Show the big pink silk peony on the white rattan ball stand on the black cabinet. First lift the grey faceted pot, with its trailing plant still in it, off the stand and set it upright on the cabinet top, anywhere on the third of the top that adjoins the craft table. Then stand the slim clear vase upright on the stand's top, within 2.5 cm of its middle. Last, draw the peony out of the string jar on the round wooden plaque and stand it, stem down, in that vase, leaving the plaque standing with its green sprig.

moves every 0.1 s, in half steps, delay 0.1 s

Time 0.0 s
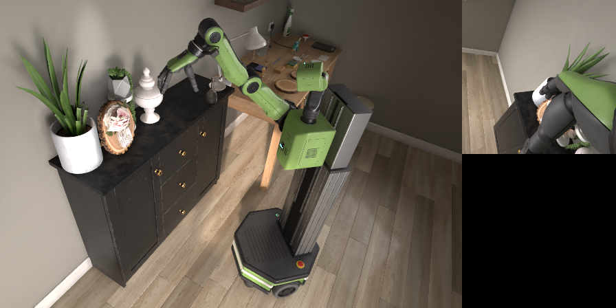C540 R471635495500600500404500473096t515488623i521606624m504606625r487607622e534640533

hold
R490504509501496501500
R473510521503492503500
R451518538505486506500
R433526554508482509500
R424530562511480512500
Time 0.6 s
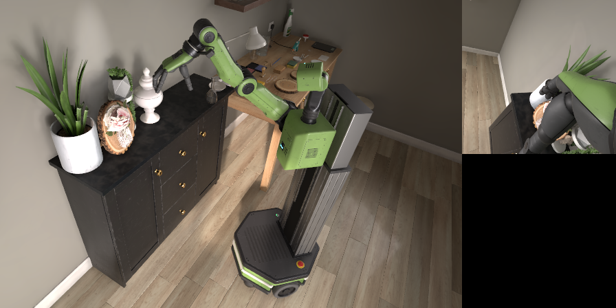C540 R464637501496600503406498466096t515488623i521606624m504606625r487607622e529643535

R424532565512480516500
R427532565513480518500
R428534567515482519500
R428534567517482522500
R430534568519482524500
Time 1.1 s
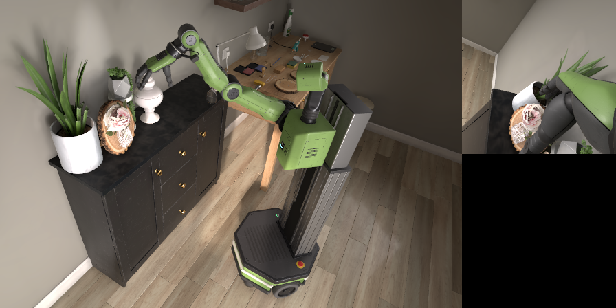C540 R444646518480597512414489449096t515488623i521606624m504606625r487607622e517655543

R432534568520484525500
R435534569523486525500
R441536566523488525500
R445536565523490525500
R448534562525492526500
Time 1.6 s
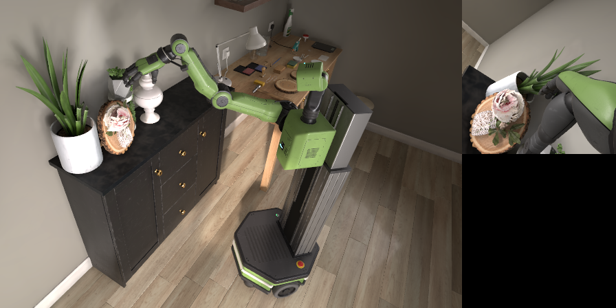C540 R426655536457586526425482436096t515488623i521606624m504606625r487607622e508670550

R451532560527492524500
R457532557527494524500
R462532553526494523500
R466528546524496521500
R474522540522496518500
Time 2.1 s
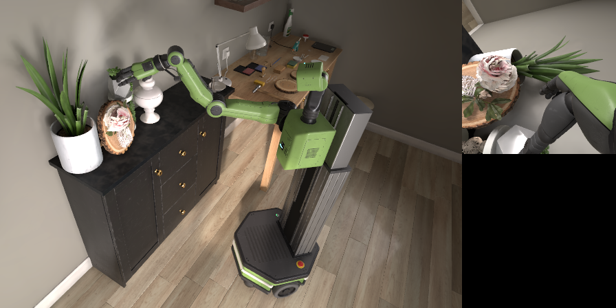C540 R414662551438567541434483427096t515488623i521606624m504606625r487607622e504686557

R481518530516498512500
R486512520512498508500
R492506512507500505500
R498504504503500503500
hold
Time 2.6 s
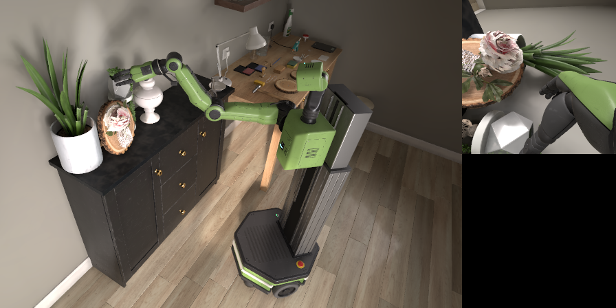C540 R409665558432556548436486425096t515488623i521606624m504606625r487607622e503694560

hold
R499500501
R488512511500502500500
R473526521500504500500
R462536529500506500500
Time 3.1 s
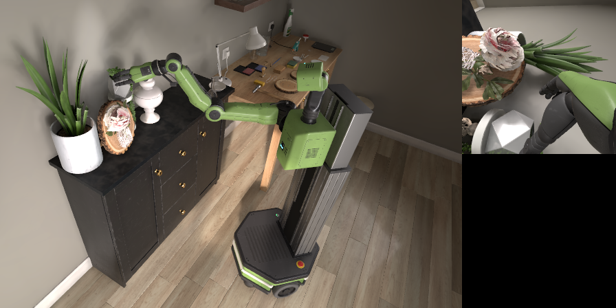C540 R408667559432555548435486425096t515488623i521606624m504606625r487607622e503694561

R457538533500506500500
R459538532500506500500
R462536529500504500500
R469528522500504500500
R478520517
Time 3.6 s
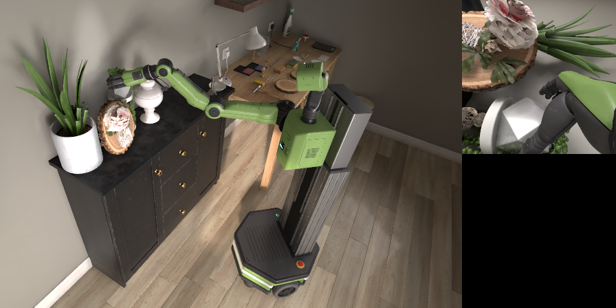C540 R397677568435556551432486428096t515488623i521606624m504606625r487607622e503693565

R484514512
R487512509
R487510509500500500500
R487510509
R490508509500500500500
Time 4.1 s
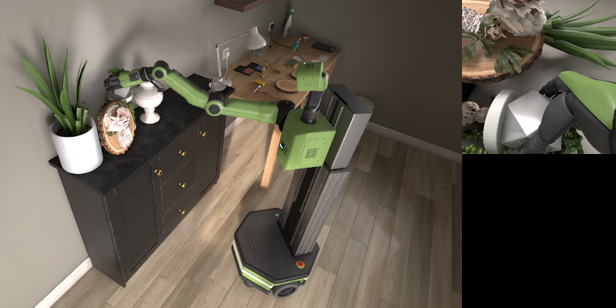C540 R393681571436556552431486429096t515488623i521606624m504606625r487607622e503690566

R493508507
hold
hold
hold
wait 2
R499500499t500501501
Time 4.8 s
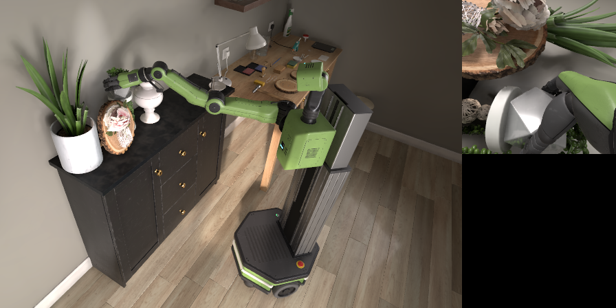C540 R392682572436556553431487429096t515487623i521606624m504606625r487607622e503689567

hold
R499500499
hold
hold
R500500500t500503501i500499500m500499500r500499500
Rt500511502i500495501m500495500r500495500
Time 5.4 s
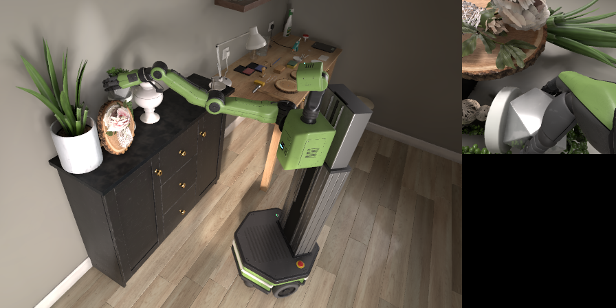C540 R392682572436556552431486429096t515488623i521606624m504606625r487607622e503688567

Rt500508502i500494501
Rt500503501i500493501m500495500r500495500
Ri500494500m500495500r500495500
Ri500495500m500495500r500495500
Ri500496500m500495500r500495500
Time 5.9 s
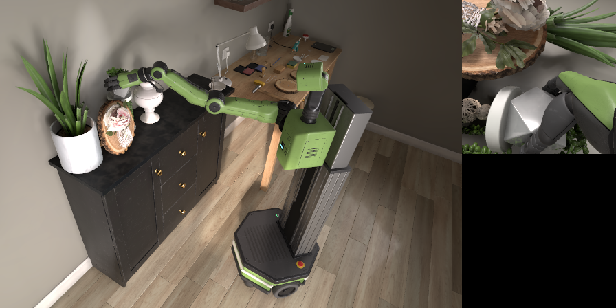C540 R392682572436556552431486429090t515493624i521596625m504599625r488599622e503688567

Ri500501500m500495500r500495500
Rm500495500r500495500
Ri500498500m500499500r500495500
Rt500517503i500490501m500496500
Rt500531502i500483501m500492500
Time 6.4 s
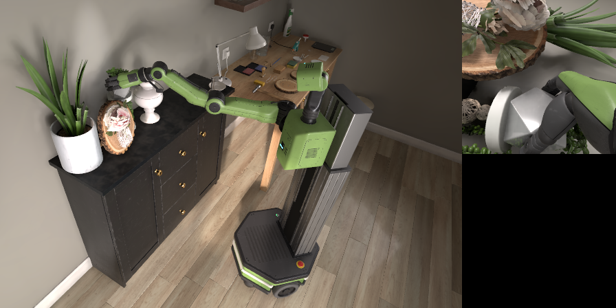C540 R392682572436556552431486429088t515492624i521595625m504595625r488591622e503688567

Rt501539500i499479500m500489499r500494500
Rt501536500i499478500m500488499
Ri499477500m500487499
R499498501r501493500
R498490507
R499484511499502501500
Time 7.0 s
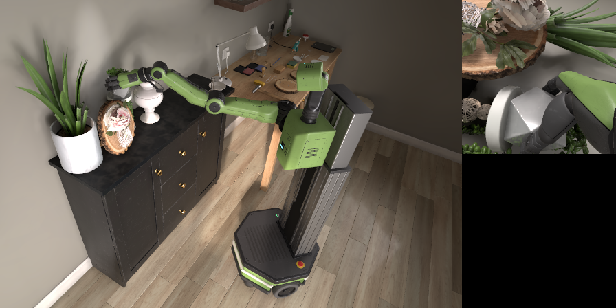C540 R392682572436556553431487429083t516497625i521594625m504595625r487591622e503688567

R502480517
R502472514503500503500t498535499
R504460507504498504500
R504460499504498504500t496534499r500495500
R503464497503498503500
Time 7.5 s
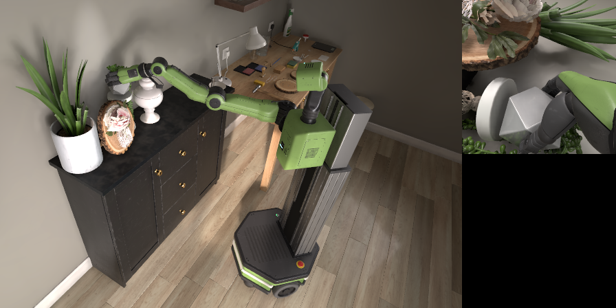C540 R391677575435554553430486429081t518498625i521594625m504593625r488589622e503683568

R503478497
R503488500501500501500
Rt495534499i500478500r501496500
hold
hold
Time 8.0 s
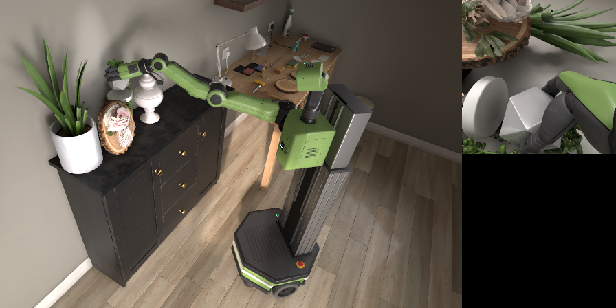C540 R391672575434553553432486428081t517498625i521594625m504593625r488589622e504679568

Rm501490500r500495500
hold
R504494499
R506494500
hold
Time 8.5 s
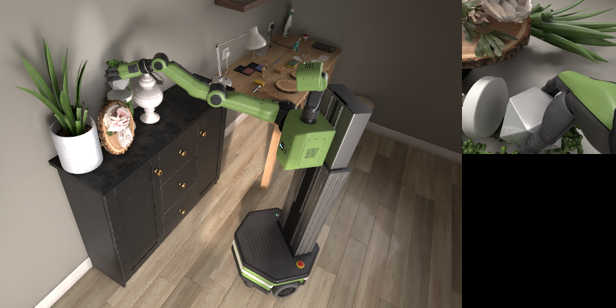C540 R392672575434553553432486429081t516498625i521594625m505593625r488589622e504679568

hold
hold
R501494499
R501488499t495534499e500488500
R503476500e500480500
R503466500e500470500
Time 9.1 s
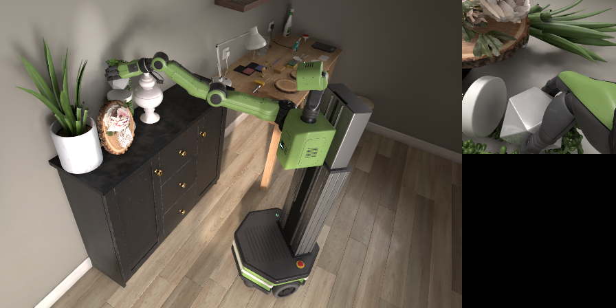C540 R392670575434553553431486429081t516498625i521594625m505593625r488589622e504679568

R503460500e500462500
R501450499e500452500
R503442497e503442500
R503436497e506432500
R504440499e503442500
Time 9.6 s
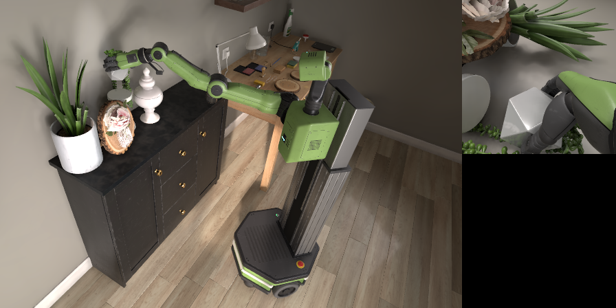C540 R392659575434553553432486428081t515498625i521594625m505593625r488589622e504668569

R503446500t497533500e501450501
R501452499e500454500
R501452499e500454500
R501452499e500456500
R503448500e500450500
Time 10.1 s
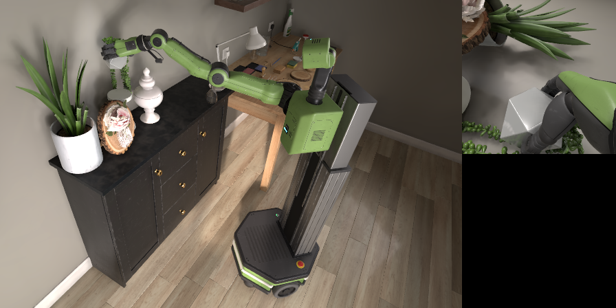C540 R392646575434553553432486428081t515497625i521593626m505593625r488589622e504654569

R503448500e500450500
R503448500e500452500
R501450499e500454500
R503448497t498534500e500452500
R503450497e500454500
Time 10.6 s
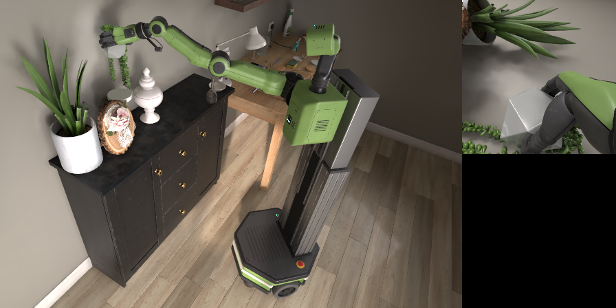C540 R392633576434553553432486428081t515497625i521593626m505593625r488589622e504641569

R504450499e500454500
R503450500e500452500
R503450500e500454500
R503452500e500454500
R501452499e500454500
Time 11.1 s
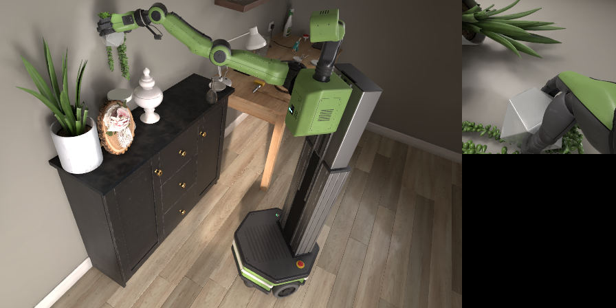C540 R392620576434553553432486428081t515497625i521593626m505593625r488589622e504629569

R501454499t499533500m500490499e500460500
R503462497e497472500
R504474499e497482500
R503484500e500488500
hold
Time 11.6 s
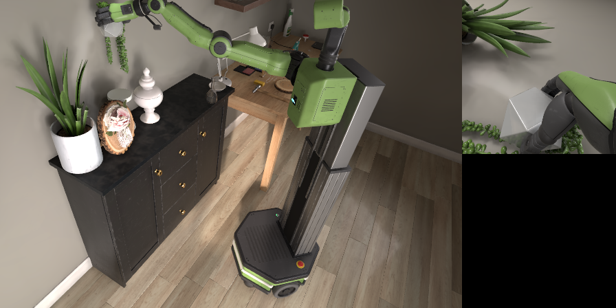C540 R392612575434553553431486429081t516497625i521593626m505593625r488589622e504620568

hold
hold
hold
R517478507503500500500
R533458516504502499500
R552442531504504499500
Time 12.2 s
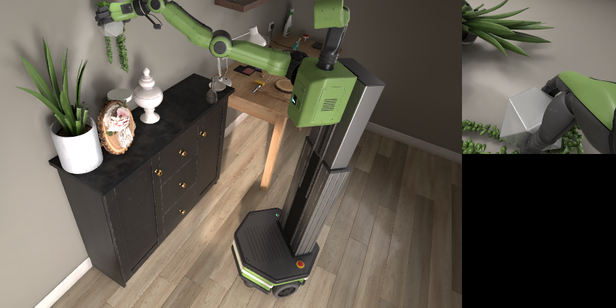C540 R392610576434553554431487429081t516497625i521593626m505593625r488589622e504620569

R564440545506506497500
R569456565504510499500
R565480582504514499500
R556510592501520499500
R550530598500522500500
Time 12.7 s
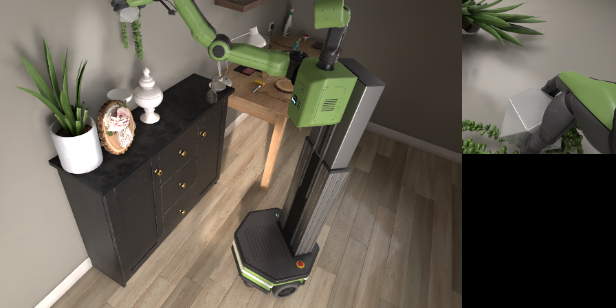C540 R407599589438551560426490433081t516497625i521593626m504593625r488589622e503626575

R547544598500524500500
R547548595500524500500
R546552593501526499500
R547554592501526499500
R547556589500526500500
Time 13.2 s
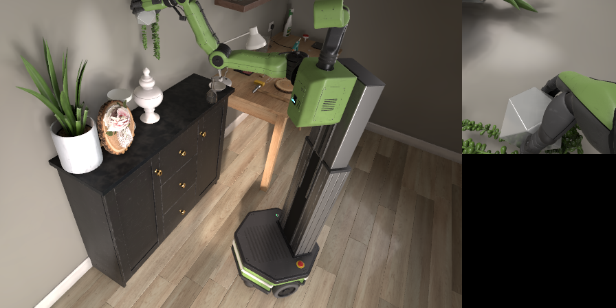C540 R419610614452551571414490450081t516497625i521593626m504593625r488589622e506642589

R549558588500526500500
R549558585500526500500
R549556585500528500500
R551556584501528499500
R552554582501528499500
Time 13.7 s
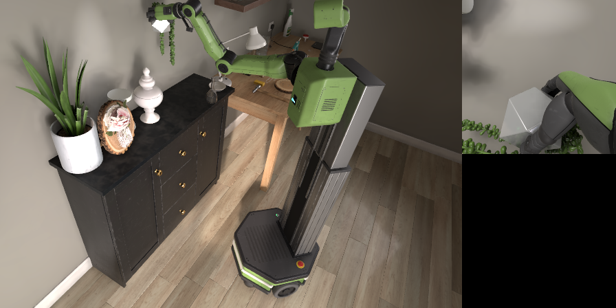C540 R432625637470551580405490471081t516497625i521593626m504593625r488589622e515656607

R554556581501528499500
R555556580500530500500t496533500r501495500
R557556578500530500500
R557554578500530497500
R558554577500532497500
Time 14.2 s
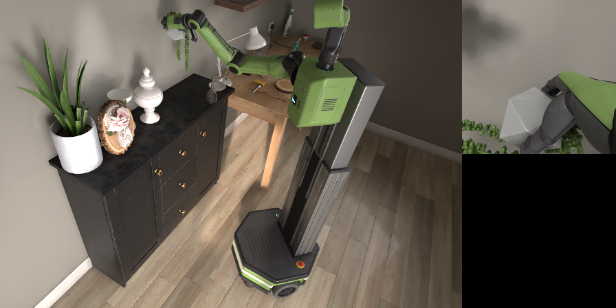C540 R446641658492551586401490497081t516497625i521593626m505593625r488589622e530662624

R560556576499532499500
R561556574500534500500
R562556573499534499500
R563556570499534499500
R564558569499536499500
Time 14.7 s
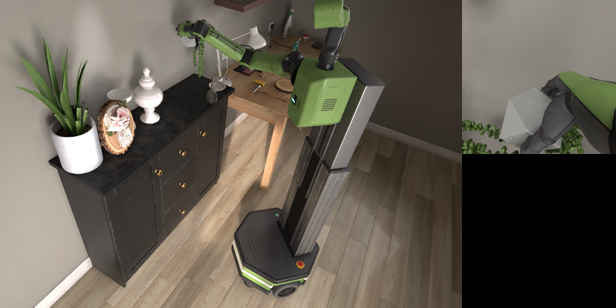C540 R462656678517552584404491526081t516497625i521593626m505593625r488589622e544661636

R564556566501536499500
R564556563501534499500
R551556551503526500500
R530556537
R498546515503496500500
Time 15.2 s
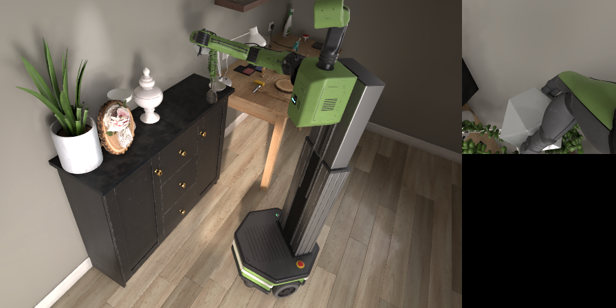C540 R478672695541551575416491553081t516497625i521593626m505593625r488589622e552659641

R470534497500480500500
R457524485500474500500
R454518482500472500500
R453518480500472500500
R452518479500472500500
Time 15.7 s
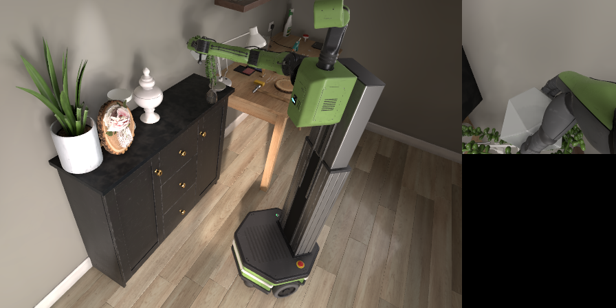C540 R472682696530551581409490540081t515497625i522593626m505593625r488589622e553662641

R450518475500472500500t498532500m499490500
R452520468500472500500
R460526455501474501500
R471532443501474501500
R481532434501476501500
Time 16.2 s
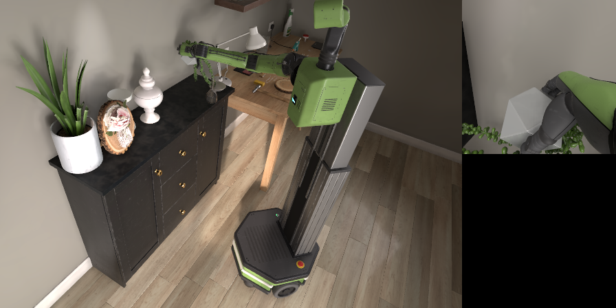C540 R459688689509551586402490516081t515497625i521593626m504593626r488589622e551667638

R487530428500478500500
R491530427500476500500
R493534432500474500500
R493538447500474500500
R492542461500474500500
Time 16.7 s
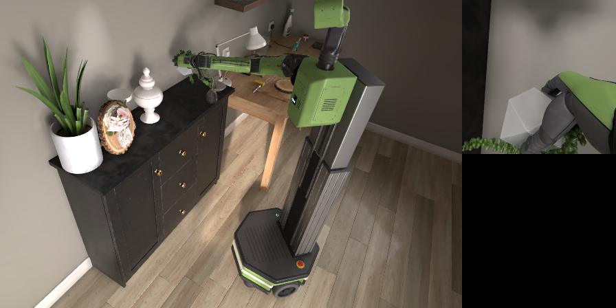C540 R454696672489550586401490493081t515497625i521593626m504593626r488589622e557671638

R490544471500472500500t499532500
R490544474500472500500
R491544478500474500500
R493544480500476500500
R493548480499476501500
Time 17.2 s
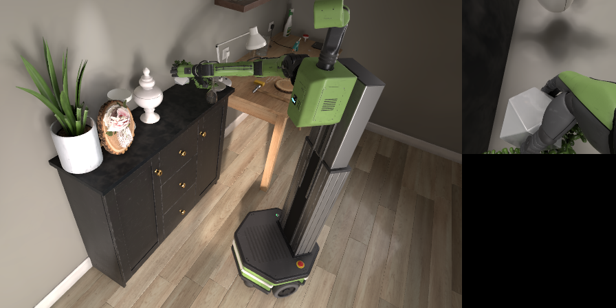C540 R451708664469551581405491470081t516497625i521593626m504593626r488589622e561674639

R494552481499478501500
R497554484500480500500
R499552487500484500500
R500544492500488500500
R500532494500492500500
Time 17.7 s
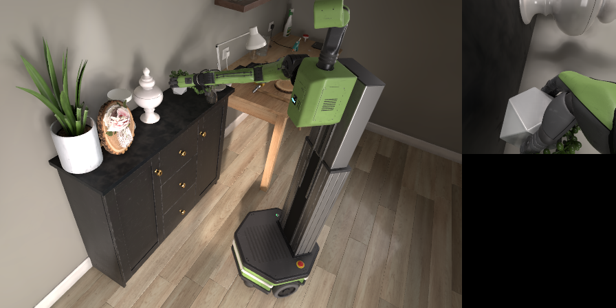C540 R448722660455551573412490453081t516497625i521593626m504593626r488589622e562681635

R500524497
R503520497500498500500
R501510499500498500500
hold
hold
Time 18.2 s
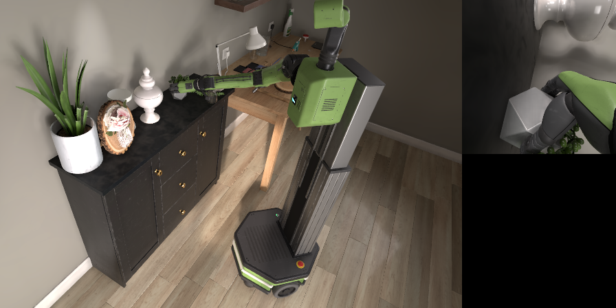C540 R448729659452551571415491449081t516497625i521593626m504593626r488589622e562685632

hold
R501498499t499516502i499489501m500495500r500497500
Rt501500500i500500501m500499500r500499500
Rt500499500i500502500m500502500r500502500
Rt499498500i500503500m500503500r500503500
Rt499497500i500503500m500504500r500504500
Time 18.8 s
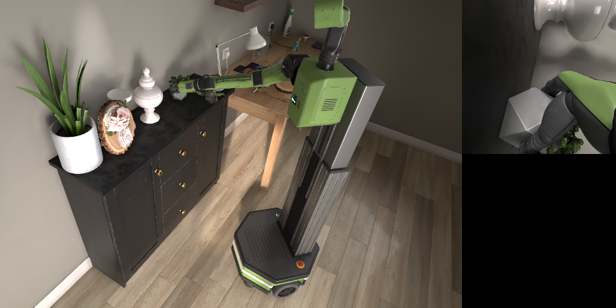C540 R448729659452551571415490449084t517495625i521595626m504594626r488589622e562685632

Rt499495499i500506500m500511500r500512500
Rt499495499i500507499m500510500r500515500
Rt499495498i500506498
hold
Rt498497499i500503499
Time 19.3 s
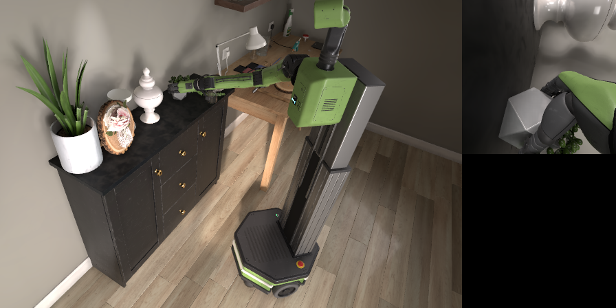C540 R448729659452551571415490449096t516489623i521603625m504605626r488605622e562685632

hold
Ri500504499
hold
Rt499501500
hold
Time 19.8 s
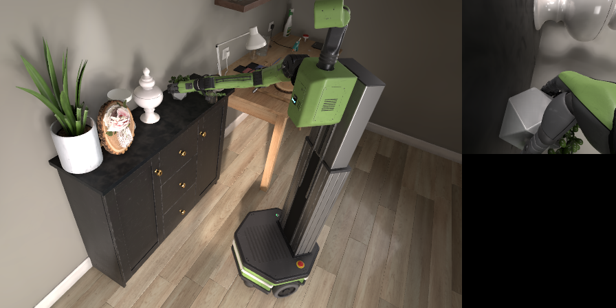C540 R448729659452551571415490449096t515486622i521606624m504606626r488606622e562685632

Rt500501500
Rt500501500
hold
hold
Ri500499500
hold
R500502500
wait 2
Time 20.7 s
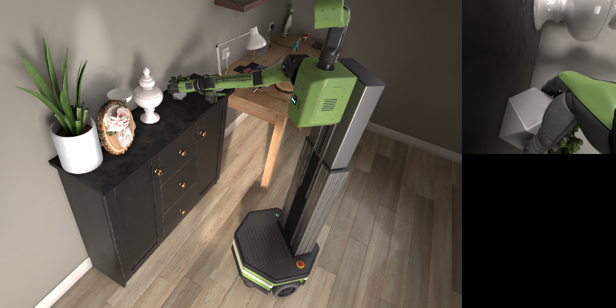C540 R448729659452551571415490449096t515488623i521605624m504606626r488606622e562685632

hold
hold
hold
R509492489499500499500
R517482480499500496500
R523476472499500496500t500499500
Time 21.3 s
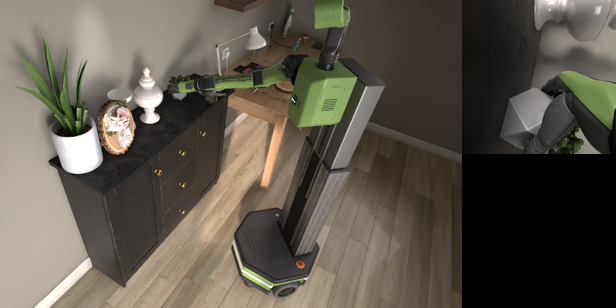C540 R449729658452552571415490449096t515488623i521605624m504606626r488606622e562685632

R524472467499500496500
R525464465499502496500
R525456462499506496500
R526448460499508496500
R532448458499512496500
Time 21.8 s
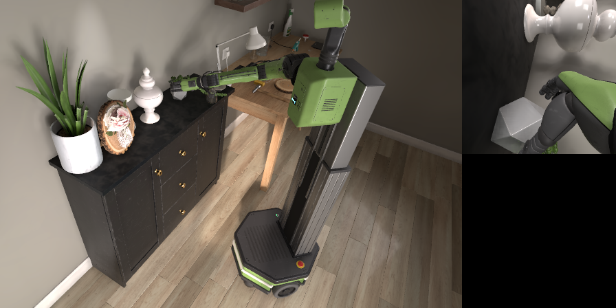C540 R455720650455555571413493450096t515488623i521605624m504606626r488606622e567676639

R542464451497514494500
R553486448496518493500
R556502458492524494500
R555508472490530495500
R550508484490536495500
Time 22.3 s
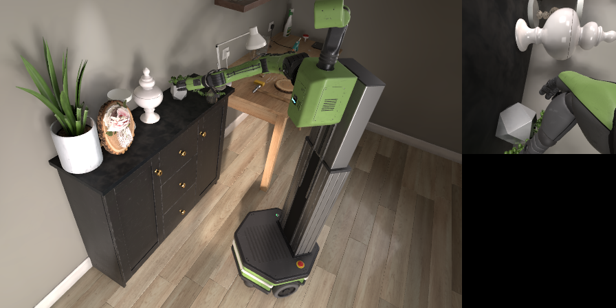C540 R466713638468559575407496464096t515487623i521605624m504606626r488606622e568669644

R547506493489538497500
R544504498490538498500
R544502501492538497500
R544502504492538497500
R542500505493538498500
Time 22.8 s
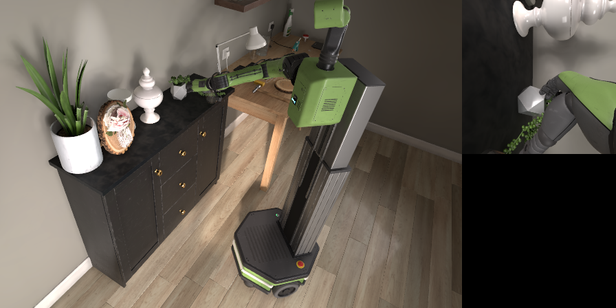C540 R480715636495566575400497497096t515487623i521605624m504606626r488606622e569676640

R539502508495534497500
R533504510497528497500
R525504510499520496500
R518502508502514496500
R510502505500508497500
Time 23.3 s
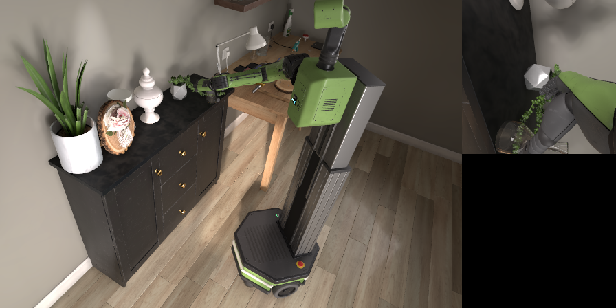C540 R490716638517569570403499524096t515487623i521605624m504606626r488606622e569681637

hold
hold
hold
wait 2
R506512513500504500500t500504501i500497501m500497499r500496500
R510526526500508500500
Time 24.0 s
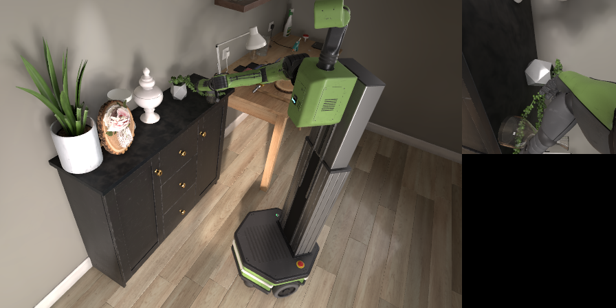C540 R491716639520569569404500528096t515487623i521605624m504606626r488606622e568681637

R512536535500508500500t500503501
R512540540500506500500
R513542542500506500500
R513542542
R512540538
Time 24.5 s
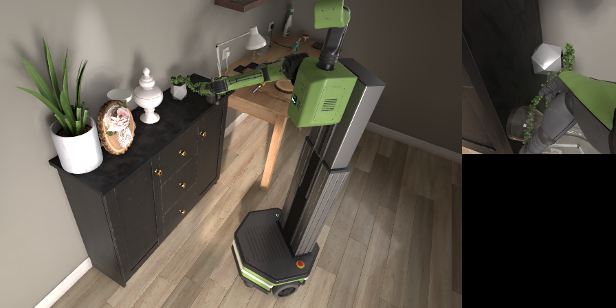C540 R495726649525569568406500534096t515491624i521603625m504603625r488602622e572680639

R512536535500498500500
R511528528500496500500
R506518519501494501500
R502508509
R501502501
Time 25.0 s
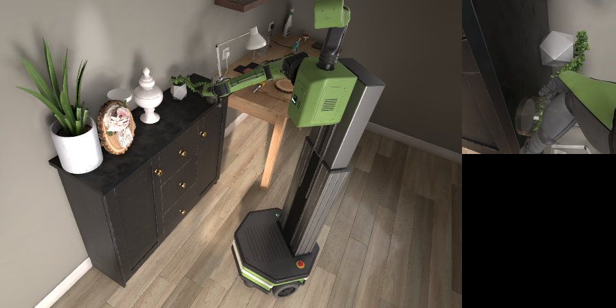C540 R497734656523569569405500531096t515491624i521603625m504603625r488602622e575676641

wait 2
Rt500506500i500494500m500495500r499497500
Rt500507500i500493500m500494500r499496500
Rt500506500i500494500m500494500r500496500
Rt500506500i500494500m500494500r500496500
Rt500507500i500494500m500494500r500496500
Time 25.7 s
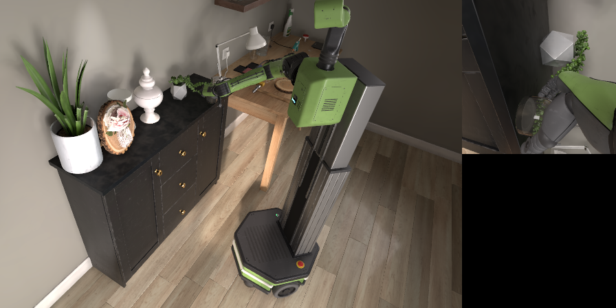C540 R497734656523569569405500531084t515498624i521595625m504597625r487599622e575676641

Rt500507500i500494500m500494500r500496500
Rt500506500i500494500m500494500r500496500
Rt500506500i500494500m500495500r500496500
Rt500505500i500494500m500495500r500496500
Rt500505500i500500501m500495500r500496500
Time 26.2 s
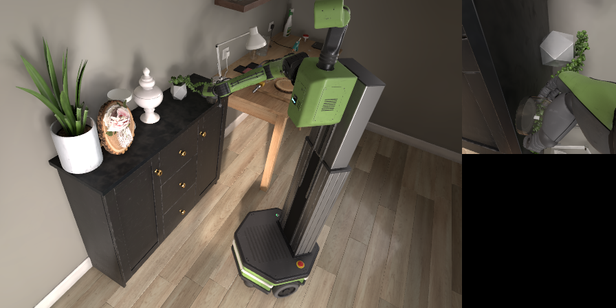C540 R497734656523569569405500531065t515507624i521587625m504588625r487592622e575676641

Rt500500501i500501500m500495500r500496500
Rt500501500i500499500m500500501r500495500
Rt500510500i500494500m500498500r500492500
Rt501519498i500489499m500496499r500493500
R500500500500502500500t501525497i499486499m500493499
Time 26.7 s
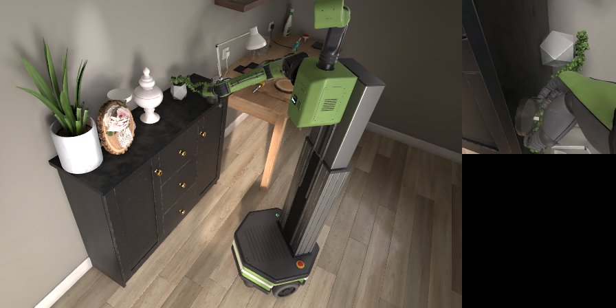C540 R497734656523569569405500531062t515509624i521586625m504585625r487585622e575676641

R499496501500508500500
R500490503501514501500t502524496i499485499m500492499r500498500
R499486501501518501500i500485499
R499484499501518499500
R499482499501518499500t500524497r500497499
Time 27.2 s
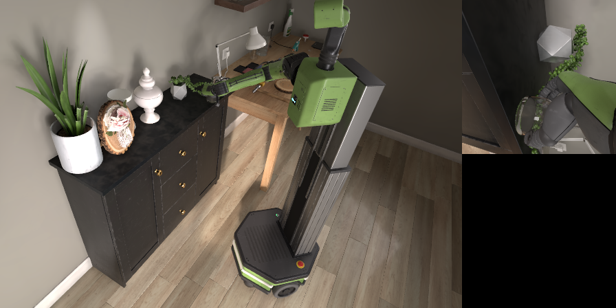C540 R497732657528569567408499539059t516511624i521585625m504584625r487580622e574678640

R497478500500520500500
R497476500500520500500
R497476500500518500500
R497478500500516500500
R500482500500512500500
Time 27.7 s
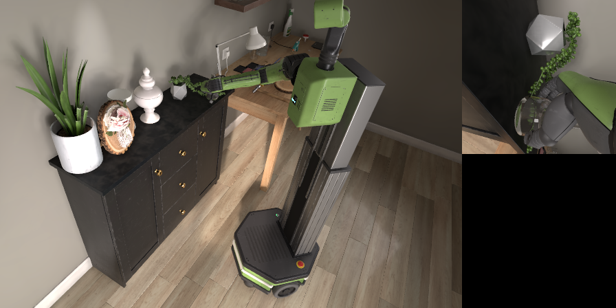C540 R497727656540569561416500555059t516511625i521585625m504584625r487579621e568682636

R500488500500508500500
hold
hold
hold
R485482489500494500500
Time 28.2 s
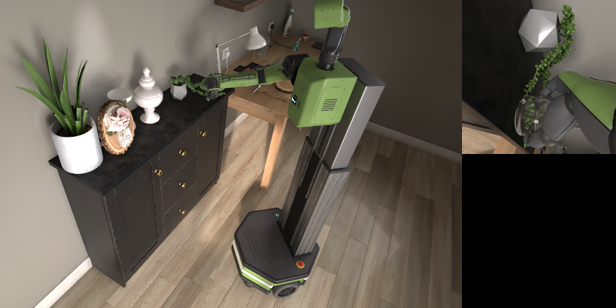C540 R497725656544569558420500560059t516511625i521585625m504584625r487579621e566683635

R467462478499486499500
R449442467499480499500t499524496
R437430462499474499500
R431424459499470499500
R431424459500470500500
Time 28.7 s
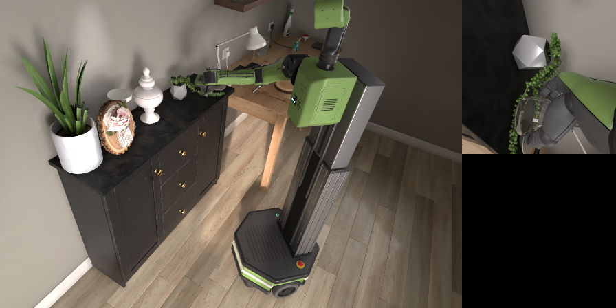C540 R487715651536569563413501549059t515511625i521585625m504584625r487579621e561682633

R429424459499470501500
R427424461499468501500
R426428462501468501500
R427430463501470501500
R424430463500470503500
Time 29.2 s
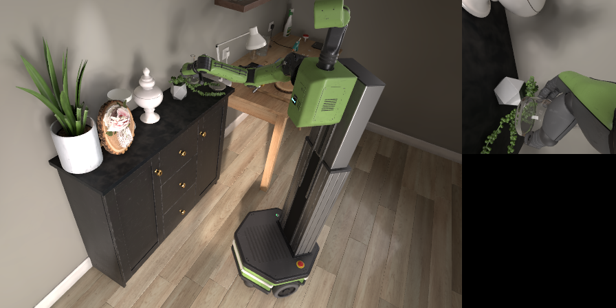C540 R467695641517570570403502522059t515511625i521585625m504584625r487579621e548683626

R423430462500470503500
R423432462501470501500
R423432462501472501500
R423432459500472503500
R423434456500472503500
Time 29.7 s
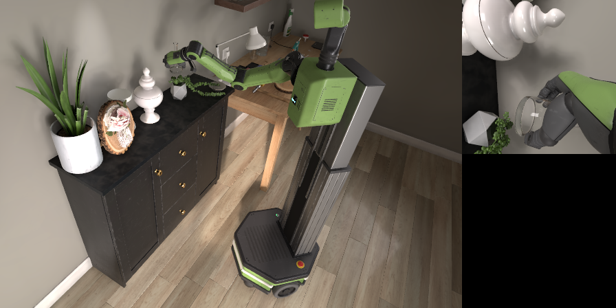C540 R446677632498570572400501496059t515511625i521585625m504584625r487579621e532680613

R425436455501472501500
R425436452501472501500
R425438449501474504500
R425442443501474504500
R427452436501474504500
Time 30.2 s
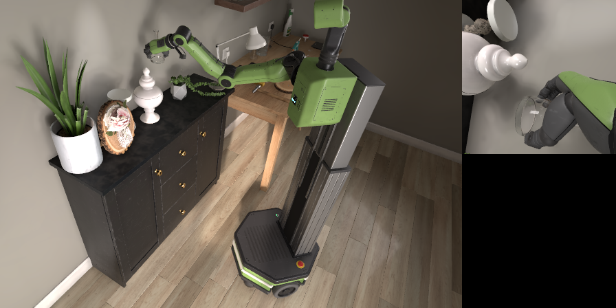C540 R426661620480569569404500472059t515511625i521585625m504584625r487579621e516669598

R426462429500474503500
R428482419501474501500
R433500413501474499500
R440524412501476499500
R445540412500478497500
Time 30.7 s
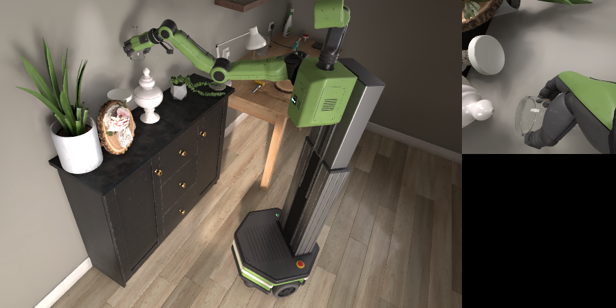C540 R406654601463569563413499450059t515511625i521585625m504584625r487579621e506655583

R452556414500482497500
R459564418499484499500
R466568423500486500500
R474568429499486501500
R485562447499490501500
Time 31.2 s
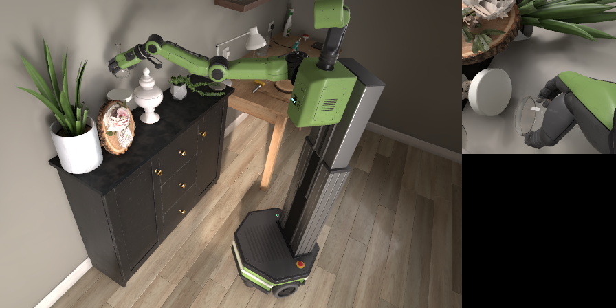C540 R394668580455569556423501436059t515511625i521585625m504584625r487579621e504648571

R491558465499494501500
R495550483
R499544493
R501534499
R501524499
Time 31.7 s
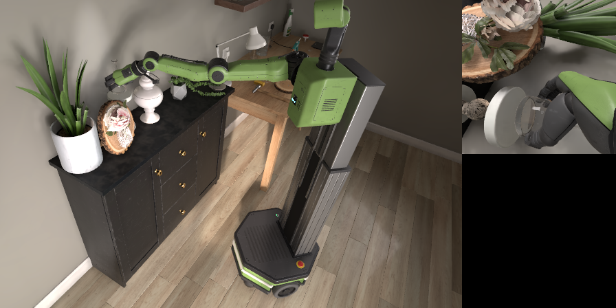C540 R391682572452569553426500433059t515511625i521585625m504584625r487579621e504649567

hold
R501504499
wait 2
Rt500512499i500492500m500496499r500499500
Rt501500500i500500501m500499500r500499500
Rt500499500i500502500m500502500r500502500
Rt500498500i500503500m500503500r500503500
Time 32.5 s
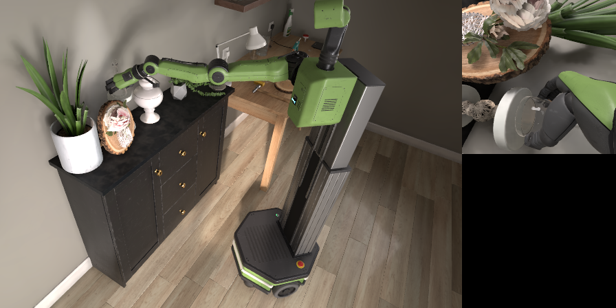C540 R391685572451569553426500433062t515509624i521586626m504585625r487579621e504650567

Rt500497500i500504499m500504500r500504500
Rt500491500i500507500m500507500r500512500
Rt500487500i500511500m500512500r500515500
Ri500507500m500509500r500513500
Ri500503500
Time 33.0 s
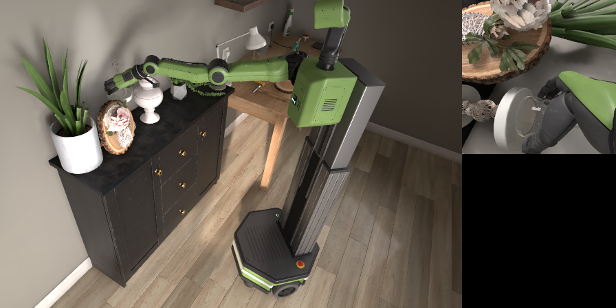C540 R391685572452569553426500433084t514497625i521597625m504596625r487594622e504650567

Rt501499500
Rr501501500
R500500500
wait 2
R503494497t500496499i500505499m500505500r500505500
R509490492t500493498i500508498m500508500r500508500
R515484487t500494499i500506499
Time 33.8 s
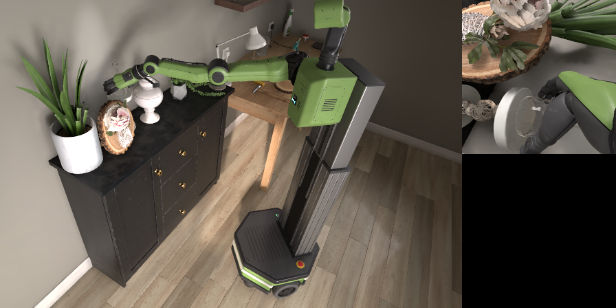C540 R391685572451569553426500433091t515494624i521599625m504600625r488600622e504651567

R519478483
R523470477500498500500t500499500
R526466472500496500500
R529458469501496499500
R536454468501496499500
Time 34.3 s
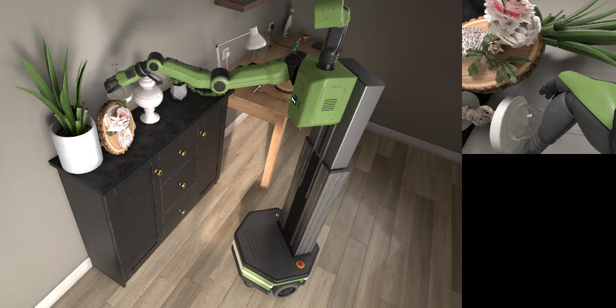C540 R396678567451569553427500432096t515488623i521606624m504606625r488606622e506661566

R546452470502496496500
R555456472503494495500
R565466461506490492500
R570482446506484492500
R558494424507480496500
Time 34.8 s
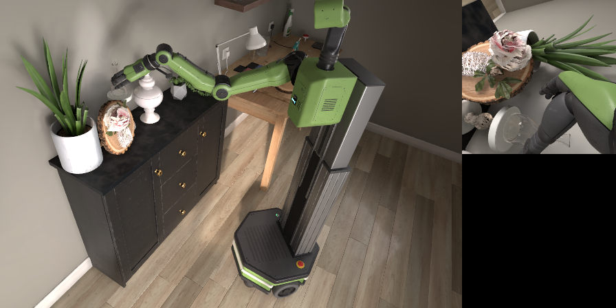C540 R407668559450570551430503428096t515488623i521605624m504606625r488606622e509668563

R541504407504476502500
R523510396503474506500
R512512393501474507500
R505518394501476507500
R506522398501476507500
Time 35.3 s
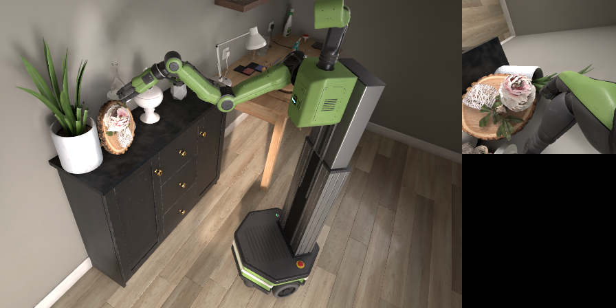C540 R418668534438567542448506415096t515488623i521605624m504606625r488606622e514675551

R506522411501480507500
R506518425501482507500
R504514445500488506500
R505510461500492503500
R503504479500496503500
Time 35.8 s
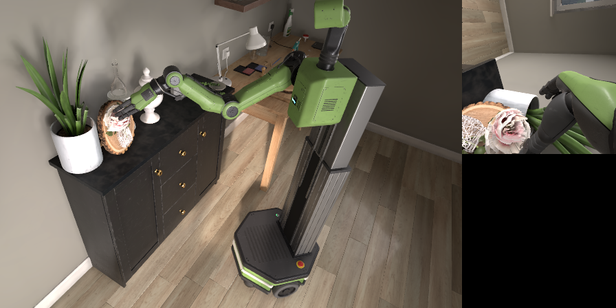C540 R419673512428562531463504407096t515488623i521605624m504606625r488606622e519677541

R502500490
hold
R500500500500500500500
R500500500i500501500
Rt500497499i500505498m500502499r500501500
Rt499489495i500513494m500508496r500505498
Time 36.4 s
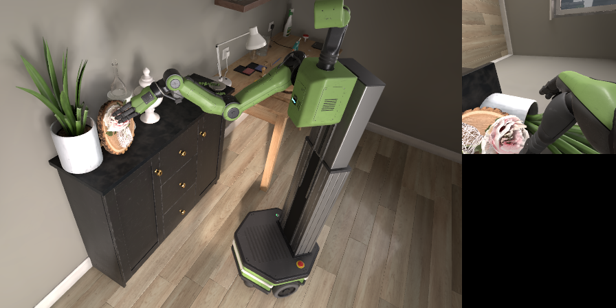C540 R419673510427562529465503406096t515488623i521606624m504606625r488607622e519677539

Rt498482490i500517490m500517490r500511493
Rt501481486i500518486m500518487r500519487
Rt500486488i500513488m500511490r500515489
Rt501493493m500509492
Rt498497497r500507494
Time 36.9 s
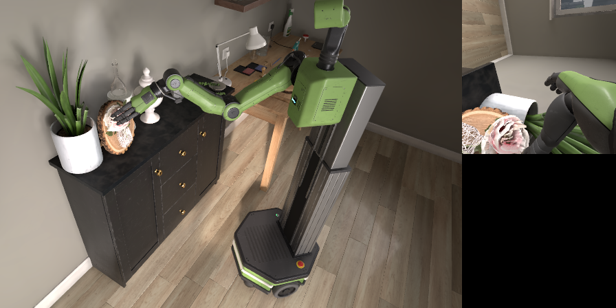C540 R419673510427562529465503406096t515465608i521628610m504626611r488626609e519677539

Rt500499499r500505496
R499502501t500503503i500495504m500496504r500495504
R488512508500502500500t501511509i500488510m500488510r500490508
R476524519500506500500t501507506i500497501m500499500r500495504
R468534524500508500500t501511506i499493503m500497500r500496503
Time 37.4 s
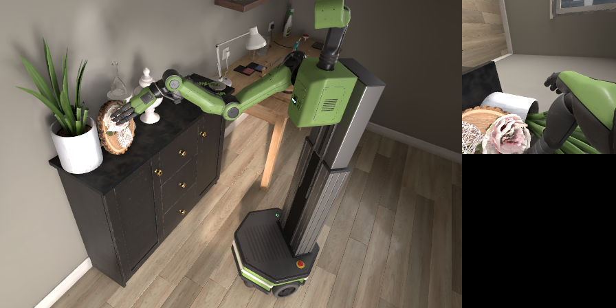C540 R418675511427562530464503407096t515470613i521622614m504623615r488623612e519677540

R463536525500508500500t500501500i500496503m500496503r500497502
R462534523500506500500i500499502m500497503
R466532522500506500500t500498499i500498502m500497503
R469530520500506500500m500498502
R471528518500506500500t500501501
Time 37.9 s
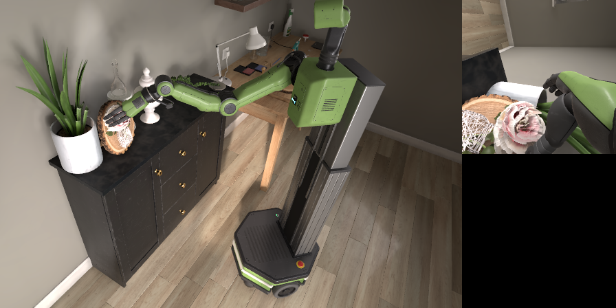C540 R408684517430562535458504409096t515473614i521619616m504621616r488619614e516674544

R472526517
R476522516500504500500t500502501
R481518512t500504502i500497502m500497501
R488512508500502500500t500515506i500490504m500494502
R494506503t500499500i500501500m501500500
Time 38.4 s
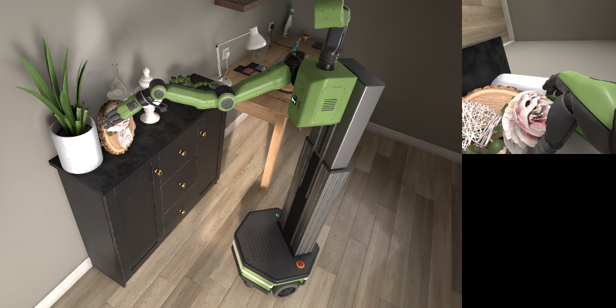C540 R402690522431562538455504411096t515476616i521616618m504617618r488619614e513670546

Rt501498499m500502499
Rt501494498
R500500497t500497499
hold
Rt500502501i500495503m500497503r500496503
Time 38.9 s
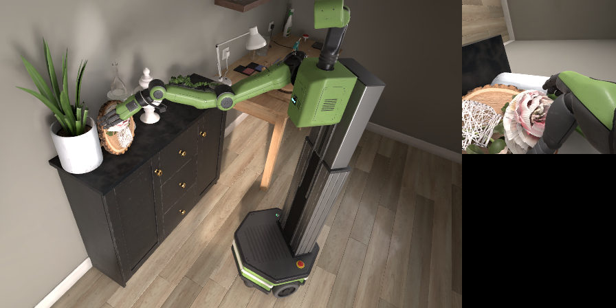C540 R402690522431562538454504411096t515474616i521618617m504618618r488619614e512669546

R500500500t500506503i500494504m500496503
Ri500494504m500495504r500495503
Rt500501500i500494503m500495503r500495503
Rt501499499i500493504m500495503r500495503
Ri500494503m500494503r500496503
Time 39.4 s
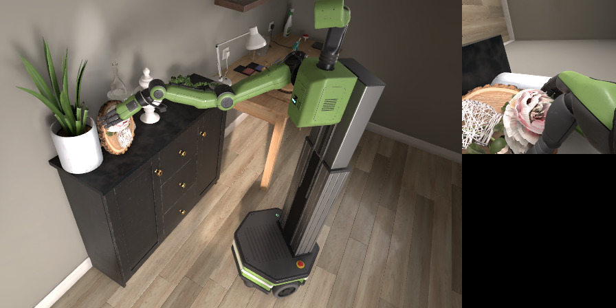C540 R402690522431562538454504411096t515477617i521610622m504612623r488613618e512669547

Ri500495502m500495502r500495503
Ri500496502m500495502r500495502
Ri500497501m500495501r500494501
Ri500502499m500495500r500495500
Rm500496500r500495500
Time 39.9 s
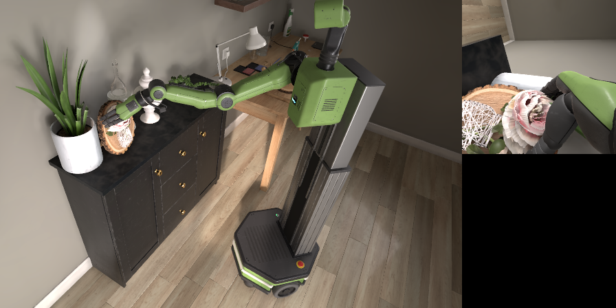C540 R402690522431562538454504411096t516475616i521604625m504603626r488604622e512669546

Rm500496500r500495500
Rt499500500m500495500r500495500
Rt500498499r500495500
Rt500496498m500500499r499495500
Rt500504501i500496501m500499500r499499500
Rt500506503i500497501
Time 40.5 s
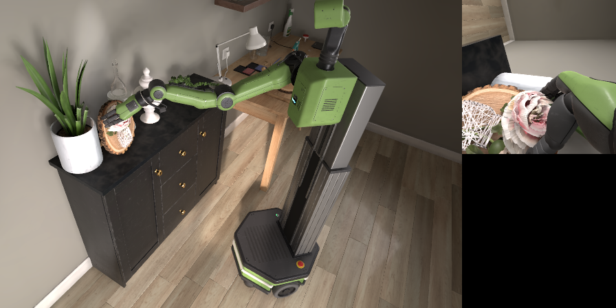C540 R402690522431562538454504411096t515472614i521603625m504598625r488596621e512669546

Rt500505503
hold
hold
Rt501503501i500498500
hold
hold
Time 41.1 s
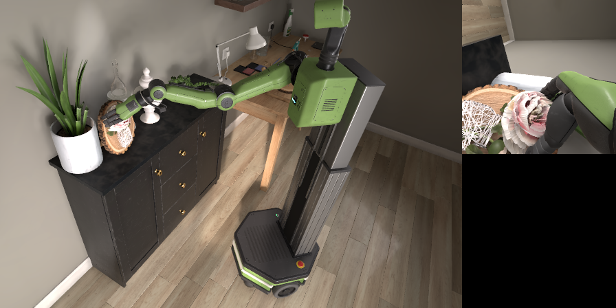C540 R402690522431562538454504411096t514474615i521601626m504598625r487596621e512669546

hold
Ri500501500
R497496500t500505503
R494490500
R492484500t501502501i500499500
R489478499
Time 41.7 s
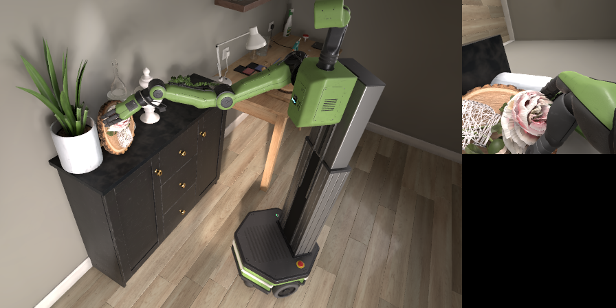C540 R401690522431562538454504411096t515475615i521602626m504597625r487596621e512668546

R487476498t499501500
R487474498t499502501
R490472498500500500500
R493474498t500502501i500503499m500499500
R496484498t500503501i500502499
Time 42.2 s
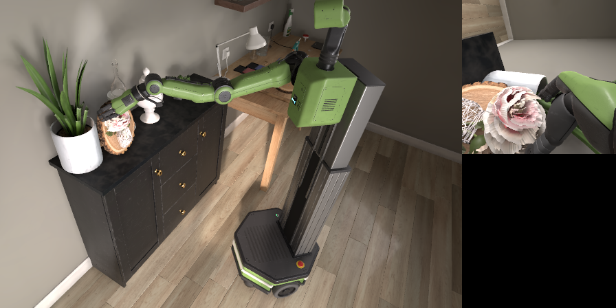C540 R398683522431562538454504411096t515476616i521596627m504597625r487596621e509661546

Rt500497499i500504498m500495500r500495500
Rm500495500
Rt500496498m500495500r500495500
Rm500495500r500495500
Rm500495500r500495500
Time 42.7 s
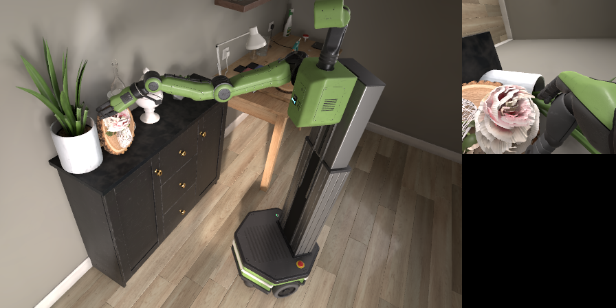C540 R398681521431562538454504411096t515474615i521595627m504592625r487591621e509658546

Rt500499500i500505498m500495500r500495500
Rt500495497i500509498m500495500r500495500
Rm500495500r500495500
Rm500495500r500495500
Rm500495500r500495500
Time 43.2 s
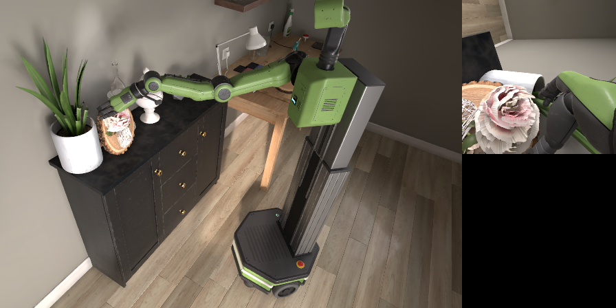C540 R398681521431562538454504411096t515470612i520600626m504584625r487583621e509658546

Rm500495500r500495500
Rm500495500r500495500
Rm500495500r500495500
Rm500495500r500495500
Rm500495500r500495500
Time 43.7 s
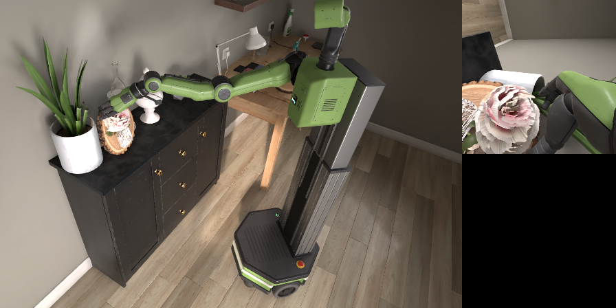C540 R398681521431562538454504411096t515469611i521602625m504576625r487575622e509658546

Rm500495500r500495500
Rm500495500r500495500
Rm500495500r500495500
Rm500495500r500495500
Rm500495500r500495500
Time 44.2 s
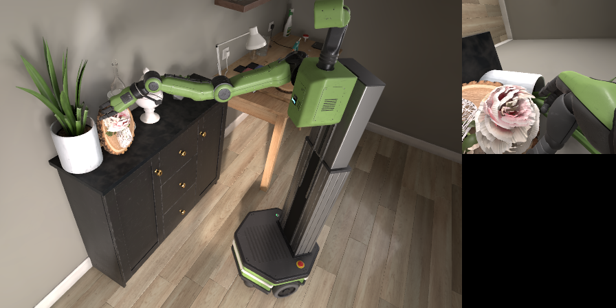C540 R398681521431562538454504411096t515468611i521602625m504568625r487567621e509658546

Rm500495500r500495500
Rm500495500r500495500
Rm500495500r500495500
Rm500495500r500495500
Rm500495500r500495500
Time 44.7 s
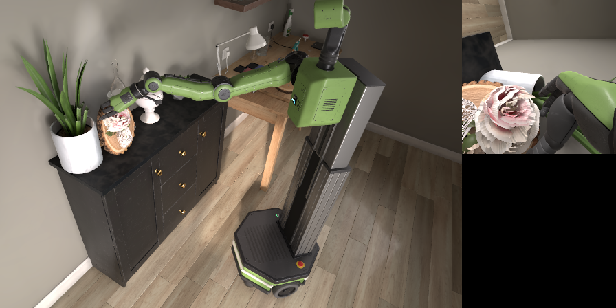C540 R398681521431562538454504411096t515469611i521602625m504560625r487560622e509658546

Rm500495500r500495500
Rm500494500r500495500
Rm500495500r500496500
Rt500506504i500496501m500498499r500521500
Rt500514507i500491502m500497497r500521500
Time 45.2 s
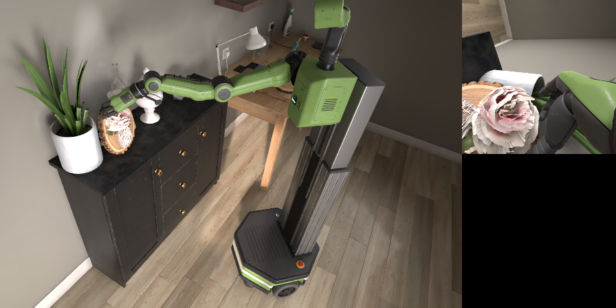C540 R398681521431562538454504411094t515469611i521602625m504552626r487552622e509658546

Rt500519509i500488502m500496496
Rt500501500i501504498m500500501r501494500
R501500499t501498500r500494500
Rt501497500r500494500
Rr500494499
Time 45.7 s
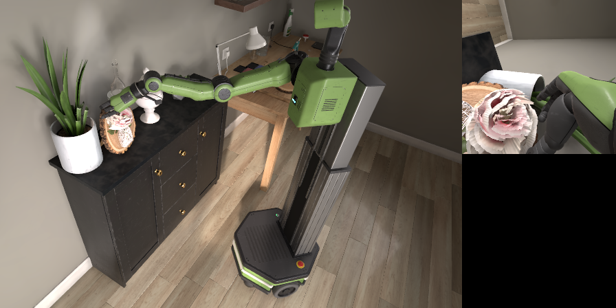C540 R398681521431562538454504411078t515479617i521593628m504550625r488566622e509659546

Rt500503501i500505498
Rt501503501r500494500
Rt501505503i500509498r500495500
Rt501502501r500495500
Rt501506503r500495500
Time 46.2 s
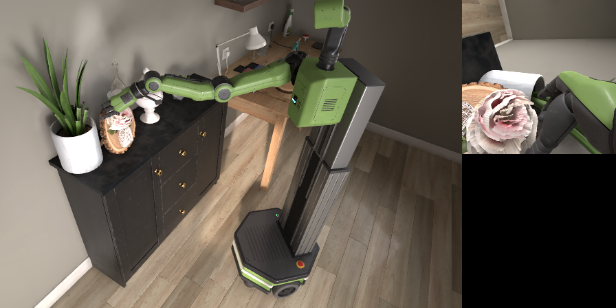C540 R398681521431562538454504411078t514481620i521596627m504551625r487558622e509659546

Rt502506503r500495500
Rr500496500
Rt502506502
Rt502506502
hold
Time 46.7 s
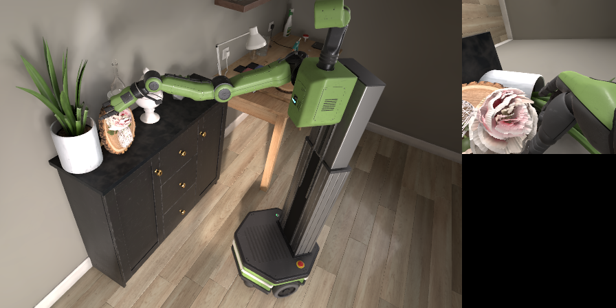C540 R398681521431562538454504411074t513487623i521602626m504551625r487551622e509659546

Rt503507501
Rt503508501
hold
Rt502507501m500499500
Rt502507501
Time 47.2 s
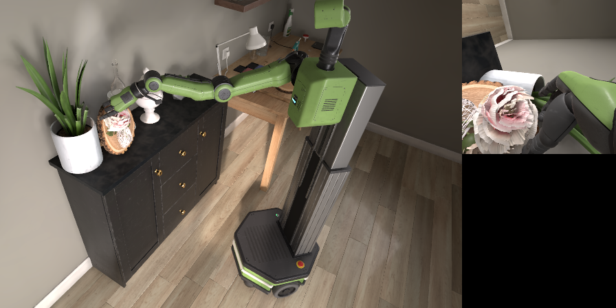C540 R398681521431562538454504411066t513495624i521602625m504552626r487551622e509659546

hold
Rt503505500i500491500m499526502r499522503
Rt503496500i500499500m500562494r500545501
Rt504488499i500509497m501561493r500551498
Rt505477492i500521491m501541489r501545490
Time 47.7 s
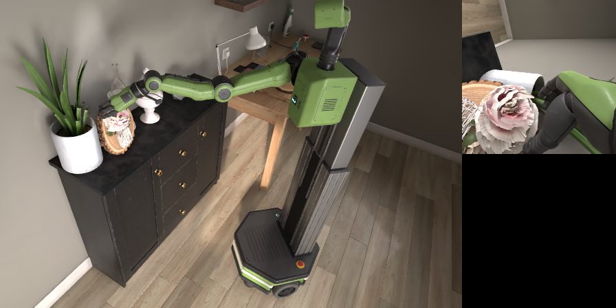C540 R398681522431562538454504411085t512496624i521599626m503594626r487583625e509659546

Rt505474486i500523486m500518491r501530488
Rt508473476i500519486m500516488r501521487
Rt501483482i500511491
Rt497495494i500507494m500507494r500507495
Rt496499500r500506495
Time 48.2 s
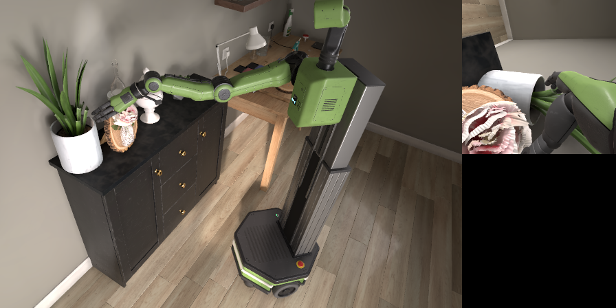C540 R398681521431562538454504411096t519463605i521627610m504630609r488626608e509659546

Rt498503504i500498502m500497503r500498502
R503506503t499510509i500495504m500495504r500495504
R508514506501500501500t499511509m500494505
R512522508t500504503i500495504m500494504r500495504
R512528505500500503500t503503502m500495504
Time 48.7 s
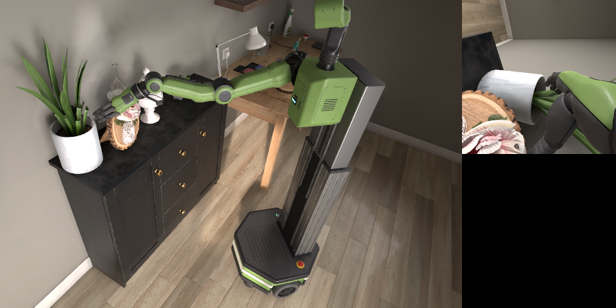C540 R399682522431561538454504411096t512468611i521624611m504625613r488624611e510661546

R511534503500500503500t504503502i500496503
R511538503t507505504
R513540502499500501500
R511542501499500501500
R506540497
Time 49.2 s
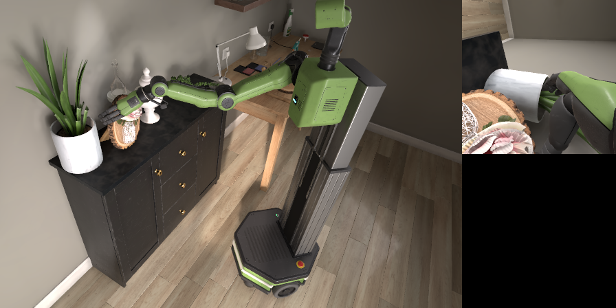C540 R402686524429558539455505411096t501469610i521620615m504621616r488621613e513670547

Rt515504505
R499528490t516503504i500501499
Rt515507506i500496502m500497501
Rt515515509i500490504m500493502
Rt515512508i500491505m500494503r500493504
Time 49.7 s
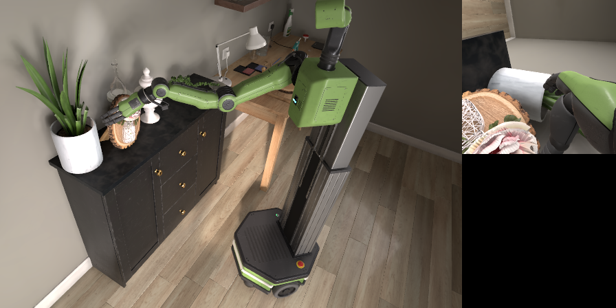C540 R403688525429558540455506411096t499474613i521618616m504619617r488621613e514672548

Rt515516509i500492504m500494503r500493505
Rt515516509i500494503m500496502r500494504
Rt515517508i500494503m500495502r500496503
Rt515517507i500495502m500496502r500496502
Rt514518507i500495502m500495502r500496502
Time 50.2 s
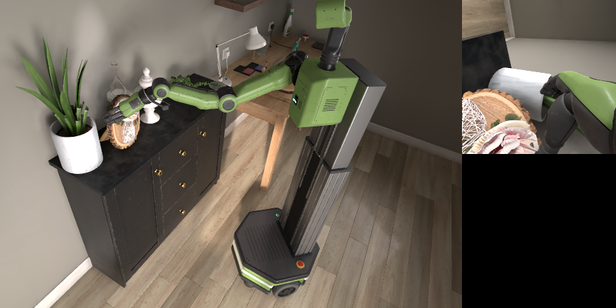C540 R403688526429558540455505411096t500481617i521605622m504610621r488613619e514673548

Rt513518507i500495502m500496502r499496502
Rt512524508i500490505m500490505r499491502
Rt512523507i500490505m500491504r500491502
Rt510522506i500489503m500490502r500491501
Rt505512502
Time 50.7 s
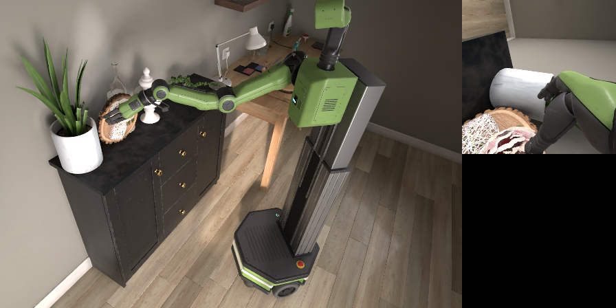C540 R403691525430559539454505411077t512504625i521594628m504599626r487602622e514673548

Rt502512501i500492499m500491499r500491500
Rt501490498i500513497m500496500r500496500
Rt500488498i500513497m500495500r500496500
Ri500508498m500495500r500495500
Rt500498499i500500499
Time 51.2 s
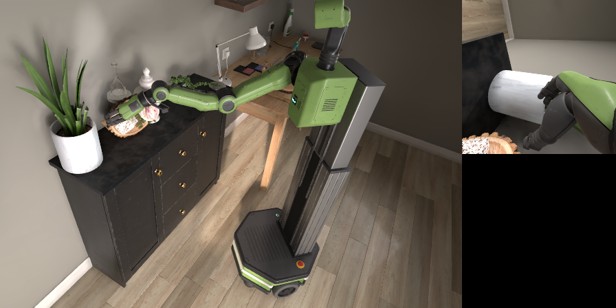C540 R403691524429559539455504411075t515503625i521597626m504590626r487593622e514673548

Rm500495499r500495500
Rt500502500i500498500m500495500r500495500
Rt500503500i500497500m500495500r500495500
Rm500495501r500495500
Rt500503500i500497500m499495500r500495500
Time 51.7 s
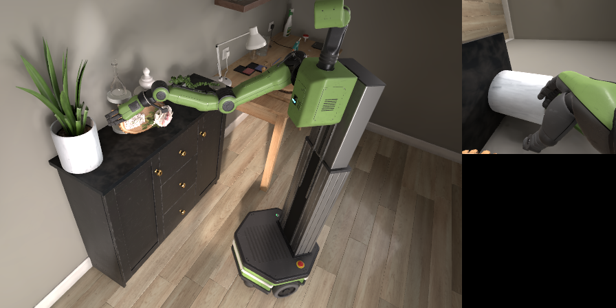C540 R403691524429559538455504411069t515504625i521593626m505582625r488585622e514673548

Rt500503500i500497500m499495500r500495500
Rt500503500m500494500r500495500
Rt500503500i501497500m500495500r500495500
Rt500503500i501497500m500494500r500495500
Rt500503500i500497500m500494500r500495500
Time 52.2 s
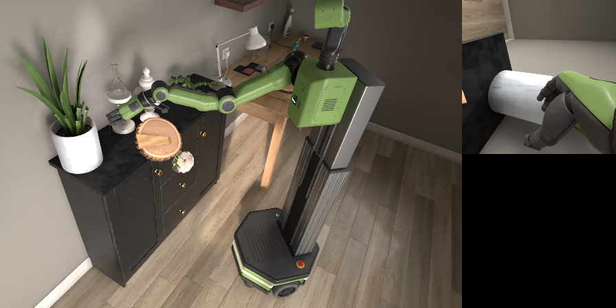C540 R403691524429559538455504411057t515509625i521588626m504573626r488577622e514673548

Rt500504500i500497500m500494500r500495500
Rt500504500i500497500m500494500r500495500
Rt500504500i500497500m500494500r500495500
Rt500505500i500497500m500494500r500495500
Rt500505500i500496500m500494500r500495500
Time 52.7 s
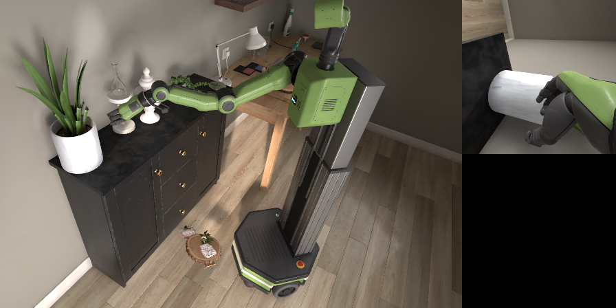C540 R403691524429559538455504411044t515514625i521584626m504563626r488569622e514673548

Rt500506500i500496500m500494500r500495500
Rt500506500i500496500m500494500r500494500
Rt500506500i500495500m500494500r500494500
Rt500506500i500495500m500494500r500494500
Rt500506500i500494500r500494500
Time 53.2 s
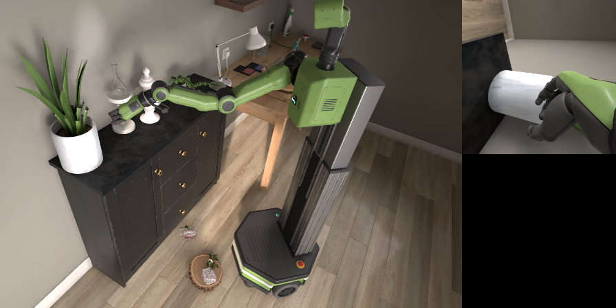C540 R403691524429559538455504411028t515523625i521577626m504554626r488560622e514673548

Rt500507499i500494499r500494500
Rt500507499i500493499m500499499r500494500
Rt500506500i500494500
hold
Rt500504500i500496500
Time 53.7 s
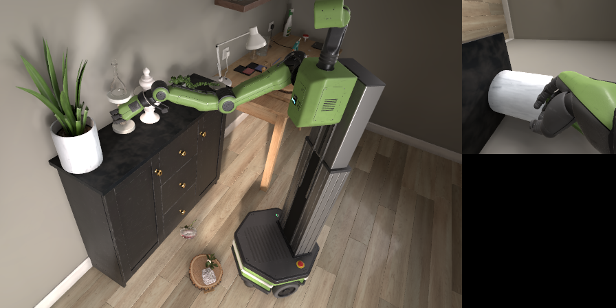C540 R403691524429559538455504411012t515532624i521568625m504550625r488552622e514673548

Rt500505500i500495500
Rt500505500i500495500
Rt500505500i500495500
Rt500505500i500495500
Rt500505500i500495500
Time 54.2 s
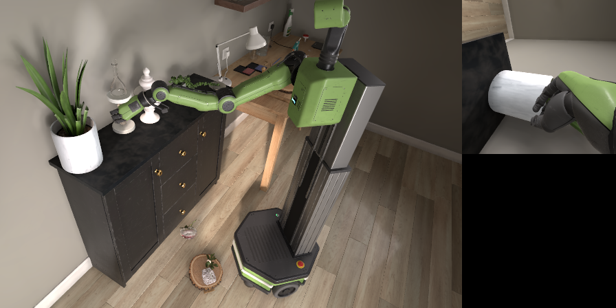C540 R403691524429559538455504411001t515539625i521561625m504550625r488551622e514673548

Ri500495500
Ri500494500
Ri500494500
Rt500506498i500497499m500498500
Rt501514495i499493497m500496499
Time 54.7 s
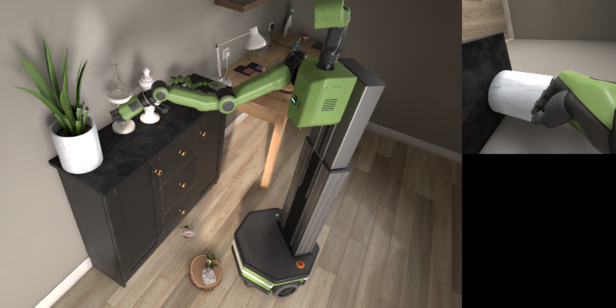C540 R403691524429559538455504411000t515542625i521553626m504551625r488551622e514673548

hold
Rt500505498i500497498m500499499
Rt500502499i500498499
Rt501503499
Rt500503499i500499500
Rt500496501i500507502m500503501r500501500
Rt500479503i500518503m499513503r499510503
Rt498460502i500534502m498533504r498530504
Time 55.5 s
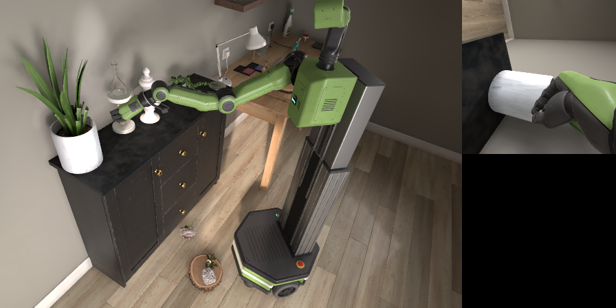C540 R403691524429559538455504411000t515544624i521556626m503551625r488551622e514673548

Rt501461501i499536499m501549500r499542502
Rt501464496m502537498r501540498
Rt501478496i500518496
Rm501509498r501511497
Rr500506498
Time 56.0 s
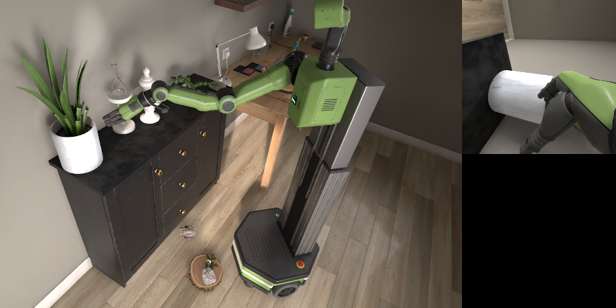C540 R403691524429559538455504411093t515492624i521599626m504601627r487601624e514673548

R506504497m500504499
R518520490496500498500
R536540481492500497500i500501500
R551560473488500495500
R563574468485500495500
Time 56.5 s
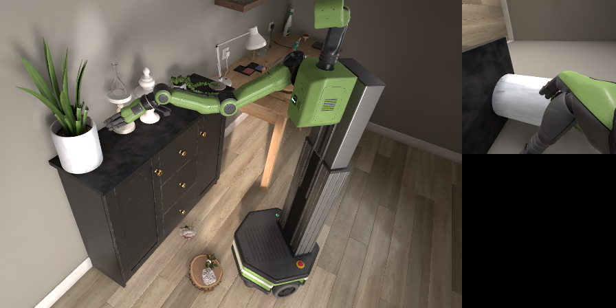C540 R407695522430561537455502411096t515488623i521605624m504607625r487607622e517678547

R568580468483502493500
R570580470483502493500
R568578471481504493500
R570580473481504493500
R569580476481506490500
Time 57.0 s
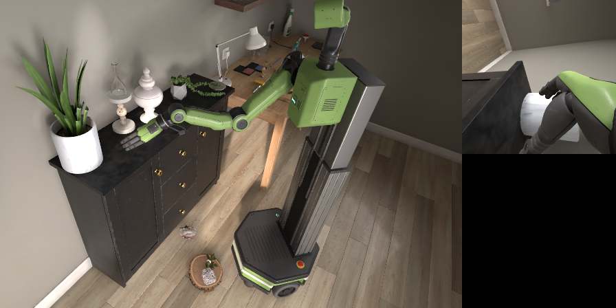C540 R424715513434570528453490412096t515488623i521604625m504607625r487607622e533696545

R569580478482506489500
R569582481481508488500
R567586485480510486500
R564588491481512485500
R561590499483512483500
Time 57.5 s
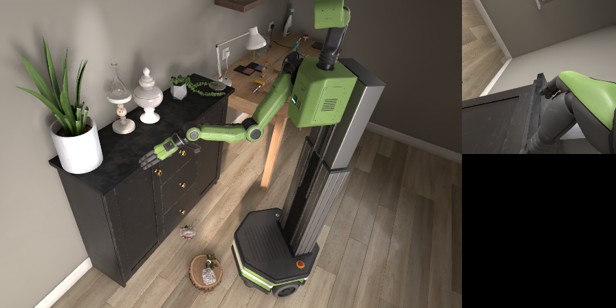C540 R443737508443580519446480418096t515488623i521604625m504607625r487607622e550707544

R558592502483514481500
R556594503483516481500
R556594503483516481500
R556594503484516479500
R558592505484516479500
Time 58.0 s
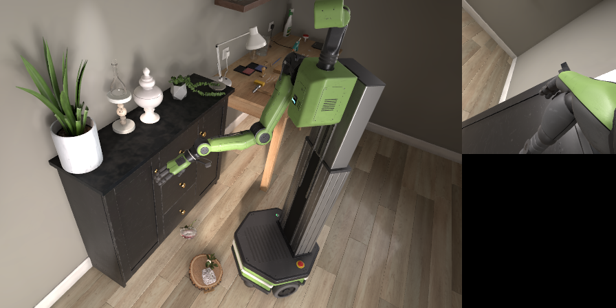C540 R459762508459591511432478430096t515488623i521604625m504607625r487607622e561713547

R559592506484516479500
R561590505484518482500
R563588505484518482500
R566586505485518481500
R569584505485518481500
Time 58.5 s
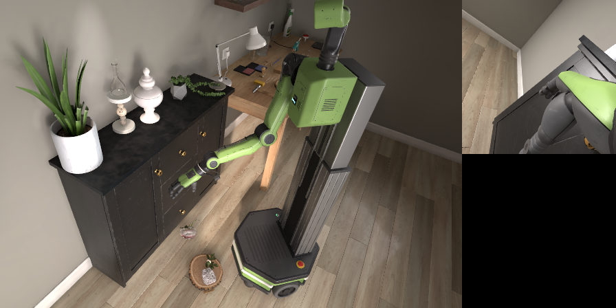C540 R475786509477597502419482445096t515488623i521604625m504607625r487607622e567715549

R570582507485518481500
R575582508487520479500
R576578510487520479500
R573570510488518481500
R567558509491516484500
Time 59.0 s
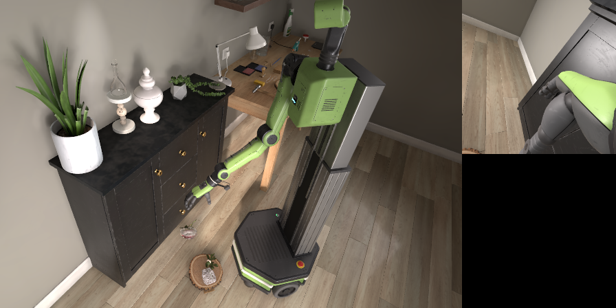C540 R495808510494599492408491461096t515488623i521604625m504607625r487607622e570716550

R556546509491514487500
R544534507493510490500
R528522504496506493500
R514512501
hold
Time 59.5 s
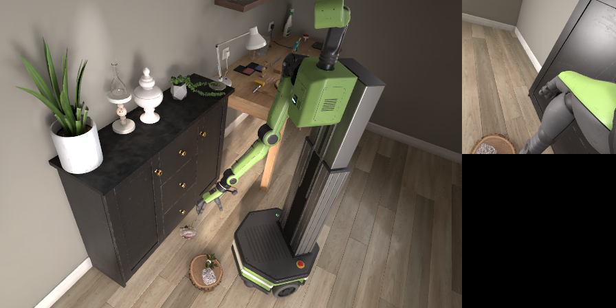C540 R508819512504599485404500472096t515488623i521604625m504607625r487607622e571717550

R500500500
hold
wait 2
R500506500e503508500
R500512500e503516500
R500520500e503522500
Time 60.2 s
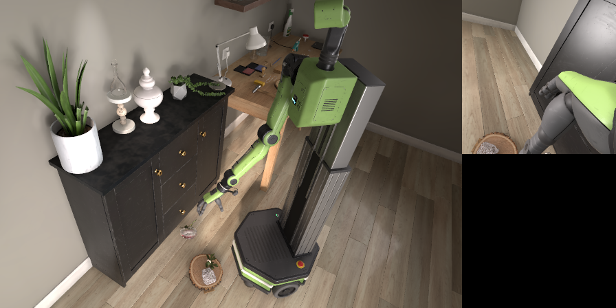C540 R509820512504599485404500472096t515488623i521604625m504607625r487607622e570717550

R500526500e501528501
R500532500e501534501
R500538500e500538500
R500546500e492540500
R500552500e482538498
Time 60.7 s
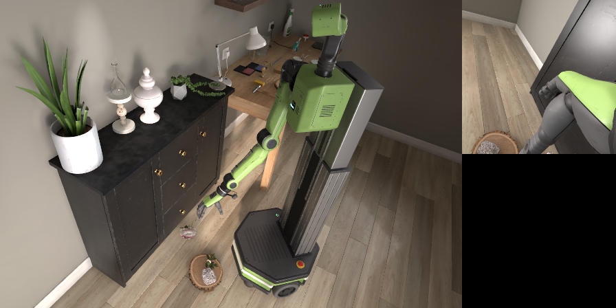C540 R509828512504599485404500472096t515488623i521604625m504607625r487607622e570724550

R497552500e475536496
R499546501e490540498
R500544500e497542500
R501542501e503544500
R499542499e500542500
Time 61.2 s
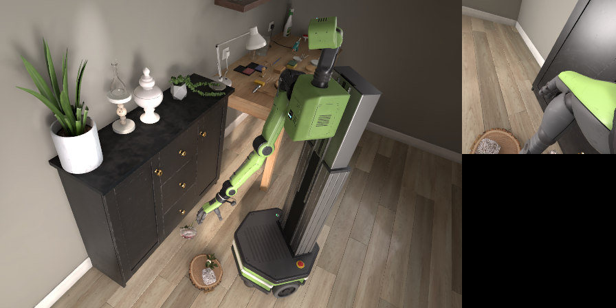C540 R509841512504599485404500472096t515488623i521604625m504607625r487607622e567735549

R500542500e501544501
R500544500e496542498
R500542500e501542501
R500542500e500544500
R500542500e503544500
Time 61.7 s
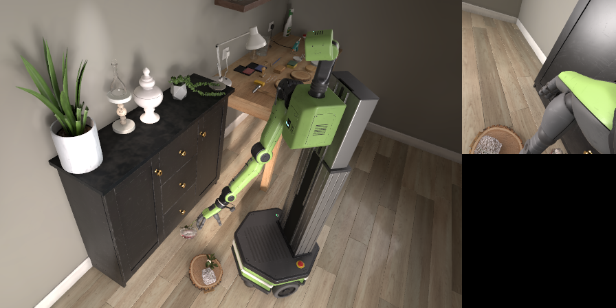C540 R509852512504599485404500472096t515488623i521604625m504607625r487607622e567746549

R500540500e504544502
R500540500e506544500
R500544500e497542500
R500544500e497544500
R500542500e503544500
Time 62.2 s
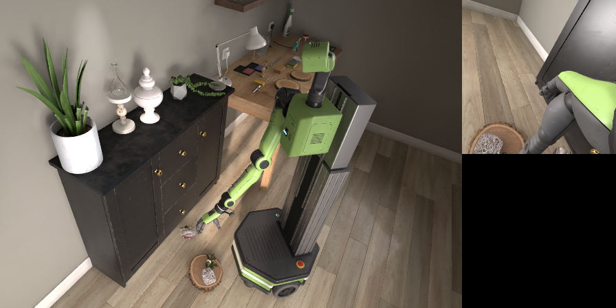C540 R509863512504599485404500472096t515488623i521604625m504607625r487607622e567757549

R500544500e497542500
R500544500e497542500
R500542500e501544501
R500540500e506544500
R500544500e496542498
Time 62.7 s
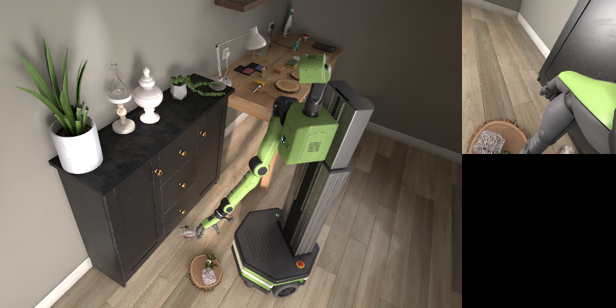C540 R509875512504599485404500472096t515488623i521604625m504607625r487607622e567769549

R500544500e500544500
R499544501e499544501
R500542500e503544500
R500544500e500542500
R500544500e500544500
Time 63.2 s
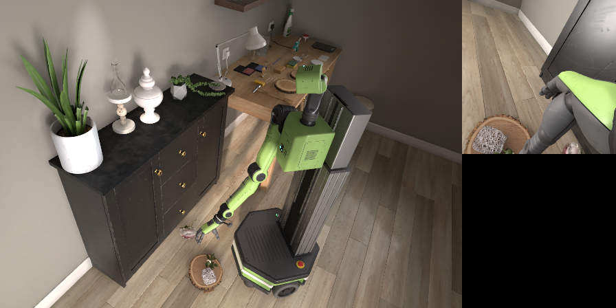C540 R509886512504599485404500472096t515488623i521604625m504607625r487607622e567780549

R500544500e497544500
R500542500e500542500
R500540500e507544502
R500542500e504544502
R500544500e500544500
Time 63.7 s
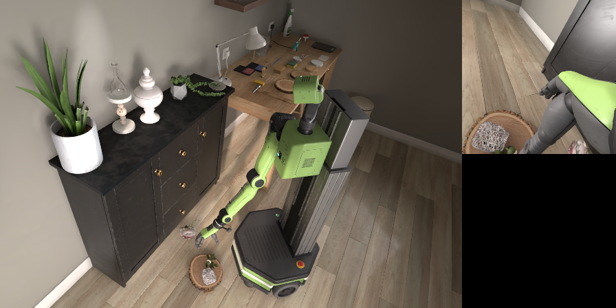C540 R509897512504599485404500472096t515488623i521604625m504607625r487607622e567791549

R500544500e500544500
R500544500e500544500
R500542500e501544501
R500542500e501544501
R501542501e501544501
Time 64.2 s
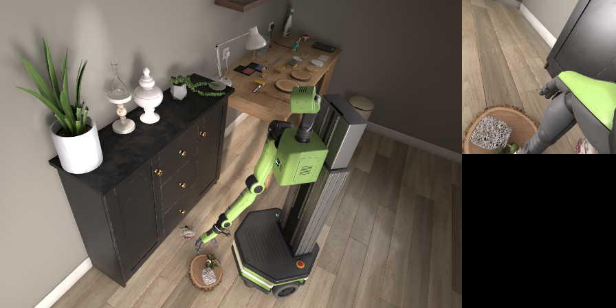C540 R509909512504599485404500472096t515488623i521604625m504607625r487607622e567803549

R500540500e507544502
R500534500e520548504
R500526500e524546506
R500520500e514530504
R500514500e500514500
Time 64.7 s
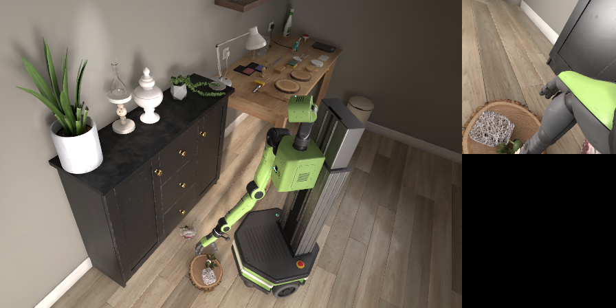C540 R509918512504599485404500472096t515488623i521604625m504607625r487607622e571815550

Re497504500
R500502500
hold
hold
hold
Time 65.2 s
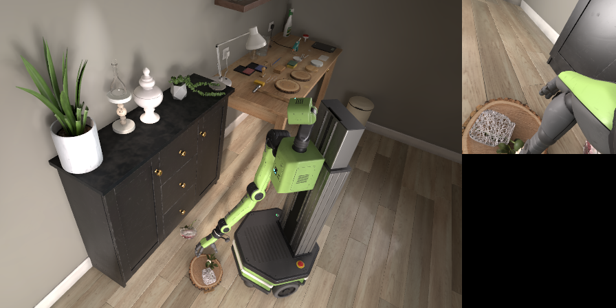C540 R509920512504599485404500472096t515488623i521604625m504607625r487607622e570816550

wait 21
R499498501t500503501i500499500m500499500r500499500
R490488498500498500500t500514502i500491501m500490500r500491500
R479476495503496500500t500516501i500489500m500488500r500488500
R468462491504494502500i500491499m500488500r500489499
R462456494504492502500t500509499i500491499m500488500r500489500
R463456495504494502500t500512500i500488500m500488500r500488500
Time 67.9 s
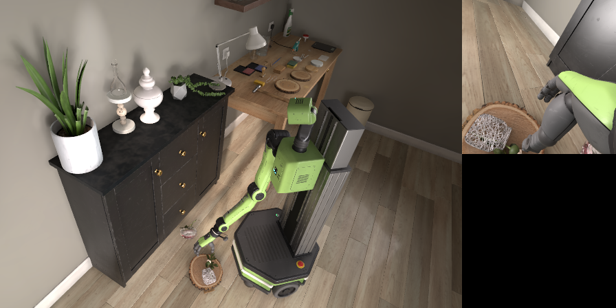C540 R505915511504599487405500470075t515503625i521592625m504595625r487595622e572817550

R468460497504494502500t500514500i500487500m500488500r500488500
R479468497t500512500i500488500m500488500r500488500
R485478498501498501500t500510500i500488500m500488500r500488500
R494490500t500509500i500488500m500488500r500488500
R497496500t500508500i500495500m500493500r500493500
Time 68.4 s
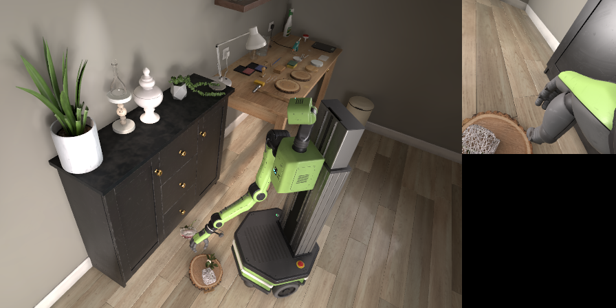C540 R498906510504599490406500466040t515520624i521574625m504575625r487576622e573817550

Rt500502500i500495500m500495500r500494500
Rt500503500m499496500
Rt501507498i500495499m500497499
R500504500t500502500i500499500m500499500
R500512500e500514500
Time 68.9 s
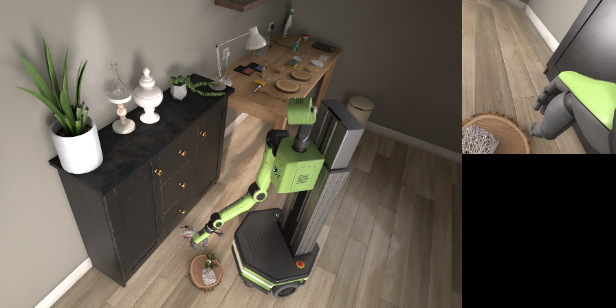C540 R498906510503599490406500466022t515529624i521565625m504566625r487567622e573817550

R500524500e500528500
R500536500i500501500e500538500
R500546500e493540498
R499550499e490540498
R500546500e494540500
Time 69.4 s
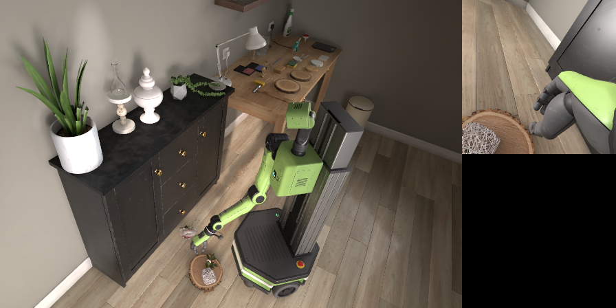C540 R498913510503599490406500466022t515528624i521565625m504566626r487566622e573824550

R499540501e497540500
R500538500e500540500
R500540500e500540500
R500540500e500542500
R500540500e500542500
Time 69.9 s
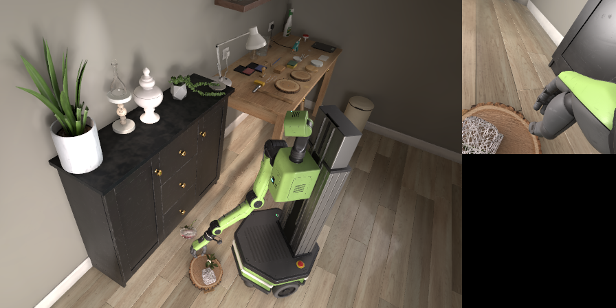C540 R497924510503599490406500466023t515528624i521565625m504566626r487566622e572834550

R500542500e500542500
R500544500e500542500
R500542500e500544500
R500542500e500542500
R500540500e503542500
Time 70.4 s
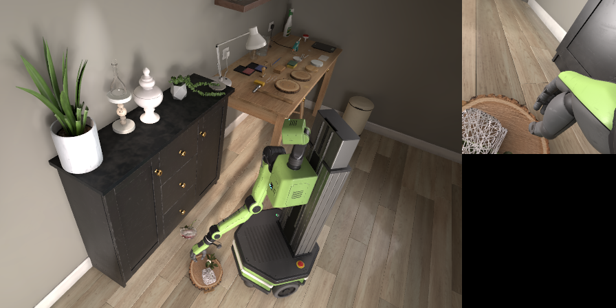C540 R497936510503599490406500466023t515528624i521565625m504566626r487566622e572845550

R500540500e500542500
R500540500e503542500
R500536500e506544500
R500528500e511544501
R500516500e508528500
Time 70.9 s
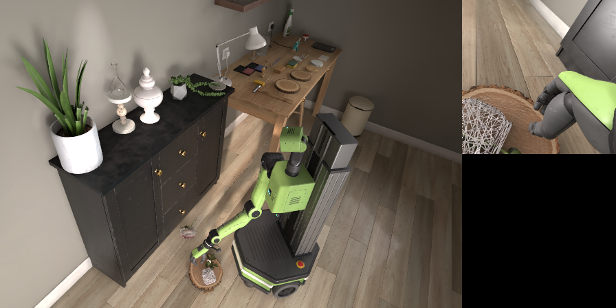C540 R497946510503599490406500466023t515528624i521565625m504566626r487566622e572856550

R500506500
hold
hold
hold
R503508500
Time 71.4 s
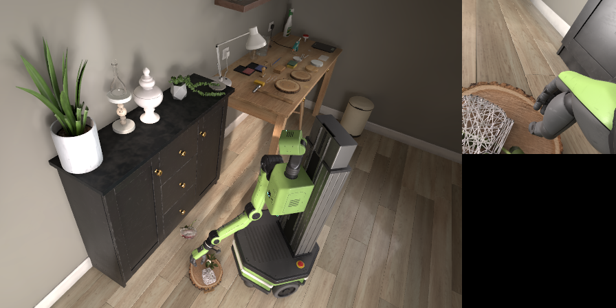C540 R497948510503599490406500466023t515528624i521565625m504566626r487566622e573860550

R503514500
R501518501
R499516501
R499516501
R499516501
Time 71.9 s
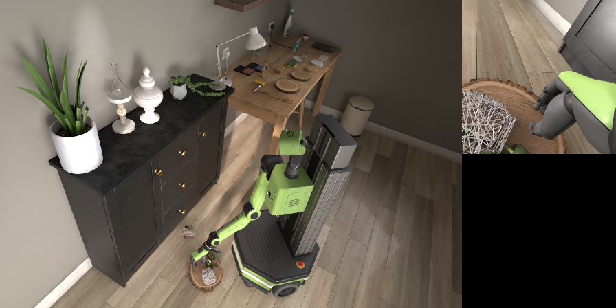C540 R498952510503599490406500466023t515528624i521565625m504566626r487566622e571859550

R497516503
R497514503
R500512503
R499508501500500500500
R500506500
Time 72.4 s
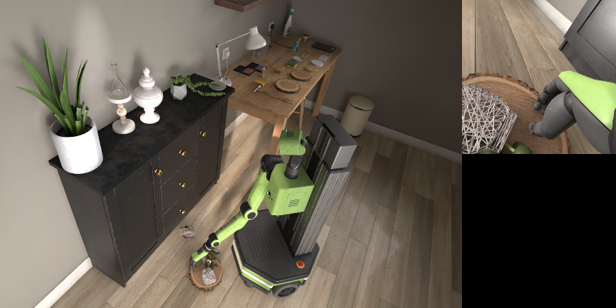C540 R497955511503599490406500466023t515528624i521565625m504566626r487566622e566858549

R500506500
hold
R500506500
hold
R503506500
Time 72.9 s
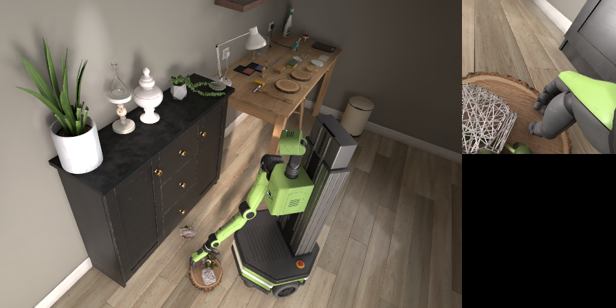C540 R497956511503599490406499466023t515527625i521565625m504564625r487566622e564857549

R504508502
R504510502
Rm499502501
R504512502t500502500
hold
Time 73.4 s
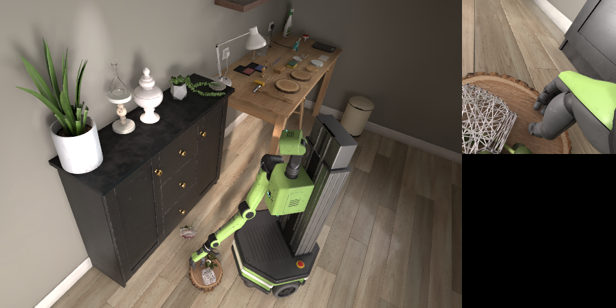C540 R497956511503599490406500466023t515527625i521565625m504564625r487566622e563857549

R507514502m500503501
Rt500504499
hold
Rt499505499
Rt499504499
R508514503500502500500t500508498i500497499m500500501
R504514513500504500500t500513497i500494498m500498499
R500512524500506500500t501518496i500492498m500496499
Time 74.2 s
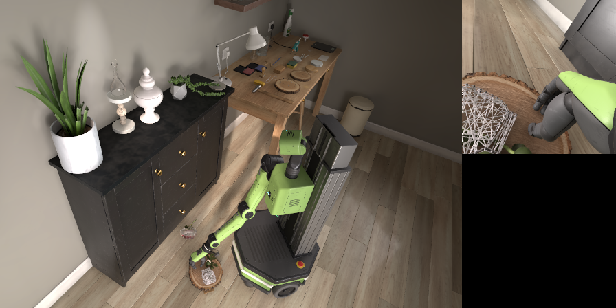C540 R496956511504599490406500467023t516526624i521564625m504565625r487566622e562857549

R498512531500508500500t500518495i500493498
R498508531500508500500t500508497
R497506532500508500500t499486504i500508503m500505503
R497504532500508500500i500509503m500507503
R495504531501508499500t499487504m500508504
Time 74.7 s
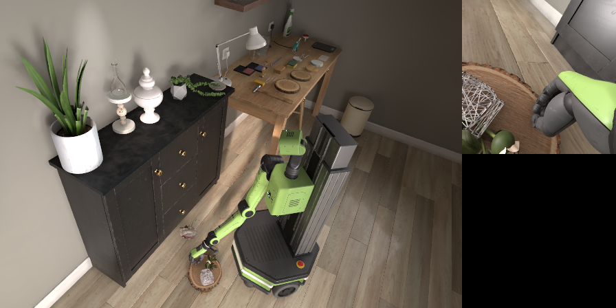C540 R494957518502599490404499473008t517538622i521561625m504561624r487566622e563858552

R497506532501506499500t498491502m500507502
R494506532501506499500t498493501i500502500m500505502
R494506532501508499500t498495501
R495506531500508500500t498497501
R496504528500506500500t498499500
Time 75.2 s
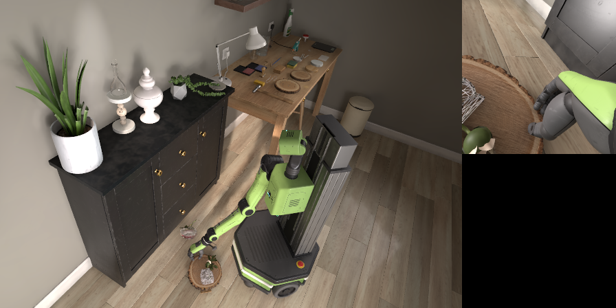C540 R492957526502599490402500479026t516526625i521566625m504567626r487566622e563858556

R499504520501504499500i500499500m500499500
Rt497500500m500497499
Rt497500500
Rt497501500m500498499
R501502501
R501494501t498501500e500492500
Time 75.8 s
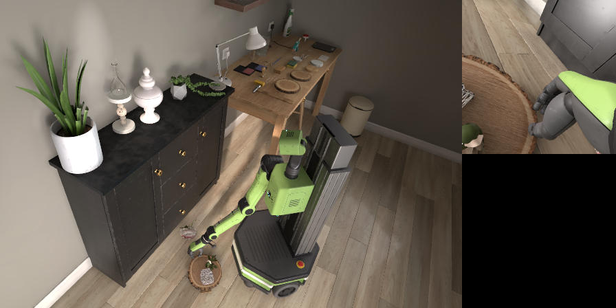C540 R492957529502599490402500481024t515526625i521565625m504566626r487566622e563859558

R501478501t498501500e500476500
R503460500t499501500e507464502
R501446499t501501500e514460504
R501448499t502501500e513460502
R499452499e504458502
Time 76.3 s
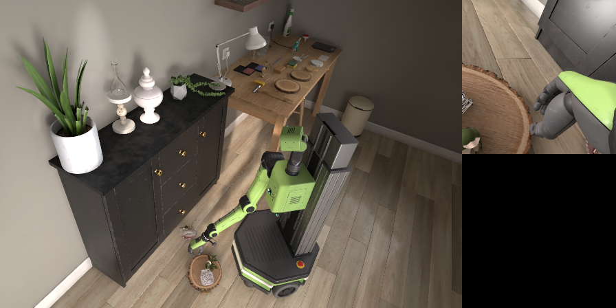C540 R492950529502599490402500481023t513528625i521565625m504566626r487566622e565853558

R500460500e499456499
R500466500e490454498
R500480500e482460495
Re486478496
hold
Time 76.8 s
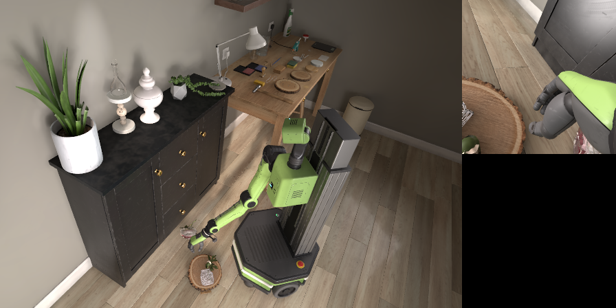C540 R492940529502599490402500481022t515528625i521565625m504566626r487566622e564842558

hold
hold
hold
Rt500498500i500503501m500499499
Rt500489502i499514503m500489492r501494497
Rt500475502i497527502m501481476r502479482
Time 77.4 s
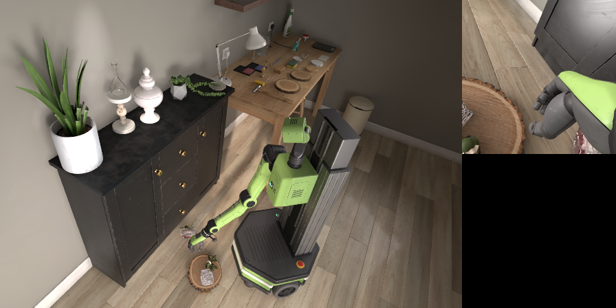C540 R492940529502599490402500481024t515527625i521567626m504565625r487566622e563841558

Rt500468500i495533498m502481461r502475464
Rt500471496i495525495m502490462r502481456
Rm501497478r500496467
Rm500500489r501500484
Rr500500494
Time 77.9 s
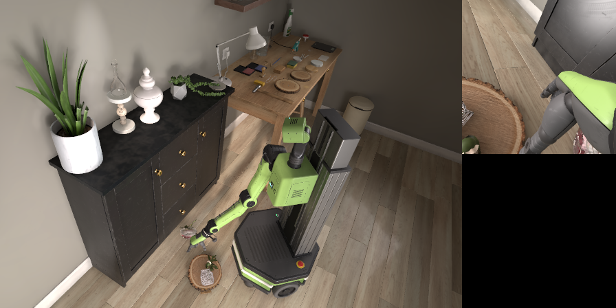C540 R492940529502599490402500481068t515489623i515601625m506543578r490540571e563841558

Rr500500496
Rr500501497
hold
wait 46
Rt501500500i500504499
Rt501496499i501509497m500501506r500500501
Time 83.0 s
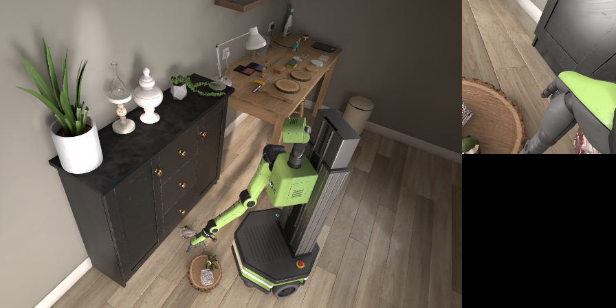C540 R492940529502599490402500481070t514488623i515602625m506544575r490540566e563841558

Rt500488495i503516493m498512524r499503517
Rt499482489i504519488m497549539r497529544
Rt503481486i505517488m498572529r496566544
Rt500487488i503513488m500568508r498580520
Rr501557497
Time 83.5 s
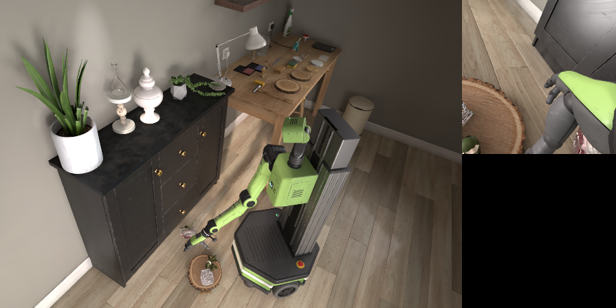C540 R492940529502599490402500481096t516467611i520625612m503602616r486585616e563841558

Rm500518493
Rr501512493
R500500500499502499500m500504498
R501498501497506494500
R500496503495512488500
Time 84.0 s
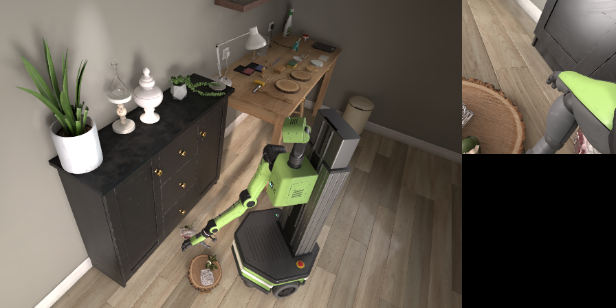C540 R492940529502599489402500482096t515464606i521630607m504630608r488629605e563841558

R497494503491520484500
R494492500490526480500
R496492501490528477500
R494490503490530477500
R497490503491530478500
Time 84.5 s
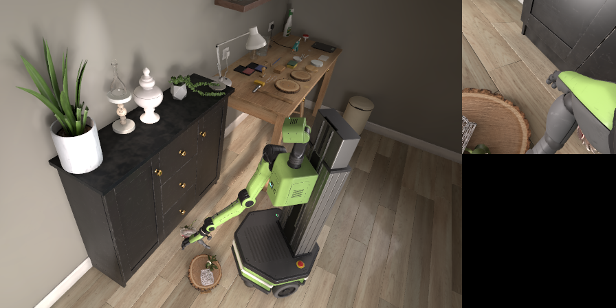C540 R492938529516596479401517502096t515464606i521630607m504630608r488631604e561840558

R497492503491530478500
R497492503494530478500
R497490503494530478500
R500490503494530478500
R500490503495532480500
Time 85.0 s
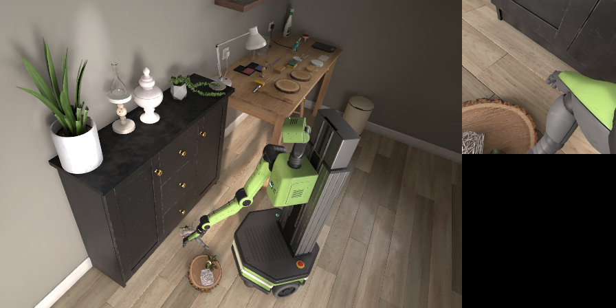C540 R492936529527590466411537527096t515464606i521630607m504630608r488631604e557839557

R503490503497532479500
R503490503498532480500
R501488501498532480500
R503488503500532482500
R504488502500532482500
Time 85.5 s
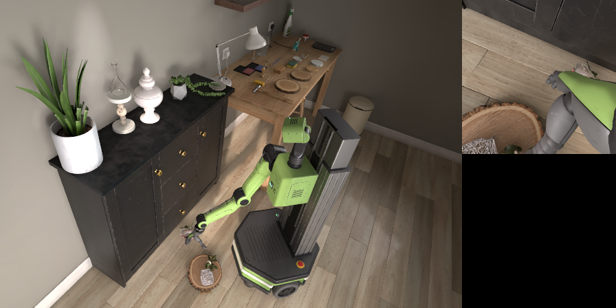C540 R492932529531584455431552549096t515464606i521630607m504630608r488631604e553837557

R504488502501532480500
R506488500502532482500
R506488500502532482500
R507488499504532480500
R507486499505532482500
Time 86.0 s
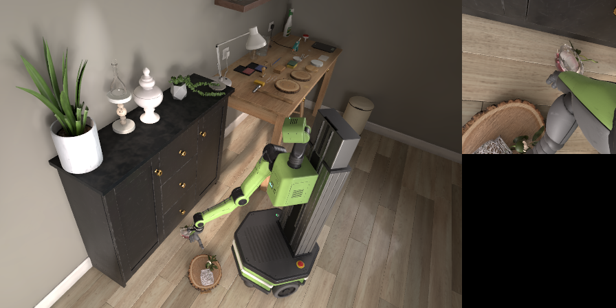C540 R494929529530579447458561567096t515464606i521630607m504630608r488631604e551836556

R507486499507532483500
R509488498507532483500
R510488493507532483500
R513488494508534485500
R513488491508534485500
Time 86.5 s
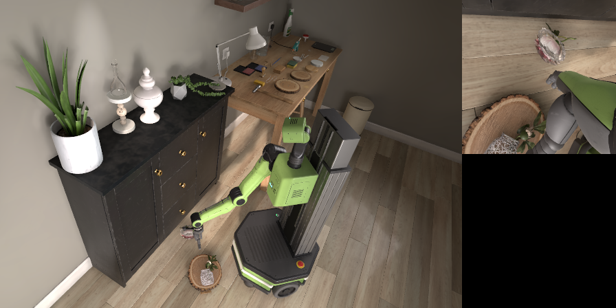C540 R496926528526578443490561578096t515464606i521630607m504630608r488631604e548834554

R516490488508532485500
R518490487509532484500
R521492487511534485500
R518490484512534487500
R521490481512532487500
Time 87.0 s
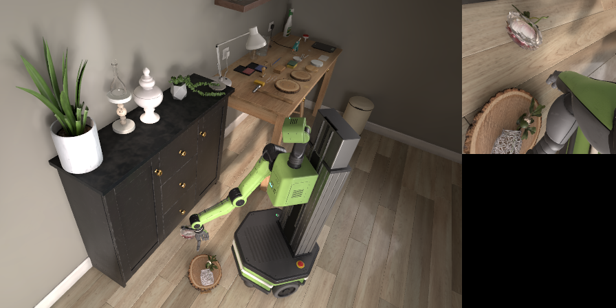C540 R500923525518580443523553581096t515464606i521630607m504630608r488631604e546833551

R521490481512532487500
R524492481513532488500
R522492480513532488500
R524490479515532487500
R524490479516532488500
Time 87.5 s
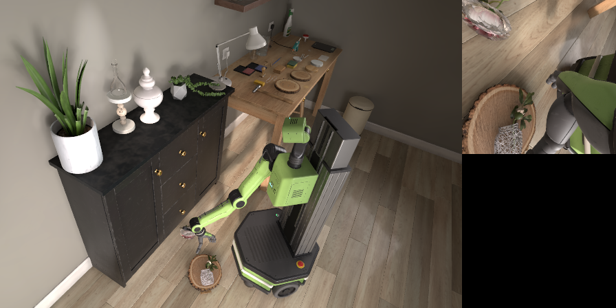C540 R505921520511585448552540576096t515464606i521630607m504630608r488631604e546832547

R525490480518532490500
R525488477518532490500
R525488477518530490500
R527488479519530491500
R527488479519528491500
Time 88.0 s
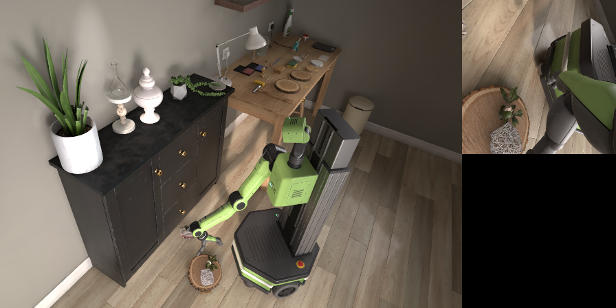C540 R511919515506591459575523562096t515464606i521630607m504630608r488631604e546830542

R524488481517524492500
R518490484514520495500
R513492488510516496500
R510494493507510496500
R506498497
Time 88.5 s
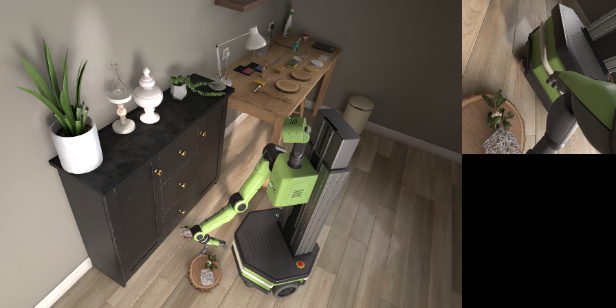C540 R516916511504595470587511548096t515464606i521630607m504630608r488631604e547829538

R501500499
hold
R500500500500500500500
hold
R500508500e500508500
R500522500e500522500
R500538500e500536500
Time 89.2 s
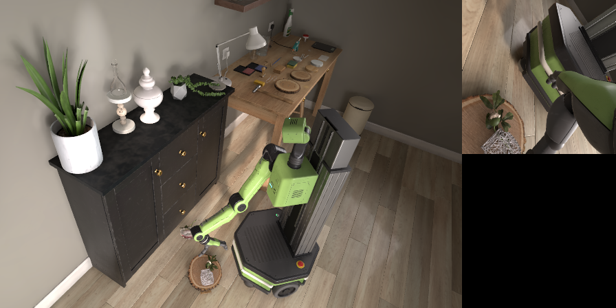C540 R517917511505596471587510548096t515464606i521630607m504630608r488631604e547829538

R500550500e494540500
R497556500e490538498
R497552500e493540498
R499548501e497544500
R500548500e501546501
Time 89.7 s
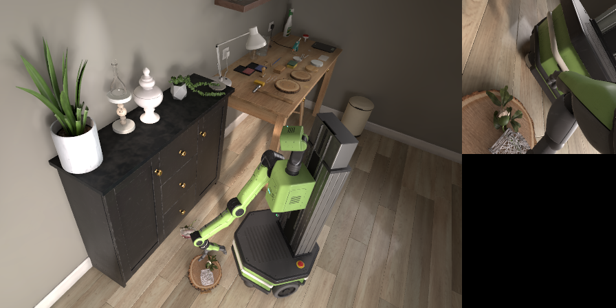C540 R517931511505596472587510548096t515464606i521630607m504630608r488631604e545839538

R500546500e503546500
R500546500e503546500
R500546500e503546500
R500542500e504548502
R500534500e513552502
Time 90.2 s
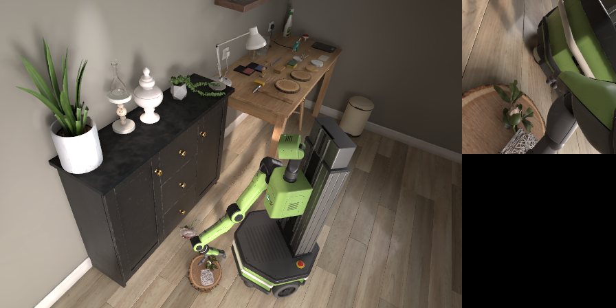C540 R517943511505596472587510548096t515464606i521630607m504630608r488631604e545852538

R499520499e510536502
R499506499e504514502
Re500498500
hold
hold
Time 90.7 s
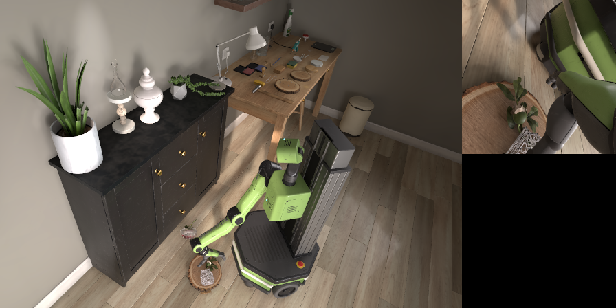C540 R517946511505596471587510548096t515464606i521630607m504630608r488631604e547859538

hold
R500506500
R500518500e501518501
R500534500e504538502
R500550500e500546500
R499552501e494542500
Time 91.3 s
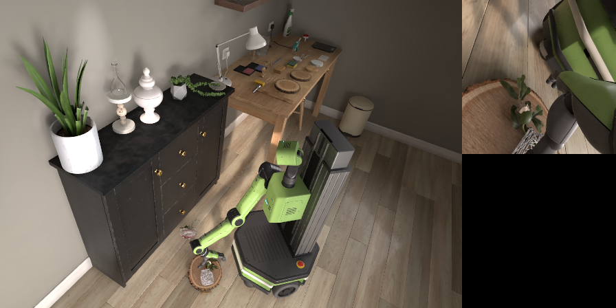C540 R517951511505596471587510548096t515464606i521630607m504630608r488631604e547862538

R499548501e497544500
R499536501e507548502
R500520500e507530502
hold
hold
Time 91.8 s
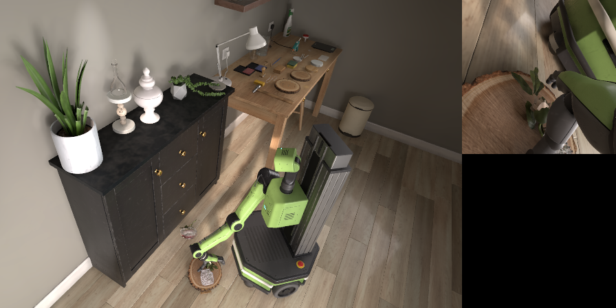C540 R517961511505596471587510548096t515464606i521630607m504630608r488631604e547873538

hold
hold
Rt500504505i500495505m500495505r500495505
hold
Rt500504504i500494505r500495504
Rt500501500i500493505m500495504r500494504
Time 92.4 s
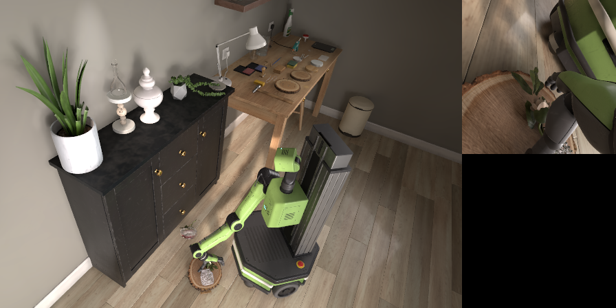C540 R517960511505596471587510548096t515467611i521626611m504626612r488626609e547873538

Rt500499498i501493505m500495504r500495504
Ri501494504m500495504r500496504
Ri500499501m500495504r500496503
Rm500495504r499495504
Rm500495504r499494504
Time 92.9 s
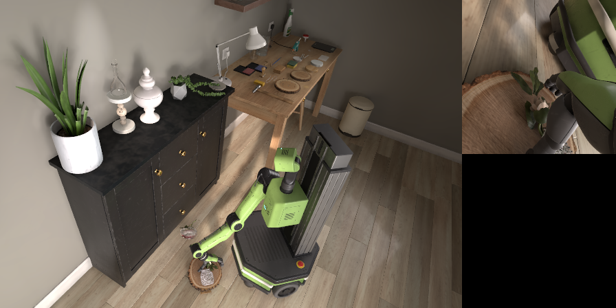C540 R517961511505596471587510548096t515466609i521620616m504619618r488619614e547873538

Rt500502501i500497501m500499500r500494504
Rt500507505i500493503m500497500
R499500499t500513508i500490504m500495500
Rt500514508i500489505m500493502r500496501
Rt499510505i500489505m500492502r500495502
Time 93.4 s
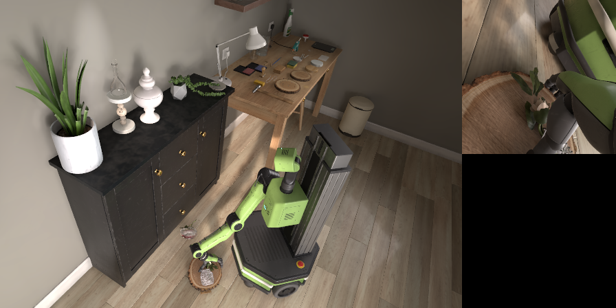C540 R517960511505596472587510547096t517473614i521616617m504616619r487613618e547873538

Rt499513506i500489505m500493503r500497501
Rt499513506i500489505m500493503
Rt499514505i500488505m500492503r500498501
R496504501t499515505i500487505m500491503
R491504511501500501500
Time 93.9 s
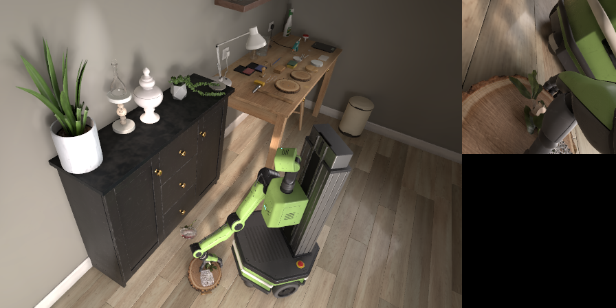C540 R517960512504596471588510547096t516478618i521613620m504613622r487611619e548874538

R485504519503500500500t500515504i500485505m501490503r500497501
R482504524504500499500t503515505i500486505m501490503
R479502527506500500500
R483504529t506514504i500489504m501492502
R483504529506500500500t507518505i500487504m501490501
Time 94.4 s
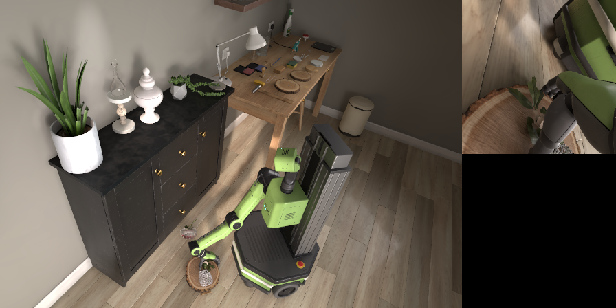C540 R512960516503596473587511548096t507486620i521603624m503606625r487608621e546873540

R481504530506502500500t509517505i500487504m501489501
R483504529
R481504527507502499500
R481504527507502499500
R481504527t513512503i500493501m500493500
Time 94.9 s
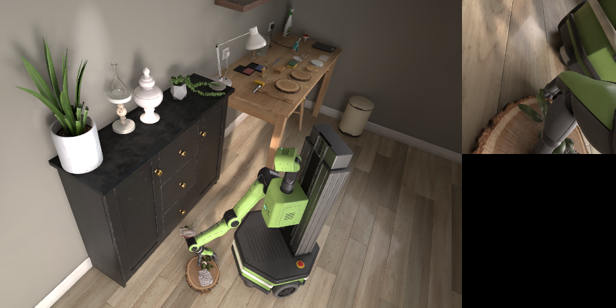C540 R507960523501597475587512548089t500494622i521596627m505601625r487608621e543872543

R487504522
R495502512506504497500t513517505i500490499m499488500
R501504507t512516505i500491498m500488500
Rt512516505
R503504503503502497500
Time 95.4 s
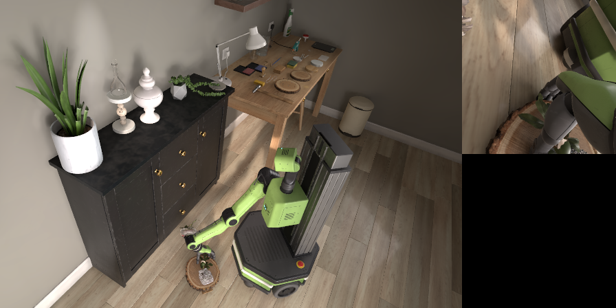C540 R505960526500597476587512548079t501499624i522588627m504597625r487608621e540871545

hold
Ri499494500m499489500
Rt512513503i499496500m499491500
Rt512501502i499507499m499501499r500503499
Rt512486497i499522495m500514496r500508496
Rt512477493i499523494m500515496r500509495
Rt511476491i500520493m500517495
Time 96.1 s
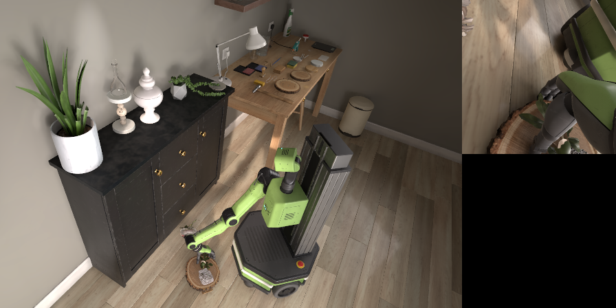C540 R504960526500597476587512548086t504497624i521596625m504601624r487611619e540871545

Rt508484492
R503500500t506491494m500505498
Rt502500500
Rt501503502
Rt500504503
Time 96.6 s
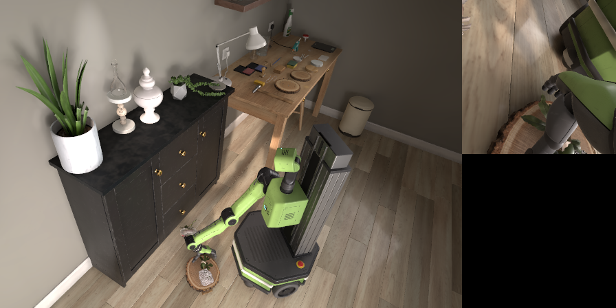C540 R505960527501597477587510547096t517472614i521616618m504617619r487617615e539870545

Rt499503501
Rt498502501
hold
R500498500e497494500
R500486500e497484500
R500468500e500468500
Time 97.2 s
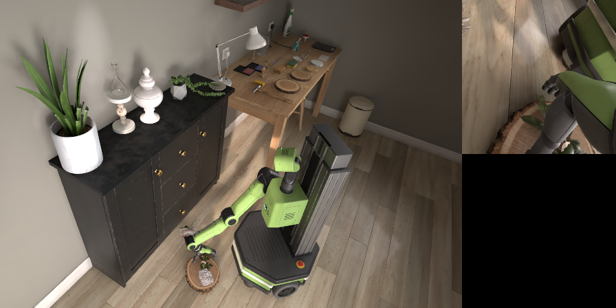C540 R505960527501597477588510547096t515477617i521616618m504617619r487617615e538870545

R500454500e504462502
R501446501e511466503
R501448501e511466503
R500452500e504460502
R500460500e496454498
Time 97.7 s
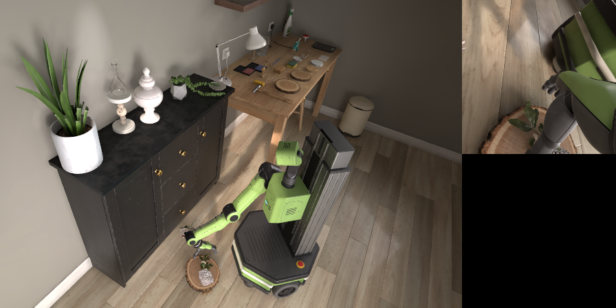C540 R505947527501597477588510547096t515477617i521616618m504617619r487617615e540861545

R500472500e483446496
hold
R500498500
hold
hold
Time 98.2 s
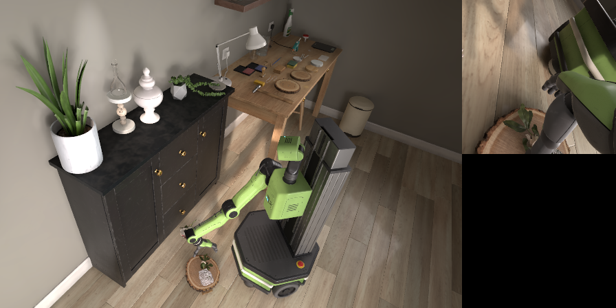C540 R505943527501597477587510547096t515477617i521616618m504617619r487617615e538852545

hold
R508496482497498497500t500495497i500507495m500506495r500507495
R515492465495494497500t499487490i500513490m500509492r501510492
R518490451493492495500t498489491i500512490m500510492
R523488447492492494500t500494493m500508493r500508493
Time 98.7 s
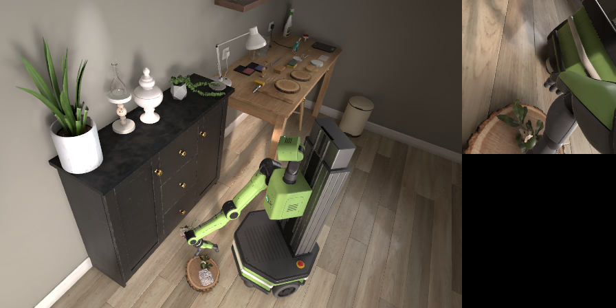C540 R507942522503597475586510549096t515468612i521625611m504624613r488625610e539852543

R522486443492490494500t501498496m500505496
R523486445492490494500
R521484446492492494500t500499499
R523486450493492495500
R519488461493492495500
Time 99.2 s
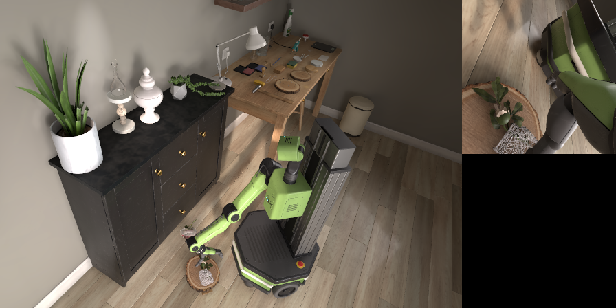C540 R513938508510595469583509556096t515464606i521629607m504630608r487631604e540850536

R514490471
R508494485499498499500
R503498495
hold
hold
R500504500e504508502
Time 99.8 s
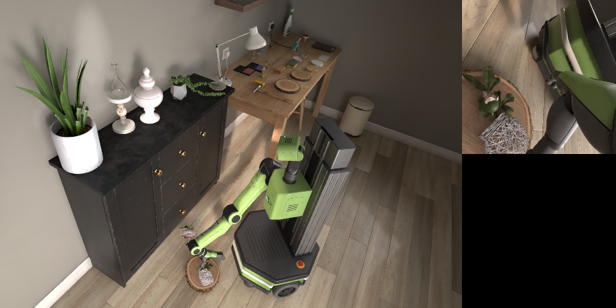C540 R516937502513594467581509558096t515464606i521629607m504630608r487631604e540848532

R500518500e504522502
R501534501e503538500
R500548500e497540500
R500552500e493540498
R497548500e497542500
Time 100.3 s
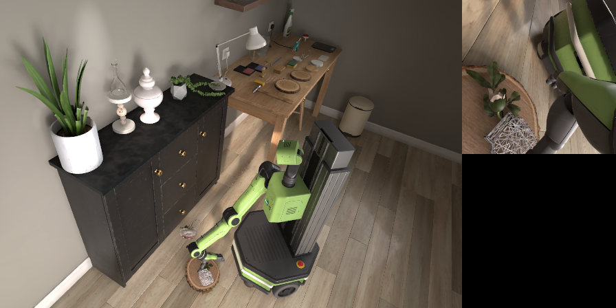C540 R516945503513594467581509558096t515464606i521629607m504630608r487631604e540854532

R497538500e507550502
R499522499e507536502
Re504514502
hold
hold
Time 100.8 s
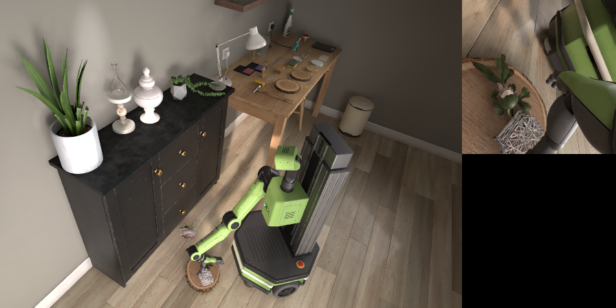C540 R516951502513593467581509558096t515464606i521629607m504630608r487631604e541863532

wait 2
R500506500e501506501
R500520500e501520501
R500534500e501534501
R499542501e501542501
R499536501e501538501
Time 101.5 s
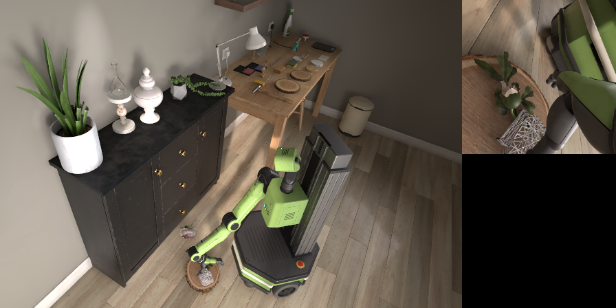C540 R516955502513593467581509558096t515464606i521629607m504630608r487631604e541867532

R500522500e501524501
Re500508500
hold
hold
Rt501500500
Rt501501501i500499501m500499501r500499501
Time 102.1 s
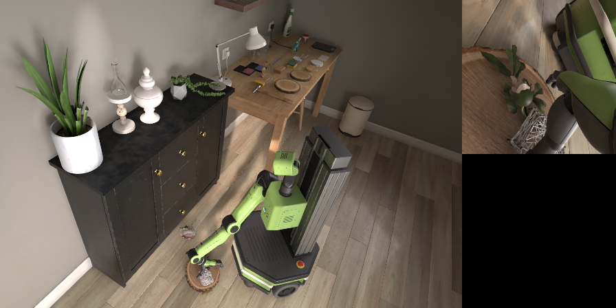C540 R515960502513593467581509558096t515463606i521629607m504630608r487631604e541872532

Rt501505505i500495504m500495504r500495505
Rm500495504
Ri500496504m500495504r500495504
Rt501499499i500497503m500496504r500494504
Ri500501500m500496504r500494504
Rm500495504r500495504
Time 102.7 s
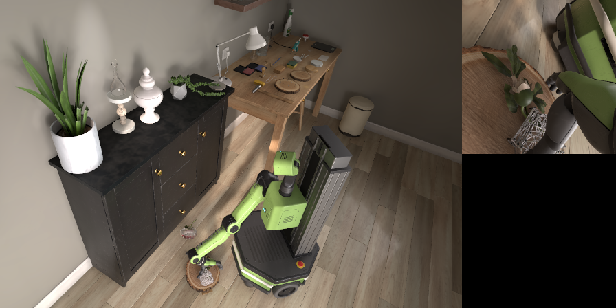C540 R515960502513593467581510558096t514464607i521625612m504624614r487623611e541872532

Rm500495504r500496503
Rm500495504r500496503
Rm500495503r500495503
Rt501504503i500496502m500498500r500498502
Rt501506505i500494504m500497500
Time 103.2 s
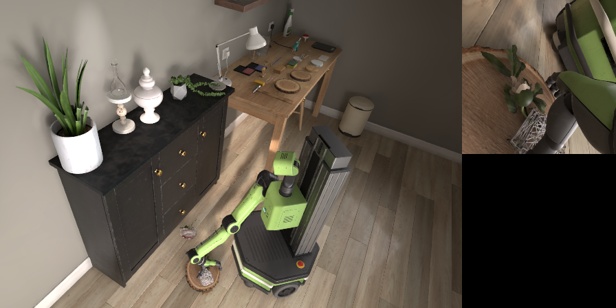C540 R515960502513593467581509558096t514464607i521626611m504618619r488616616e541872532

R501500501500500500500t501508505i500494503m500496500
Rt501505503i500497502m500497501r500499500
Rt501504502
Rm500497501
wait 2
R501500501
R500500506
R500500508
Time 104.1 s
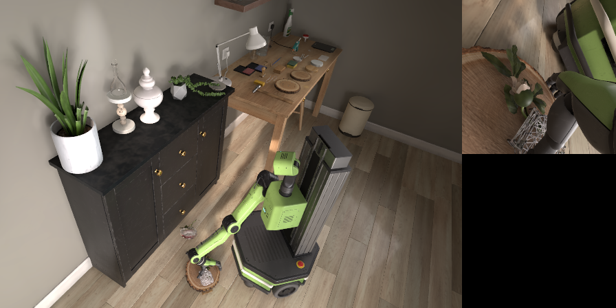C540 R515960502513593467581510558096t513465607i520624613m504618618r488615617e541873533

R499500511t503504503m501496501
R499500511
R499500511
R498500510501500499500
R498502513
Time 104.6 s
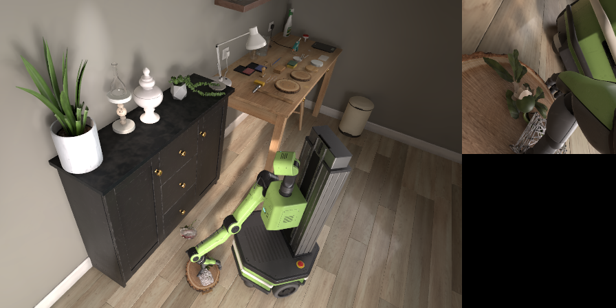C540 R515960504513593466581510557096t515466608i520622613m503617619r488615617e543874534

R498500513501502499500
R498500513t500503502i501500500
R498500510500500500500t499503503i500498501m500499500
hold
Rt501502502i500498501m500499501
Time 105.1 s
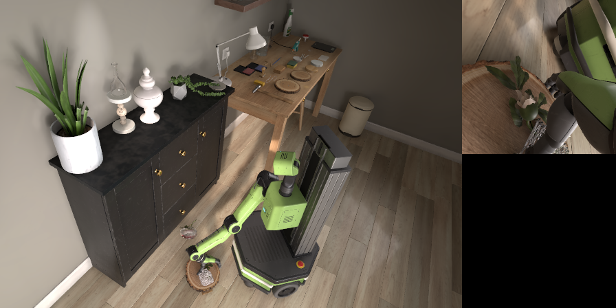C540 R514960507512594467582510557096t515468610i521621614m504616619r488615617e544876536

Rt501502501i500498501m500498501r500499501
hold
Rt500501501i500499500m500499500
Rt500500501i500501499m500501499r500501499
Rt500498498i500502498m500502498r500503498
Rt500497497i500504497m500504497r500504497
Ri500505497m500505497r500505496
Rt500499498i500507495m500511492r500508494
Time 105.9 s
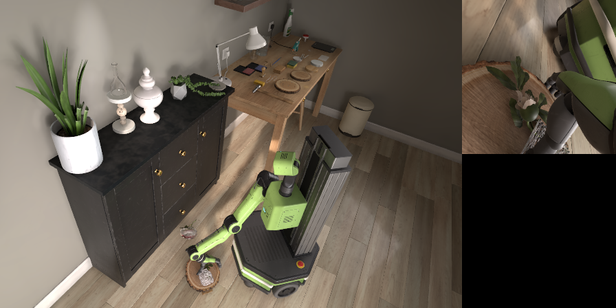C540 R514960507512594467582509557096t515466608i521623612m503618617r488617615e544876536

Rt500499499m500511492r500511492
Rt500499499i500504497r500509493
Rr500506495
Rr500503497
hold
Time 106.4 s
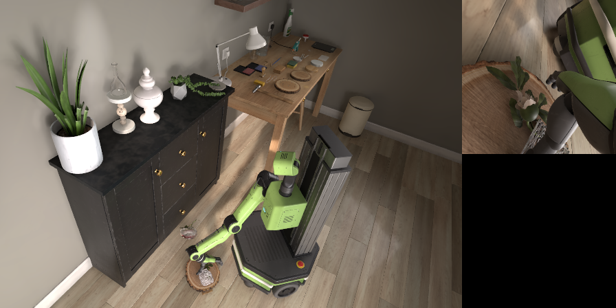C540 R514960507512594467582509557096t515464606i521630607m503630609r487630605e544876536

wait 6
R497488500e496484498
R497472500e496468498
R500458500e500460500
R503456500e503458500
R501464501e497458500
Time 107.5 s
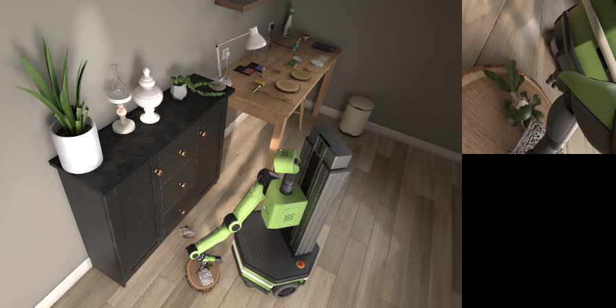C540 R514955507512594467582509557096t515464606i521630607m503630609r487631604e543871536

R500480500e497472500
hold
hold
hold
hold
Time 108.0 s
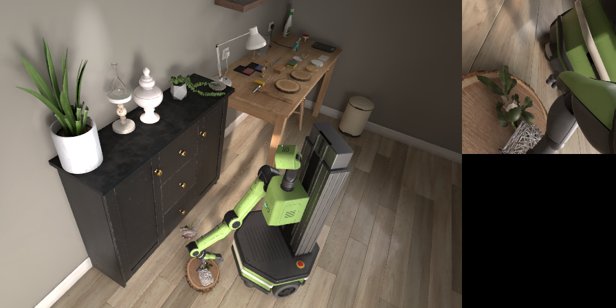C540 R514950507512594467582509557096t515464606i521630607m503630609r487631604e543865536

Ri503496505m501496506r498496505
hold
Ri502495505m500496506r499496505
Ri500495504m500496505r500496505
Ri500497503m500495505r501495505
Rm500495505r501494505
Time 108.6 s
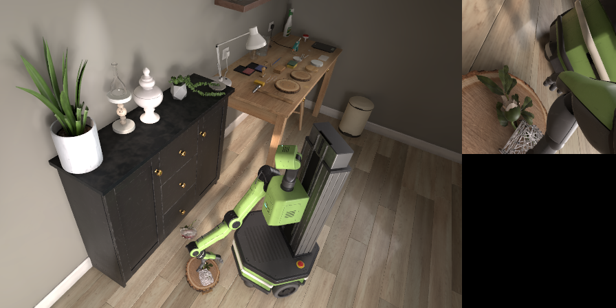C540 R514950507512594467582509557096t515464606i523625613m504626615r486627610e543865536

Ri500502500m500495505r501492505
Ri500504498m500498503r500491505
Ri501504498m500501502r500491505
Rm500502500
Rm500501500
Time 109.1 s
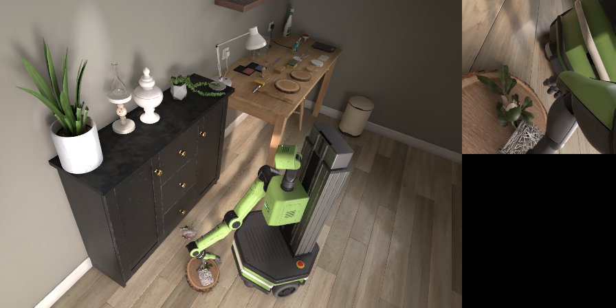C540 R514950507512594467582509557096t515464606i524626613m504621622r487614619e543865535

Ri500501499
R500502500
R504512496500502503500
R509522492501504504500
R512528489501506504500
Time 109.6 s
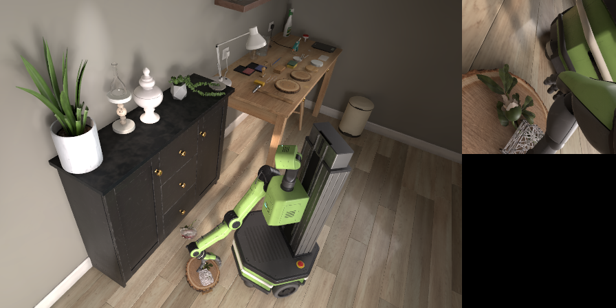C540 R515951507511594467582510556096t515464606i524628612m504622622r487611620e543865535

R511528488501506507500
R511528488501506507500
R511526488501506507500
R502516490498504507500
R492508488497504508500
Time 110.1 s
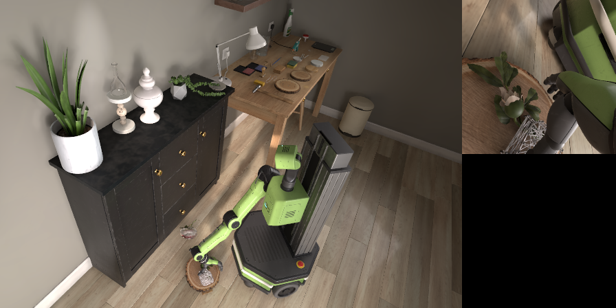C540 R517959504504594467584514552096t515464606i524628612m504622622r487611620e542863534

R481500490497502508500
R475496493498502510500
R468494494498502510500r501497501
R466494495498502510500r502493502
R468494497498502510500r503492502
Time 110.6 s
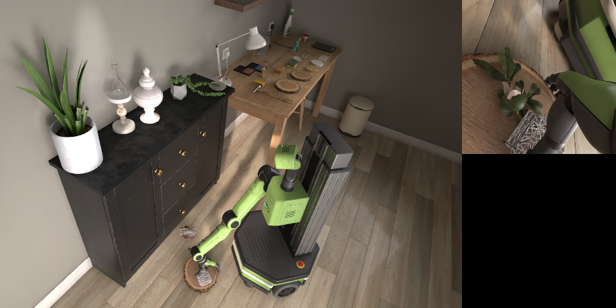C540 R511958501496594465584522550096t515464606i524628612m504622622r486614619e541862533

R468494497497502511500r504491502
R466492498497502511500r504491502
R469492498498502510500
R468492497498502510500r500498502
R469494495497502511500r497501501
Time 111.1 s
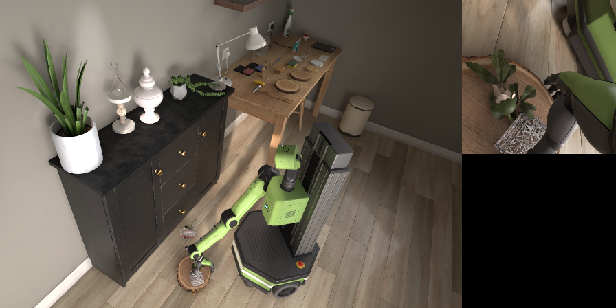C540 R503957501487592463583531547096t515464606i524628612m504622622r490607621e538860533

R472494498497502511500r495504500
R475494499497502508500r495505499
R483496499r498503498
R492500500500500503500r502500499
Ri500499501m501498501r505500498
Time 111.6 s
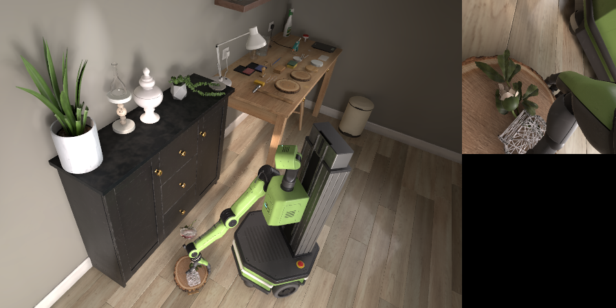C540 R497955500481590461581537546096t515464606i524629612m504623622r483615619e537860534

Ri500498502m501496502r508497500
R497500500i500497503m502495503r509492502
R490498501498500504500i500496503m502494502r506488504
R480496502498502507500r501489504
R476496503498502507500i500501500m500499500r496491504
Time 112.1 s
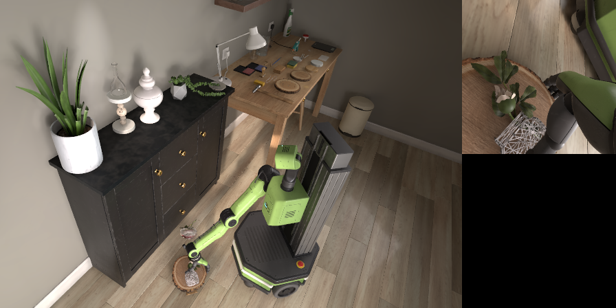C540 R495955500479590461581539545096t515464606i524626614m505618624r492609620e537860534

R473496503500502508500i500502499m499503499r492495503
R476496503498502507500i500502498m499504499r492500501
R476494503497502508500m499503499r492504499
R477496504498502507500r497507497
R479498503498502507500r504507496
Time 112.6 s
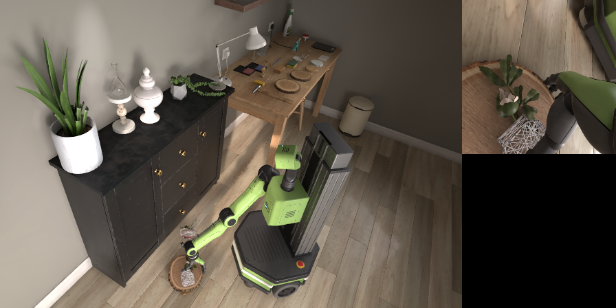C540 R489954501472587460578545543096t515464606i524627612m504622623r480611621e536859535

R486498502i500501500m500499500r508505496
Ri500499501m501497500r509500499
Ri500497502m501495501r504496502
Ri501497502m502493502r501492504
Ri501499501m502493503r498492504
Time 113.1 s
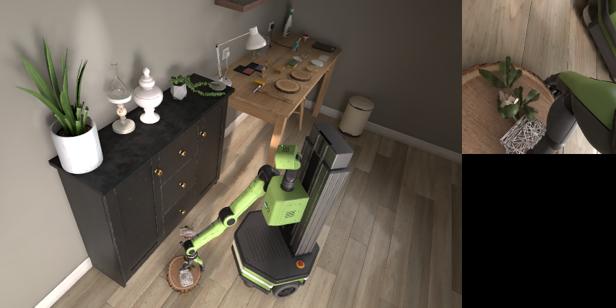C540 R487954501470586460578547542096t515464606i524626613m504622621r489615618e535859535

Rm502494503r497491504
Ri500501499m501497503r497491504
R497496500m500500502r497494502e497492500
R497484500i499502499m499504500r499498500e497482500
R500470500m499508496r502503497e500470500
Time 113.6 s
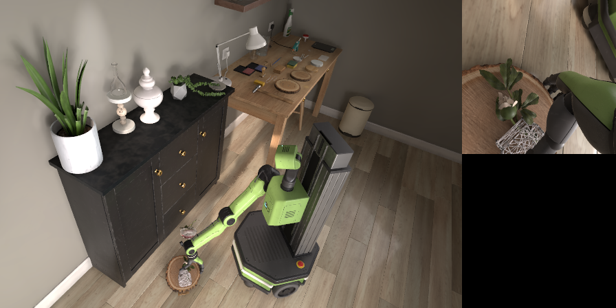C540 R487953501470586460578547542096t515464606i524627613m505618625r484607623e535858535

R500456500m499505497r506506496e507466502
R503448500500500500500m500501498r503506497e518474505
R503446500m500498500r501502500e518472505
R503452500r499500501e506460500
R503456500r499499501e500456500
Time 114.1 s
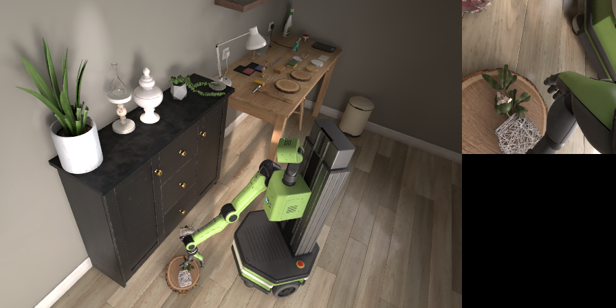C540 R486940501470586459578547542096t515464606i524628612m504622622r488612619e537851536

R503454500e500456500
R501452501e500456500
R500454500e497452500
R500454500e500454500
R500454500e500456500
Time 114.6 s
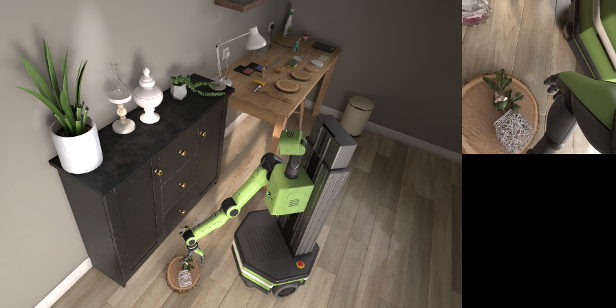C540 R486929501470586459578547542096t515464606i524628612m504622622r487611620e537838536

R501460499e493450498
R501472499e479438495
R500486500e483460496
hold
hold
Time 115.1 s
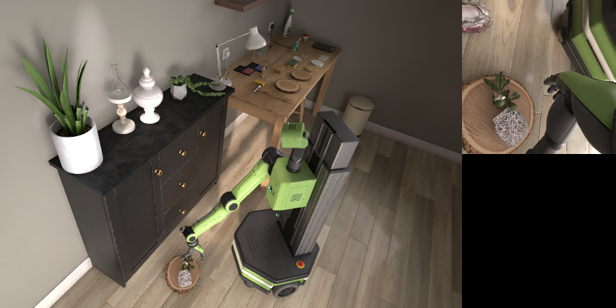C540 R487921501469586460577547542096t515464606i524628612m504622622r487611620e534825535

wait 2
Ri500499500
Rt500504504i499494504m500497501
Rt501511510i498487508m500492502r500499501
Rt499518514i498483510m500488503r500497501
Rt498519512i498484508m500488502r500496501
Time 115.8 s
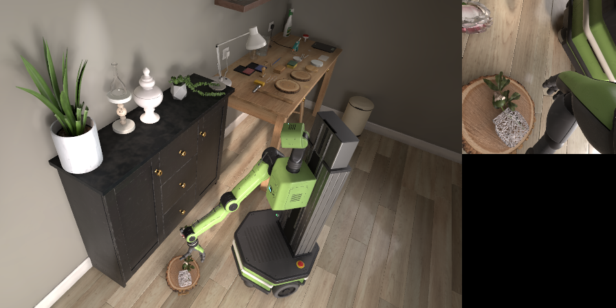C540 R487921501469586460577547542096t515471613i522619618m504617623r487611621e535826535

Rt501513507
Rt501507503
hold
hold
R499502499497492503500
R499504499496482504500
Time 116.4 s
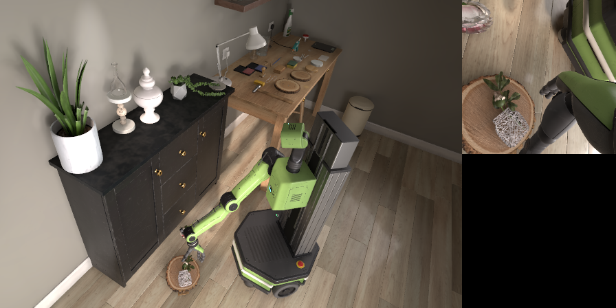C540 R487921501469586460577547542096t515488623i521606624m504607625r487607621e535826535

R496506498493474507500
R493506498491468508500
R492508497491464511500
R492506494491464511500
R493506495491464511500
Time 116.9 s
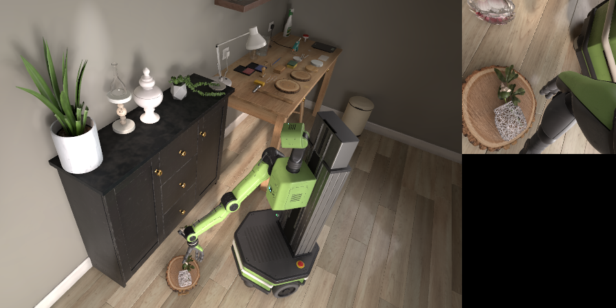C540 R485923500475582448562555556096t515488623i521606624m504607625r487607621e536827537

R493506495492464512500
R492506497492464512500
R493506495492464512500
R493504495494466514500
R493504495495466512500
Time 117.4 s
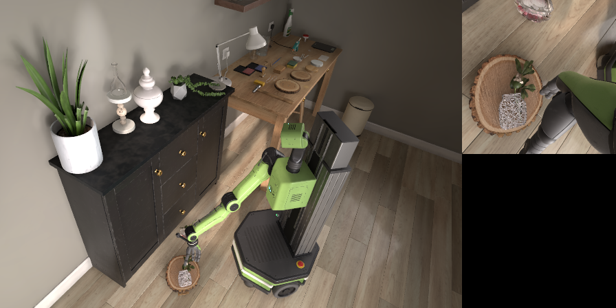C540 R484924499487575435535564568096t515488623i521606624m504607625r487607621e537829538

R492504497495466512500
R492502497495464515500
R495504497495464515500
R493504495496466514500
R495502494496466514500
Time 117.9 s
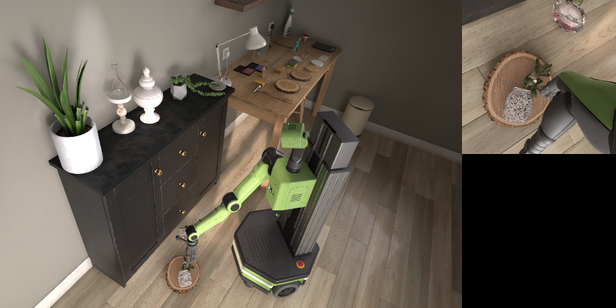C540 R483925497499571430504570571096t515488623i521606624m504607625r487607621e538830539

R495502494498466515500
R495502497498466515500
R493502495499466517500
R496502496499466517500
R497502494499466517500
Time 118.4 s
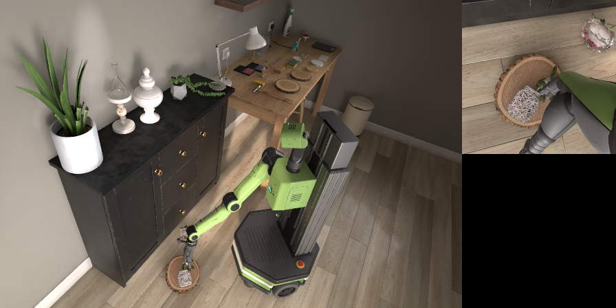C540 R482925496512570430473570566096t515488623i521606624m504607625r487607621e538831540

R496502496499466517500
R495502494500466518500
R495502494500466518500
R497502494502466517500
R497502494502468517500
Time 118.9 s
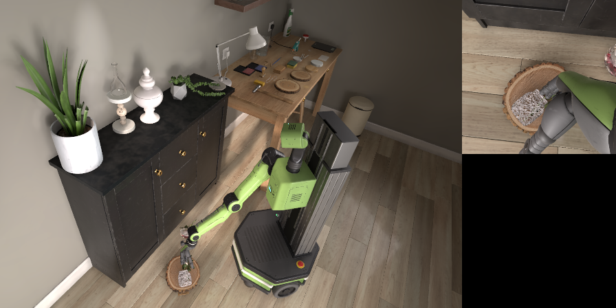C540 R481926495522573435443563552096t515488623i521606624m504607625r487607621e539832540

R497504494503468519500
R497504494503468519500
R497502494505468520500
R500504494505468520500
R500504494505468520500
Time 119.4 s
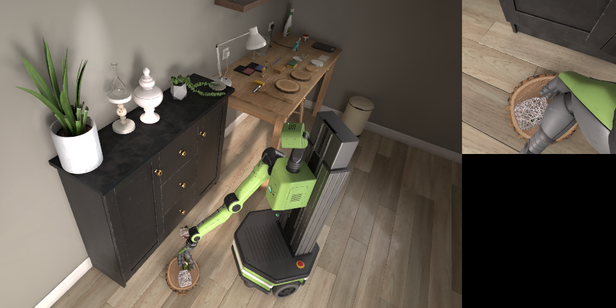C540 R481927494527579445420550533096t515488623i521606624m504607625r487607621e540833540

R500502494506468522500
R500504494507468520500
R502504496507470520500
R499502496507470520500
R503506497509470522500
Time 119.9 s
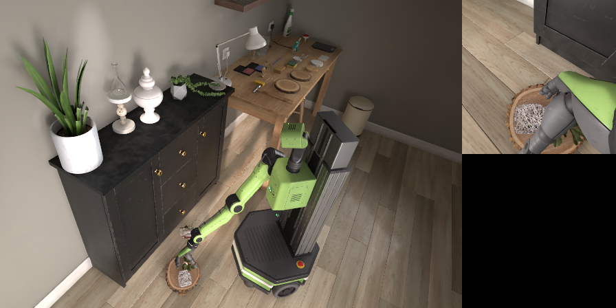C540 R480928493526587458406533510096t515488623i521606624m504607625r487607621e543835540

R500504494509470522500
R503504495510470520500
R502504493510470520500
R503504495512472522500
R502504496510472520500
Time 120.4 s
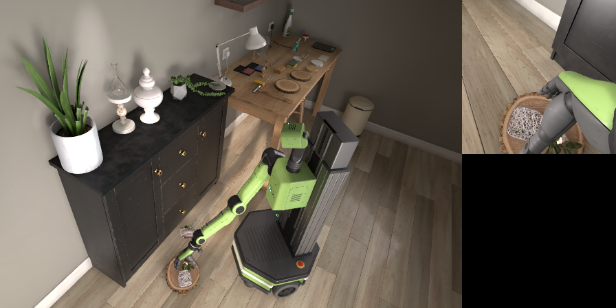C540 R481930492518594472402515485096t515488623i521606624m504607625r487607621e546836540

R502504496509476519500
R502502496509480516500
R503502497505486512500
R501500499504490507500
hold
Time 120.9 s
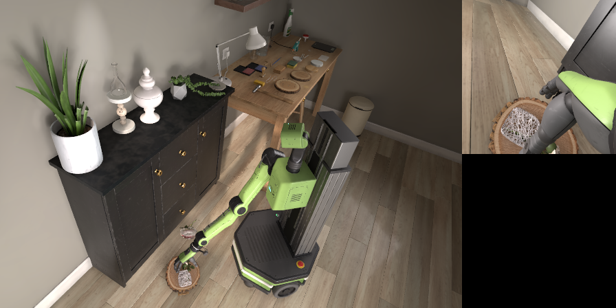C540 R481930492508598483406501466096t515488623i521606624m504607625r487607621e548837539

R500500500501498501500
hold
hold
R499500499
R499510499e497508500
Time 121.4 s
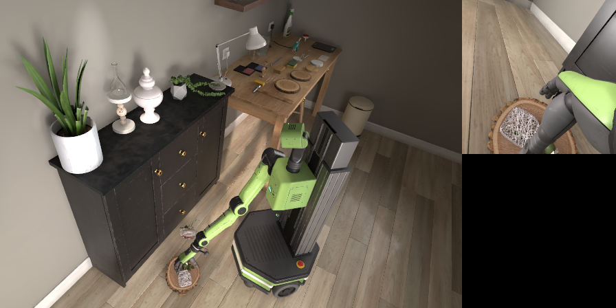C540 R481931492506599484407500464096t515488623i521606624m504607625r487607621e548838539

R500526500e500526500
R501544501e494536500
R500552500e480530496
R497552500e471524494
R500546500e490538498
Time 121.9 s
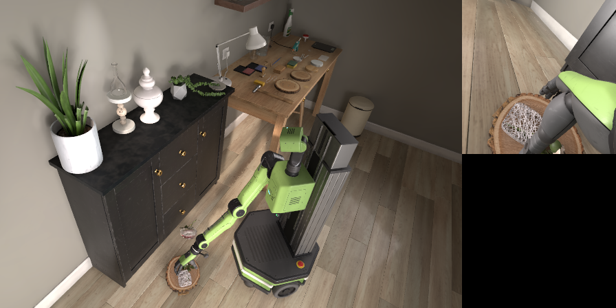C540 R481939492506599484407500464096t515488623i521606624m504607625r487607621e546843539

R500534500e527562506
Re532550506
hold
hold
hold
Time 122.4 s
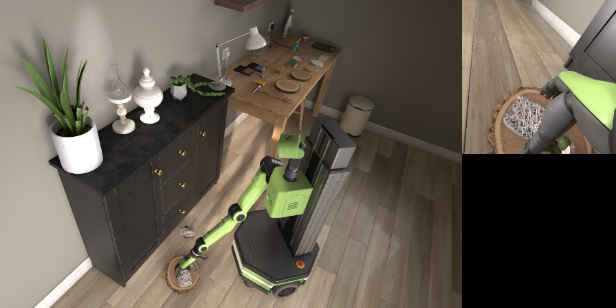C540 R481946492506598484407500464096t515488623i521606624m504607625r487607621e548853539

hold
R495496497501498501500
R489492494
R486490491500496503500
R489494494501496504500
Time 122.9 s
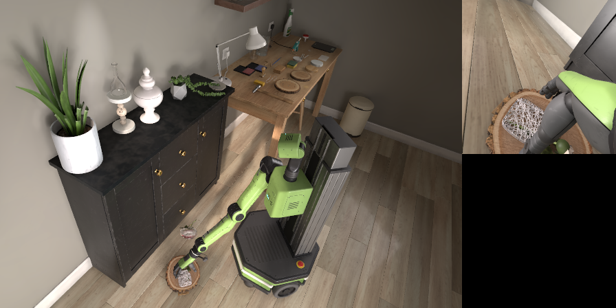C540 R479945491506599484407500463096t515488623i521606624m504607625r487607621e547852539

R493496495
hold
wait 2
R501506501e500504500
R501518501e500518500
R500534500e493528498
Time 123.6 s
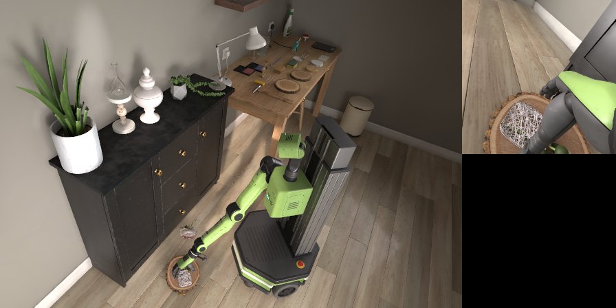C540 R478944490504599485408498461096t515488623i521606624m504607625r487607621e545850538

R497546500e478526496
R497548500e480530496
R499540501e511554503
R500524500e524548506
Re513522502
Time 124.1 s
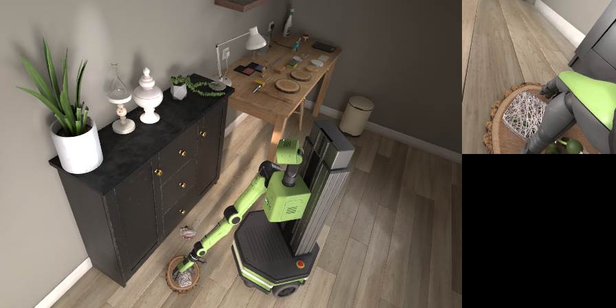C540 R478955490504599485408498461096t515488623i521606624m504607625r487607621e543859538

hold
hold
Rt500504501i500495501m500494500r500494500
hold
Rt500508501i500494501m500493501r500494500
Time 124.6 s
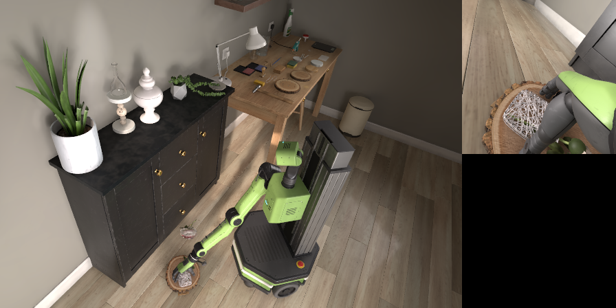C540 R478956490504599485408498461096t515489623i521604625m504607625r487606621e545862538

Rt500507500i500494500m500493501r500494500
Rr500494500
Rt500505500i500496500m500494500r500494500
Rt500506500i500495500m500494500r500494500
Rt500507500i500495500m500494500r500494500
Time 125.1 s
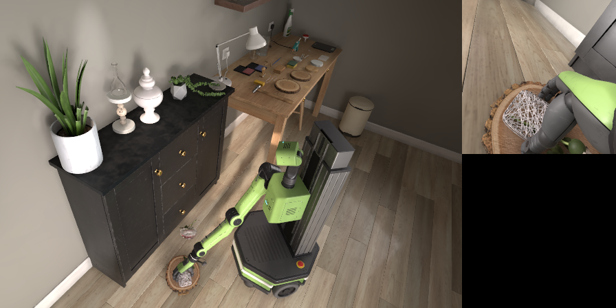C540 R478955490504599485408498461084t515499624i521595625m504600625r487595621e545862538

Rt500501500i501495500m500494501r500494500
Ri501500500m500494501r500494500
Rr500494500
Ri500501500m500495500r500494500
Rm500495500r500495500
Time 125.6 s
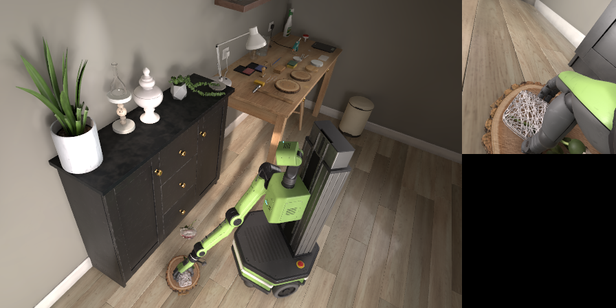C540 R477955490504599485408497461079t515500624i521592625m504596625r487586621e545862538

Rm500495500r500500501
Rm500494500
hold
Rm500495500
Rm500495500
Rt500502500i500499500m500500501r500501499
Rt500515501i500492501m500496501r500500499
Rt501529499i499484500m500492500
Rt502539496i499479500m500489499r500498500
Rm500488499
Rt501537495i500479499m500488499r501496500
Rr501497500
Rr500498500
hold
R503498500e496494498
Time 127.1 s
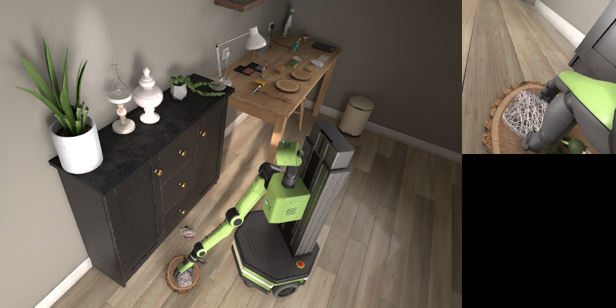C540 R478955490504599485408498461072t516503625i521590625m504589625r487584621e545862538

R503488500e496484498
R501478499e496474498
R499474499e496474498
R497482497t501536495r501496500e499484499
hold
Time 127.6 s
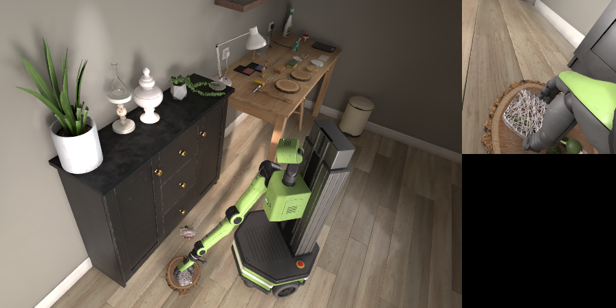C540 R478952490505599485408499461071t515504625i521591625m504590625r487585622e545858538

R496494498
R497494500
R499496499500500500500
hold
R499492499e496492498
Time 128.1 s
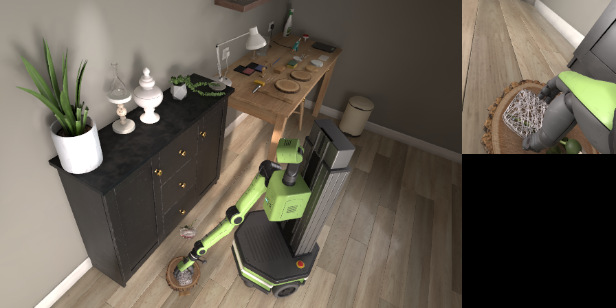C540 R478952490505599485408499461071t515504625i521591625m504589625r487584622e545858538

R500482500e504488502
R499474501e504482502
R500478500e496480498
Re493488498
Rt502536495r500498500
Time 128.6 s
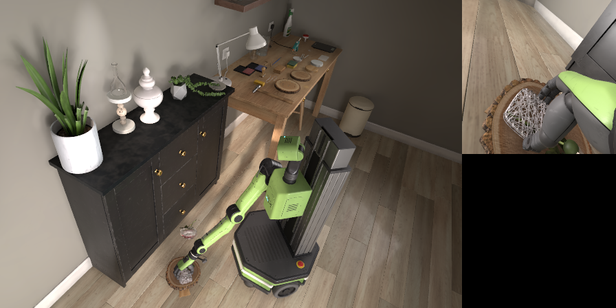C540 R478947490505599485408499461072t515504624i521591625m504590625r487584622e545854538

hold
hold
Re500504500
R499506501e504514502
R499520501e504528502
R499534501e503538500
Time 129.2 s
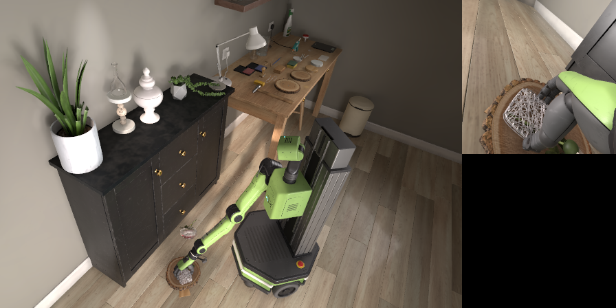C540 R478948490505599485408498461071t515504625i521591625m504590625r487584622e545854538

R499536501e501540501
R497526500e501530501
hold
R500502500
hold
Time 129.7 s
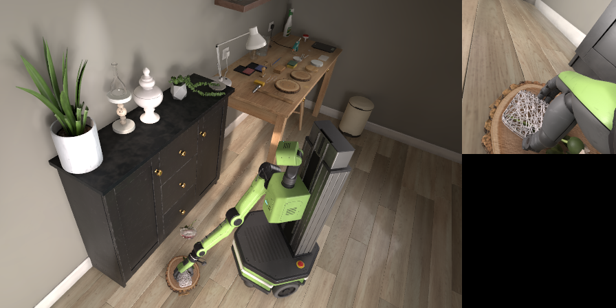C540 R478955490505599485408498461071t516504625i522591625m504589625r487584622e546862538

hold
R503502500t501533496i499481499m501489499r500499500
Rt500515500i499491500m500495500
Rt500499500i500501500m499500500r500501500
Rt500498500i500502500m500501500r500502500
R501502499t500497500i500502500m500503500r500503500
Rt500497500i500503500m500504500r500504500
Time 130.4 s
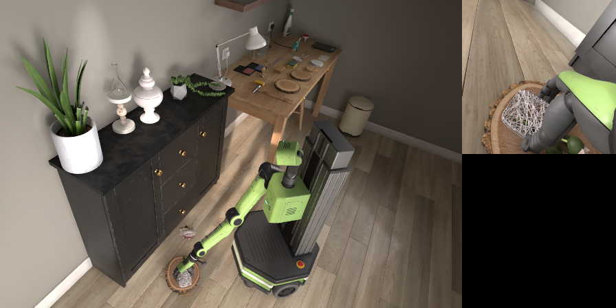C540 R478955490504599485408498461076t516501624i522593625m504592625r487586622e545862538

Rt499492500i500509500m500509500r500515500
Ri500505500m500510500
Ri500502500m500510500
hold
hold
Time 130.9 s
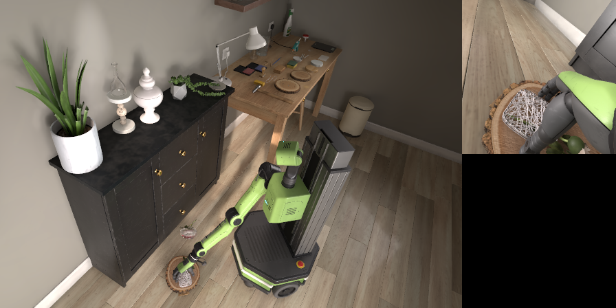C540 R478955490505599485408498461093t515493624i522600625m504603625r487601622e545861538

hold
R500498500i499500500m501500500e500498500
R500486500m501499500e500486500
R500470500m500497500e500470500
R500454500e510466502
R500450500m499497500e517468504
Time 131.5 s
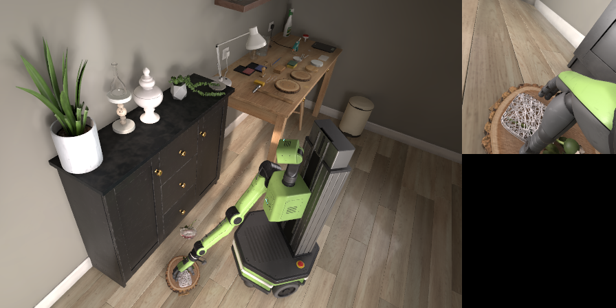C540 R478951490505599485408498461093t515493624i521600625m504602625r487601622e545859538

R503452500e513468502
R500462500e487448498
R500480500e480456496
hold
hold
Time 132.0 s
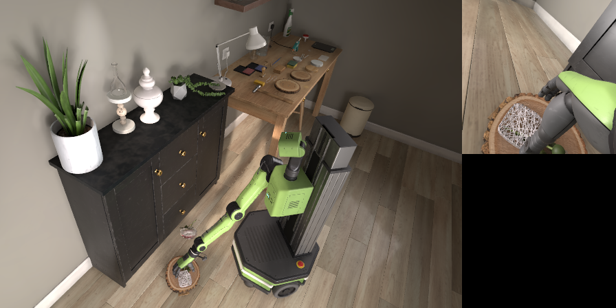C540 R478942490505599485408499461092t515493624i521600625m504600625r487601622e545848538

hold
R500500500
hold
Ri501501500r501500500
Rt500499500i501503500m501502501r500487500
Rt500497499i502504499m502504500r501458489
Rt500496499i502504499m502505500r502445465
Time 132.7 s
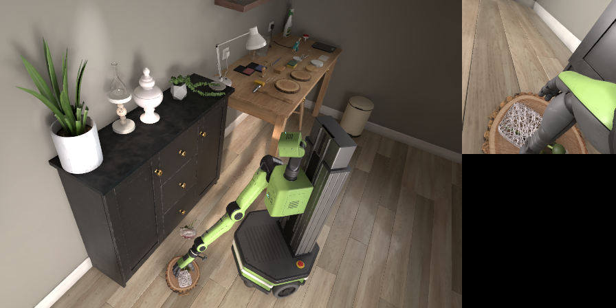C540 R478942490505599485408499461094t515493624i521602625m504601625r487598622e545848538

Rt500496499i502503499m502504500r503457451
Rr502482461
Rr501496482
Rr500499493
Rt500502501i500495501m500498500r500500495
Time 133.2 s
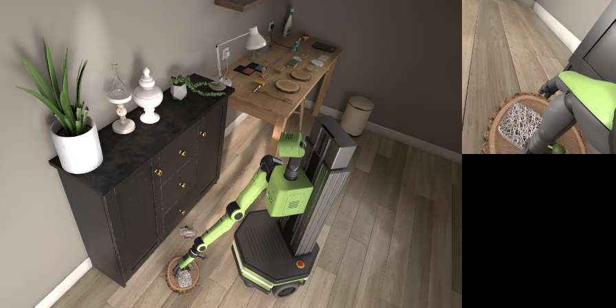C540 R478942490505599485408499461096t515488623i524606624m506606625r490540571e545848538

R497496508t500504501i500491501m500495500
R492494518503500500500t500504501i500493501r500501498
R489492526506500500500t500506501m500495500
R489490526m500495500
R493492525503500500500t500507501i500497500m500498500
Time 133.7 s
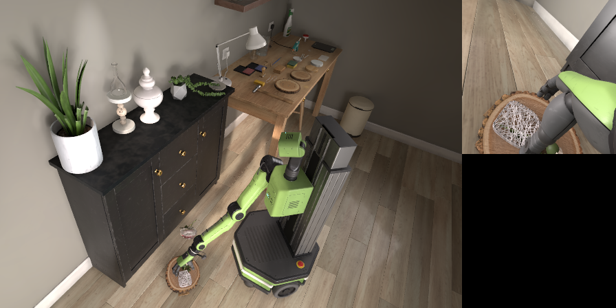C540 R476941493504599487408499461091t515493624i524598625m506601625r490540566e547850540

R493492519503500500500t500501500i500499500m500499500
R495496512t500505501i500497501m500497500
Rt500498499i500502500m500499500
hold
hold
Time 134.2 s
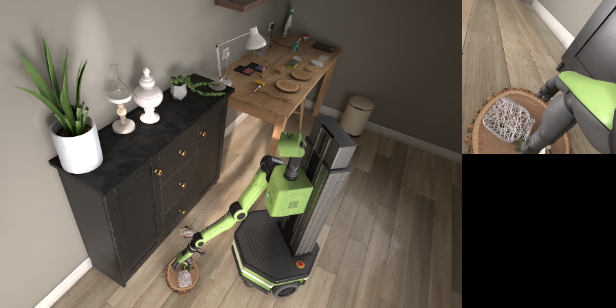C540 R475940498504599489408500462082t515499625i524595626m506597625r490540566e549852542

hold
R500506500e500508500
R500522500e501524501
R500540500e497538500
R500550500e493540498
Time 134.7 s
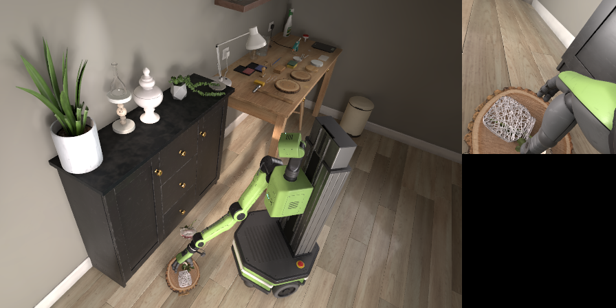C540 R475942498504599489408500462087t515496624i524597626m506597625r490540566e549854542

R499550501e490538498
R499544501e497540500
R500532500e513550502
R500516500e513534502
Rt500503501
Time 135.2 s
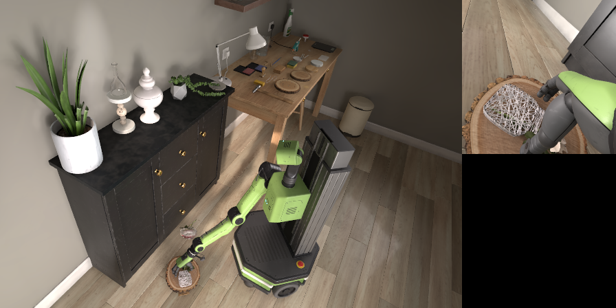C540 R475953498504599489408500462089t515494624i524597626m506597625r490540566e549866542

Rt500504501
Rt499505502
hold
Rt499506501
hold
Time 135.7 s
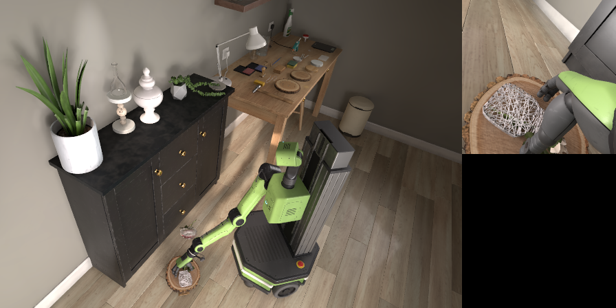C540 R475953498505599489408500462089t515494624i524597626m506597625r490540566e549867542

R501506501500500500500t499506501
Rt499506501
R501506499
R501510499t499506501
R501510499t499506501
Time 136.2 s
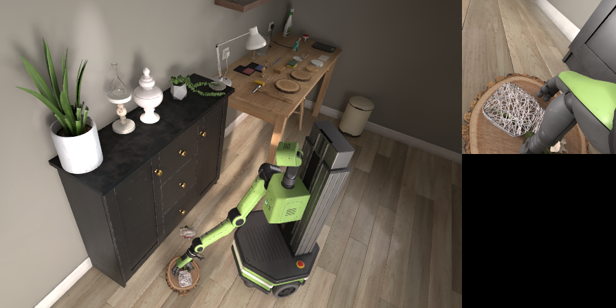C540 R475954498505599489408501462087t515495624i524597626m506597625r490540566e549867542

R503510500t500507501
hold
R500506497t500504500
R500504497t500502500
Rt500502500
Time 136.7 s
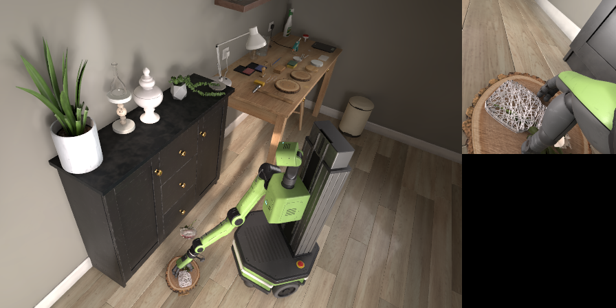C540 R475955498505599489408501462084t515498625i524597626m506597625r490540566e547866542

hold
R501502499500500500500t501502501
hold
hold
Rt501501500i500496500m500496500
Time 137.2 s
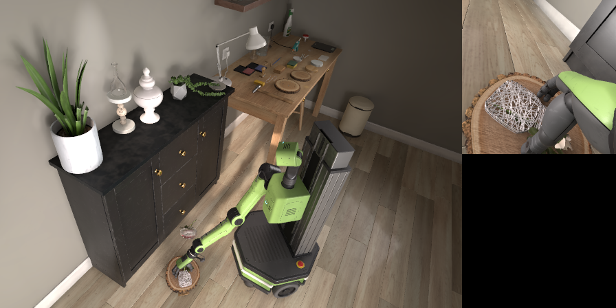C540 R475955498504599489408500462086t515496624i524597626m506597625r490540566e547866542

Rt501500500m500495500
R502504496i500496500
Ri500496500m500495500
R503504497t500501500i500496500m500495500
Ri500496500m500495500
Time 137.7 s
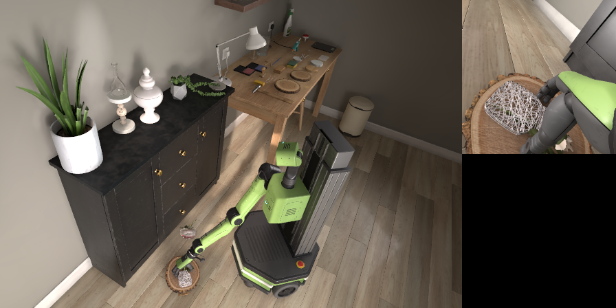C540 R475956497504599489408499462082t514494624i524590626m506592625r490540566e547865542

Ri500496500m500495501
Ri500496500m500495501
Ri500496500m500495501
Ri500501500m500495500
Rm500495500
Rm500495500
Rm500495500
Rm500495500
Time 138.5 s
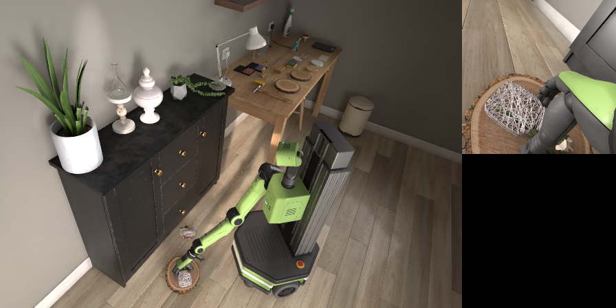C540 R475955497504599489408499462077t514494624i524588626m506585625r490540566e547865541

Rm500495500
Rm500495500
Rm500495500
Rm500495500
Rm500495500
Rm500495500
Rt501503501m499500500
R503502500t501512502i500496500m500496499r500500499
R501498501500500500500t502525502i499490500m500491498r500500497
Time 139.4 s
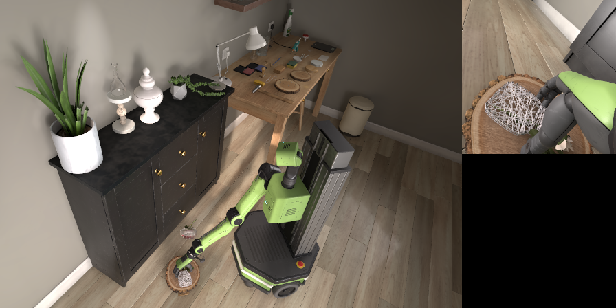C540 R475955497504599489408499461074t514495624i524588625m506578625r490540566e547865541

R501494501t503537499i499483499m500484495
R500494500t503536498i499483499m499483495r500500497
R503498500t502531495i500483498m499484495r500500497
R501498499m499483496
R501496499m500483495r500500497
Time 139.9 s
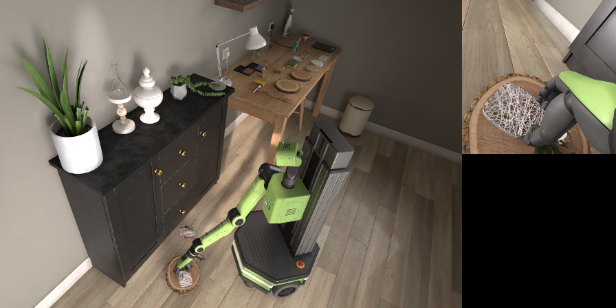C540 R475954497504599489408500462052t516511625i523582626m506574625r490540561e548866542

R501494499t500528495
R503496497500498500500i499484498r500501497
R507502499t501529491i499483496m499481494
R507498499
R506496497t502529492r500501498
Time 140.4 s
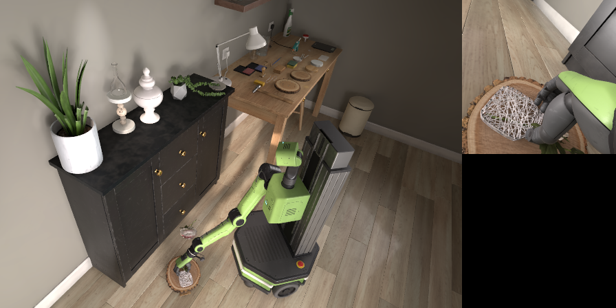C540 R475953497504599489408500461041t515516624i523575625m506569624r490541557e550867542

hold
R499494499
hold
Ri500500501m500479492r500501500
Rt502527494m500479492
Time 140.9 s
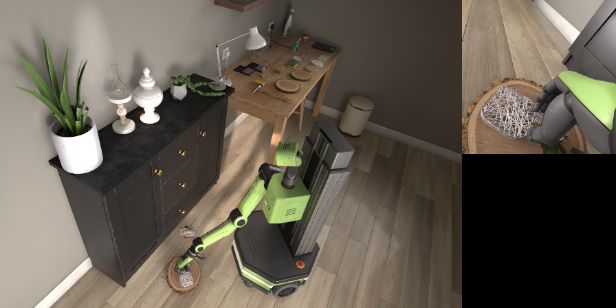C540 R475952497504599489408500461032t515518624i522559621m506570626r490542556e551868542

Rt501522496i500505502m500484494r500500501
Rt499502501i501519504m499503499r500498505
Rt499481501i501535504m499521500r500499505
Rt499478500i501530501m499528499r500498507
Rt499473499i501527499m500526498r500499506
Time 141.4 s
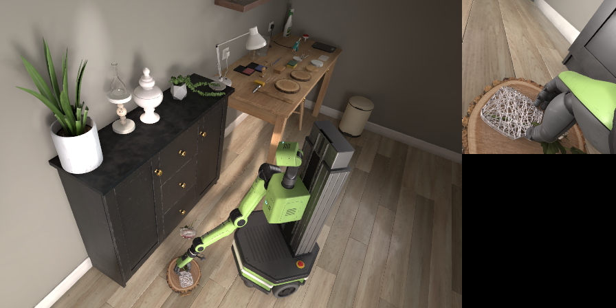C540 R475952497504599489408499461055t516512626i523582627m506583627r490541560e552868542

Rt500483497i500512498m500512498
Rt500494499i500505499
Ri500501500r500500501
Rt500502501
hold
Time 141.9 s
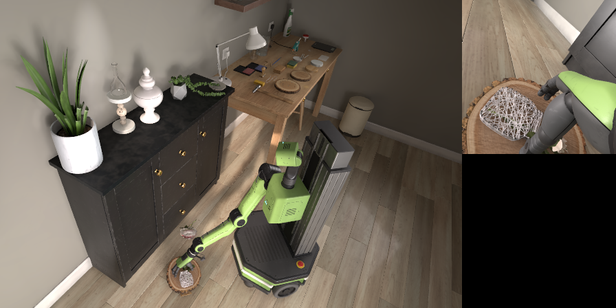C540 R475952497504599489408500461094t515491624i524600625m506601625r490540566e551868542

hold
Rt500503500
Rt500502500i500499500m500499500
R501502499t499500500i500490500m500490500
R503502500500498500500t500499500i500488500m500487500
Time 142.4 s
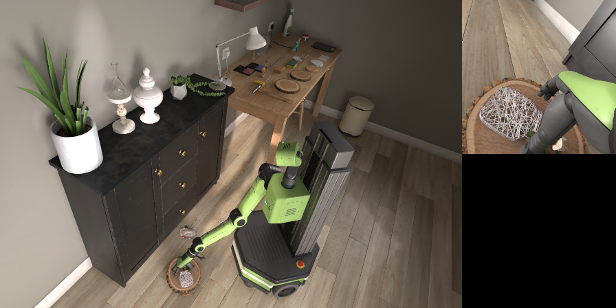C540 R475952497504599489408500461092t515493624i523599625m506600625r490540566e551868542

R504504499i500489500m500488500
R504504499501498501500t500510501i500501500m500500501
Rt500523502i500496501m500496500r500500497
R501500499t501535499i499489500m500490498
R499500499500500500500t501539497i499484499m500485497r500500497
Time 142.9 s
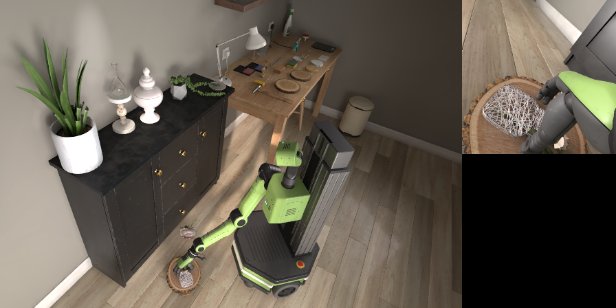C540 R476953497504599490408500460070t515502625i523587626m506587625r490540564e552868542

Ri499488499m500490498r500500497
Rt499485500i501505500m500507502r500500503
Rt499481500i501506500m500509502
Rt499478499i501507500
Rt500492499m500502500
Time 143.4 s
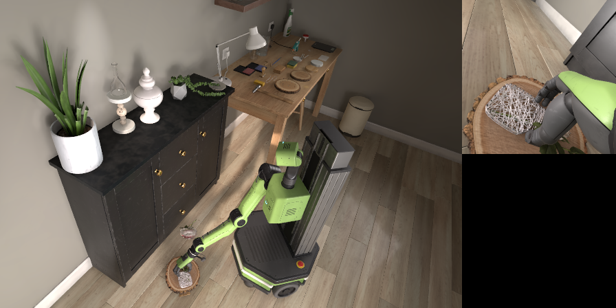C540 R476953497504599490408500460060t515510625i524584626m506585625r490540566e551868542

Rt500501500i500503500
hold
Rt500503500i500500499
Rt500503500
Ri500499499
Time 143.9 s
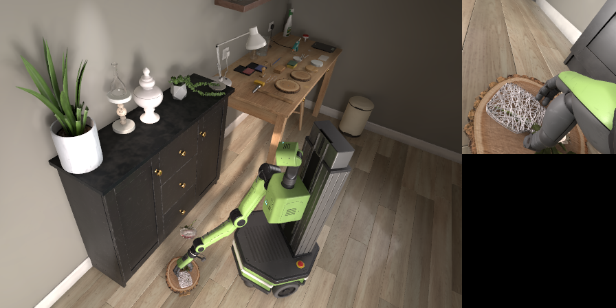C540 R476953497504599490408500460065t515507624i524588625m506586625r490540566e551868542

Rt500503500i500498500
Rt500493500i500506501m500508500
Rt500491500i500507501
Rt500491500m500507500
Rt500497500
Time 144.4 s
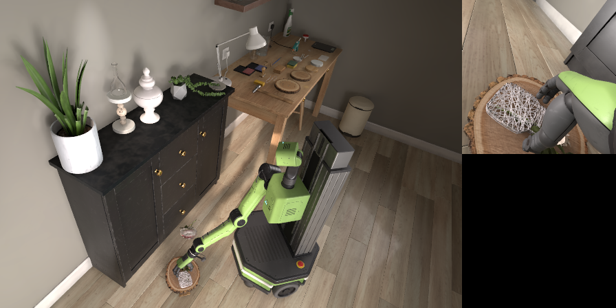C540 R476953497504599490408500460077t515501624i524593626m506593625r490540566e551868542

hold
R500500500501500499500
hold
R497500500501500499500
R497500500500500497500
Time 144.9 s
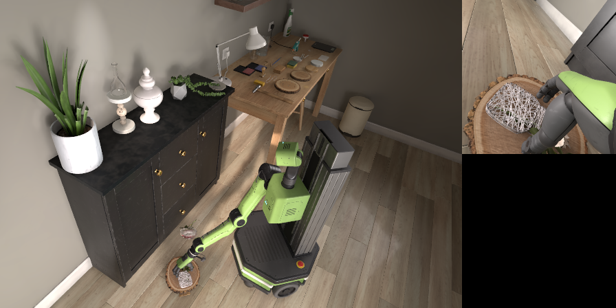C540 R476953497505599490409501459080t515499624i524594626m506594625r490540566e551868542

R496500498
R499500499501498499500
R499500499501498499500
R496500498
R496500498500500497500
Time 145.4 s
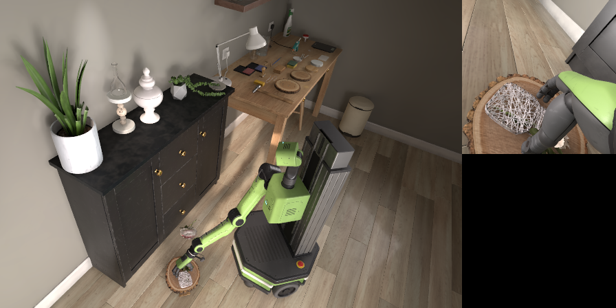C540 R476953497507599491409503459081t515499624i524594626m506594625r490540566e549866541

hold
R499500499501500499500t500502500
R499502499501500499500
R497502500501500499500t500503500
R497502500502500496500
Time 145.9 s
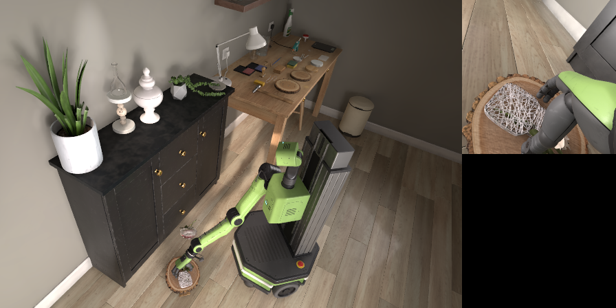C540 R475953497509599492409505459082t515498624i524594626m506594625r490540566e547865541

hold
R499500499501498499500t500504501
R500502500501498499500
R499502499500500497500
R499500499500500497500
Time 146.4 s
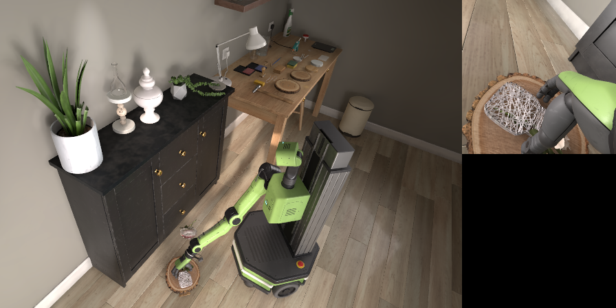C540 R475954497511599493410507458081t515498624i524594626m506594625r490540566e544863540

R500500500t500505501
R500500500501500499500
R500502500500500497500
R499502499501500499500
R499502499501500499500t500505501
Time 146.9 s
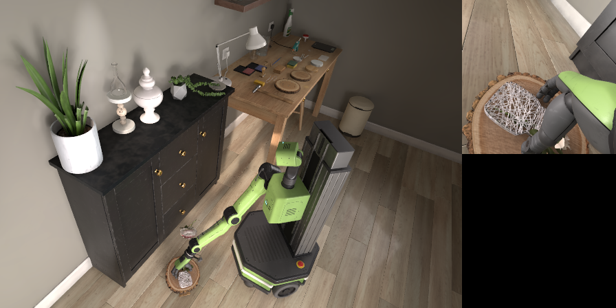C540 R475954497513599494410510458080t515499625i524594626m506594625r490540566e542861540

hold
R499500499501500499500
R500502500
Rt501506500
hold
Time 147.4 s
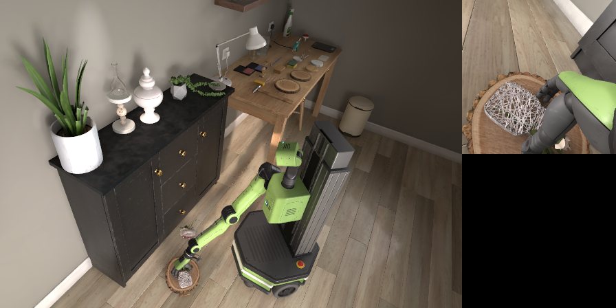C540 R475954496515599495410511458081t515498625i524594626m506594625r490540566e539859539

R500502500501500499500
hold
hold
hold
Rt500503500i500493500m500495500
Rt500501500i500490500
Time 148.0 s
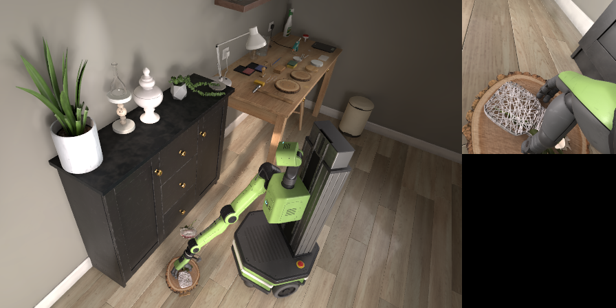C540 R475954496515599495410512458080t515499624i524594626m506594625r490540566e537857539

Ri500496500m500495500
Ri500496500m500495500
Ri500501500m500495500
Rt500505501i500499500m500499500
Rt500516501i499495500m500496500r500500498
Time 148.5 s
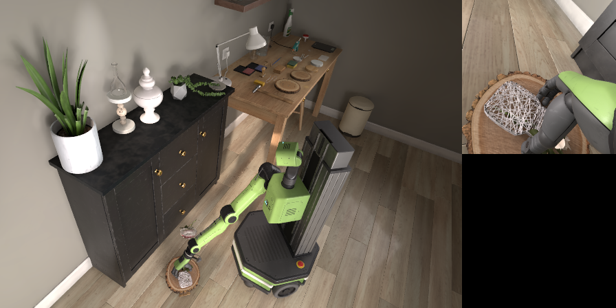C540 R475954497515599495410512458073t515498624i524588626m506586625r490540566e537857539

Rt501528500i499487500m500491499r500500497
Rt502538496i499482498m500485497r500500497
R500500500500500500500t501535496i499482498r500500497
Rt498493500i501502500m500507502r500500503
Rt498489499m500511502
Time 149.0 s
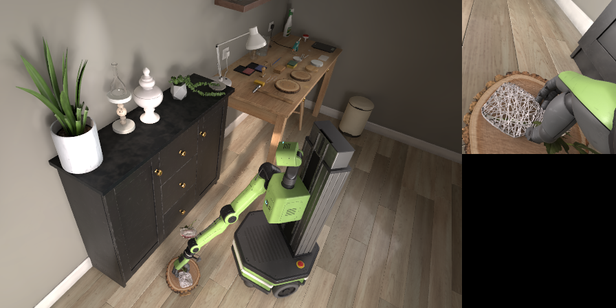C540 R474954497515599495410512458044t517518625i523581625m506575623r490540562e537857539

Rt497488499i501504500m500511502
Rt497490499m500505500
Rt499498500m500499500
Rt500502500i500499500m500499500
Ri500498500
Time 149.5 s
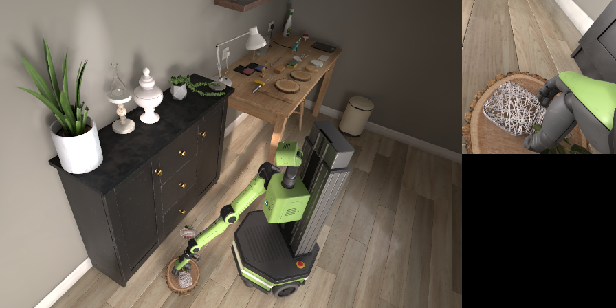C540 R475954497516599495410512458064t514506624i524586625m506585625r490540566e537857539

Rt501503500
Rt501503501i500497500
Rt501503501
Rt501503501
Ri500496500
R501502501500500503500t501504500
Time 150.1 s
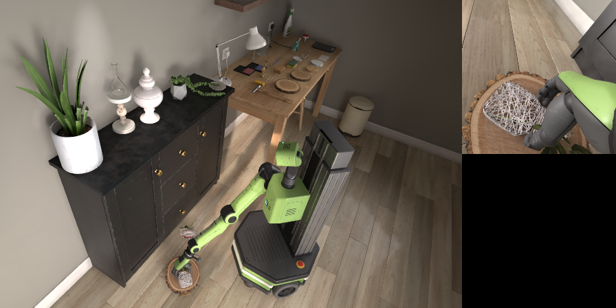C540 R475954497516599495410512458062t515508625i524586625m506584625r490540566e537857539

R501502501498500504500
R504502502498500504500i500496501
R503502500498500504500t500504500
R503504500497500505500i500495501
R503504500497502508500i499494500
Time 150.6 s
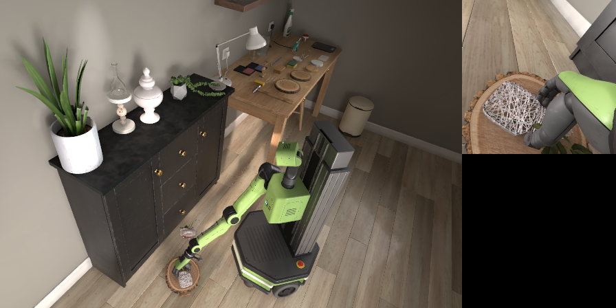C540 R475954497512599494410509458060t516510625i524586626m506584625r490540566e541861540

R504506499497502508500t500502500i500499500
R504506499497500508500t500506500m500497500r500500499
R504504499498500507500t501511499i500497499m500495499r500500497
R503504497497500505500t501515499i500495500m500493499
Rt501510499i500495499m500497499r500500497
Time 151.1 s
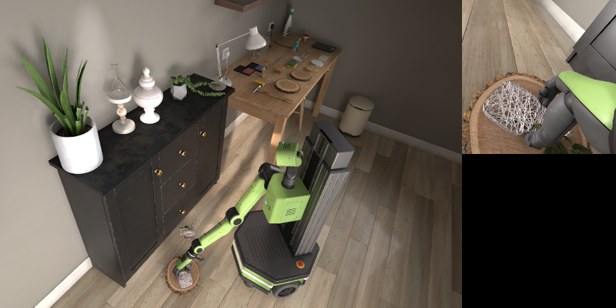C540 R475955497506599491409502459057t515511624i524586626m506581625r490540565e546864541

Rt501506500i500497500m500501500r500500497
R501502499500500500500t501503500i500499500
Rt501502500m500502500r500500497
Rt501501500i500499500m500502500r500501498
Rt500499500i500499500r500501500
Rm500502501r500500502
R500502500i501500500r500500503
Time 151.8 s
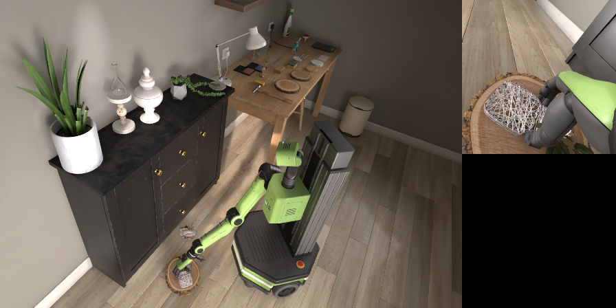C540 R475956497504599491409500459058t515511624i523587625m506582625r490541560e546865541

hold
Rr500500502
R500504500m500502500
Rr500499502
hold
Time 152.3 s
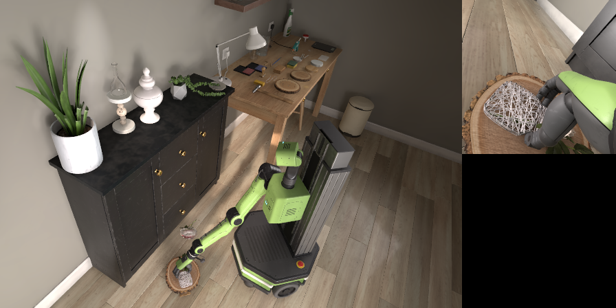C540 R475956496504599491409500459059t515510624i524587625m506582625r490541563e546864541

Ri499500500
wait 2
Rt500507500i500497500m500499500
Rt501519498i500491500m500493499r500501498
Rt502530494i499485499m500488498r500500497
Rt502534493i499483499m499486498r500500497
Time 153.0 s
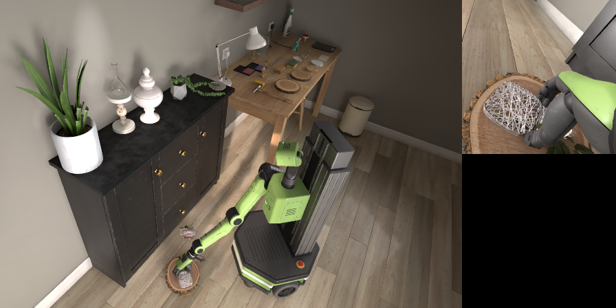C540 R475956497504599491409500459056t515512624i523586625m506581624r490540564e546864541

Rt502535491i499480497m499486497r500500497
Rt502535491r500500497
Ri500481498
Rt501535491r500501497
hold
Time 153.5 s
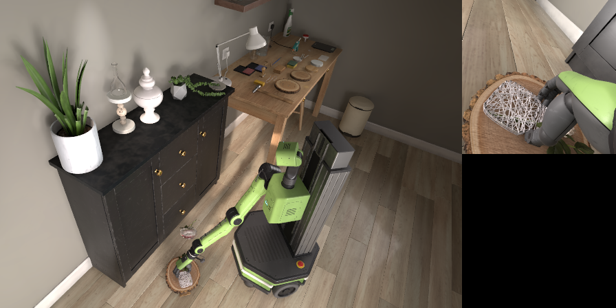C540 R475956497504599491409500459052t516514624i523584625m506577624r490540559e546864541

hold
R501500501r500501499
R501498501
R500496500
R501496499
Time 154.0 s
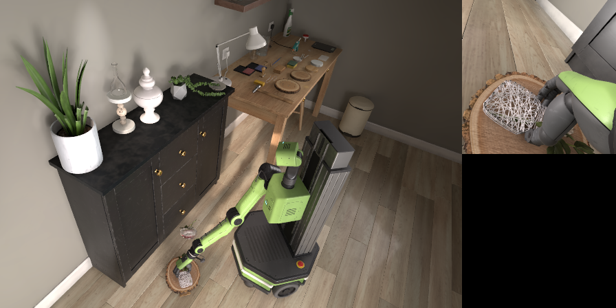C540 R475956497504599491409500459052t517515624i523585625m506578624r490542557e546865541

R501496499
R500496497
R500494497
R499492496
R499492496
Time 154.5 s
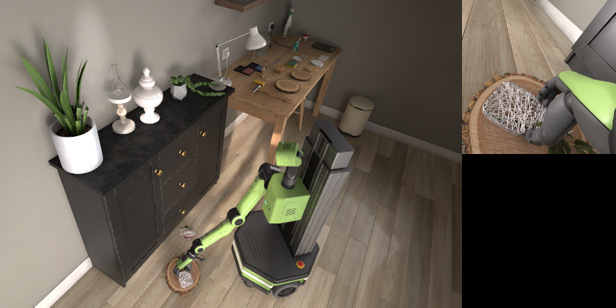C540 R475955497504599491409500459051t515515624i523584625m506578624r490542556e548866542

R497490497t502533491i500485498m500484496r500501499
R499490499t504531490i497474495m501489498
R499492499i495471495m501493500
R499492499
R499492499t505530490i495471494m500497499
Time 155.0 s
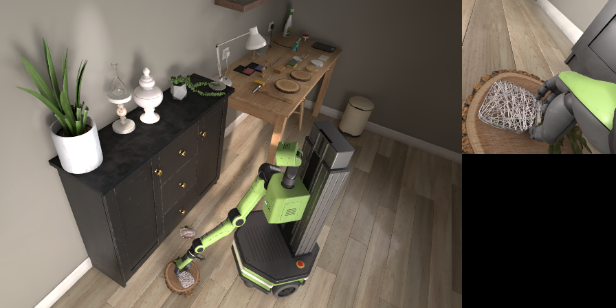C540 R475954497505599491409500459037t513523623i527584626m506565622r490543556e549867542

R499490499
R499490499
R499490499t506531490m501498500
R500488497
R499488499
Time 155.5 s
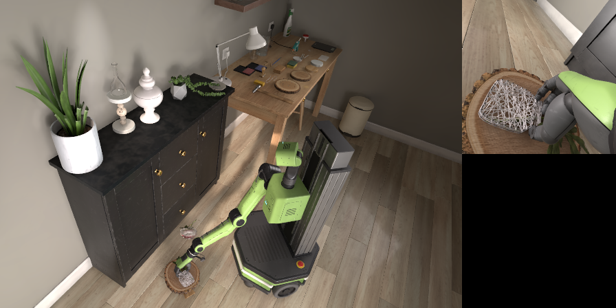C540 R475952497505599491409500459037t513522624i526583626m505565622r490543556e550867542

R500490500
R500494500
hold
R500498497500498500500
Rt506532489i495472494
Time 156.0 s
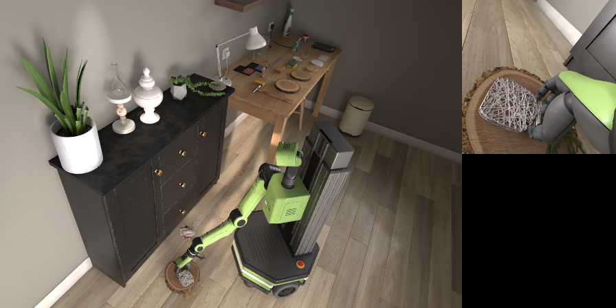C540 R475951497505599491409500459037t514522624i526584626m506565623r490543556e551868542

R499496499
R500496500499500501500
hold
R501502501
R500504503
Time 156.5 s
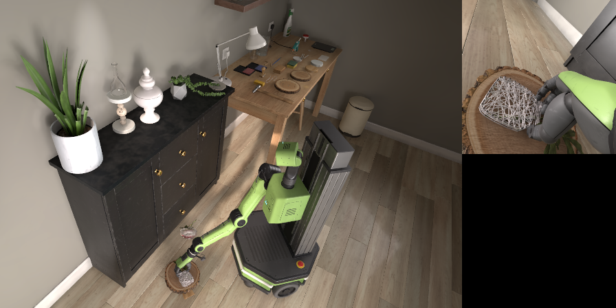C540 R475951497504599491409500458037t516522624i525584625m506564623r490543556e552868542

R500506503500502500500
R499506501m501499500
R499506501499502501500
R499506501
R500506500
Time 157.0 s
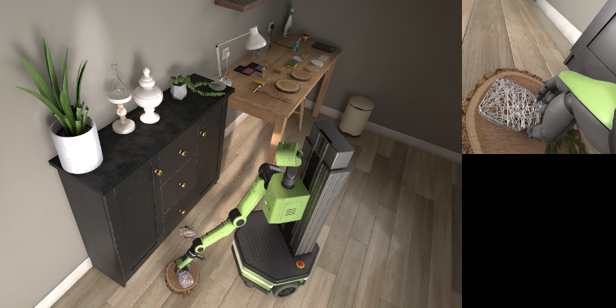C540 R475954497504599490409499459037t516522624i525584625m506565623r490543556e550867542

R499504501
R498502504501498501500
R500500506504494504500
R501500507505492506500
R501498507507490505500
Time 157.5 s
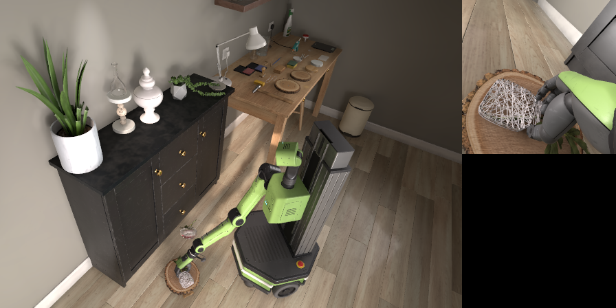C540 R475955498502600492410498457037t517522624i526584625m506564623r490543556e549867542

R500498508508490506500
R500498508508488506500
R500498508508490506500
R500496508507490507500t503532489i495472494m501500500
R501498507507490507500
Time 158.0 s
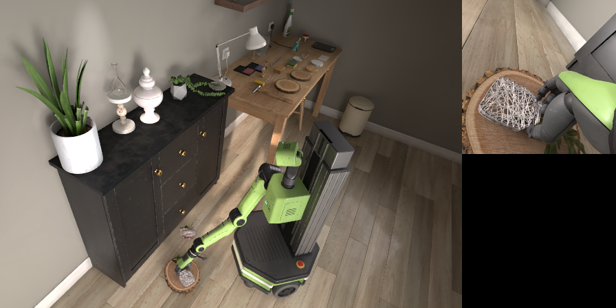C540 R475955500497600499414497449037t517522624i525584625m506564623r490543556e551868543

R501498507507490507500
R500496508507490507500
R501496510508490506500i496473495
R501496507507490507500
R501498507507490507500
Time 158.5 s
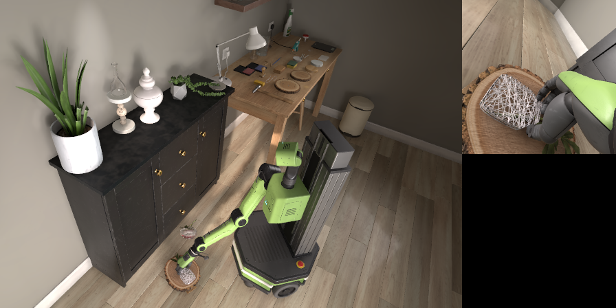C540 R475955503490599505420496440038t517522624i523585625m506565623r490543556e553870544

R501498507508490509500t501531490
R501498510508490509500
R502498509508492509500
R502498509505492509500
R502498509507492510500
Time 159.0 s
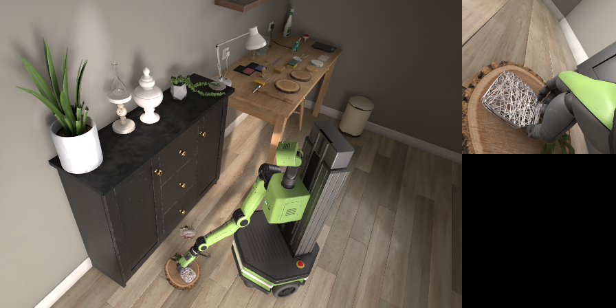C540 R475955506482598511426494433037t517522624i523585625m506565623r490543556e556871545

R501498510508492509500
R501498510508492509500t500531490m501501501
R501498510507492510500
R502498509507492510500
R501498507505494509500i498473496
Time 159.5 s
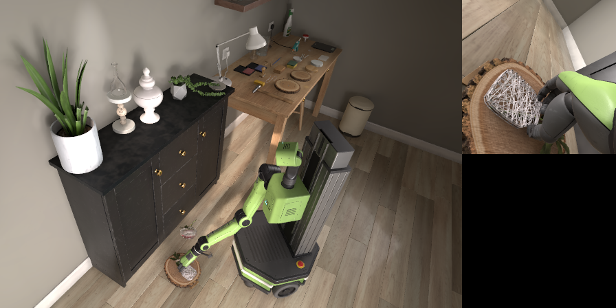C540 R475955508473595515432492427037t516523624i523585625m506565623r490543556e560873546

R500498506
Rt501530490i497471495
Ri496469494m501499500
hold
Ri496471495
R502498511501500501500
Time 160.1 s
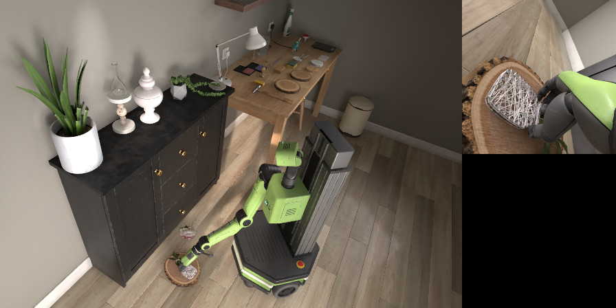C540 R475955510470594516433491426037t515523624i524585626m507566624r490543556e561874547

R504498526504500504500
R505500530503500506500
R503500524503500506500
R502500514
R501498507
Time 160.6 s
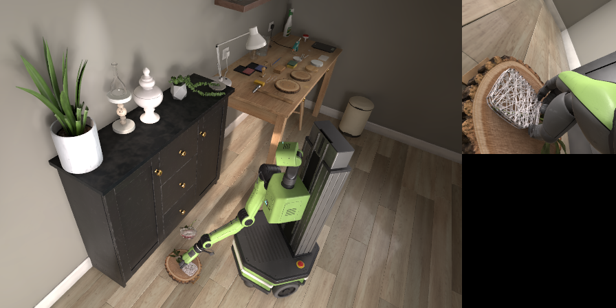C540 R476955515466592519434491426037t514524624i524586626m507566624r490543556e564875550

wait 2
R500500500500500500500t503524493i497478497
Rt501509498i498491500m500499500
Rt500499500i500501500m500501500
Rt500498500i500502500m500502500
Rt500497500i500503500m500504500
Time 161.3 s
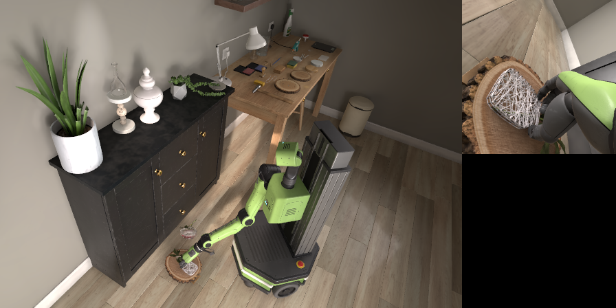C540 R476955515466592519434491426039t514522624i524587626m507566624r490543556e565875550

Rt500497500i500503500m500505500
R500502500t500486500i499511500m500519501r500498504
Rt500479500i499516499m500529501r500499505
Rt501478501m499538498r500499506
Rt502479499m500525499r500499506
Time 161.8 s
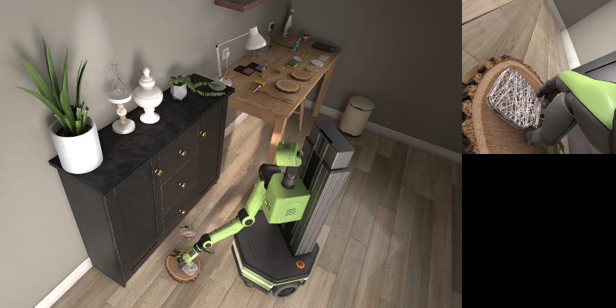C540 R476955516466592519434491426069t514509624i524600626m507585625r490542559e565875550

Rt502480495m500510500
R500500500t502485495m500499502r500499503
Rt501492497
Rt499502501r500500501
Rt499506502r500500501
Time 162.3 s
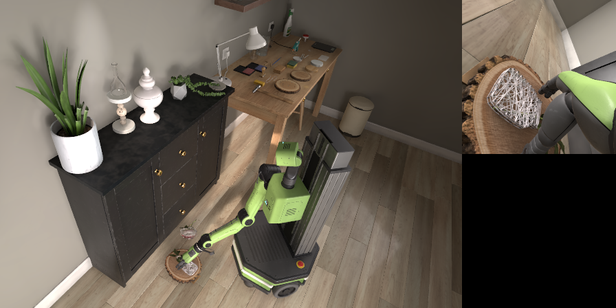C540 R476955516466592519434491426096t516481620i523606624m506607625r490540565e565875550

Rt499506502
hold
Rt500502501
hold
hold
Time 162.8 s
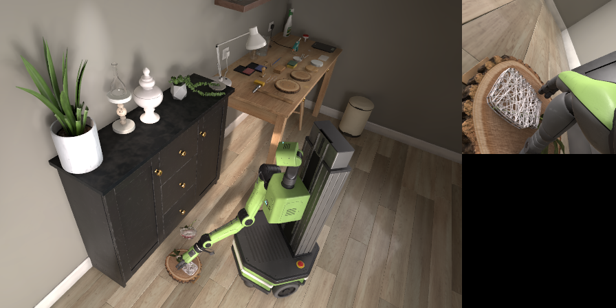C540 R476955516466592519434491426096t515487623i523606624m506607625r490540566e565875550

hold
hold
R500490500e500490500
R500474500e500474500
R500460500e500460500
R500456500e500456500
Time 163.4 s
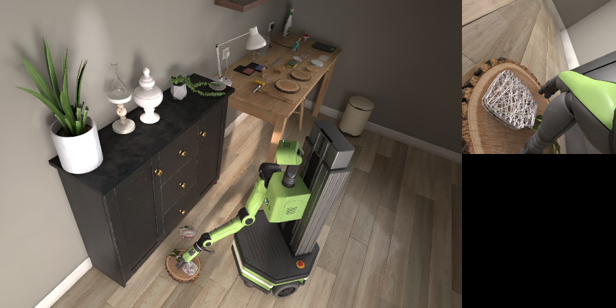C540 R476951516466592519434491426096t515488623i523606624m506607625r490540566e565873550

R500460500e499456499
R500472500e497468500
hold
hold
hold
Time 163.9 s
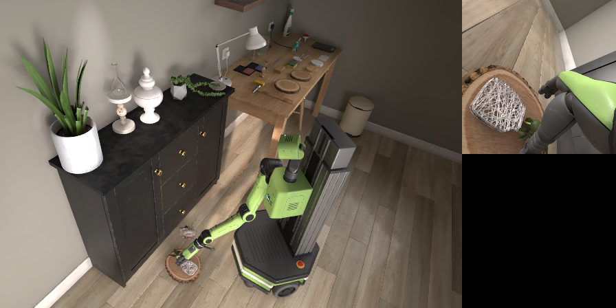C540 R476944516466592519434491426096t515488623i523606624m506607625r490540566e564864550

hold
hold
R509508492499500490500
R515518484500502482500
R517524477497502476500
R520526474497504473500
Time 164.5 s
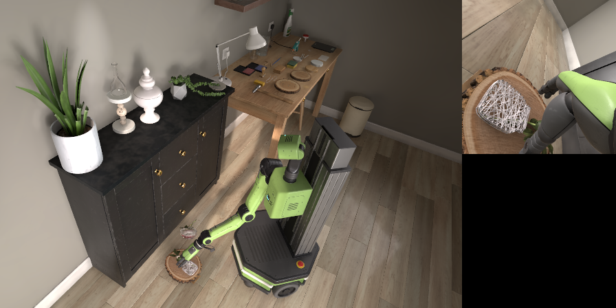C540 R477946514472594519433495426096t515488623i523606624m506607625r490540566e563864549

R518520476496506477500
R517516480495508483500
R516514485494510487500
R515512487493510490500
R516512488492510491500
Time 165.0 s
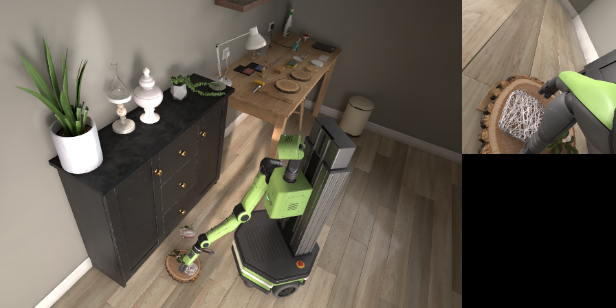C540 R483952509491598516429505430096t515488623i523606624m506607625r490540566e556860546

R515510489492512494500
R515510492492510494500
R514506495495508494500
R516504499497506497500
R517502504497504497500
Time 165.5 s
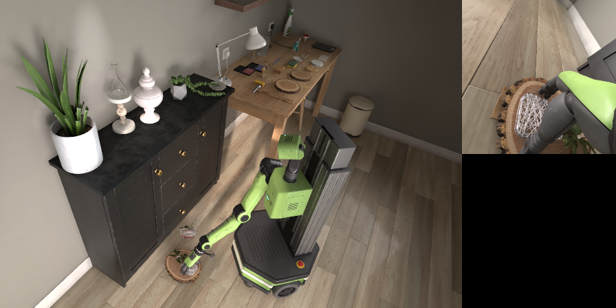C540 R487954506498599510423505437096t515488623i523606624m506607625r490540566e556860545

R515500505496506498500
R514500506496508498500
R517502507495510497500
R514500506496510496500m500497500
R514500506496508496500m500496500
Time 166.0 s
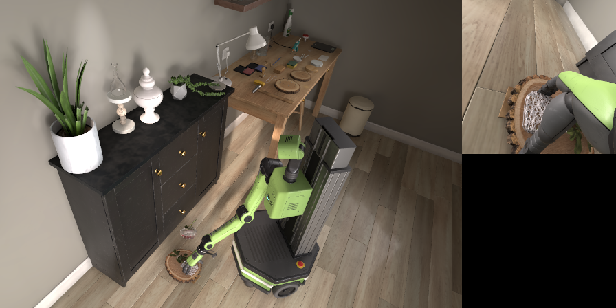C540 R491955507501600507419504442096t515488623i523606624m506609625r490540566e562863546

R514500506496510496500
R514500506495510497500m500496501
R512500508495510497500
R512500508496510498500
R512500508496510498500
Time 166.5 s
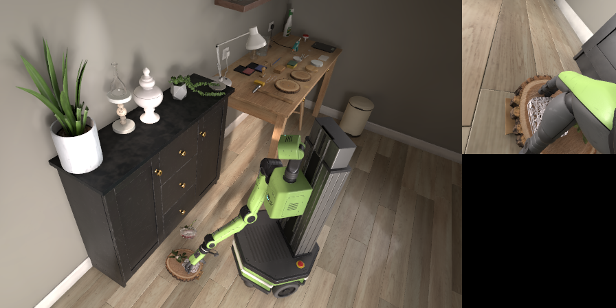C540 R494954508504600503415505448096t515488623i523606624m507607625r490540566e567865547

R511500506495510497500
R509500508496510496500
R509500508496510498500
R509500508496510498500
R509500508496510498500m499498500
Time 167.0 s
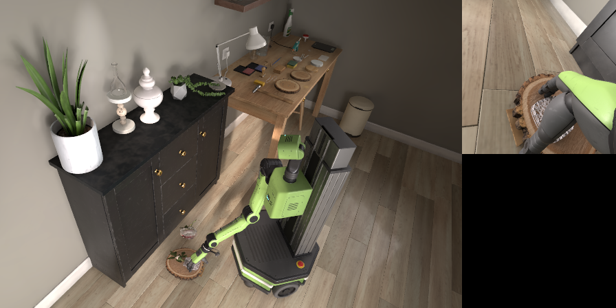C540 R498954510507600497410505456096t515488623i523606624m507606625r490540566e571866549

R509500508496510498500
R508500509496510498500
R508500509495510497500
R508500509495510497500
R508500509496510498500
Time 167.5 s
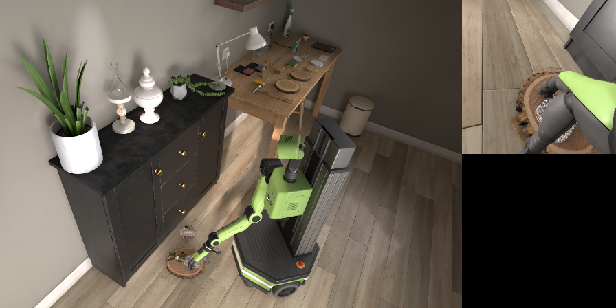C540 R500954511508599492407505464096t515488623i523606624m507606625r490540566e575867551

R509500513496510498500m499499501
R512500516496510498500
R512500522497508500500
R511500525500506500500m498498500
R508500517
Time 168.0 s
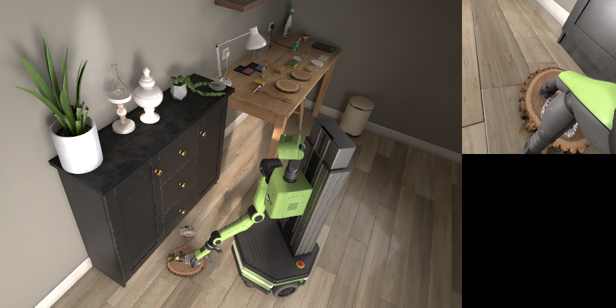C540 R503954514508599488404505472096t515488623i523606624m507606626r490540566e579868553

R502500509500502500500
hold
hold
Rm499500500
R497492500m500501500
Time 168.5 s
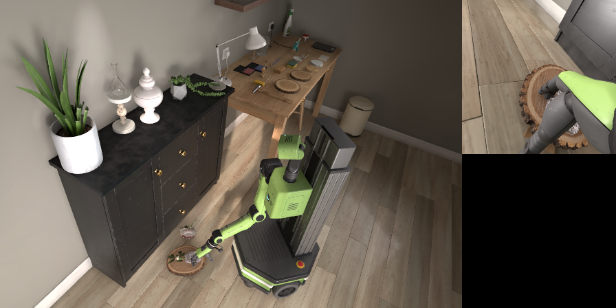C540 R504954516508599488404505473096t515488623i523606624m506605626r490540566e581868554

R496476498500498500500
R493460498
R486450499
R471446510501502501500m501500500
R453448523503504503500
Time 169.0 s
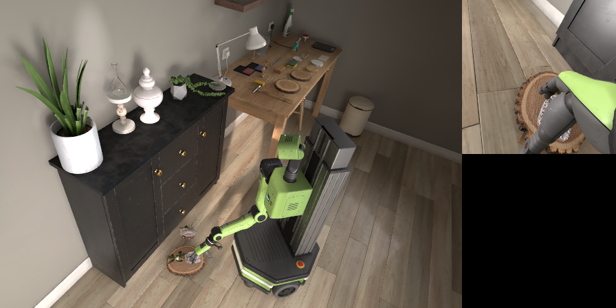C540 R501945516508599488404505472096t515488623i523606624m506606626r490540566e583868554

R444454531503506506500
R444460531501506504500
R455468527503506503500
R466476522501504501500
R479486513501504501500
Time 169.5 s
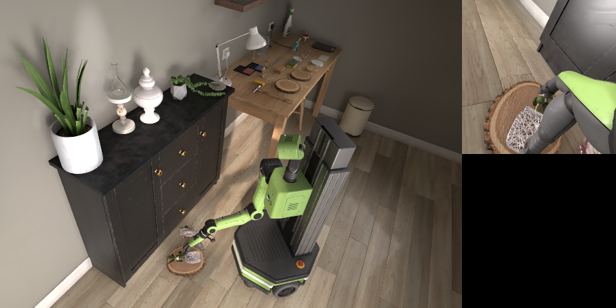C540 R489936523504599490403502477096t515488623i523606624m507606626r490540566e578868558

R490494507
hold
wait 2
Rt500497499i498503499m497506499
hold
hold
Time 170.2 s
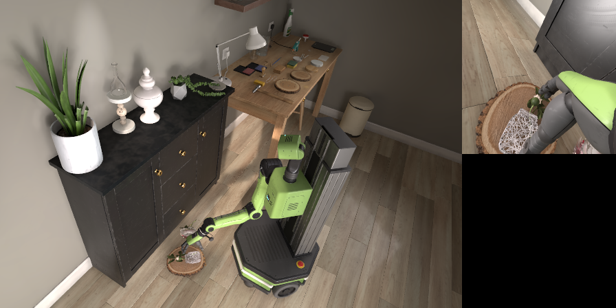C540 R487934525504599490402501478096t515487623i523606624m506607625r490540566e576868559

hold
hold
Rt500499500
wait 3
R503518492499498501500
R505536485
R507546481499496501500
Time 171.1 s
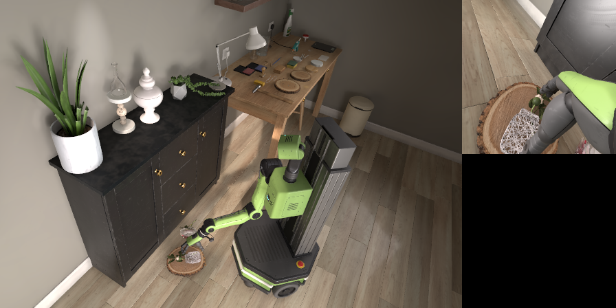C540 R487936524503599490403501478096t515484622i522608623m504612625r490540566e576868558

R505546479500496503500
R507546481499496501500
R507542483499498501500
R505530488499498501500
R503522492
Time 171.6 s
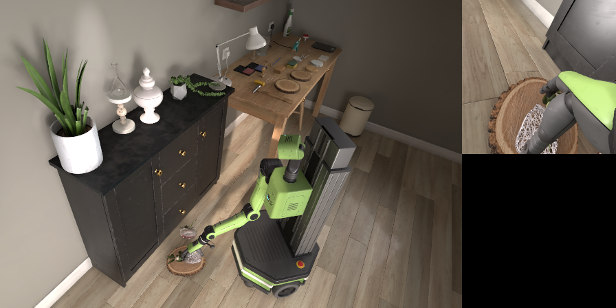C540 R489948519502599489403499475096t515484622i522608623m504612625r490540566e572867555

R500516497
R500514500
R500512500
R500512500
R500512500
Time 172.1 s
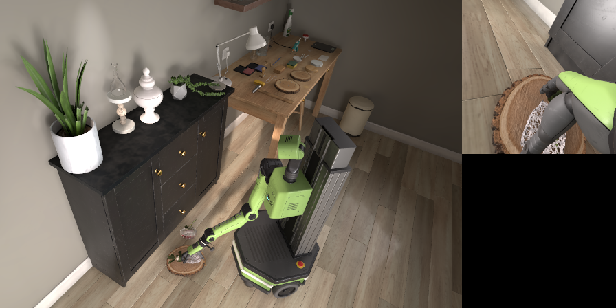C540 R489951518502599489403499475096t515484622i522608623m504612625r490540566e569867554

R500512500
R500510500
R500510500500500500500
R500510500
R500510500
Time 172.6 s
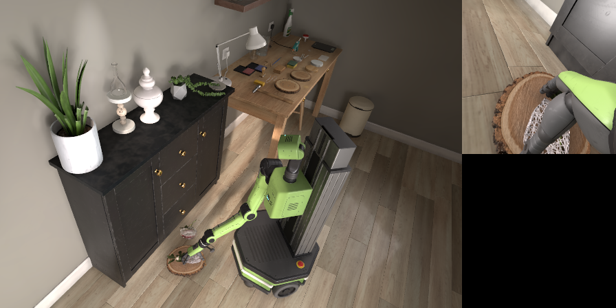C540 R489955518502599489403499475096t515484622i522608623m504612625r490540566e567866554

hold
R500502500
hold
hold
R498500507500502500500
R498500515500504500500
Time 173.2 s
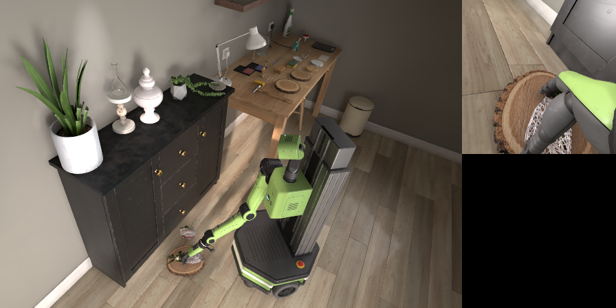C540 R489956518502599489403499475096t515484622i522608623m504612625r490540566e566866554

R496500520500504500500
R495500521500504500500
R495500521500504500500
R495500518500504500500
R497500511
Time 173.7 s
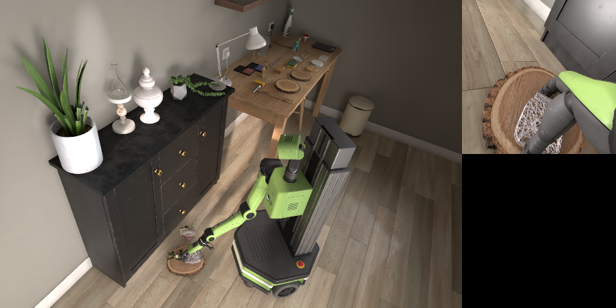C540 R488956523502599489402499479096t515484622i522608623m504612625r490540566e566866556

R498500504500502500500
hold
hold
Rt500508502i502493502m503490500
R501502501
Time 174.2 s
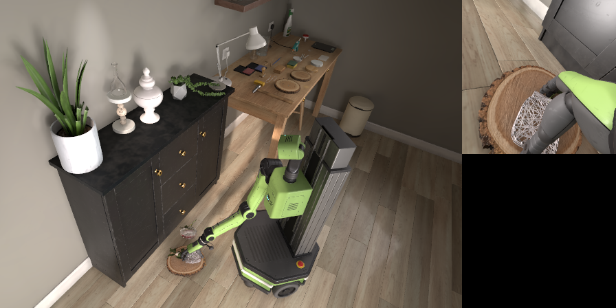C540 R487956524502599489402499480096t515484622i522608623m504611625r490540566e566866557

Rt500509502i502493501
Rt500503502i501498501m500494501
R500502500m500493501
hold
Rt500516504i499491502r500500499
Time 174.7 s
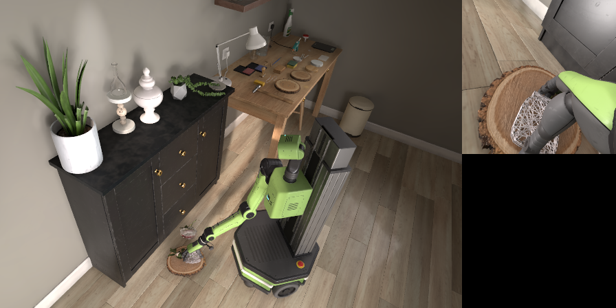C540 R487956524501599489402499480096t516487623i524603625m507600625r490540566e566866557

Rt500531505i499485502m500488500r500500497
Rt500543504i499480503m499482500
Rt500541504r500500497
Ri499480503m499482500r500500497
hold
Rr500500497
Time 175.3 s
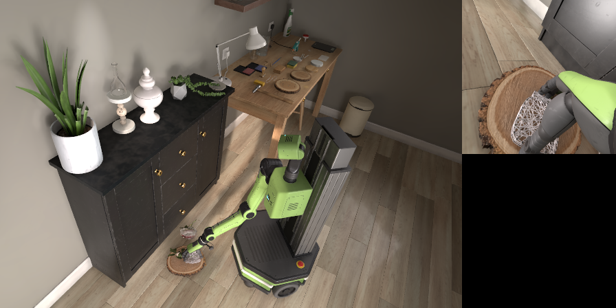C540 R487956524502599489402499480095t515491624i524602625m506600625r490540562e566866557

hold
Rr500501497
R501500501500500503500
R501496501498500504500
R501492501500500506500r500501498
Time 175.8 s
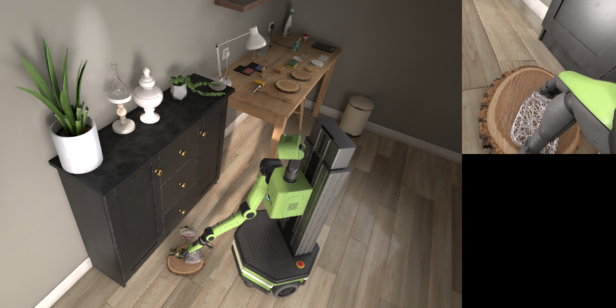C540 R487956524501599489402499480095t515491624i524602625m506600625r490541558e566866557

R501490501498500507500
R500490500500500508500
R500490500498500510500
R500490500498500510500
R500490500
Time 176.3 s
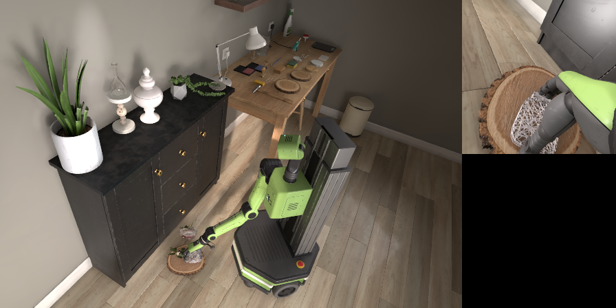C540 R488954524497599488402495480094t515491624i524601625m506599626r490542556e570867558

R497490500498500507500
R499490501500500508500
R501488501498500510500
R501488501500500508500
R500490500500500506500
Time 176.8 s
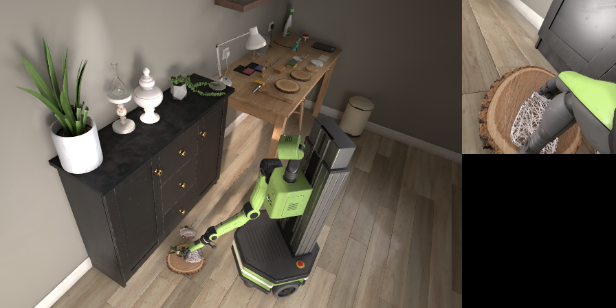C540 R488952524492599487403490480094t515491624i524601625m506599626r490542556e573868558

hold
R500496500500500503500
hold
R499498499
R493498490498498504500
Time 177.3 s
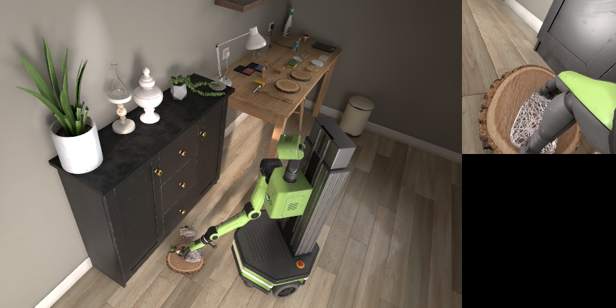C540 R488951524491599486403488479093t515491624i524600626m506599626r490542556e574868558

R487496477498496507500
R482494471500496508500
R482494471500496508500
R484496474498496510500t503537503i498481502m501483499r500501500
R484496474
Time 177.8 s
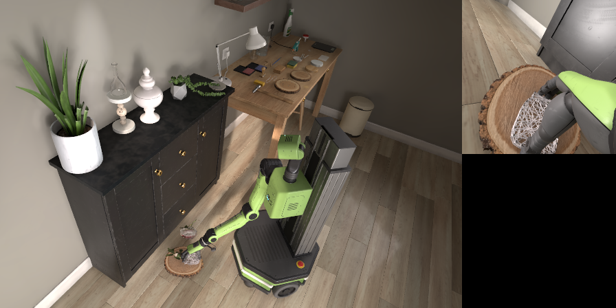C540 R485951518488598486404485476093t514491624i524600626m506599626r490542556e570867555

R486498475497498508500
R484496476497498508500
R487498479498498507500
R487498479498498510500
R490496482497498511500t505538503m499484499
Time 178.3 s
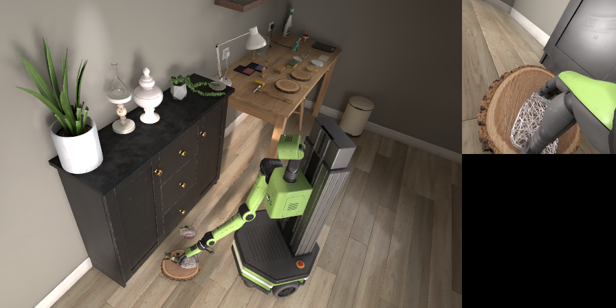C540 R481951512485598484405481474094t514490624i523599626m507598626r490543556e564865551

R491494484496500514500
R494494487495500515500
R495492491496500517500
R497492494496502517500
R497492494495502515500
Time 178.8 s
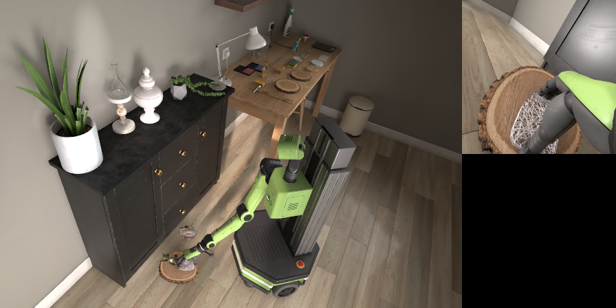C540 R478949508477595481408472473094t515489624i523599626m506598626r490543556e561863549

R499492496495502515500
R497492494496502517500
R499494496496502517500t501539503
R499494496495502515500
R499494496496502514500
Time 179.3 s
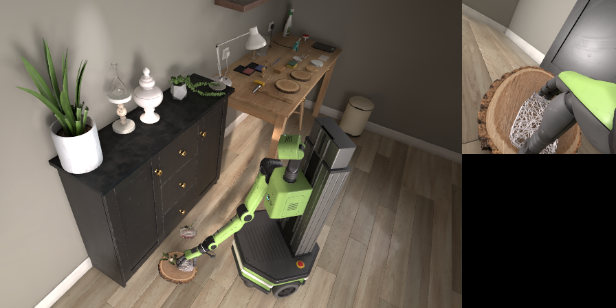C540 R478948506467592478411462474094t516489624i523599626m506597626r490543556e561863548

R499494496496500514500
R499494496496500514500
R499494499496502514500
R497492497496502514500
R499494499497500511500t500539503i500483502
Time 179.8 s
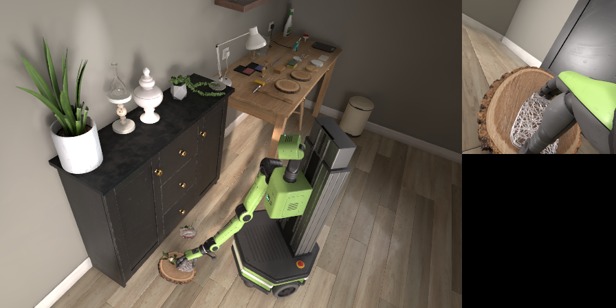C540 R477947505459588476415454476094t516489624i523599626m506597626r490543556e559862547

R500494497498500510500
R500496497498500510500
hold
hold
R501496501
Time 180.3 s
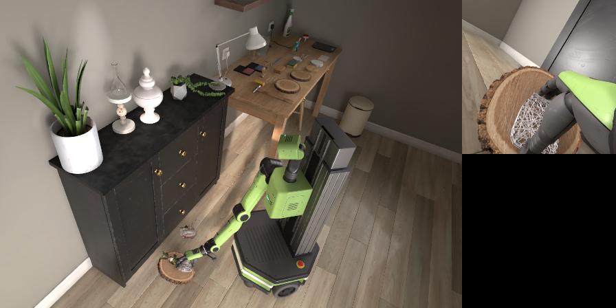C540 R477946504455586475417450476094t515489623i523599626m506598626r490543556e555860546

hold
hold
R501494501
R501486501e511496503
R501470501e510480502
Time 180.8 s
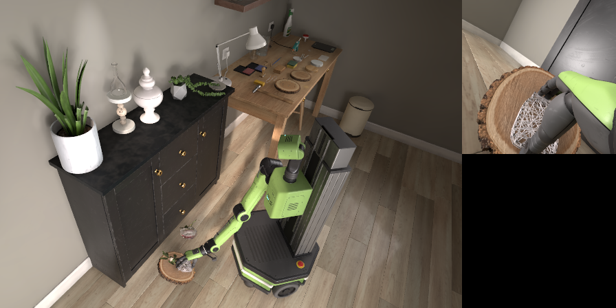C540 R477946504456586475417450476094t515489623i524599626m506597626r490543556e556861546

R500452500e518470502
R500446500e525468504
R504458502t501529497i499488500m500487499e511464503
R503474500500500500500t502522492i500481496m500485497e471448494
R500502500t499509498i501510498m500496500r500497510e486490496
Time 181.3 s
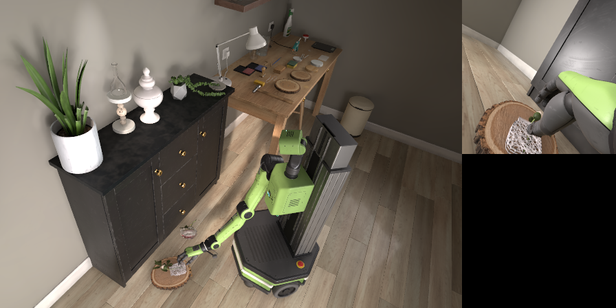C540 R476936504454585475418449477038t516528626i523581628m506582625r490543556e560854547

Rt498498501i501510499m500497501e518526505
Ri501503500m500498502
Rt500500501i500498500
Rt500504500i500496500m500495500
Rt500505500i500494500m500495500
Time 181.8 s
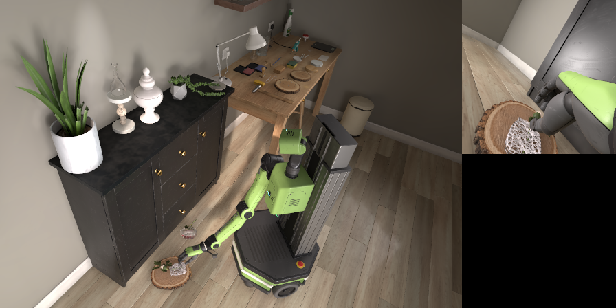C540 R476936504454585475417449477027t515534625i524580626m506572625r490540566e561855547

Rt500504500i500495500m500495500
Rt500504500i500494500m500495500
Ri500496500m500496500
Rt499494502i499503501m500492496
Rt499475503i497516501m499482482
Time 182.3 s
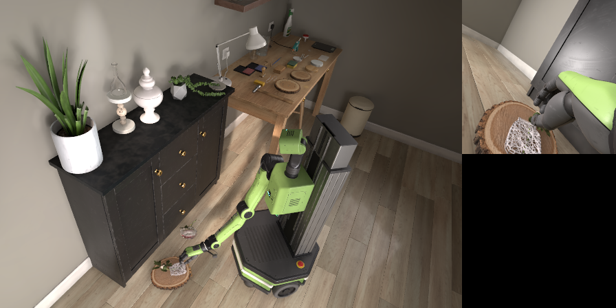C540 R477936504454585475417449477013t515541625i524573626m506565625r490540566e560854547

Rt500460501i496527499m500479463
Rt501458497i495525497m501488459
Rt501471496i494515497m501499472
Rt500484496i495507498m500501486
Rt500493498i498502499
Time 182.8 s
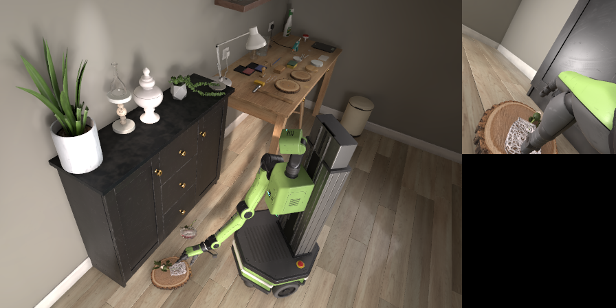C540 R476936504454585475417449477064t515495625i518604625m506544580r490540566e560854547

hold
Rt500495498i507505499
Ri506507498
hold
hold
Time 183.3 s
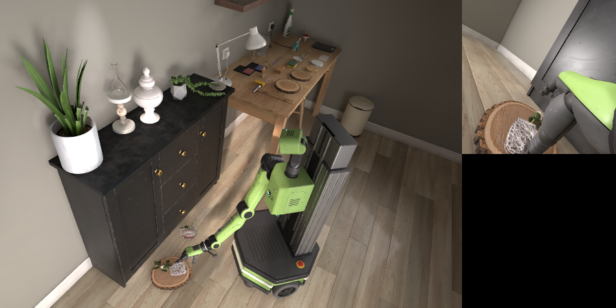C540 R477936504454585475417449477075t515485622i520607624m506543575r490540566e560854547

hold
hold
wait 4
R492502497503498495500
R483502496508496488500
R476500494508496482500
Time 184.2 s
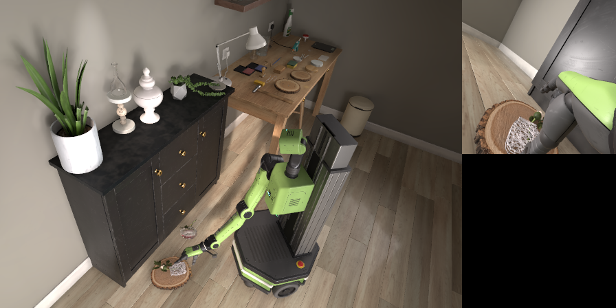C540 R475936503456587476416451475078t515484621i521610623m506543575r490540566e560854547

R475500493510494478500
R474496491511494477500
R476494494513494478500
R478492496511494479500
R479490497510494478500
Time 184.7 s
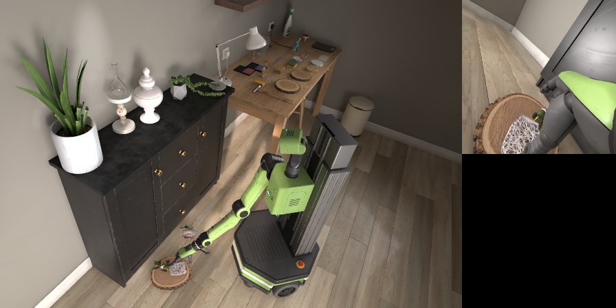C540 R470936502475595483410471467078t515484621i521610623m506543575r490540566e554851546

R482486498511494477500
R483484499511494477500
R487484501511494479500
R491484502508496482500
R494486500506496486500
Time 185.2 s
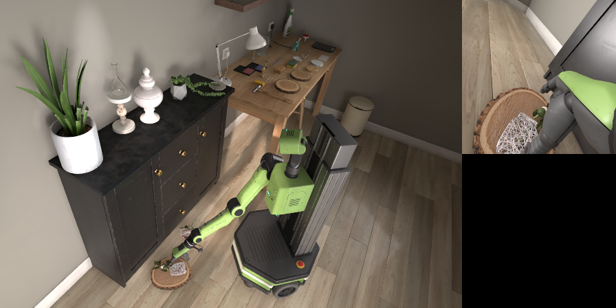C540 R467933502495600492408492460078t515484621i521610623m506543575r490540566e546847544

R496490501505498490500
R497494500
hold
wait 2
R500504500e500504500
R500516500e500516500
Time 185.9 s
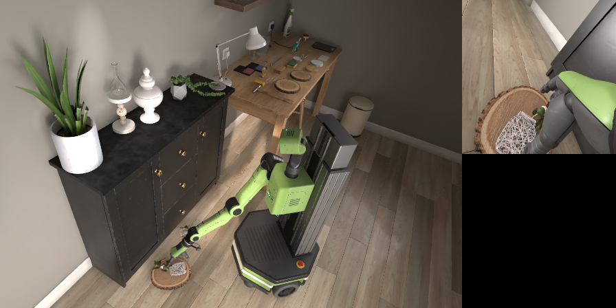C540 R466931502501600494409498459078t515484621i521610623m506543575r490540566e543845543

R500532500e500532500
R500548500e493536498
R500556500e480530496
R500548500e487532498
R500540500e497538500
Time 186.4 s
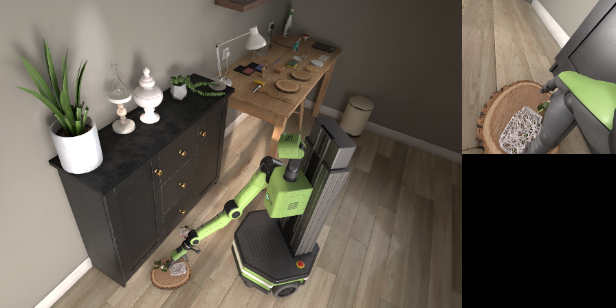C540 R466941502501600494409498459078t515484621i521610623m506543575r490540566e541851543

R500538500e503542500
R500538500e503544500
R500538500e504544502
R500530500e515552502
Re515538502
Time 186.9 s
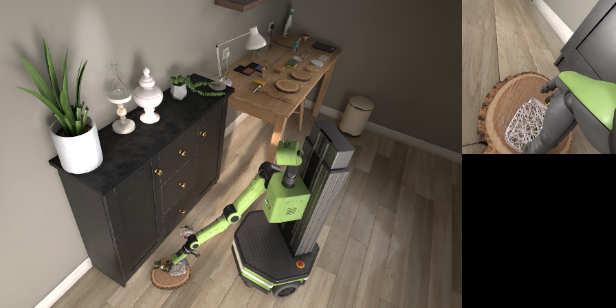C540 R466951502501600494409498459078t515484621i521610623m506543575r490540566e541862543

hold
hold
hold
hold
R500502500
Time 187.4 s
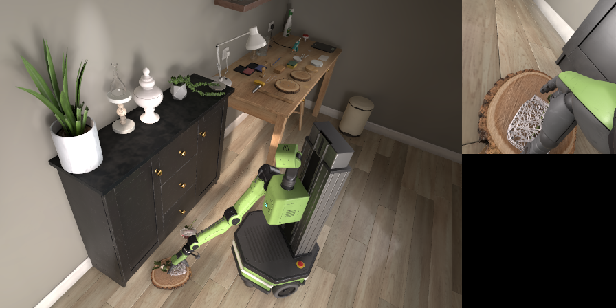C540 R466953502501600494409498459078t515484621i521610623m506543575r490540566e543866543

R501506499
R501508499
R501508501
R500506500
R500506500
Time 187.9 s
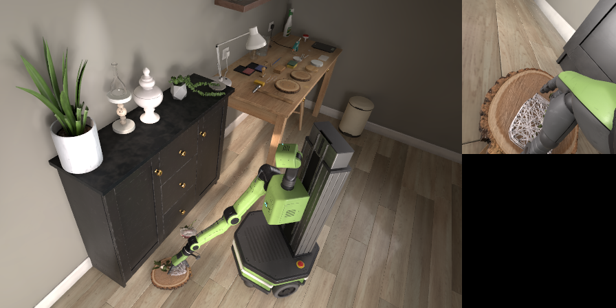C540 R466954503501600494409498459078t515484621i521610623m506543575r490540566e542865543

R500506500
hold
R499504501
R500504500
hold
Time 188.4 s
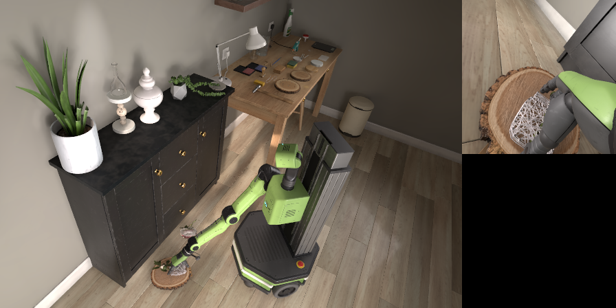C540 R466955503501600494409498460078t515484621i521610623m506543575r490540566e539864543

R501504499
hold
R500500500
Rt495500500
Rt497500500
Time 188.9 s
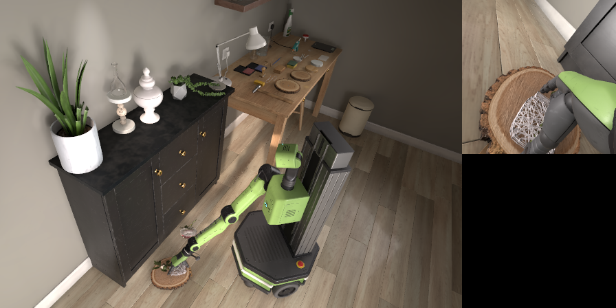C540 R466956502501600494409498460078t515484621i521610623m506543575r490540566e538862542

Rt501511503i494492502
hold
Rt502507503i495493502
Rt501506502i498493502
Rt501511504i500487503m500500498r500500499
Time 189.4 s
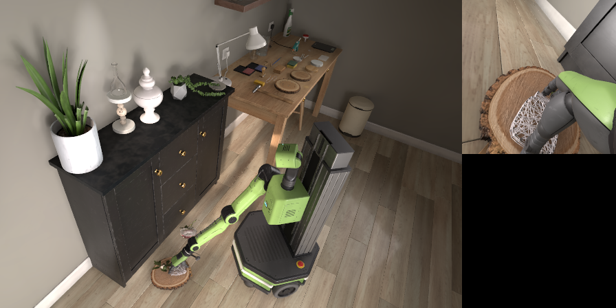C540 R466956502501600495409499459071t514488622i515604624m506543575r490540566e538862542

Rt500511504m501500497r500500497
Rt499512503m501500497
Rt499513503m500500497r500500497
Rt499513503i501488503m500500497r500500497
Rt499514503i501486503m500500497
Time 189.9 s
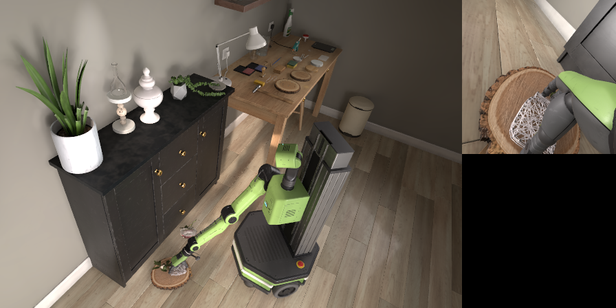C540 R466956502501600494409498460068t514489623i515602625m506543571r490540562e538862542

Rt499515503i501484503m500500497r500501497
Rt498517504i501483503m500500497
R506502500499504499500
R510502502496506498500i501483503m500500497r500501498
R512502505495508497500
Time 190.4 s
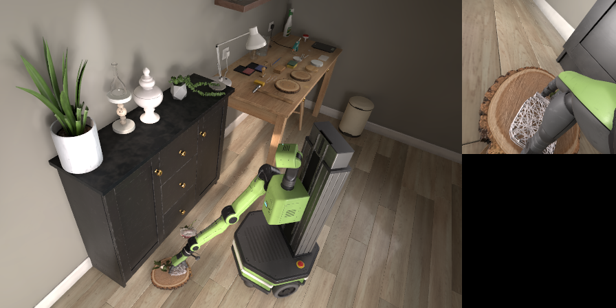C540 R466955502501600493408498461068t513490623i516602625m506543566r490541559e539863543

R515504508493510495500
R518504508492512497500i500480503m500501498r500501498
R519504510490514495500
R518504511490516495500t503515503m500501499
R518506511490516495500
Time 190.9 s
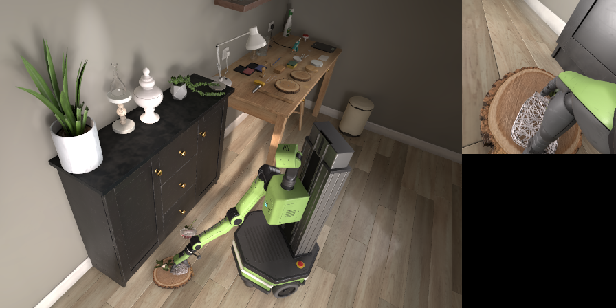C540 R470955504503599486404498471067t510491624i518602625m506544563r490543556e547869545

R518506511489516497500t505515503
R519504512489516497500
R518504514489516497500
R518506514489516497500
R515506511492514497500
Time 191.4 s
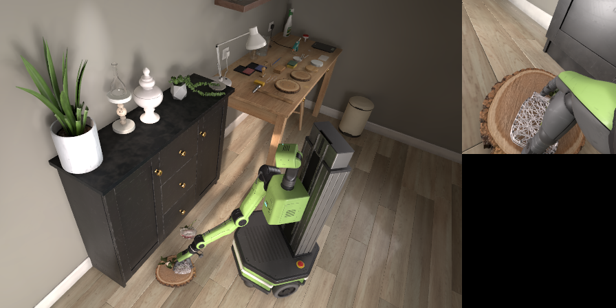C540 R474955506502597476401499484067t512492624i518602625m506545563r490543555e555874548

R514506509493510498500i497481503
R509504508496506498500
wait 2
Rt504513503
R503506506
hold
R504506504e493490501
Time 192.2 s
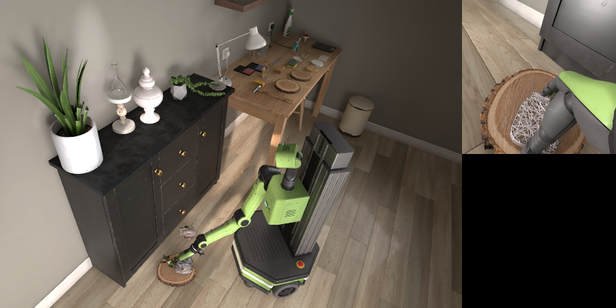C540 R475955507501596472400498490067t513492624i517603625m506545563r490543555e558876549

Re486478499
Re480470499
R503508503e483476499
Rt501513503e459444493
Re456440493
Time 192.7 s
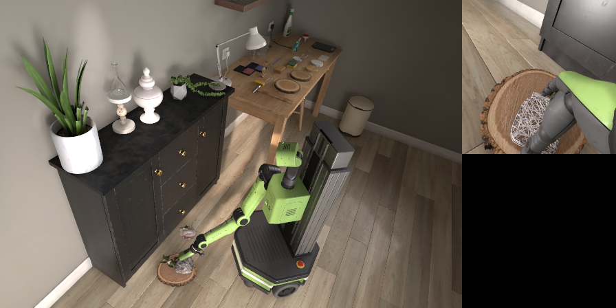C540 R475955506501596472400499490067t513492624i516603625m506545563r490543555e557873548

Re466454495
Re466454495
Re466452495
Re465452494
Re465452494
Re465452494
Re465452494
Re465452494
Re465452494
Re465452494
Re465452494
Ri500480503e463452495
Re465452494
Re465452494
Re465452494
Re465452494
R500500500500500500500
hold
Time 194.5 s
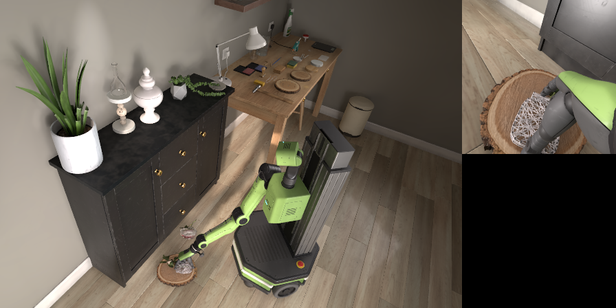C540 R475955506501596472400499490068t513491624i517602625m506545563r490543555e555871548

hold
R503504503497504500500t502524504i500472503
R505504506493508498500t502527504i500469503
R507504510490512498500t503528504i500468502
R509506513490514498500
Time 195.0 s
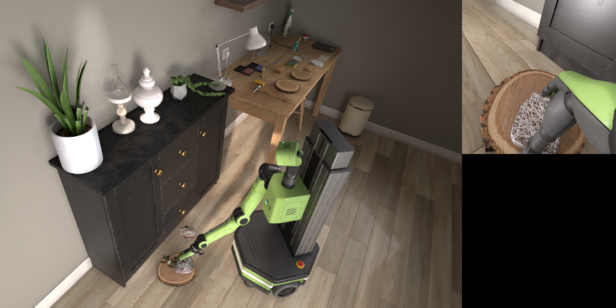C540 R475955506500595470400498494066t511493624i518602625m506545563r490543555e556872549

R509508516490516498500t504525503
R509508516489516499500
R508506517489516499500
R508506517489516499500t505527504i498468502
R508508517489516499500
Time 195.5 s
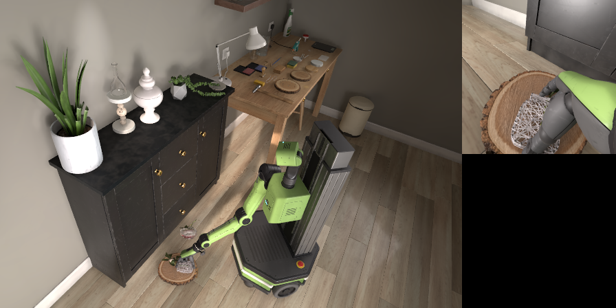C540 R477955508496592461400499507066t511492624i519601625m506545563r490543555e560874550

R508508517489516499500
R508508517490514498500
R508508517490512498500
R506508516493510498500
hold
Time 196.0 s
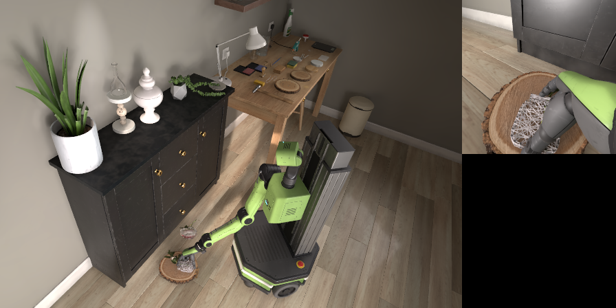C540 R478955510491588453402499517067t513491624i519601625m506545563r490543555e564875552

Rt505527504i497468502
hold
Rt505526504i498469502
Rt502512503i498486503
Rt499500500i501500500
Rt499499500i500501500
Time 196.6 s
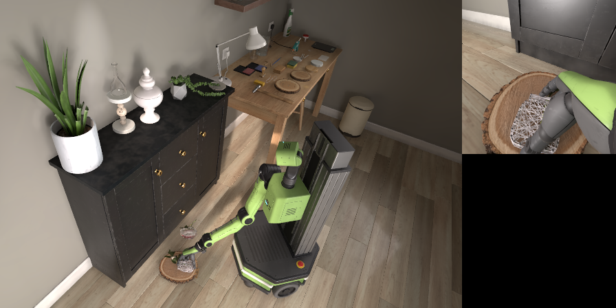C540 R478955510491587452402499518067t514491624i519602625m506545563r490543555e564875553

Rt499498499i500501499
Rt499498499i499501499
hold
Ri500502499
Rt499499500
Ri499503499
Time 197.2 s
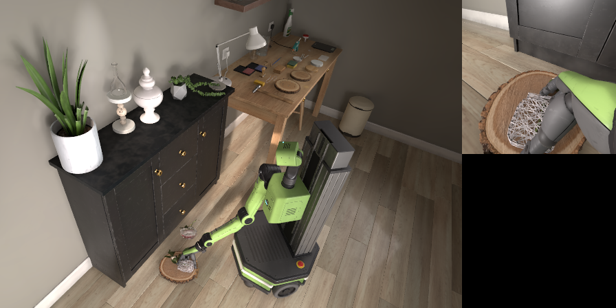C540 R478956511491587452402500519072t514488623i520604625m506545563r490543555e564875553

hold
hold
hold
Ri500499500
R500500500
hold
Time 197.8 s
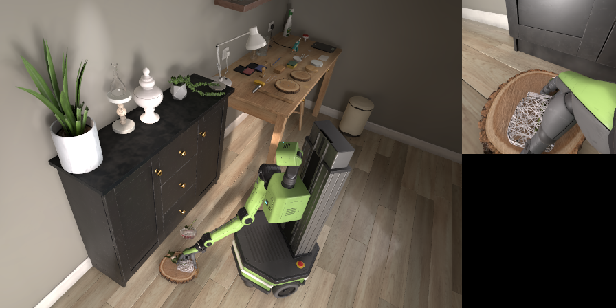C540 R478956511491587452402501519073t514487623i519606624m506545563r490543555e564875553

hold
Rt498500500
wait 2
R500494500e500494500
R500480500e500480500
R500464500t500501500e500464500
R500456500t502500500i499501500m500499505r500498504e500456500
R500458500t503500500i498500500m500498507r500499505e497454500
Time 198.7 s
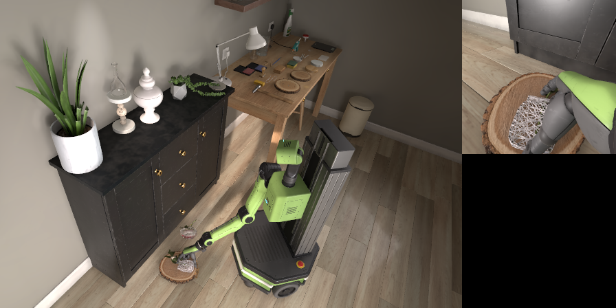C540 R478952511491587452402500519073t512488623i519606624m506545563r490543555e565872553

R500468500i497499500m500498507r500500506e497464500
Rm500500506r500499506
Rm500501504
Rm500501503r500499503
R500498500
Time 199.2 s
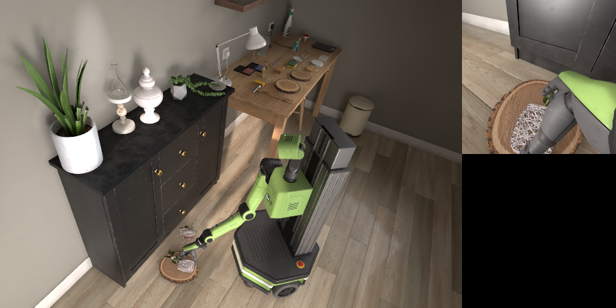C540 R478946511491587452402500519072t515488623i516606624m506543573r490541564e564865553

Rr500500501
hold
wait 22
R509502508507494499500
R519504515513488496500
R524504521519484494500
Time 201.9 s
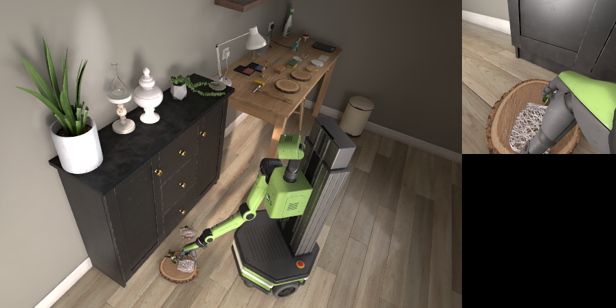C540 R480946512493589455401500516072t515488623i516606623m506544574r490541566e565865553

R524500524522480494500
R527500524523478496500
R526500523521478497500
R524502524521478497500
R521502524520476498500
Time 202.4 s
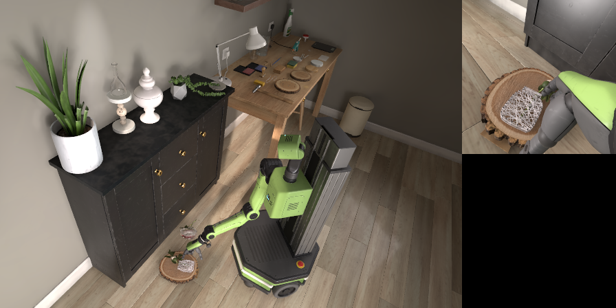C540 R487946519503596472400503499072t515488623i516606623m506544574r490541566e571867556

R523502523521476500500
R523502523520476501500
R521502524520476501500
R520502522520476501500
R517502519517478501500
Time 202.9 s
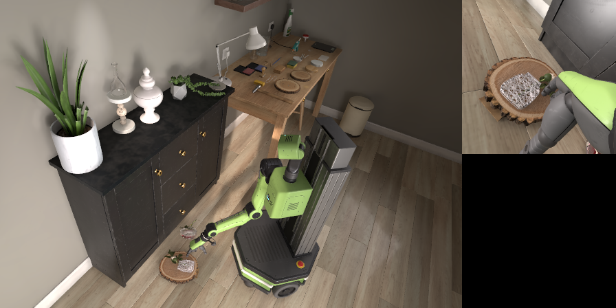C540 R493947526507599492403505478072t515488623i516606623m506544574r490540566e576868559

R516504518515480502500
R512514513510486502500
R507522505504492502500
R503528500
R501526499
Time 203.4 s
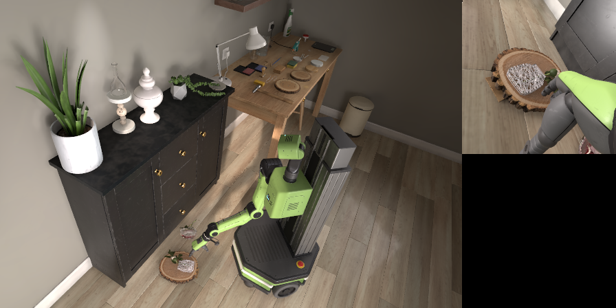C540 R496951530506600502406506465072t515488623i516606623m506544574r490540566e577868560

R502522496500498500500
R505518490
R508512482500496500500
R510504475500492500500
R509500468500490500500
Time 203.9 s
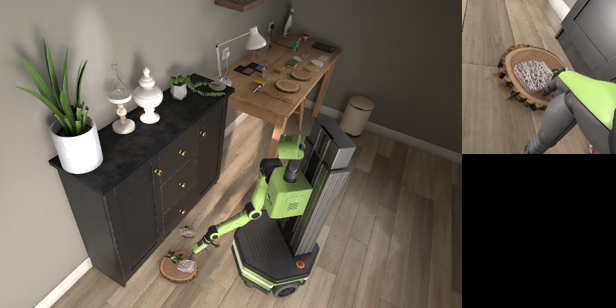C540 R497955527506600502407506463072t515488623i516606623m506544574r490541566e575868558

R508500466500490500500
R506500468500492500500
R505500466500492500500
R502500466500490500500
R499500466500490500500
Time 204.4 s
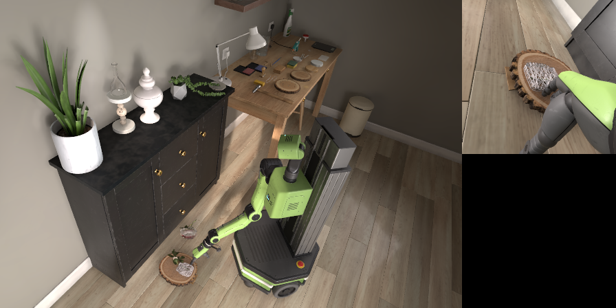C540 R499955519505600503411506456072t515488623i515605624m506544574r490541566e574867554

R498498467500492500500
R496498466500492500500
R494498476500494500500
R495494486500496500500
R496488498i501500500
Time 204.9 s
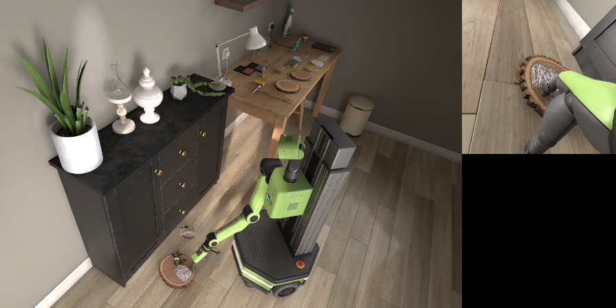C540 R498955512505600503414506450071t515488623i515604624m506544574r490541566e571866550

R491478505500502500500i501499500
R481466512500504500500i501499500
R474456516500504500500i500501500
R472458514500504500500i499502500
R480468510500504500500i499502500
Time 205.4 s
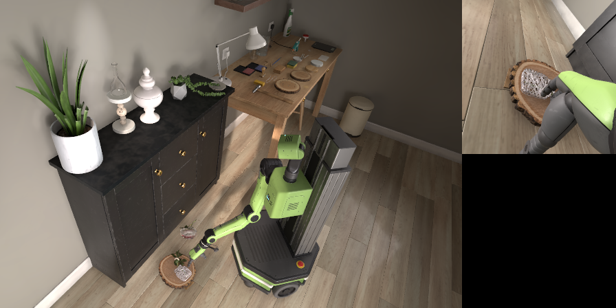C540 R493947514505600503413506452071t515488623i516604624m506544574r490541566e572866551

R488484505
hold
hold
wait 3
Rt502510502i506503500r500497503
Ri506495502r499501507
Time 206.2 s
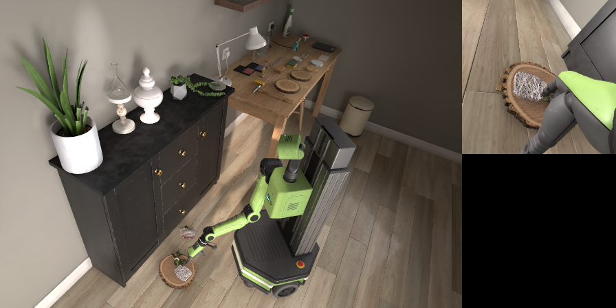C540 R491944515505600503412506453071t515488623i516605624m506544574r490540566e572866551

Ri506486504r499501507
Ri505485503r499502508
Ri503485503r499503508
Ri501485501r499503508
Ri499485501r500504508
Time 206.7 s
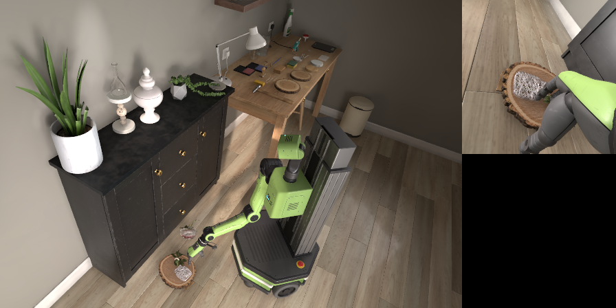C540 R491944515505600503412506453053t517498625i525587629m506544574r489542578e572866551

Ri499485500r500504508
Ri499486499r500505507
Ri498486498r500506507
Ri498486497r500506507
Ri498486496r500507507
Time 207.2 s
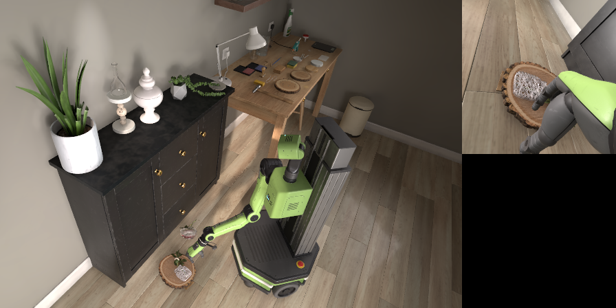C540 R491944515505600503412506453041t517498625i522563628m506544574r488549590e572866551

Ri499488496r500507507
R495500497504494502500i499492497r500508506
R488500492508486503500i500494497r500508506
R481498488511478506500r500509505
R477498483512474508500i500497498r500509505
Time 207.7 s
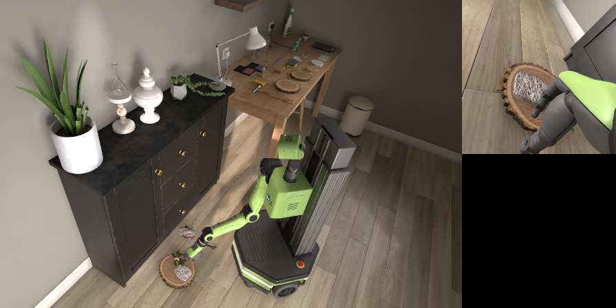C540 R489944514503600507415506447032t517498625i521547622m506544574r488561601e570866551

R474496483514472506500i499497498r500508504
R474494483514472506500i499498498r500505504
R474492483512472508500i500498498r500504503
R476492482514472509500i500498498r500503503
R476492482514472509500i500498498r500503503
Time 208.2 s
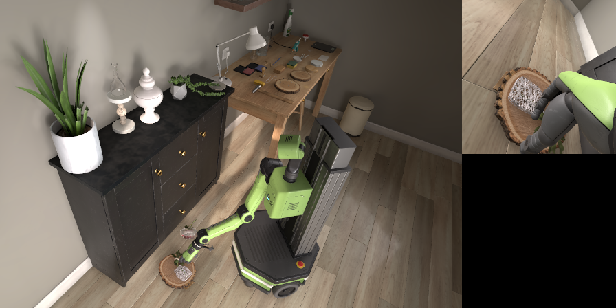C540 R482943510493598518431508428031t517498625i520543619m506544574r488572608e562863547

R476490482512472508500i500498497r500502503
R474488483514472506500i500498497r499503503
R474488483514472509500i500498497r499503503
R474488483514472509500i500497497r500503503
R477488483512472508500i500497497r500503503
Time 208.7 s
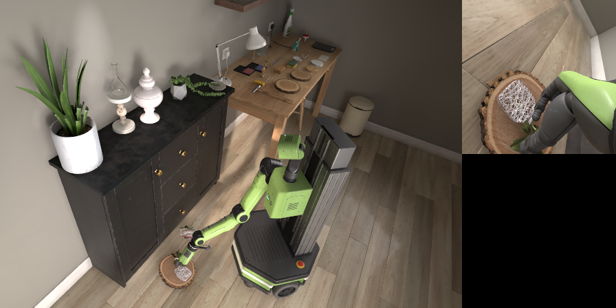C540 R475940506480594527451514414029t517498625i520540614m506544574r488577613e554859543

R478488485511476506500i500497497r500503503
R482490486509480508500i500498497r500504502
R486490491507484505500i500499497r500504502
R492494494505490503500i500499497r500504502
R496496496i500499497r500504502
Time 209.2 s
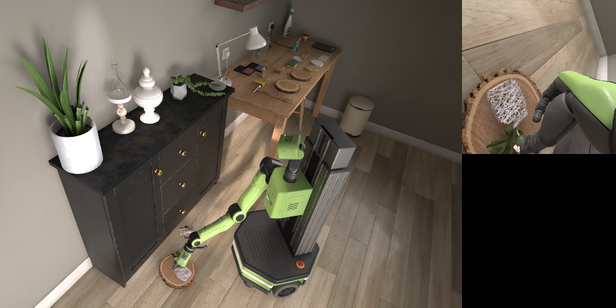C540 R470937503469590530467519408027t517498625i520536609m506544574r488582617e548854541

R499498499501498501500i499498496r500504502
Ri499498496r500504502
R500500500500500500500i500498496r500504502
Ri500498496
R500500500i500498496r500503501
Ri500498496
Ri500499496r500501501
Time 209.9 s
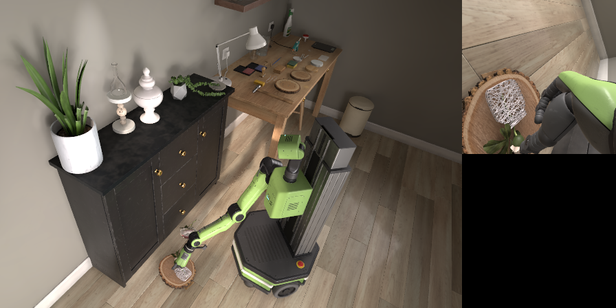C540 R469937503468590530468520407025t517498625i519532600m506544574r488591621e547854540

Ri500499496
Ri500500496
Ri500500496
Ri500500496
Ri500500496
Ri500500496
Ri500500496
Ri500500496
Ri500500497
Rr500496500
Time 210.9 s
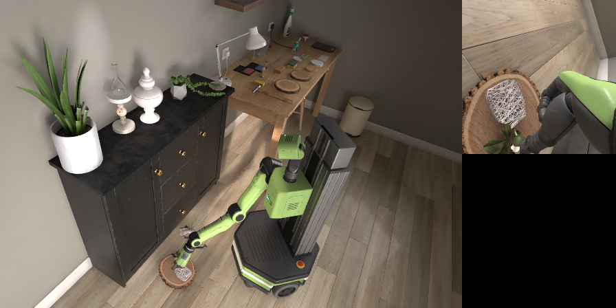C540 R470937503468590530468520407024t517498625i519531587m506544574r488591622e547854540

Ri500500499
hold
hold
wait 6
R499496499500504494500
R497492497499508490500
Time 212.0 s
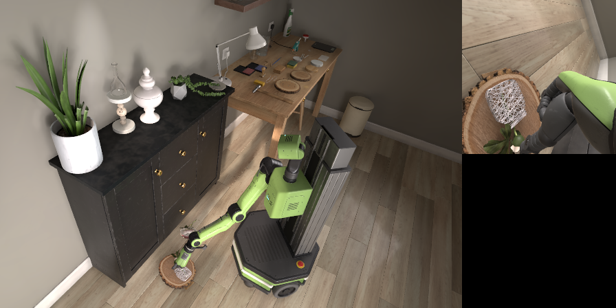C540 R470937503468590530468520407024t517498625i519531585m506544574r488588622e547854540

R496488496499510484500
R499486496500510482500
R496482496499512484500
R499484496499512484500
R499482496501512483500
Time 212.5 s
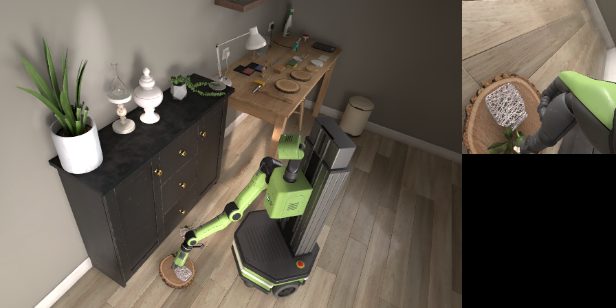C540 R469934502482593531463523410024t517498625i519531585m506544574r488588622e542850539

R497480497501510486500
R499484499501508489500
R501490499500506492500
R499494499500504494500
hold
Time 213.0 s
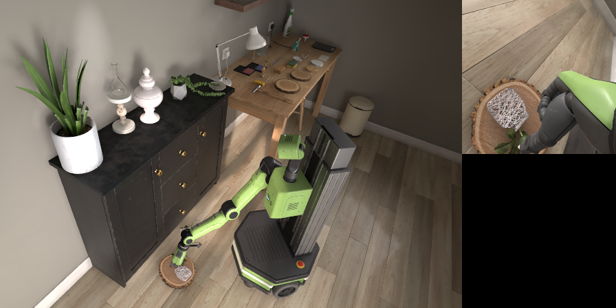C540 R470930501495594533459528413024t517498625i519531585m506544574r488588622e537846537

hold
hold
R500508500e500510500
R500524500e500524500
R500540500e499536499
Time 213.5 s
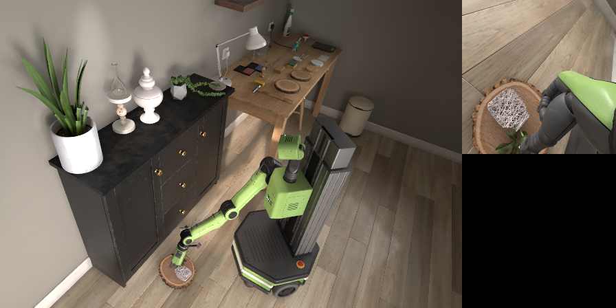C540 R470931501497594533458529414024t517498625i519531585m506544574r488588622e536845537

R500552500e493536498
R500554500e490534498
R500548500e493536498
R499544499e497538500
R500544500e500542500
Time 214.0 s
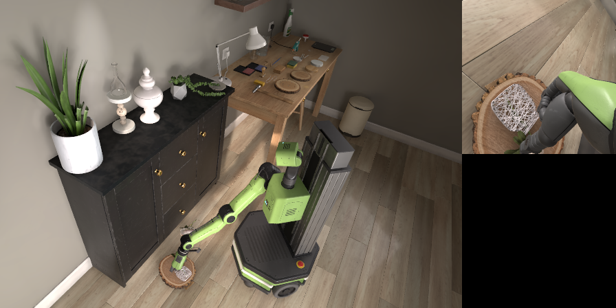C540 R470944501497594533458529414024t517498625i519531585m506544574r488588622e534854537

R500542500e503546500
R500536500e508552500
R500524500e514552504
hold
hold
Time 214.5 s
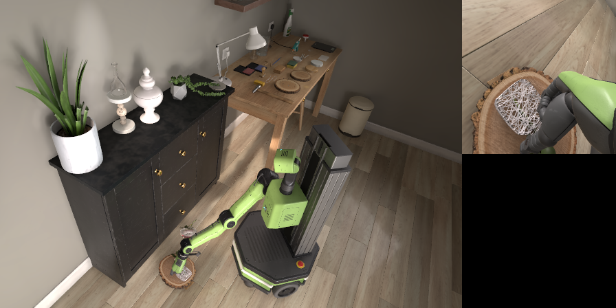C540 R470953501497594533458529414024t517498625i519531585m506544574r488588622e536867537

hold
hold
hold
R500504500
R500508500500502500500
R500510500
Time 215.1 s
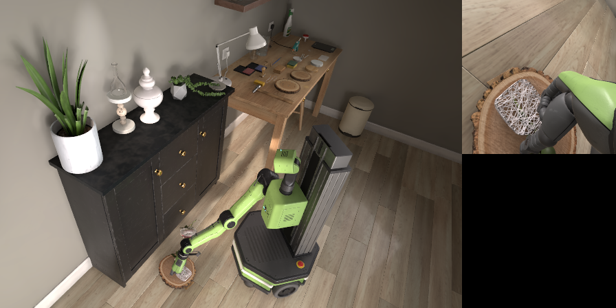C540 R470953501497594533458529414024t517498625i519531585m506544574r488588622e536868537

R500508500
R500508500
R500508500501498501500
R499504501501494501500
R501504504503492503500r499501500
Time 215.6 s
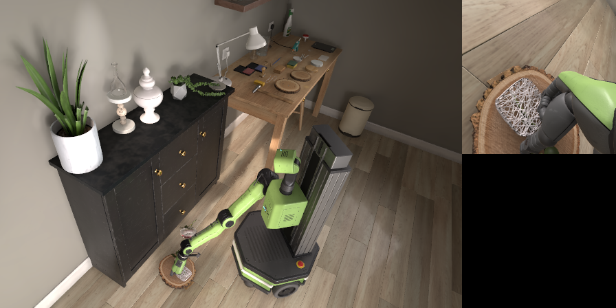C540 R470955501497594533457529414024t517498625i519531585m506544574r488587622e533865537

R501504504503490503500t498498499r499502500
R501504504504490502500t497496499r498503500
R501504504504488502500t496496499r499504500
R503504506504488502500t499500500r499505500
R503502506504490502500t502503501r500506500
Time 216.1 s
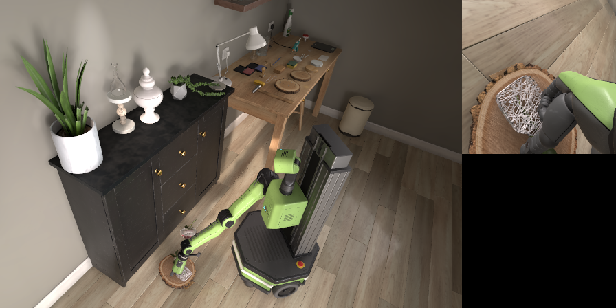C540 R469955502491593535464530411028t514494624i519531585m506544574r487587621e534865537

R503502506503492500500r501506501
R503504503503494500500r502505501
Rt501501500r502504501
Rr502503500
hold
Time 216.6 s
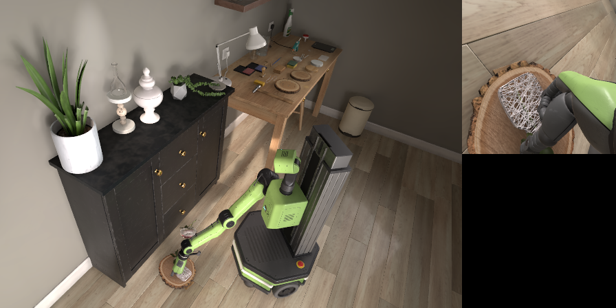C540 R468955502487592536469531410025t517497625i519531585m506544574r488588622e535866537

Rr501502500
R506504500500504497500r500502499
R504502499497506497500r499502499
R504502499497508497500r499501499
R504502499497506497500t499500500r499500500
R504502499499506499500t499498500r499499501
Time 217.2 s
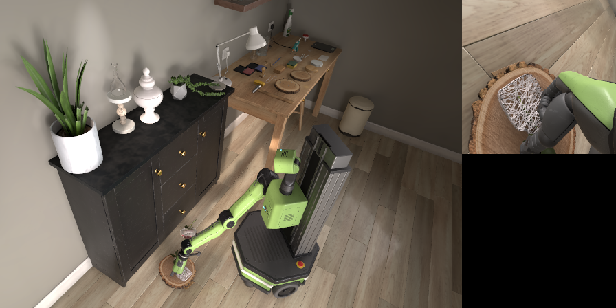C540 R469955502490593535466530411025t516497624i519531585m506544574r487589621e535867537

R503502500499504501500t498499500r500498502
R501502501498500504500t499499500r501497502
R501504501t501501500r502497501
R501504501498498504500t502502500
R503504503t502503500r502499499
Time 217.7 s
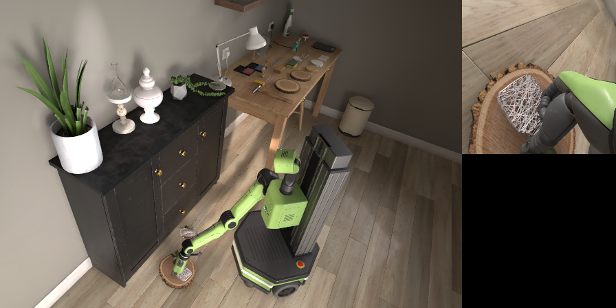C540 R469955502488594533464527411027t515496624i519531585m506544574r488586623e538869538

Rt500503500r501501498
R501504501500500500500r500504497
Rt499504501r499506498
Rt499507502r497507499
Rt502515502r498495502
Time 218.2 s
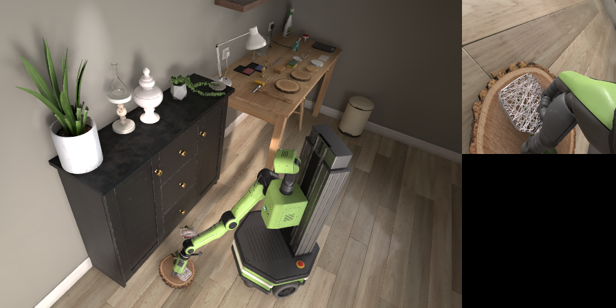C540 R469956502487593533464527411025t515497624i519531585m506544574r488589620e539870538

Rt503521501r498491502
hold
hold
hold
Rt501516500
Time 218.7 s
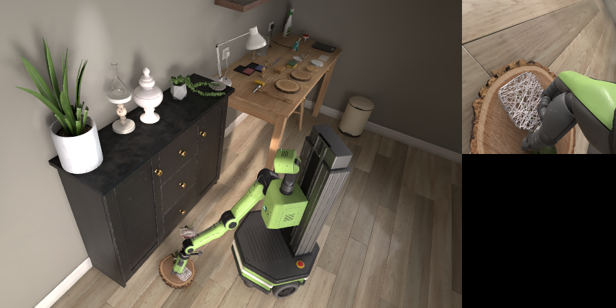C540 R469956503487593534464527411019t516503625i519531585m506544574r486581622e539870539

hold
hold
hold
hold
Rt500499501r501512500
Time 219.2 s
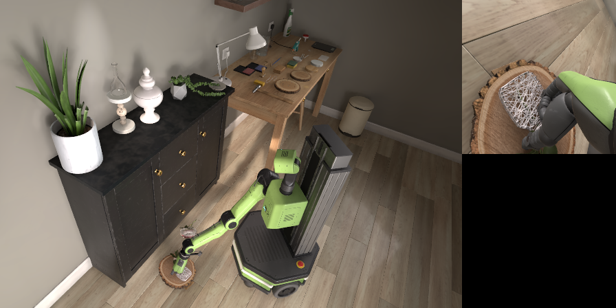C540 R469956503487593534464527411018t516504625i519531585m506544574r486581622e539870539

Rt500494500r502513500
Rt499492499
Rt499491498r503512499
Rr503514498
Rt500495499r503514498
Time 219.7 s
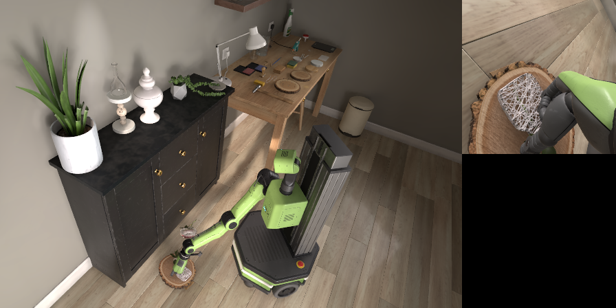C540 R469955502486593533463526411028t515494624i519531585m506544574r488592621e539870538

R504504499r502512498
Rr500508499
Rr498502501
Rr497495503
hold
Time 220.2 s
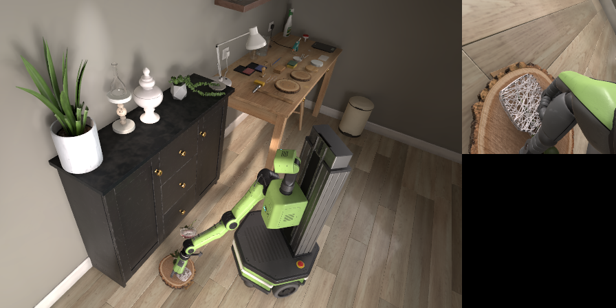C540 R469955502486594533463526411031t515491624i519531585m506544574r488600621e540871538

hold
R503506506501500499500
hold
R501500501500504497500
R503494500497508497500
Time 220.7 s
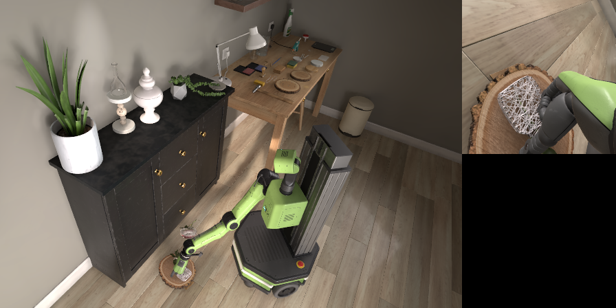C540 R469955501486594532463525410031t515491624i519531585m506544574r486597623e541872538

R504494496494510500500r499498500
R505496493493510501500r499499500
R505500493493508504500
R507504493493508507500
R506506495492506509500
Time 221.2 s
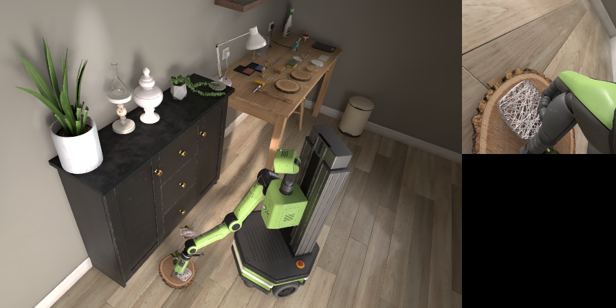C540 R471954500487595528456520412031t515491624i519531585m506544574r485595623e544874539

R506508497494504511500
R504510499495502510500
R501512499497500508500
R496508498500498506500
R494506500501496504500
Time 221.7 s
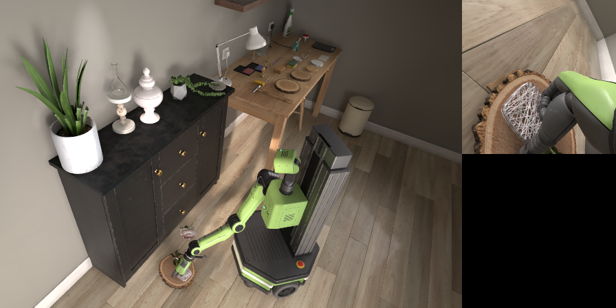C540 R472957499480595524452512413031t515491624i519531585m506544574r485595623e549878539

R490502501501496504500
R489500499503496503500r499499501
R487500501503496503500r499498501
R489500502503496503500r499498501
R490502504504496502500
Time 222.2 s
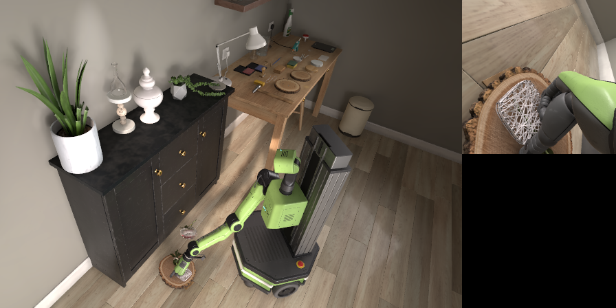C540 R469957499476594525455512411031t515491624i519531585m506544574r484593624e547876539

R488500505504494502500r499498501
R493500504503494503500
R499502499503494503500
hold
hold
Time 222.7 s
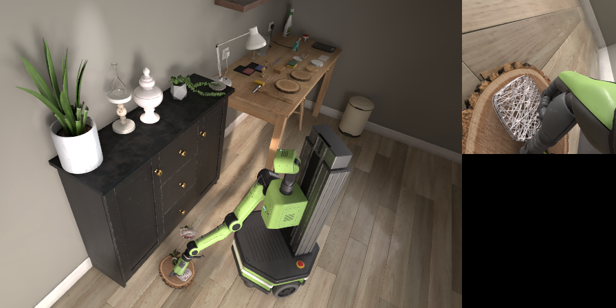C540 R467957499473592527459514410031t516491624i519531585m506544574r483591625e545875539

hold
hold
hold
hold
R503500500
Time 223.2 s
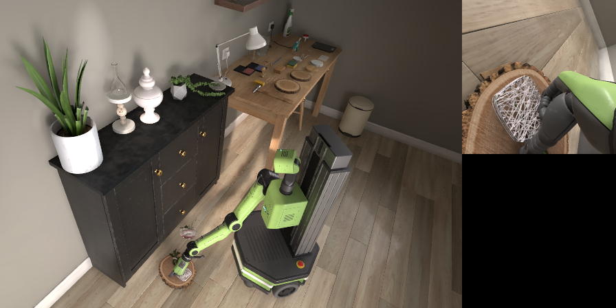C540 R467957499473592527459514410031t516491624i519531585m506544574r483591625e545875539

hold
hold
hold
R504502504501498499500
R508502509504496499500
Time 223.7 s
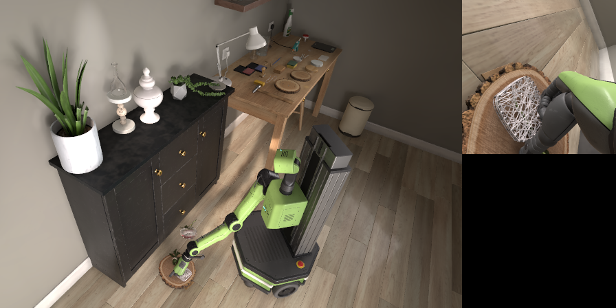C540 R467957499473592527459514410031t516491624i519531585m506544574r483591625e545875539

R509502510504494499500
R509502510504494499500
R509502510506494497500
R507502510
R504502507503498497500r500498501
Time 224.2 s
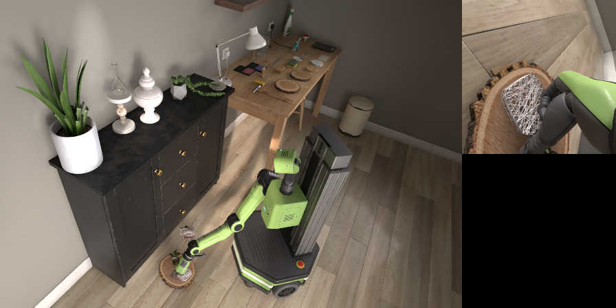C540 R469957501472591529464518408031t516491624i519531585m506544574r482592625e548877540

Rr499497501
Rr499496501
Rr499496501
Rt500505500r506506497
Rt503516501r506503498
Rt503516501r507501498
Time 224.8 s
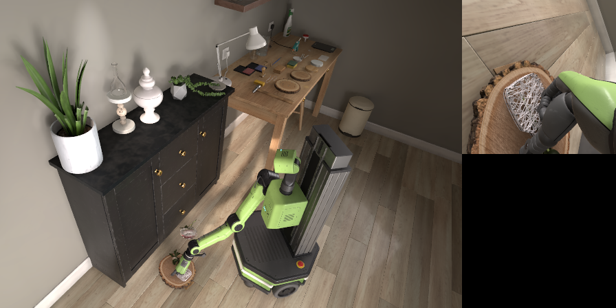C540 R470957502472591529464518408028t516494624i519531585m506544574r483593624e548877540

Rr507495499
Rt501505500r507491499
Rr506488500
Rr502486499
Rr498487499
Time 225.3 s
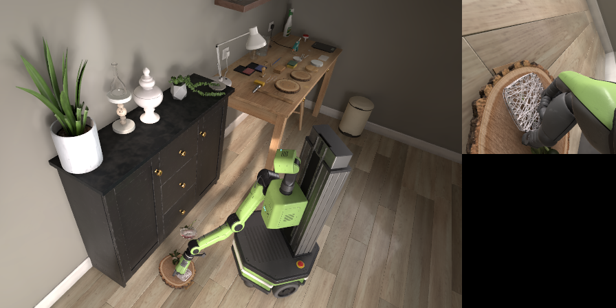C540 R470957502472591529464518408014t519509625i519531585m506544574r492584622e548877540

Rr495492498
R499500501r495501499
Rr494508499
Rr495511500
Rr500507501
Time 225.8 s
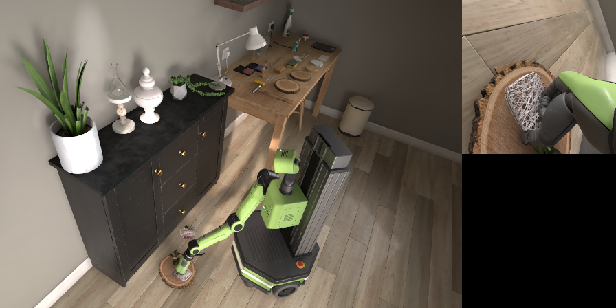C540 R470957502473591530464519408013t519509625i519531585m506544574r485580621e548877540

Rr503502501
Rr504499501
Rr502498500
R499498501r502498500
Rr502497500
Rr501499500
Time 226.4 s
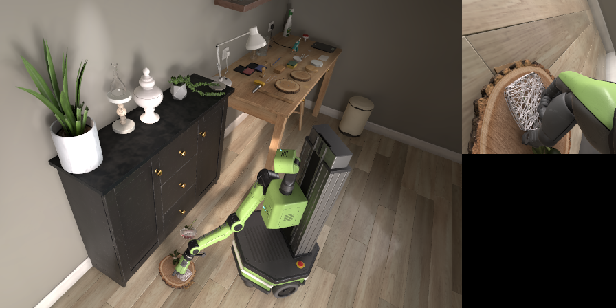C540 R470957502472591530464519408013t519509625i519531585m506544574r487584622e548877540

Rr499500500
Rr499501500
R500500500500498500500
R500500500503496500500
R499502501504494499500
R499502501504494499500
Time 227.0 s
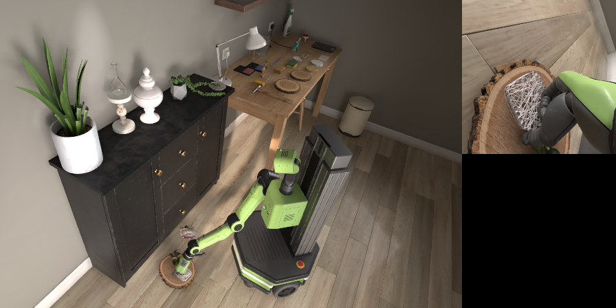C540 R470957503472591530466520408013t519509625i519531585m506544574r488583622e548877540

R499500501504496499500r500501500
R499502501504496499500
R499502501503496500500r500502500
R500502500501498499500r500503500
Rr499504501
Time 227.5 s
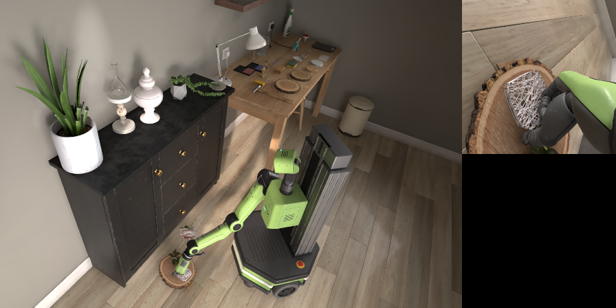C540 R469957503471590531470523407013t519509625i519531585m506544574r488583621e546876540

Rr499505501
hold
Rt501518501r500502500
Rt502525499r501501500
Rt502526497r500490500
Rt501534491
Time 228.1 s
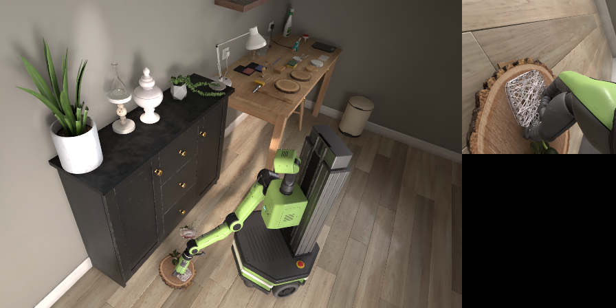C540 R469957503471590532470523407003t520519626i519531585m506544574r487584622e546876540

Rt501525493
Rt501521497
Rt500518497r502491499
hold
Rt499518496
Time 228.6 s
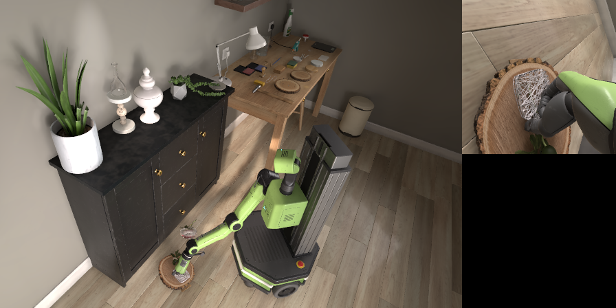C540 R469957503472590532470523407000t522527626i520532586m506544574r486580622e546876540

Rt498518496
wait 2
R501500499
R500496500
R500494500
R500492500
R501490499t498518496
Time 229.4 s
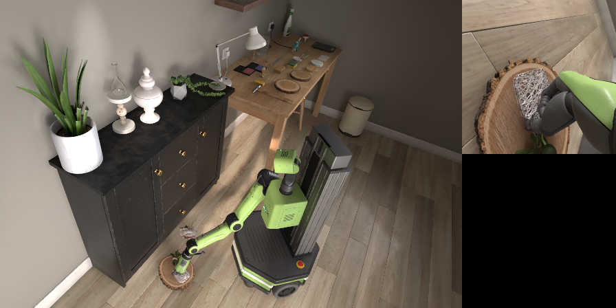C540 R469956503472591532470524407000t522528626i520533586m506544574r486582623e546876540

R501490499500498500500
R499490499t497518496
R499488499t497519496r502489498
R499488499
R500488500
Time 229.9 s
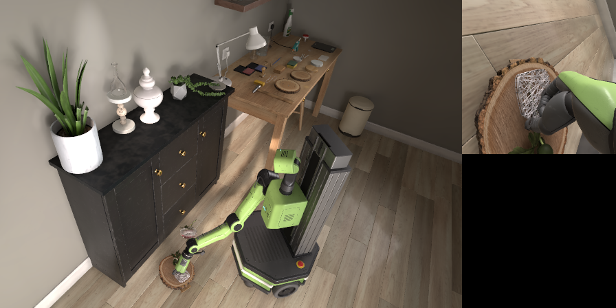C540 R469954503472591532471524407000t522529626i520534587m506544574r486581623e547877540

R501492501t498519496
R503496500500498500500t499518496
R503494500r500499500
R503492500
R503492500
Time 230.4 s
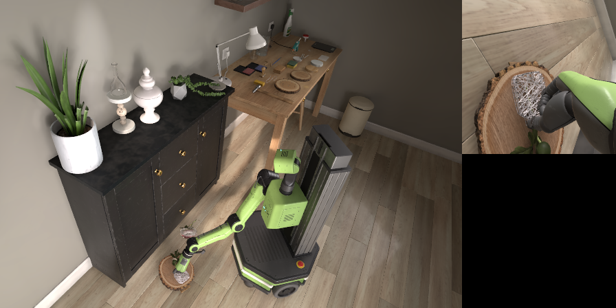C540 R469952503471591531472523407000t519533626i520536587m506544574r488571621e549878540

R501494499
R500496500
hold
hold
R500498500
R500490500e503492500
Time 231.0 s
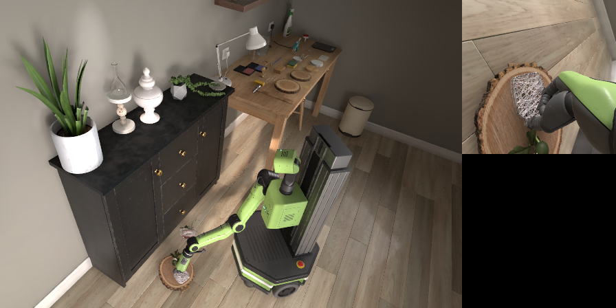C540 R470951503471591531472523407000t519533626i520536587m506544574r488571621e550878540

R500476500e503476500
R500464500e501464501
R500466500e501466501
R500482500e500478500
hold
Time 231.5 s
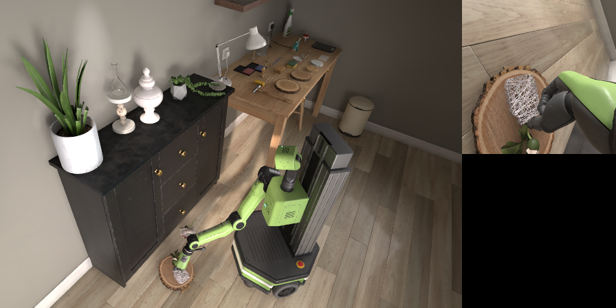C540 R470944503471591531472523407000t519533626i520536587m506544574r488571621e550872540

hold
hold
hold
Rt499511497i500496505r500492496
Rt496488499i498522534r502469467
Rt496482499i496543538r502471447
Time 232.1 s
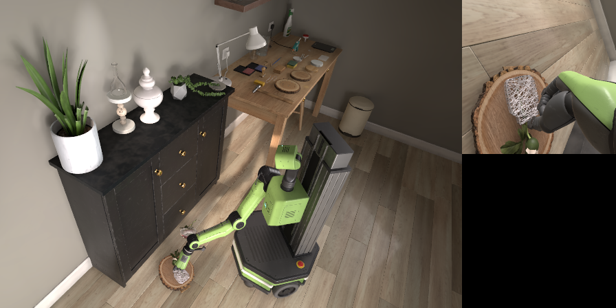C540 R470944503471591531472523407000t519531626i520536589m506544574r488564618e550871540

Rt498480499i496547528r502484460
Rt499474499i496540507r500499479
Rt500473498i499529500r500501493
Rt500480498r500501496
Rt500488498i500510498
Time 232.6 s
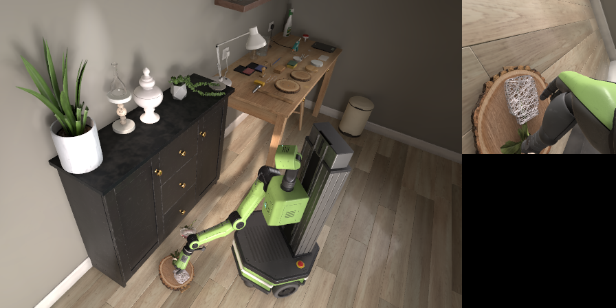C540 R470944503471591531472523407061t515496625i515599626m506544574r490540567e550872540

Ri500504499
hold
Rt500510501i500493501
Rt500511501i500489501
Rt500513501i500492501
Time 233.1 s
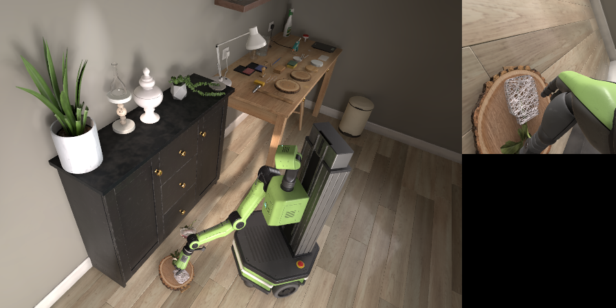C540 R470944503471591531472523407063t515494624i516600625m506544574r490540566e550871540

Rt500505500i500495500
Ri500497500
Rt500511501i500486501m500500499r500500498
Rt500502500i500498500m500500501r500499500
Rt500512500i500490500m500500499r500500499
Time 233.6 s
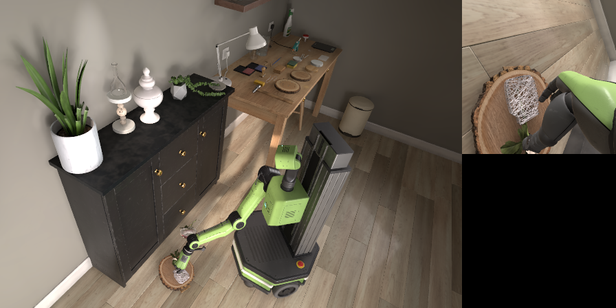C540 R470944503471591531472523407043t515506625i516586626m506544574r490540565e550871540

Rt500496499i500505499m500500501r500500501
Ri499504499
hold
hold
Ri500501500
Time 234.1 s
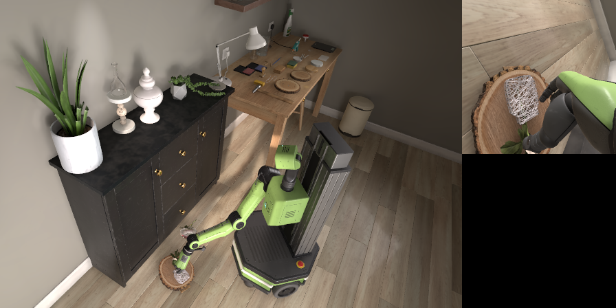C540 R470944503471591531472523407048t515504624i515590625m506544575r490540566e550871540

R500500500499502501500
R497502500496508498500
R496504501493516495500
R493504501493520495500
R494506500492520497500
R495506497490520498500
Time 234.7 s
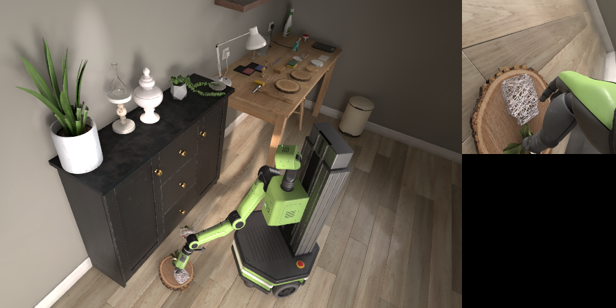C540 R469945503476592530464520409049t515503624i515590625m506544575r490540566e549871540

R496506498489520497500
R493504498489520497500
R494506500490520498500
R493506501490520498500
R494506500490520498500
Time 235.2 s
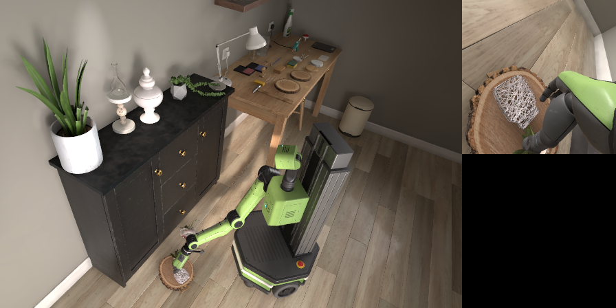C540 R468946502484595525448513416049t515503624i515590625m506544575r490540566e547870541

R493506498490520498500
R494508500489520499500
R493506501489520499500
R496508501489518499500
R494506500489518499500
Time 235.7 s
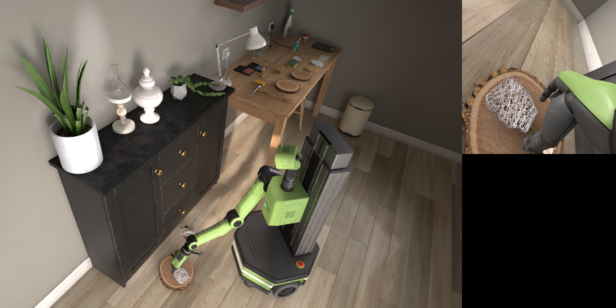C540 R466948502489598518434506425049t515503624i515590625m506544575r490540566e546870542

R496508498489518499500
R494508500489518502500
R496508501490514501500
R499510501494508500500
R499508499497504500500
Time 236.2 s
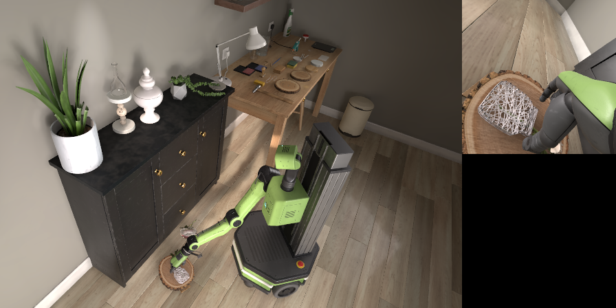C540 R465950502491599510424500436049t515503624i515590625m506544575r490540566e546870542

R500510500
R500508500
R500508500
R499508499
R500508500
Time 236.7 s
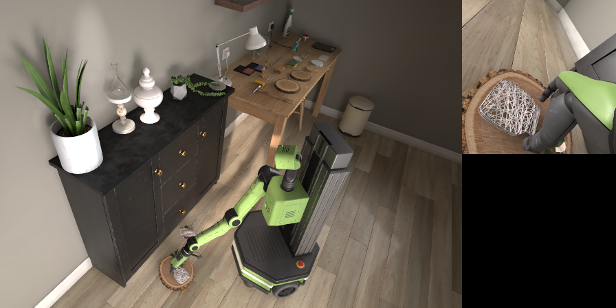C540 R465953502492599509422499438049t515503624i515590625m506544575r490540566e544869542

R500508500
R500506500
R500506500
R500506500
R500506500
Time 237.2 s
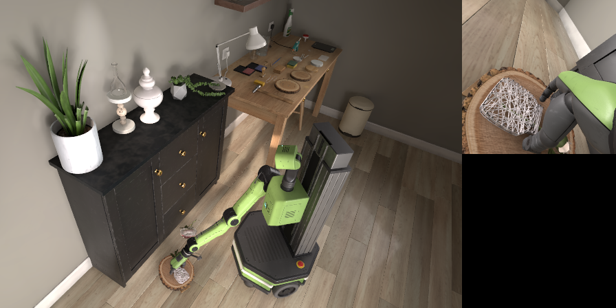C540 R465955502492599509422499438049t515503624i515590625m506544575r490540566e541867542

R499504501
R499504501
hold
R500502500499500501500
hold
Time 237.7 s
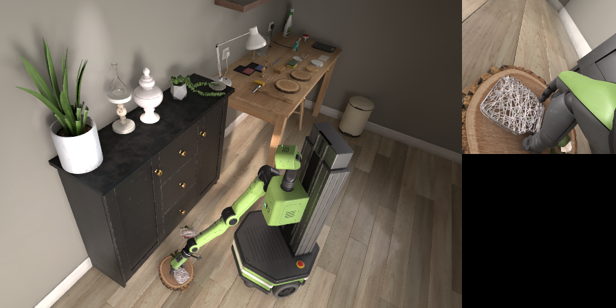C540 R465956502492599509422499438049t515503624i515590625m506544575r490540566e539865541

hold
R503500500t500505500i500495500
Rt500506500i500493500
R500500500500500500500t500506500
R499500499t500506500i500494500
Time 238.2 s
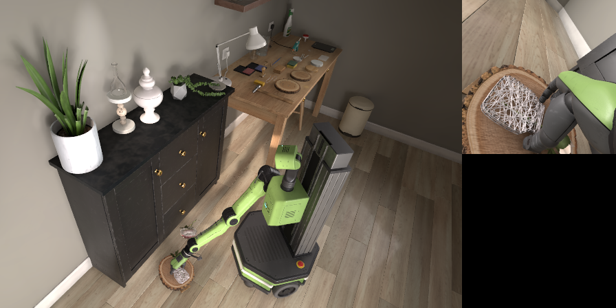C540 R465956502491599509421498438044t515506624i515586625m506544575r490540566e540866542

Rt500505500i500494500
Rt500505500i500494500
Rt500505500i500499500
hold
Rt501504500i501495500m500500499
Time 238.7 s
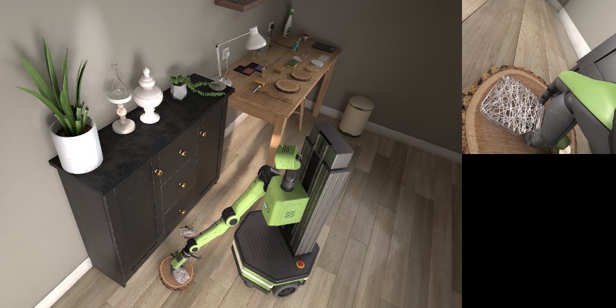C540 R465956502491599509421498438035t515512624i515580625m506544575r490540566e540865541

Rt501517498i502481497m500500497r500500498
Rt502530494i503469493r500500497
Rt503534492i504466490m500500497r500500497
Rt503535491i504466490m500500497r500500497
Rt504536491m500500497r500500497
Rm500500497r500500497
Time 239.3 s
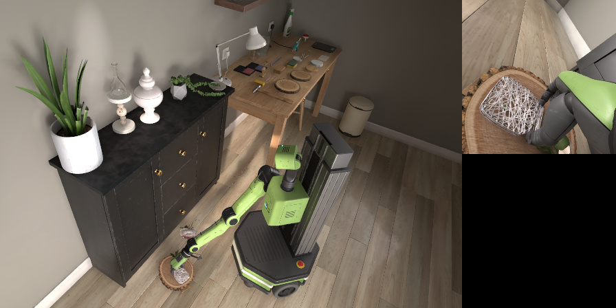C540 R465955502491599509421498438031t514514624i515577625m506544570r490540563e540865541

Rm500500497r500500497
hold
Rm500500497r500501497
R501500501
R501498501
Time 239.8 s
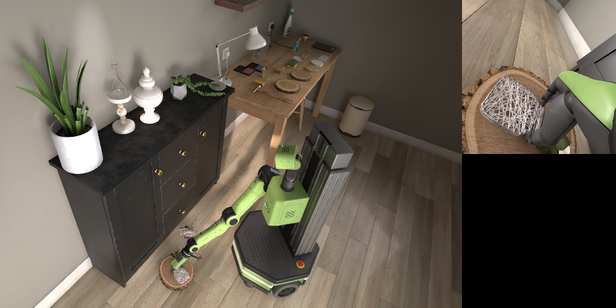C540 R465955502491599509422498438031t514514624i514577625m506544565r490541558e540865541

R500496500m500501498r500501499
hold
R497494500
R497492500
R497492500
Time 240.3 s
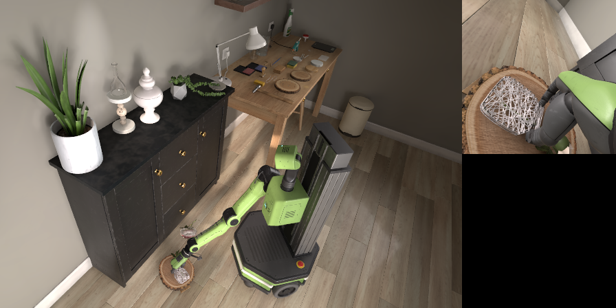C540 R465955502491599509422499438032t515514624i514577625m506545563r490542556e541867542

R497492500
R500492500t501535491i506466490r500501499
R500492500
R500492500
R499490499
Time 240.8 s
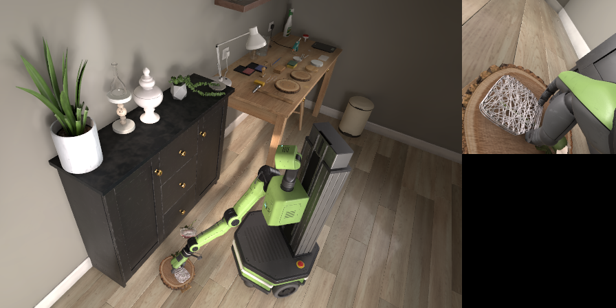C540 R465954502491599509421498438032t514514624i517577625m506545563r490543555e543868542

R501488499
R503490500
R503492500500500500500
R503492500t505535491
R503490500
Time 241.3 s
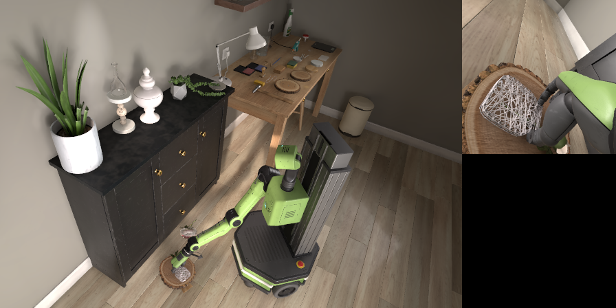C540 R466952502491599508422498438032t513514624i517577625m506545563r490543555e545870542

R504492502
R504492502
R501490501
R504490502500498500500
R504492502
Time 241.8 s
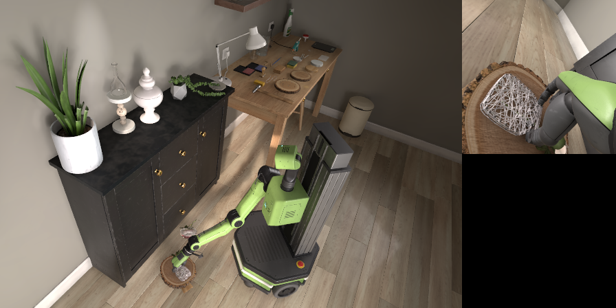C540 R467951502491599508422498438032t515514624i517577625m506545563r490543555e548871543

R506492500t505535491
R503490500
R504490502
R504490502
R507490502
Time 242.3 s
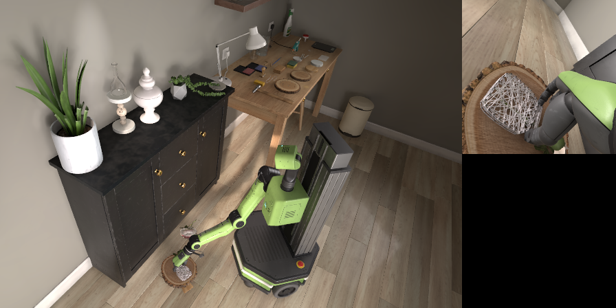C540 R468949503491599508422499437032t517514624i517577625m506545563r490543555e551873543

R506490500
R504488502
R504488502
R505490503500498500500
R504490502
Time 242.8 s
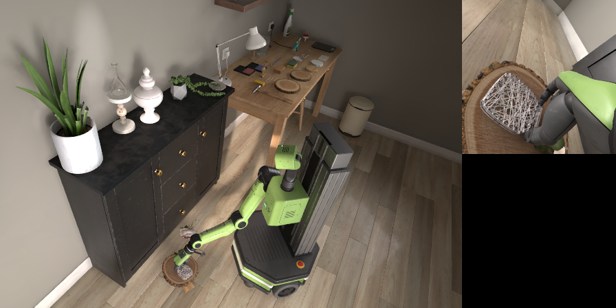C540 R470948503491599508422499437032t517514624i517576625m506545563r490543555e554875544

R503492500
R503494500500500500500
hold
hold
hold
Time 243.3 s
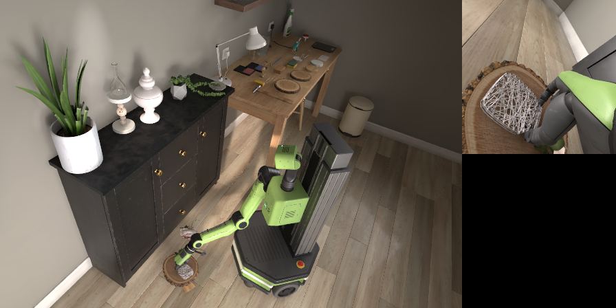C540 R470947503491599508423499437032t517514624i517576625m506545563r490543555e555875544

R499488501e500490500
R499472501e500476500
R499454499e503462500
R500444500e504458499
R500444500e506458500
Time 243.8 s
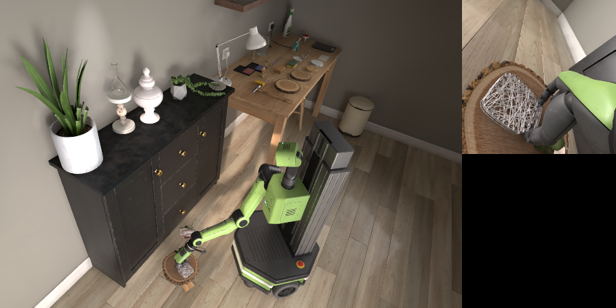C540 R470940503491599508423499437032t517514624i517576625m506545563r490543555e555871544

R500448500e503458500
R500454500e500458500
R499462499e497456500
R499478499e494466500
R500492500
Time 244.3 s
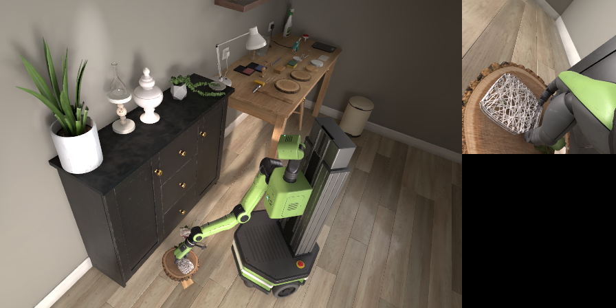C540 R470929503491599508423499437032t517514624i517576625m506545563r490543555e555860544

hold
hold
hold
R501498501503496503500
R503500503504492504500
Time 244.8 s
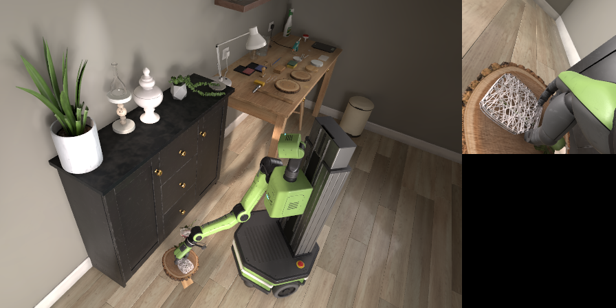C540 R470929503491599509423499436032t517514624i517576625m506545563r490543555e555858544

R503500503505490506500
R501500501507490507500
R501502504507490507500
R501502504508490506500
R501502504507490505500
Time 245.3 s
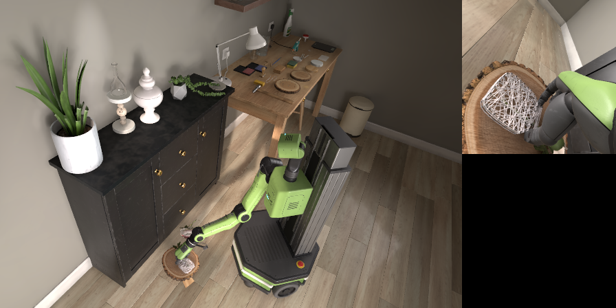C540 R471931505485598513429498430032t517514624i517576625m506545563r490543555e556858544

R503502503507490507500
R503502503507490507500
R503502503507490507500
R501502504507492507500
R504504504505492509500
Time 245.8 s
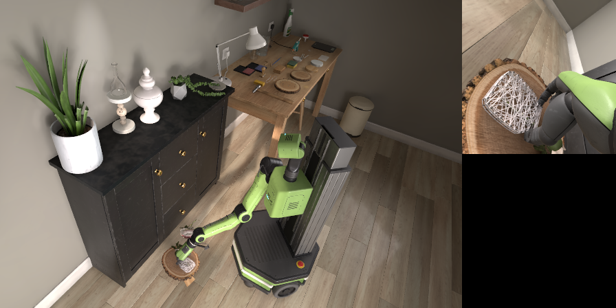C540 R471932506477596518436499423032t517514624i517576625m506545563r490543555e557859545

R501502504505492509500
R501502504507492507500
R501502504507492507500
R504504504508492509500
R504504504507492510500
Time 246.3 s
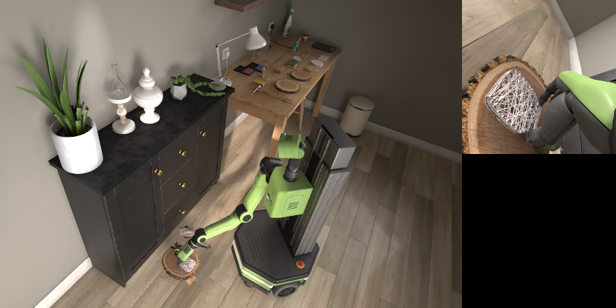C540 R471934507469593521442499419032t518514624i517576625m506545563r490543555e559860545

R503504506507492510500
R503504506507492510500
R501502504507492510500
R503504506505494509500
R503504506505494509500
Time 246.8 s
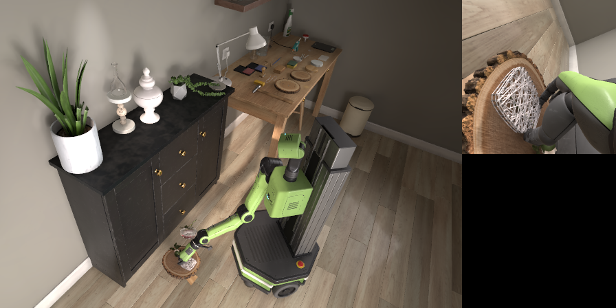C540 R471935508459588523448499415032t518514625i517576625m506545563r490543555e562861546

R503506506505494509500t500536490i502467490
R503502503505494509500
R501500501
hold
hold
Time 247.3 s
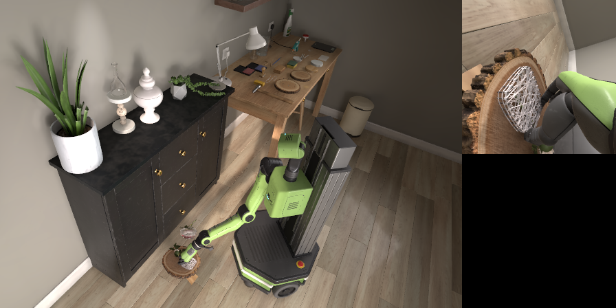C540 R472937509453585525452499412031t518514624i514577625m506545563r490543555e563862546

R500496500
hold
R503492503504496504500
R505488509505494509500t499535491
R507488510507494510500
R505488509508492512500
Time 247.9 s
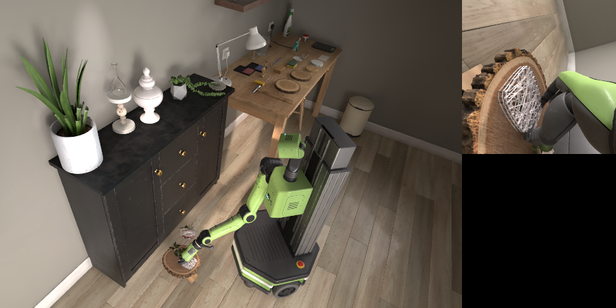C540 R472936511450582526454499411031t517514624i514577625m506545563r490543555e565862547

R502486509509492513500
R505486509508494512500
R504486510506494513500
R505486509508494515500
R505486509509494513500t498535490i505466489
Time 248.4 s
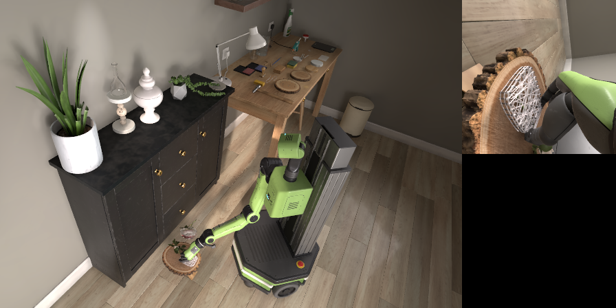C540 R473933513439574528460501409032t517514624i514577625m506545563r490543555e570864548

R502486509508494512500
R504488510506496513500
R504486510508496515500
R505488509508496515500
R502486509508496515500
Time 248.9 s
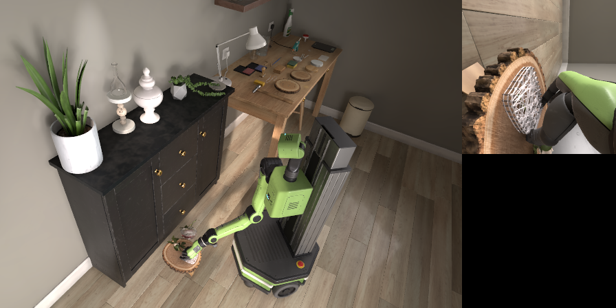C540 R474929515430565529464503407031t515515624i513577625m506545563r490543555e575865549

R504486510508496515500
R505486512508496515500
R504488510506498513500
R504486510506498513500
R504486510508498515500
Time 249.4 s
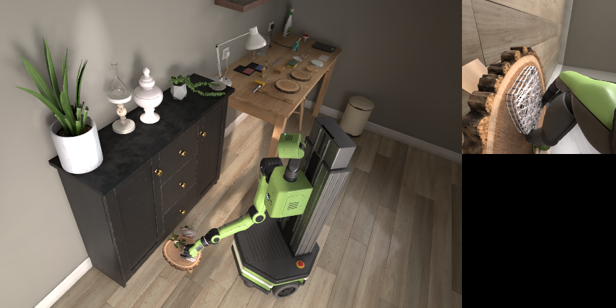C540 R474926518421554531466505406031t515515624i513577625m506545563r490543555e580866550

R505486509508498515500
R505488509506498513500
R504490507505500512500
hold
hold
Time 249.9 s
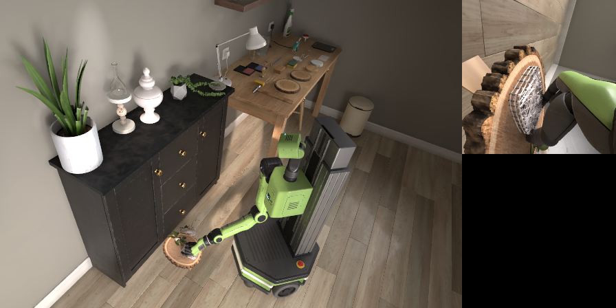C540 R475923520416543532467506406031t515515624i513577625m506545563r490543555e583866551

R500496500501500501500
hold
hold
Rt499535490i506465489
R500494500
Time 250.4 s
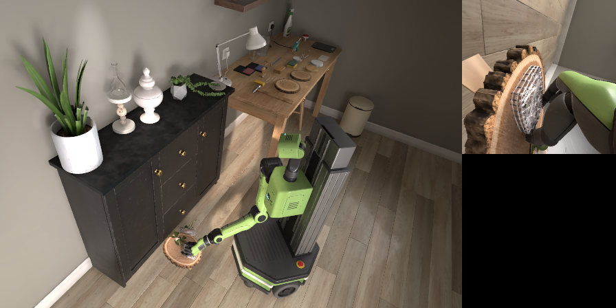C540 R475923520415542532467506406031t515515624i513577625m506545563r490543555e583866552

R500488500e500490500
R500480500e500480500
R500474500e500474500
R500470500e500470500
R500462500e500464500
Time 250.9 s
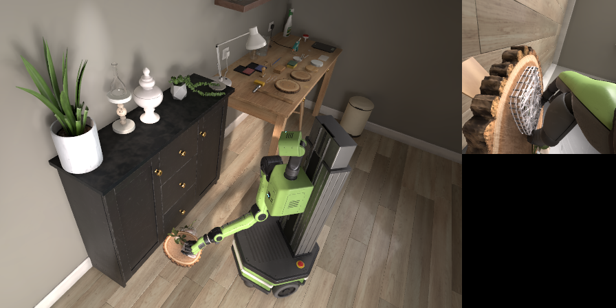C540 R475919520415542532467506406031t512515624i516577625m506545563r490543555e583863552

R500454500t502534491e503458500
R500450500e506458500
R503444500e507458499
R503448500e506456500
R500452500t503534491e503456500
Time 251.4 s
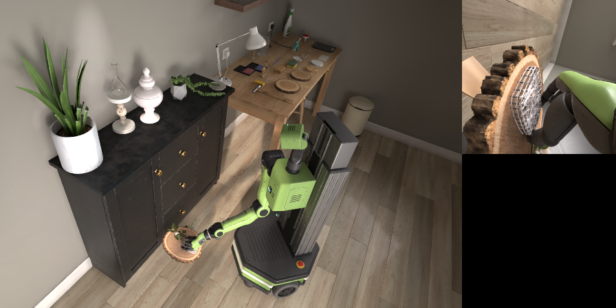C540 R475907520415542532467506406031t513515624i516577625m506545563r490543555e584853552

R500456500e500458500
R500456500e500458500
R500456500e500456500
R500454500e500456500
R500452500e503456500
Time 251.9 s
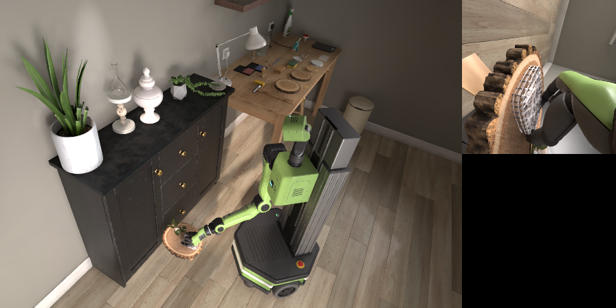C540 R475896520415542532467506406031t514515624i516577625m506545563r490543555e584841551

R503452500e503458500
R501454499e503458500
R500456500e500458500
R500454500e500458500
R501454501e501458501
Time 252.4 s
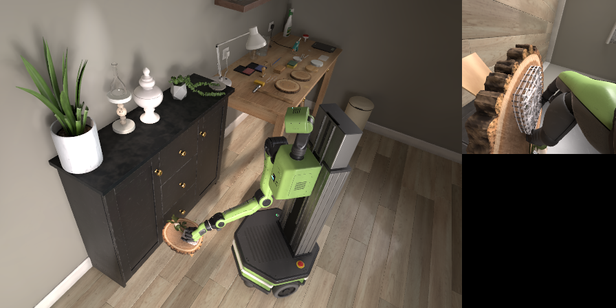C540 R475884520415542532467506406031t514515624i516577625m506545563r490543555e584830551

R500456500t503535491e500458500
R500458500e500458500
R500456500e500458500
R501456499e500458500
R501454499e503458500
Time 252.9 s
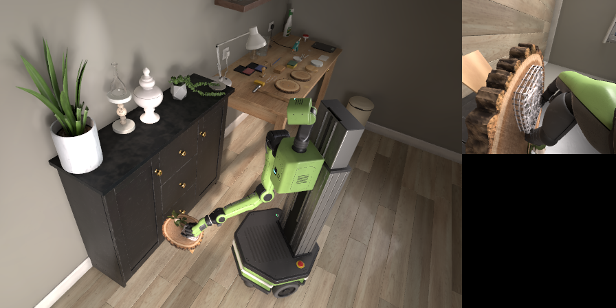C540 R475873520415542532467506406032t516514624i515577625m506545563r490543555e584819552

R500454500e503458500
R501454501e503458500
R501456501e500458500
R500458500e500456500
R500456500e500458500
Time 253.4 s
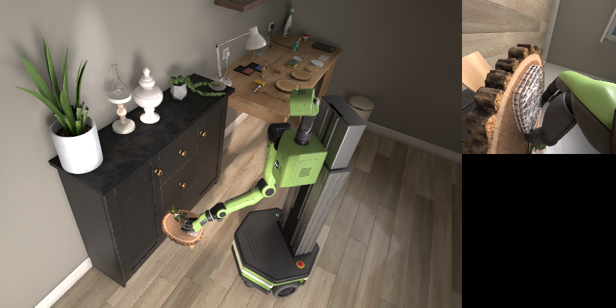C540 R475862520415542532467506406032t516514624i515577625m506545563r490543555e584808552

R500454500e501458499
R501452499t499535490i504466489e503458500
R501456499e501458499
R501456499e500458500
R500456500e500458500
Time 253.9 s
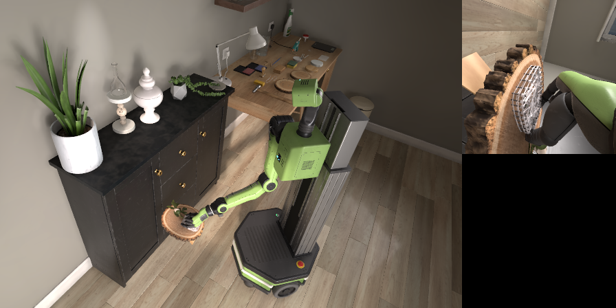C540 R475851520415542532467506406031t515515624i516577625m506545563r490543555e584797551

R500454500e500458500
R501454501e503458500
R501456501e501458501
R500456500e500458500
R501456499e500458500
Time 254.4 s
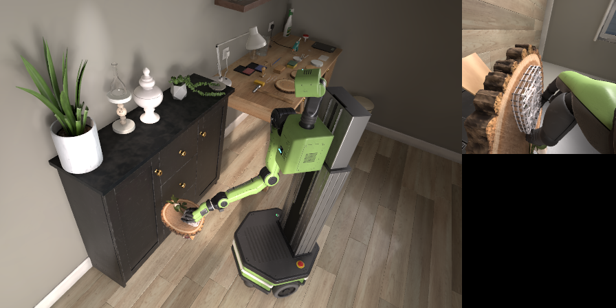C540 R475840520415542532467506406031t515515624i516577625m506545563r490543555e584786552

R501454499e501458499
R501454499e501458499
R500456500t501534491e500458500
R500458500e499458501
R501464501e496458501
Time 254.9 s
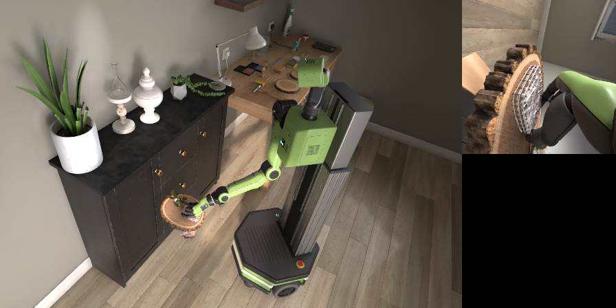C540 R475829520415542532467506406031t515515624i516577625m506545563r490543555e584775551

R500470500e496462501
R500478500e497474500
R500484500e500486500
hold
hold
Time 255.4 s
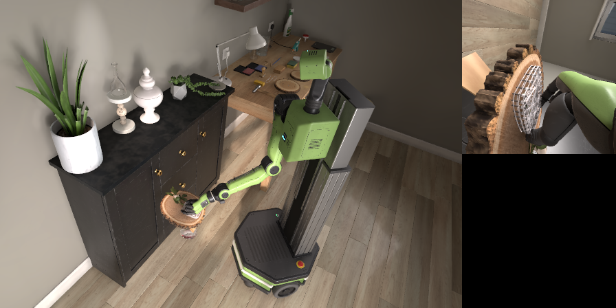C540 R475823520415542532467506406031t515515624i516577625m506545563r490543555e583766552

hold
R501492499
R501484499t502535491e501486499
R501470499e500470500
R500454500e500458500
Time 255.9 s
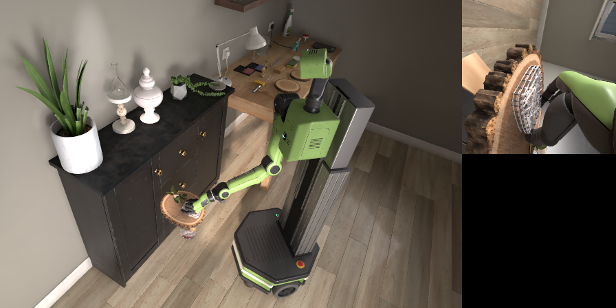C540 R475822520415542532467506406031t516515624i516577625m506545563r490543555e583766552

R500444500e506456500
R500442500e507456499
R503450500e506458500
R503454500e503458500
R501454499e503458500
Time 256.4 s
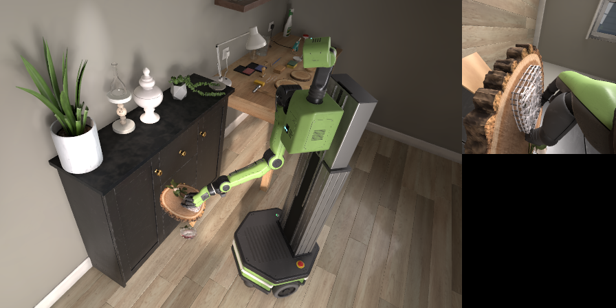C540 R475809520415542532467506406031t516515624i516577625m506545563r490543555e584754552

R500454500e501458499
R500456500e500458500
R501458501e500458500
R501456501e500458500
R503460500e500458500
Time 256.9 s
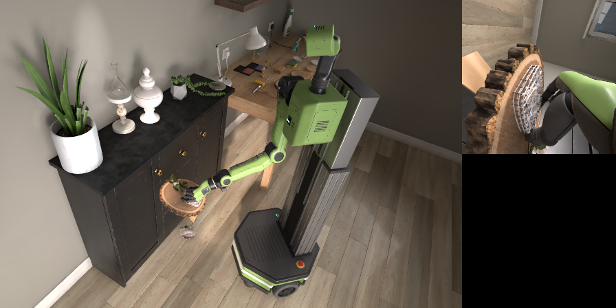C540 R475798520415542532467506406031t516515624i516577625m506545563r490543555e584743551

R501470499e494460500
hold
hold
hold
hold
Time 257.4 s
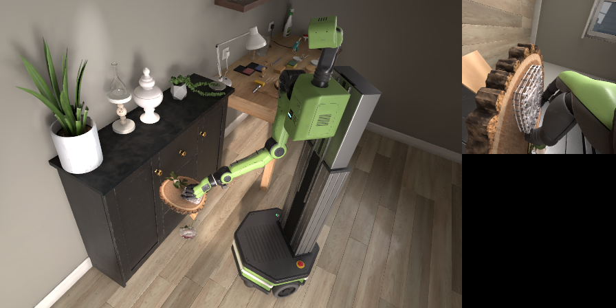C540 R475793520415542532467506406031t516515624i516577625m506545563r490543555e583736552

hold
R511488509499502499500
R519480518497504497500
R525474526496504498500
R528470528496506498500
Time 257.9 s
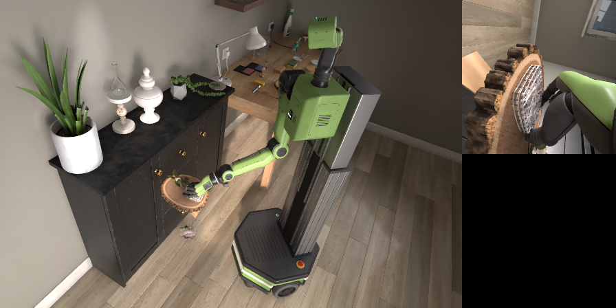C540 R477791522416544533466506406031t516515624i516577625m506545563r490543555e586737553

R531468531495506497500
R531466531495506497500
R532466533495506497500
R532464533495506497500
R528460531495506497500
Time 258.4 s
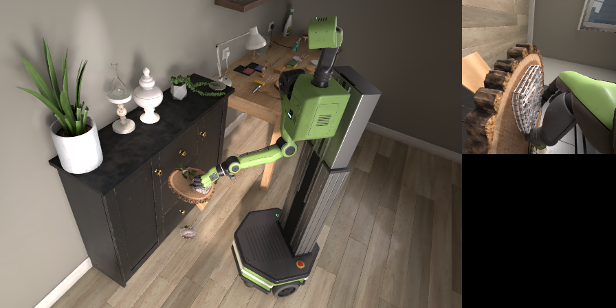C540 R485783530420548535461502408031t516515624i516577625m506545563r490543555e597737557

R525454528495504497500
R521446527496504498500
R519438524497504500500
R515430519499502499500
R511424515
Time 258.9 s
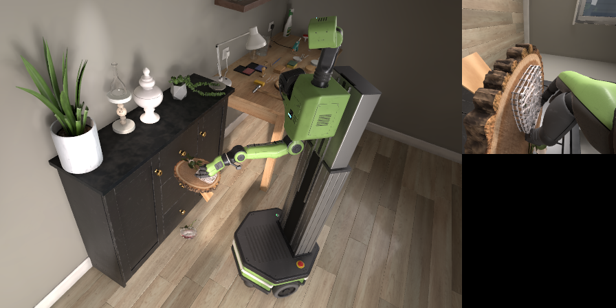C540 R491770537422552536458499409031t516515624i516577625m506545563r490543555e606736561

R504420510
R501420507
R497418505
R496418504
R491418502500498503500
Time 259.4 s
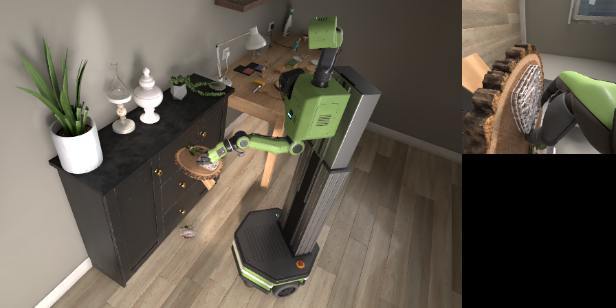C540 R491750539423552535458500409031t516515624i516577625m506545563r490543555e607735561

R487420501
R479422500501498504500
R472424501501498504500
R464426505503498506500
R459426505503498506500
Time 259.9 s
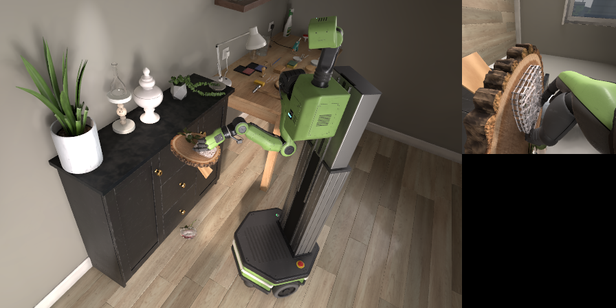C540 R486730539421550534460499408031t516515624i516577625m506545563r490543555e597737559

R453430504503500506500
R450432501504500507500
R448436498504500507500
R445438496504500510500
R441442494504500510500
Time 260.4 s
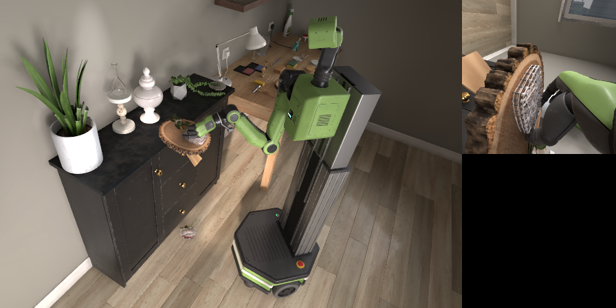C540 R473713540418544535461500408031t516515624i516577625m506545563r490543555e575736559

R438446491504500510500
R434450486505498512500
R434454484505498512500
R433460482505498512500
R430466482505498514500
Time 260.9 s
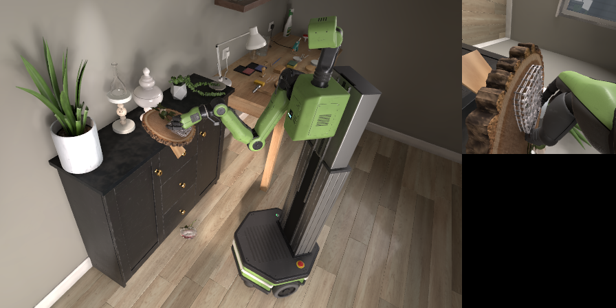C540 R455700537414535536461500408031t516515624i516577625m506545563r490543555e556731557

R433476482505498514500
R436482482506498513500
R439488482508498515500
R441494483506498516500
R444498483505498514500
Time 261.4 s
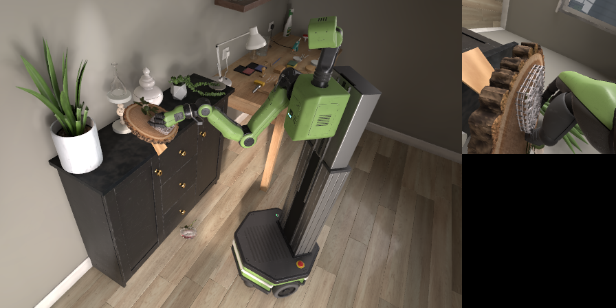C540 R437695533410523536463500407031t516515624i516577625m506545563r490543555e544725554

R446498484505498514500
R448498484505500514500
R453498486505500512500
R462498488504500510500
R475496490502500509500
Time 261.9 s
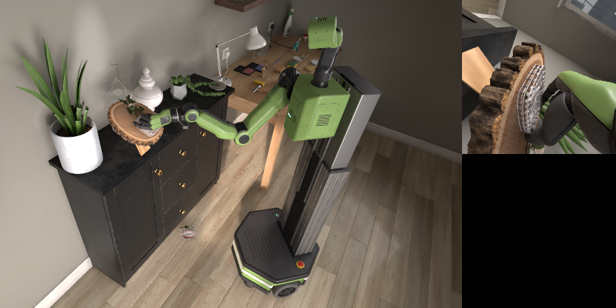C540 R422695529407511536464500407031t517515624i516577625m506545563r490543555e538720553

R489498494
R500496497501500501500
hold
Rt499535490
R501496499
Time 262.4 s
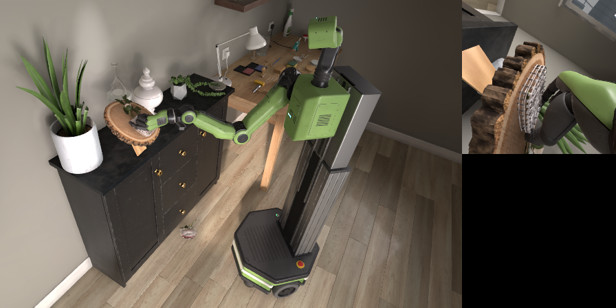C540 R420695529407509536464501407031t517515624i516577625m506545563r490543555e536719552

hold
R500498500501500504500
R497500503505500509500
R493502504508500512500
R490502504508500515500
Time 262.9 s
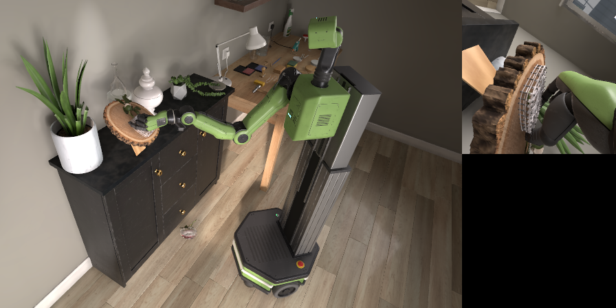C540 R419695529407505536464501407031t516515624i516577625m506545563r490543555e536719553

R490504504508500515500
R490504504508500515500
R490502504508500515500
R491502502508500515500
R490502501508502515500
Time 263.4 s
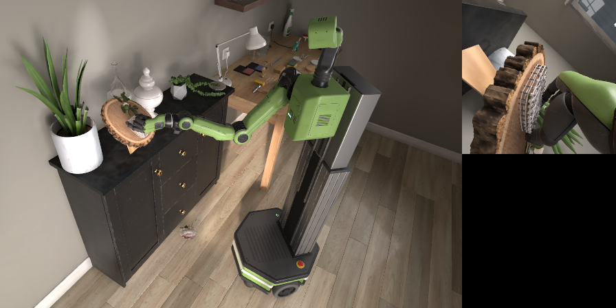C540 R416696530407491537463503407031t516515624i516577625m506545563r490543555e536719554

R489502502508502515500
R490502504508502515500
R493502504506502513500
R493502504505502512500
R491502502505502512500
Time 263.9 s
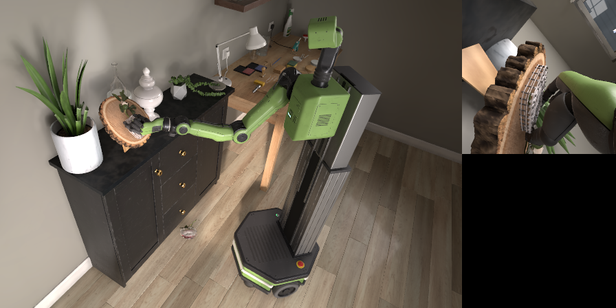C540 R413697531410477537461504408031t516515624i516577625m506545563r490543555e536719554

R491502502507502510500
R491504502507502510500
R493502504504502510500
R493502504504502510500
R494500503504502510500
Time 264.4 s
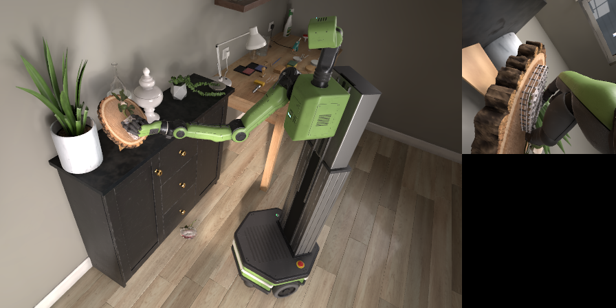C540 R411699532413468537459505409031t516515624i516577625m506545563r490543555e534717555

R496502501505502509500
R497500500
hold
hold
hold
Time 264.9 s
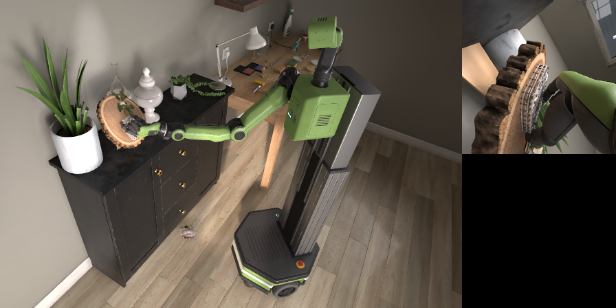C540 R410699532415463537458505409031t516515624i516577625m506545563r490543555e532716555

hold
hold
R503496500500500503500
hold
hold
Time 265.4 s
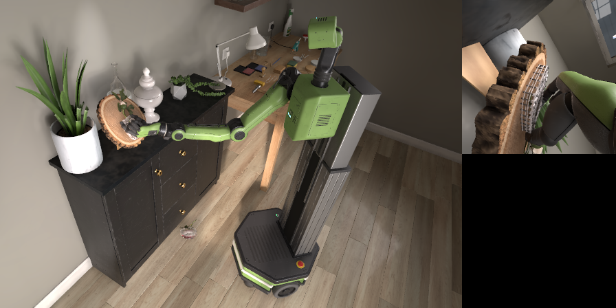C540 R410699532415463537458505409031t516515624i516577625m506545563r490543555e532716555

R501496499
hold
hold
R498498504
R495500510
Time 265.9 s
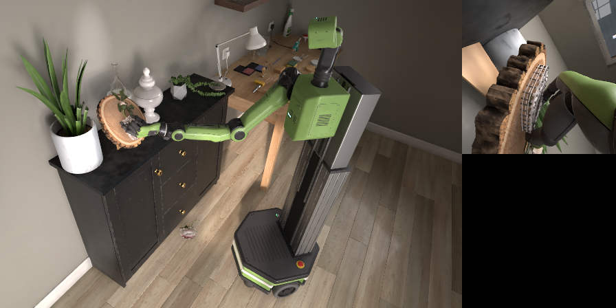C540 R410699532415463537458505409031t516515624i516577625m506545563r490543555e532716555

R492502512500502500500
R491504511
R493506507
R497508503
R504506499
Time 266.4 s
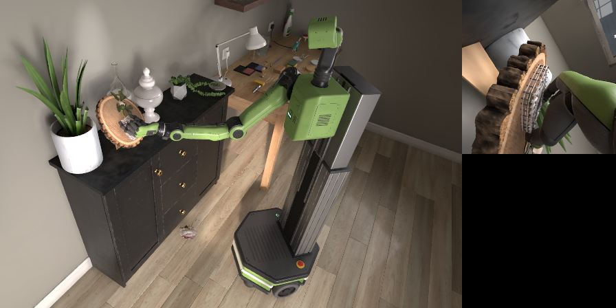C540 R407701534415463538457505410031t516515624i516577625m506545563r490543555e531715556

R509504498501500499500
R510504496500500497500
R512502495
R512502495499498499500
R513500494499498496500
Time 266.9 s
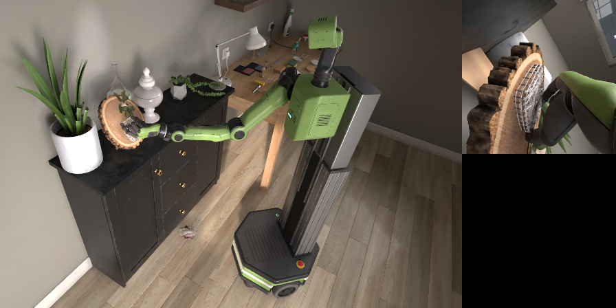C540 R409703534415464538458505409031t516515624i516577625m506545563r490543555e532716556

R513502494
R513502494499498496500
R513502494
R513502494497498497500
R513504494499498496500
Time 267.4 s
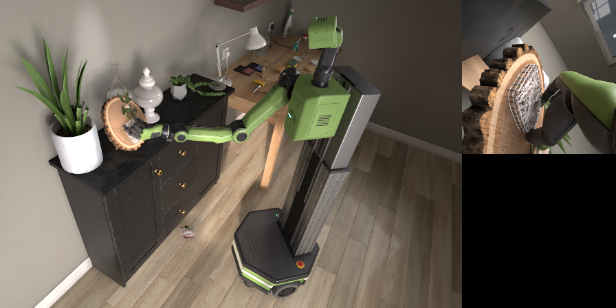C540 R412704532413467537459505409031t515515624i515577625m506545563r490543555e535719555

R513502494499498496500
R513504494
R516504494499498496500
R516506494499498496500
R516504494499498496500
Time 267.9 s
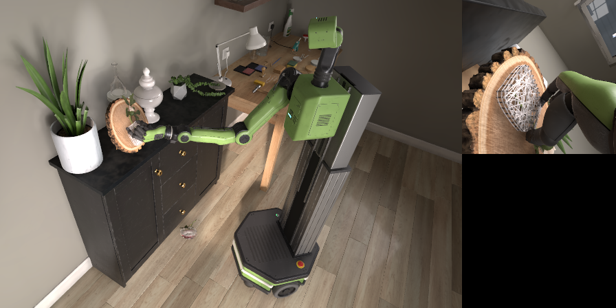C540 R416706531411472537460505408031t515515624i515577625m506545563r490543555e538721555

R515506492499498496500
R515508492497498494500
R517508492497498494500
R517508492497498494500
R517508492497498494500t502534491
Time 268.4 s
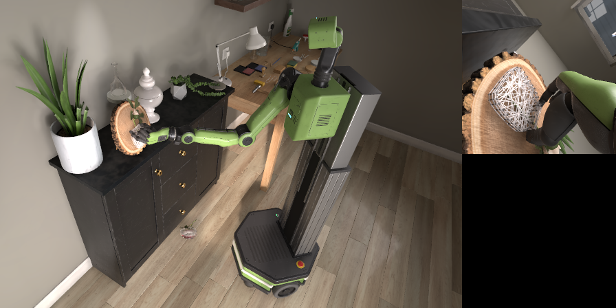C540 R420708529410476536462505408031t514515624i516577625m506545563r490543555e542724554

R514508495
R510504496
R503502497499500499500
hold
hold
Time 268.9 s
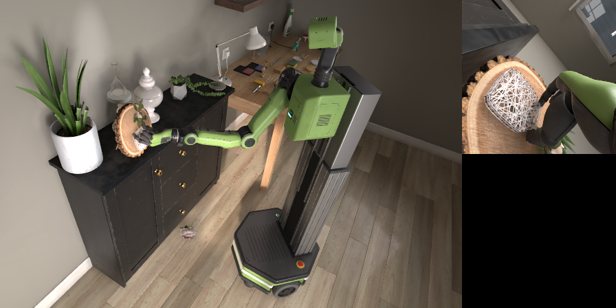C540 R422710528409479536463505407031t514515624i516577625m506545563r490543555e545725554

hold
hold
R500498500
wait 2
R496498493
R491498487500498500500
R488498481
R488498481497498500500t504534491
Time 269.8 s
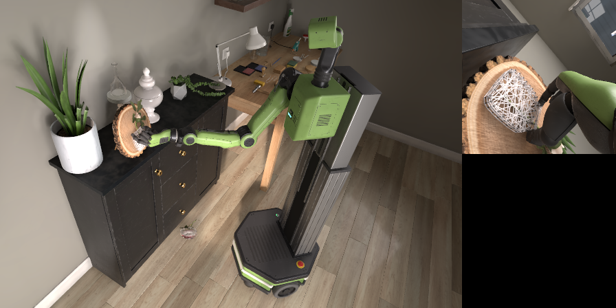C540 R421710527409480535463505407031t514515624i516577625m506545563r490543555e544724553

R490498482
R488500484
R488500484499498499500
R490500482
R490500482
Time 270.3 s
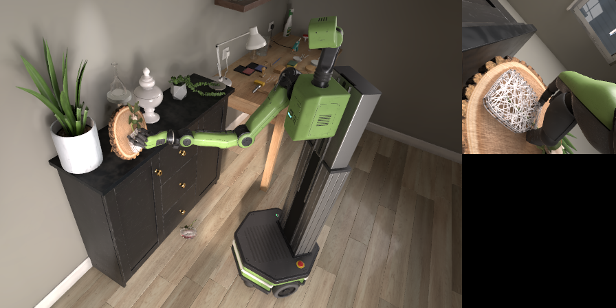C540 R418710523408481535464503407031t514515624i516577625m506545563r490543555e541722550

R491500484499498501500
R491500484497498500500
R491500484
R489500485
R489500485
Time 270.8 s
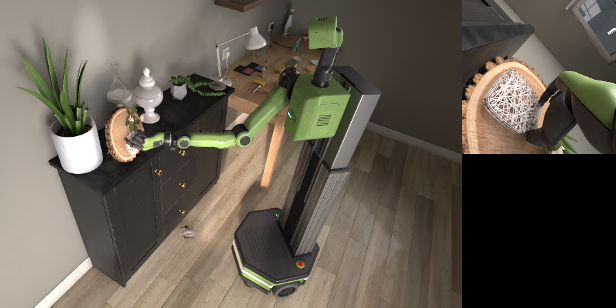C540 R415710519408481534465502406031t514515624i516577625m506545563r490543555e538719548

Rt505535491
hold
R500500497
hold
R501500499
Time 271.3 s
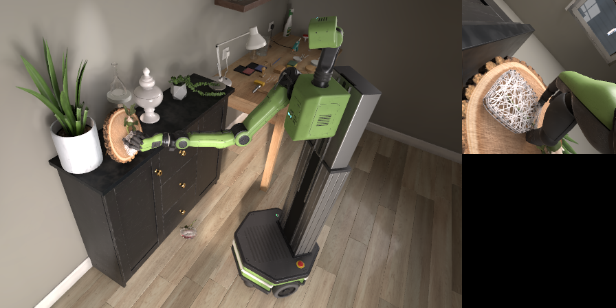C540 R414710518408481534465503406032t515514624i516577625m506545563r490543555e537718547

R502498509
R503498521
R503498527500502500500
R503498527500502500500
R501498528
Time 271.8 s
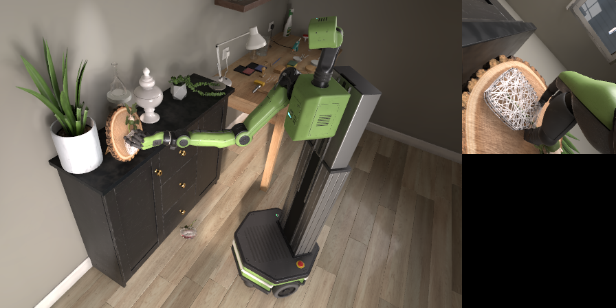C540 R415710522408481535464502407031t519514624i515577625m506545563r490543555e537719549

R501498528500502500500
R503498530499502499500t498535491
R503498530
R503498530500502500500
R503498530t496535491
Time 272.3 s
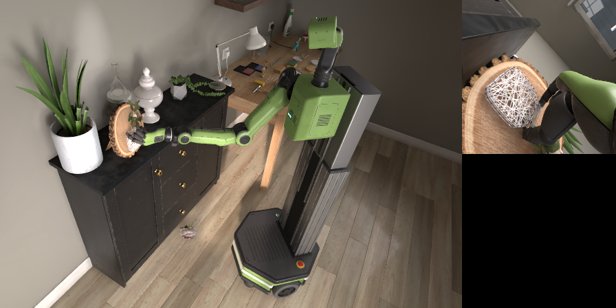C540 R415710529409482536463502407031t521515624i515577625m506545563r490543555e539721553

R503498530501502499500
R501498528501502499500t495534491
R499498523501502499500
R496498514
R493498501
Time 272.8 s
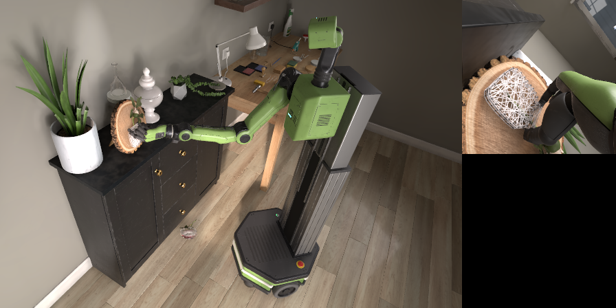C540 R416710535409483538461502408031t518515624i515577625m506545563r490543555e539722558

R489498491t497534490
R487498485
R488498484499500499500
R489498485
R489498485499500499500
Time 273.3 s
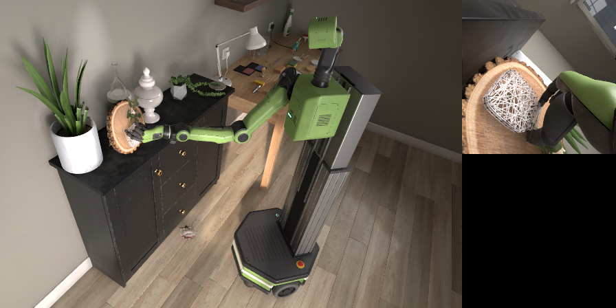C540 R413710532409483538462502408031t513514624i516577625m506545563r490543555e537720556

R488498484
R488498484500498500500
R491498484t505535491
R492498485499498499500
R493498490
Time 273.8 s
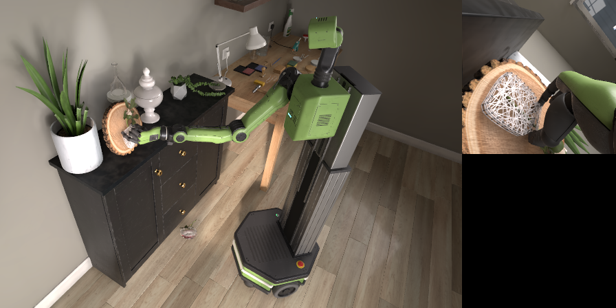C540 R410710529408484537462502407031t511514624i516577625m506545563r490543555e534717553

Rt507535491
hold
hold
R503500503500500500500t507535491
R504500507
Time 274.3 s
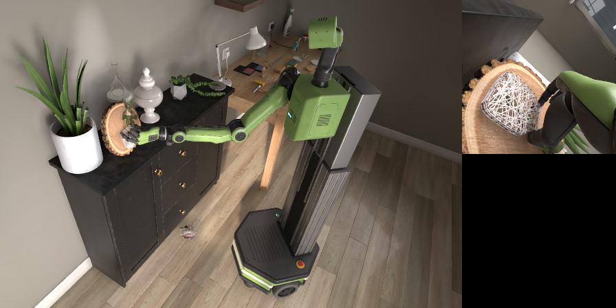C540 R409710528408485537463502407031t512514624i516577625m506545563r490543555e533716553

R504500510
R502500509500500500500
hold
hold
hold
R501500499t502519498i501483497
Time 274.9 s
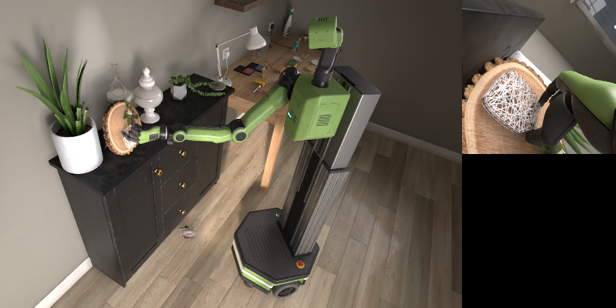C540 R410710530409485537462502408032t515514624i516576625m506545563r490543555e534717554

Rt501500500i500499500
Rt500499500i500501500
Rt499498500i500503500
Rt499498500i500504500
R500500497500500500500t499494499i500508500m500499503r500499503
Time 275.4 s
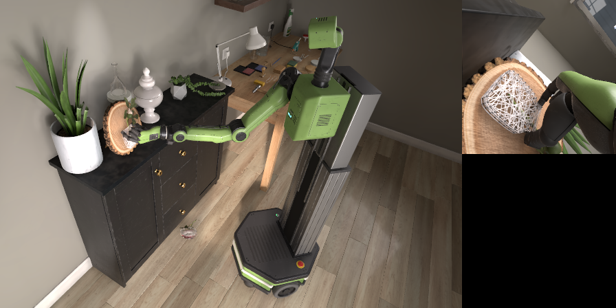C540 R410710530409485537462502408037t516510624i516579625m506545563r490543555e534717554

R500500500t500490499i500511500m500500506r500498506
Rt499491500m500500506r500498508
Rt499495500m500500506r500498506
Rt499500500m500499505r500499504
Rt500503500i499500500m500499504r500500503
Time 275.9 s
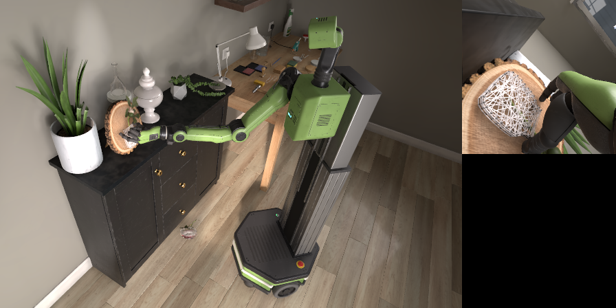C540 R410710530409485537462502408052t515500624i516590625m506544571r490540564e534717554

hold
Rt500503501
Rt500503501
hold
Rt500501500
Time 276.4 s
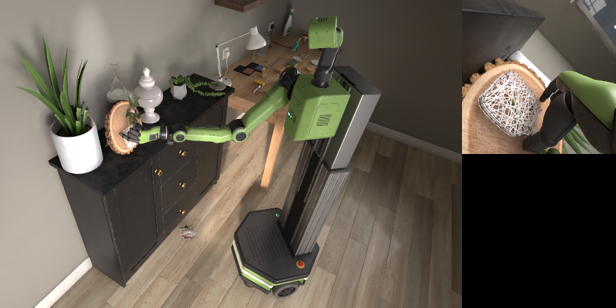C540 R410710530409485537462502408048t515503625i515590625m506543574r490540566e534717554

hold
Rt500494500i500505500
Rt500492500i500507500
hold
hold
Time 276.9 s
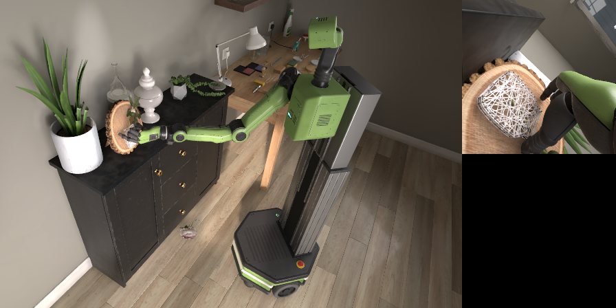C540 R410710530409485537462502408057t515497625i515596625m506543574r490540566e534717554

hold
Rt500501500
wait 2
R500500497t500501500
R500502494
hold
R499502496
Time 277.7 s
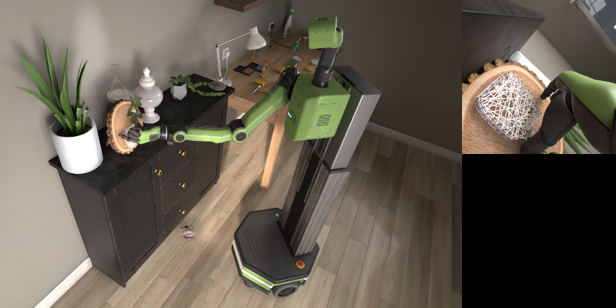C540 R410710530408484537462502407060t515496624i515597625m506543574r490540566e534717554

R497502494
R497502494
R497502494500500500500
hold
R499500496
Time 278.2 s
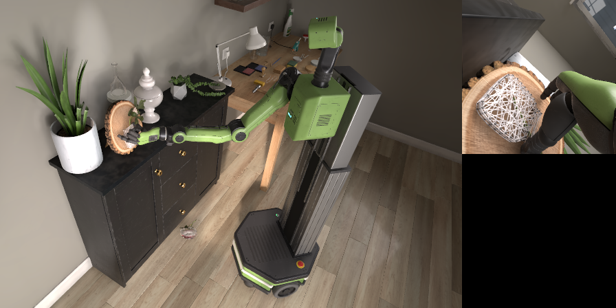C540 R409711529408484537462502407059t515496624i515597625m506543574r490540566e533716553

R497502494
R497502494
R499500493500500500500
R499498493
R497498494
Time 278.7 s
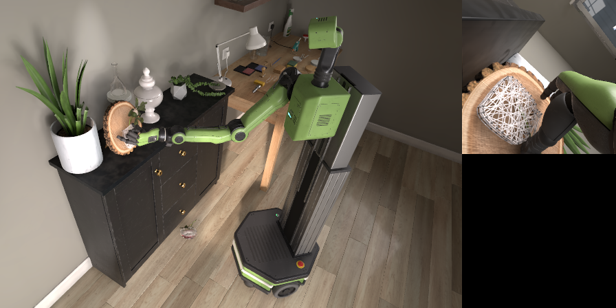C540 R409711527408484537463502407059t515496624i515597625m506543574r490540566e533716552

R497500494500500500500
R499500493
R499500493
R497500494
R497500494500500500500
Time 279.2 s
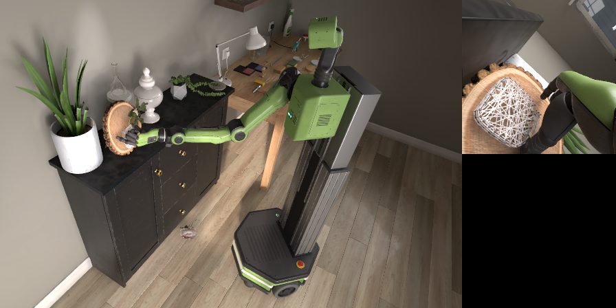C540 R408711526408484536463502407060t515495624i515597625m506543574r490540566e532715552

R497502494t500503500
hold
hold
Rt501503501
hold
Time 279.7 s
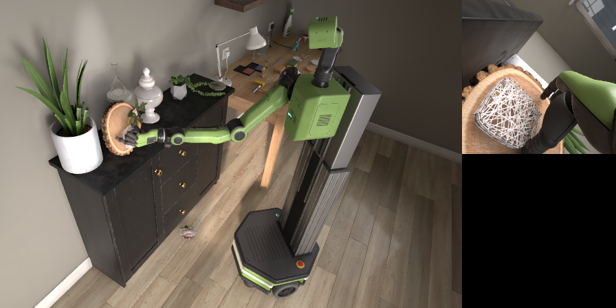C540 R408711525408484536463502407060t514496624i515597625m506543574r490540566e531714551

Rt502503501
hold
Ri506502501
Rt502503501i507514496
Ri506514496
Ri503512496
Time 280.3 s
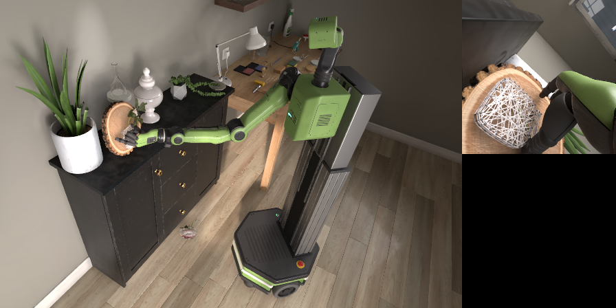C540 R408711525408484536463502407062t514496624i519602625m506543574r490540566e531714551

Ri502511495
hold
hold
hold
hold
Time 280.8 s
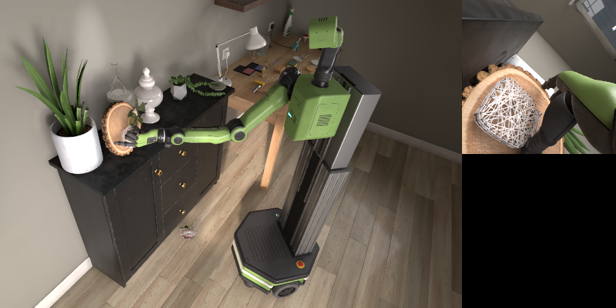C540 R408711525408484536463502407070t514496625i523619618m506543574r490540566e531714551

hold
R503502500
R504504502
R504504504
R504506504
R505506503
R504506502
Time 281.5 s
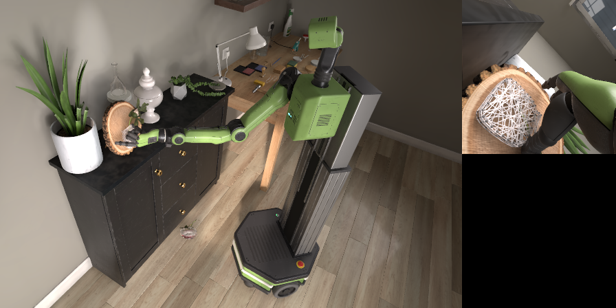C540 R409712526408484536463502407070t514496625i523620618m506543574r490540566e533716552

R503506503
R503506506
R503506506
R503508506
R504508504
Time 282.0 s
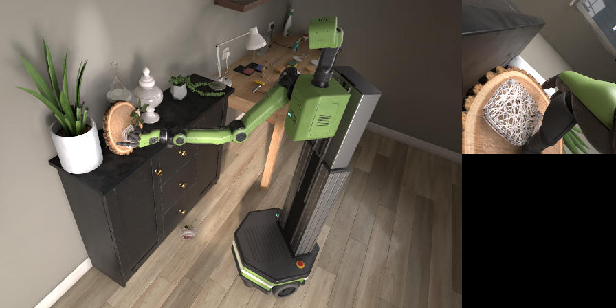C540 R410713527408484537463502407069t513497625i523620618m506543574r490540566e534717553

R504508504500500500500
R503506503
R501506504
R501506501
R501508501
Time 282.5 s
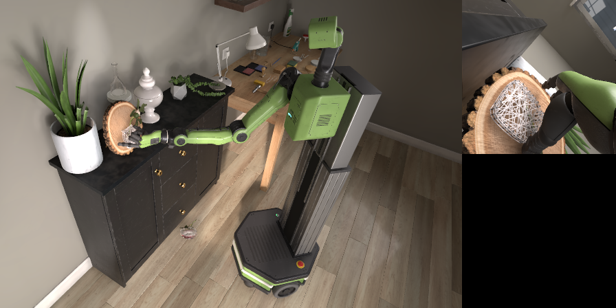C540 R411715529408484537462502407069t514497625i523620618m506543574r490540566e535718553

R503510500
R501510499
R501508499
R501506499
R501508499
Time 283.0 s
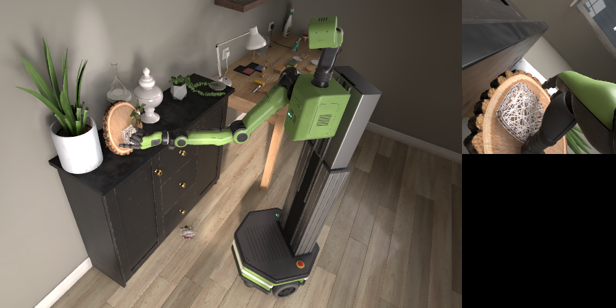C540 R412717529408484537462502407070t514496625i523620618m506543574r490540566e535718554

R501508499
R501510499
R501510499
hold
hold
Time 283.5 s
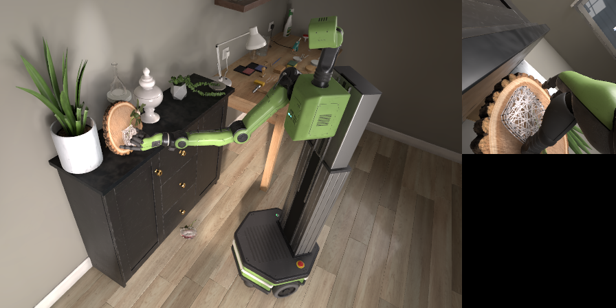C540 R412719529408484537462502407070t514496625i523620618m506543574r490540566e536719554

hold
R500500500
R501498501
R503500503
R503500503
R501500504
hold
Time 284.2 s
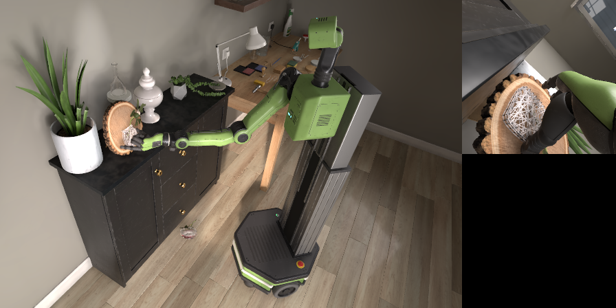C540 R413719529408484537462502407069t515497625i523620618m506543574r490540566e536719554

R500498503500500500500
hold
hold
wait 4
R504498499
R510498499
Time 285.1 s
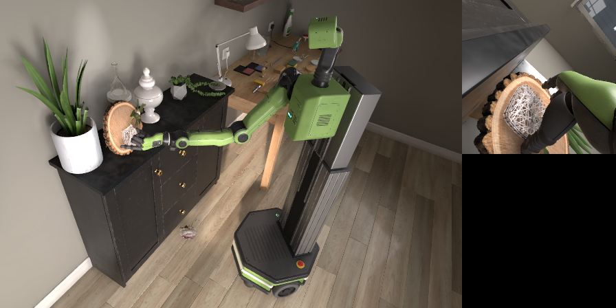C540 R413719530408484537462502407068t516498625i523620618m506543574r490540566e536719554

R514500498
R514500498
R511500498
R511498498
R511498498
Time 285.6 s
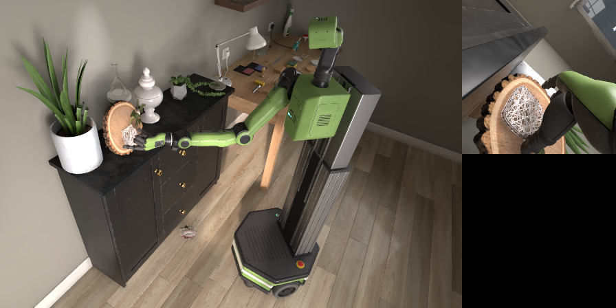C540 R416719529408484537463502407068t516498625i523620618m506543574r490540566e539721554

R513498499500500500500
R511498498
R511498498
R511500498
R511500501500500500500
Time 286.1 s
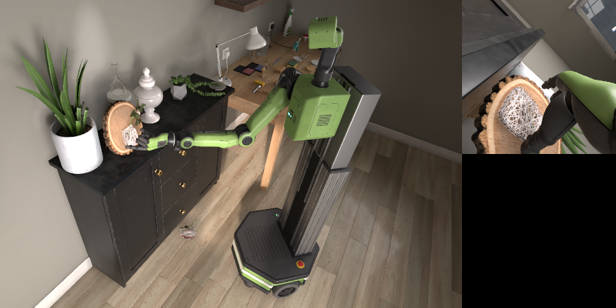C540 R419718529408484536463502407068t516498625i523620618m506543574r490540566e542723554

R507498499
R503498500
hold
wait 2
Ri501505496m499496501r500496501
Rm499500505r500501507
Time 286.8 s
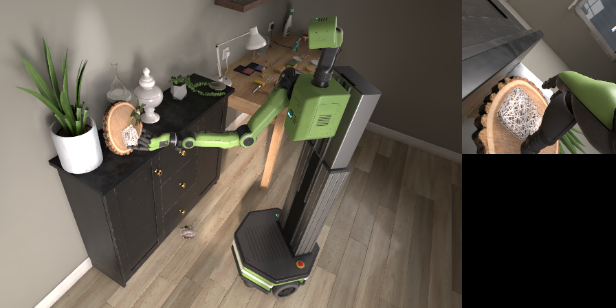C540 R420718529408485536463502407068t516498625i523620618m506543574r490540566e544724555

Ri501505496m499503508r499501507
Ri501505496m500503508r498502508
Rm500504508r498502508
Ri501505496m500504508r499503508
Ri500505496m500505508r500504508
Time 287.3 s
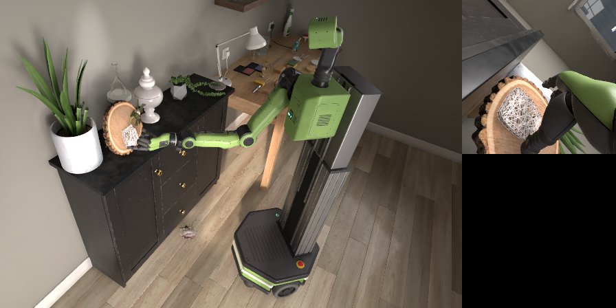C540 R420718529408484536463502407070t516498625i524622616m506545585r488541578e544724555

Rm500505508r501504508
Ri500505496m499506508r500505508
Ri501505496m499507507r500506507
Ri501505496m499507507r500506507
Ri501505496m500508507r500507507
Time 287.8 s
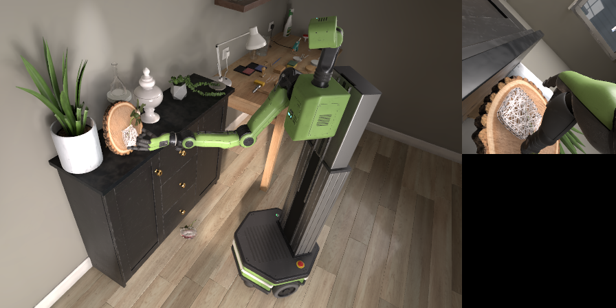C540 R420718529408484536463502407077t516498625i524624615m505556599r488548590e544724555

Rm500507504
Rt500496499i500505496m501508504r500504504
Rt498485496i499506495m500519510r500510509
Rt500474489i497502496m500543511r500535518
Rt502472485i497504494m499556503r499553514
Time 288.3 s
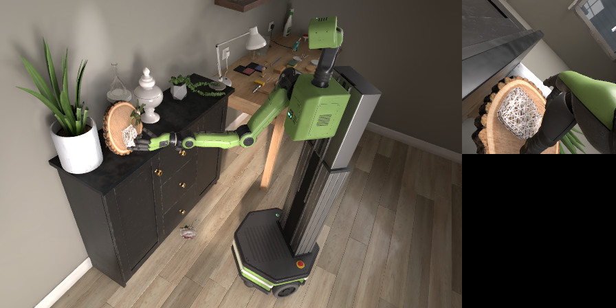C540 R420718529408484536463502407096t515489623i524627613m505575611r488559602e544724555

Rt501480485i498502495m499546494r499559500
Rt501490492r499542491
Rt500496496m500510496
Rt499499498m500503498r500509495
Rt499500499
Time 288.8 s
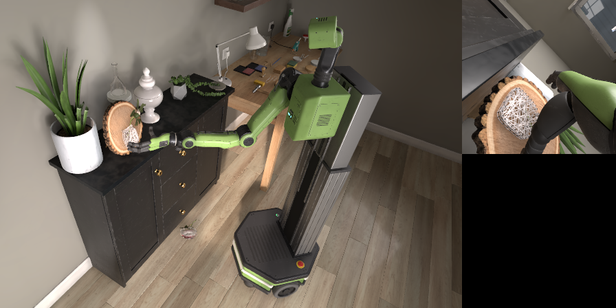C540 R420718529408484536463502407096t516464607i521630607m504630609r487628606e544724555

hold
R497498503t498500499
R491490511t500500499
R486484518500502500500
R483482520t501500500
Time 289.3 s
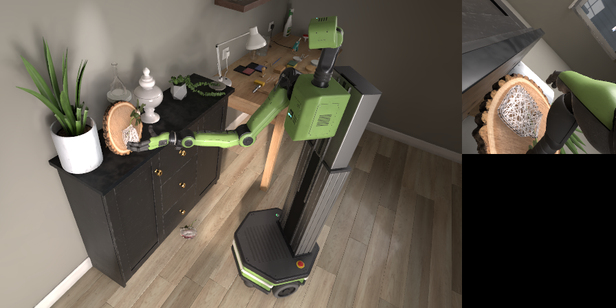C540 R419717530408484537463502407096t515464606i521630607m504630608r487630604e543724555

R483484520500502500500
R482486519500502500500
R481488515
R481492512500502500500
R482496510
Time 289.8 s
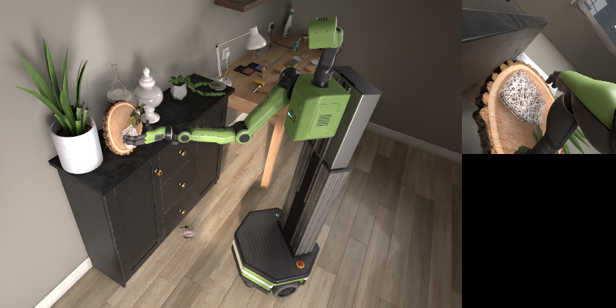C540 R414713535409484538461502408096t515464606i521630607m504630608r487630604e539722558

R483494508
R483492505
R487494501
R490492495500500500500
R493492493
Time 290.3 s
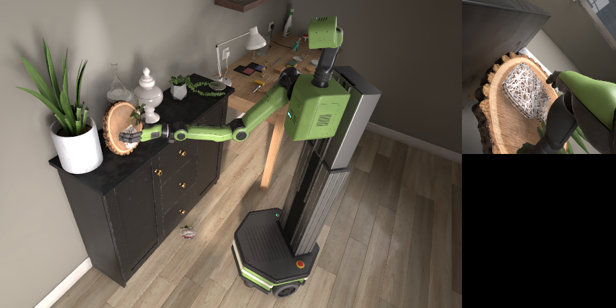C540 R410712536409484539460502408096t515464606i521630607m504630608r487630604e535719558

R493492490
R495492491
R495490491
R495490494
R495490494500500500500
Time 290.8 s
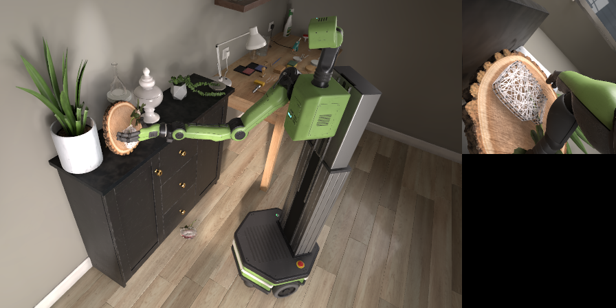C540 R409709534409484539461502408096t515463606i521630607m504630608r487630604e533717557

R496490496
R496488498
R496486498
R496486498
R496486496t499500500
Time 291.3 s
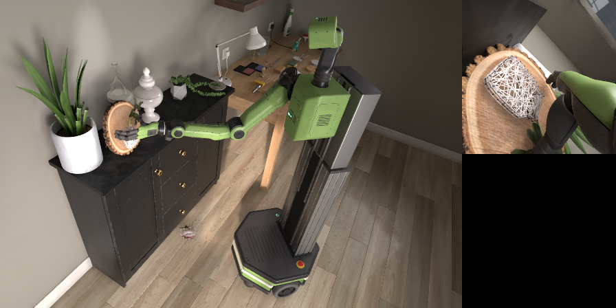C540 R407707534409484539460502408096t515463606i521630607m504630608r487630604e532716556

R496488496
R496488496
R496490496
R495488494
R495488494
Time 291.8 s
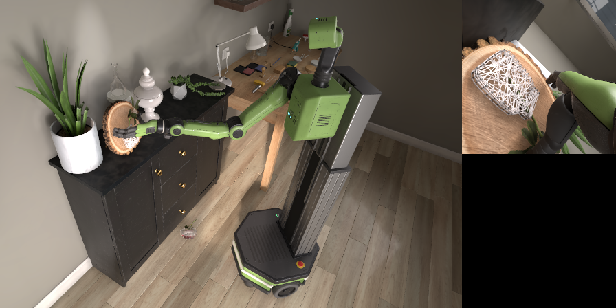C540 R406703533409484539461502408096t515463606i521630607m504630608r487630604e530714555

R495488494t501500500
R495490494
R496490493
R497490494
R497494497500500500500
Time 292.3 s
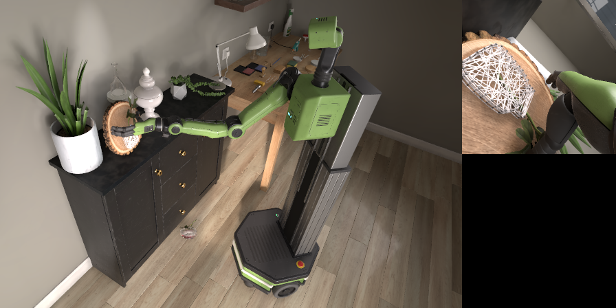C540 R405700532409484538461502408096t515463606i521630607m504630608r487630604e529713554

hold
hold
R500498497
R497494494
R495490494
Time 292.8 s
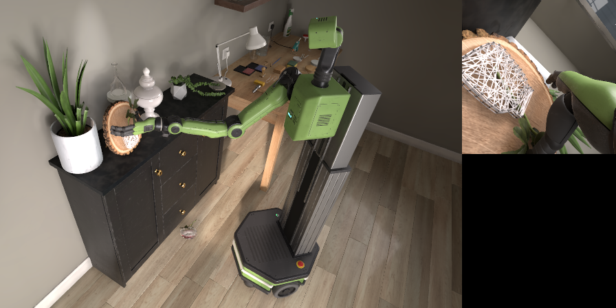C540 R405700531409484538461502408096t516463606i521630607m504630608r487630604e528712554

R495490494
R495492494t499500500
R496492493500500500500
R495490491
R495492491
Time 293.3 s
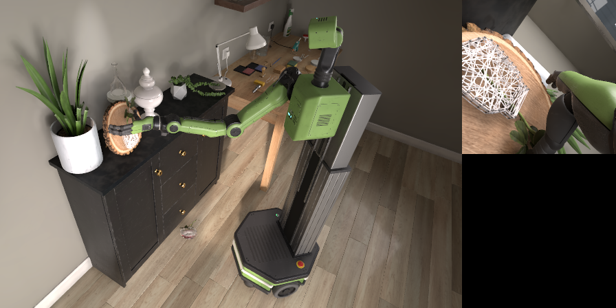C540 R403697530409484538461502408096t515463606i521630607m504630608r487630604e527710553

R496494490500500500500
R498498491
R499502493
R502508496500500500500
R503512497
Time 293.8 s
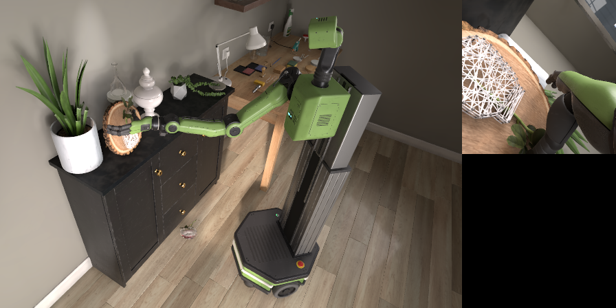C540 R402697528409484537462502408096t514463606i521630607m504630608r487630604e526709552

R503512497t501500500
R504510499
R504512502
R504510502
R503510503
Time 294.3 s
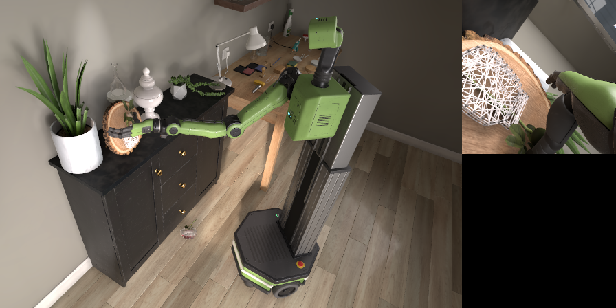C540 R403700528409484537462502408096t515463606i521630607m504630608r487630604e527710552

R504508502
R504508502
R501506501
R501502501
hold
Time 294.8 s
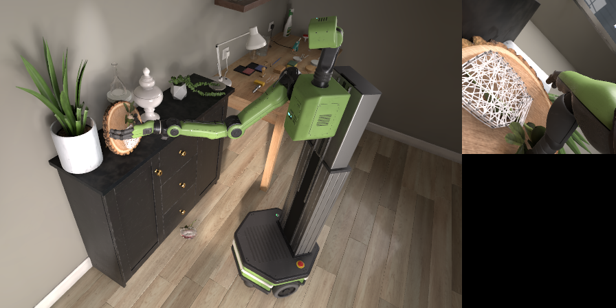C540 R404702528409484537462502408096t515463606i521630607m504630608r487630604e528711552

R500500500
hold
hold
R503498500
R507498499
R509498498
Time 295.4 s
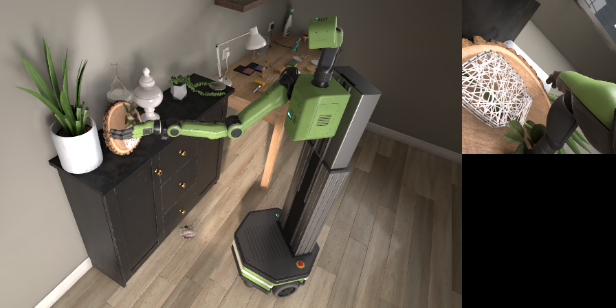C540 R404702528409484537462502408096t515463606i521630607m504630608r487630604e528711552

R509498498
R507498499500500500500
R507500499
R507500499
R507500499
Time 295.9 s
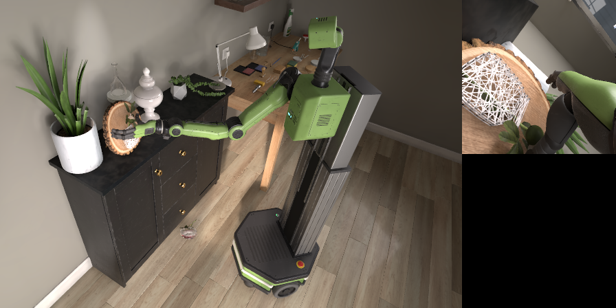C540 R406701528408484537462502407096t515463606i521630607m504630608r487630604e529713552

R509498498
R511498498499500499500
R517498495
R523496493499498499500
R526498490499498496500
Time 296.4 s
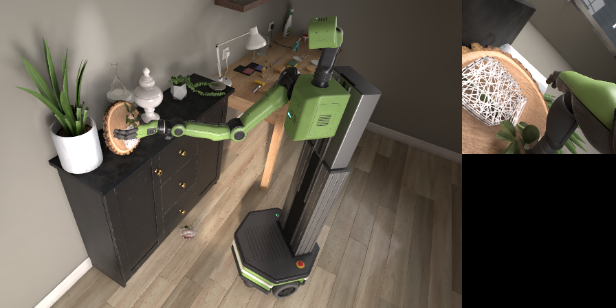C540 R409701528408485537463502407096t515463606i521630607m504630608r487630604e532715552

R529496490
R530498489497498497500
R532498490499498496500
R533498489497498494500
R538500485496498493500
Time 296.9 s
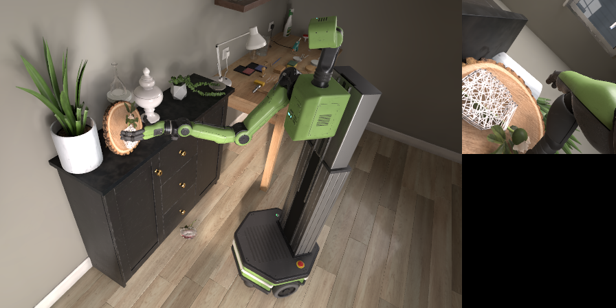C540 R417701525407489535464502407096t515463606i521630607m504630608r487630604e538720551

R548504481495496488500
R555502480494496484500
R556502479494496481500
R552504480494496484500
R542504484496496487500
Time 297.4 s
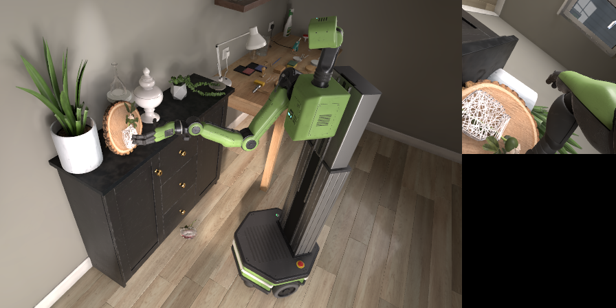C540 R429701520405501532468502405096t515463606i521630607m504630608r487630604e547724547

R528502489498498491500
R514500495
R504502499499500499500
R500500500
hold
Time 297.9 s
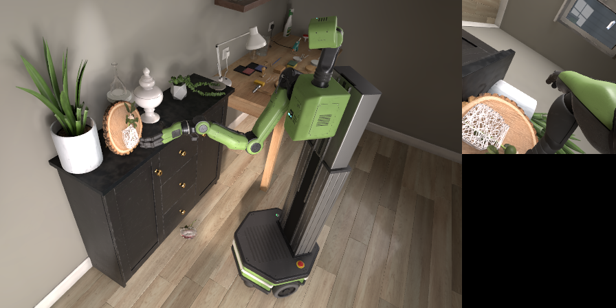C540 R436703517405509530470501405096t515463606i521630607m504630608r487630604e551726544

R501502501499500499500
R511518506495502494500
R522540513488502489500
R533560519480504483500
R541572525473506479500
R547580528472508474500
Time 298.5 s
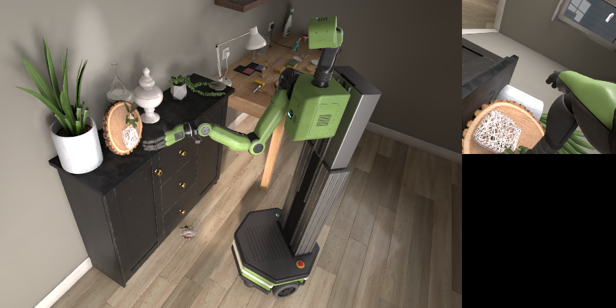C540 R440710519406518530468496405096t515463606i521630607m504630608r487630604e556729546

R547582528472508474500
R547584528472510474500
R548582530475510474500
R549582531476512473500
R551582530476512473500
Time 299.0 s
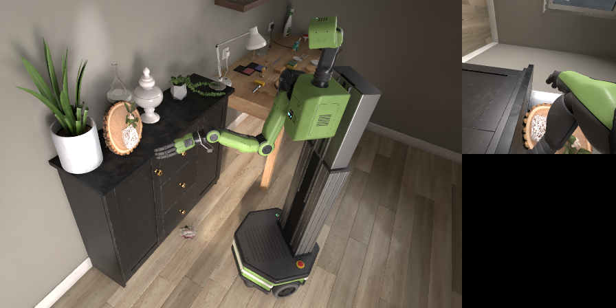C540 R453733527416546529458480411096t515463606i521630607m504630608r487630604e568735554

R552582531476514473500
R551580533476516473500
R551578533476516473500
R551578533477516475500
R552578534479518473500
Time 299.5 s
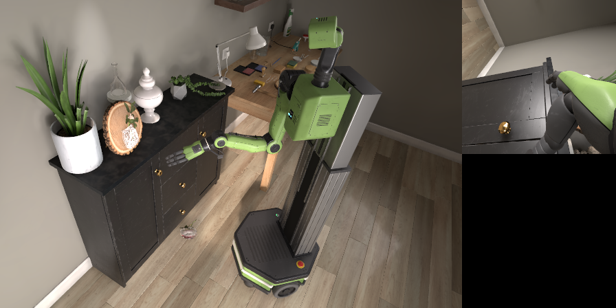C540 R467755534434571526442474423096t515463606i521630607m504630608r487630604e580737563

R549576534479520473500
R546570537479520476500
R542566538479522476500
R537560542480524478500
R529552544480526480500
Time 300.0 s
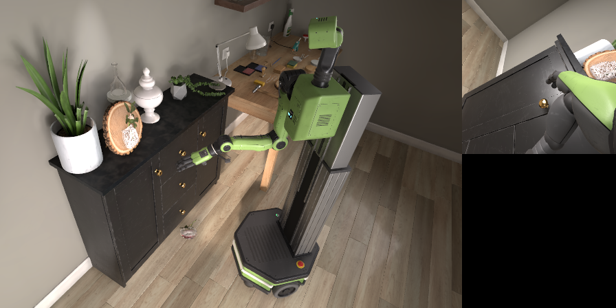C540 R480775543456588519424475440096t515463606i521630607m504630608r487630604e588738572

R521546548480526483500
R513538550481528485500
R506532551480530486500
R504528550481530488500
R503524546484526491500
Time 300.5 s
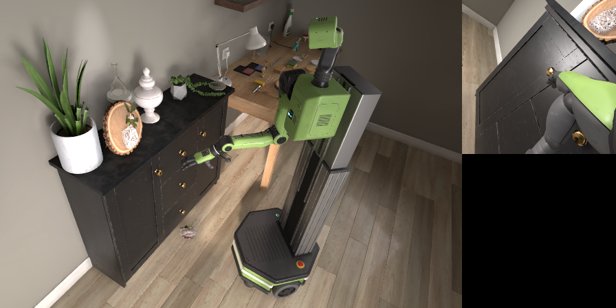C540 R486786555474596510408479466096t515463606i521630607m504630608r487630604e590737582

R502518538486522494500
R501514528490516495500
R500508518495510497500
R498504510496506498500
hold
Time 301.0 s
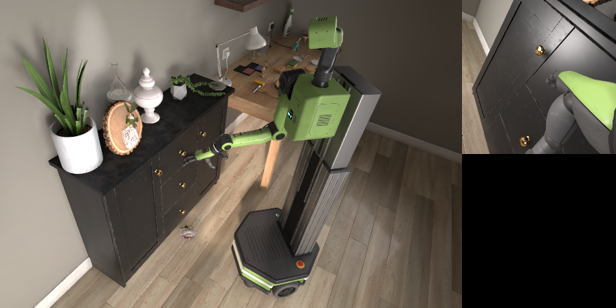C540 R487791564482598503403482485096t515463606i521630607m504630608r487630604e589735588

hold
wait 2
R500502500
R500508500e500510500
R500516500e500518500
R500524500e500526500
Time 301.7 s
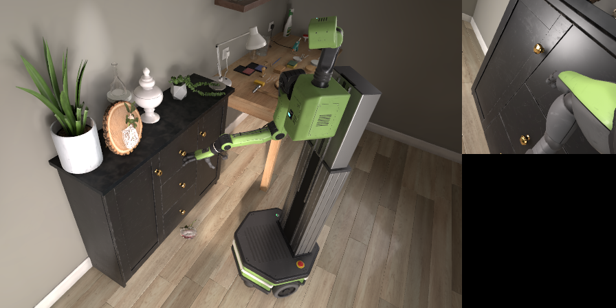C540 R487792564482598502403482486096t515463606i521630607m504630608r487630604e588736589

R500530500e500530500
R500536500e500536500
R500540500e500540500
R501546499e499542499
R501552499e499542496
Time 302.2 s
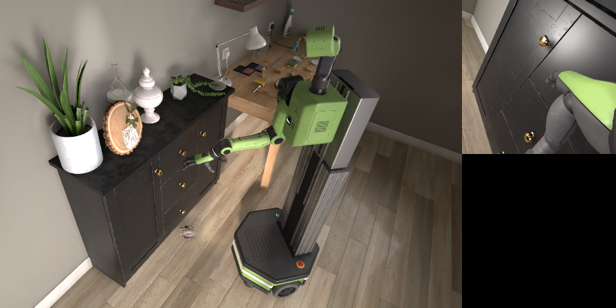C540 R487801564482598502403482486096t515463606i521630607m504630608r487630604e588744589

R500548500e499542499
R500544500e499542499
R500540500e500542500
R500540500e500542500
R500540500e500542500
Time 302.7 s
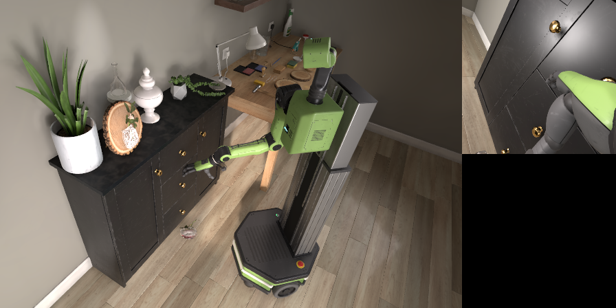C540 R487813564482598502403482486096t515463606i521630607m504630608r487630604e588755588

R500540500e500542500
R500542500e500542500
R500540500e500542500
R500542500e500542500
R500542500e500542500
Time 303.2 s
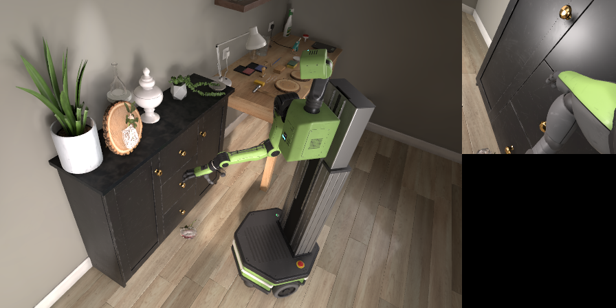C540 R487823564482598502403482486096t515463606i521630607m504630608r487630604e588766588

R500540500e500542500
R500542500e499542499
R500544500e499542499
R500542500e499542499
R500540500e500542500
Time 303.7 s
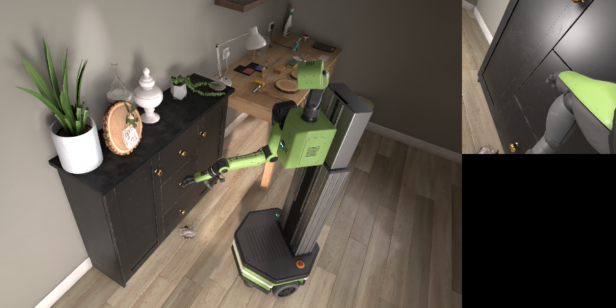C540 R487835564482598502403482486096t515463606i521630607m504630608r487630604e588777588

R501540499e500542500
R501542499e500542500
R500540500e500542500
R500540500e500542500
R500540500e500542500
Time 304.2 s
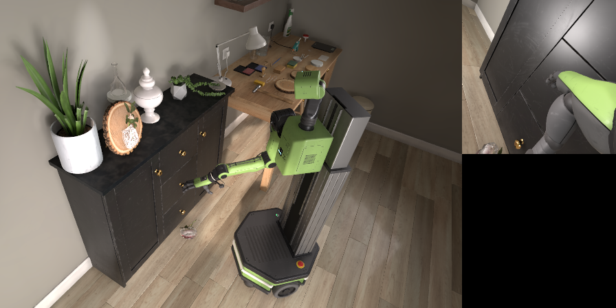C540 R487846564482598502403482486096t515463606i521630607m504630608r487630604e588788588

R500540500e500542500
R500542500e499542499
R500542500e499542499
R500540500e499542499
R500542500e499542499
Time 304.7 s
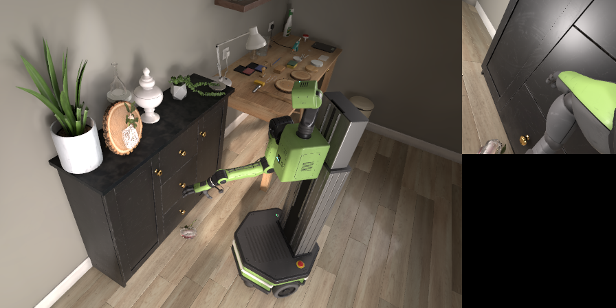C540 R487857564482598502403482486096t515463606i521630607m504630608r487630604e588799588

R500540500e500542500
R500542500e500542500
R500542500e500542500
R500542500e500542500
R500542500e499542499
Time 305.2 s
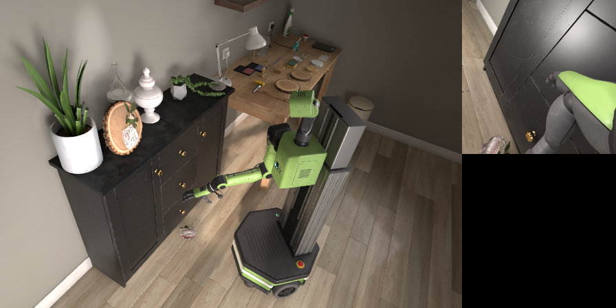C540 R487868564482598502403482486096t515463606i521630607m504630608r487630604e588810588

R500540500e500542500
R500542500e499542499
R500542500e500542500
R500540500e500542500
R500540500e500542500
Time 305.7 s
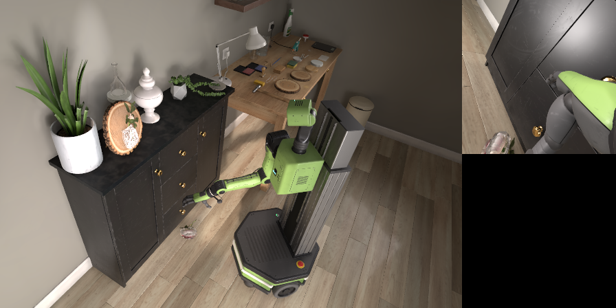C540 R487879564482598502403482486096t515463606i521630607m504630608r487630604e588821588

R500540500e500542500
R500538500e500542500
R500532500e501542501
R500524500e501536501
R500518500e500524500
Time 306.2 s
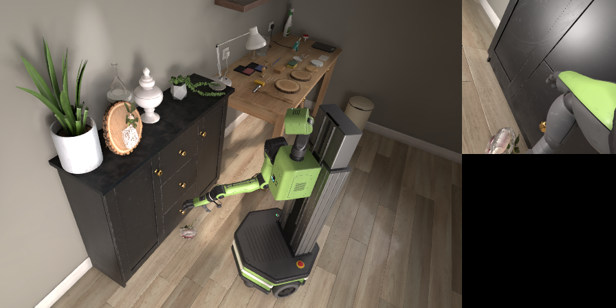C540 R487889564482598502403482486096t515463606i521630607m504630608r487630604e588832589

R500512500e499512499
hold
hold
hold
R500506500
R500516500e500516500
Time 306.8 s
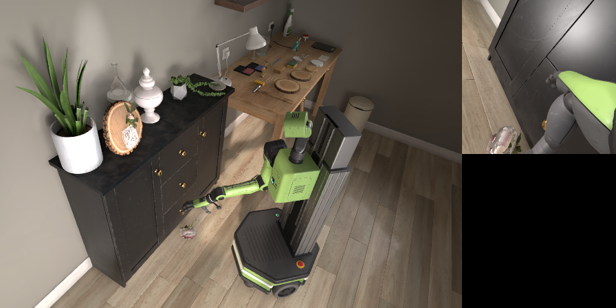C540 R487891564482598502403482486096t515463606i521630607m504630608r487630604e588835589

R500530500e500534500
R500544500e500544500
R500556500e497544497
R500552500e497544497
R500546500e499544499
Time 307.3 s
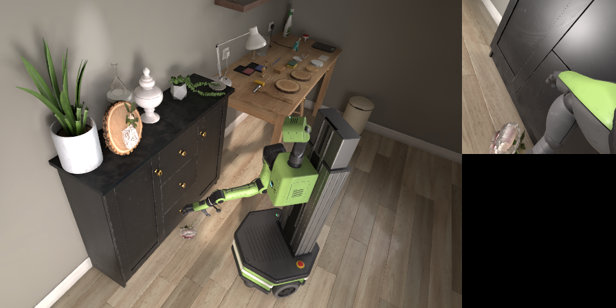C540 R487900564482598502403482486096t515463606i521630607m504630608r487630604e588843588

R500540500e500544500
R500542500e500544500
R500544500e500544500
R500544500e500544500
R500540500e500544500
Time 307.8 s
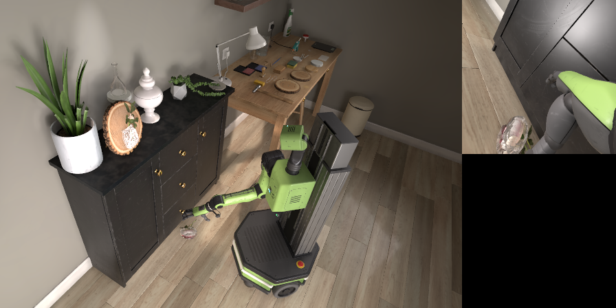C540 R487912564482598502403482486096t515463606i521630607m504630608r487630604e588854588

R500532500e501542501
R500518500e503528503
hold
hold
hold
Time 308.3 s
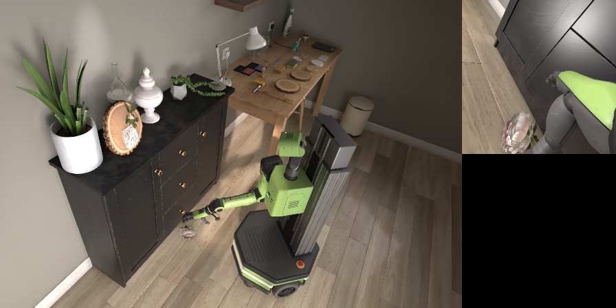C540 R487919564482598502403482486096t515463606i521630607m504630608r487630604e588863589

hold
Rt500501501i500498502m500500501r500500501
Rt500508507i500489508m500491508r500491508
Rt500512510i500487510m500488510r500488510
Rt500511509i500494505m500489509r500489509
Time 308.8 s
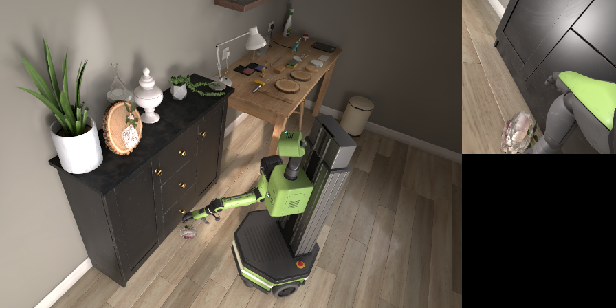C540 R487919564482598502403482486096t515468610i521624612m504625613r487626609e588863589

Rt500507505i500495503m500495503r500495504
Rt500501501i500498501m500500499r500498502
Rt500505502i500492504m500497500
Rt500498498i500499501m500499501
Rt499500500m500499502
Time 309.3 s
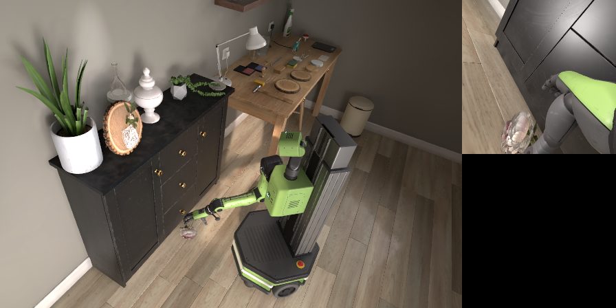C540 R487919564482598502403482486096t515478618i521614619m504617618r487618616e588863589

Rt500506502i500497501m500499500
Rt500518506i500490504m500495501
Rt500501500i500501500m500500501
Rt500493498
R497508503500502497500i500507497m500503500
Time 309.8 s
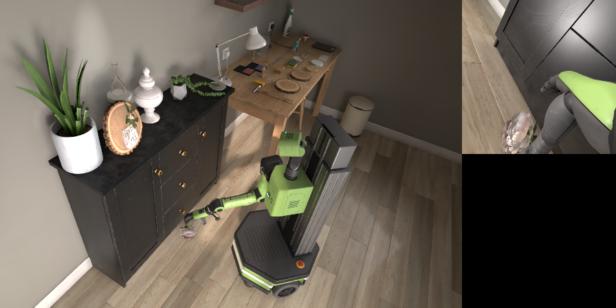C540 R487919564482598502403482486096t515485620i521612620m504615620r487618616e588863589

R488522508497506494500t500495498
R482532510495510494500
R478536512495512494500
R478538512495512494500
R478536512495512494500
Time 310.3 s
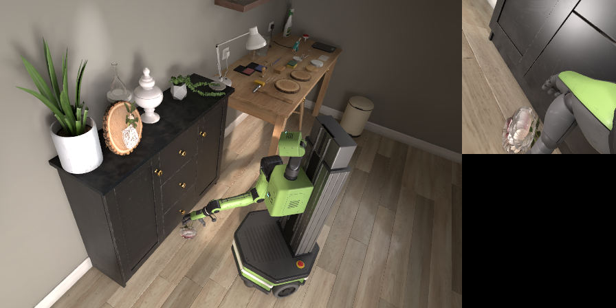C540 R483926566487599500401487494096t515478617i521616618m504617619r487618616e584863587

R481536512495512494500
R482534510496510496500
R487532509496508496500
R490528507
R493526504
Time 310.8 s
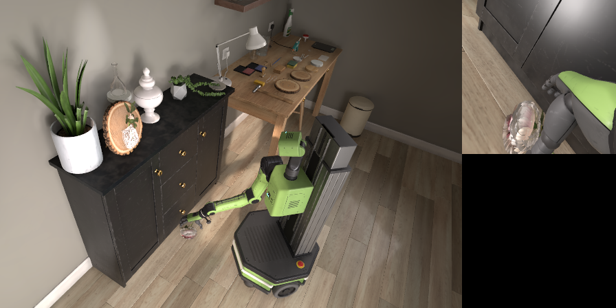C540 R479935568491600497400491503096t515478617i521616618m504617619r487618616e575863584

R496526504
R497526503
R497524503
R499524501
R497522503
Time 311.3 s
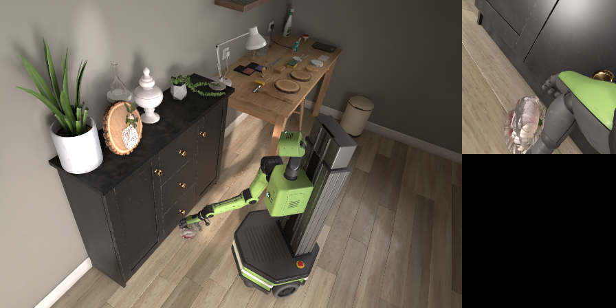C540 R478942569491600497400491503096t515478617i521617618m504617619r487618616e571862582

R499522501
R499518501
R497514500
R499512501
R500512500
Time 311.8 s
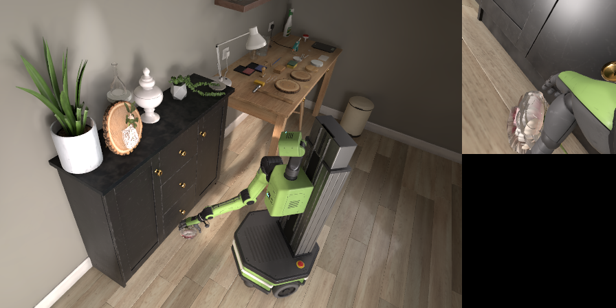C540 R478947569491600497400491503096t515478617i521617618m504617619r487618616e568862580

R501512501
R500510500500500500500
R500510500
R500510500
R501510501
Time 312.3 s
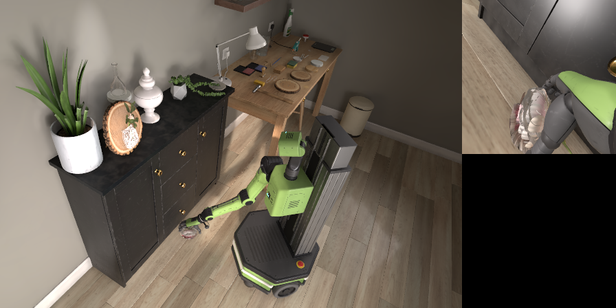C540 R478950569491600497400491503096t515478617i521617618m504617619r487618616e565861579

R500510500
R500510500
R500510500
R500510500i500499501
R500508500
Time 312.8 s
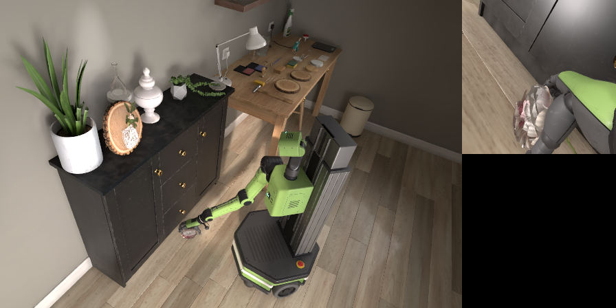C540 R478952569491600496400491503096t515478617i521617617m504617619r487618616e563861578

Ri500498501
hold
hold
Ri500498500m500497501r500497502
Rt500505502i500499500m500494503r500493504
Rt500505503i500501500
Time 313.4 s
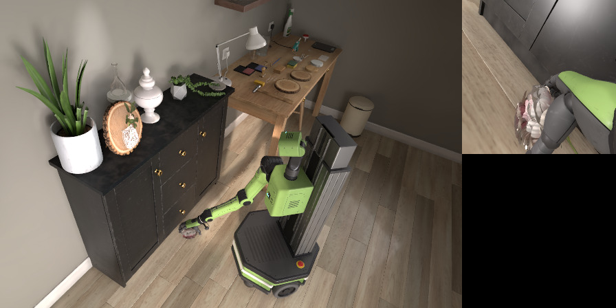C540 R478953569491600496400491503096t515478617i521615618m504616620r487616617e562861578

Ri500502499m500496503r500494503
Rm500501500r500494503
Rt500501500i500497501m500499500r500498501
Rt500502500i500495502m500497500
Rt500504501i500494503m500496501r500499500
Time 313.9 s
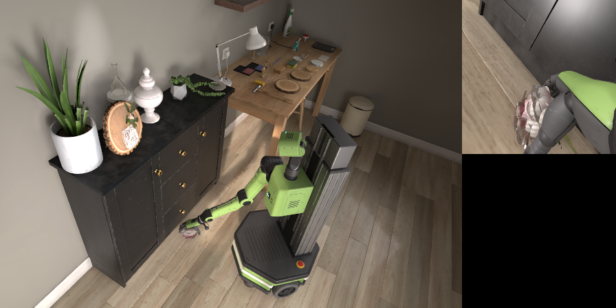C540 R478953569491600496400491503096t515482620i521615618m504613622r488608621e562861578

hold
Rt500504501
Rt500504501i500496502m500497501
Rt500505501i500495502m500496501
Rt500505501i500494502
Rt500506502i500494503m500495502
R500502500t500506502i500493503
Rt500507502i500492503m500494501r500499500
Rt500510502i500491503m500493501r500498500
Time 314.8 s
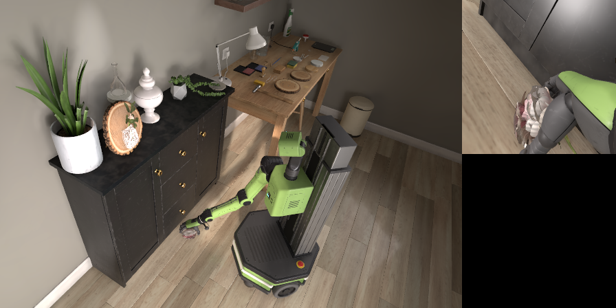C540 R477953569491600496400491503096t515488622i521611621m504609624r488607621e562861578

Rt500510502i500490503m500493501
Rt499510502m500492501
R501502501t499510503i500489504
R504496502t500512503
R506492500t500514503i500489504m500493502r500499500
R503488500t500515503i499488504m500492502
R501488499t500516503i499487504m500491502r500497500
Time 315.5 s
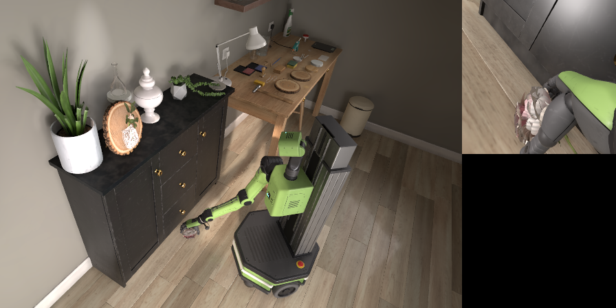C540 R478952569491600496400492503096t515492623i521609622m504606624r488605621e564861578

R501488499
R501486499
R503486500
R503486497t501518503i500485504m501487500r500498500
R503486497500498500500t501521504i500483505r500494500
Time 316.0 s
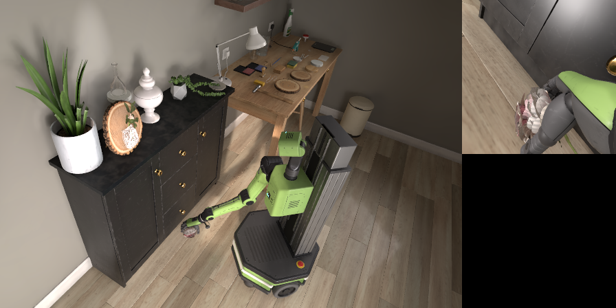C540 R479949569491600497400491503095t514495624i521606624m504603626r488602621e567862580

R504486496
R509482495
R510474493t501514500i500490501m500495499r500497500
R515470492500498500500t500507499i500495499r500497500
R515472492t499481497i500511497m499496500r500494501
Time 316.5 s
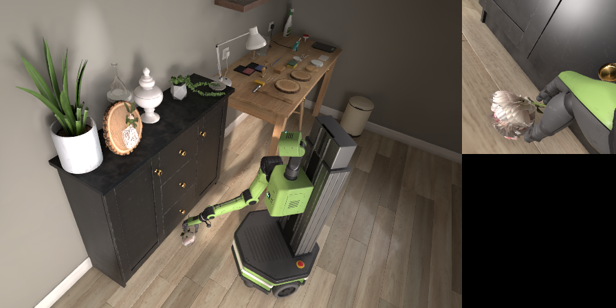C540 R480944568491600497400491502059t516516628i521588629m505591625r488596621e572863582

R510482493t499481497i500510497m499495500r500494501
Rt500486497i500505498m500495500r500494500
Rm500495500r500496500
R500500500t500503500i500496500m500495500r500496500
Rt500506500i500495500m500495500r500495500
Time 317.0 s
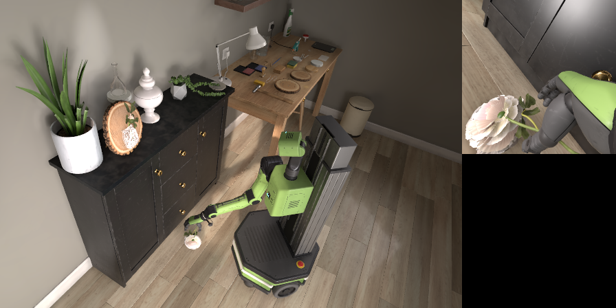C540 R482940567491600497400491501073t515501624i521594625m504584625r488587622e576863583

Rt500506500i500495500m500495500r500495500
Rt500505500i500495500m500495500r500495500
Rt500505500i500495500m500495500r500495500
Rt500505500i500495500m500495500r500495500
Rt500505500i500495500m500495500r500495500
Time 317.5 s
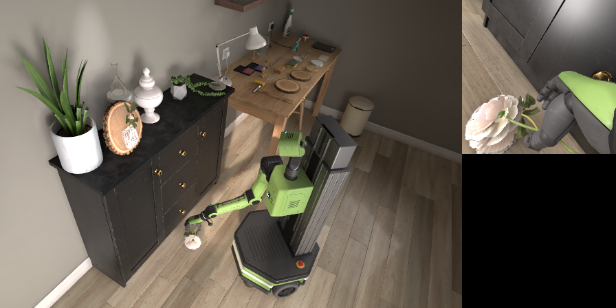C540 R482940567491600497400491501058t515508624i521586625m504576625r488580622e576863583

Rt500505500i500495500m500495500r500495500
Rt500505500i500495500m500495500r500495500
Rt500505500i500495500m500495500r500495500
Rt500505500i500495500m500495500r500495500
Rt500504500i500495500m500495500r500495500
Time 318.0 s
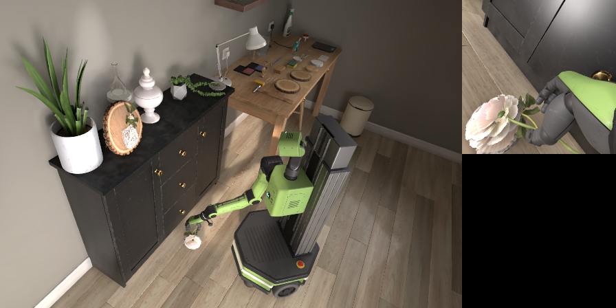C540 R482940567491600497400491501042t515516624i521578625m504568625r488572622e576863583

Rt500505500i500495500m500495500r500495500
Rt500495500i500504500m500515500r500511500
Rt500487500i500513500m500519500r500520500
hold
Rm500510500
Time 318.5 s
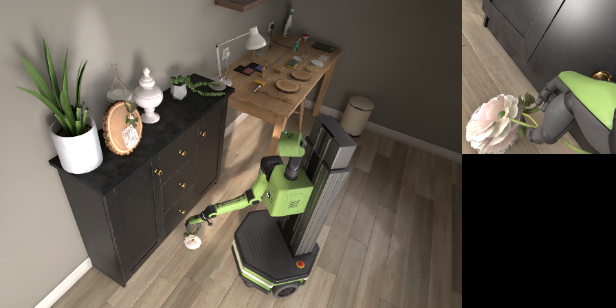C540 R482940567491600497400491501048t515515624i521579626m504576625r488578622e576863583

hold
hold
hold
hold
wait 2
R500488500
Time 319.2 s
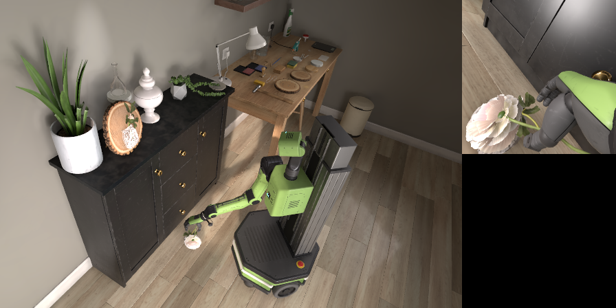C540 R482940567491600497400491501064t515507624i521586625m504586625r488587622e576863583

R500474500
R500468500500502500500
R501468499
R503464497
R506460495
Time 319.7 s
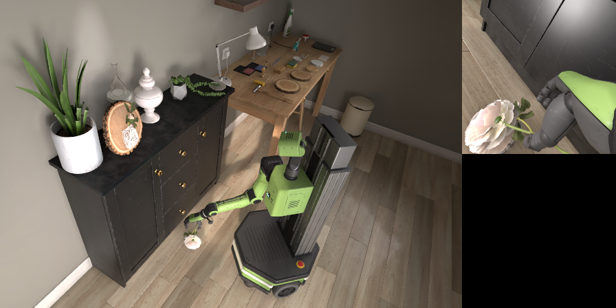C540 R483933567491600497400491502064t515507624i521587625m504586625r488587622e578863585

R509458492
R512458492
R510462493
R509470495
R504484496
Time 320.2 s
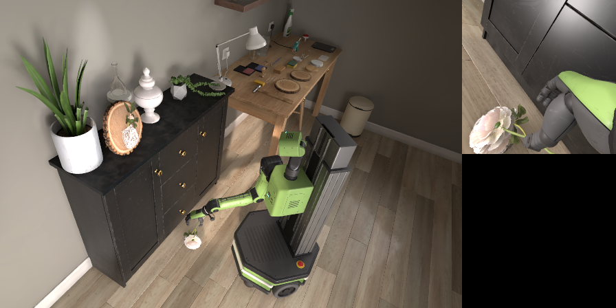C540 R485923565491600497400491502064t515507624i521587625m504586625r488587622e583863587

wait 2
R501500499
hold
Rt500498500i501503500m500502500r500499500
Rt500492501i501508501m501507501r500484496
Rt500486500i502515500m501513501r501461478
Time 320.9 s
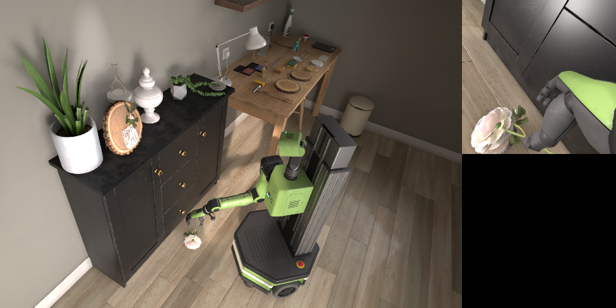C540 R485921565491600497400491502065t515506624i521587625m504586625r488587622e584863587

Rt500484499i502515499m502516500r502458459
Rt500489498i502510498m502513499r502472455
Rr501491470
hold
Rr500500494
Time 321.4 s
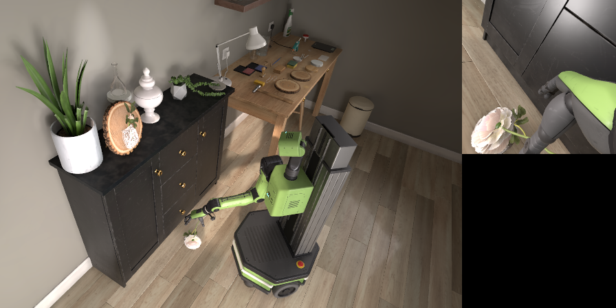C540 R485921565491600497400491502096t515488623i524605624m506605626r490539573e584863587

R500500500501498499500t500504501i500496501m500496500r500501496
R499500499506494497500t500511501i500488501m500488500
R499502496512488495500t500511501i500487501
R499504496519480494500t500513500i500489500m500489500
R500506497525474491500t500512500i500489500m500488500
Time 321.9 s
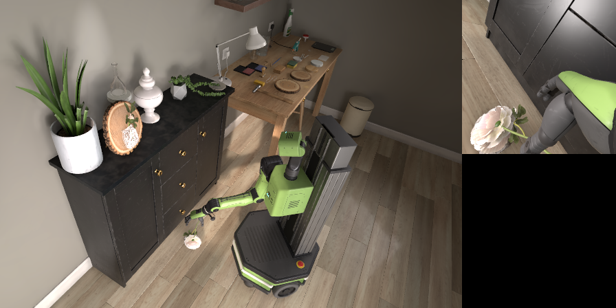C540 R485922565493600501400493497083t515497624i524594626m506596625r490540566e583863587

R502506496525472489500t500512500i500489500m500488500
R500504494525472489500t500513500i500489500m500488500
R500504494523470490500t500512500i500489500m500488500
R499504496523470490500t500510500i500488500m500488500
R500504497523470487500t500509500i500494500m500494500
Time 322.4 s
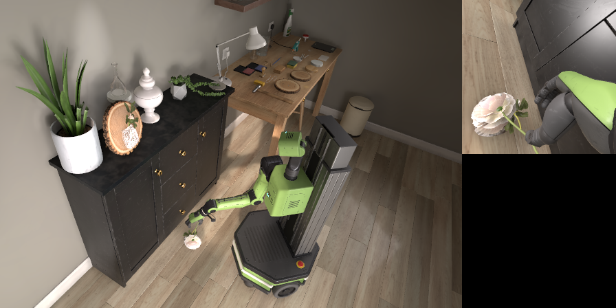C540 R486923565499598521404505472047t515516624i524578626m506578626r490541566e578863582

R502504496522470486500t500502500i500494500m500494500
R502504496521470487500t500503500
R503504497519470488500t500502499i500497499m500498499
R502504496519468488500t501512497i499493498m500494498r500500498
R502504496518468487500t500502500i500499500m500498500r500499500
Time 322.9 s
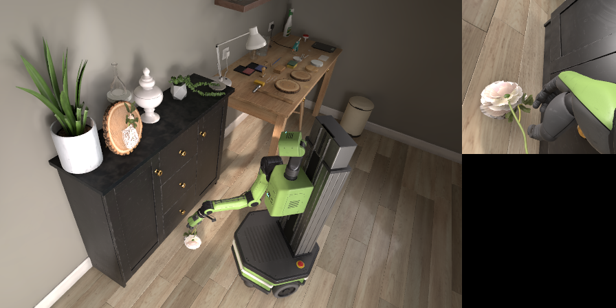C540 R486924565501592540417523450029t515524624i524568625m506568625r490541566e574863578

R502502496516468485500t500507499i500497500m500496499r500500499
R503502497516468485500t499496502i501504501m500503501r500500501
R504502499516468485500
R504504499515468487500
R504504496514466485500t500498500i500501500
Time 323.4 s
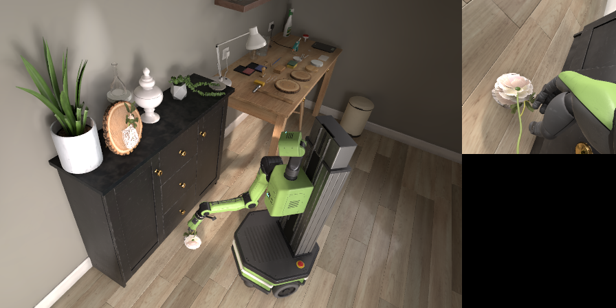C540 R487924565498584554438542433024t515528624i524567625m506567625r490540565e569863575

R504502496514466485500
R503500497514466485500
R504502499512466484500
R504502499511466485500
R504502499511466485500
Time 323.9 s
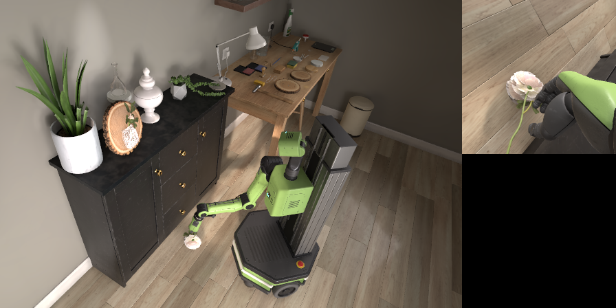C540 R487925564491578562468557424027t515526624i524568625m506568625r490540566e565862571

R504502499509466484500
R503502500509466484500
R506500500508466485500
R506502500508466485500
R504502499507466483500
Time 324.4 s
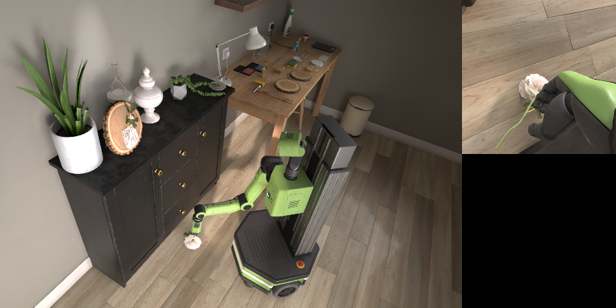C540 R488925564482574564500566424027t515526624i524568625m506568625r490540566e562861569

R503502500507466483500
R504500502505464485500
R505500503504464483500
R504502502504466483500
R504502502502466482500
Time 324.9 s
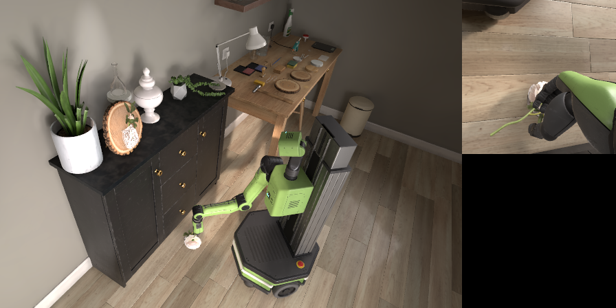C540 R489926565472575560534566433027t515526624i524568625m506568625r490540566e559860567

R505500503502466482500
R503500503501466483500
R503500503501466483500
R505500503500464482500
R505500503498464483500
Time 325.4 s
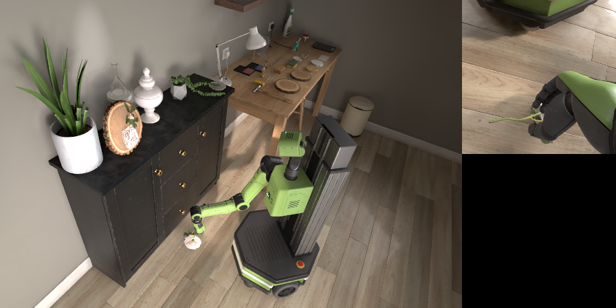C540 R490926565467579552562560449027t515526624i524568625m506568625r490540566e555859566

R503500503498466483500
R503500503497466481500
R504500504497466481500
R504498504495466483500
R503498503495468483500
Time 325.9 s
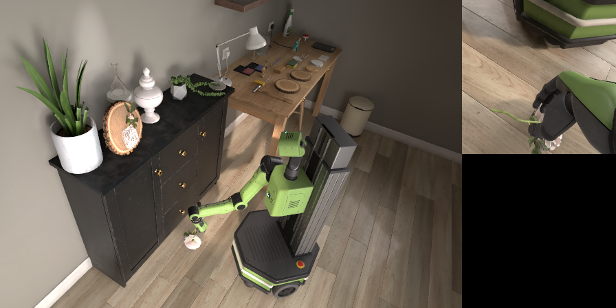C540 R491926565466586539584546472027t515526624i524568625m506568625r490540566e552857565

R503498503494472484500
R503500503496476487500
R501498501496482490500
R501500501497488494500
hold
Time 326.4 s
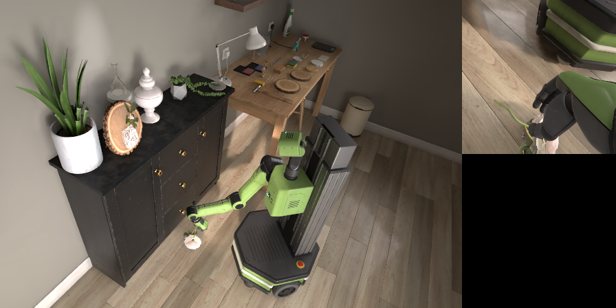C540 R492926565469591527594534492027t515526624i524568625m506568625r490540566e549856565

hold
R500498500500500500500
hold
R500502500
R497508503
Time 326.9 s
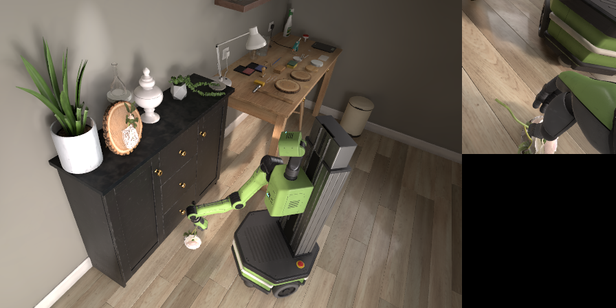C540 R492926565469592525594533494027t515526624i524568625m506568625r490540566e549856565

R496514504
R496518504
R494518503
R494516503
R494516503
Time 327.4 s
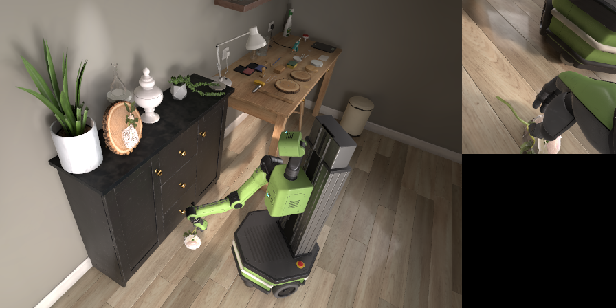C540 R491930566470592525594533494027t515526624i524568625m506568625r490540566e547855565

R496516504
R494514503
R496512501
R497512500
R499510501
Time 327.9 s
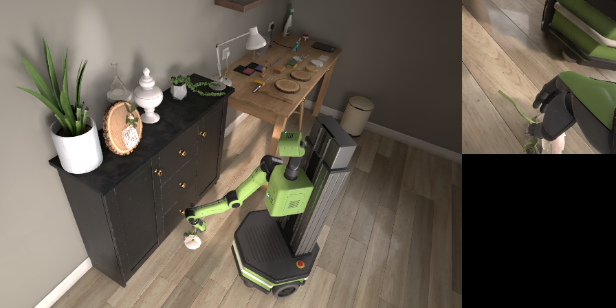C540 R489934567470592525594533494027t515526624i524568625m506568625r490540566e543853564

R497506503
R499504501
R499506501
R499506501
R499506501
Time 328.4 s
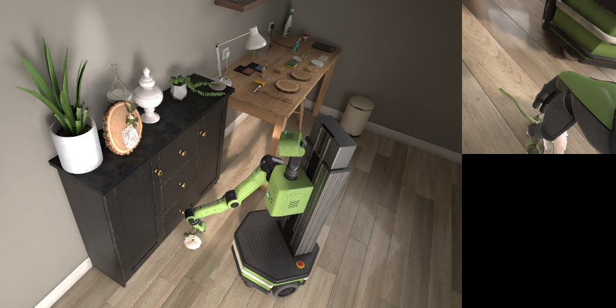C540 R489936567470592525594533494027t515526624i524568625m506568625r490540566e542852564

R499504501500502500500
R499504501
R497504500
R499504501
R499504501
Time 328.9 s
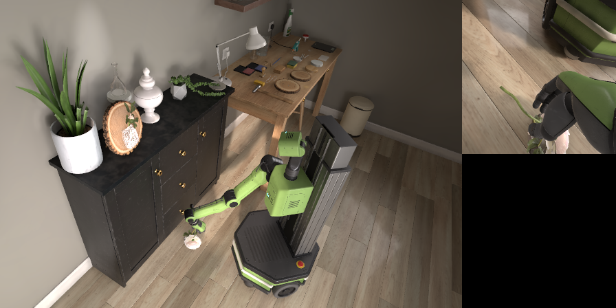C540 R489937568470592526594533493027t515526624i524568625m506568625r490540566e540850564

R499504501
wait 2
R500500500
hold
Rt500505500i500496500m500496500
Ri500495500m500495500
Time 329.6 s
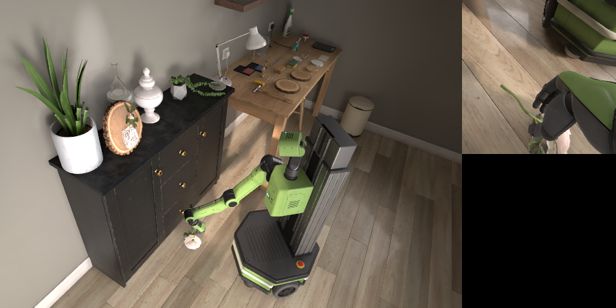C540 R488938568470592526594533493027t515526624i524568625m506568625r490540566e539850564

Rt500505500i500495500m500495500
Rt500505500i500495500m500495500
Rt500504500i500495500m500495500
Rt500504500i500495500m500495500
Rt500505500i500495500m500495500
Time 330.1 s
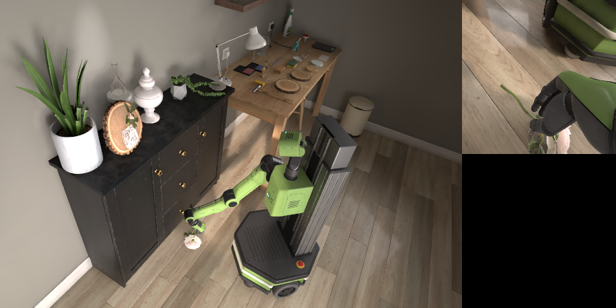C540 R488938568470592526594533493011t515534624i524560625m506559625r490540566e539850564

Rt500505500i500495500m500495500
Rt500505500i500494500m500494500
Rt500505500i500494500m500495500
Rt500501499i499498499m500499499
Rt501507497i498497498m499497498r500500499
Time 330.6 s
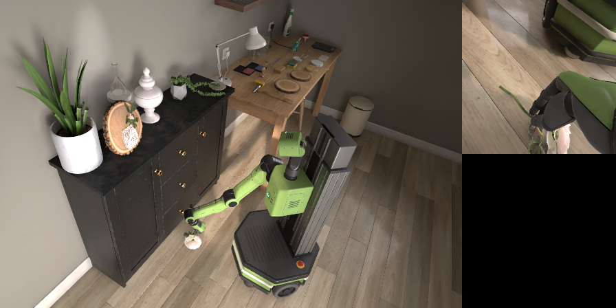C540 R488938568470592526594533493000t515539625i524552626m507552626r490540566e539850564

Ri499498498r500500498
Rt501508498i500497499m500497499r500500497
hold
Rt500506498i499497499m500497499r500501498
R500496500t500507497i499496498r500501498
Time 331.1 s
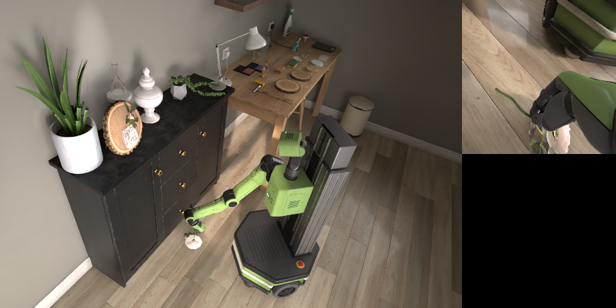C540 R488938568470592526594533493000t516543624i524552625m506551625r490540563e539850564

R501492499t501508497i498495498m499496498r500501497
R501490499t501509497m500496498
R501490499500498500500t501510496i498495498m500495497r500501498
R501488499t501511496i499494498m500495497r500501498
R503488500t501512495m499494497r500501498
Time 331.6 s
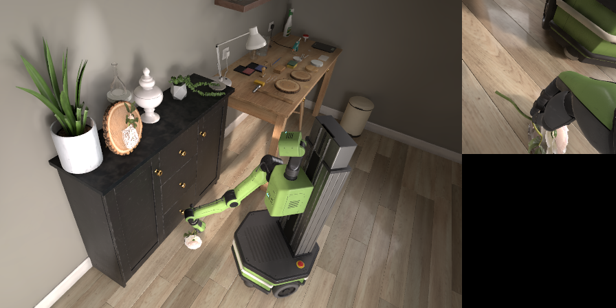C540 R489936567469592525594533494000t515544623i523551625m506550624r490542559e541851564

R504488499t501513495i498493497r500500498
R504488499t502513495i498493497r500500498
R501488499m500494497
R501488499500498500500t501505498i499497499m500497499r500501498
R504488499t500499500i500499500m500501500r500501499
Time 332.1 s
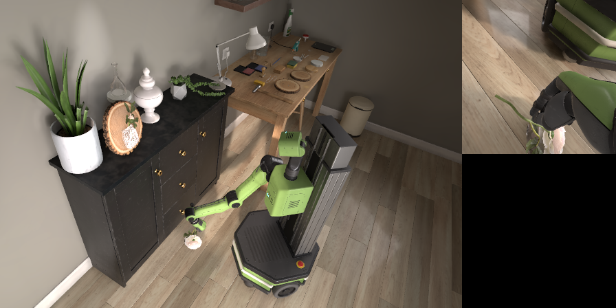C540 R489933567469592525594533494000t515544623i524551625m506550624r490543556e544853565

R504486499i500499500r500500501
R501484499i500499500r500499503
R501484499m500499500r500498504
R504486499t500502499
R504488499t500502500i499498499
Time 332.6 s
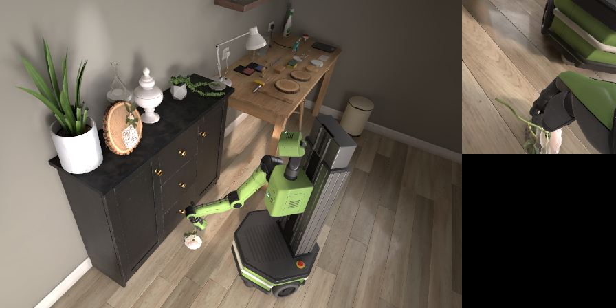C540 R490929567469592525594533495000t515542623i524552626m506551625r490542559e546854565

R503492500r500500501
R500496500
Rm500499499
Rt500503499
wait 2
Rt500501500i500499500m501500500r500500501
Rt500494500i501506500m501506500r500499503
Rt500486501i501512501m500513501r500499505
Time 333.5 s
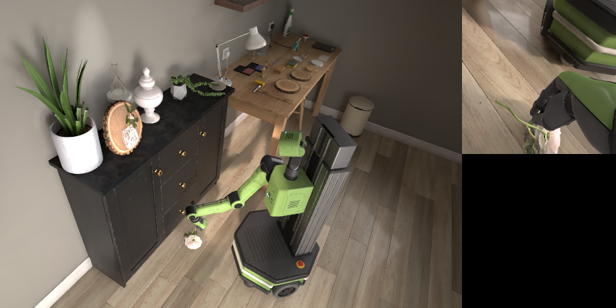C540 R490927567469592525594533495000t515543624i524552625m506551625r490541560e548855566

Rt500485500i500512500m500512500r500499505
Rt500489500i500511500m500510500
Rm500505500
hold
hold
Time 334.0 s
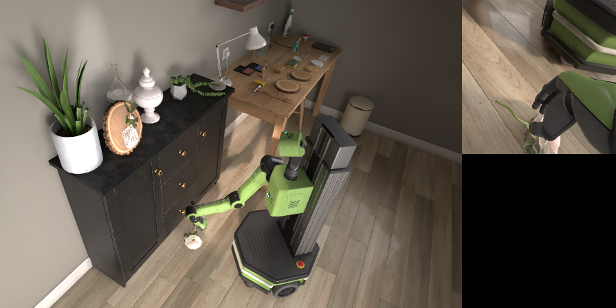C540 R490927567469592525594533495024t515527624i524567626m507566625r490540566e548855566

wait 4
R500502500499498499500
R499508501
R497512503499498499500
R497512503499498499500
R497512503499496499500
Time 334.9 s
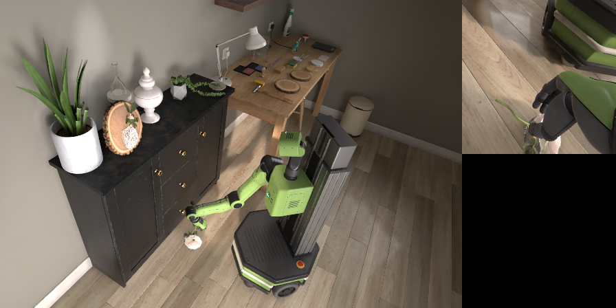C540 R490929567470592524595532496026t515526624i524568626m506567625r490540566e546855566

R497512503
R496512501499498499500
R496510501499498499500
R497510503
R500510503499498499500
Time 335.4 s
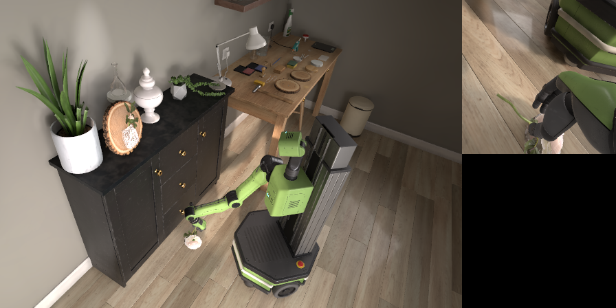C540 R489932567470593523595531498026t515526624i524568626m506567625r490540566e544853565

R499508501
R496508501
R496506501
R499506501
R499506501
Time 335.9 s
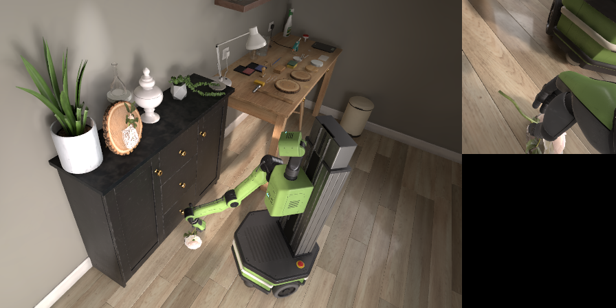C540 R489934568471593522595530499026t515526624i524568626m506567625r490540566e541851565

R499506501
R499504501
R499504501
R499504501
R499504501
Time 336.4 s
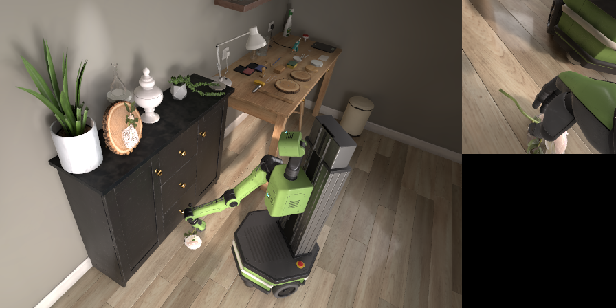C540 R488936568471593522595530499026t515526624i524568626m506567625r490540566e540850564

R500504500
R499504501
R499504501
R499504501
R497504500
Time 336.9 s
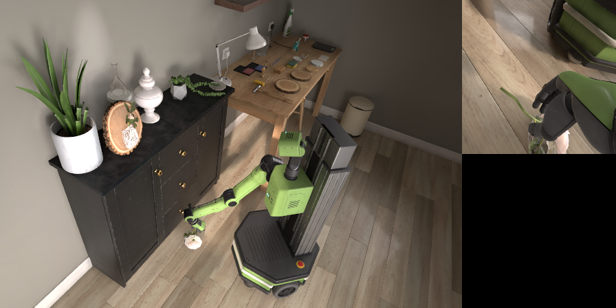C540 R488937569471593522595530499026t515526624i524568626m506567625r490540566e538849564

hold
R500504500
R500504500
R499504501500502500500
R499504501
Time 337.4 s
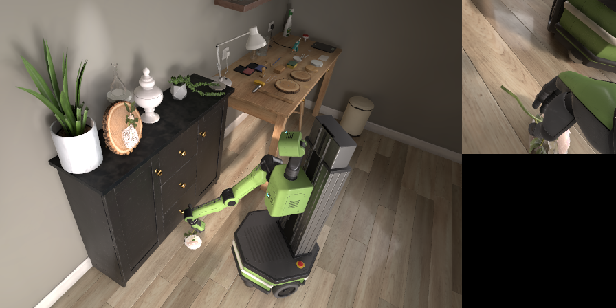C540 R488938569471593522595530499026t515526624i524568626m506567625r490540566e537848564

hold
hold
hold
Rt500505500i500494500m500495500
hold
Ri499494500m500495500
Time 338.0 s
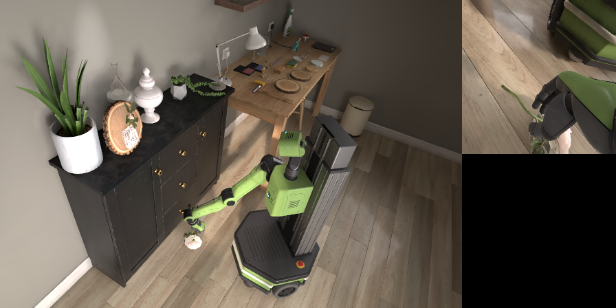C540 R487939569471593522595530498021t515529624i524565626m506564625r490540566e536847563

Rt500504500i499494500m500495500
Ri500494500m500495500
Rt500503500i500494499m500495500
Rt500504500i500494499m500495500
Rt500504500i500495500m500495500
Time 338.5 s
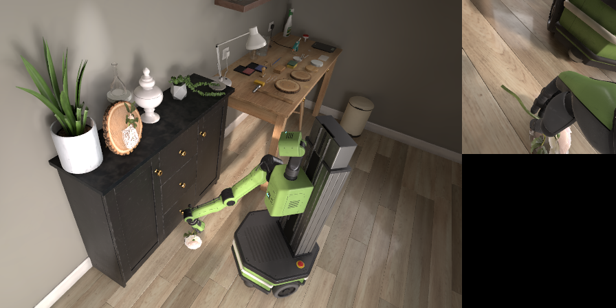C540 R488939569471593522595530498007t515534624i524555625m506557625r490540566e536847563

Rt500504500i500496500m500495500
Rt500501500i500498500m500498500
Rt500504499i499499499m500499499r500500499
Rt501508497i499498499m500498498r500500497
hold
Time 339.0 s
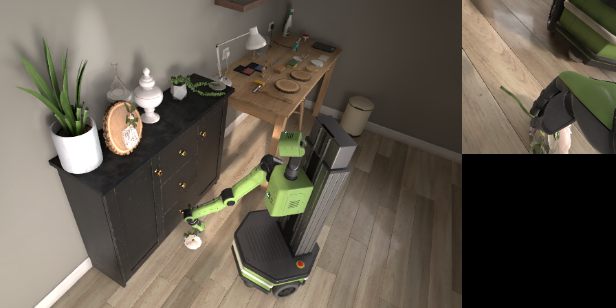C540 R488938569471593522595530498002t515536625i524552625m507553626r490540566e536847563

Ri499496499m499496499r500500497
Rt500506499m499496499r500500497
hold
Rt500504499i500497499m500498499r500500497
Rt500505498i500498499r500501498
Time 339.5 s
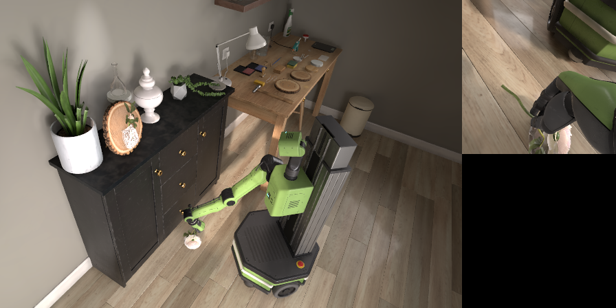C540 R488938569471593522595530498000t515537624i523552625m506552625r490540561e536847563

hold
R500498500
R501496499
R501494499500498500500
R501494499
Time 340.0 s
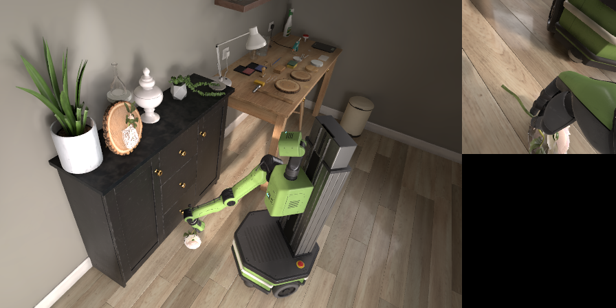C540 R488938569471593522595530498000t515537624i524552625m506552625r490541559e536848564

R501494499
R503494500
R501492499
R503492500
R501492499500498500500
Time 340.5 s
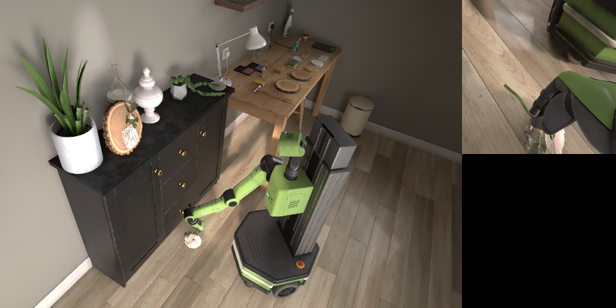C540 R488936568471593522595530499000t515538624i524552625m506552625r490541559e539850564

R503492500
R501492499
R501492499
R501490499
R503490500
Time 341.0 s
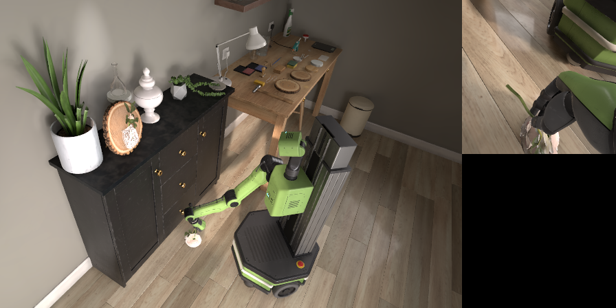C540 R489934568471593522595530500000t514538624i524552625m506552625r490541559e541851565

R503490500500498500500
R503490500t502503499i499497499
R500490500t502502500
R501490499r500500501
R501490499
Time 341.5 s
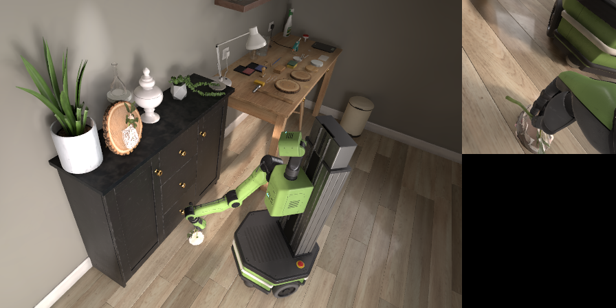C540 R489932568470593521595530500000t515539624i524551625m506551625r490541559e543853565

R501490499
R503488500
R503488500500498500500
R503490500
hold
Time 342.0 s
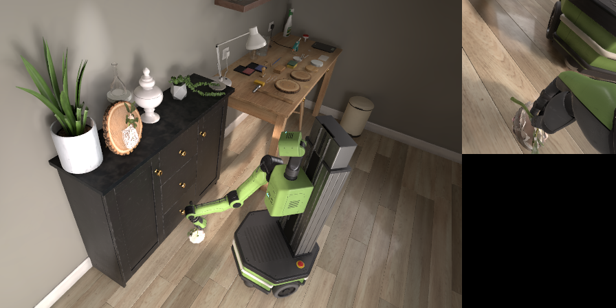C540 R490929568470593521595530501000t515538624i523551625m506551624r490541560e545854566

hold
hold
R511496488500504500500
R521494476500508500500
R527496470500510500500
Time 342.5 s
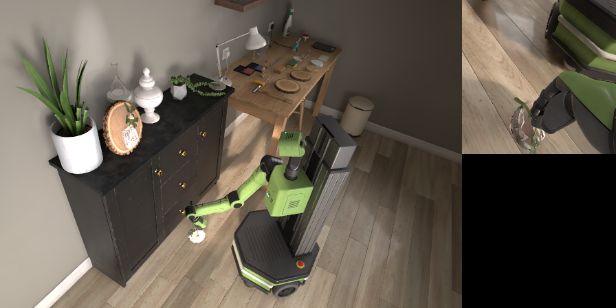C540 R491928566471593522595530499000t515538624i523551625m506551624r490541560e547855566

R524498473500510500500
R519506485
R510514499
R507518510500498500500
R505516514500494500500
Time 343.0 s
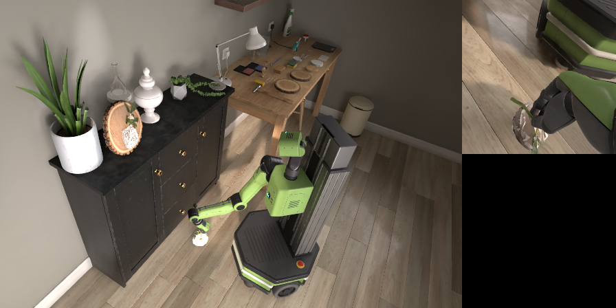C540 R496929562472593523595530495000t515539624i523551625m506551624r490541560e551857564

R505514520500492500500
R504512523500492500500
R504510523500492500500
R506512522500492500500
R506514519500492500500t501504499i500499500
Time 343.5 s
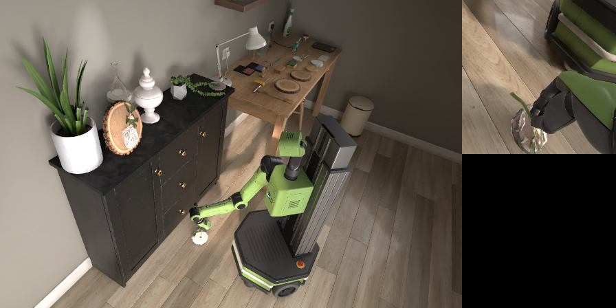C540 R497932568470593521595530501000t516538624i523550625m506550624r490541560e552858567

R506514519500492500500t500505499m500499500
R506514519500492500500t500506498r500500499
R505512517500494500500t499504499i499498499r500501499
R502510517500494500500t500504499i499497499m500498499
R503510519500494500500t500504499r500501499
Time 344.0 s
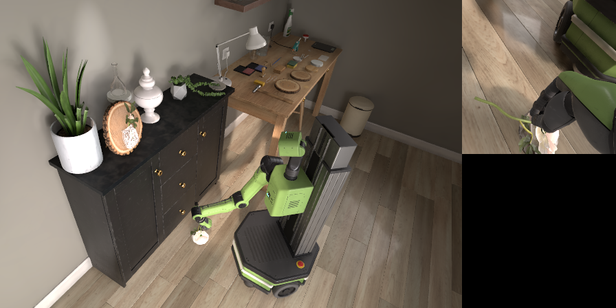C540 R498935573469593519595531507000t516541624i523551625m506550625r490542559e554858570

R503510519500494500500r500500499
R503510516500494500500t500505498i499497499m500498499r500500499
R502506511r500500499
R501502504500498500500
Rt500501500i500498499m500499500
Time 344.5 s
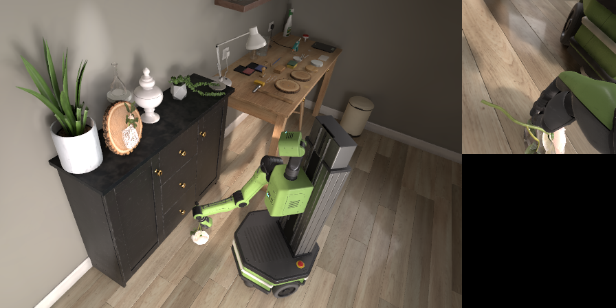C540 R499938576468593518595530511000t515541623i523550625m506550624r490542558e555859572

R500500500r500500501
R503494500t500501500i501500500m500501500r500499502
R509486498t500496500i501506501m500507501r500499505
R512480495500498500500t500491500i501511501m500512500r500499506
R514478495t500489501i500511500m500513501r500499506
R516476497i499509499
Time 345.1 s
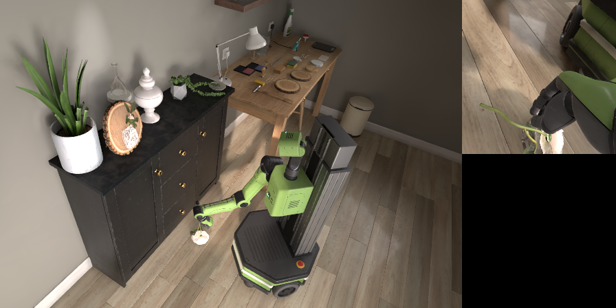C540 R500935576468593518594530512004t515537624i524555626m506556625r490541562e558860573

R516474497m500504500
R517474495i500502500
R517474495501502501500
R512480492501508507500
R506490489502518514500
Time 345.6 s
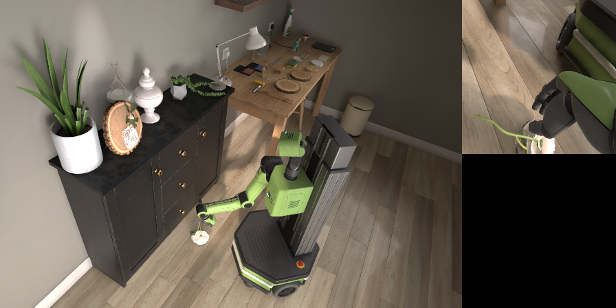C540 R505929575467593518594531512020t515529625i524564625m506564625r490540566e564862574

R504498486503528519500
R499500484502532523500
R498500483500532521500
R498500483500532521500
R499502484499532523500
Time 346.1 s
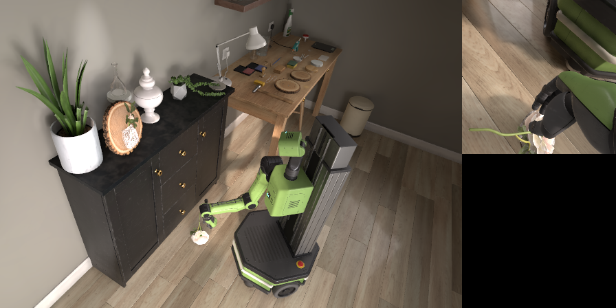C540 R505927572458586528588546491020t515529625i524564625m506564625r490540566e570863573

R499502484497534521500
R498500486497534521500
R498500486496534520500
R499502484495532521500
R499502484493532519500
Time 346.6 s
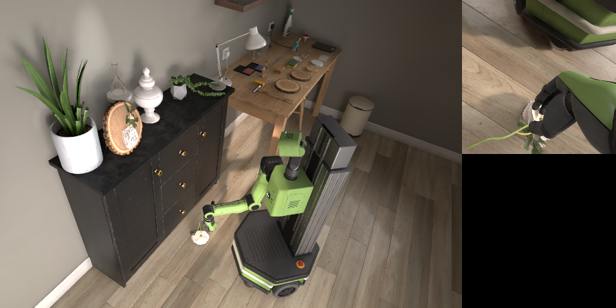C540 R504927568453578540571561465020t515529625i524564625m506564625r490540566e575864572

R499502487493534519500
R498502489492534518500
R499504487492534518500
R499504487489534518500
R499502487489534518500
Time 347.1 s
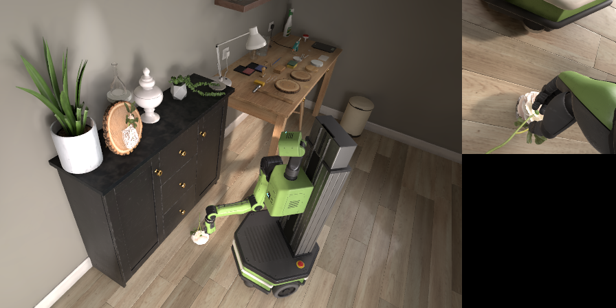C540 R504927565454573550546568442020t515529625i524564625m506564625r490540566e580865572

R499502487488534516500
R499502487488532516500
R498502489486532515500
R501502489486532515500
R501502489485534516500
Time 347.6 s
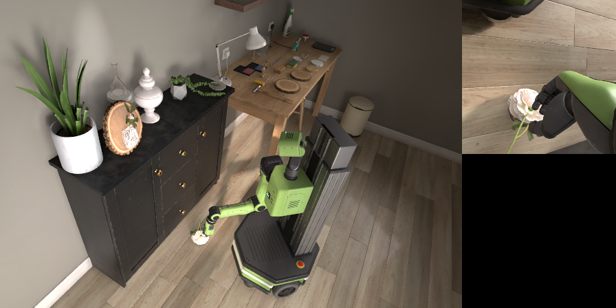C540 R504928563459572555515565426020t515529625i524564625m506564625r490540566e584865572

R498502489484534515500
R498502489484532515500
R499502490482532513500
R500502492482532513500
R499502490481532515500
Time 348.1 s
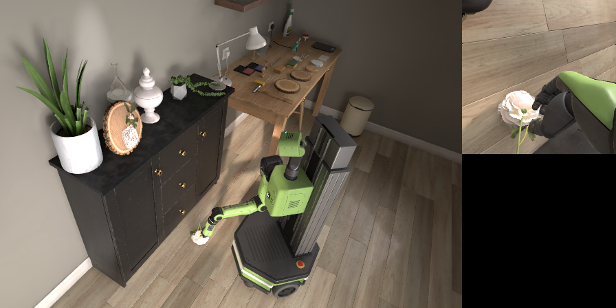C540 R504929560466576556483553417020t515529625i524564625m506564625r490540566e589865573

R500502492479530513500
R499500490479530513500
R500500492478530512500
R500502492478530512500
R499502493477530510500
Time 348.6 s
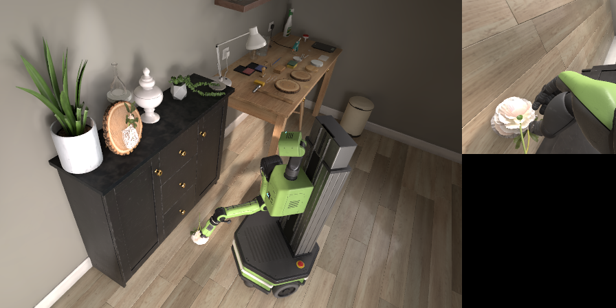C540 R504929557472582550454534418020t515529625i524564625m506564625r490540566e594865574

R502500493478526509500
R500500494481522509500
R500500494485516508500
R500500497490512504500
R501500499494508503500
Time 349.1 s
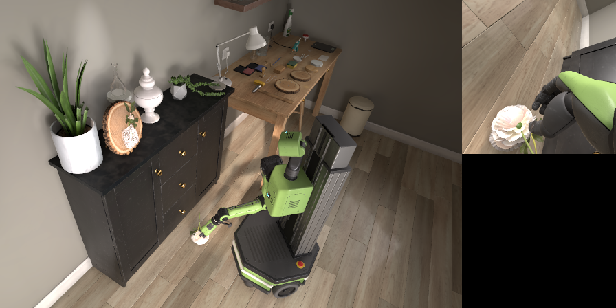C540 R504930555475588540435515426020t515529625i524564625m506564625r490540566e597864575

hold
hold
R500500500500500500500
Rt499498500i500505500m500501500
Rt499481502i501524500m500513501r500500507
Rt497460497i500546493m500537498r498512532
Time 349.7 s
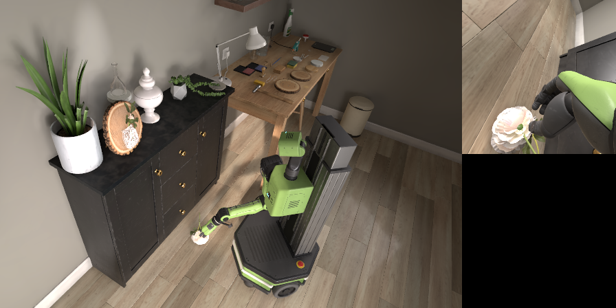C540 R504930555476589538432512428021t515529625i524565625m506565625r490540566e598864576

Rt499448488i499552486m498549491r497552548
Rt500455481i496540483m498548484r497580532
Ri497522487m498528487r498575504
Rt501488490m499513492r501542489
Rm499506496r501515492
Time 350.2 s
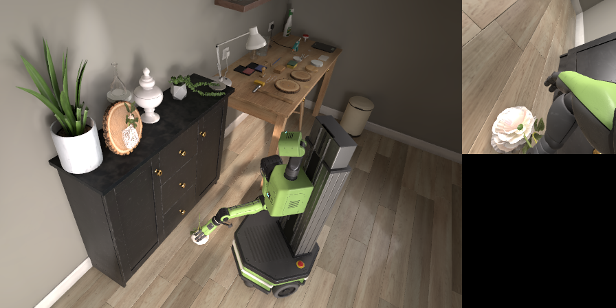C540 R504930555476589538432513428096t514468610i522627609m505624613r486614613e598864576

Rt501499499i500499500m500502499r501503499
R499510501t500504504i500495504m500496504r501497503
R498526507501500501500t500504504
R497538511t500504504m500495504r500496504
R497540511501500504500t500503503i500496503m500496503r500496504
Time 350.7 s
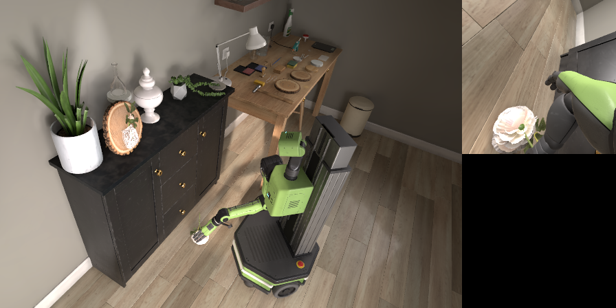C540 R504932556476589539432512428096t515467610i521626610m504625613r488626608e597864576

R495540510t500503502i500497503
R497538508t500503502i500497503
R495536507500500503500t500501500i499500500m500499500
R495532507t500509505i500495502m500496501
R494526508501500501500t500501500i500498501m500499500
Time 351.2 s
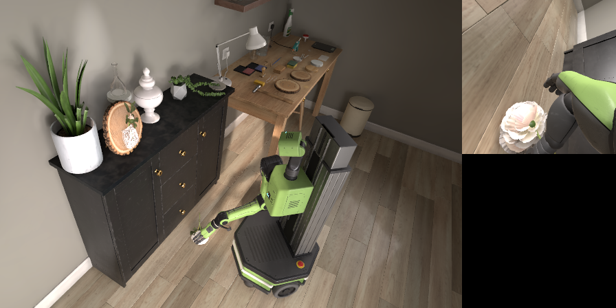C540 R503942558473588539431511428096t515471613i521622614m504621616r488622612e593865576

R494520508t500507504i500494503m500498501
R497518508t500513506i500492504m500496502
R497518508500502500500t501516507i500490504m500495502
R495516507t501512504i500493503
R493516507t500486493i500509496m500506498
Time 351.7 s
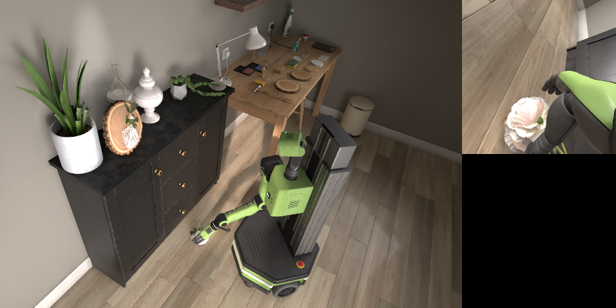C540 R501948560473588540431511428096t515486621i521612618m504616618r488622612e590865576

R495516507500502500500
R497516508m500505498
R495514507500502500500
R494514505t500499499
R495514507
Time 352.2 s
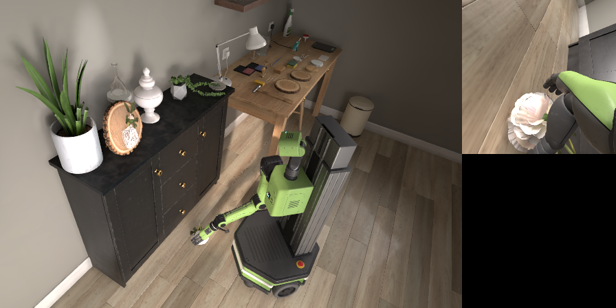C540 R500952562474588540430511430096t515473614i521620614m504621616r488622612e586865576

R498516507500502500500
R495514507
R494512505
R498508504
R500504503
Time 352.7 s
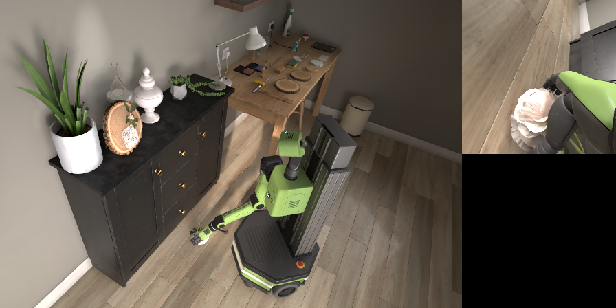C540 R499956564474588540429511430096t514473614i521620614m504621616r488622612e582865575

hold
hold
Rt501500501r500499501
Rt501505503i500496503m500496503r500494504
hold
Ri500496503m500495503r500494504
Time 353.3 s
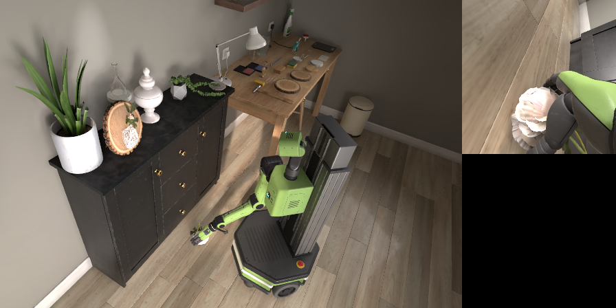C540 R499957564474588541429511430096t515475616i521619616m504619617r488619614e582865575

Rt500502501i500496503m500495503r500495503
Rt500501501i500496503m500496503r500495503
Rt500501501i500495503m500496503r500495503
Rt500503502i500495503m500496503r500495503
Rt500503502i500495503m500495503r500495503
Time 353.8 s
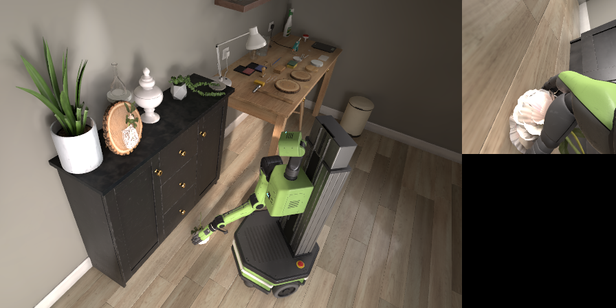C540 R499957564474588541429511430096t515479618i521612621m504613622r488611619e582865575

Rt500503502i500495503m500495503r500495502
Rt500505503i500494503m500494502r500494501
Rt500506503i500494502m500494501r500495500
Rt500501500i500499500m500495500r500496500
Rm500495500r500502500
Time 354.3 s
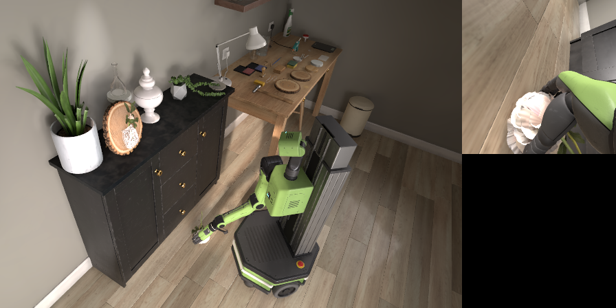C540 R499957564474588540429511430096t515482621i521605624m504604625r488604622e582865575

Rt500509503i500499500m500499500r500499500
Rt500515505i500495502m500499501
Rt500520506i500492503m500497501
Rm500495501r500497501
Rt500517504r500496501
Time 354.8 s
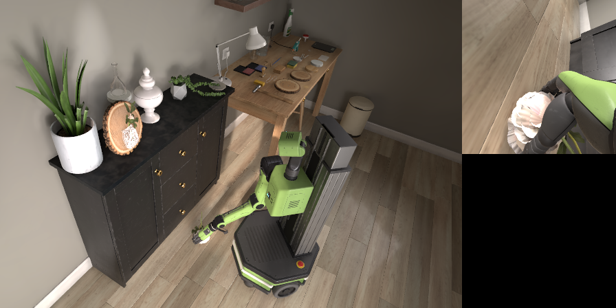C540 R499957564474588541429511430096t515484622i521605624m504604625r488604621e582865575

hold
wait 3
R500498500
R500494500
R500492500
R500490500t500516504i500489503m500492500r500497500
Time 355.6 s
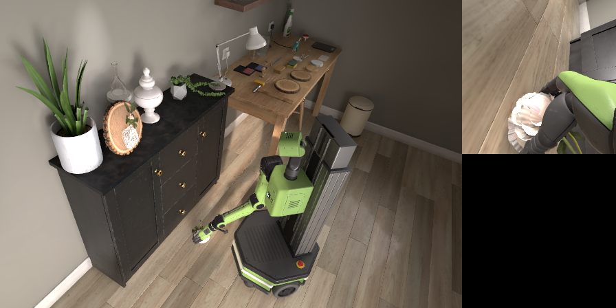C540 R499956564474588541429511430096t515488623i521603625m504602626r488602622e582865576

R500492500
R500492500
R501492501t499518504i500493502m500495500r500497500
R500490500500502500500
R500488500
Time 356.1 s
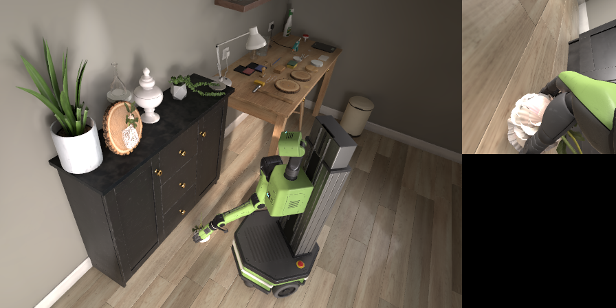C540 R499954564474588541429511431096t515489623i521600626m504598625r488599622e584865576

R500484500t499516503r500497501
R500482500
R500482500
R500484500
R500484500
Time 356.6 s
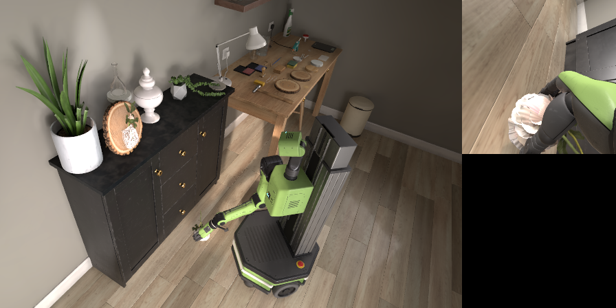C540 R499949564474588540429511431092t515491624i521599626m504598625r488598622e587865578

R500482500t500513503i500494501r499498500
R500484500
R500490500
hold
hold
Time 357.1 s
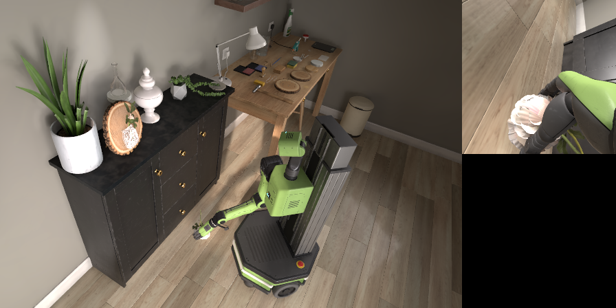C540 R499946564474588541428511431091t514491624i521597627m504596625r487597622e589865579

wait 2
R499492499
R497484500
R496480498
R493480498
R493480498
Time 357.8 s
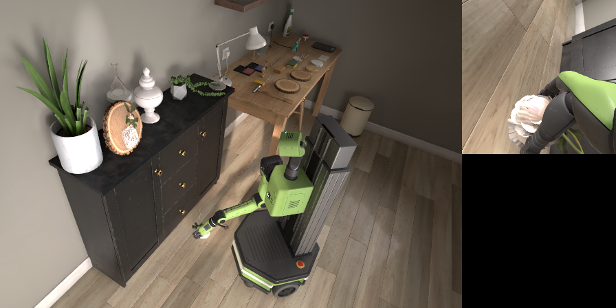C540 R498943564474588541428511431088t514493624i521596627m504595626r487597622e589864579

R494480500
R496480498500502500500
R494480500t501513502i500496500
R493480498
R493480498
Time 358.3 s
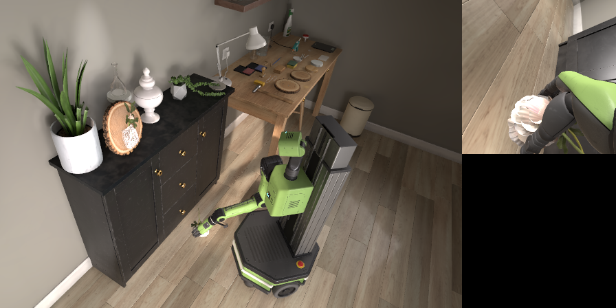C540 R497938564475588541428511432086t515494625i521595627m504595626r487597622e590864580

R493478498
R494480500
R497488500
hold
hold
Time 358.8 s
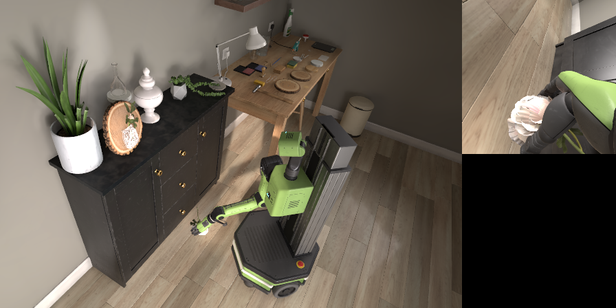C540 R495934563475588541428511432084t515495625i521594627m504595626r487597622e590864580

hold
hold
Rt501509502i500499500
Rt501507501i500501499
Rt501505501m500501500
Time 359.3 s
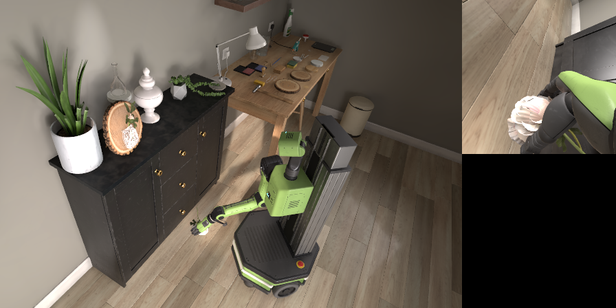C540 R495934563475588541428511432083t515496625i521594628m504595626r487597622e590864580

Rt500504501i500502499
Rt500504501
Rt500503501i500503499m500501500r500501500
hold
hold
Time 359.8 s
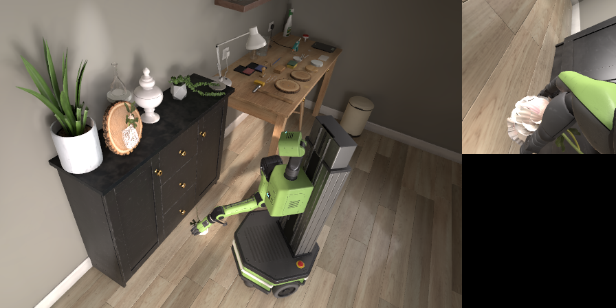C540 R495934564475588541428511432085t515495625i521594628m504595626r487597622e590864580

hold
Rt500503501i500503499r500501500
hold
hold
hold
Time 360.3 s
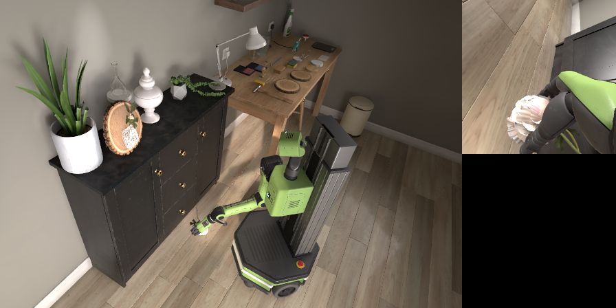C540 R495934564475588541428511432086t515494625i521595627m504596626r487598622e590864580

Rt499502500r500501500
hold
hold
hold
hold
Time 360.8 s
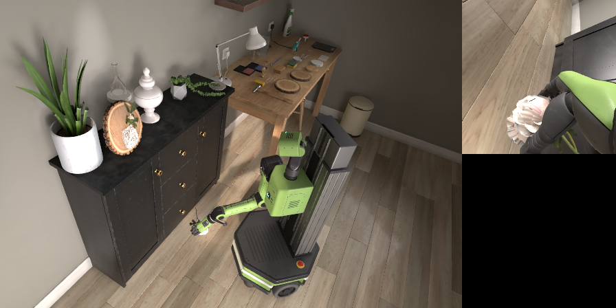C540 R495934563475588541428511432086t515494625i521595627m504596626r487599622e590864580

hold
hold
hold
Rt501506502i500501499m500499500
Rt501507502i500500499
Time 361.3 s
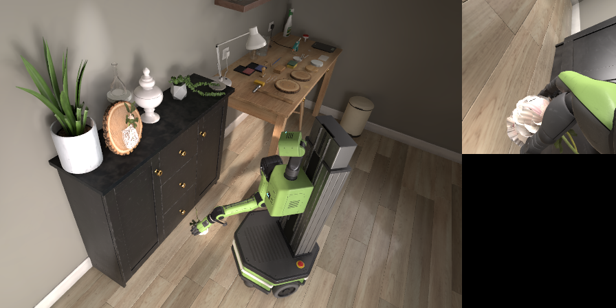C540 R495934563475588541428511432086t515494624i521595627m504596626r487599622e590864580

hold
Rt500507501
Ri500500499
Ri500500499
R499498499499502501500i500500499
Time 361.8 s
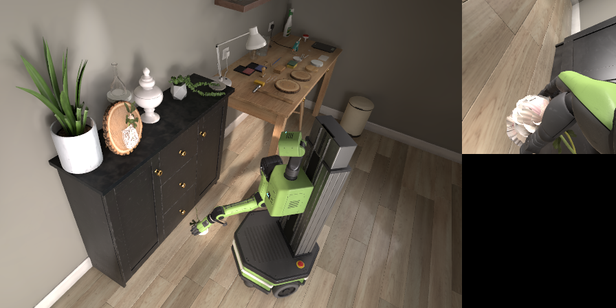C540 R495934563475588541428511432085t515495625i521594627m504595626r487599622e590864580

R496494496494504505500
R493490493488508511500
R488486487481512515500
R484480482475516517500
R484478479471518518500
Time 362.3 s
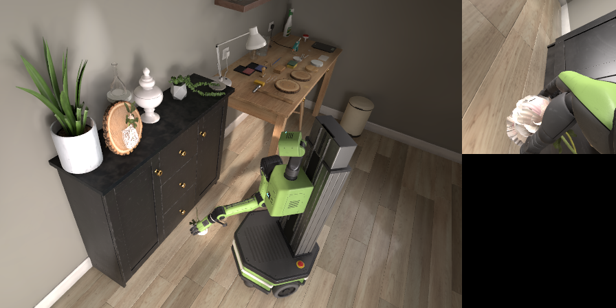C540 R494932562471589535424501435085t515495625i521594628m504595626r487599622e591864581

R484476479469516520500
R485476481469516520500
R485476481468514518500
R485476481466514517500
R485474481466512517500
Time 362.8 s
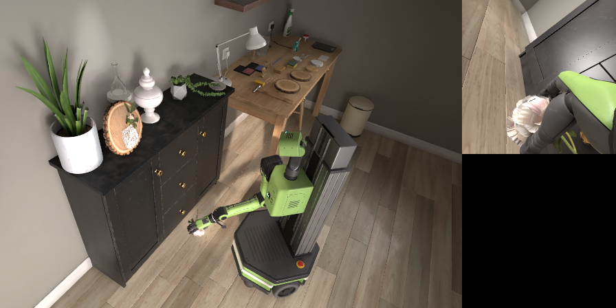C540 R489926556460590515418471451084t515495625i521594628m504595626r487599622e594864581

R488474481465512515500
R488474481465510515500
R488474481467510514500
R488472481464508514500
R488472481462508512500
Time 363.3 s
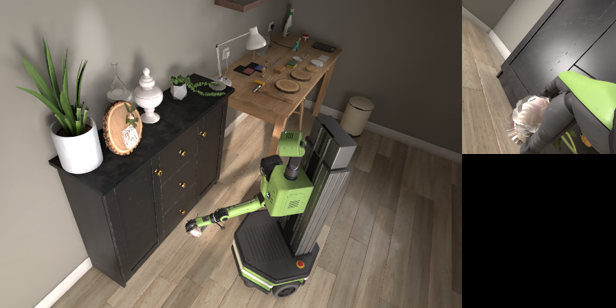C540 R485919550448585492419448472084t515495625i521594628m504595626r487599622e595864581

R490472482462506512500
R490472482464506511500
R490472482464504511500
R490470482462504512500
R490470482462502512500
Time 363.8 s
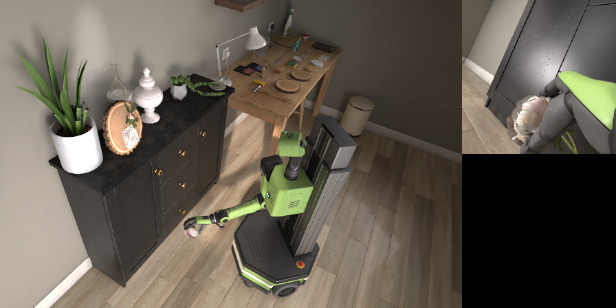C540 R482911544439572469424435497084t515495625i521594628m504595626r487599622e594864579

R491472481463502509500
R492470483463502509500
R492470483461500508500
R492470483460500509500
R492470483461498508500
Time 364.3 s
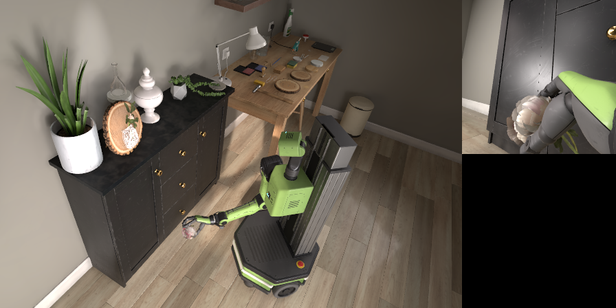C540 R480902539432552448431431522084t515495625i521594628m504595626r487599622e592865576

R492470483463498509500
R492470483463496509500
R492470483461496508500
R494470484463494506500
R494470484464494508500
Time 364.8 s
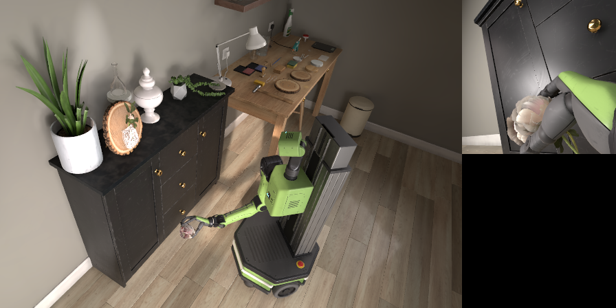C540 R478893533431525432435438544084t515495625i521594628m504595626r487599622e588865572

R495474486468494507500
R495478486473494506500
R496484490481496503500
R497488494486496502500
hold
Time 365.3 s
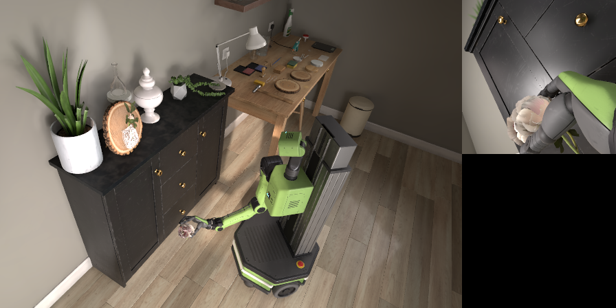C540 R476886529434503425435448556084t515495625i521594628m504595626r487599622e583865568

hold
R500500500
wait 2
R500496500
R500490500e500490500
R500484500e499482499
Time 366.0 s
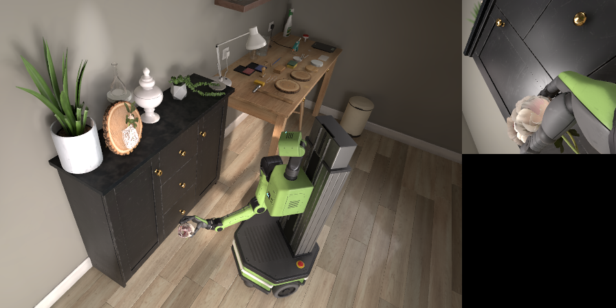C540 R476885529434500425435449557084t515495625i521594628m504595626r487599622e583865568

R500478500e499474499
R500470500e500470500
R500464500e500464500
R500458500e500460500
R500454500e503458500
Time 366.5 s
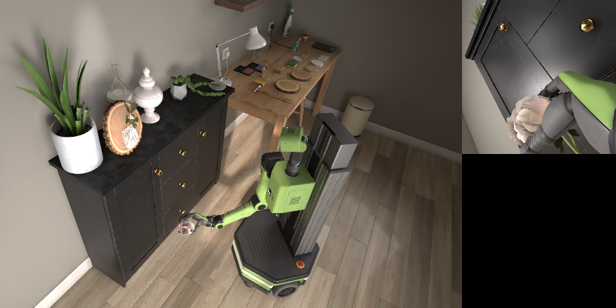C540 R476877529434500425435449557084t515495625i521594628m504595626r487599622e583858568

R500446500e507458502
R500450500e506458500
R500456500e500458500
R500458500e500458500
R500456500e500458500
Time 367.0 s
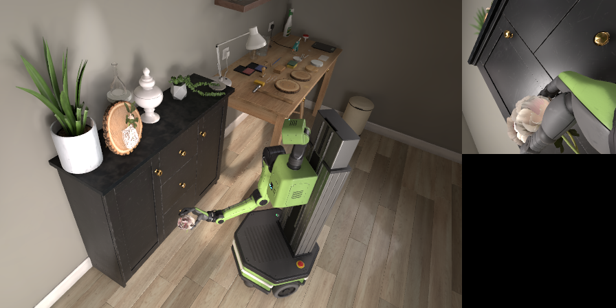C540 R476865529434500425435449557084t515495625i521594628m504595626r487599622e584847568

R501456499e500458500
R501460499e499458499
R500460500e499458499
R500460500e497458500
R500456500e500458500
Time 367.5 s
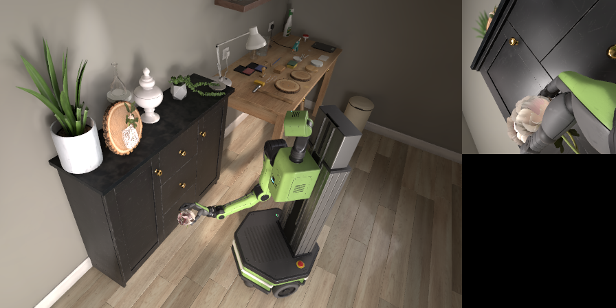C540 R476853529434500425435449557084t515495625i521594628m504595626r487599622e584836568

R500456500e500458500
R500458500e499458499
R500458500e500458500
R500456500e500458500
R500458500e500458500
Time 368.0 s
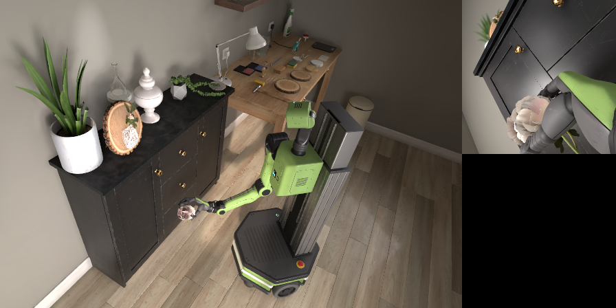C540 R476842529434500425435449557084t515495625i521594628m504595626r487599622e584825568

R500460500e499458499
R500460500e499458499
R500458500e499458499
R500458500e499458499
R500454500e500458500
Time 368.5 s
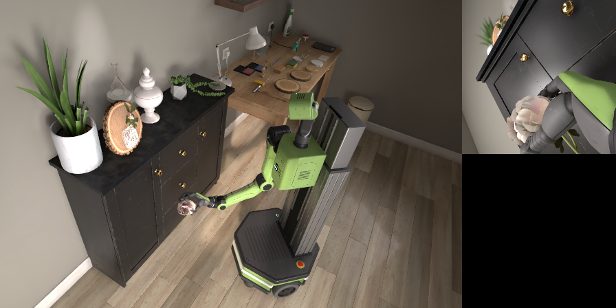C540 R476831529434500425435449557084t515495625i521594628m504595626r487599622e584814568

R500456500e500458500
R500458500e499458499
R500458500e500458500
R500458500e500458500
R500460500e499458499
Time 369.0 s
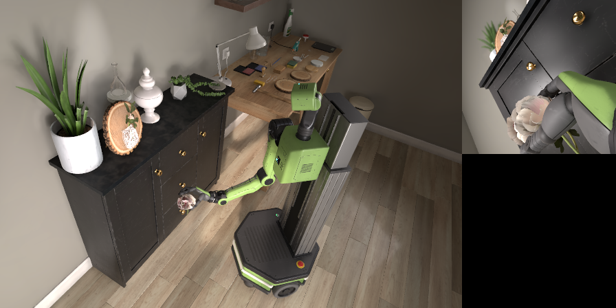C540 R476820529434500425435449557084t515496625i521594628m504595626r487599622e584803568

R500458500e499458499
R500456500e500458500
R501456499e500458500
R500458500e499456499
R500456500e499456499
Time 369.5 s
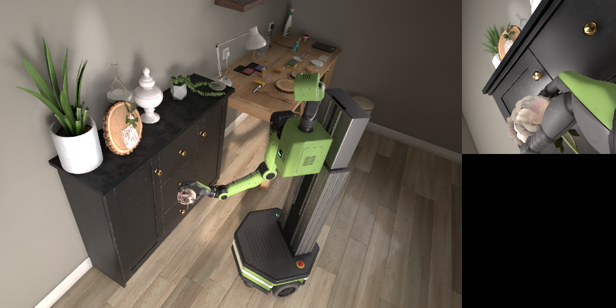C540 R476809529434500425435449557084t515496625i521594628m504595626r487599622e584792568

R500456500e500456500
R500456500t499505501i500500499e500456500
R500456500e500456500
R500456500e499456499
R500456500e500456500
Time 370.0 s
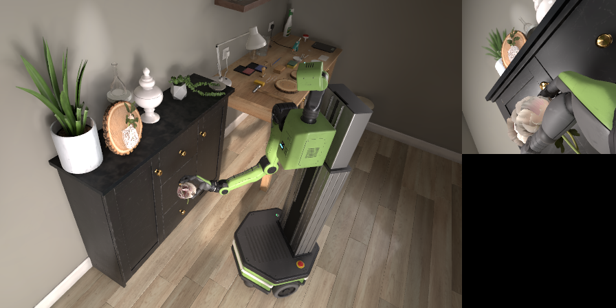C540 R476797529434500425435449557084t514495625i521593628m504595626r487599622e584780568

R500456500e499456499
R499460499e496456498
R500466500e495456497
R501474499e495464497
R500482500e497476500
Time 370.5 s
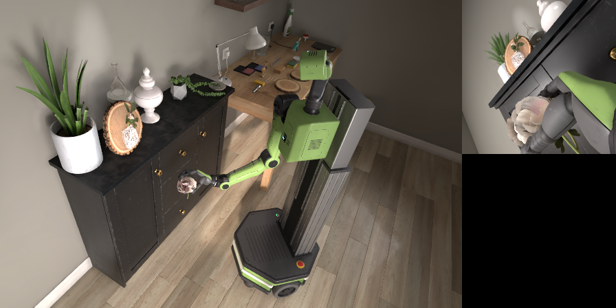C540 R476787529434500425435449557084t514495625i521593628m504595626r487599622e583769568

R500488500t502506501i500501499e500488500
hold
hold
hold
R500494500
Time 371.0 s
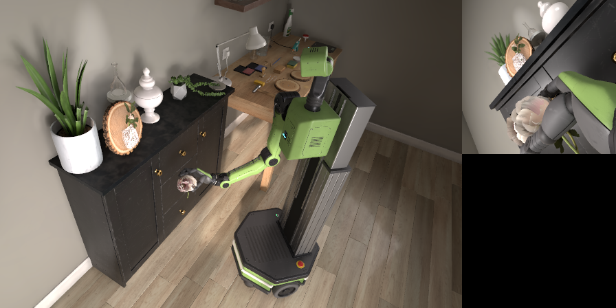C540 R476785529434500425435449557084t515495625i521593628m504595626r487599622e583765568

R500480500e500482500
R500464500e499464499
R499452499e500454500
R500450497e503458500
R501452499e503458500
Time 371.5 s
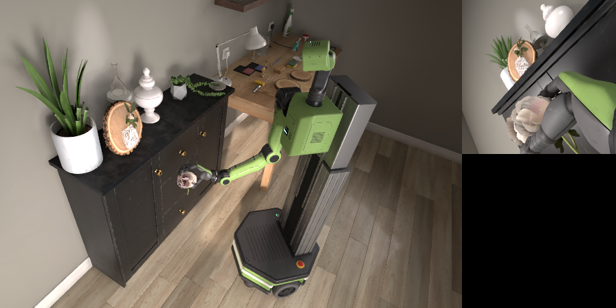C540 R476777529434500425435449557084t515495625i521593628m504595626r487599622e583759568

R500466500e496456498
R500484500
hold
R500500500
hold
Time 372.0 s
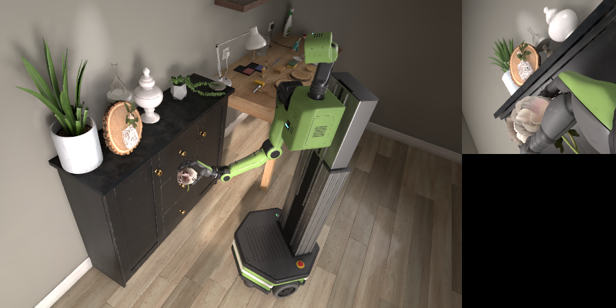C540 R476772529434500425435449557084t515495625i521593628m504595626r487599622e583752568

hold
R508484482493500495500
R513466464486500494500
R515446451483500493500
R511432455483502493500
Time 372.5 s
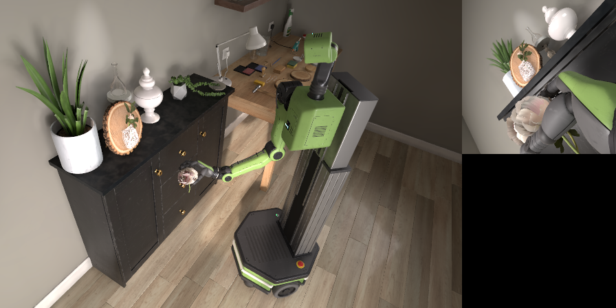C540 R478767524434497425433455560084t515495625i521593628m504595626r487599622e586752565

R500420467487502498500
R491414481493502501500
R482410495497502503500
R477410502501502504500
R473410503504500504500
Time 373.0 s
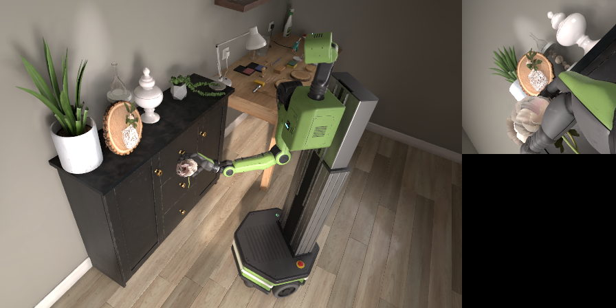C540 R476745518433492426434461564084t515495625i521593628m504595626r487599622e593751558

R472410501504500504500t499506501i500501499
R472412501
R469414501504498502500
R464414502504498502500
R464414502504498502500
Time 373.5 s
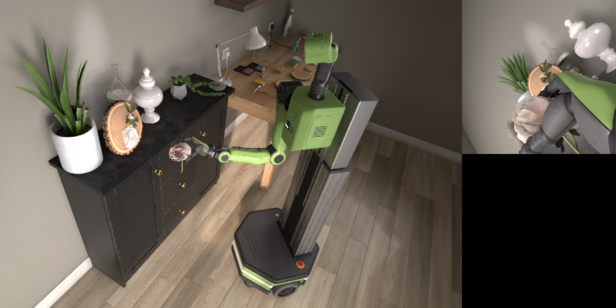C540 R468722519433494426435457562084t514495625i521593628m504595626r487599622e586751557

R464416502504498502500
R464416502
R462414502501498501500
R463414504500498500500
R466416504
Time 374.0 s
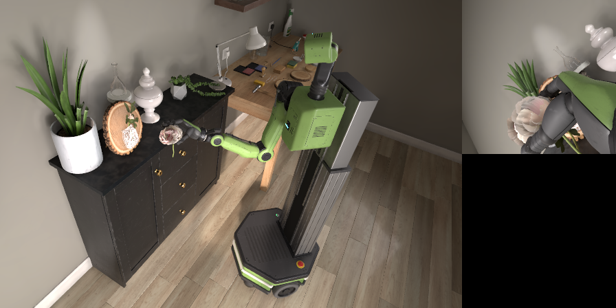C540 R458700520435495424434455560084t514495625i521593628m504595626r487599622e570749558

R466414504
R466414504501500501500
R466414507t502506501i500501499
R465416509500502500500
R467416511
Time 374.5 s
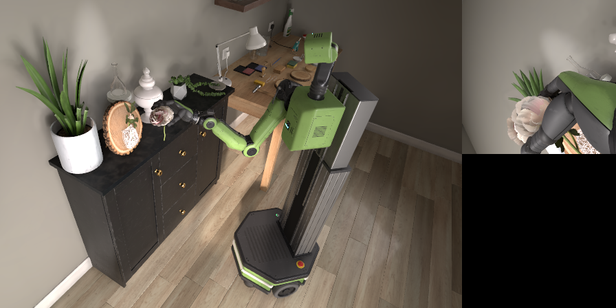C540 R449678521435495424434454559083t515496625i521593628m504595626r487599622e551743559

R465414512500502500500
R465414515500504500500
R462416518500504500500
R464416519499504499500
R463418522499506499500
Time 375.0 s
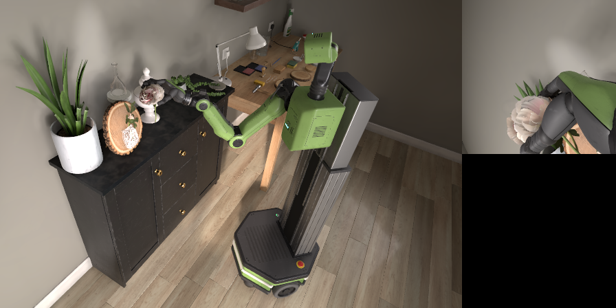C540 R440656525433495426435455561083t515496625i521593628m504595626r487599622e532731559

R463418525499506499500
R460420528497506500500
R459422529496506498500
R457426533499508499500
R454430538501510499500
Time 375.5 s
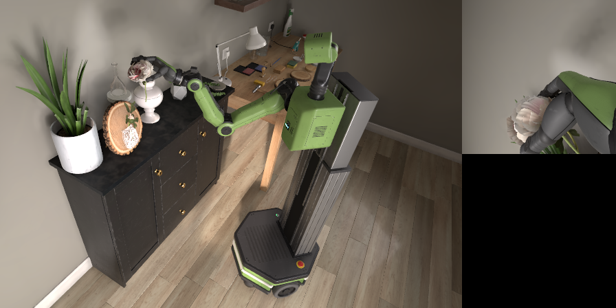C540 R429635531430494429438457565083t515496625i521593628m504595626r487599622e517714560

R451434544501510499500
R449438548503510500500t499506501i500500499
R449442551503512500500
R449446554503512500500
R449448557501512501500
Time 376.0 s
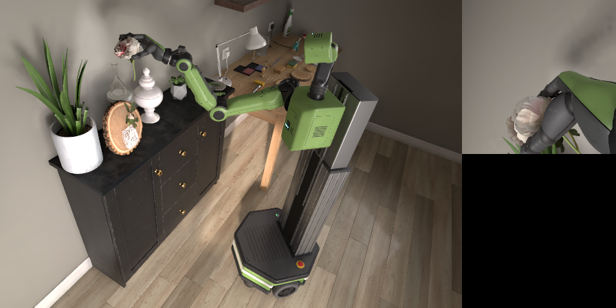C540 R416619542423496436444456570083t514496625i520592628m504595626r487599622e508696564

R449450557500510500500
R454456554501510499500
R462462547501508499500
R472472538500506500500
R481482527499504499500
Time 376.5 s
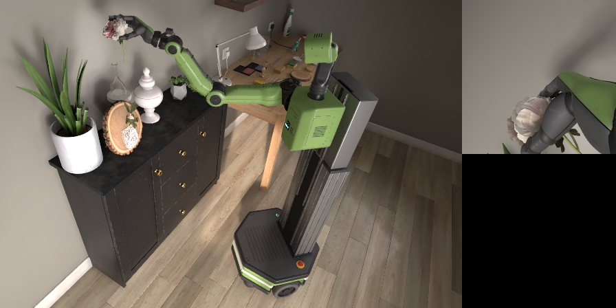C540 R404608555418497442450455574083t514496625i520592628m504595626r487599622e503678568

R492492515
hold
hold
hold
R488504505503502500500
R478508512504504499500
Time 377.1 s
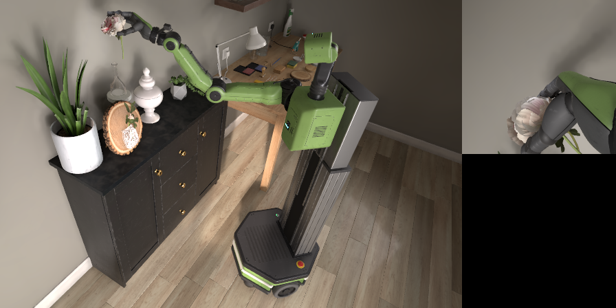C540 R402606558418497444450456575083t514496625i520592628m504595626r487599622e503674569

R472510514503504497500
R474508513503504497500
R475508514504504499500t502506502i500501499
R477508513504504499500
R478506514504504499500
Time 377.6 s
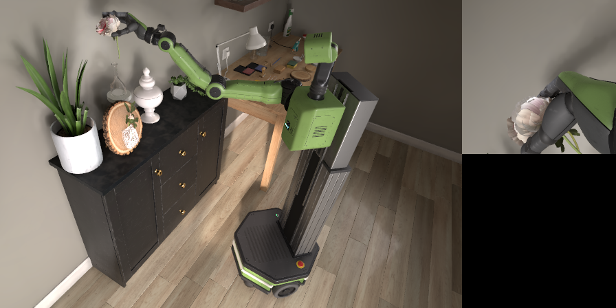C540 R396608561416500446452454574083t514495625i520592628m504595626r487599622e503670570

R479506513504504499500
R481506512503502497500
R481508509503502497500
R484504509504502499500t499506501i500501499
R484508509
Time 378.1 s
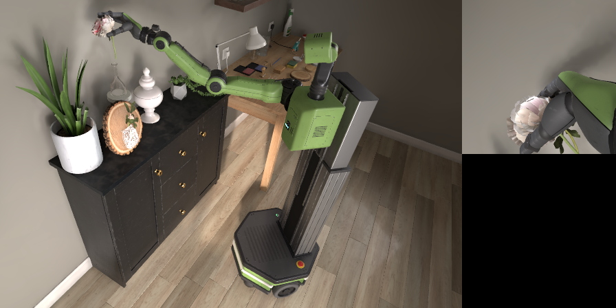C540 R390610564415503448453452574083t516495625i520592628m504595626r487599622e503663570

R488512508501502499500
R490522507
R494524505
R497524503
R500514500
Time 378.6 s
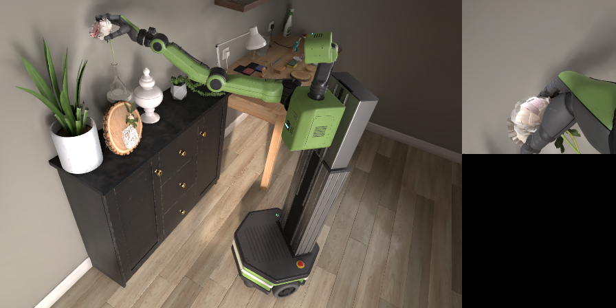C540 R387615566414505449453451574083t514496625i520592628m504595626r487599622e503662571

hold
hold
hold
R500508500
R500516500
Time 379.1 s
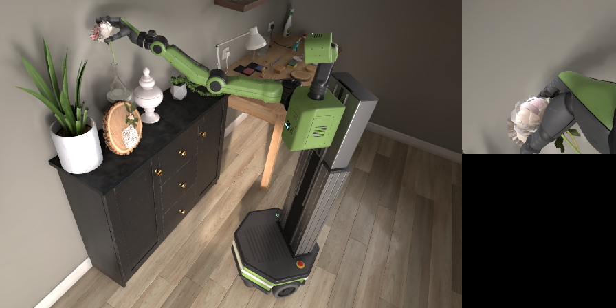C540 R387616566414505449453451574083t514496625i520592628m504595626r487599622e503664571

R499520501
R499518501
R500520500
R500522500
R500522500
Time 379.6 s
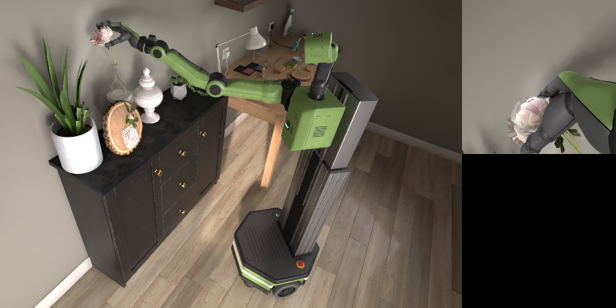C540 R387622567414505449453451574083t514496625i520592628m504595626r487599622e503668572

R499524501
R500522500
R500520500
R500512500
hold
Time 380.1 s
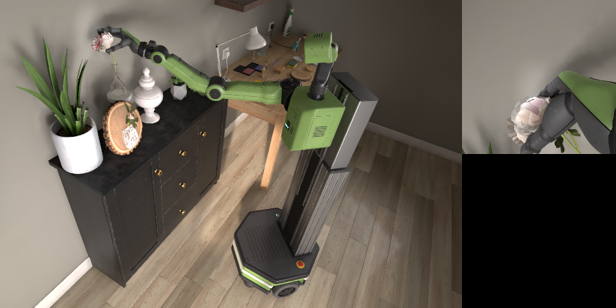C540 R386628567414505449453451574083t514496625i520592628m504595626r487599622e503673572

hold
hold
R501512499
R501524499
R500530500
R500526500
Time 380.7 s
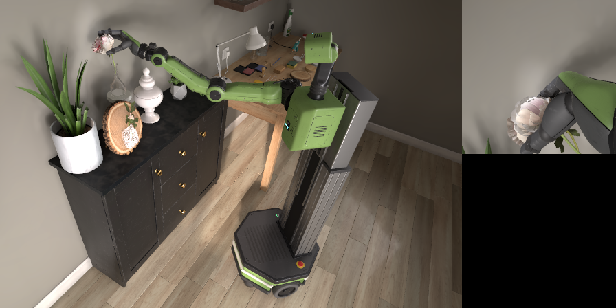C540 R387630567414505449453451574083t514496625i520592628m504595626r487599622e503676573

R500528500500500500500
R501526499
R501528499
R500528500500500500500
R500526500
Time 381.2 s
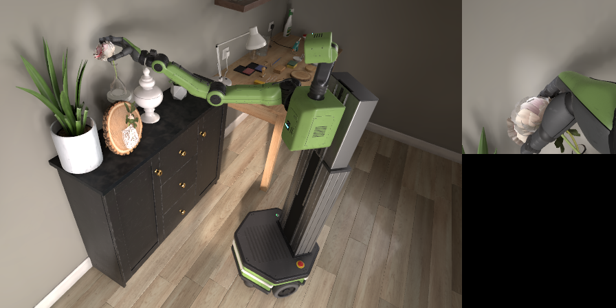C540 R387637567414505448453451573083t514496625i520592628m504595626r487599622e504682574

R501522499
R501512499501500501500
R499510499
hold
hold
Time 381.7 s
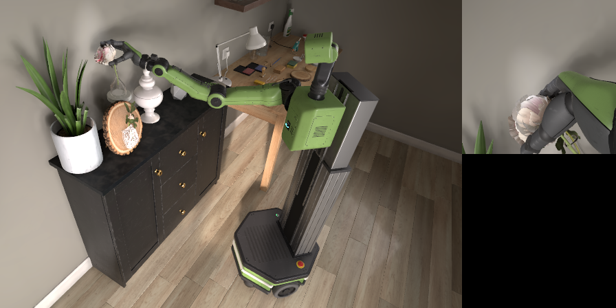C540 R387641567415505448453450573084t515496625i521594628m504595626r487599622e505685574

Rt501503500i499499500
Rt501500500i500499500
Rt500499500i500501500m500502500r500502500
Rt500498500i499503499m500503500r500503500
Rt500498500i499504499m500504500r500505500
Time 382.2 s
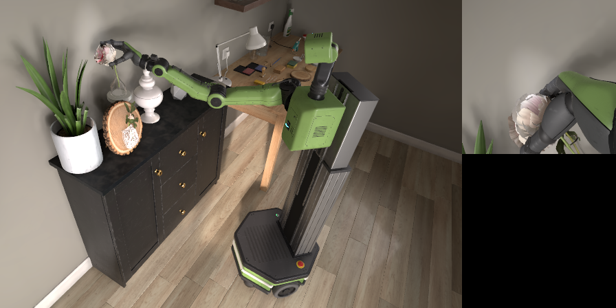C540 R387641567415505448453450573088t515493624i523595627m504596626r487599622e505685574

Rt501495498i498509496m500512499r500509498
Rt502490495i497515493m500516496r500510496
Rt502488493i497516491m500514495
Rt500495497i496516490m500505497
Rt501500500i498510492m500499500
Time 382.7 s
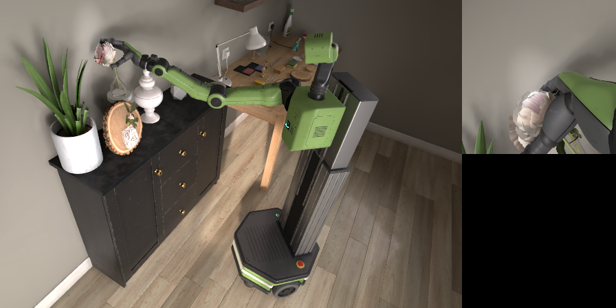C540 R387641567415505448453450573096t516481620i522612621m504614622r487611619e505685574

Rt500502502i500498501r501501500
Ri501492506
Rt499501500m500499500
hold
hold
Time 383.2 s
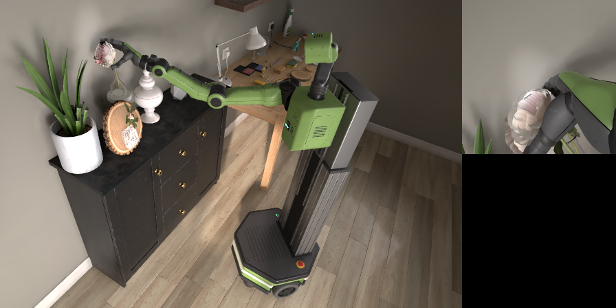C540 R387642567415505448453451573096t515481620i520614620m504613622r488613618e505685574

Rt499491497i501499500
Rt499492497
Rt499492497
Rt499493496
hold
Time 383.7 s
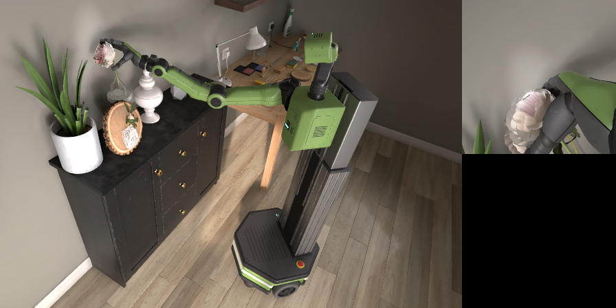C540 R387642567415505448453451573096t514475617i521612621m504612622r488613618e505685574

hold
hold
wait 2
R501502499t501521509i500494503m500495503r500494503
R503502497
R504504496i500494503m500495503r500495502
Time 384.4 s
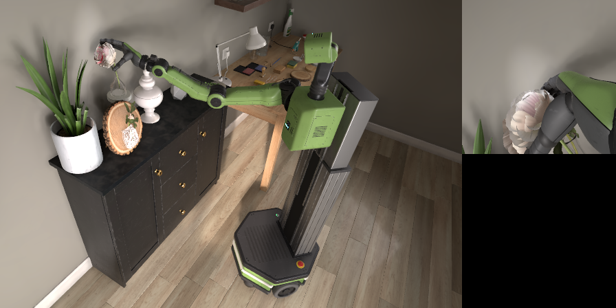C540 R387642567415505448453451573096t514474617i521611622m504611623r488612619e505685574

R503502495500500500500t501503501i500499500m500495501r500495501
Ri499497501m500499500r500495500
Rt501507503i499493503m500499500
Rt501514504m500498500
Rr500498501
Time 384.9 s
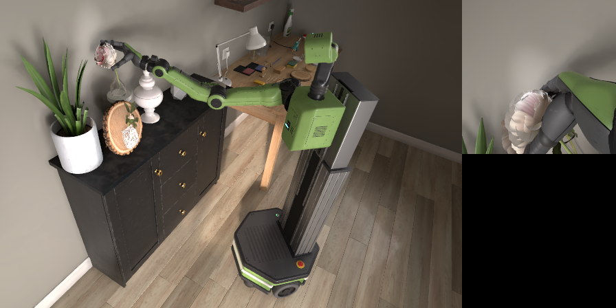C540 R387642566415505448453450573096t514483621i522609623m504606625r488603621e505686574

R500502500r500496501
Rt501511503
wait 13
R499500501
R500500503500500500500
R500498503
R498498504
Rt499511503i498494502
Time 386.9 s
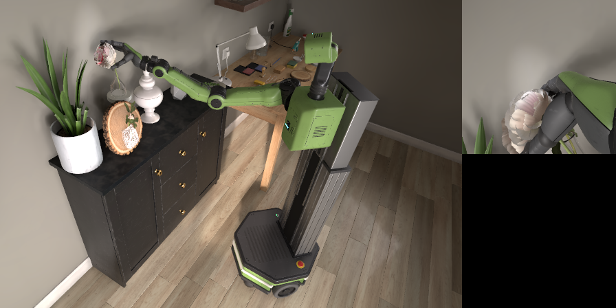C540 R387642566415505448453450573096t515485622i522609623m504606625r488604621e505686574

R499498501500500500500
R500498500
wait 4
Rt498511503i499497501r501496501
hold
R500498500
hold
hold
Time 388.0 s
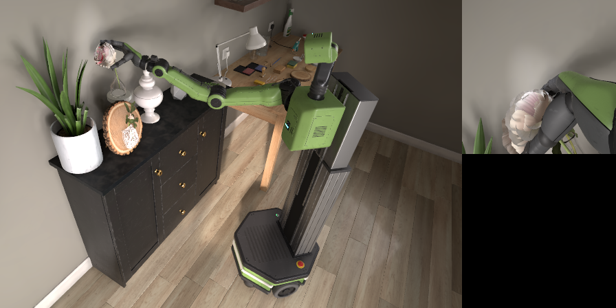C540 R387642567415505448453450573096t514484622i521608623m504606625r487604621e505686574

hold
R501496499
R501492499500500500500
R500490500
R500490497
R500490497
R500490497
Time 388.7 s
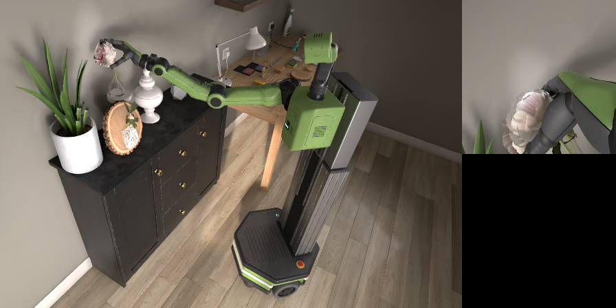C540 R387641567415505448453450573096t513484621i521608623m504606625r487604621e505684574

hold
hold
hold
hold
hold
hold
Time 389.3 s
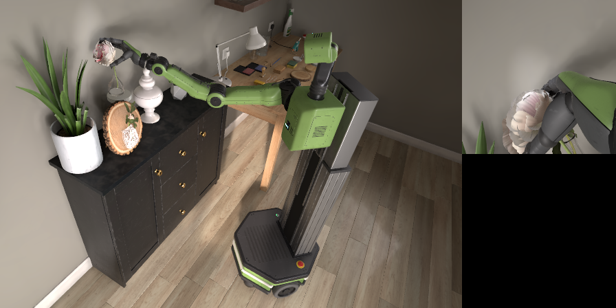C540 R387640566415505448453450573096t513484621i520608623m504606625r487604621e504683574

hold
hold
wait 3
R503500500
R503504500
R503506500
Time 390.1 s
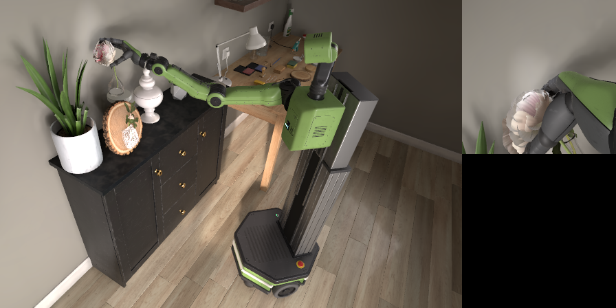C540 R387640567415505448453450573096t513484621i520608623m504606625r487604621e504684574

R503506500t501512503i501497501
hold
R501500499
hold
hold
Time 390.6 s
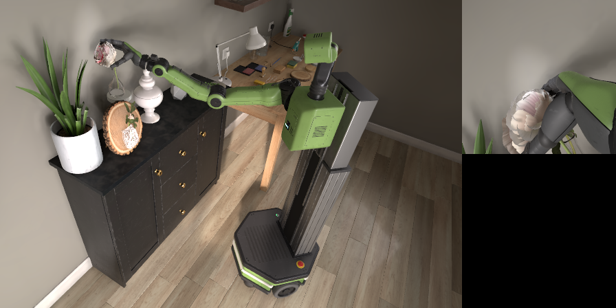C540 R387641567415505448453450573096t514485622i521608623m504606625r488604621e505685574

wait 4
Rt499510503m500496501
hold
R501498499
hold
hold
R501498499
hold
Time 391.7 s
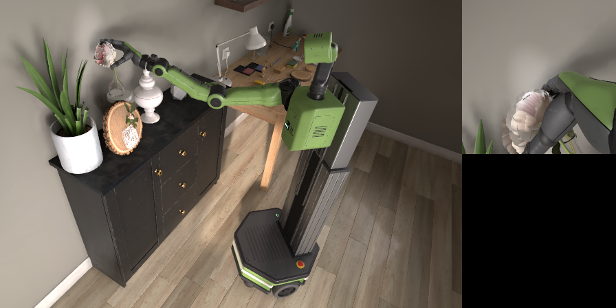C540 R387641567415505448453450573096t513484622i521608623m504606625r488604621e505685574

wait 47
R501496499
R501494499501500499500
R501496499502500496500
hold
R500498500500500497500
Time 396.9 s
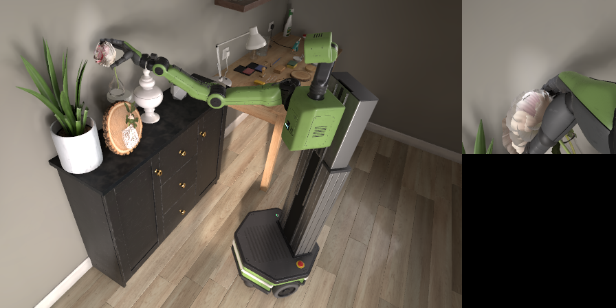C540 R387641567415507449452451573096t513484622i521608623m504606625r488604621e505685574

R500498500500500497500
R500500500
R501502499501500499500
R500504500
R500504500
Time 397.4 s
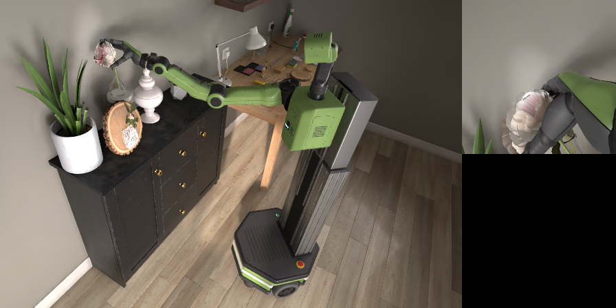C540 R387641567415509449452451573096t513484622i521608623m504606625r488604621e505684574

hold
R501500499
hold
Rt500512503i499498501m501497501
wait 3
R503500497
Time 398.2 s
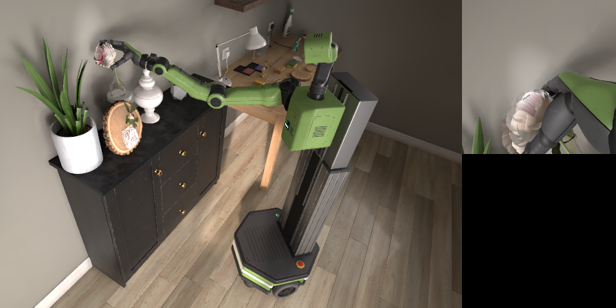C540 R387642567415509449452451573096t513485622i521610623m504606625r488604621e505685574

hold
R501502499
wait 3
Rt500516504i500494502m500496500
Rt500518504i500493502
Rr500495501
Rm500495501
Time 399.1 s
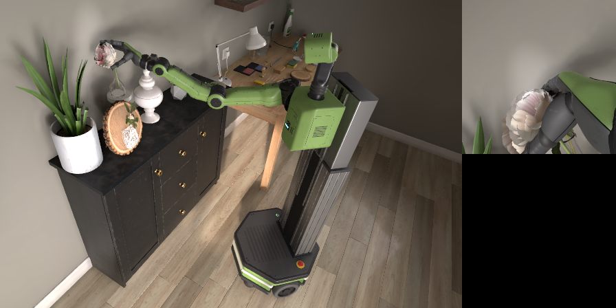C540 R387642566415509449452451572096t514486622i521608623m504606625r488604621e505685574

Rm500494501
hold
Rt500513503i499497501m500495501r500495501
Rt500504501i500499500m500498500r500498500
Rt500499500i500501500m500501500r500501500
Rt500498500i500502499m500502499r500502500
Rt500497499i500503498m500503498r500503500
Rt500497499i500504497m500505497r500504499
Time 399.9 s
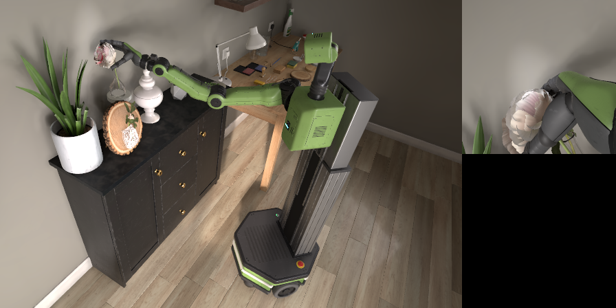C540 R387642566415509449451451572096t514484621i522610622m504608624r488607621e505685574

Rt500491495i500512492m500511493r500509495
Rt499491494i500509494m500509495r500508495
Rt499495496i499504498m500505497r500508495
Rt499498498i499498501
Rt502501500
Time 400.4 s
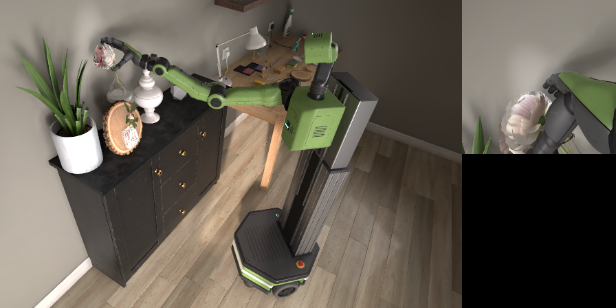C540 R387642566415509449451451573096t513474616i521620616m504619618r488617615e505685574

hold
hold
hold
hold
R500500497
R499500496
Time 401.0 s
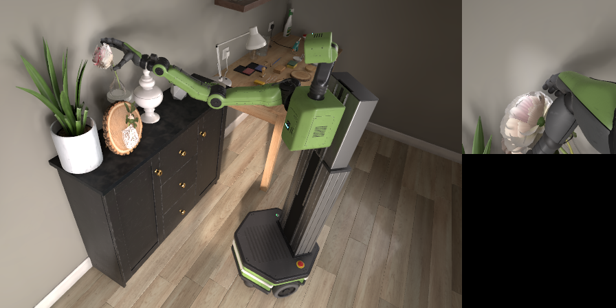C540 R387642567415509449451451573096t515476616i521617617m504619618r488619614e505685574

R499502493
R497502494
R497502494500500500500
R497500494
R499500496500500500500
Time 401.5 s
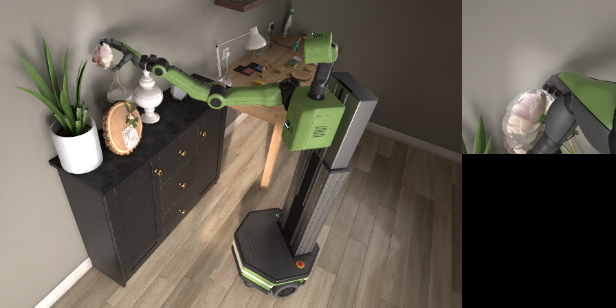C540 R387643565415509448451451572096t515476616i521617617m504619618r488619614e505685573

hold
hold
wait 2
R500502500
hold
R499502501
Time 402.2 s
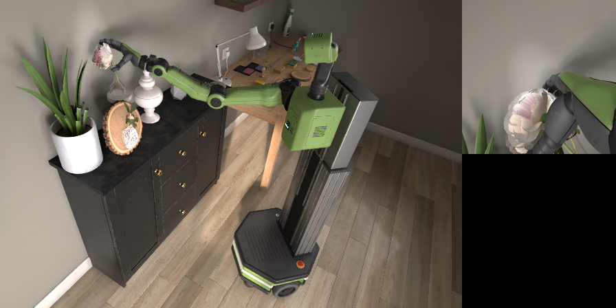C540 R386643565415509448451451572096t515476616i521617617m504619618r488619614e505684573

hold
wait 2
Rt500505503i500497503m500495504r500495503
hold
Ri500495503m500494503r500495503
Rt500503501i500493504m500493503r500496503
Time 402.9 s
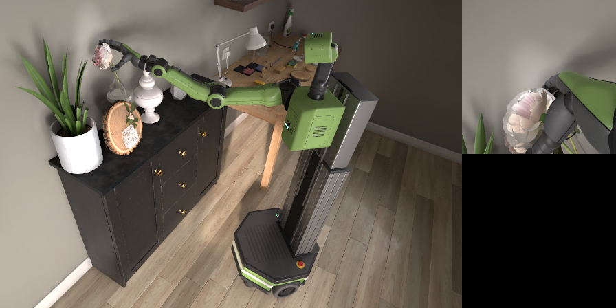C540 R386643565415509448451451572096t515479618i521616619m504615621r488615617e504684573

Ri500493504m500494503r500496503
Rt500501501m500495503r500495503
Rt500501501i500498501m500495502r500494502
Rt500504503i500499500m500495501r500494501
Rt500506503m500495500
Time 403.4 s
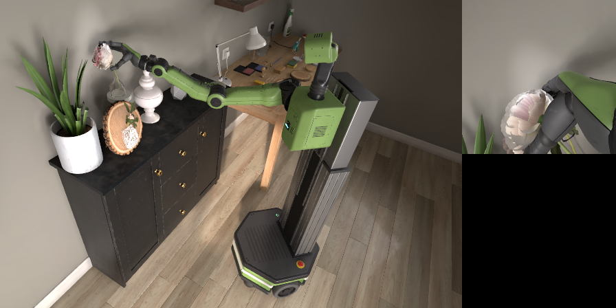C540 R386643565415509448451451572096t515482620i521609623m504607625r488608621e505684573

Rt500506503m500501500r500494500
Rt500503501i500499500m500499500r500497500
Rt500506502i500496502m500497501
Rt500510503i500494502m500494501r500498501
hold
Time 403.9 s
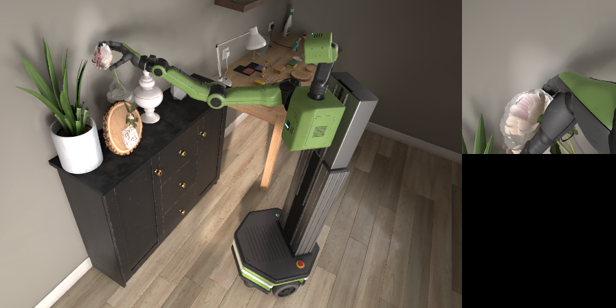C540 R386643565415509448451451572096t515486622i521608623m504606625r488602621e504684573

Rt500511503m500494501r500497501
Rr500498500
hold
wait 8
R503500503499500501500
R505498509494500503500
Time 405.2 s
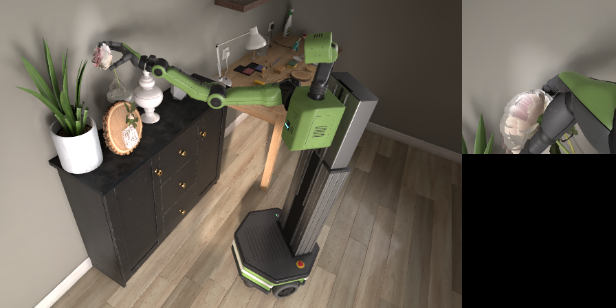C540 R386643565415509448451451572096t515487623i521606624m504605626r488601621e504684573

R506498513493500504500t499510503r500497501
R507498510493500504500
R507498510493498504500
R507498510493498504500
R507498510491498505500
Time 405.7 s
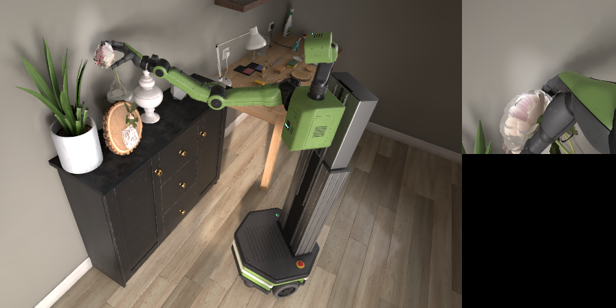C540 R388642568415503447452454575096t514486622i521606624m504605626r487601622e505687575

R505500509491498505500
R505500509491498505500
R505500509493498504500
hold
Rt501510503i499497502r501499500
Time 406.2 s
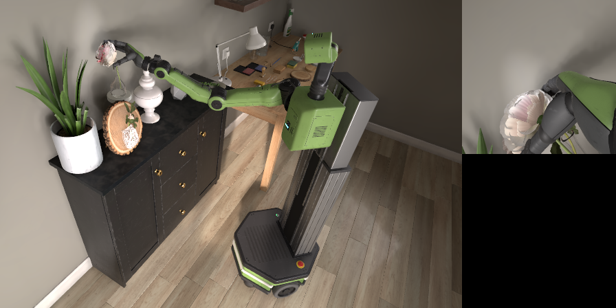C540 R389642570416496446453457577096t514486622i522606624m504605626r487601622e506689576

R499500501499500501500
hold
hold
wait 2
R500500497501500499500t502510503r500498500
R497500494504502496500
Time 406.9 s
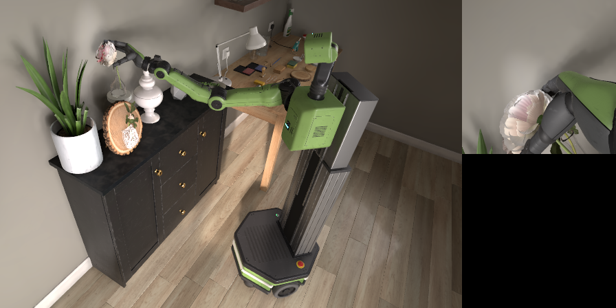C540 R389642570416495446453457577096t514486622i521607624m504605626r488601622e506689577

R496500493506502495500
R496500493506502495500
R496500493504502496500
R497502494504502496500
hold
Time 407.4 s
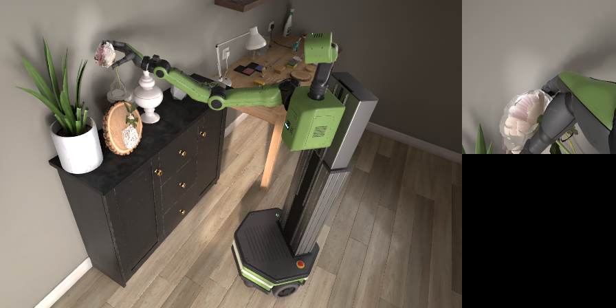C540 R388642568415500447452455575096t515486623i521607624m504605626r488601621e505688575

R499500499501500499500
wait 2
Rt500507502i499497501m499495500
Rt500502501i500499500m500498500r500499500
Rt500499500i500501500m500501500r500501500
Rt500498499i500502498m500503499r500503500
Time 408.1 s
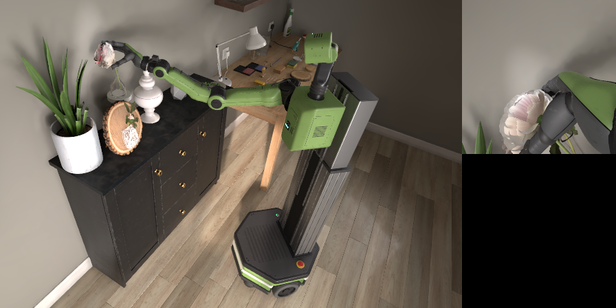C540 R388643568415502447452454575096t515485622i521607624m504605625r488601621e505687575

Rt500496498i500504498m500504498r500503500
Rt500495497i500505497m500505497r500505500
Rt500491495i500509494m500510494r500515493
Rt498493496m500509495
Rt500496497
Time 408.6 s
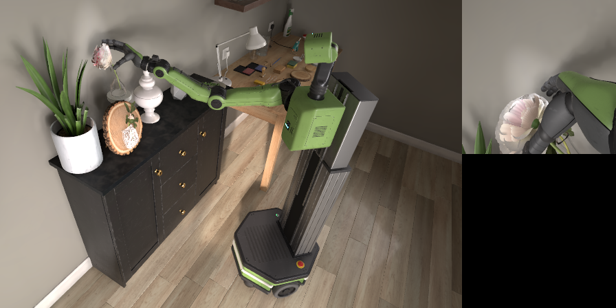C540 R388643568415502447452454575096t515477618i522615619m504614621r488612618e505687575

Rt500499498r500504498
Rt501500499
hold
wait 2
R503500500
R506502497
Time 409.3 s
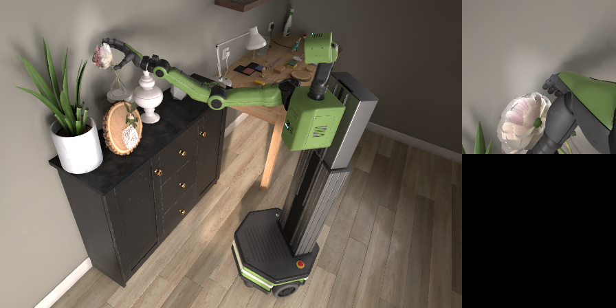C540 R388643568415502447452454575096t515476616i522618616m504618619r488619614e505687575

R506502497
R504502496
R504502496
R506502497
R506502497
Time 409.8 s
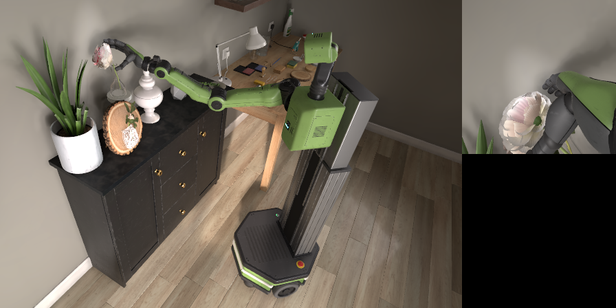C540 R389643567415502447452454575096t515475616i522618616m504618619r488619614e506689575

R504502499
R503500497
R501500499500500500500
hold
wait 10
R510500505
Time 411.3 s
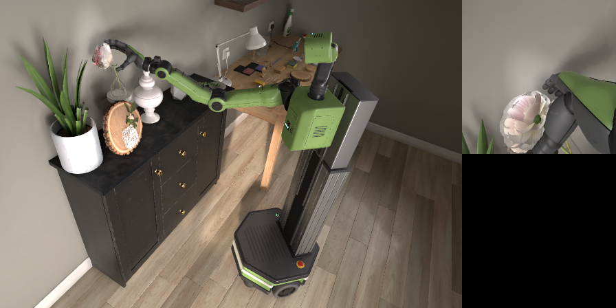C540 R390644567415502447452454574096t515475616i522618616m504618619r488619614e506690576

R518498511500502500500
R525498516
R527496516500502500500
R527498516
R529496517500502500500
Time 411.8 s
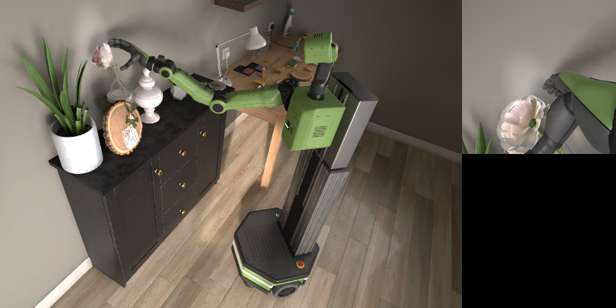C540 R394643569415503447452454575096t515475616i522618616m504618619r488619614e508695579

R533494516500502500500
R539490516500502500500
R553486520500504500500
R564482523500504500500
R574476525500506500500
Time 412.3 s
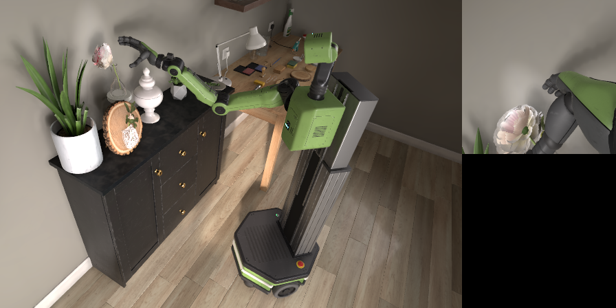C540 R404641575414503450454454576096t515475616i522618616m504618619r488619614e512701585

R576476526500506500500
R572476524500506500500
R564480521500506500500
R550484517501504501500
R535490512501504501500
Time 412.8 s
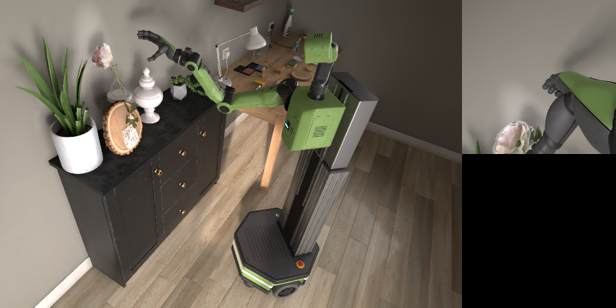C540 R423635582411503455458455579096t515475616i522618616m504618619r488619614e518705598

R517496504
R504498499
hold
hold
hold
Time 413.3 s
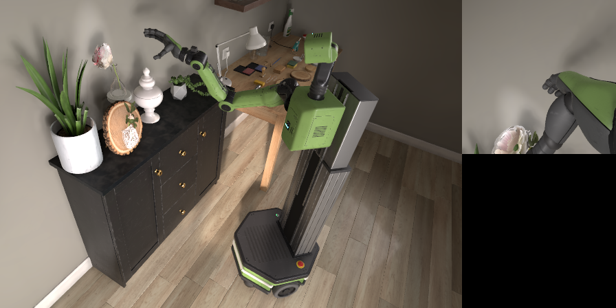C540 R428634584410503456460454579096t515475616i522618616m504618619r488619614e520706602

hold
hold
hold
hold
hold
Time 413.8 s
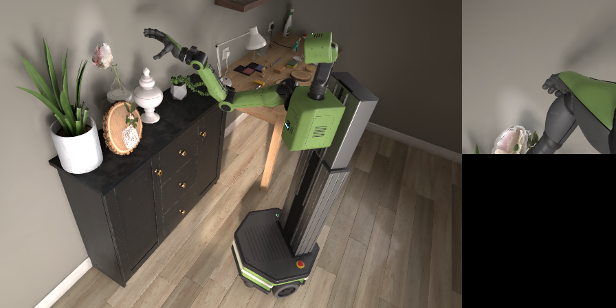C540 R428634584410503456460454579096t515475616i522618616m504618619r488619614e520706601

hold
hold
hold
hold
hold
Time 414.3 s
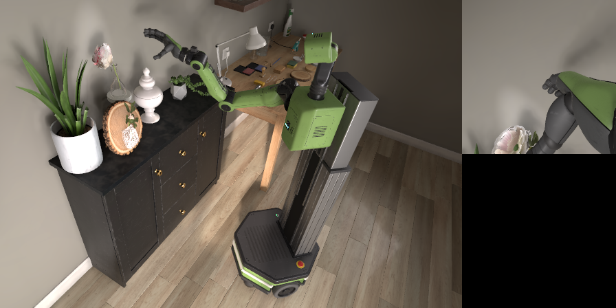C540 R428634584410503456460454579096t515475616i522618616m504618619r488619614e520706601

done
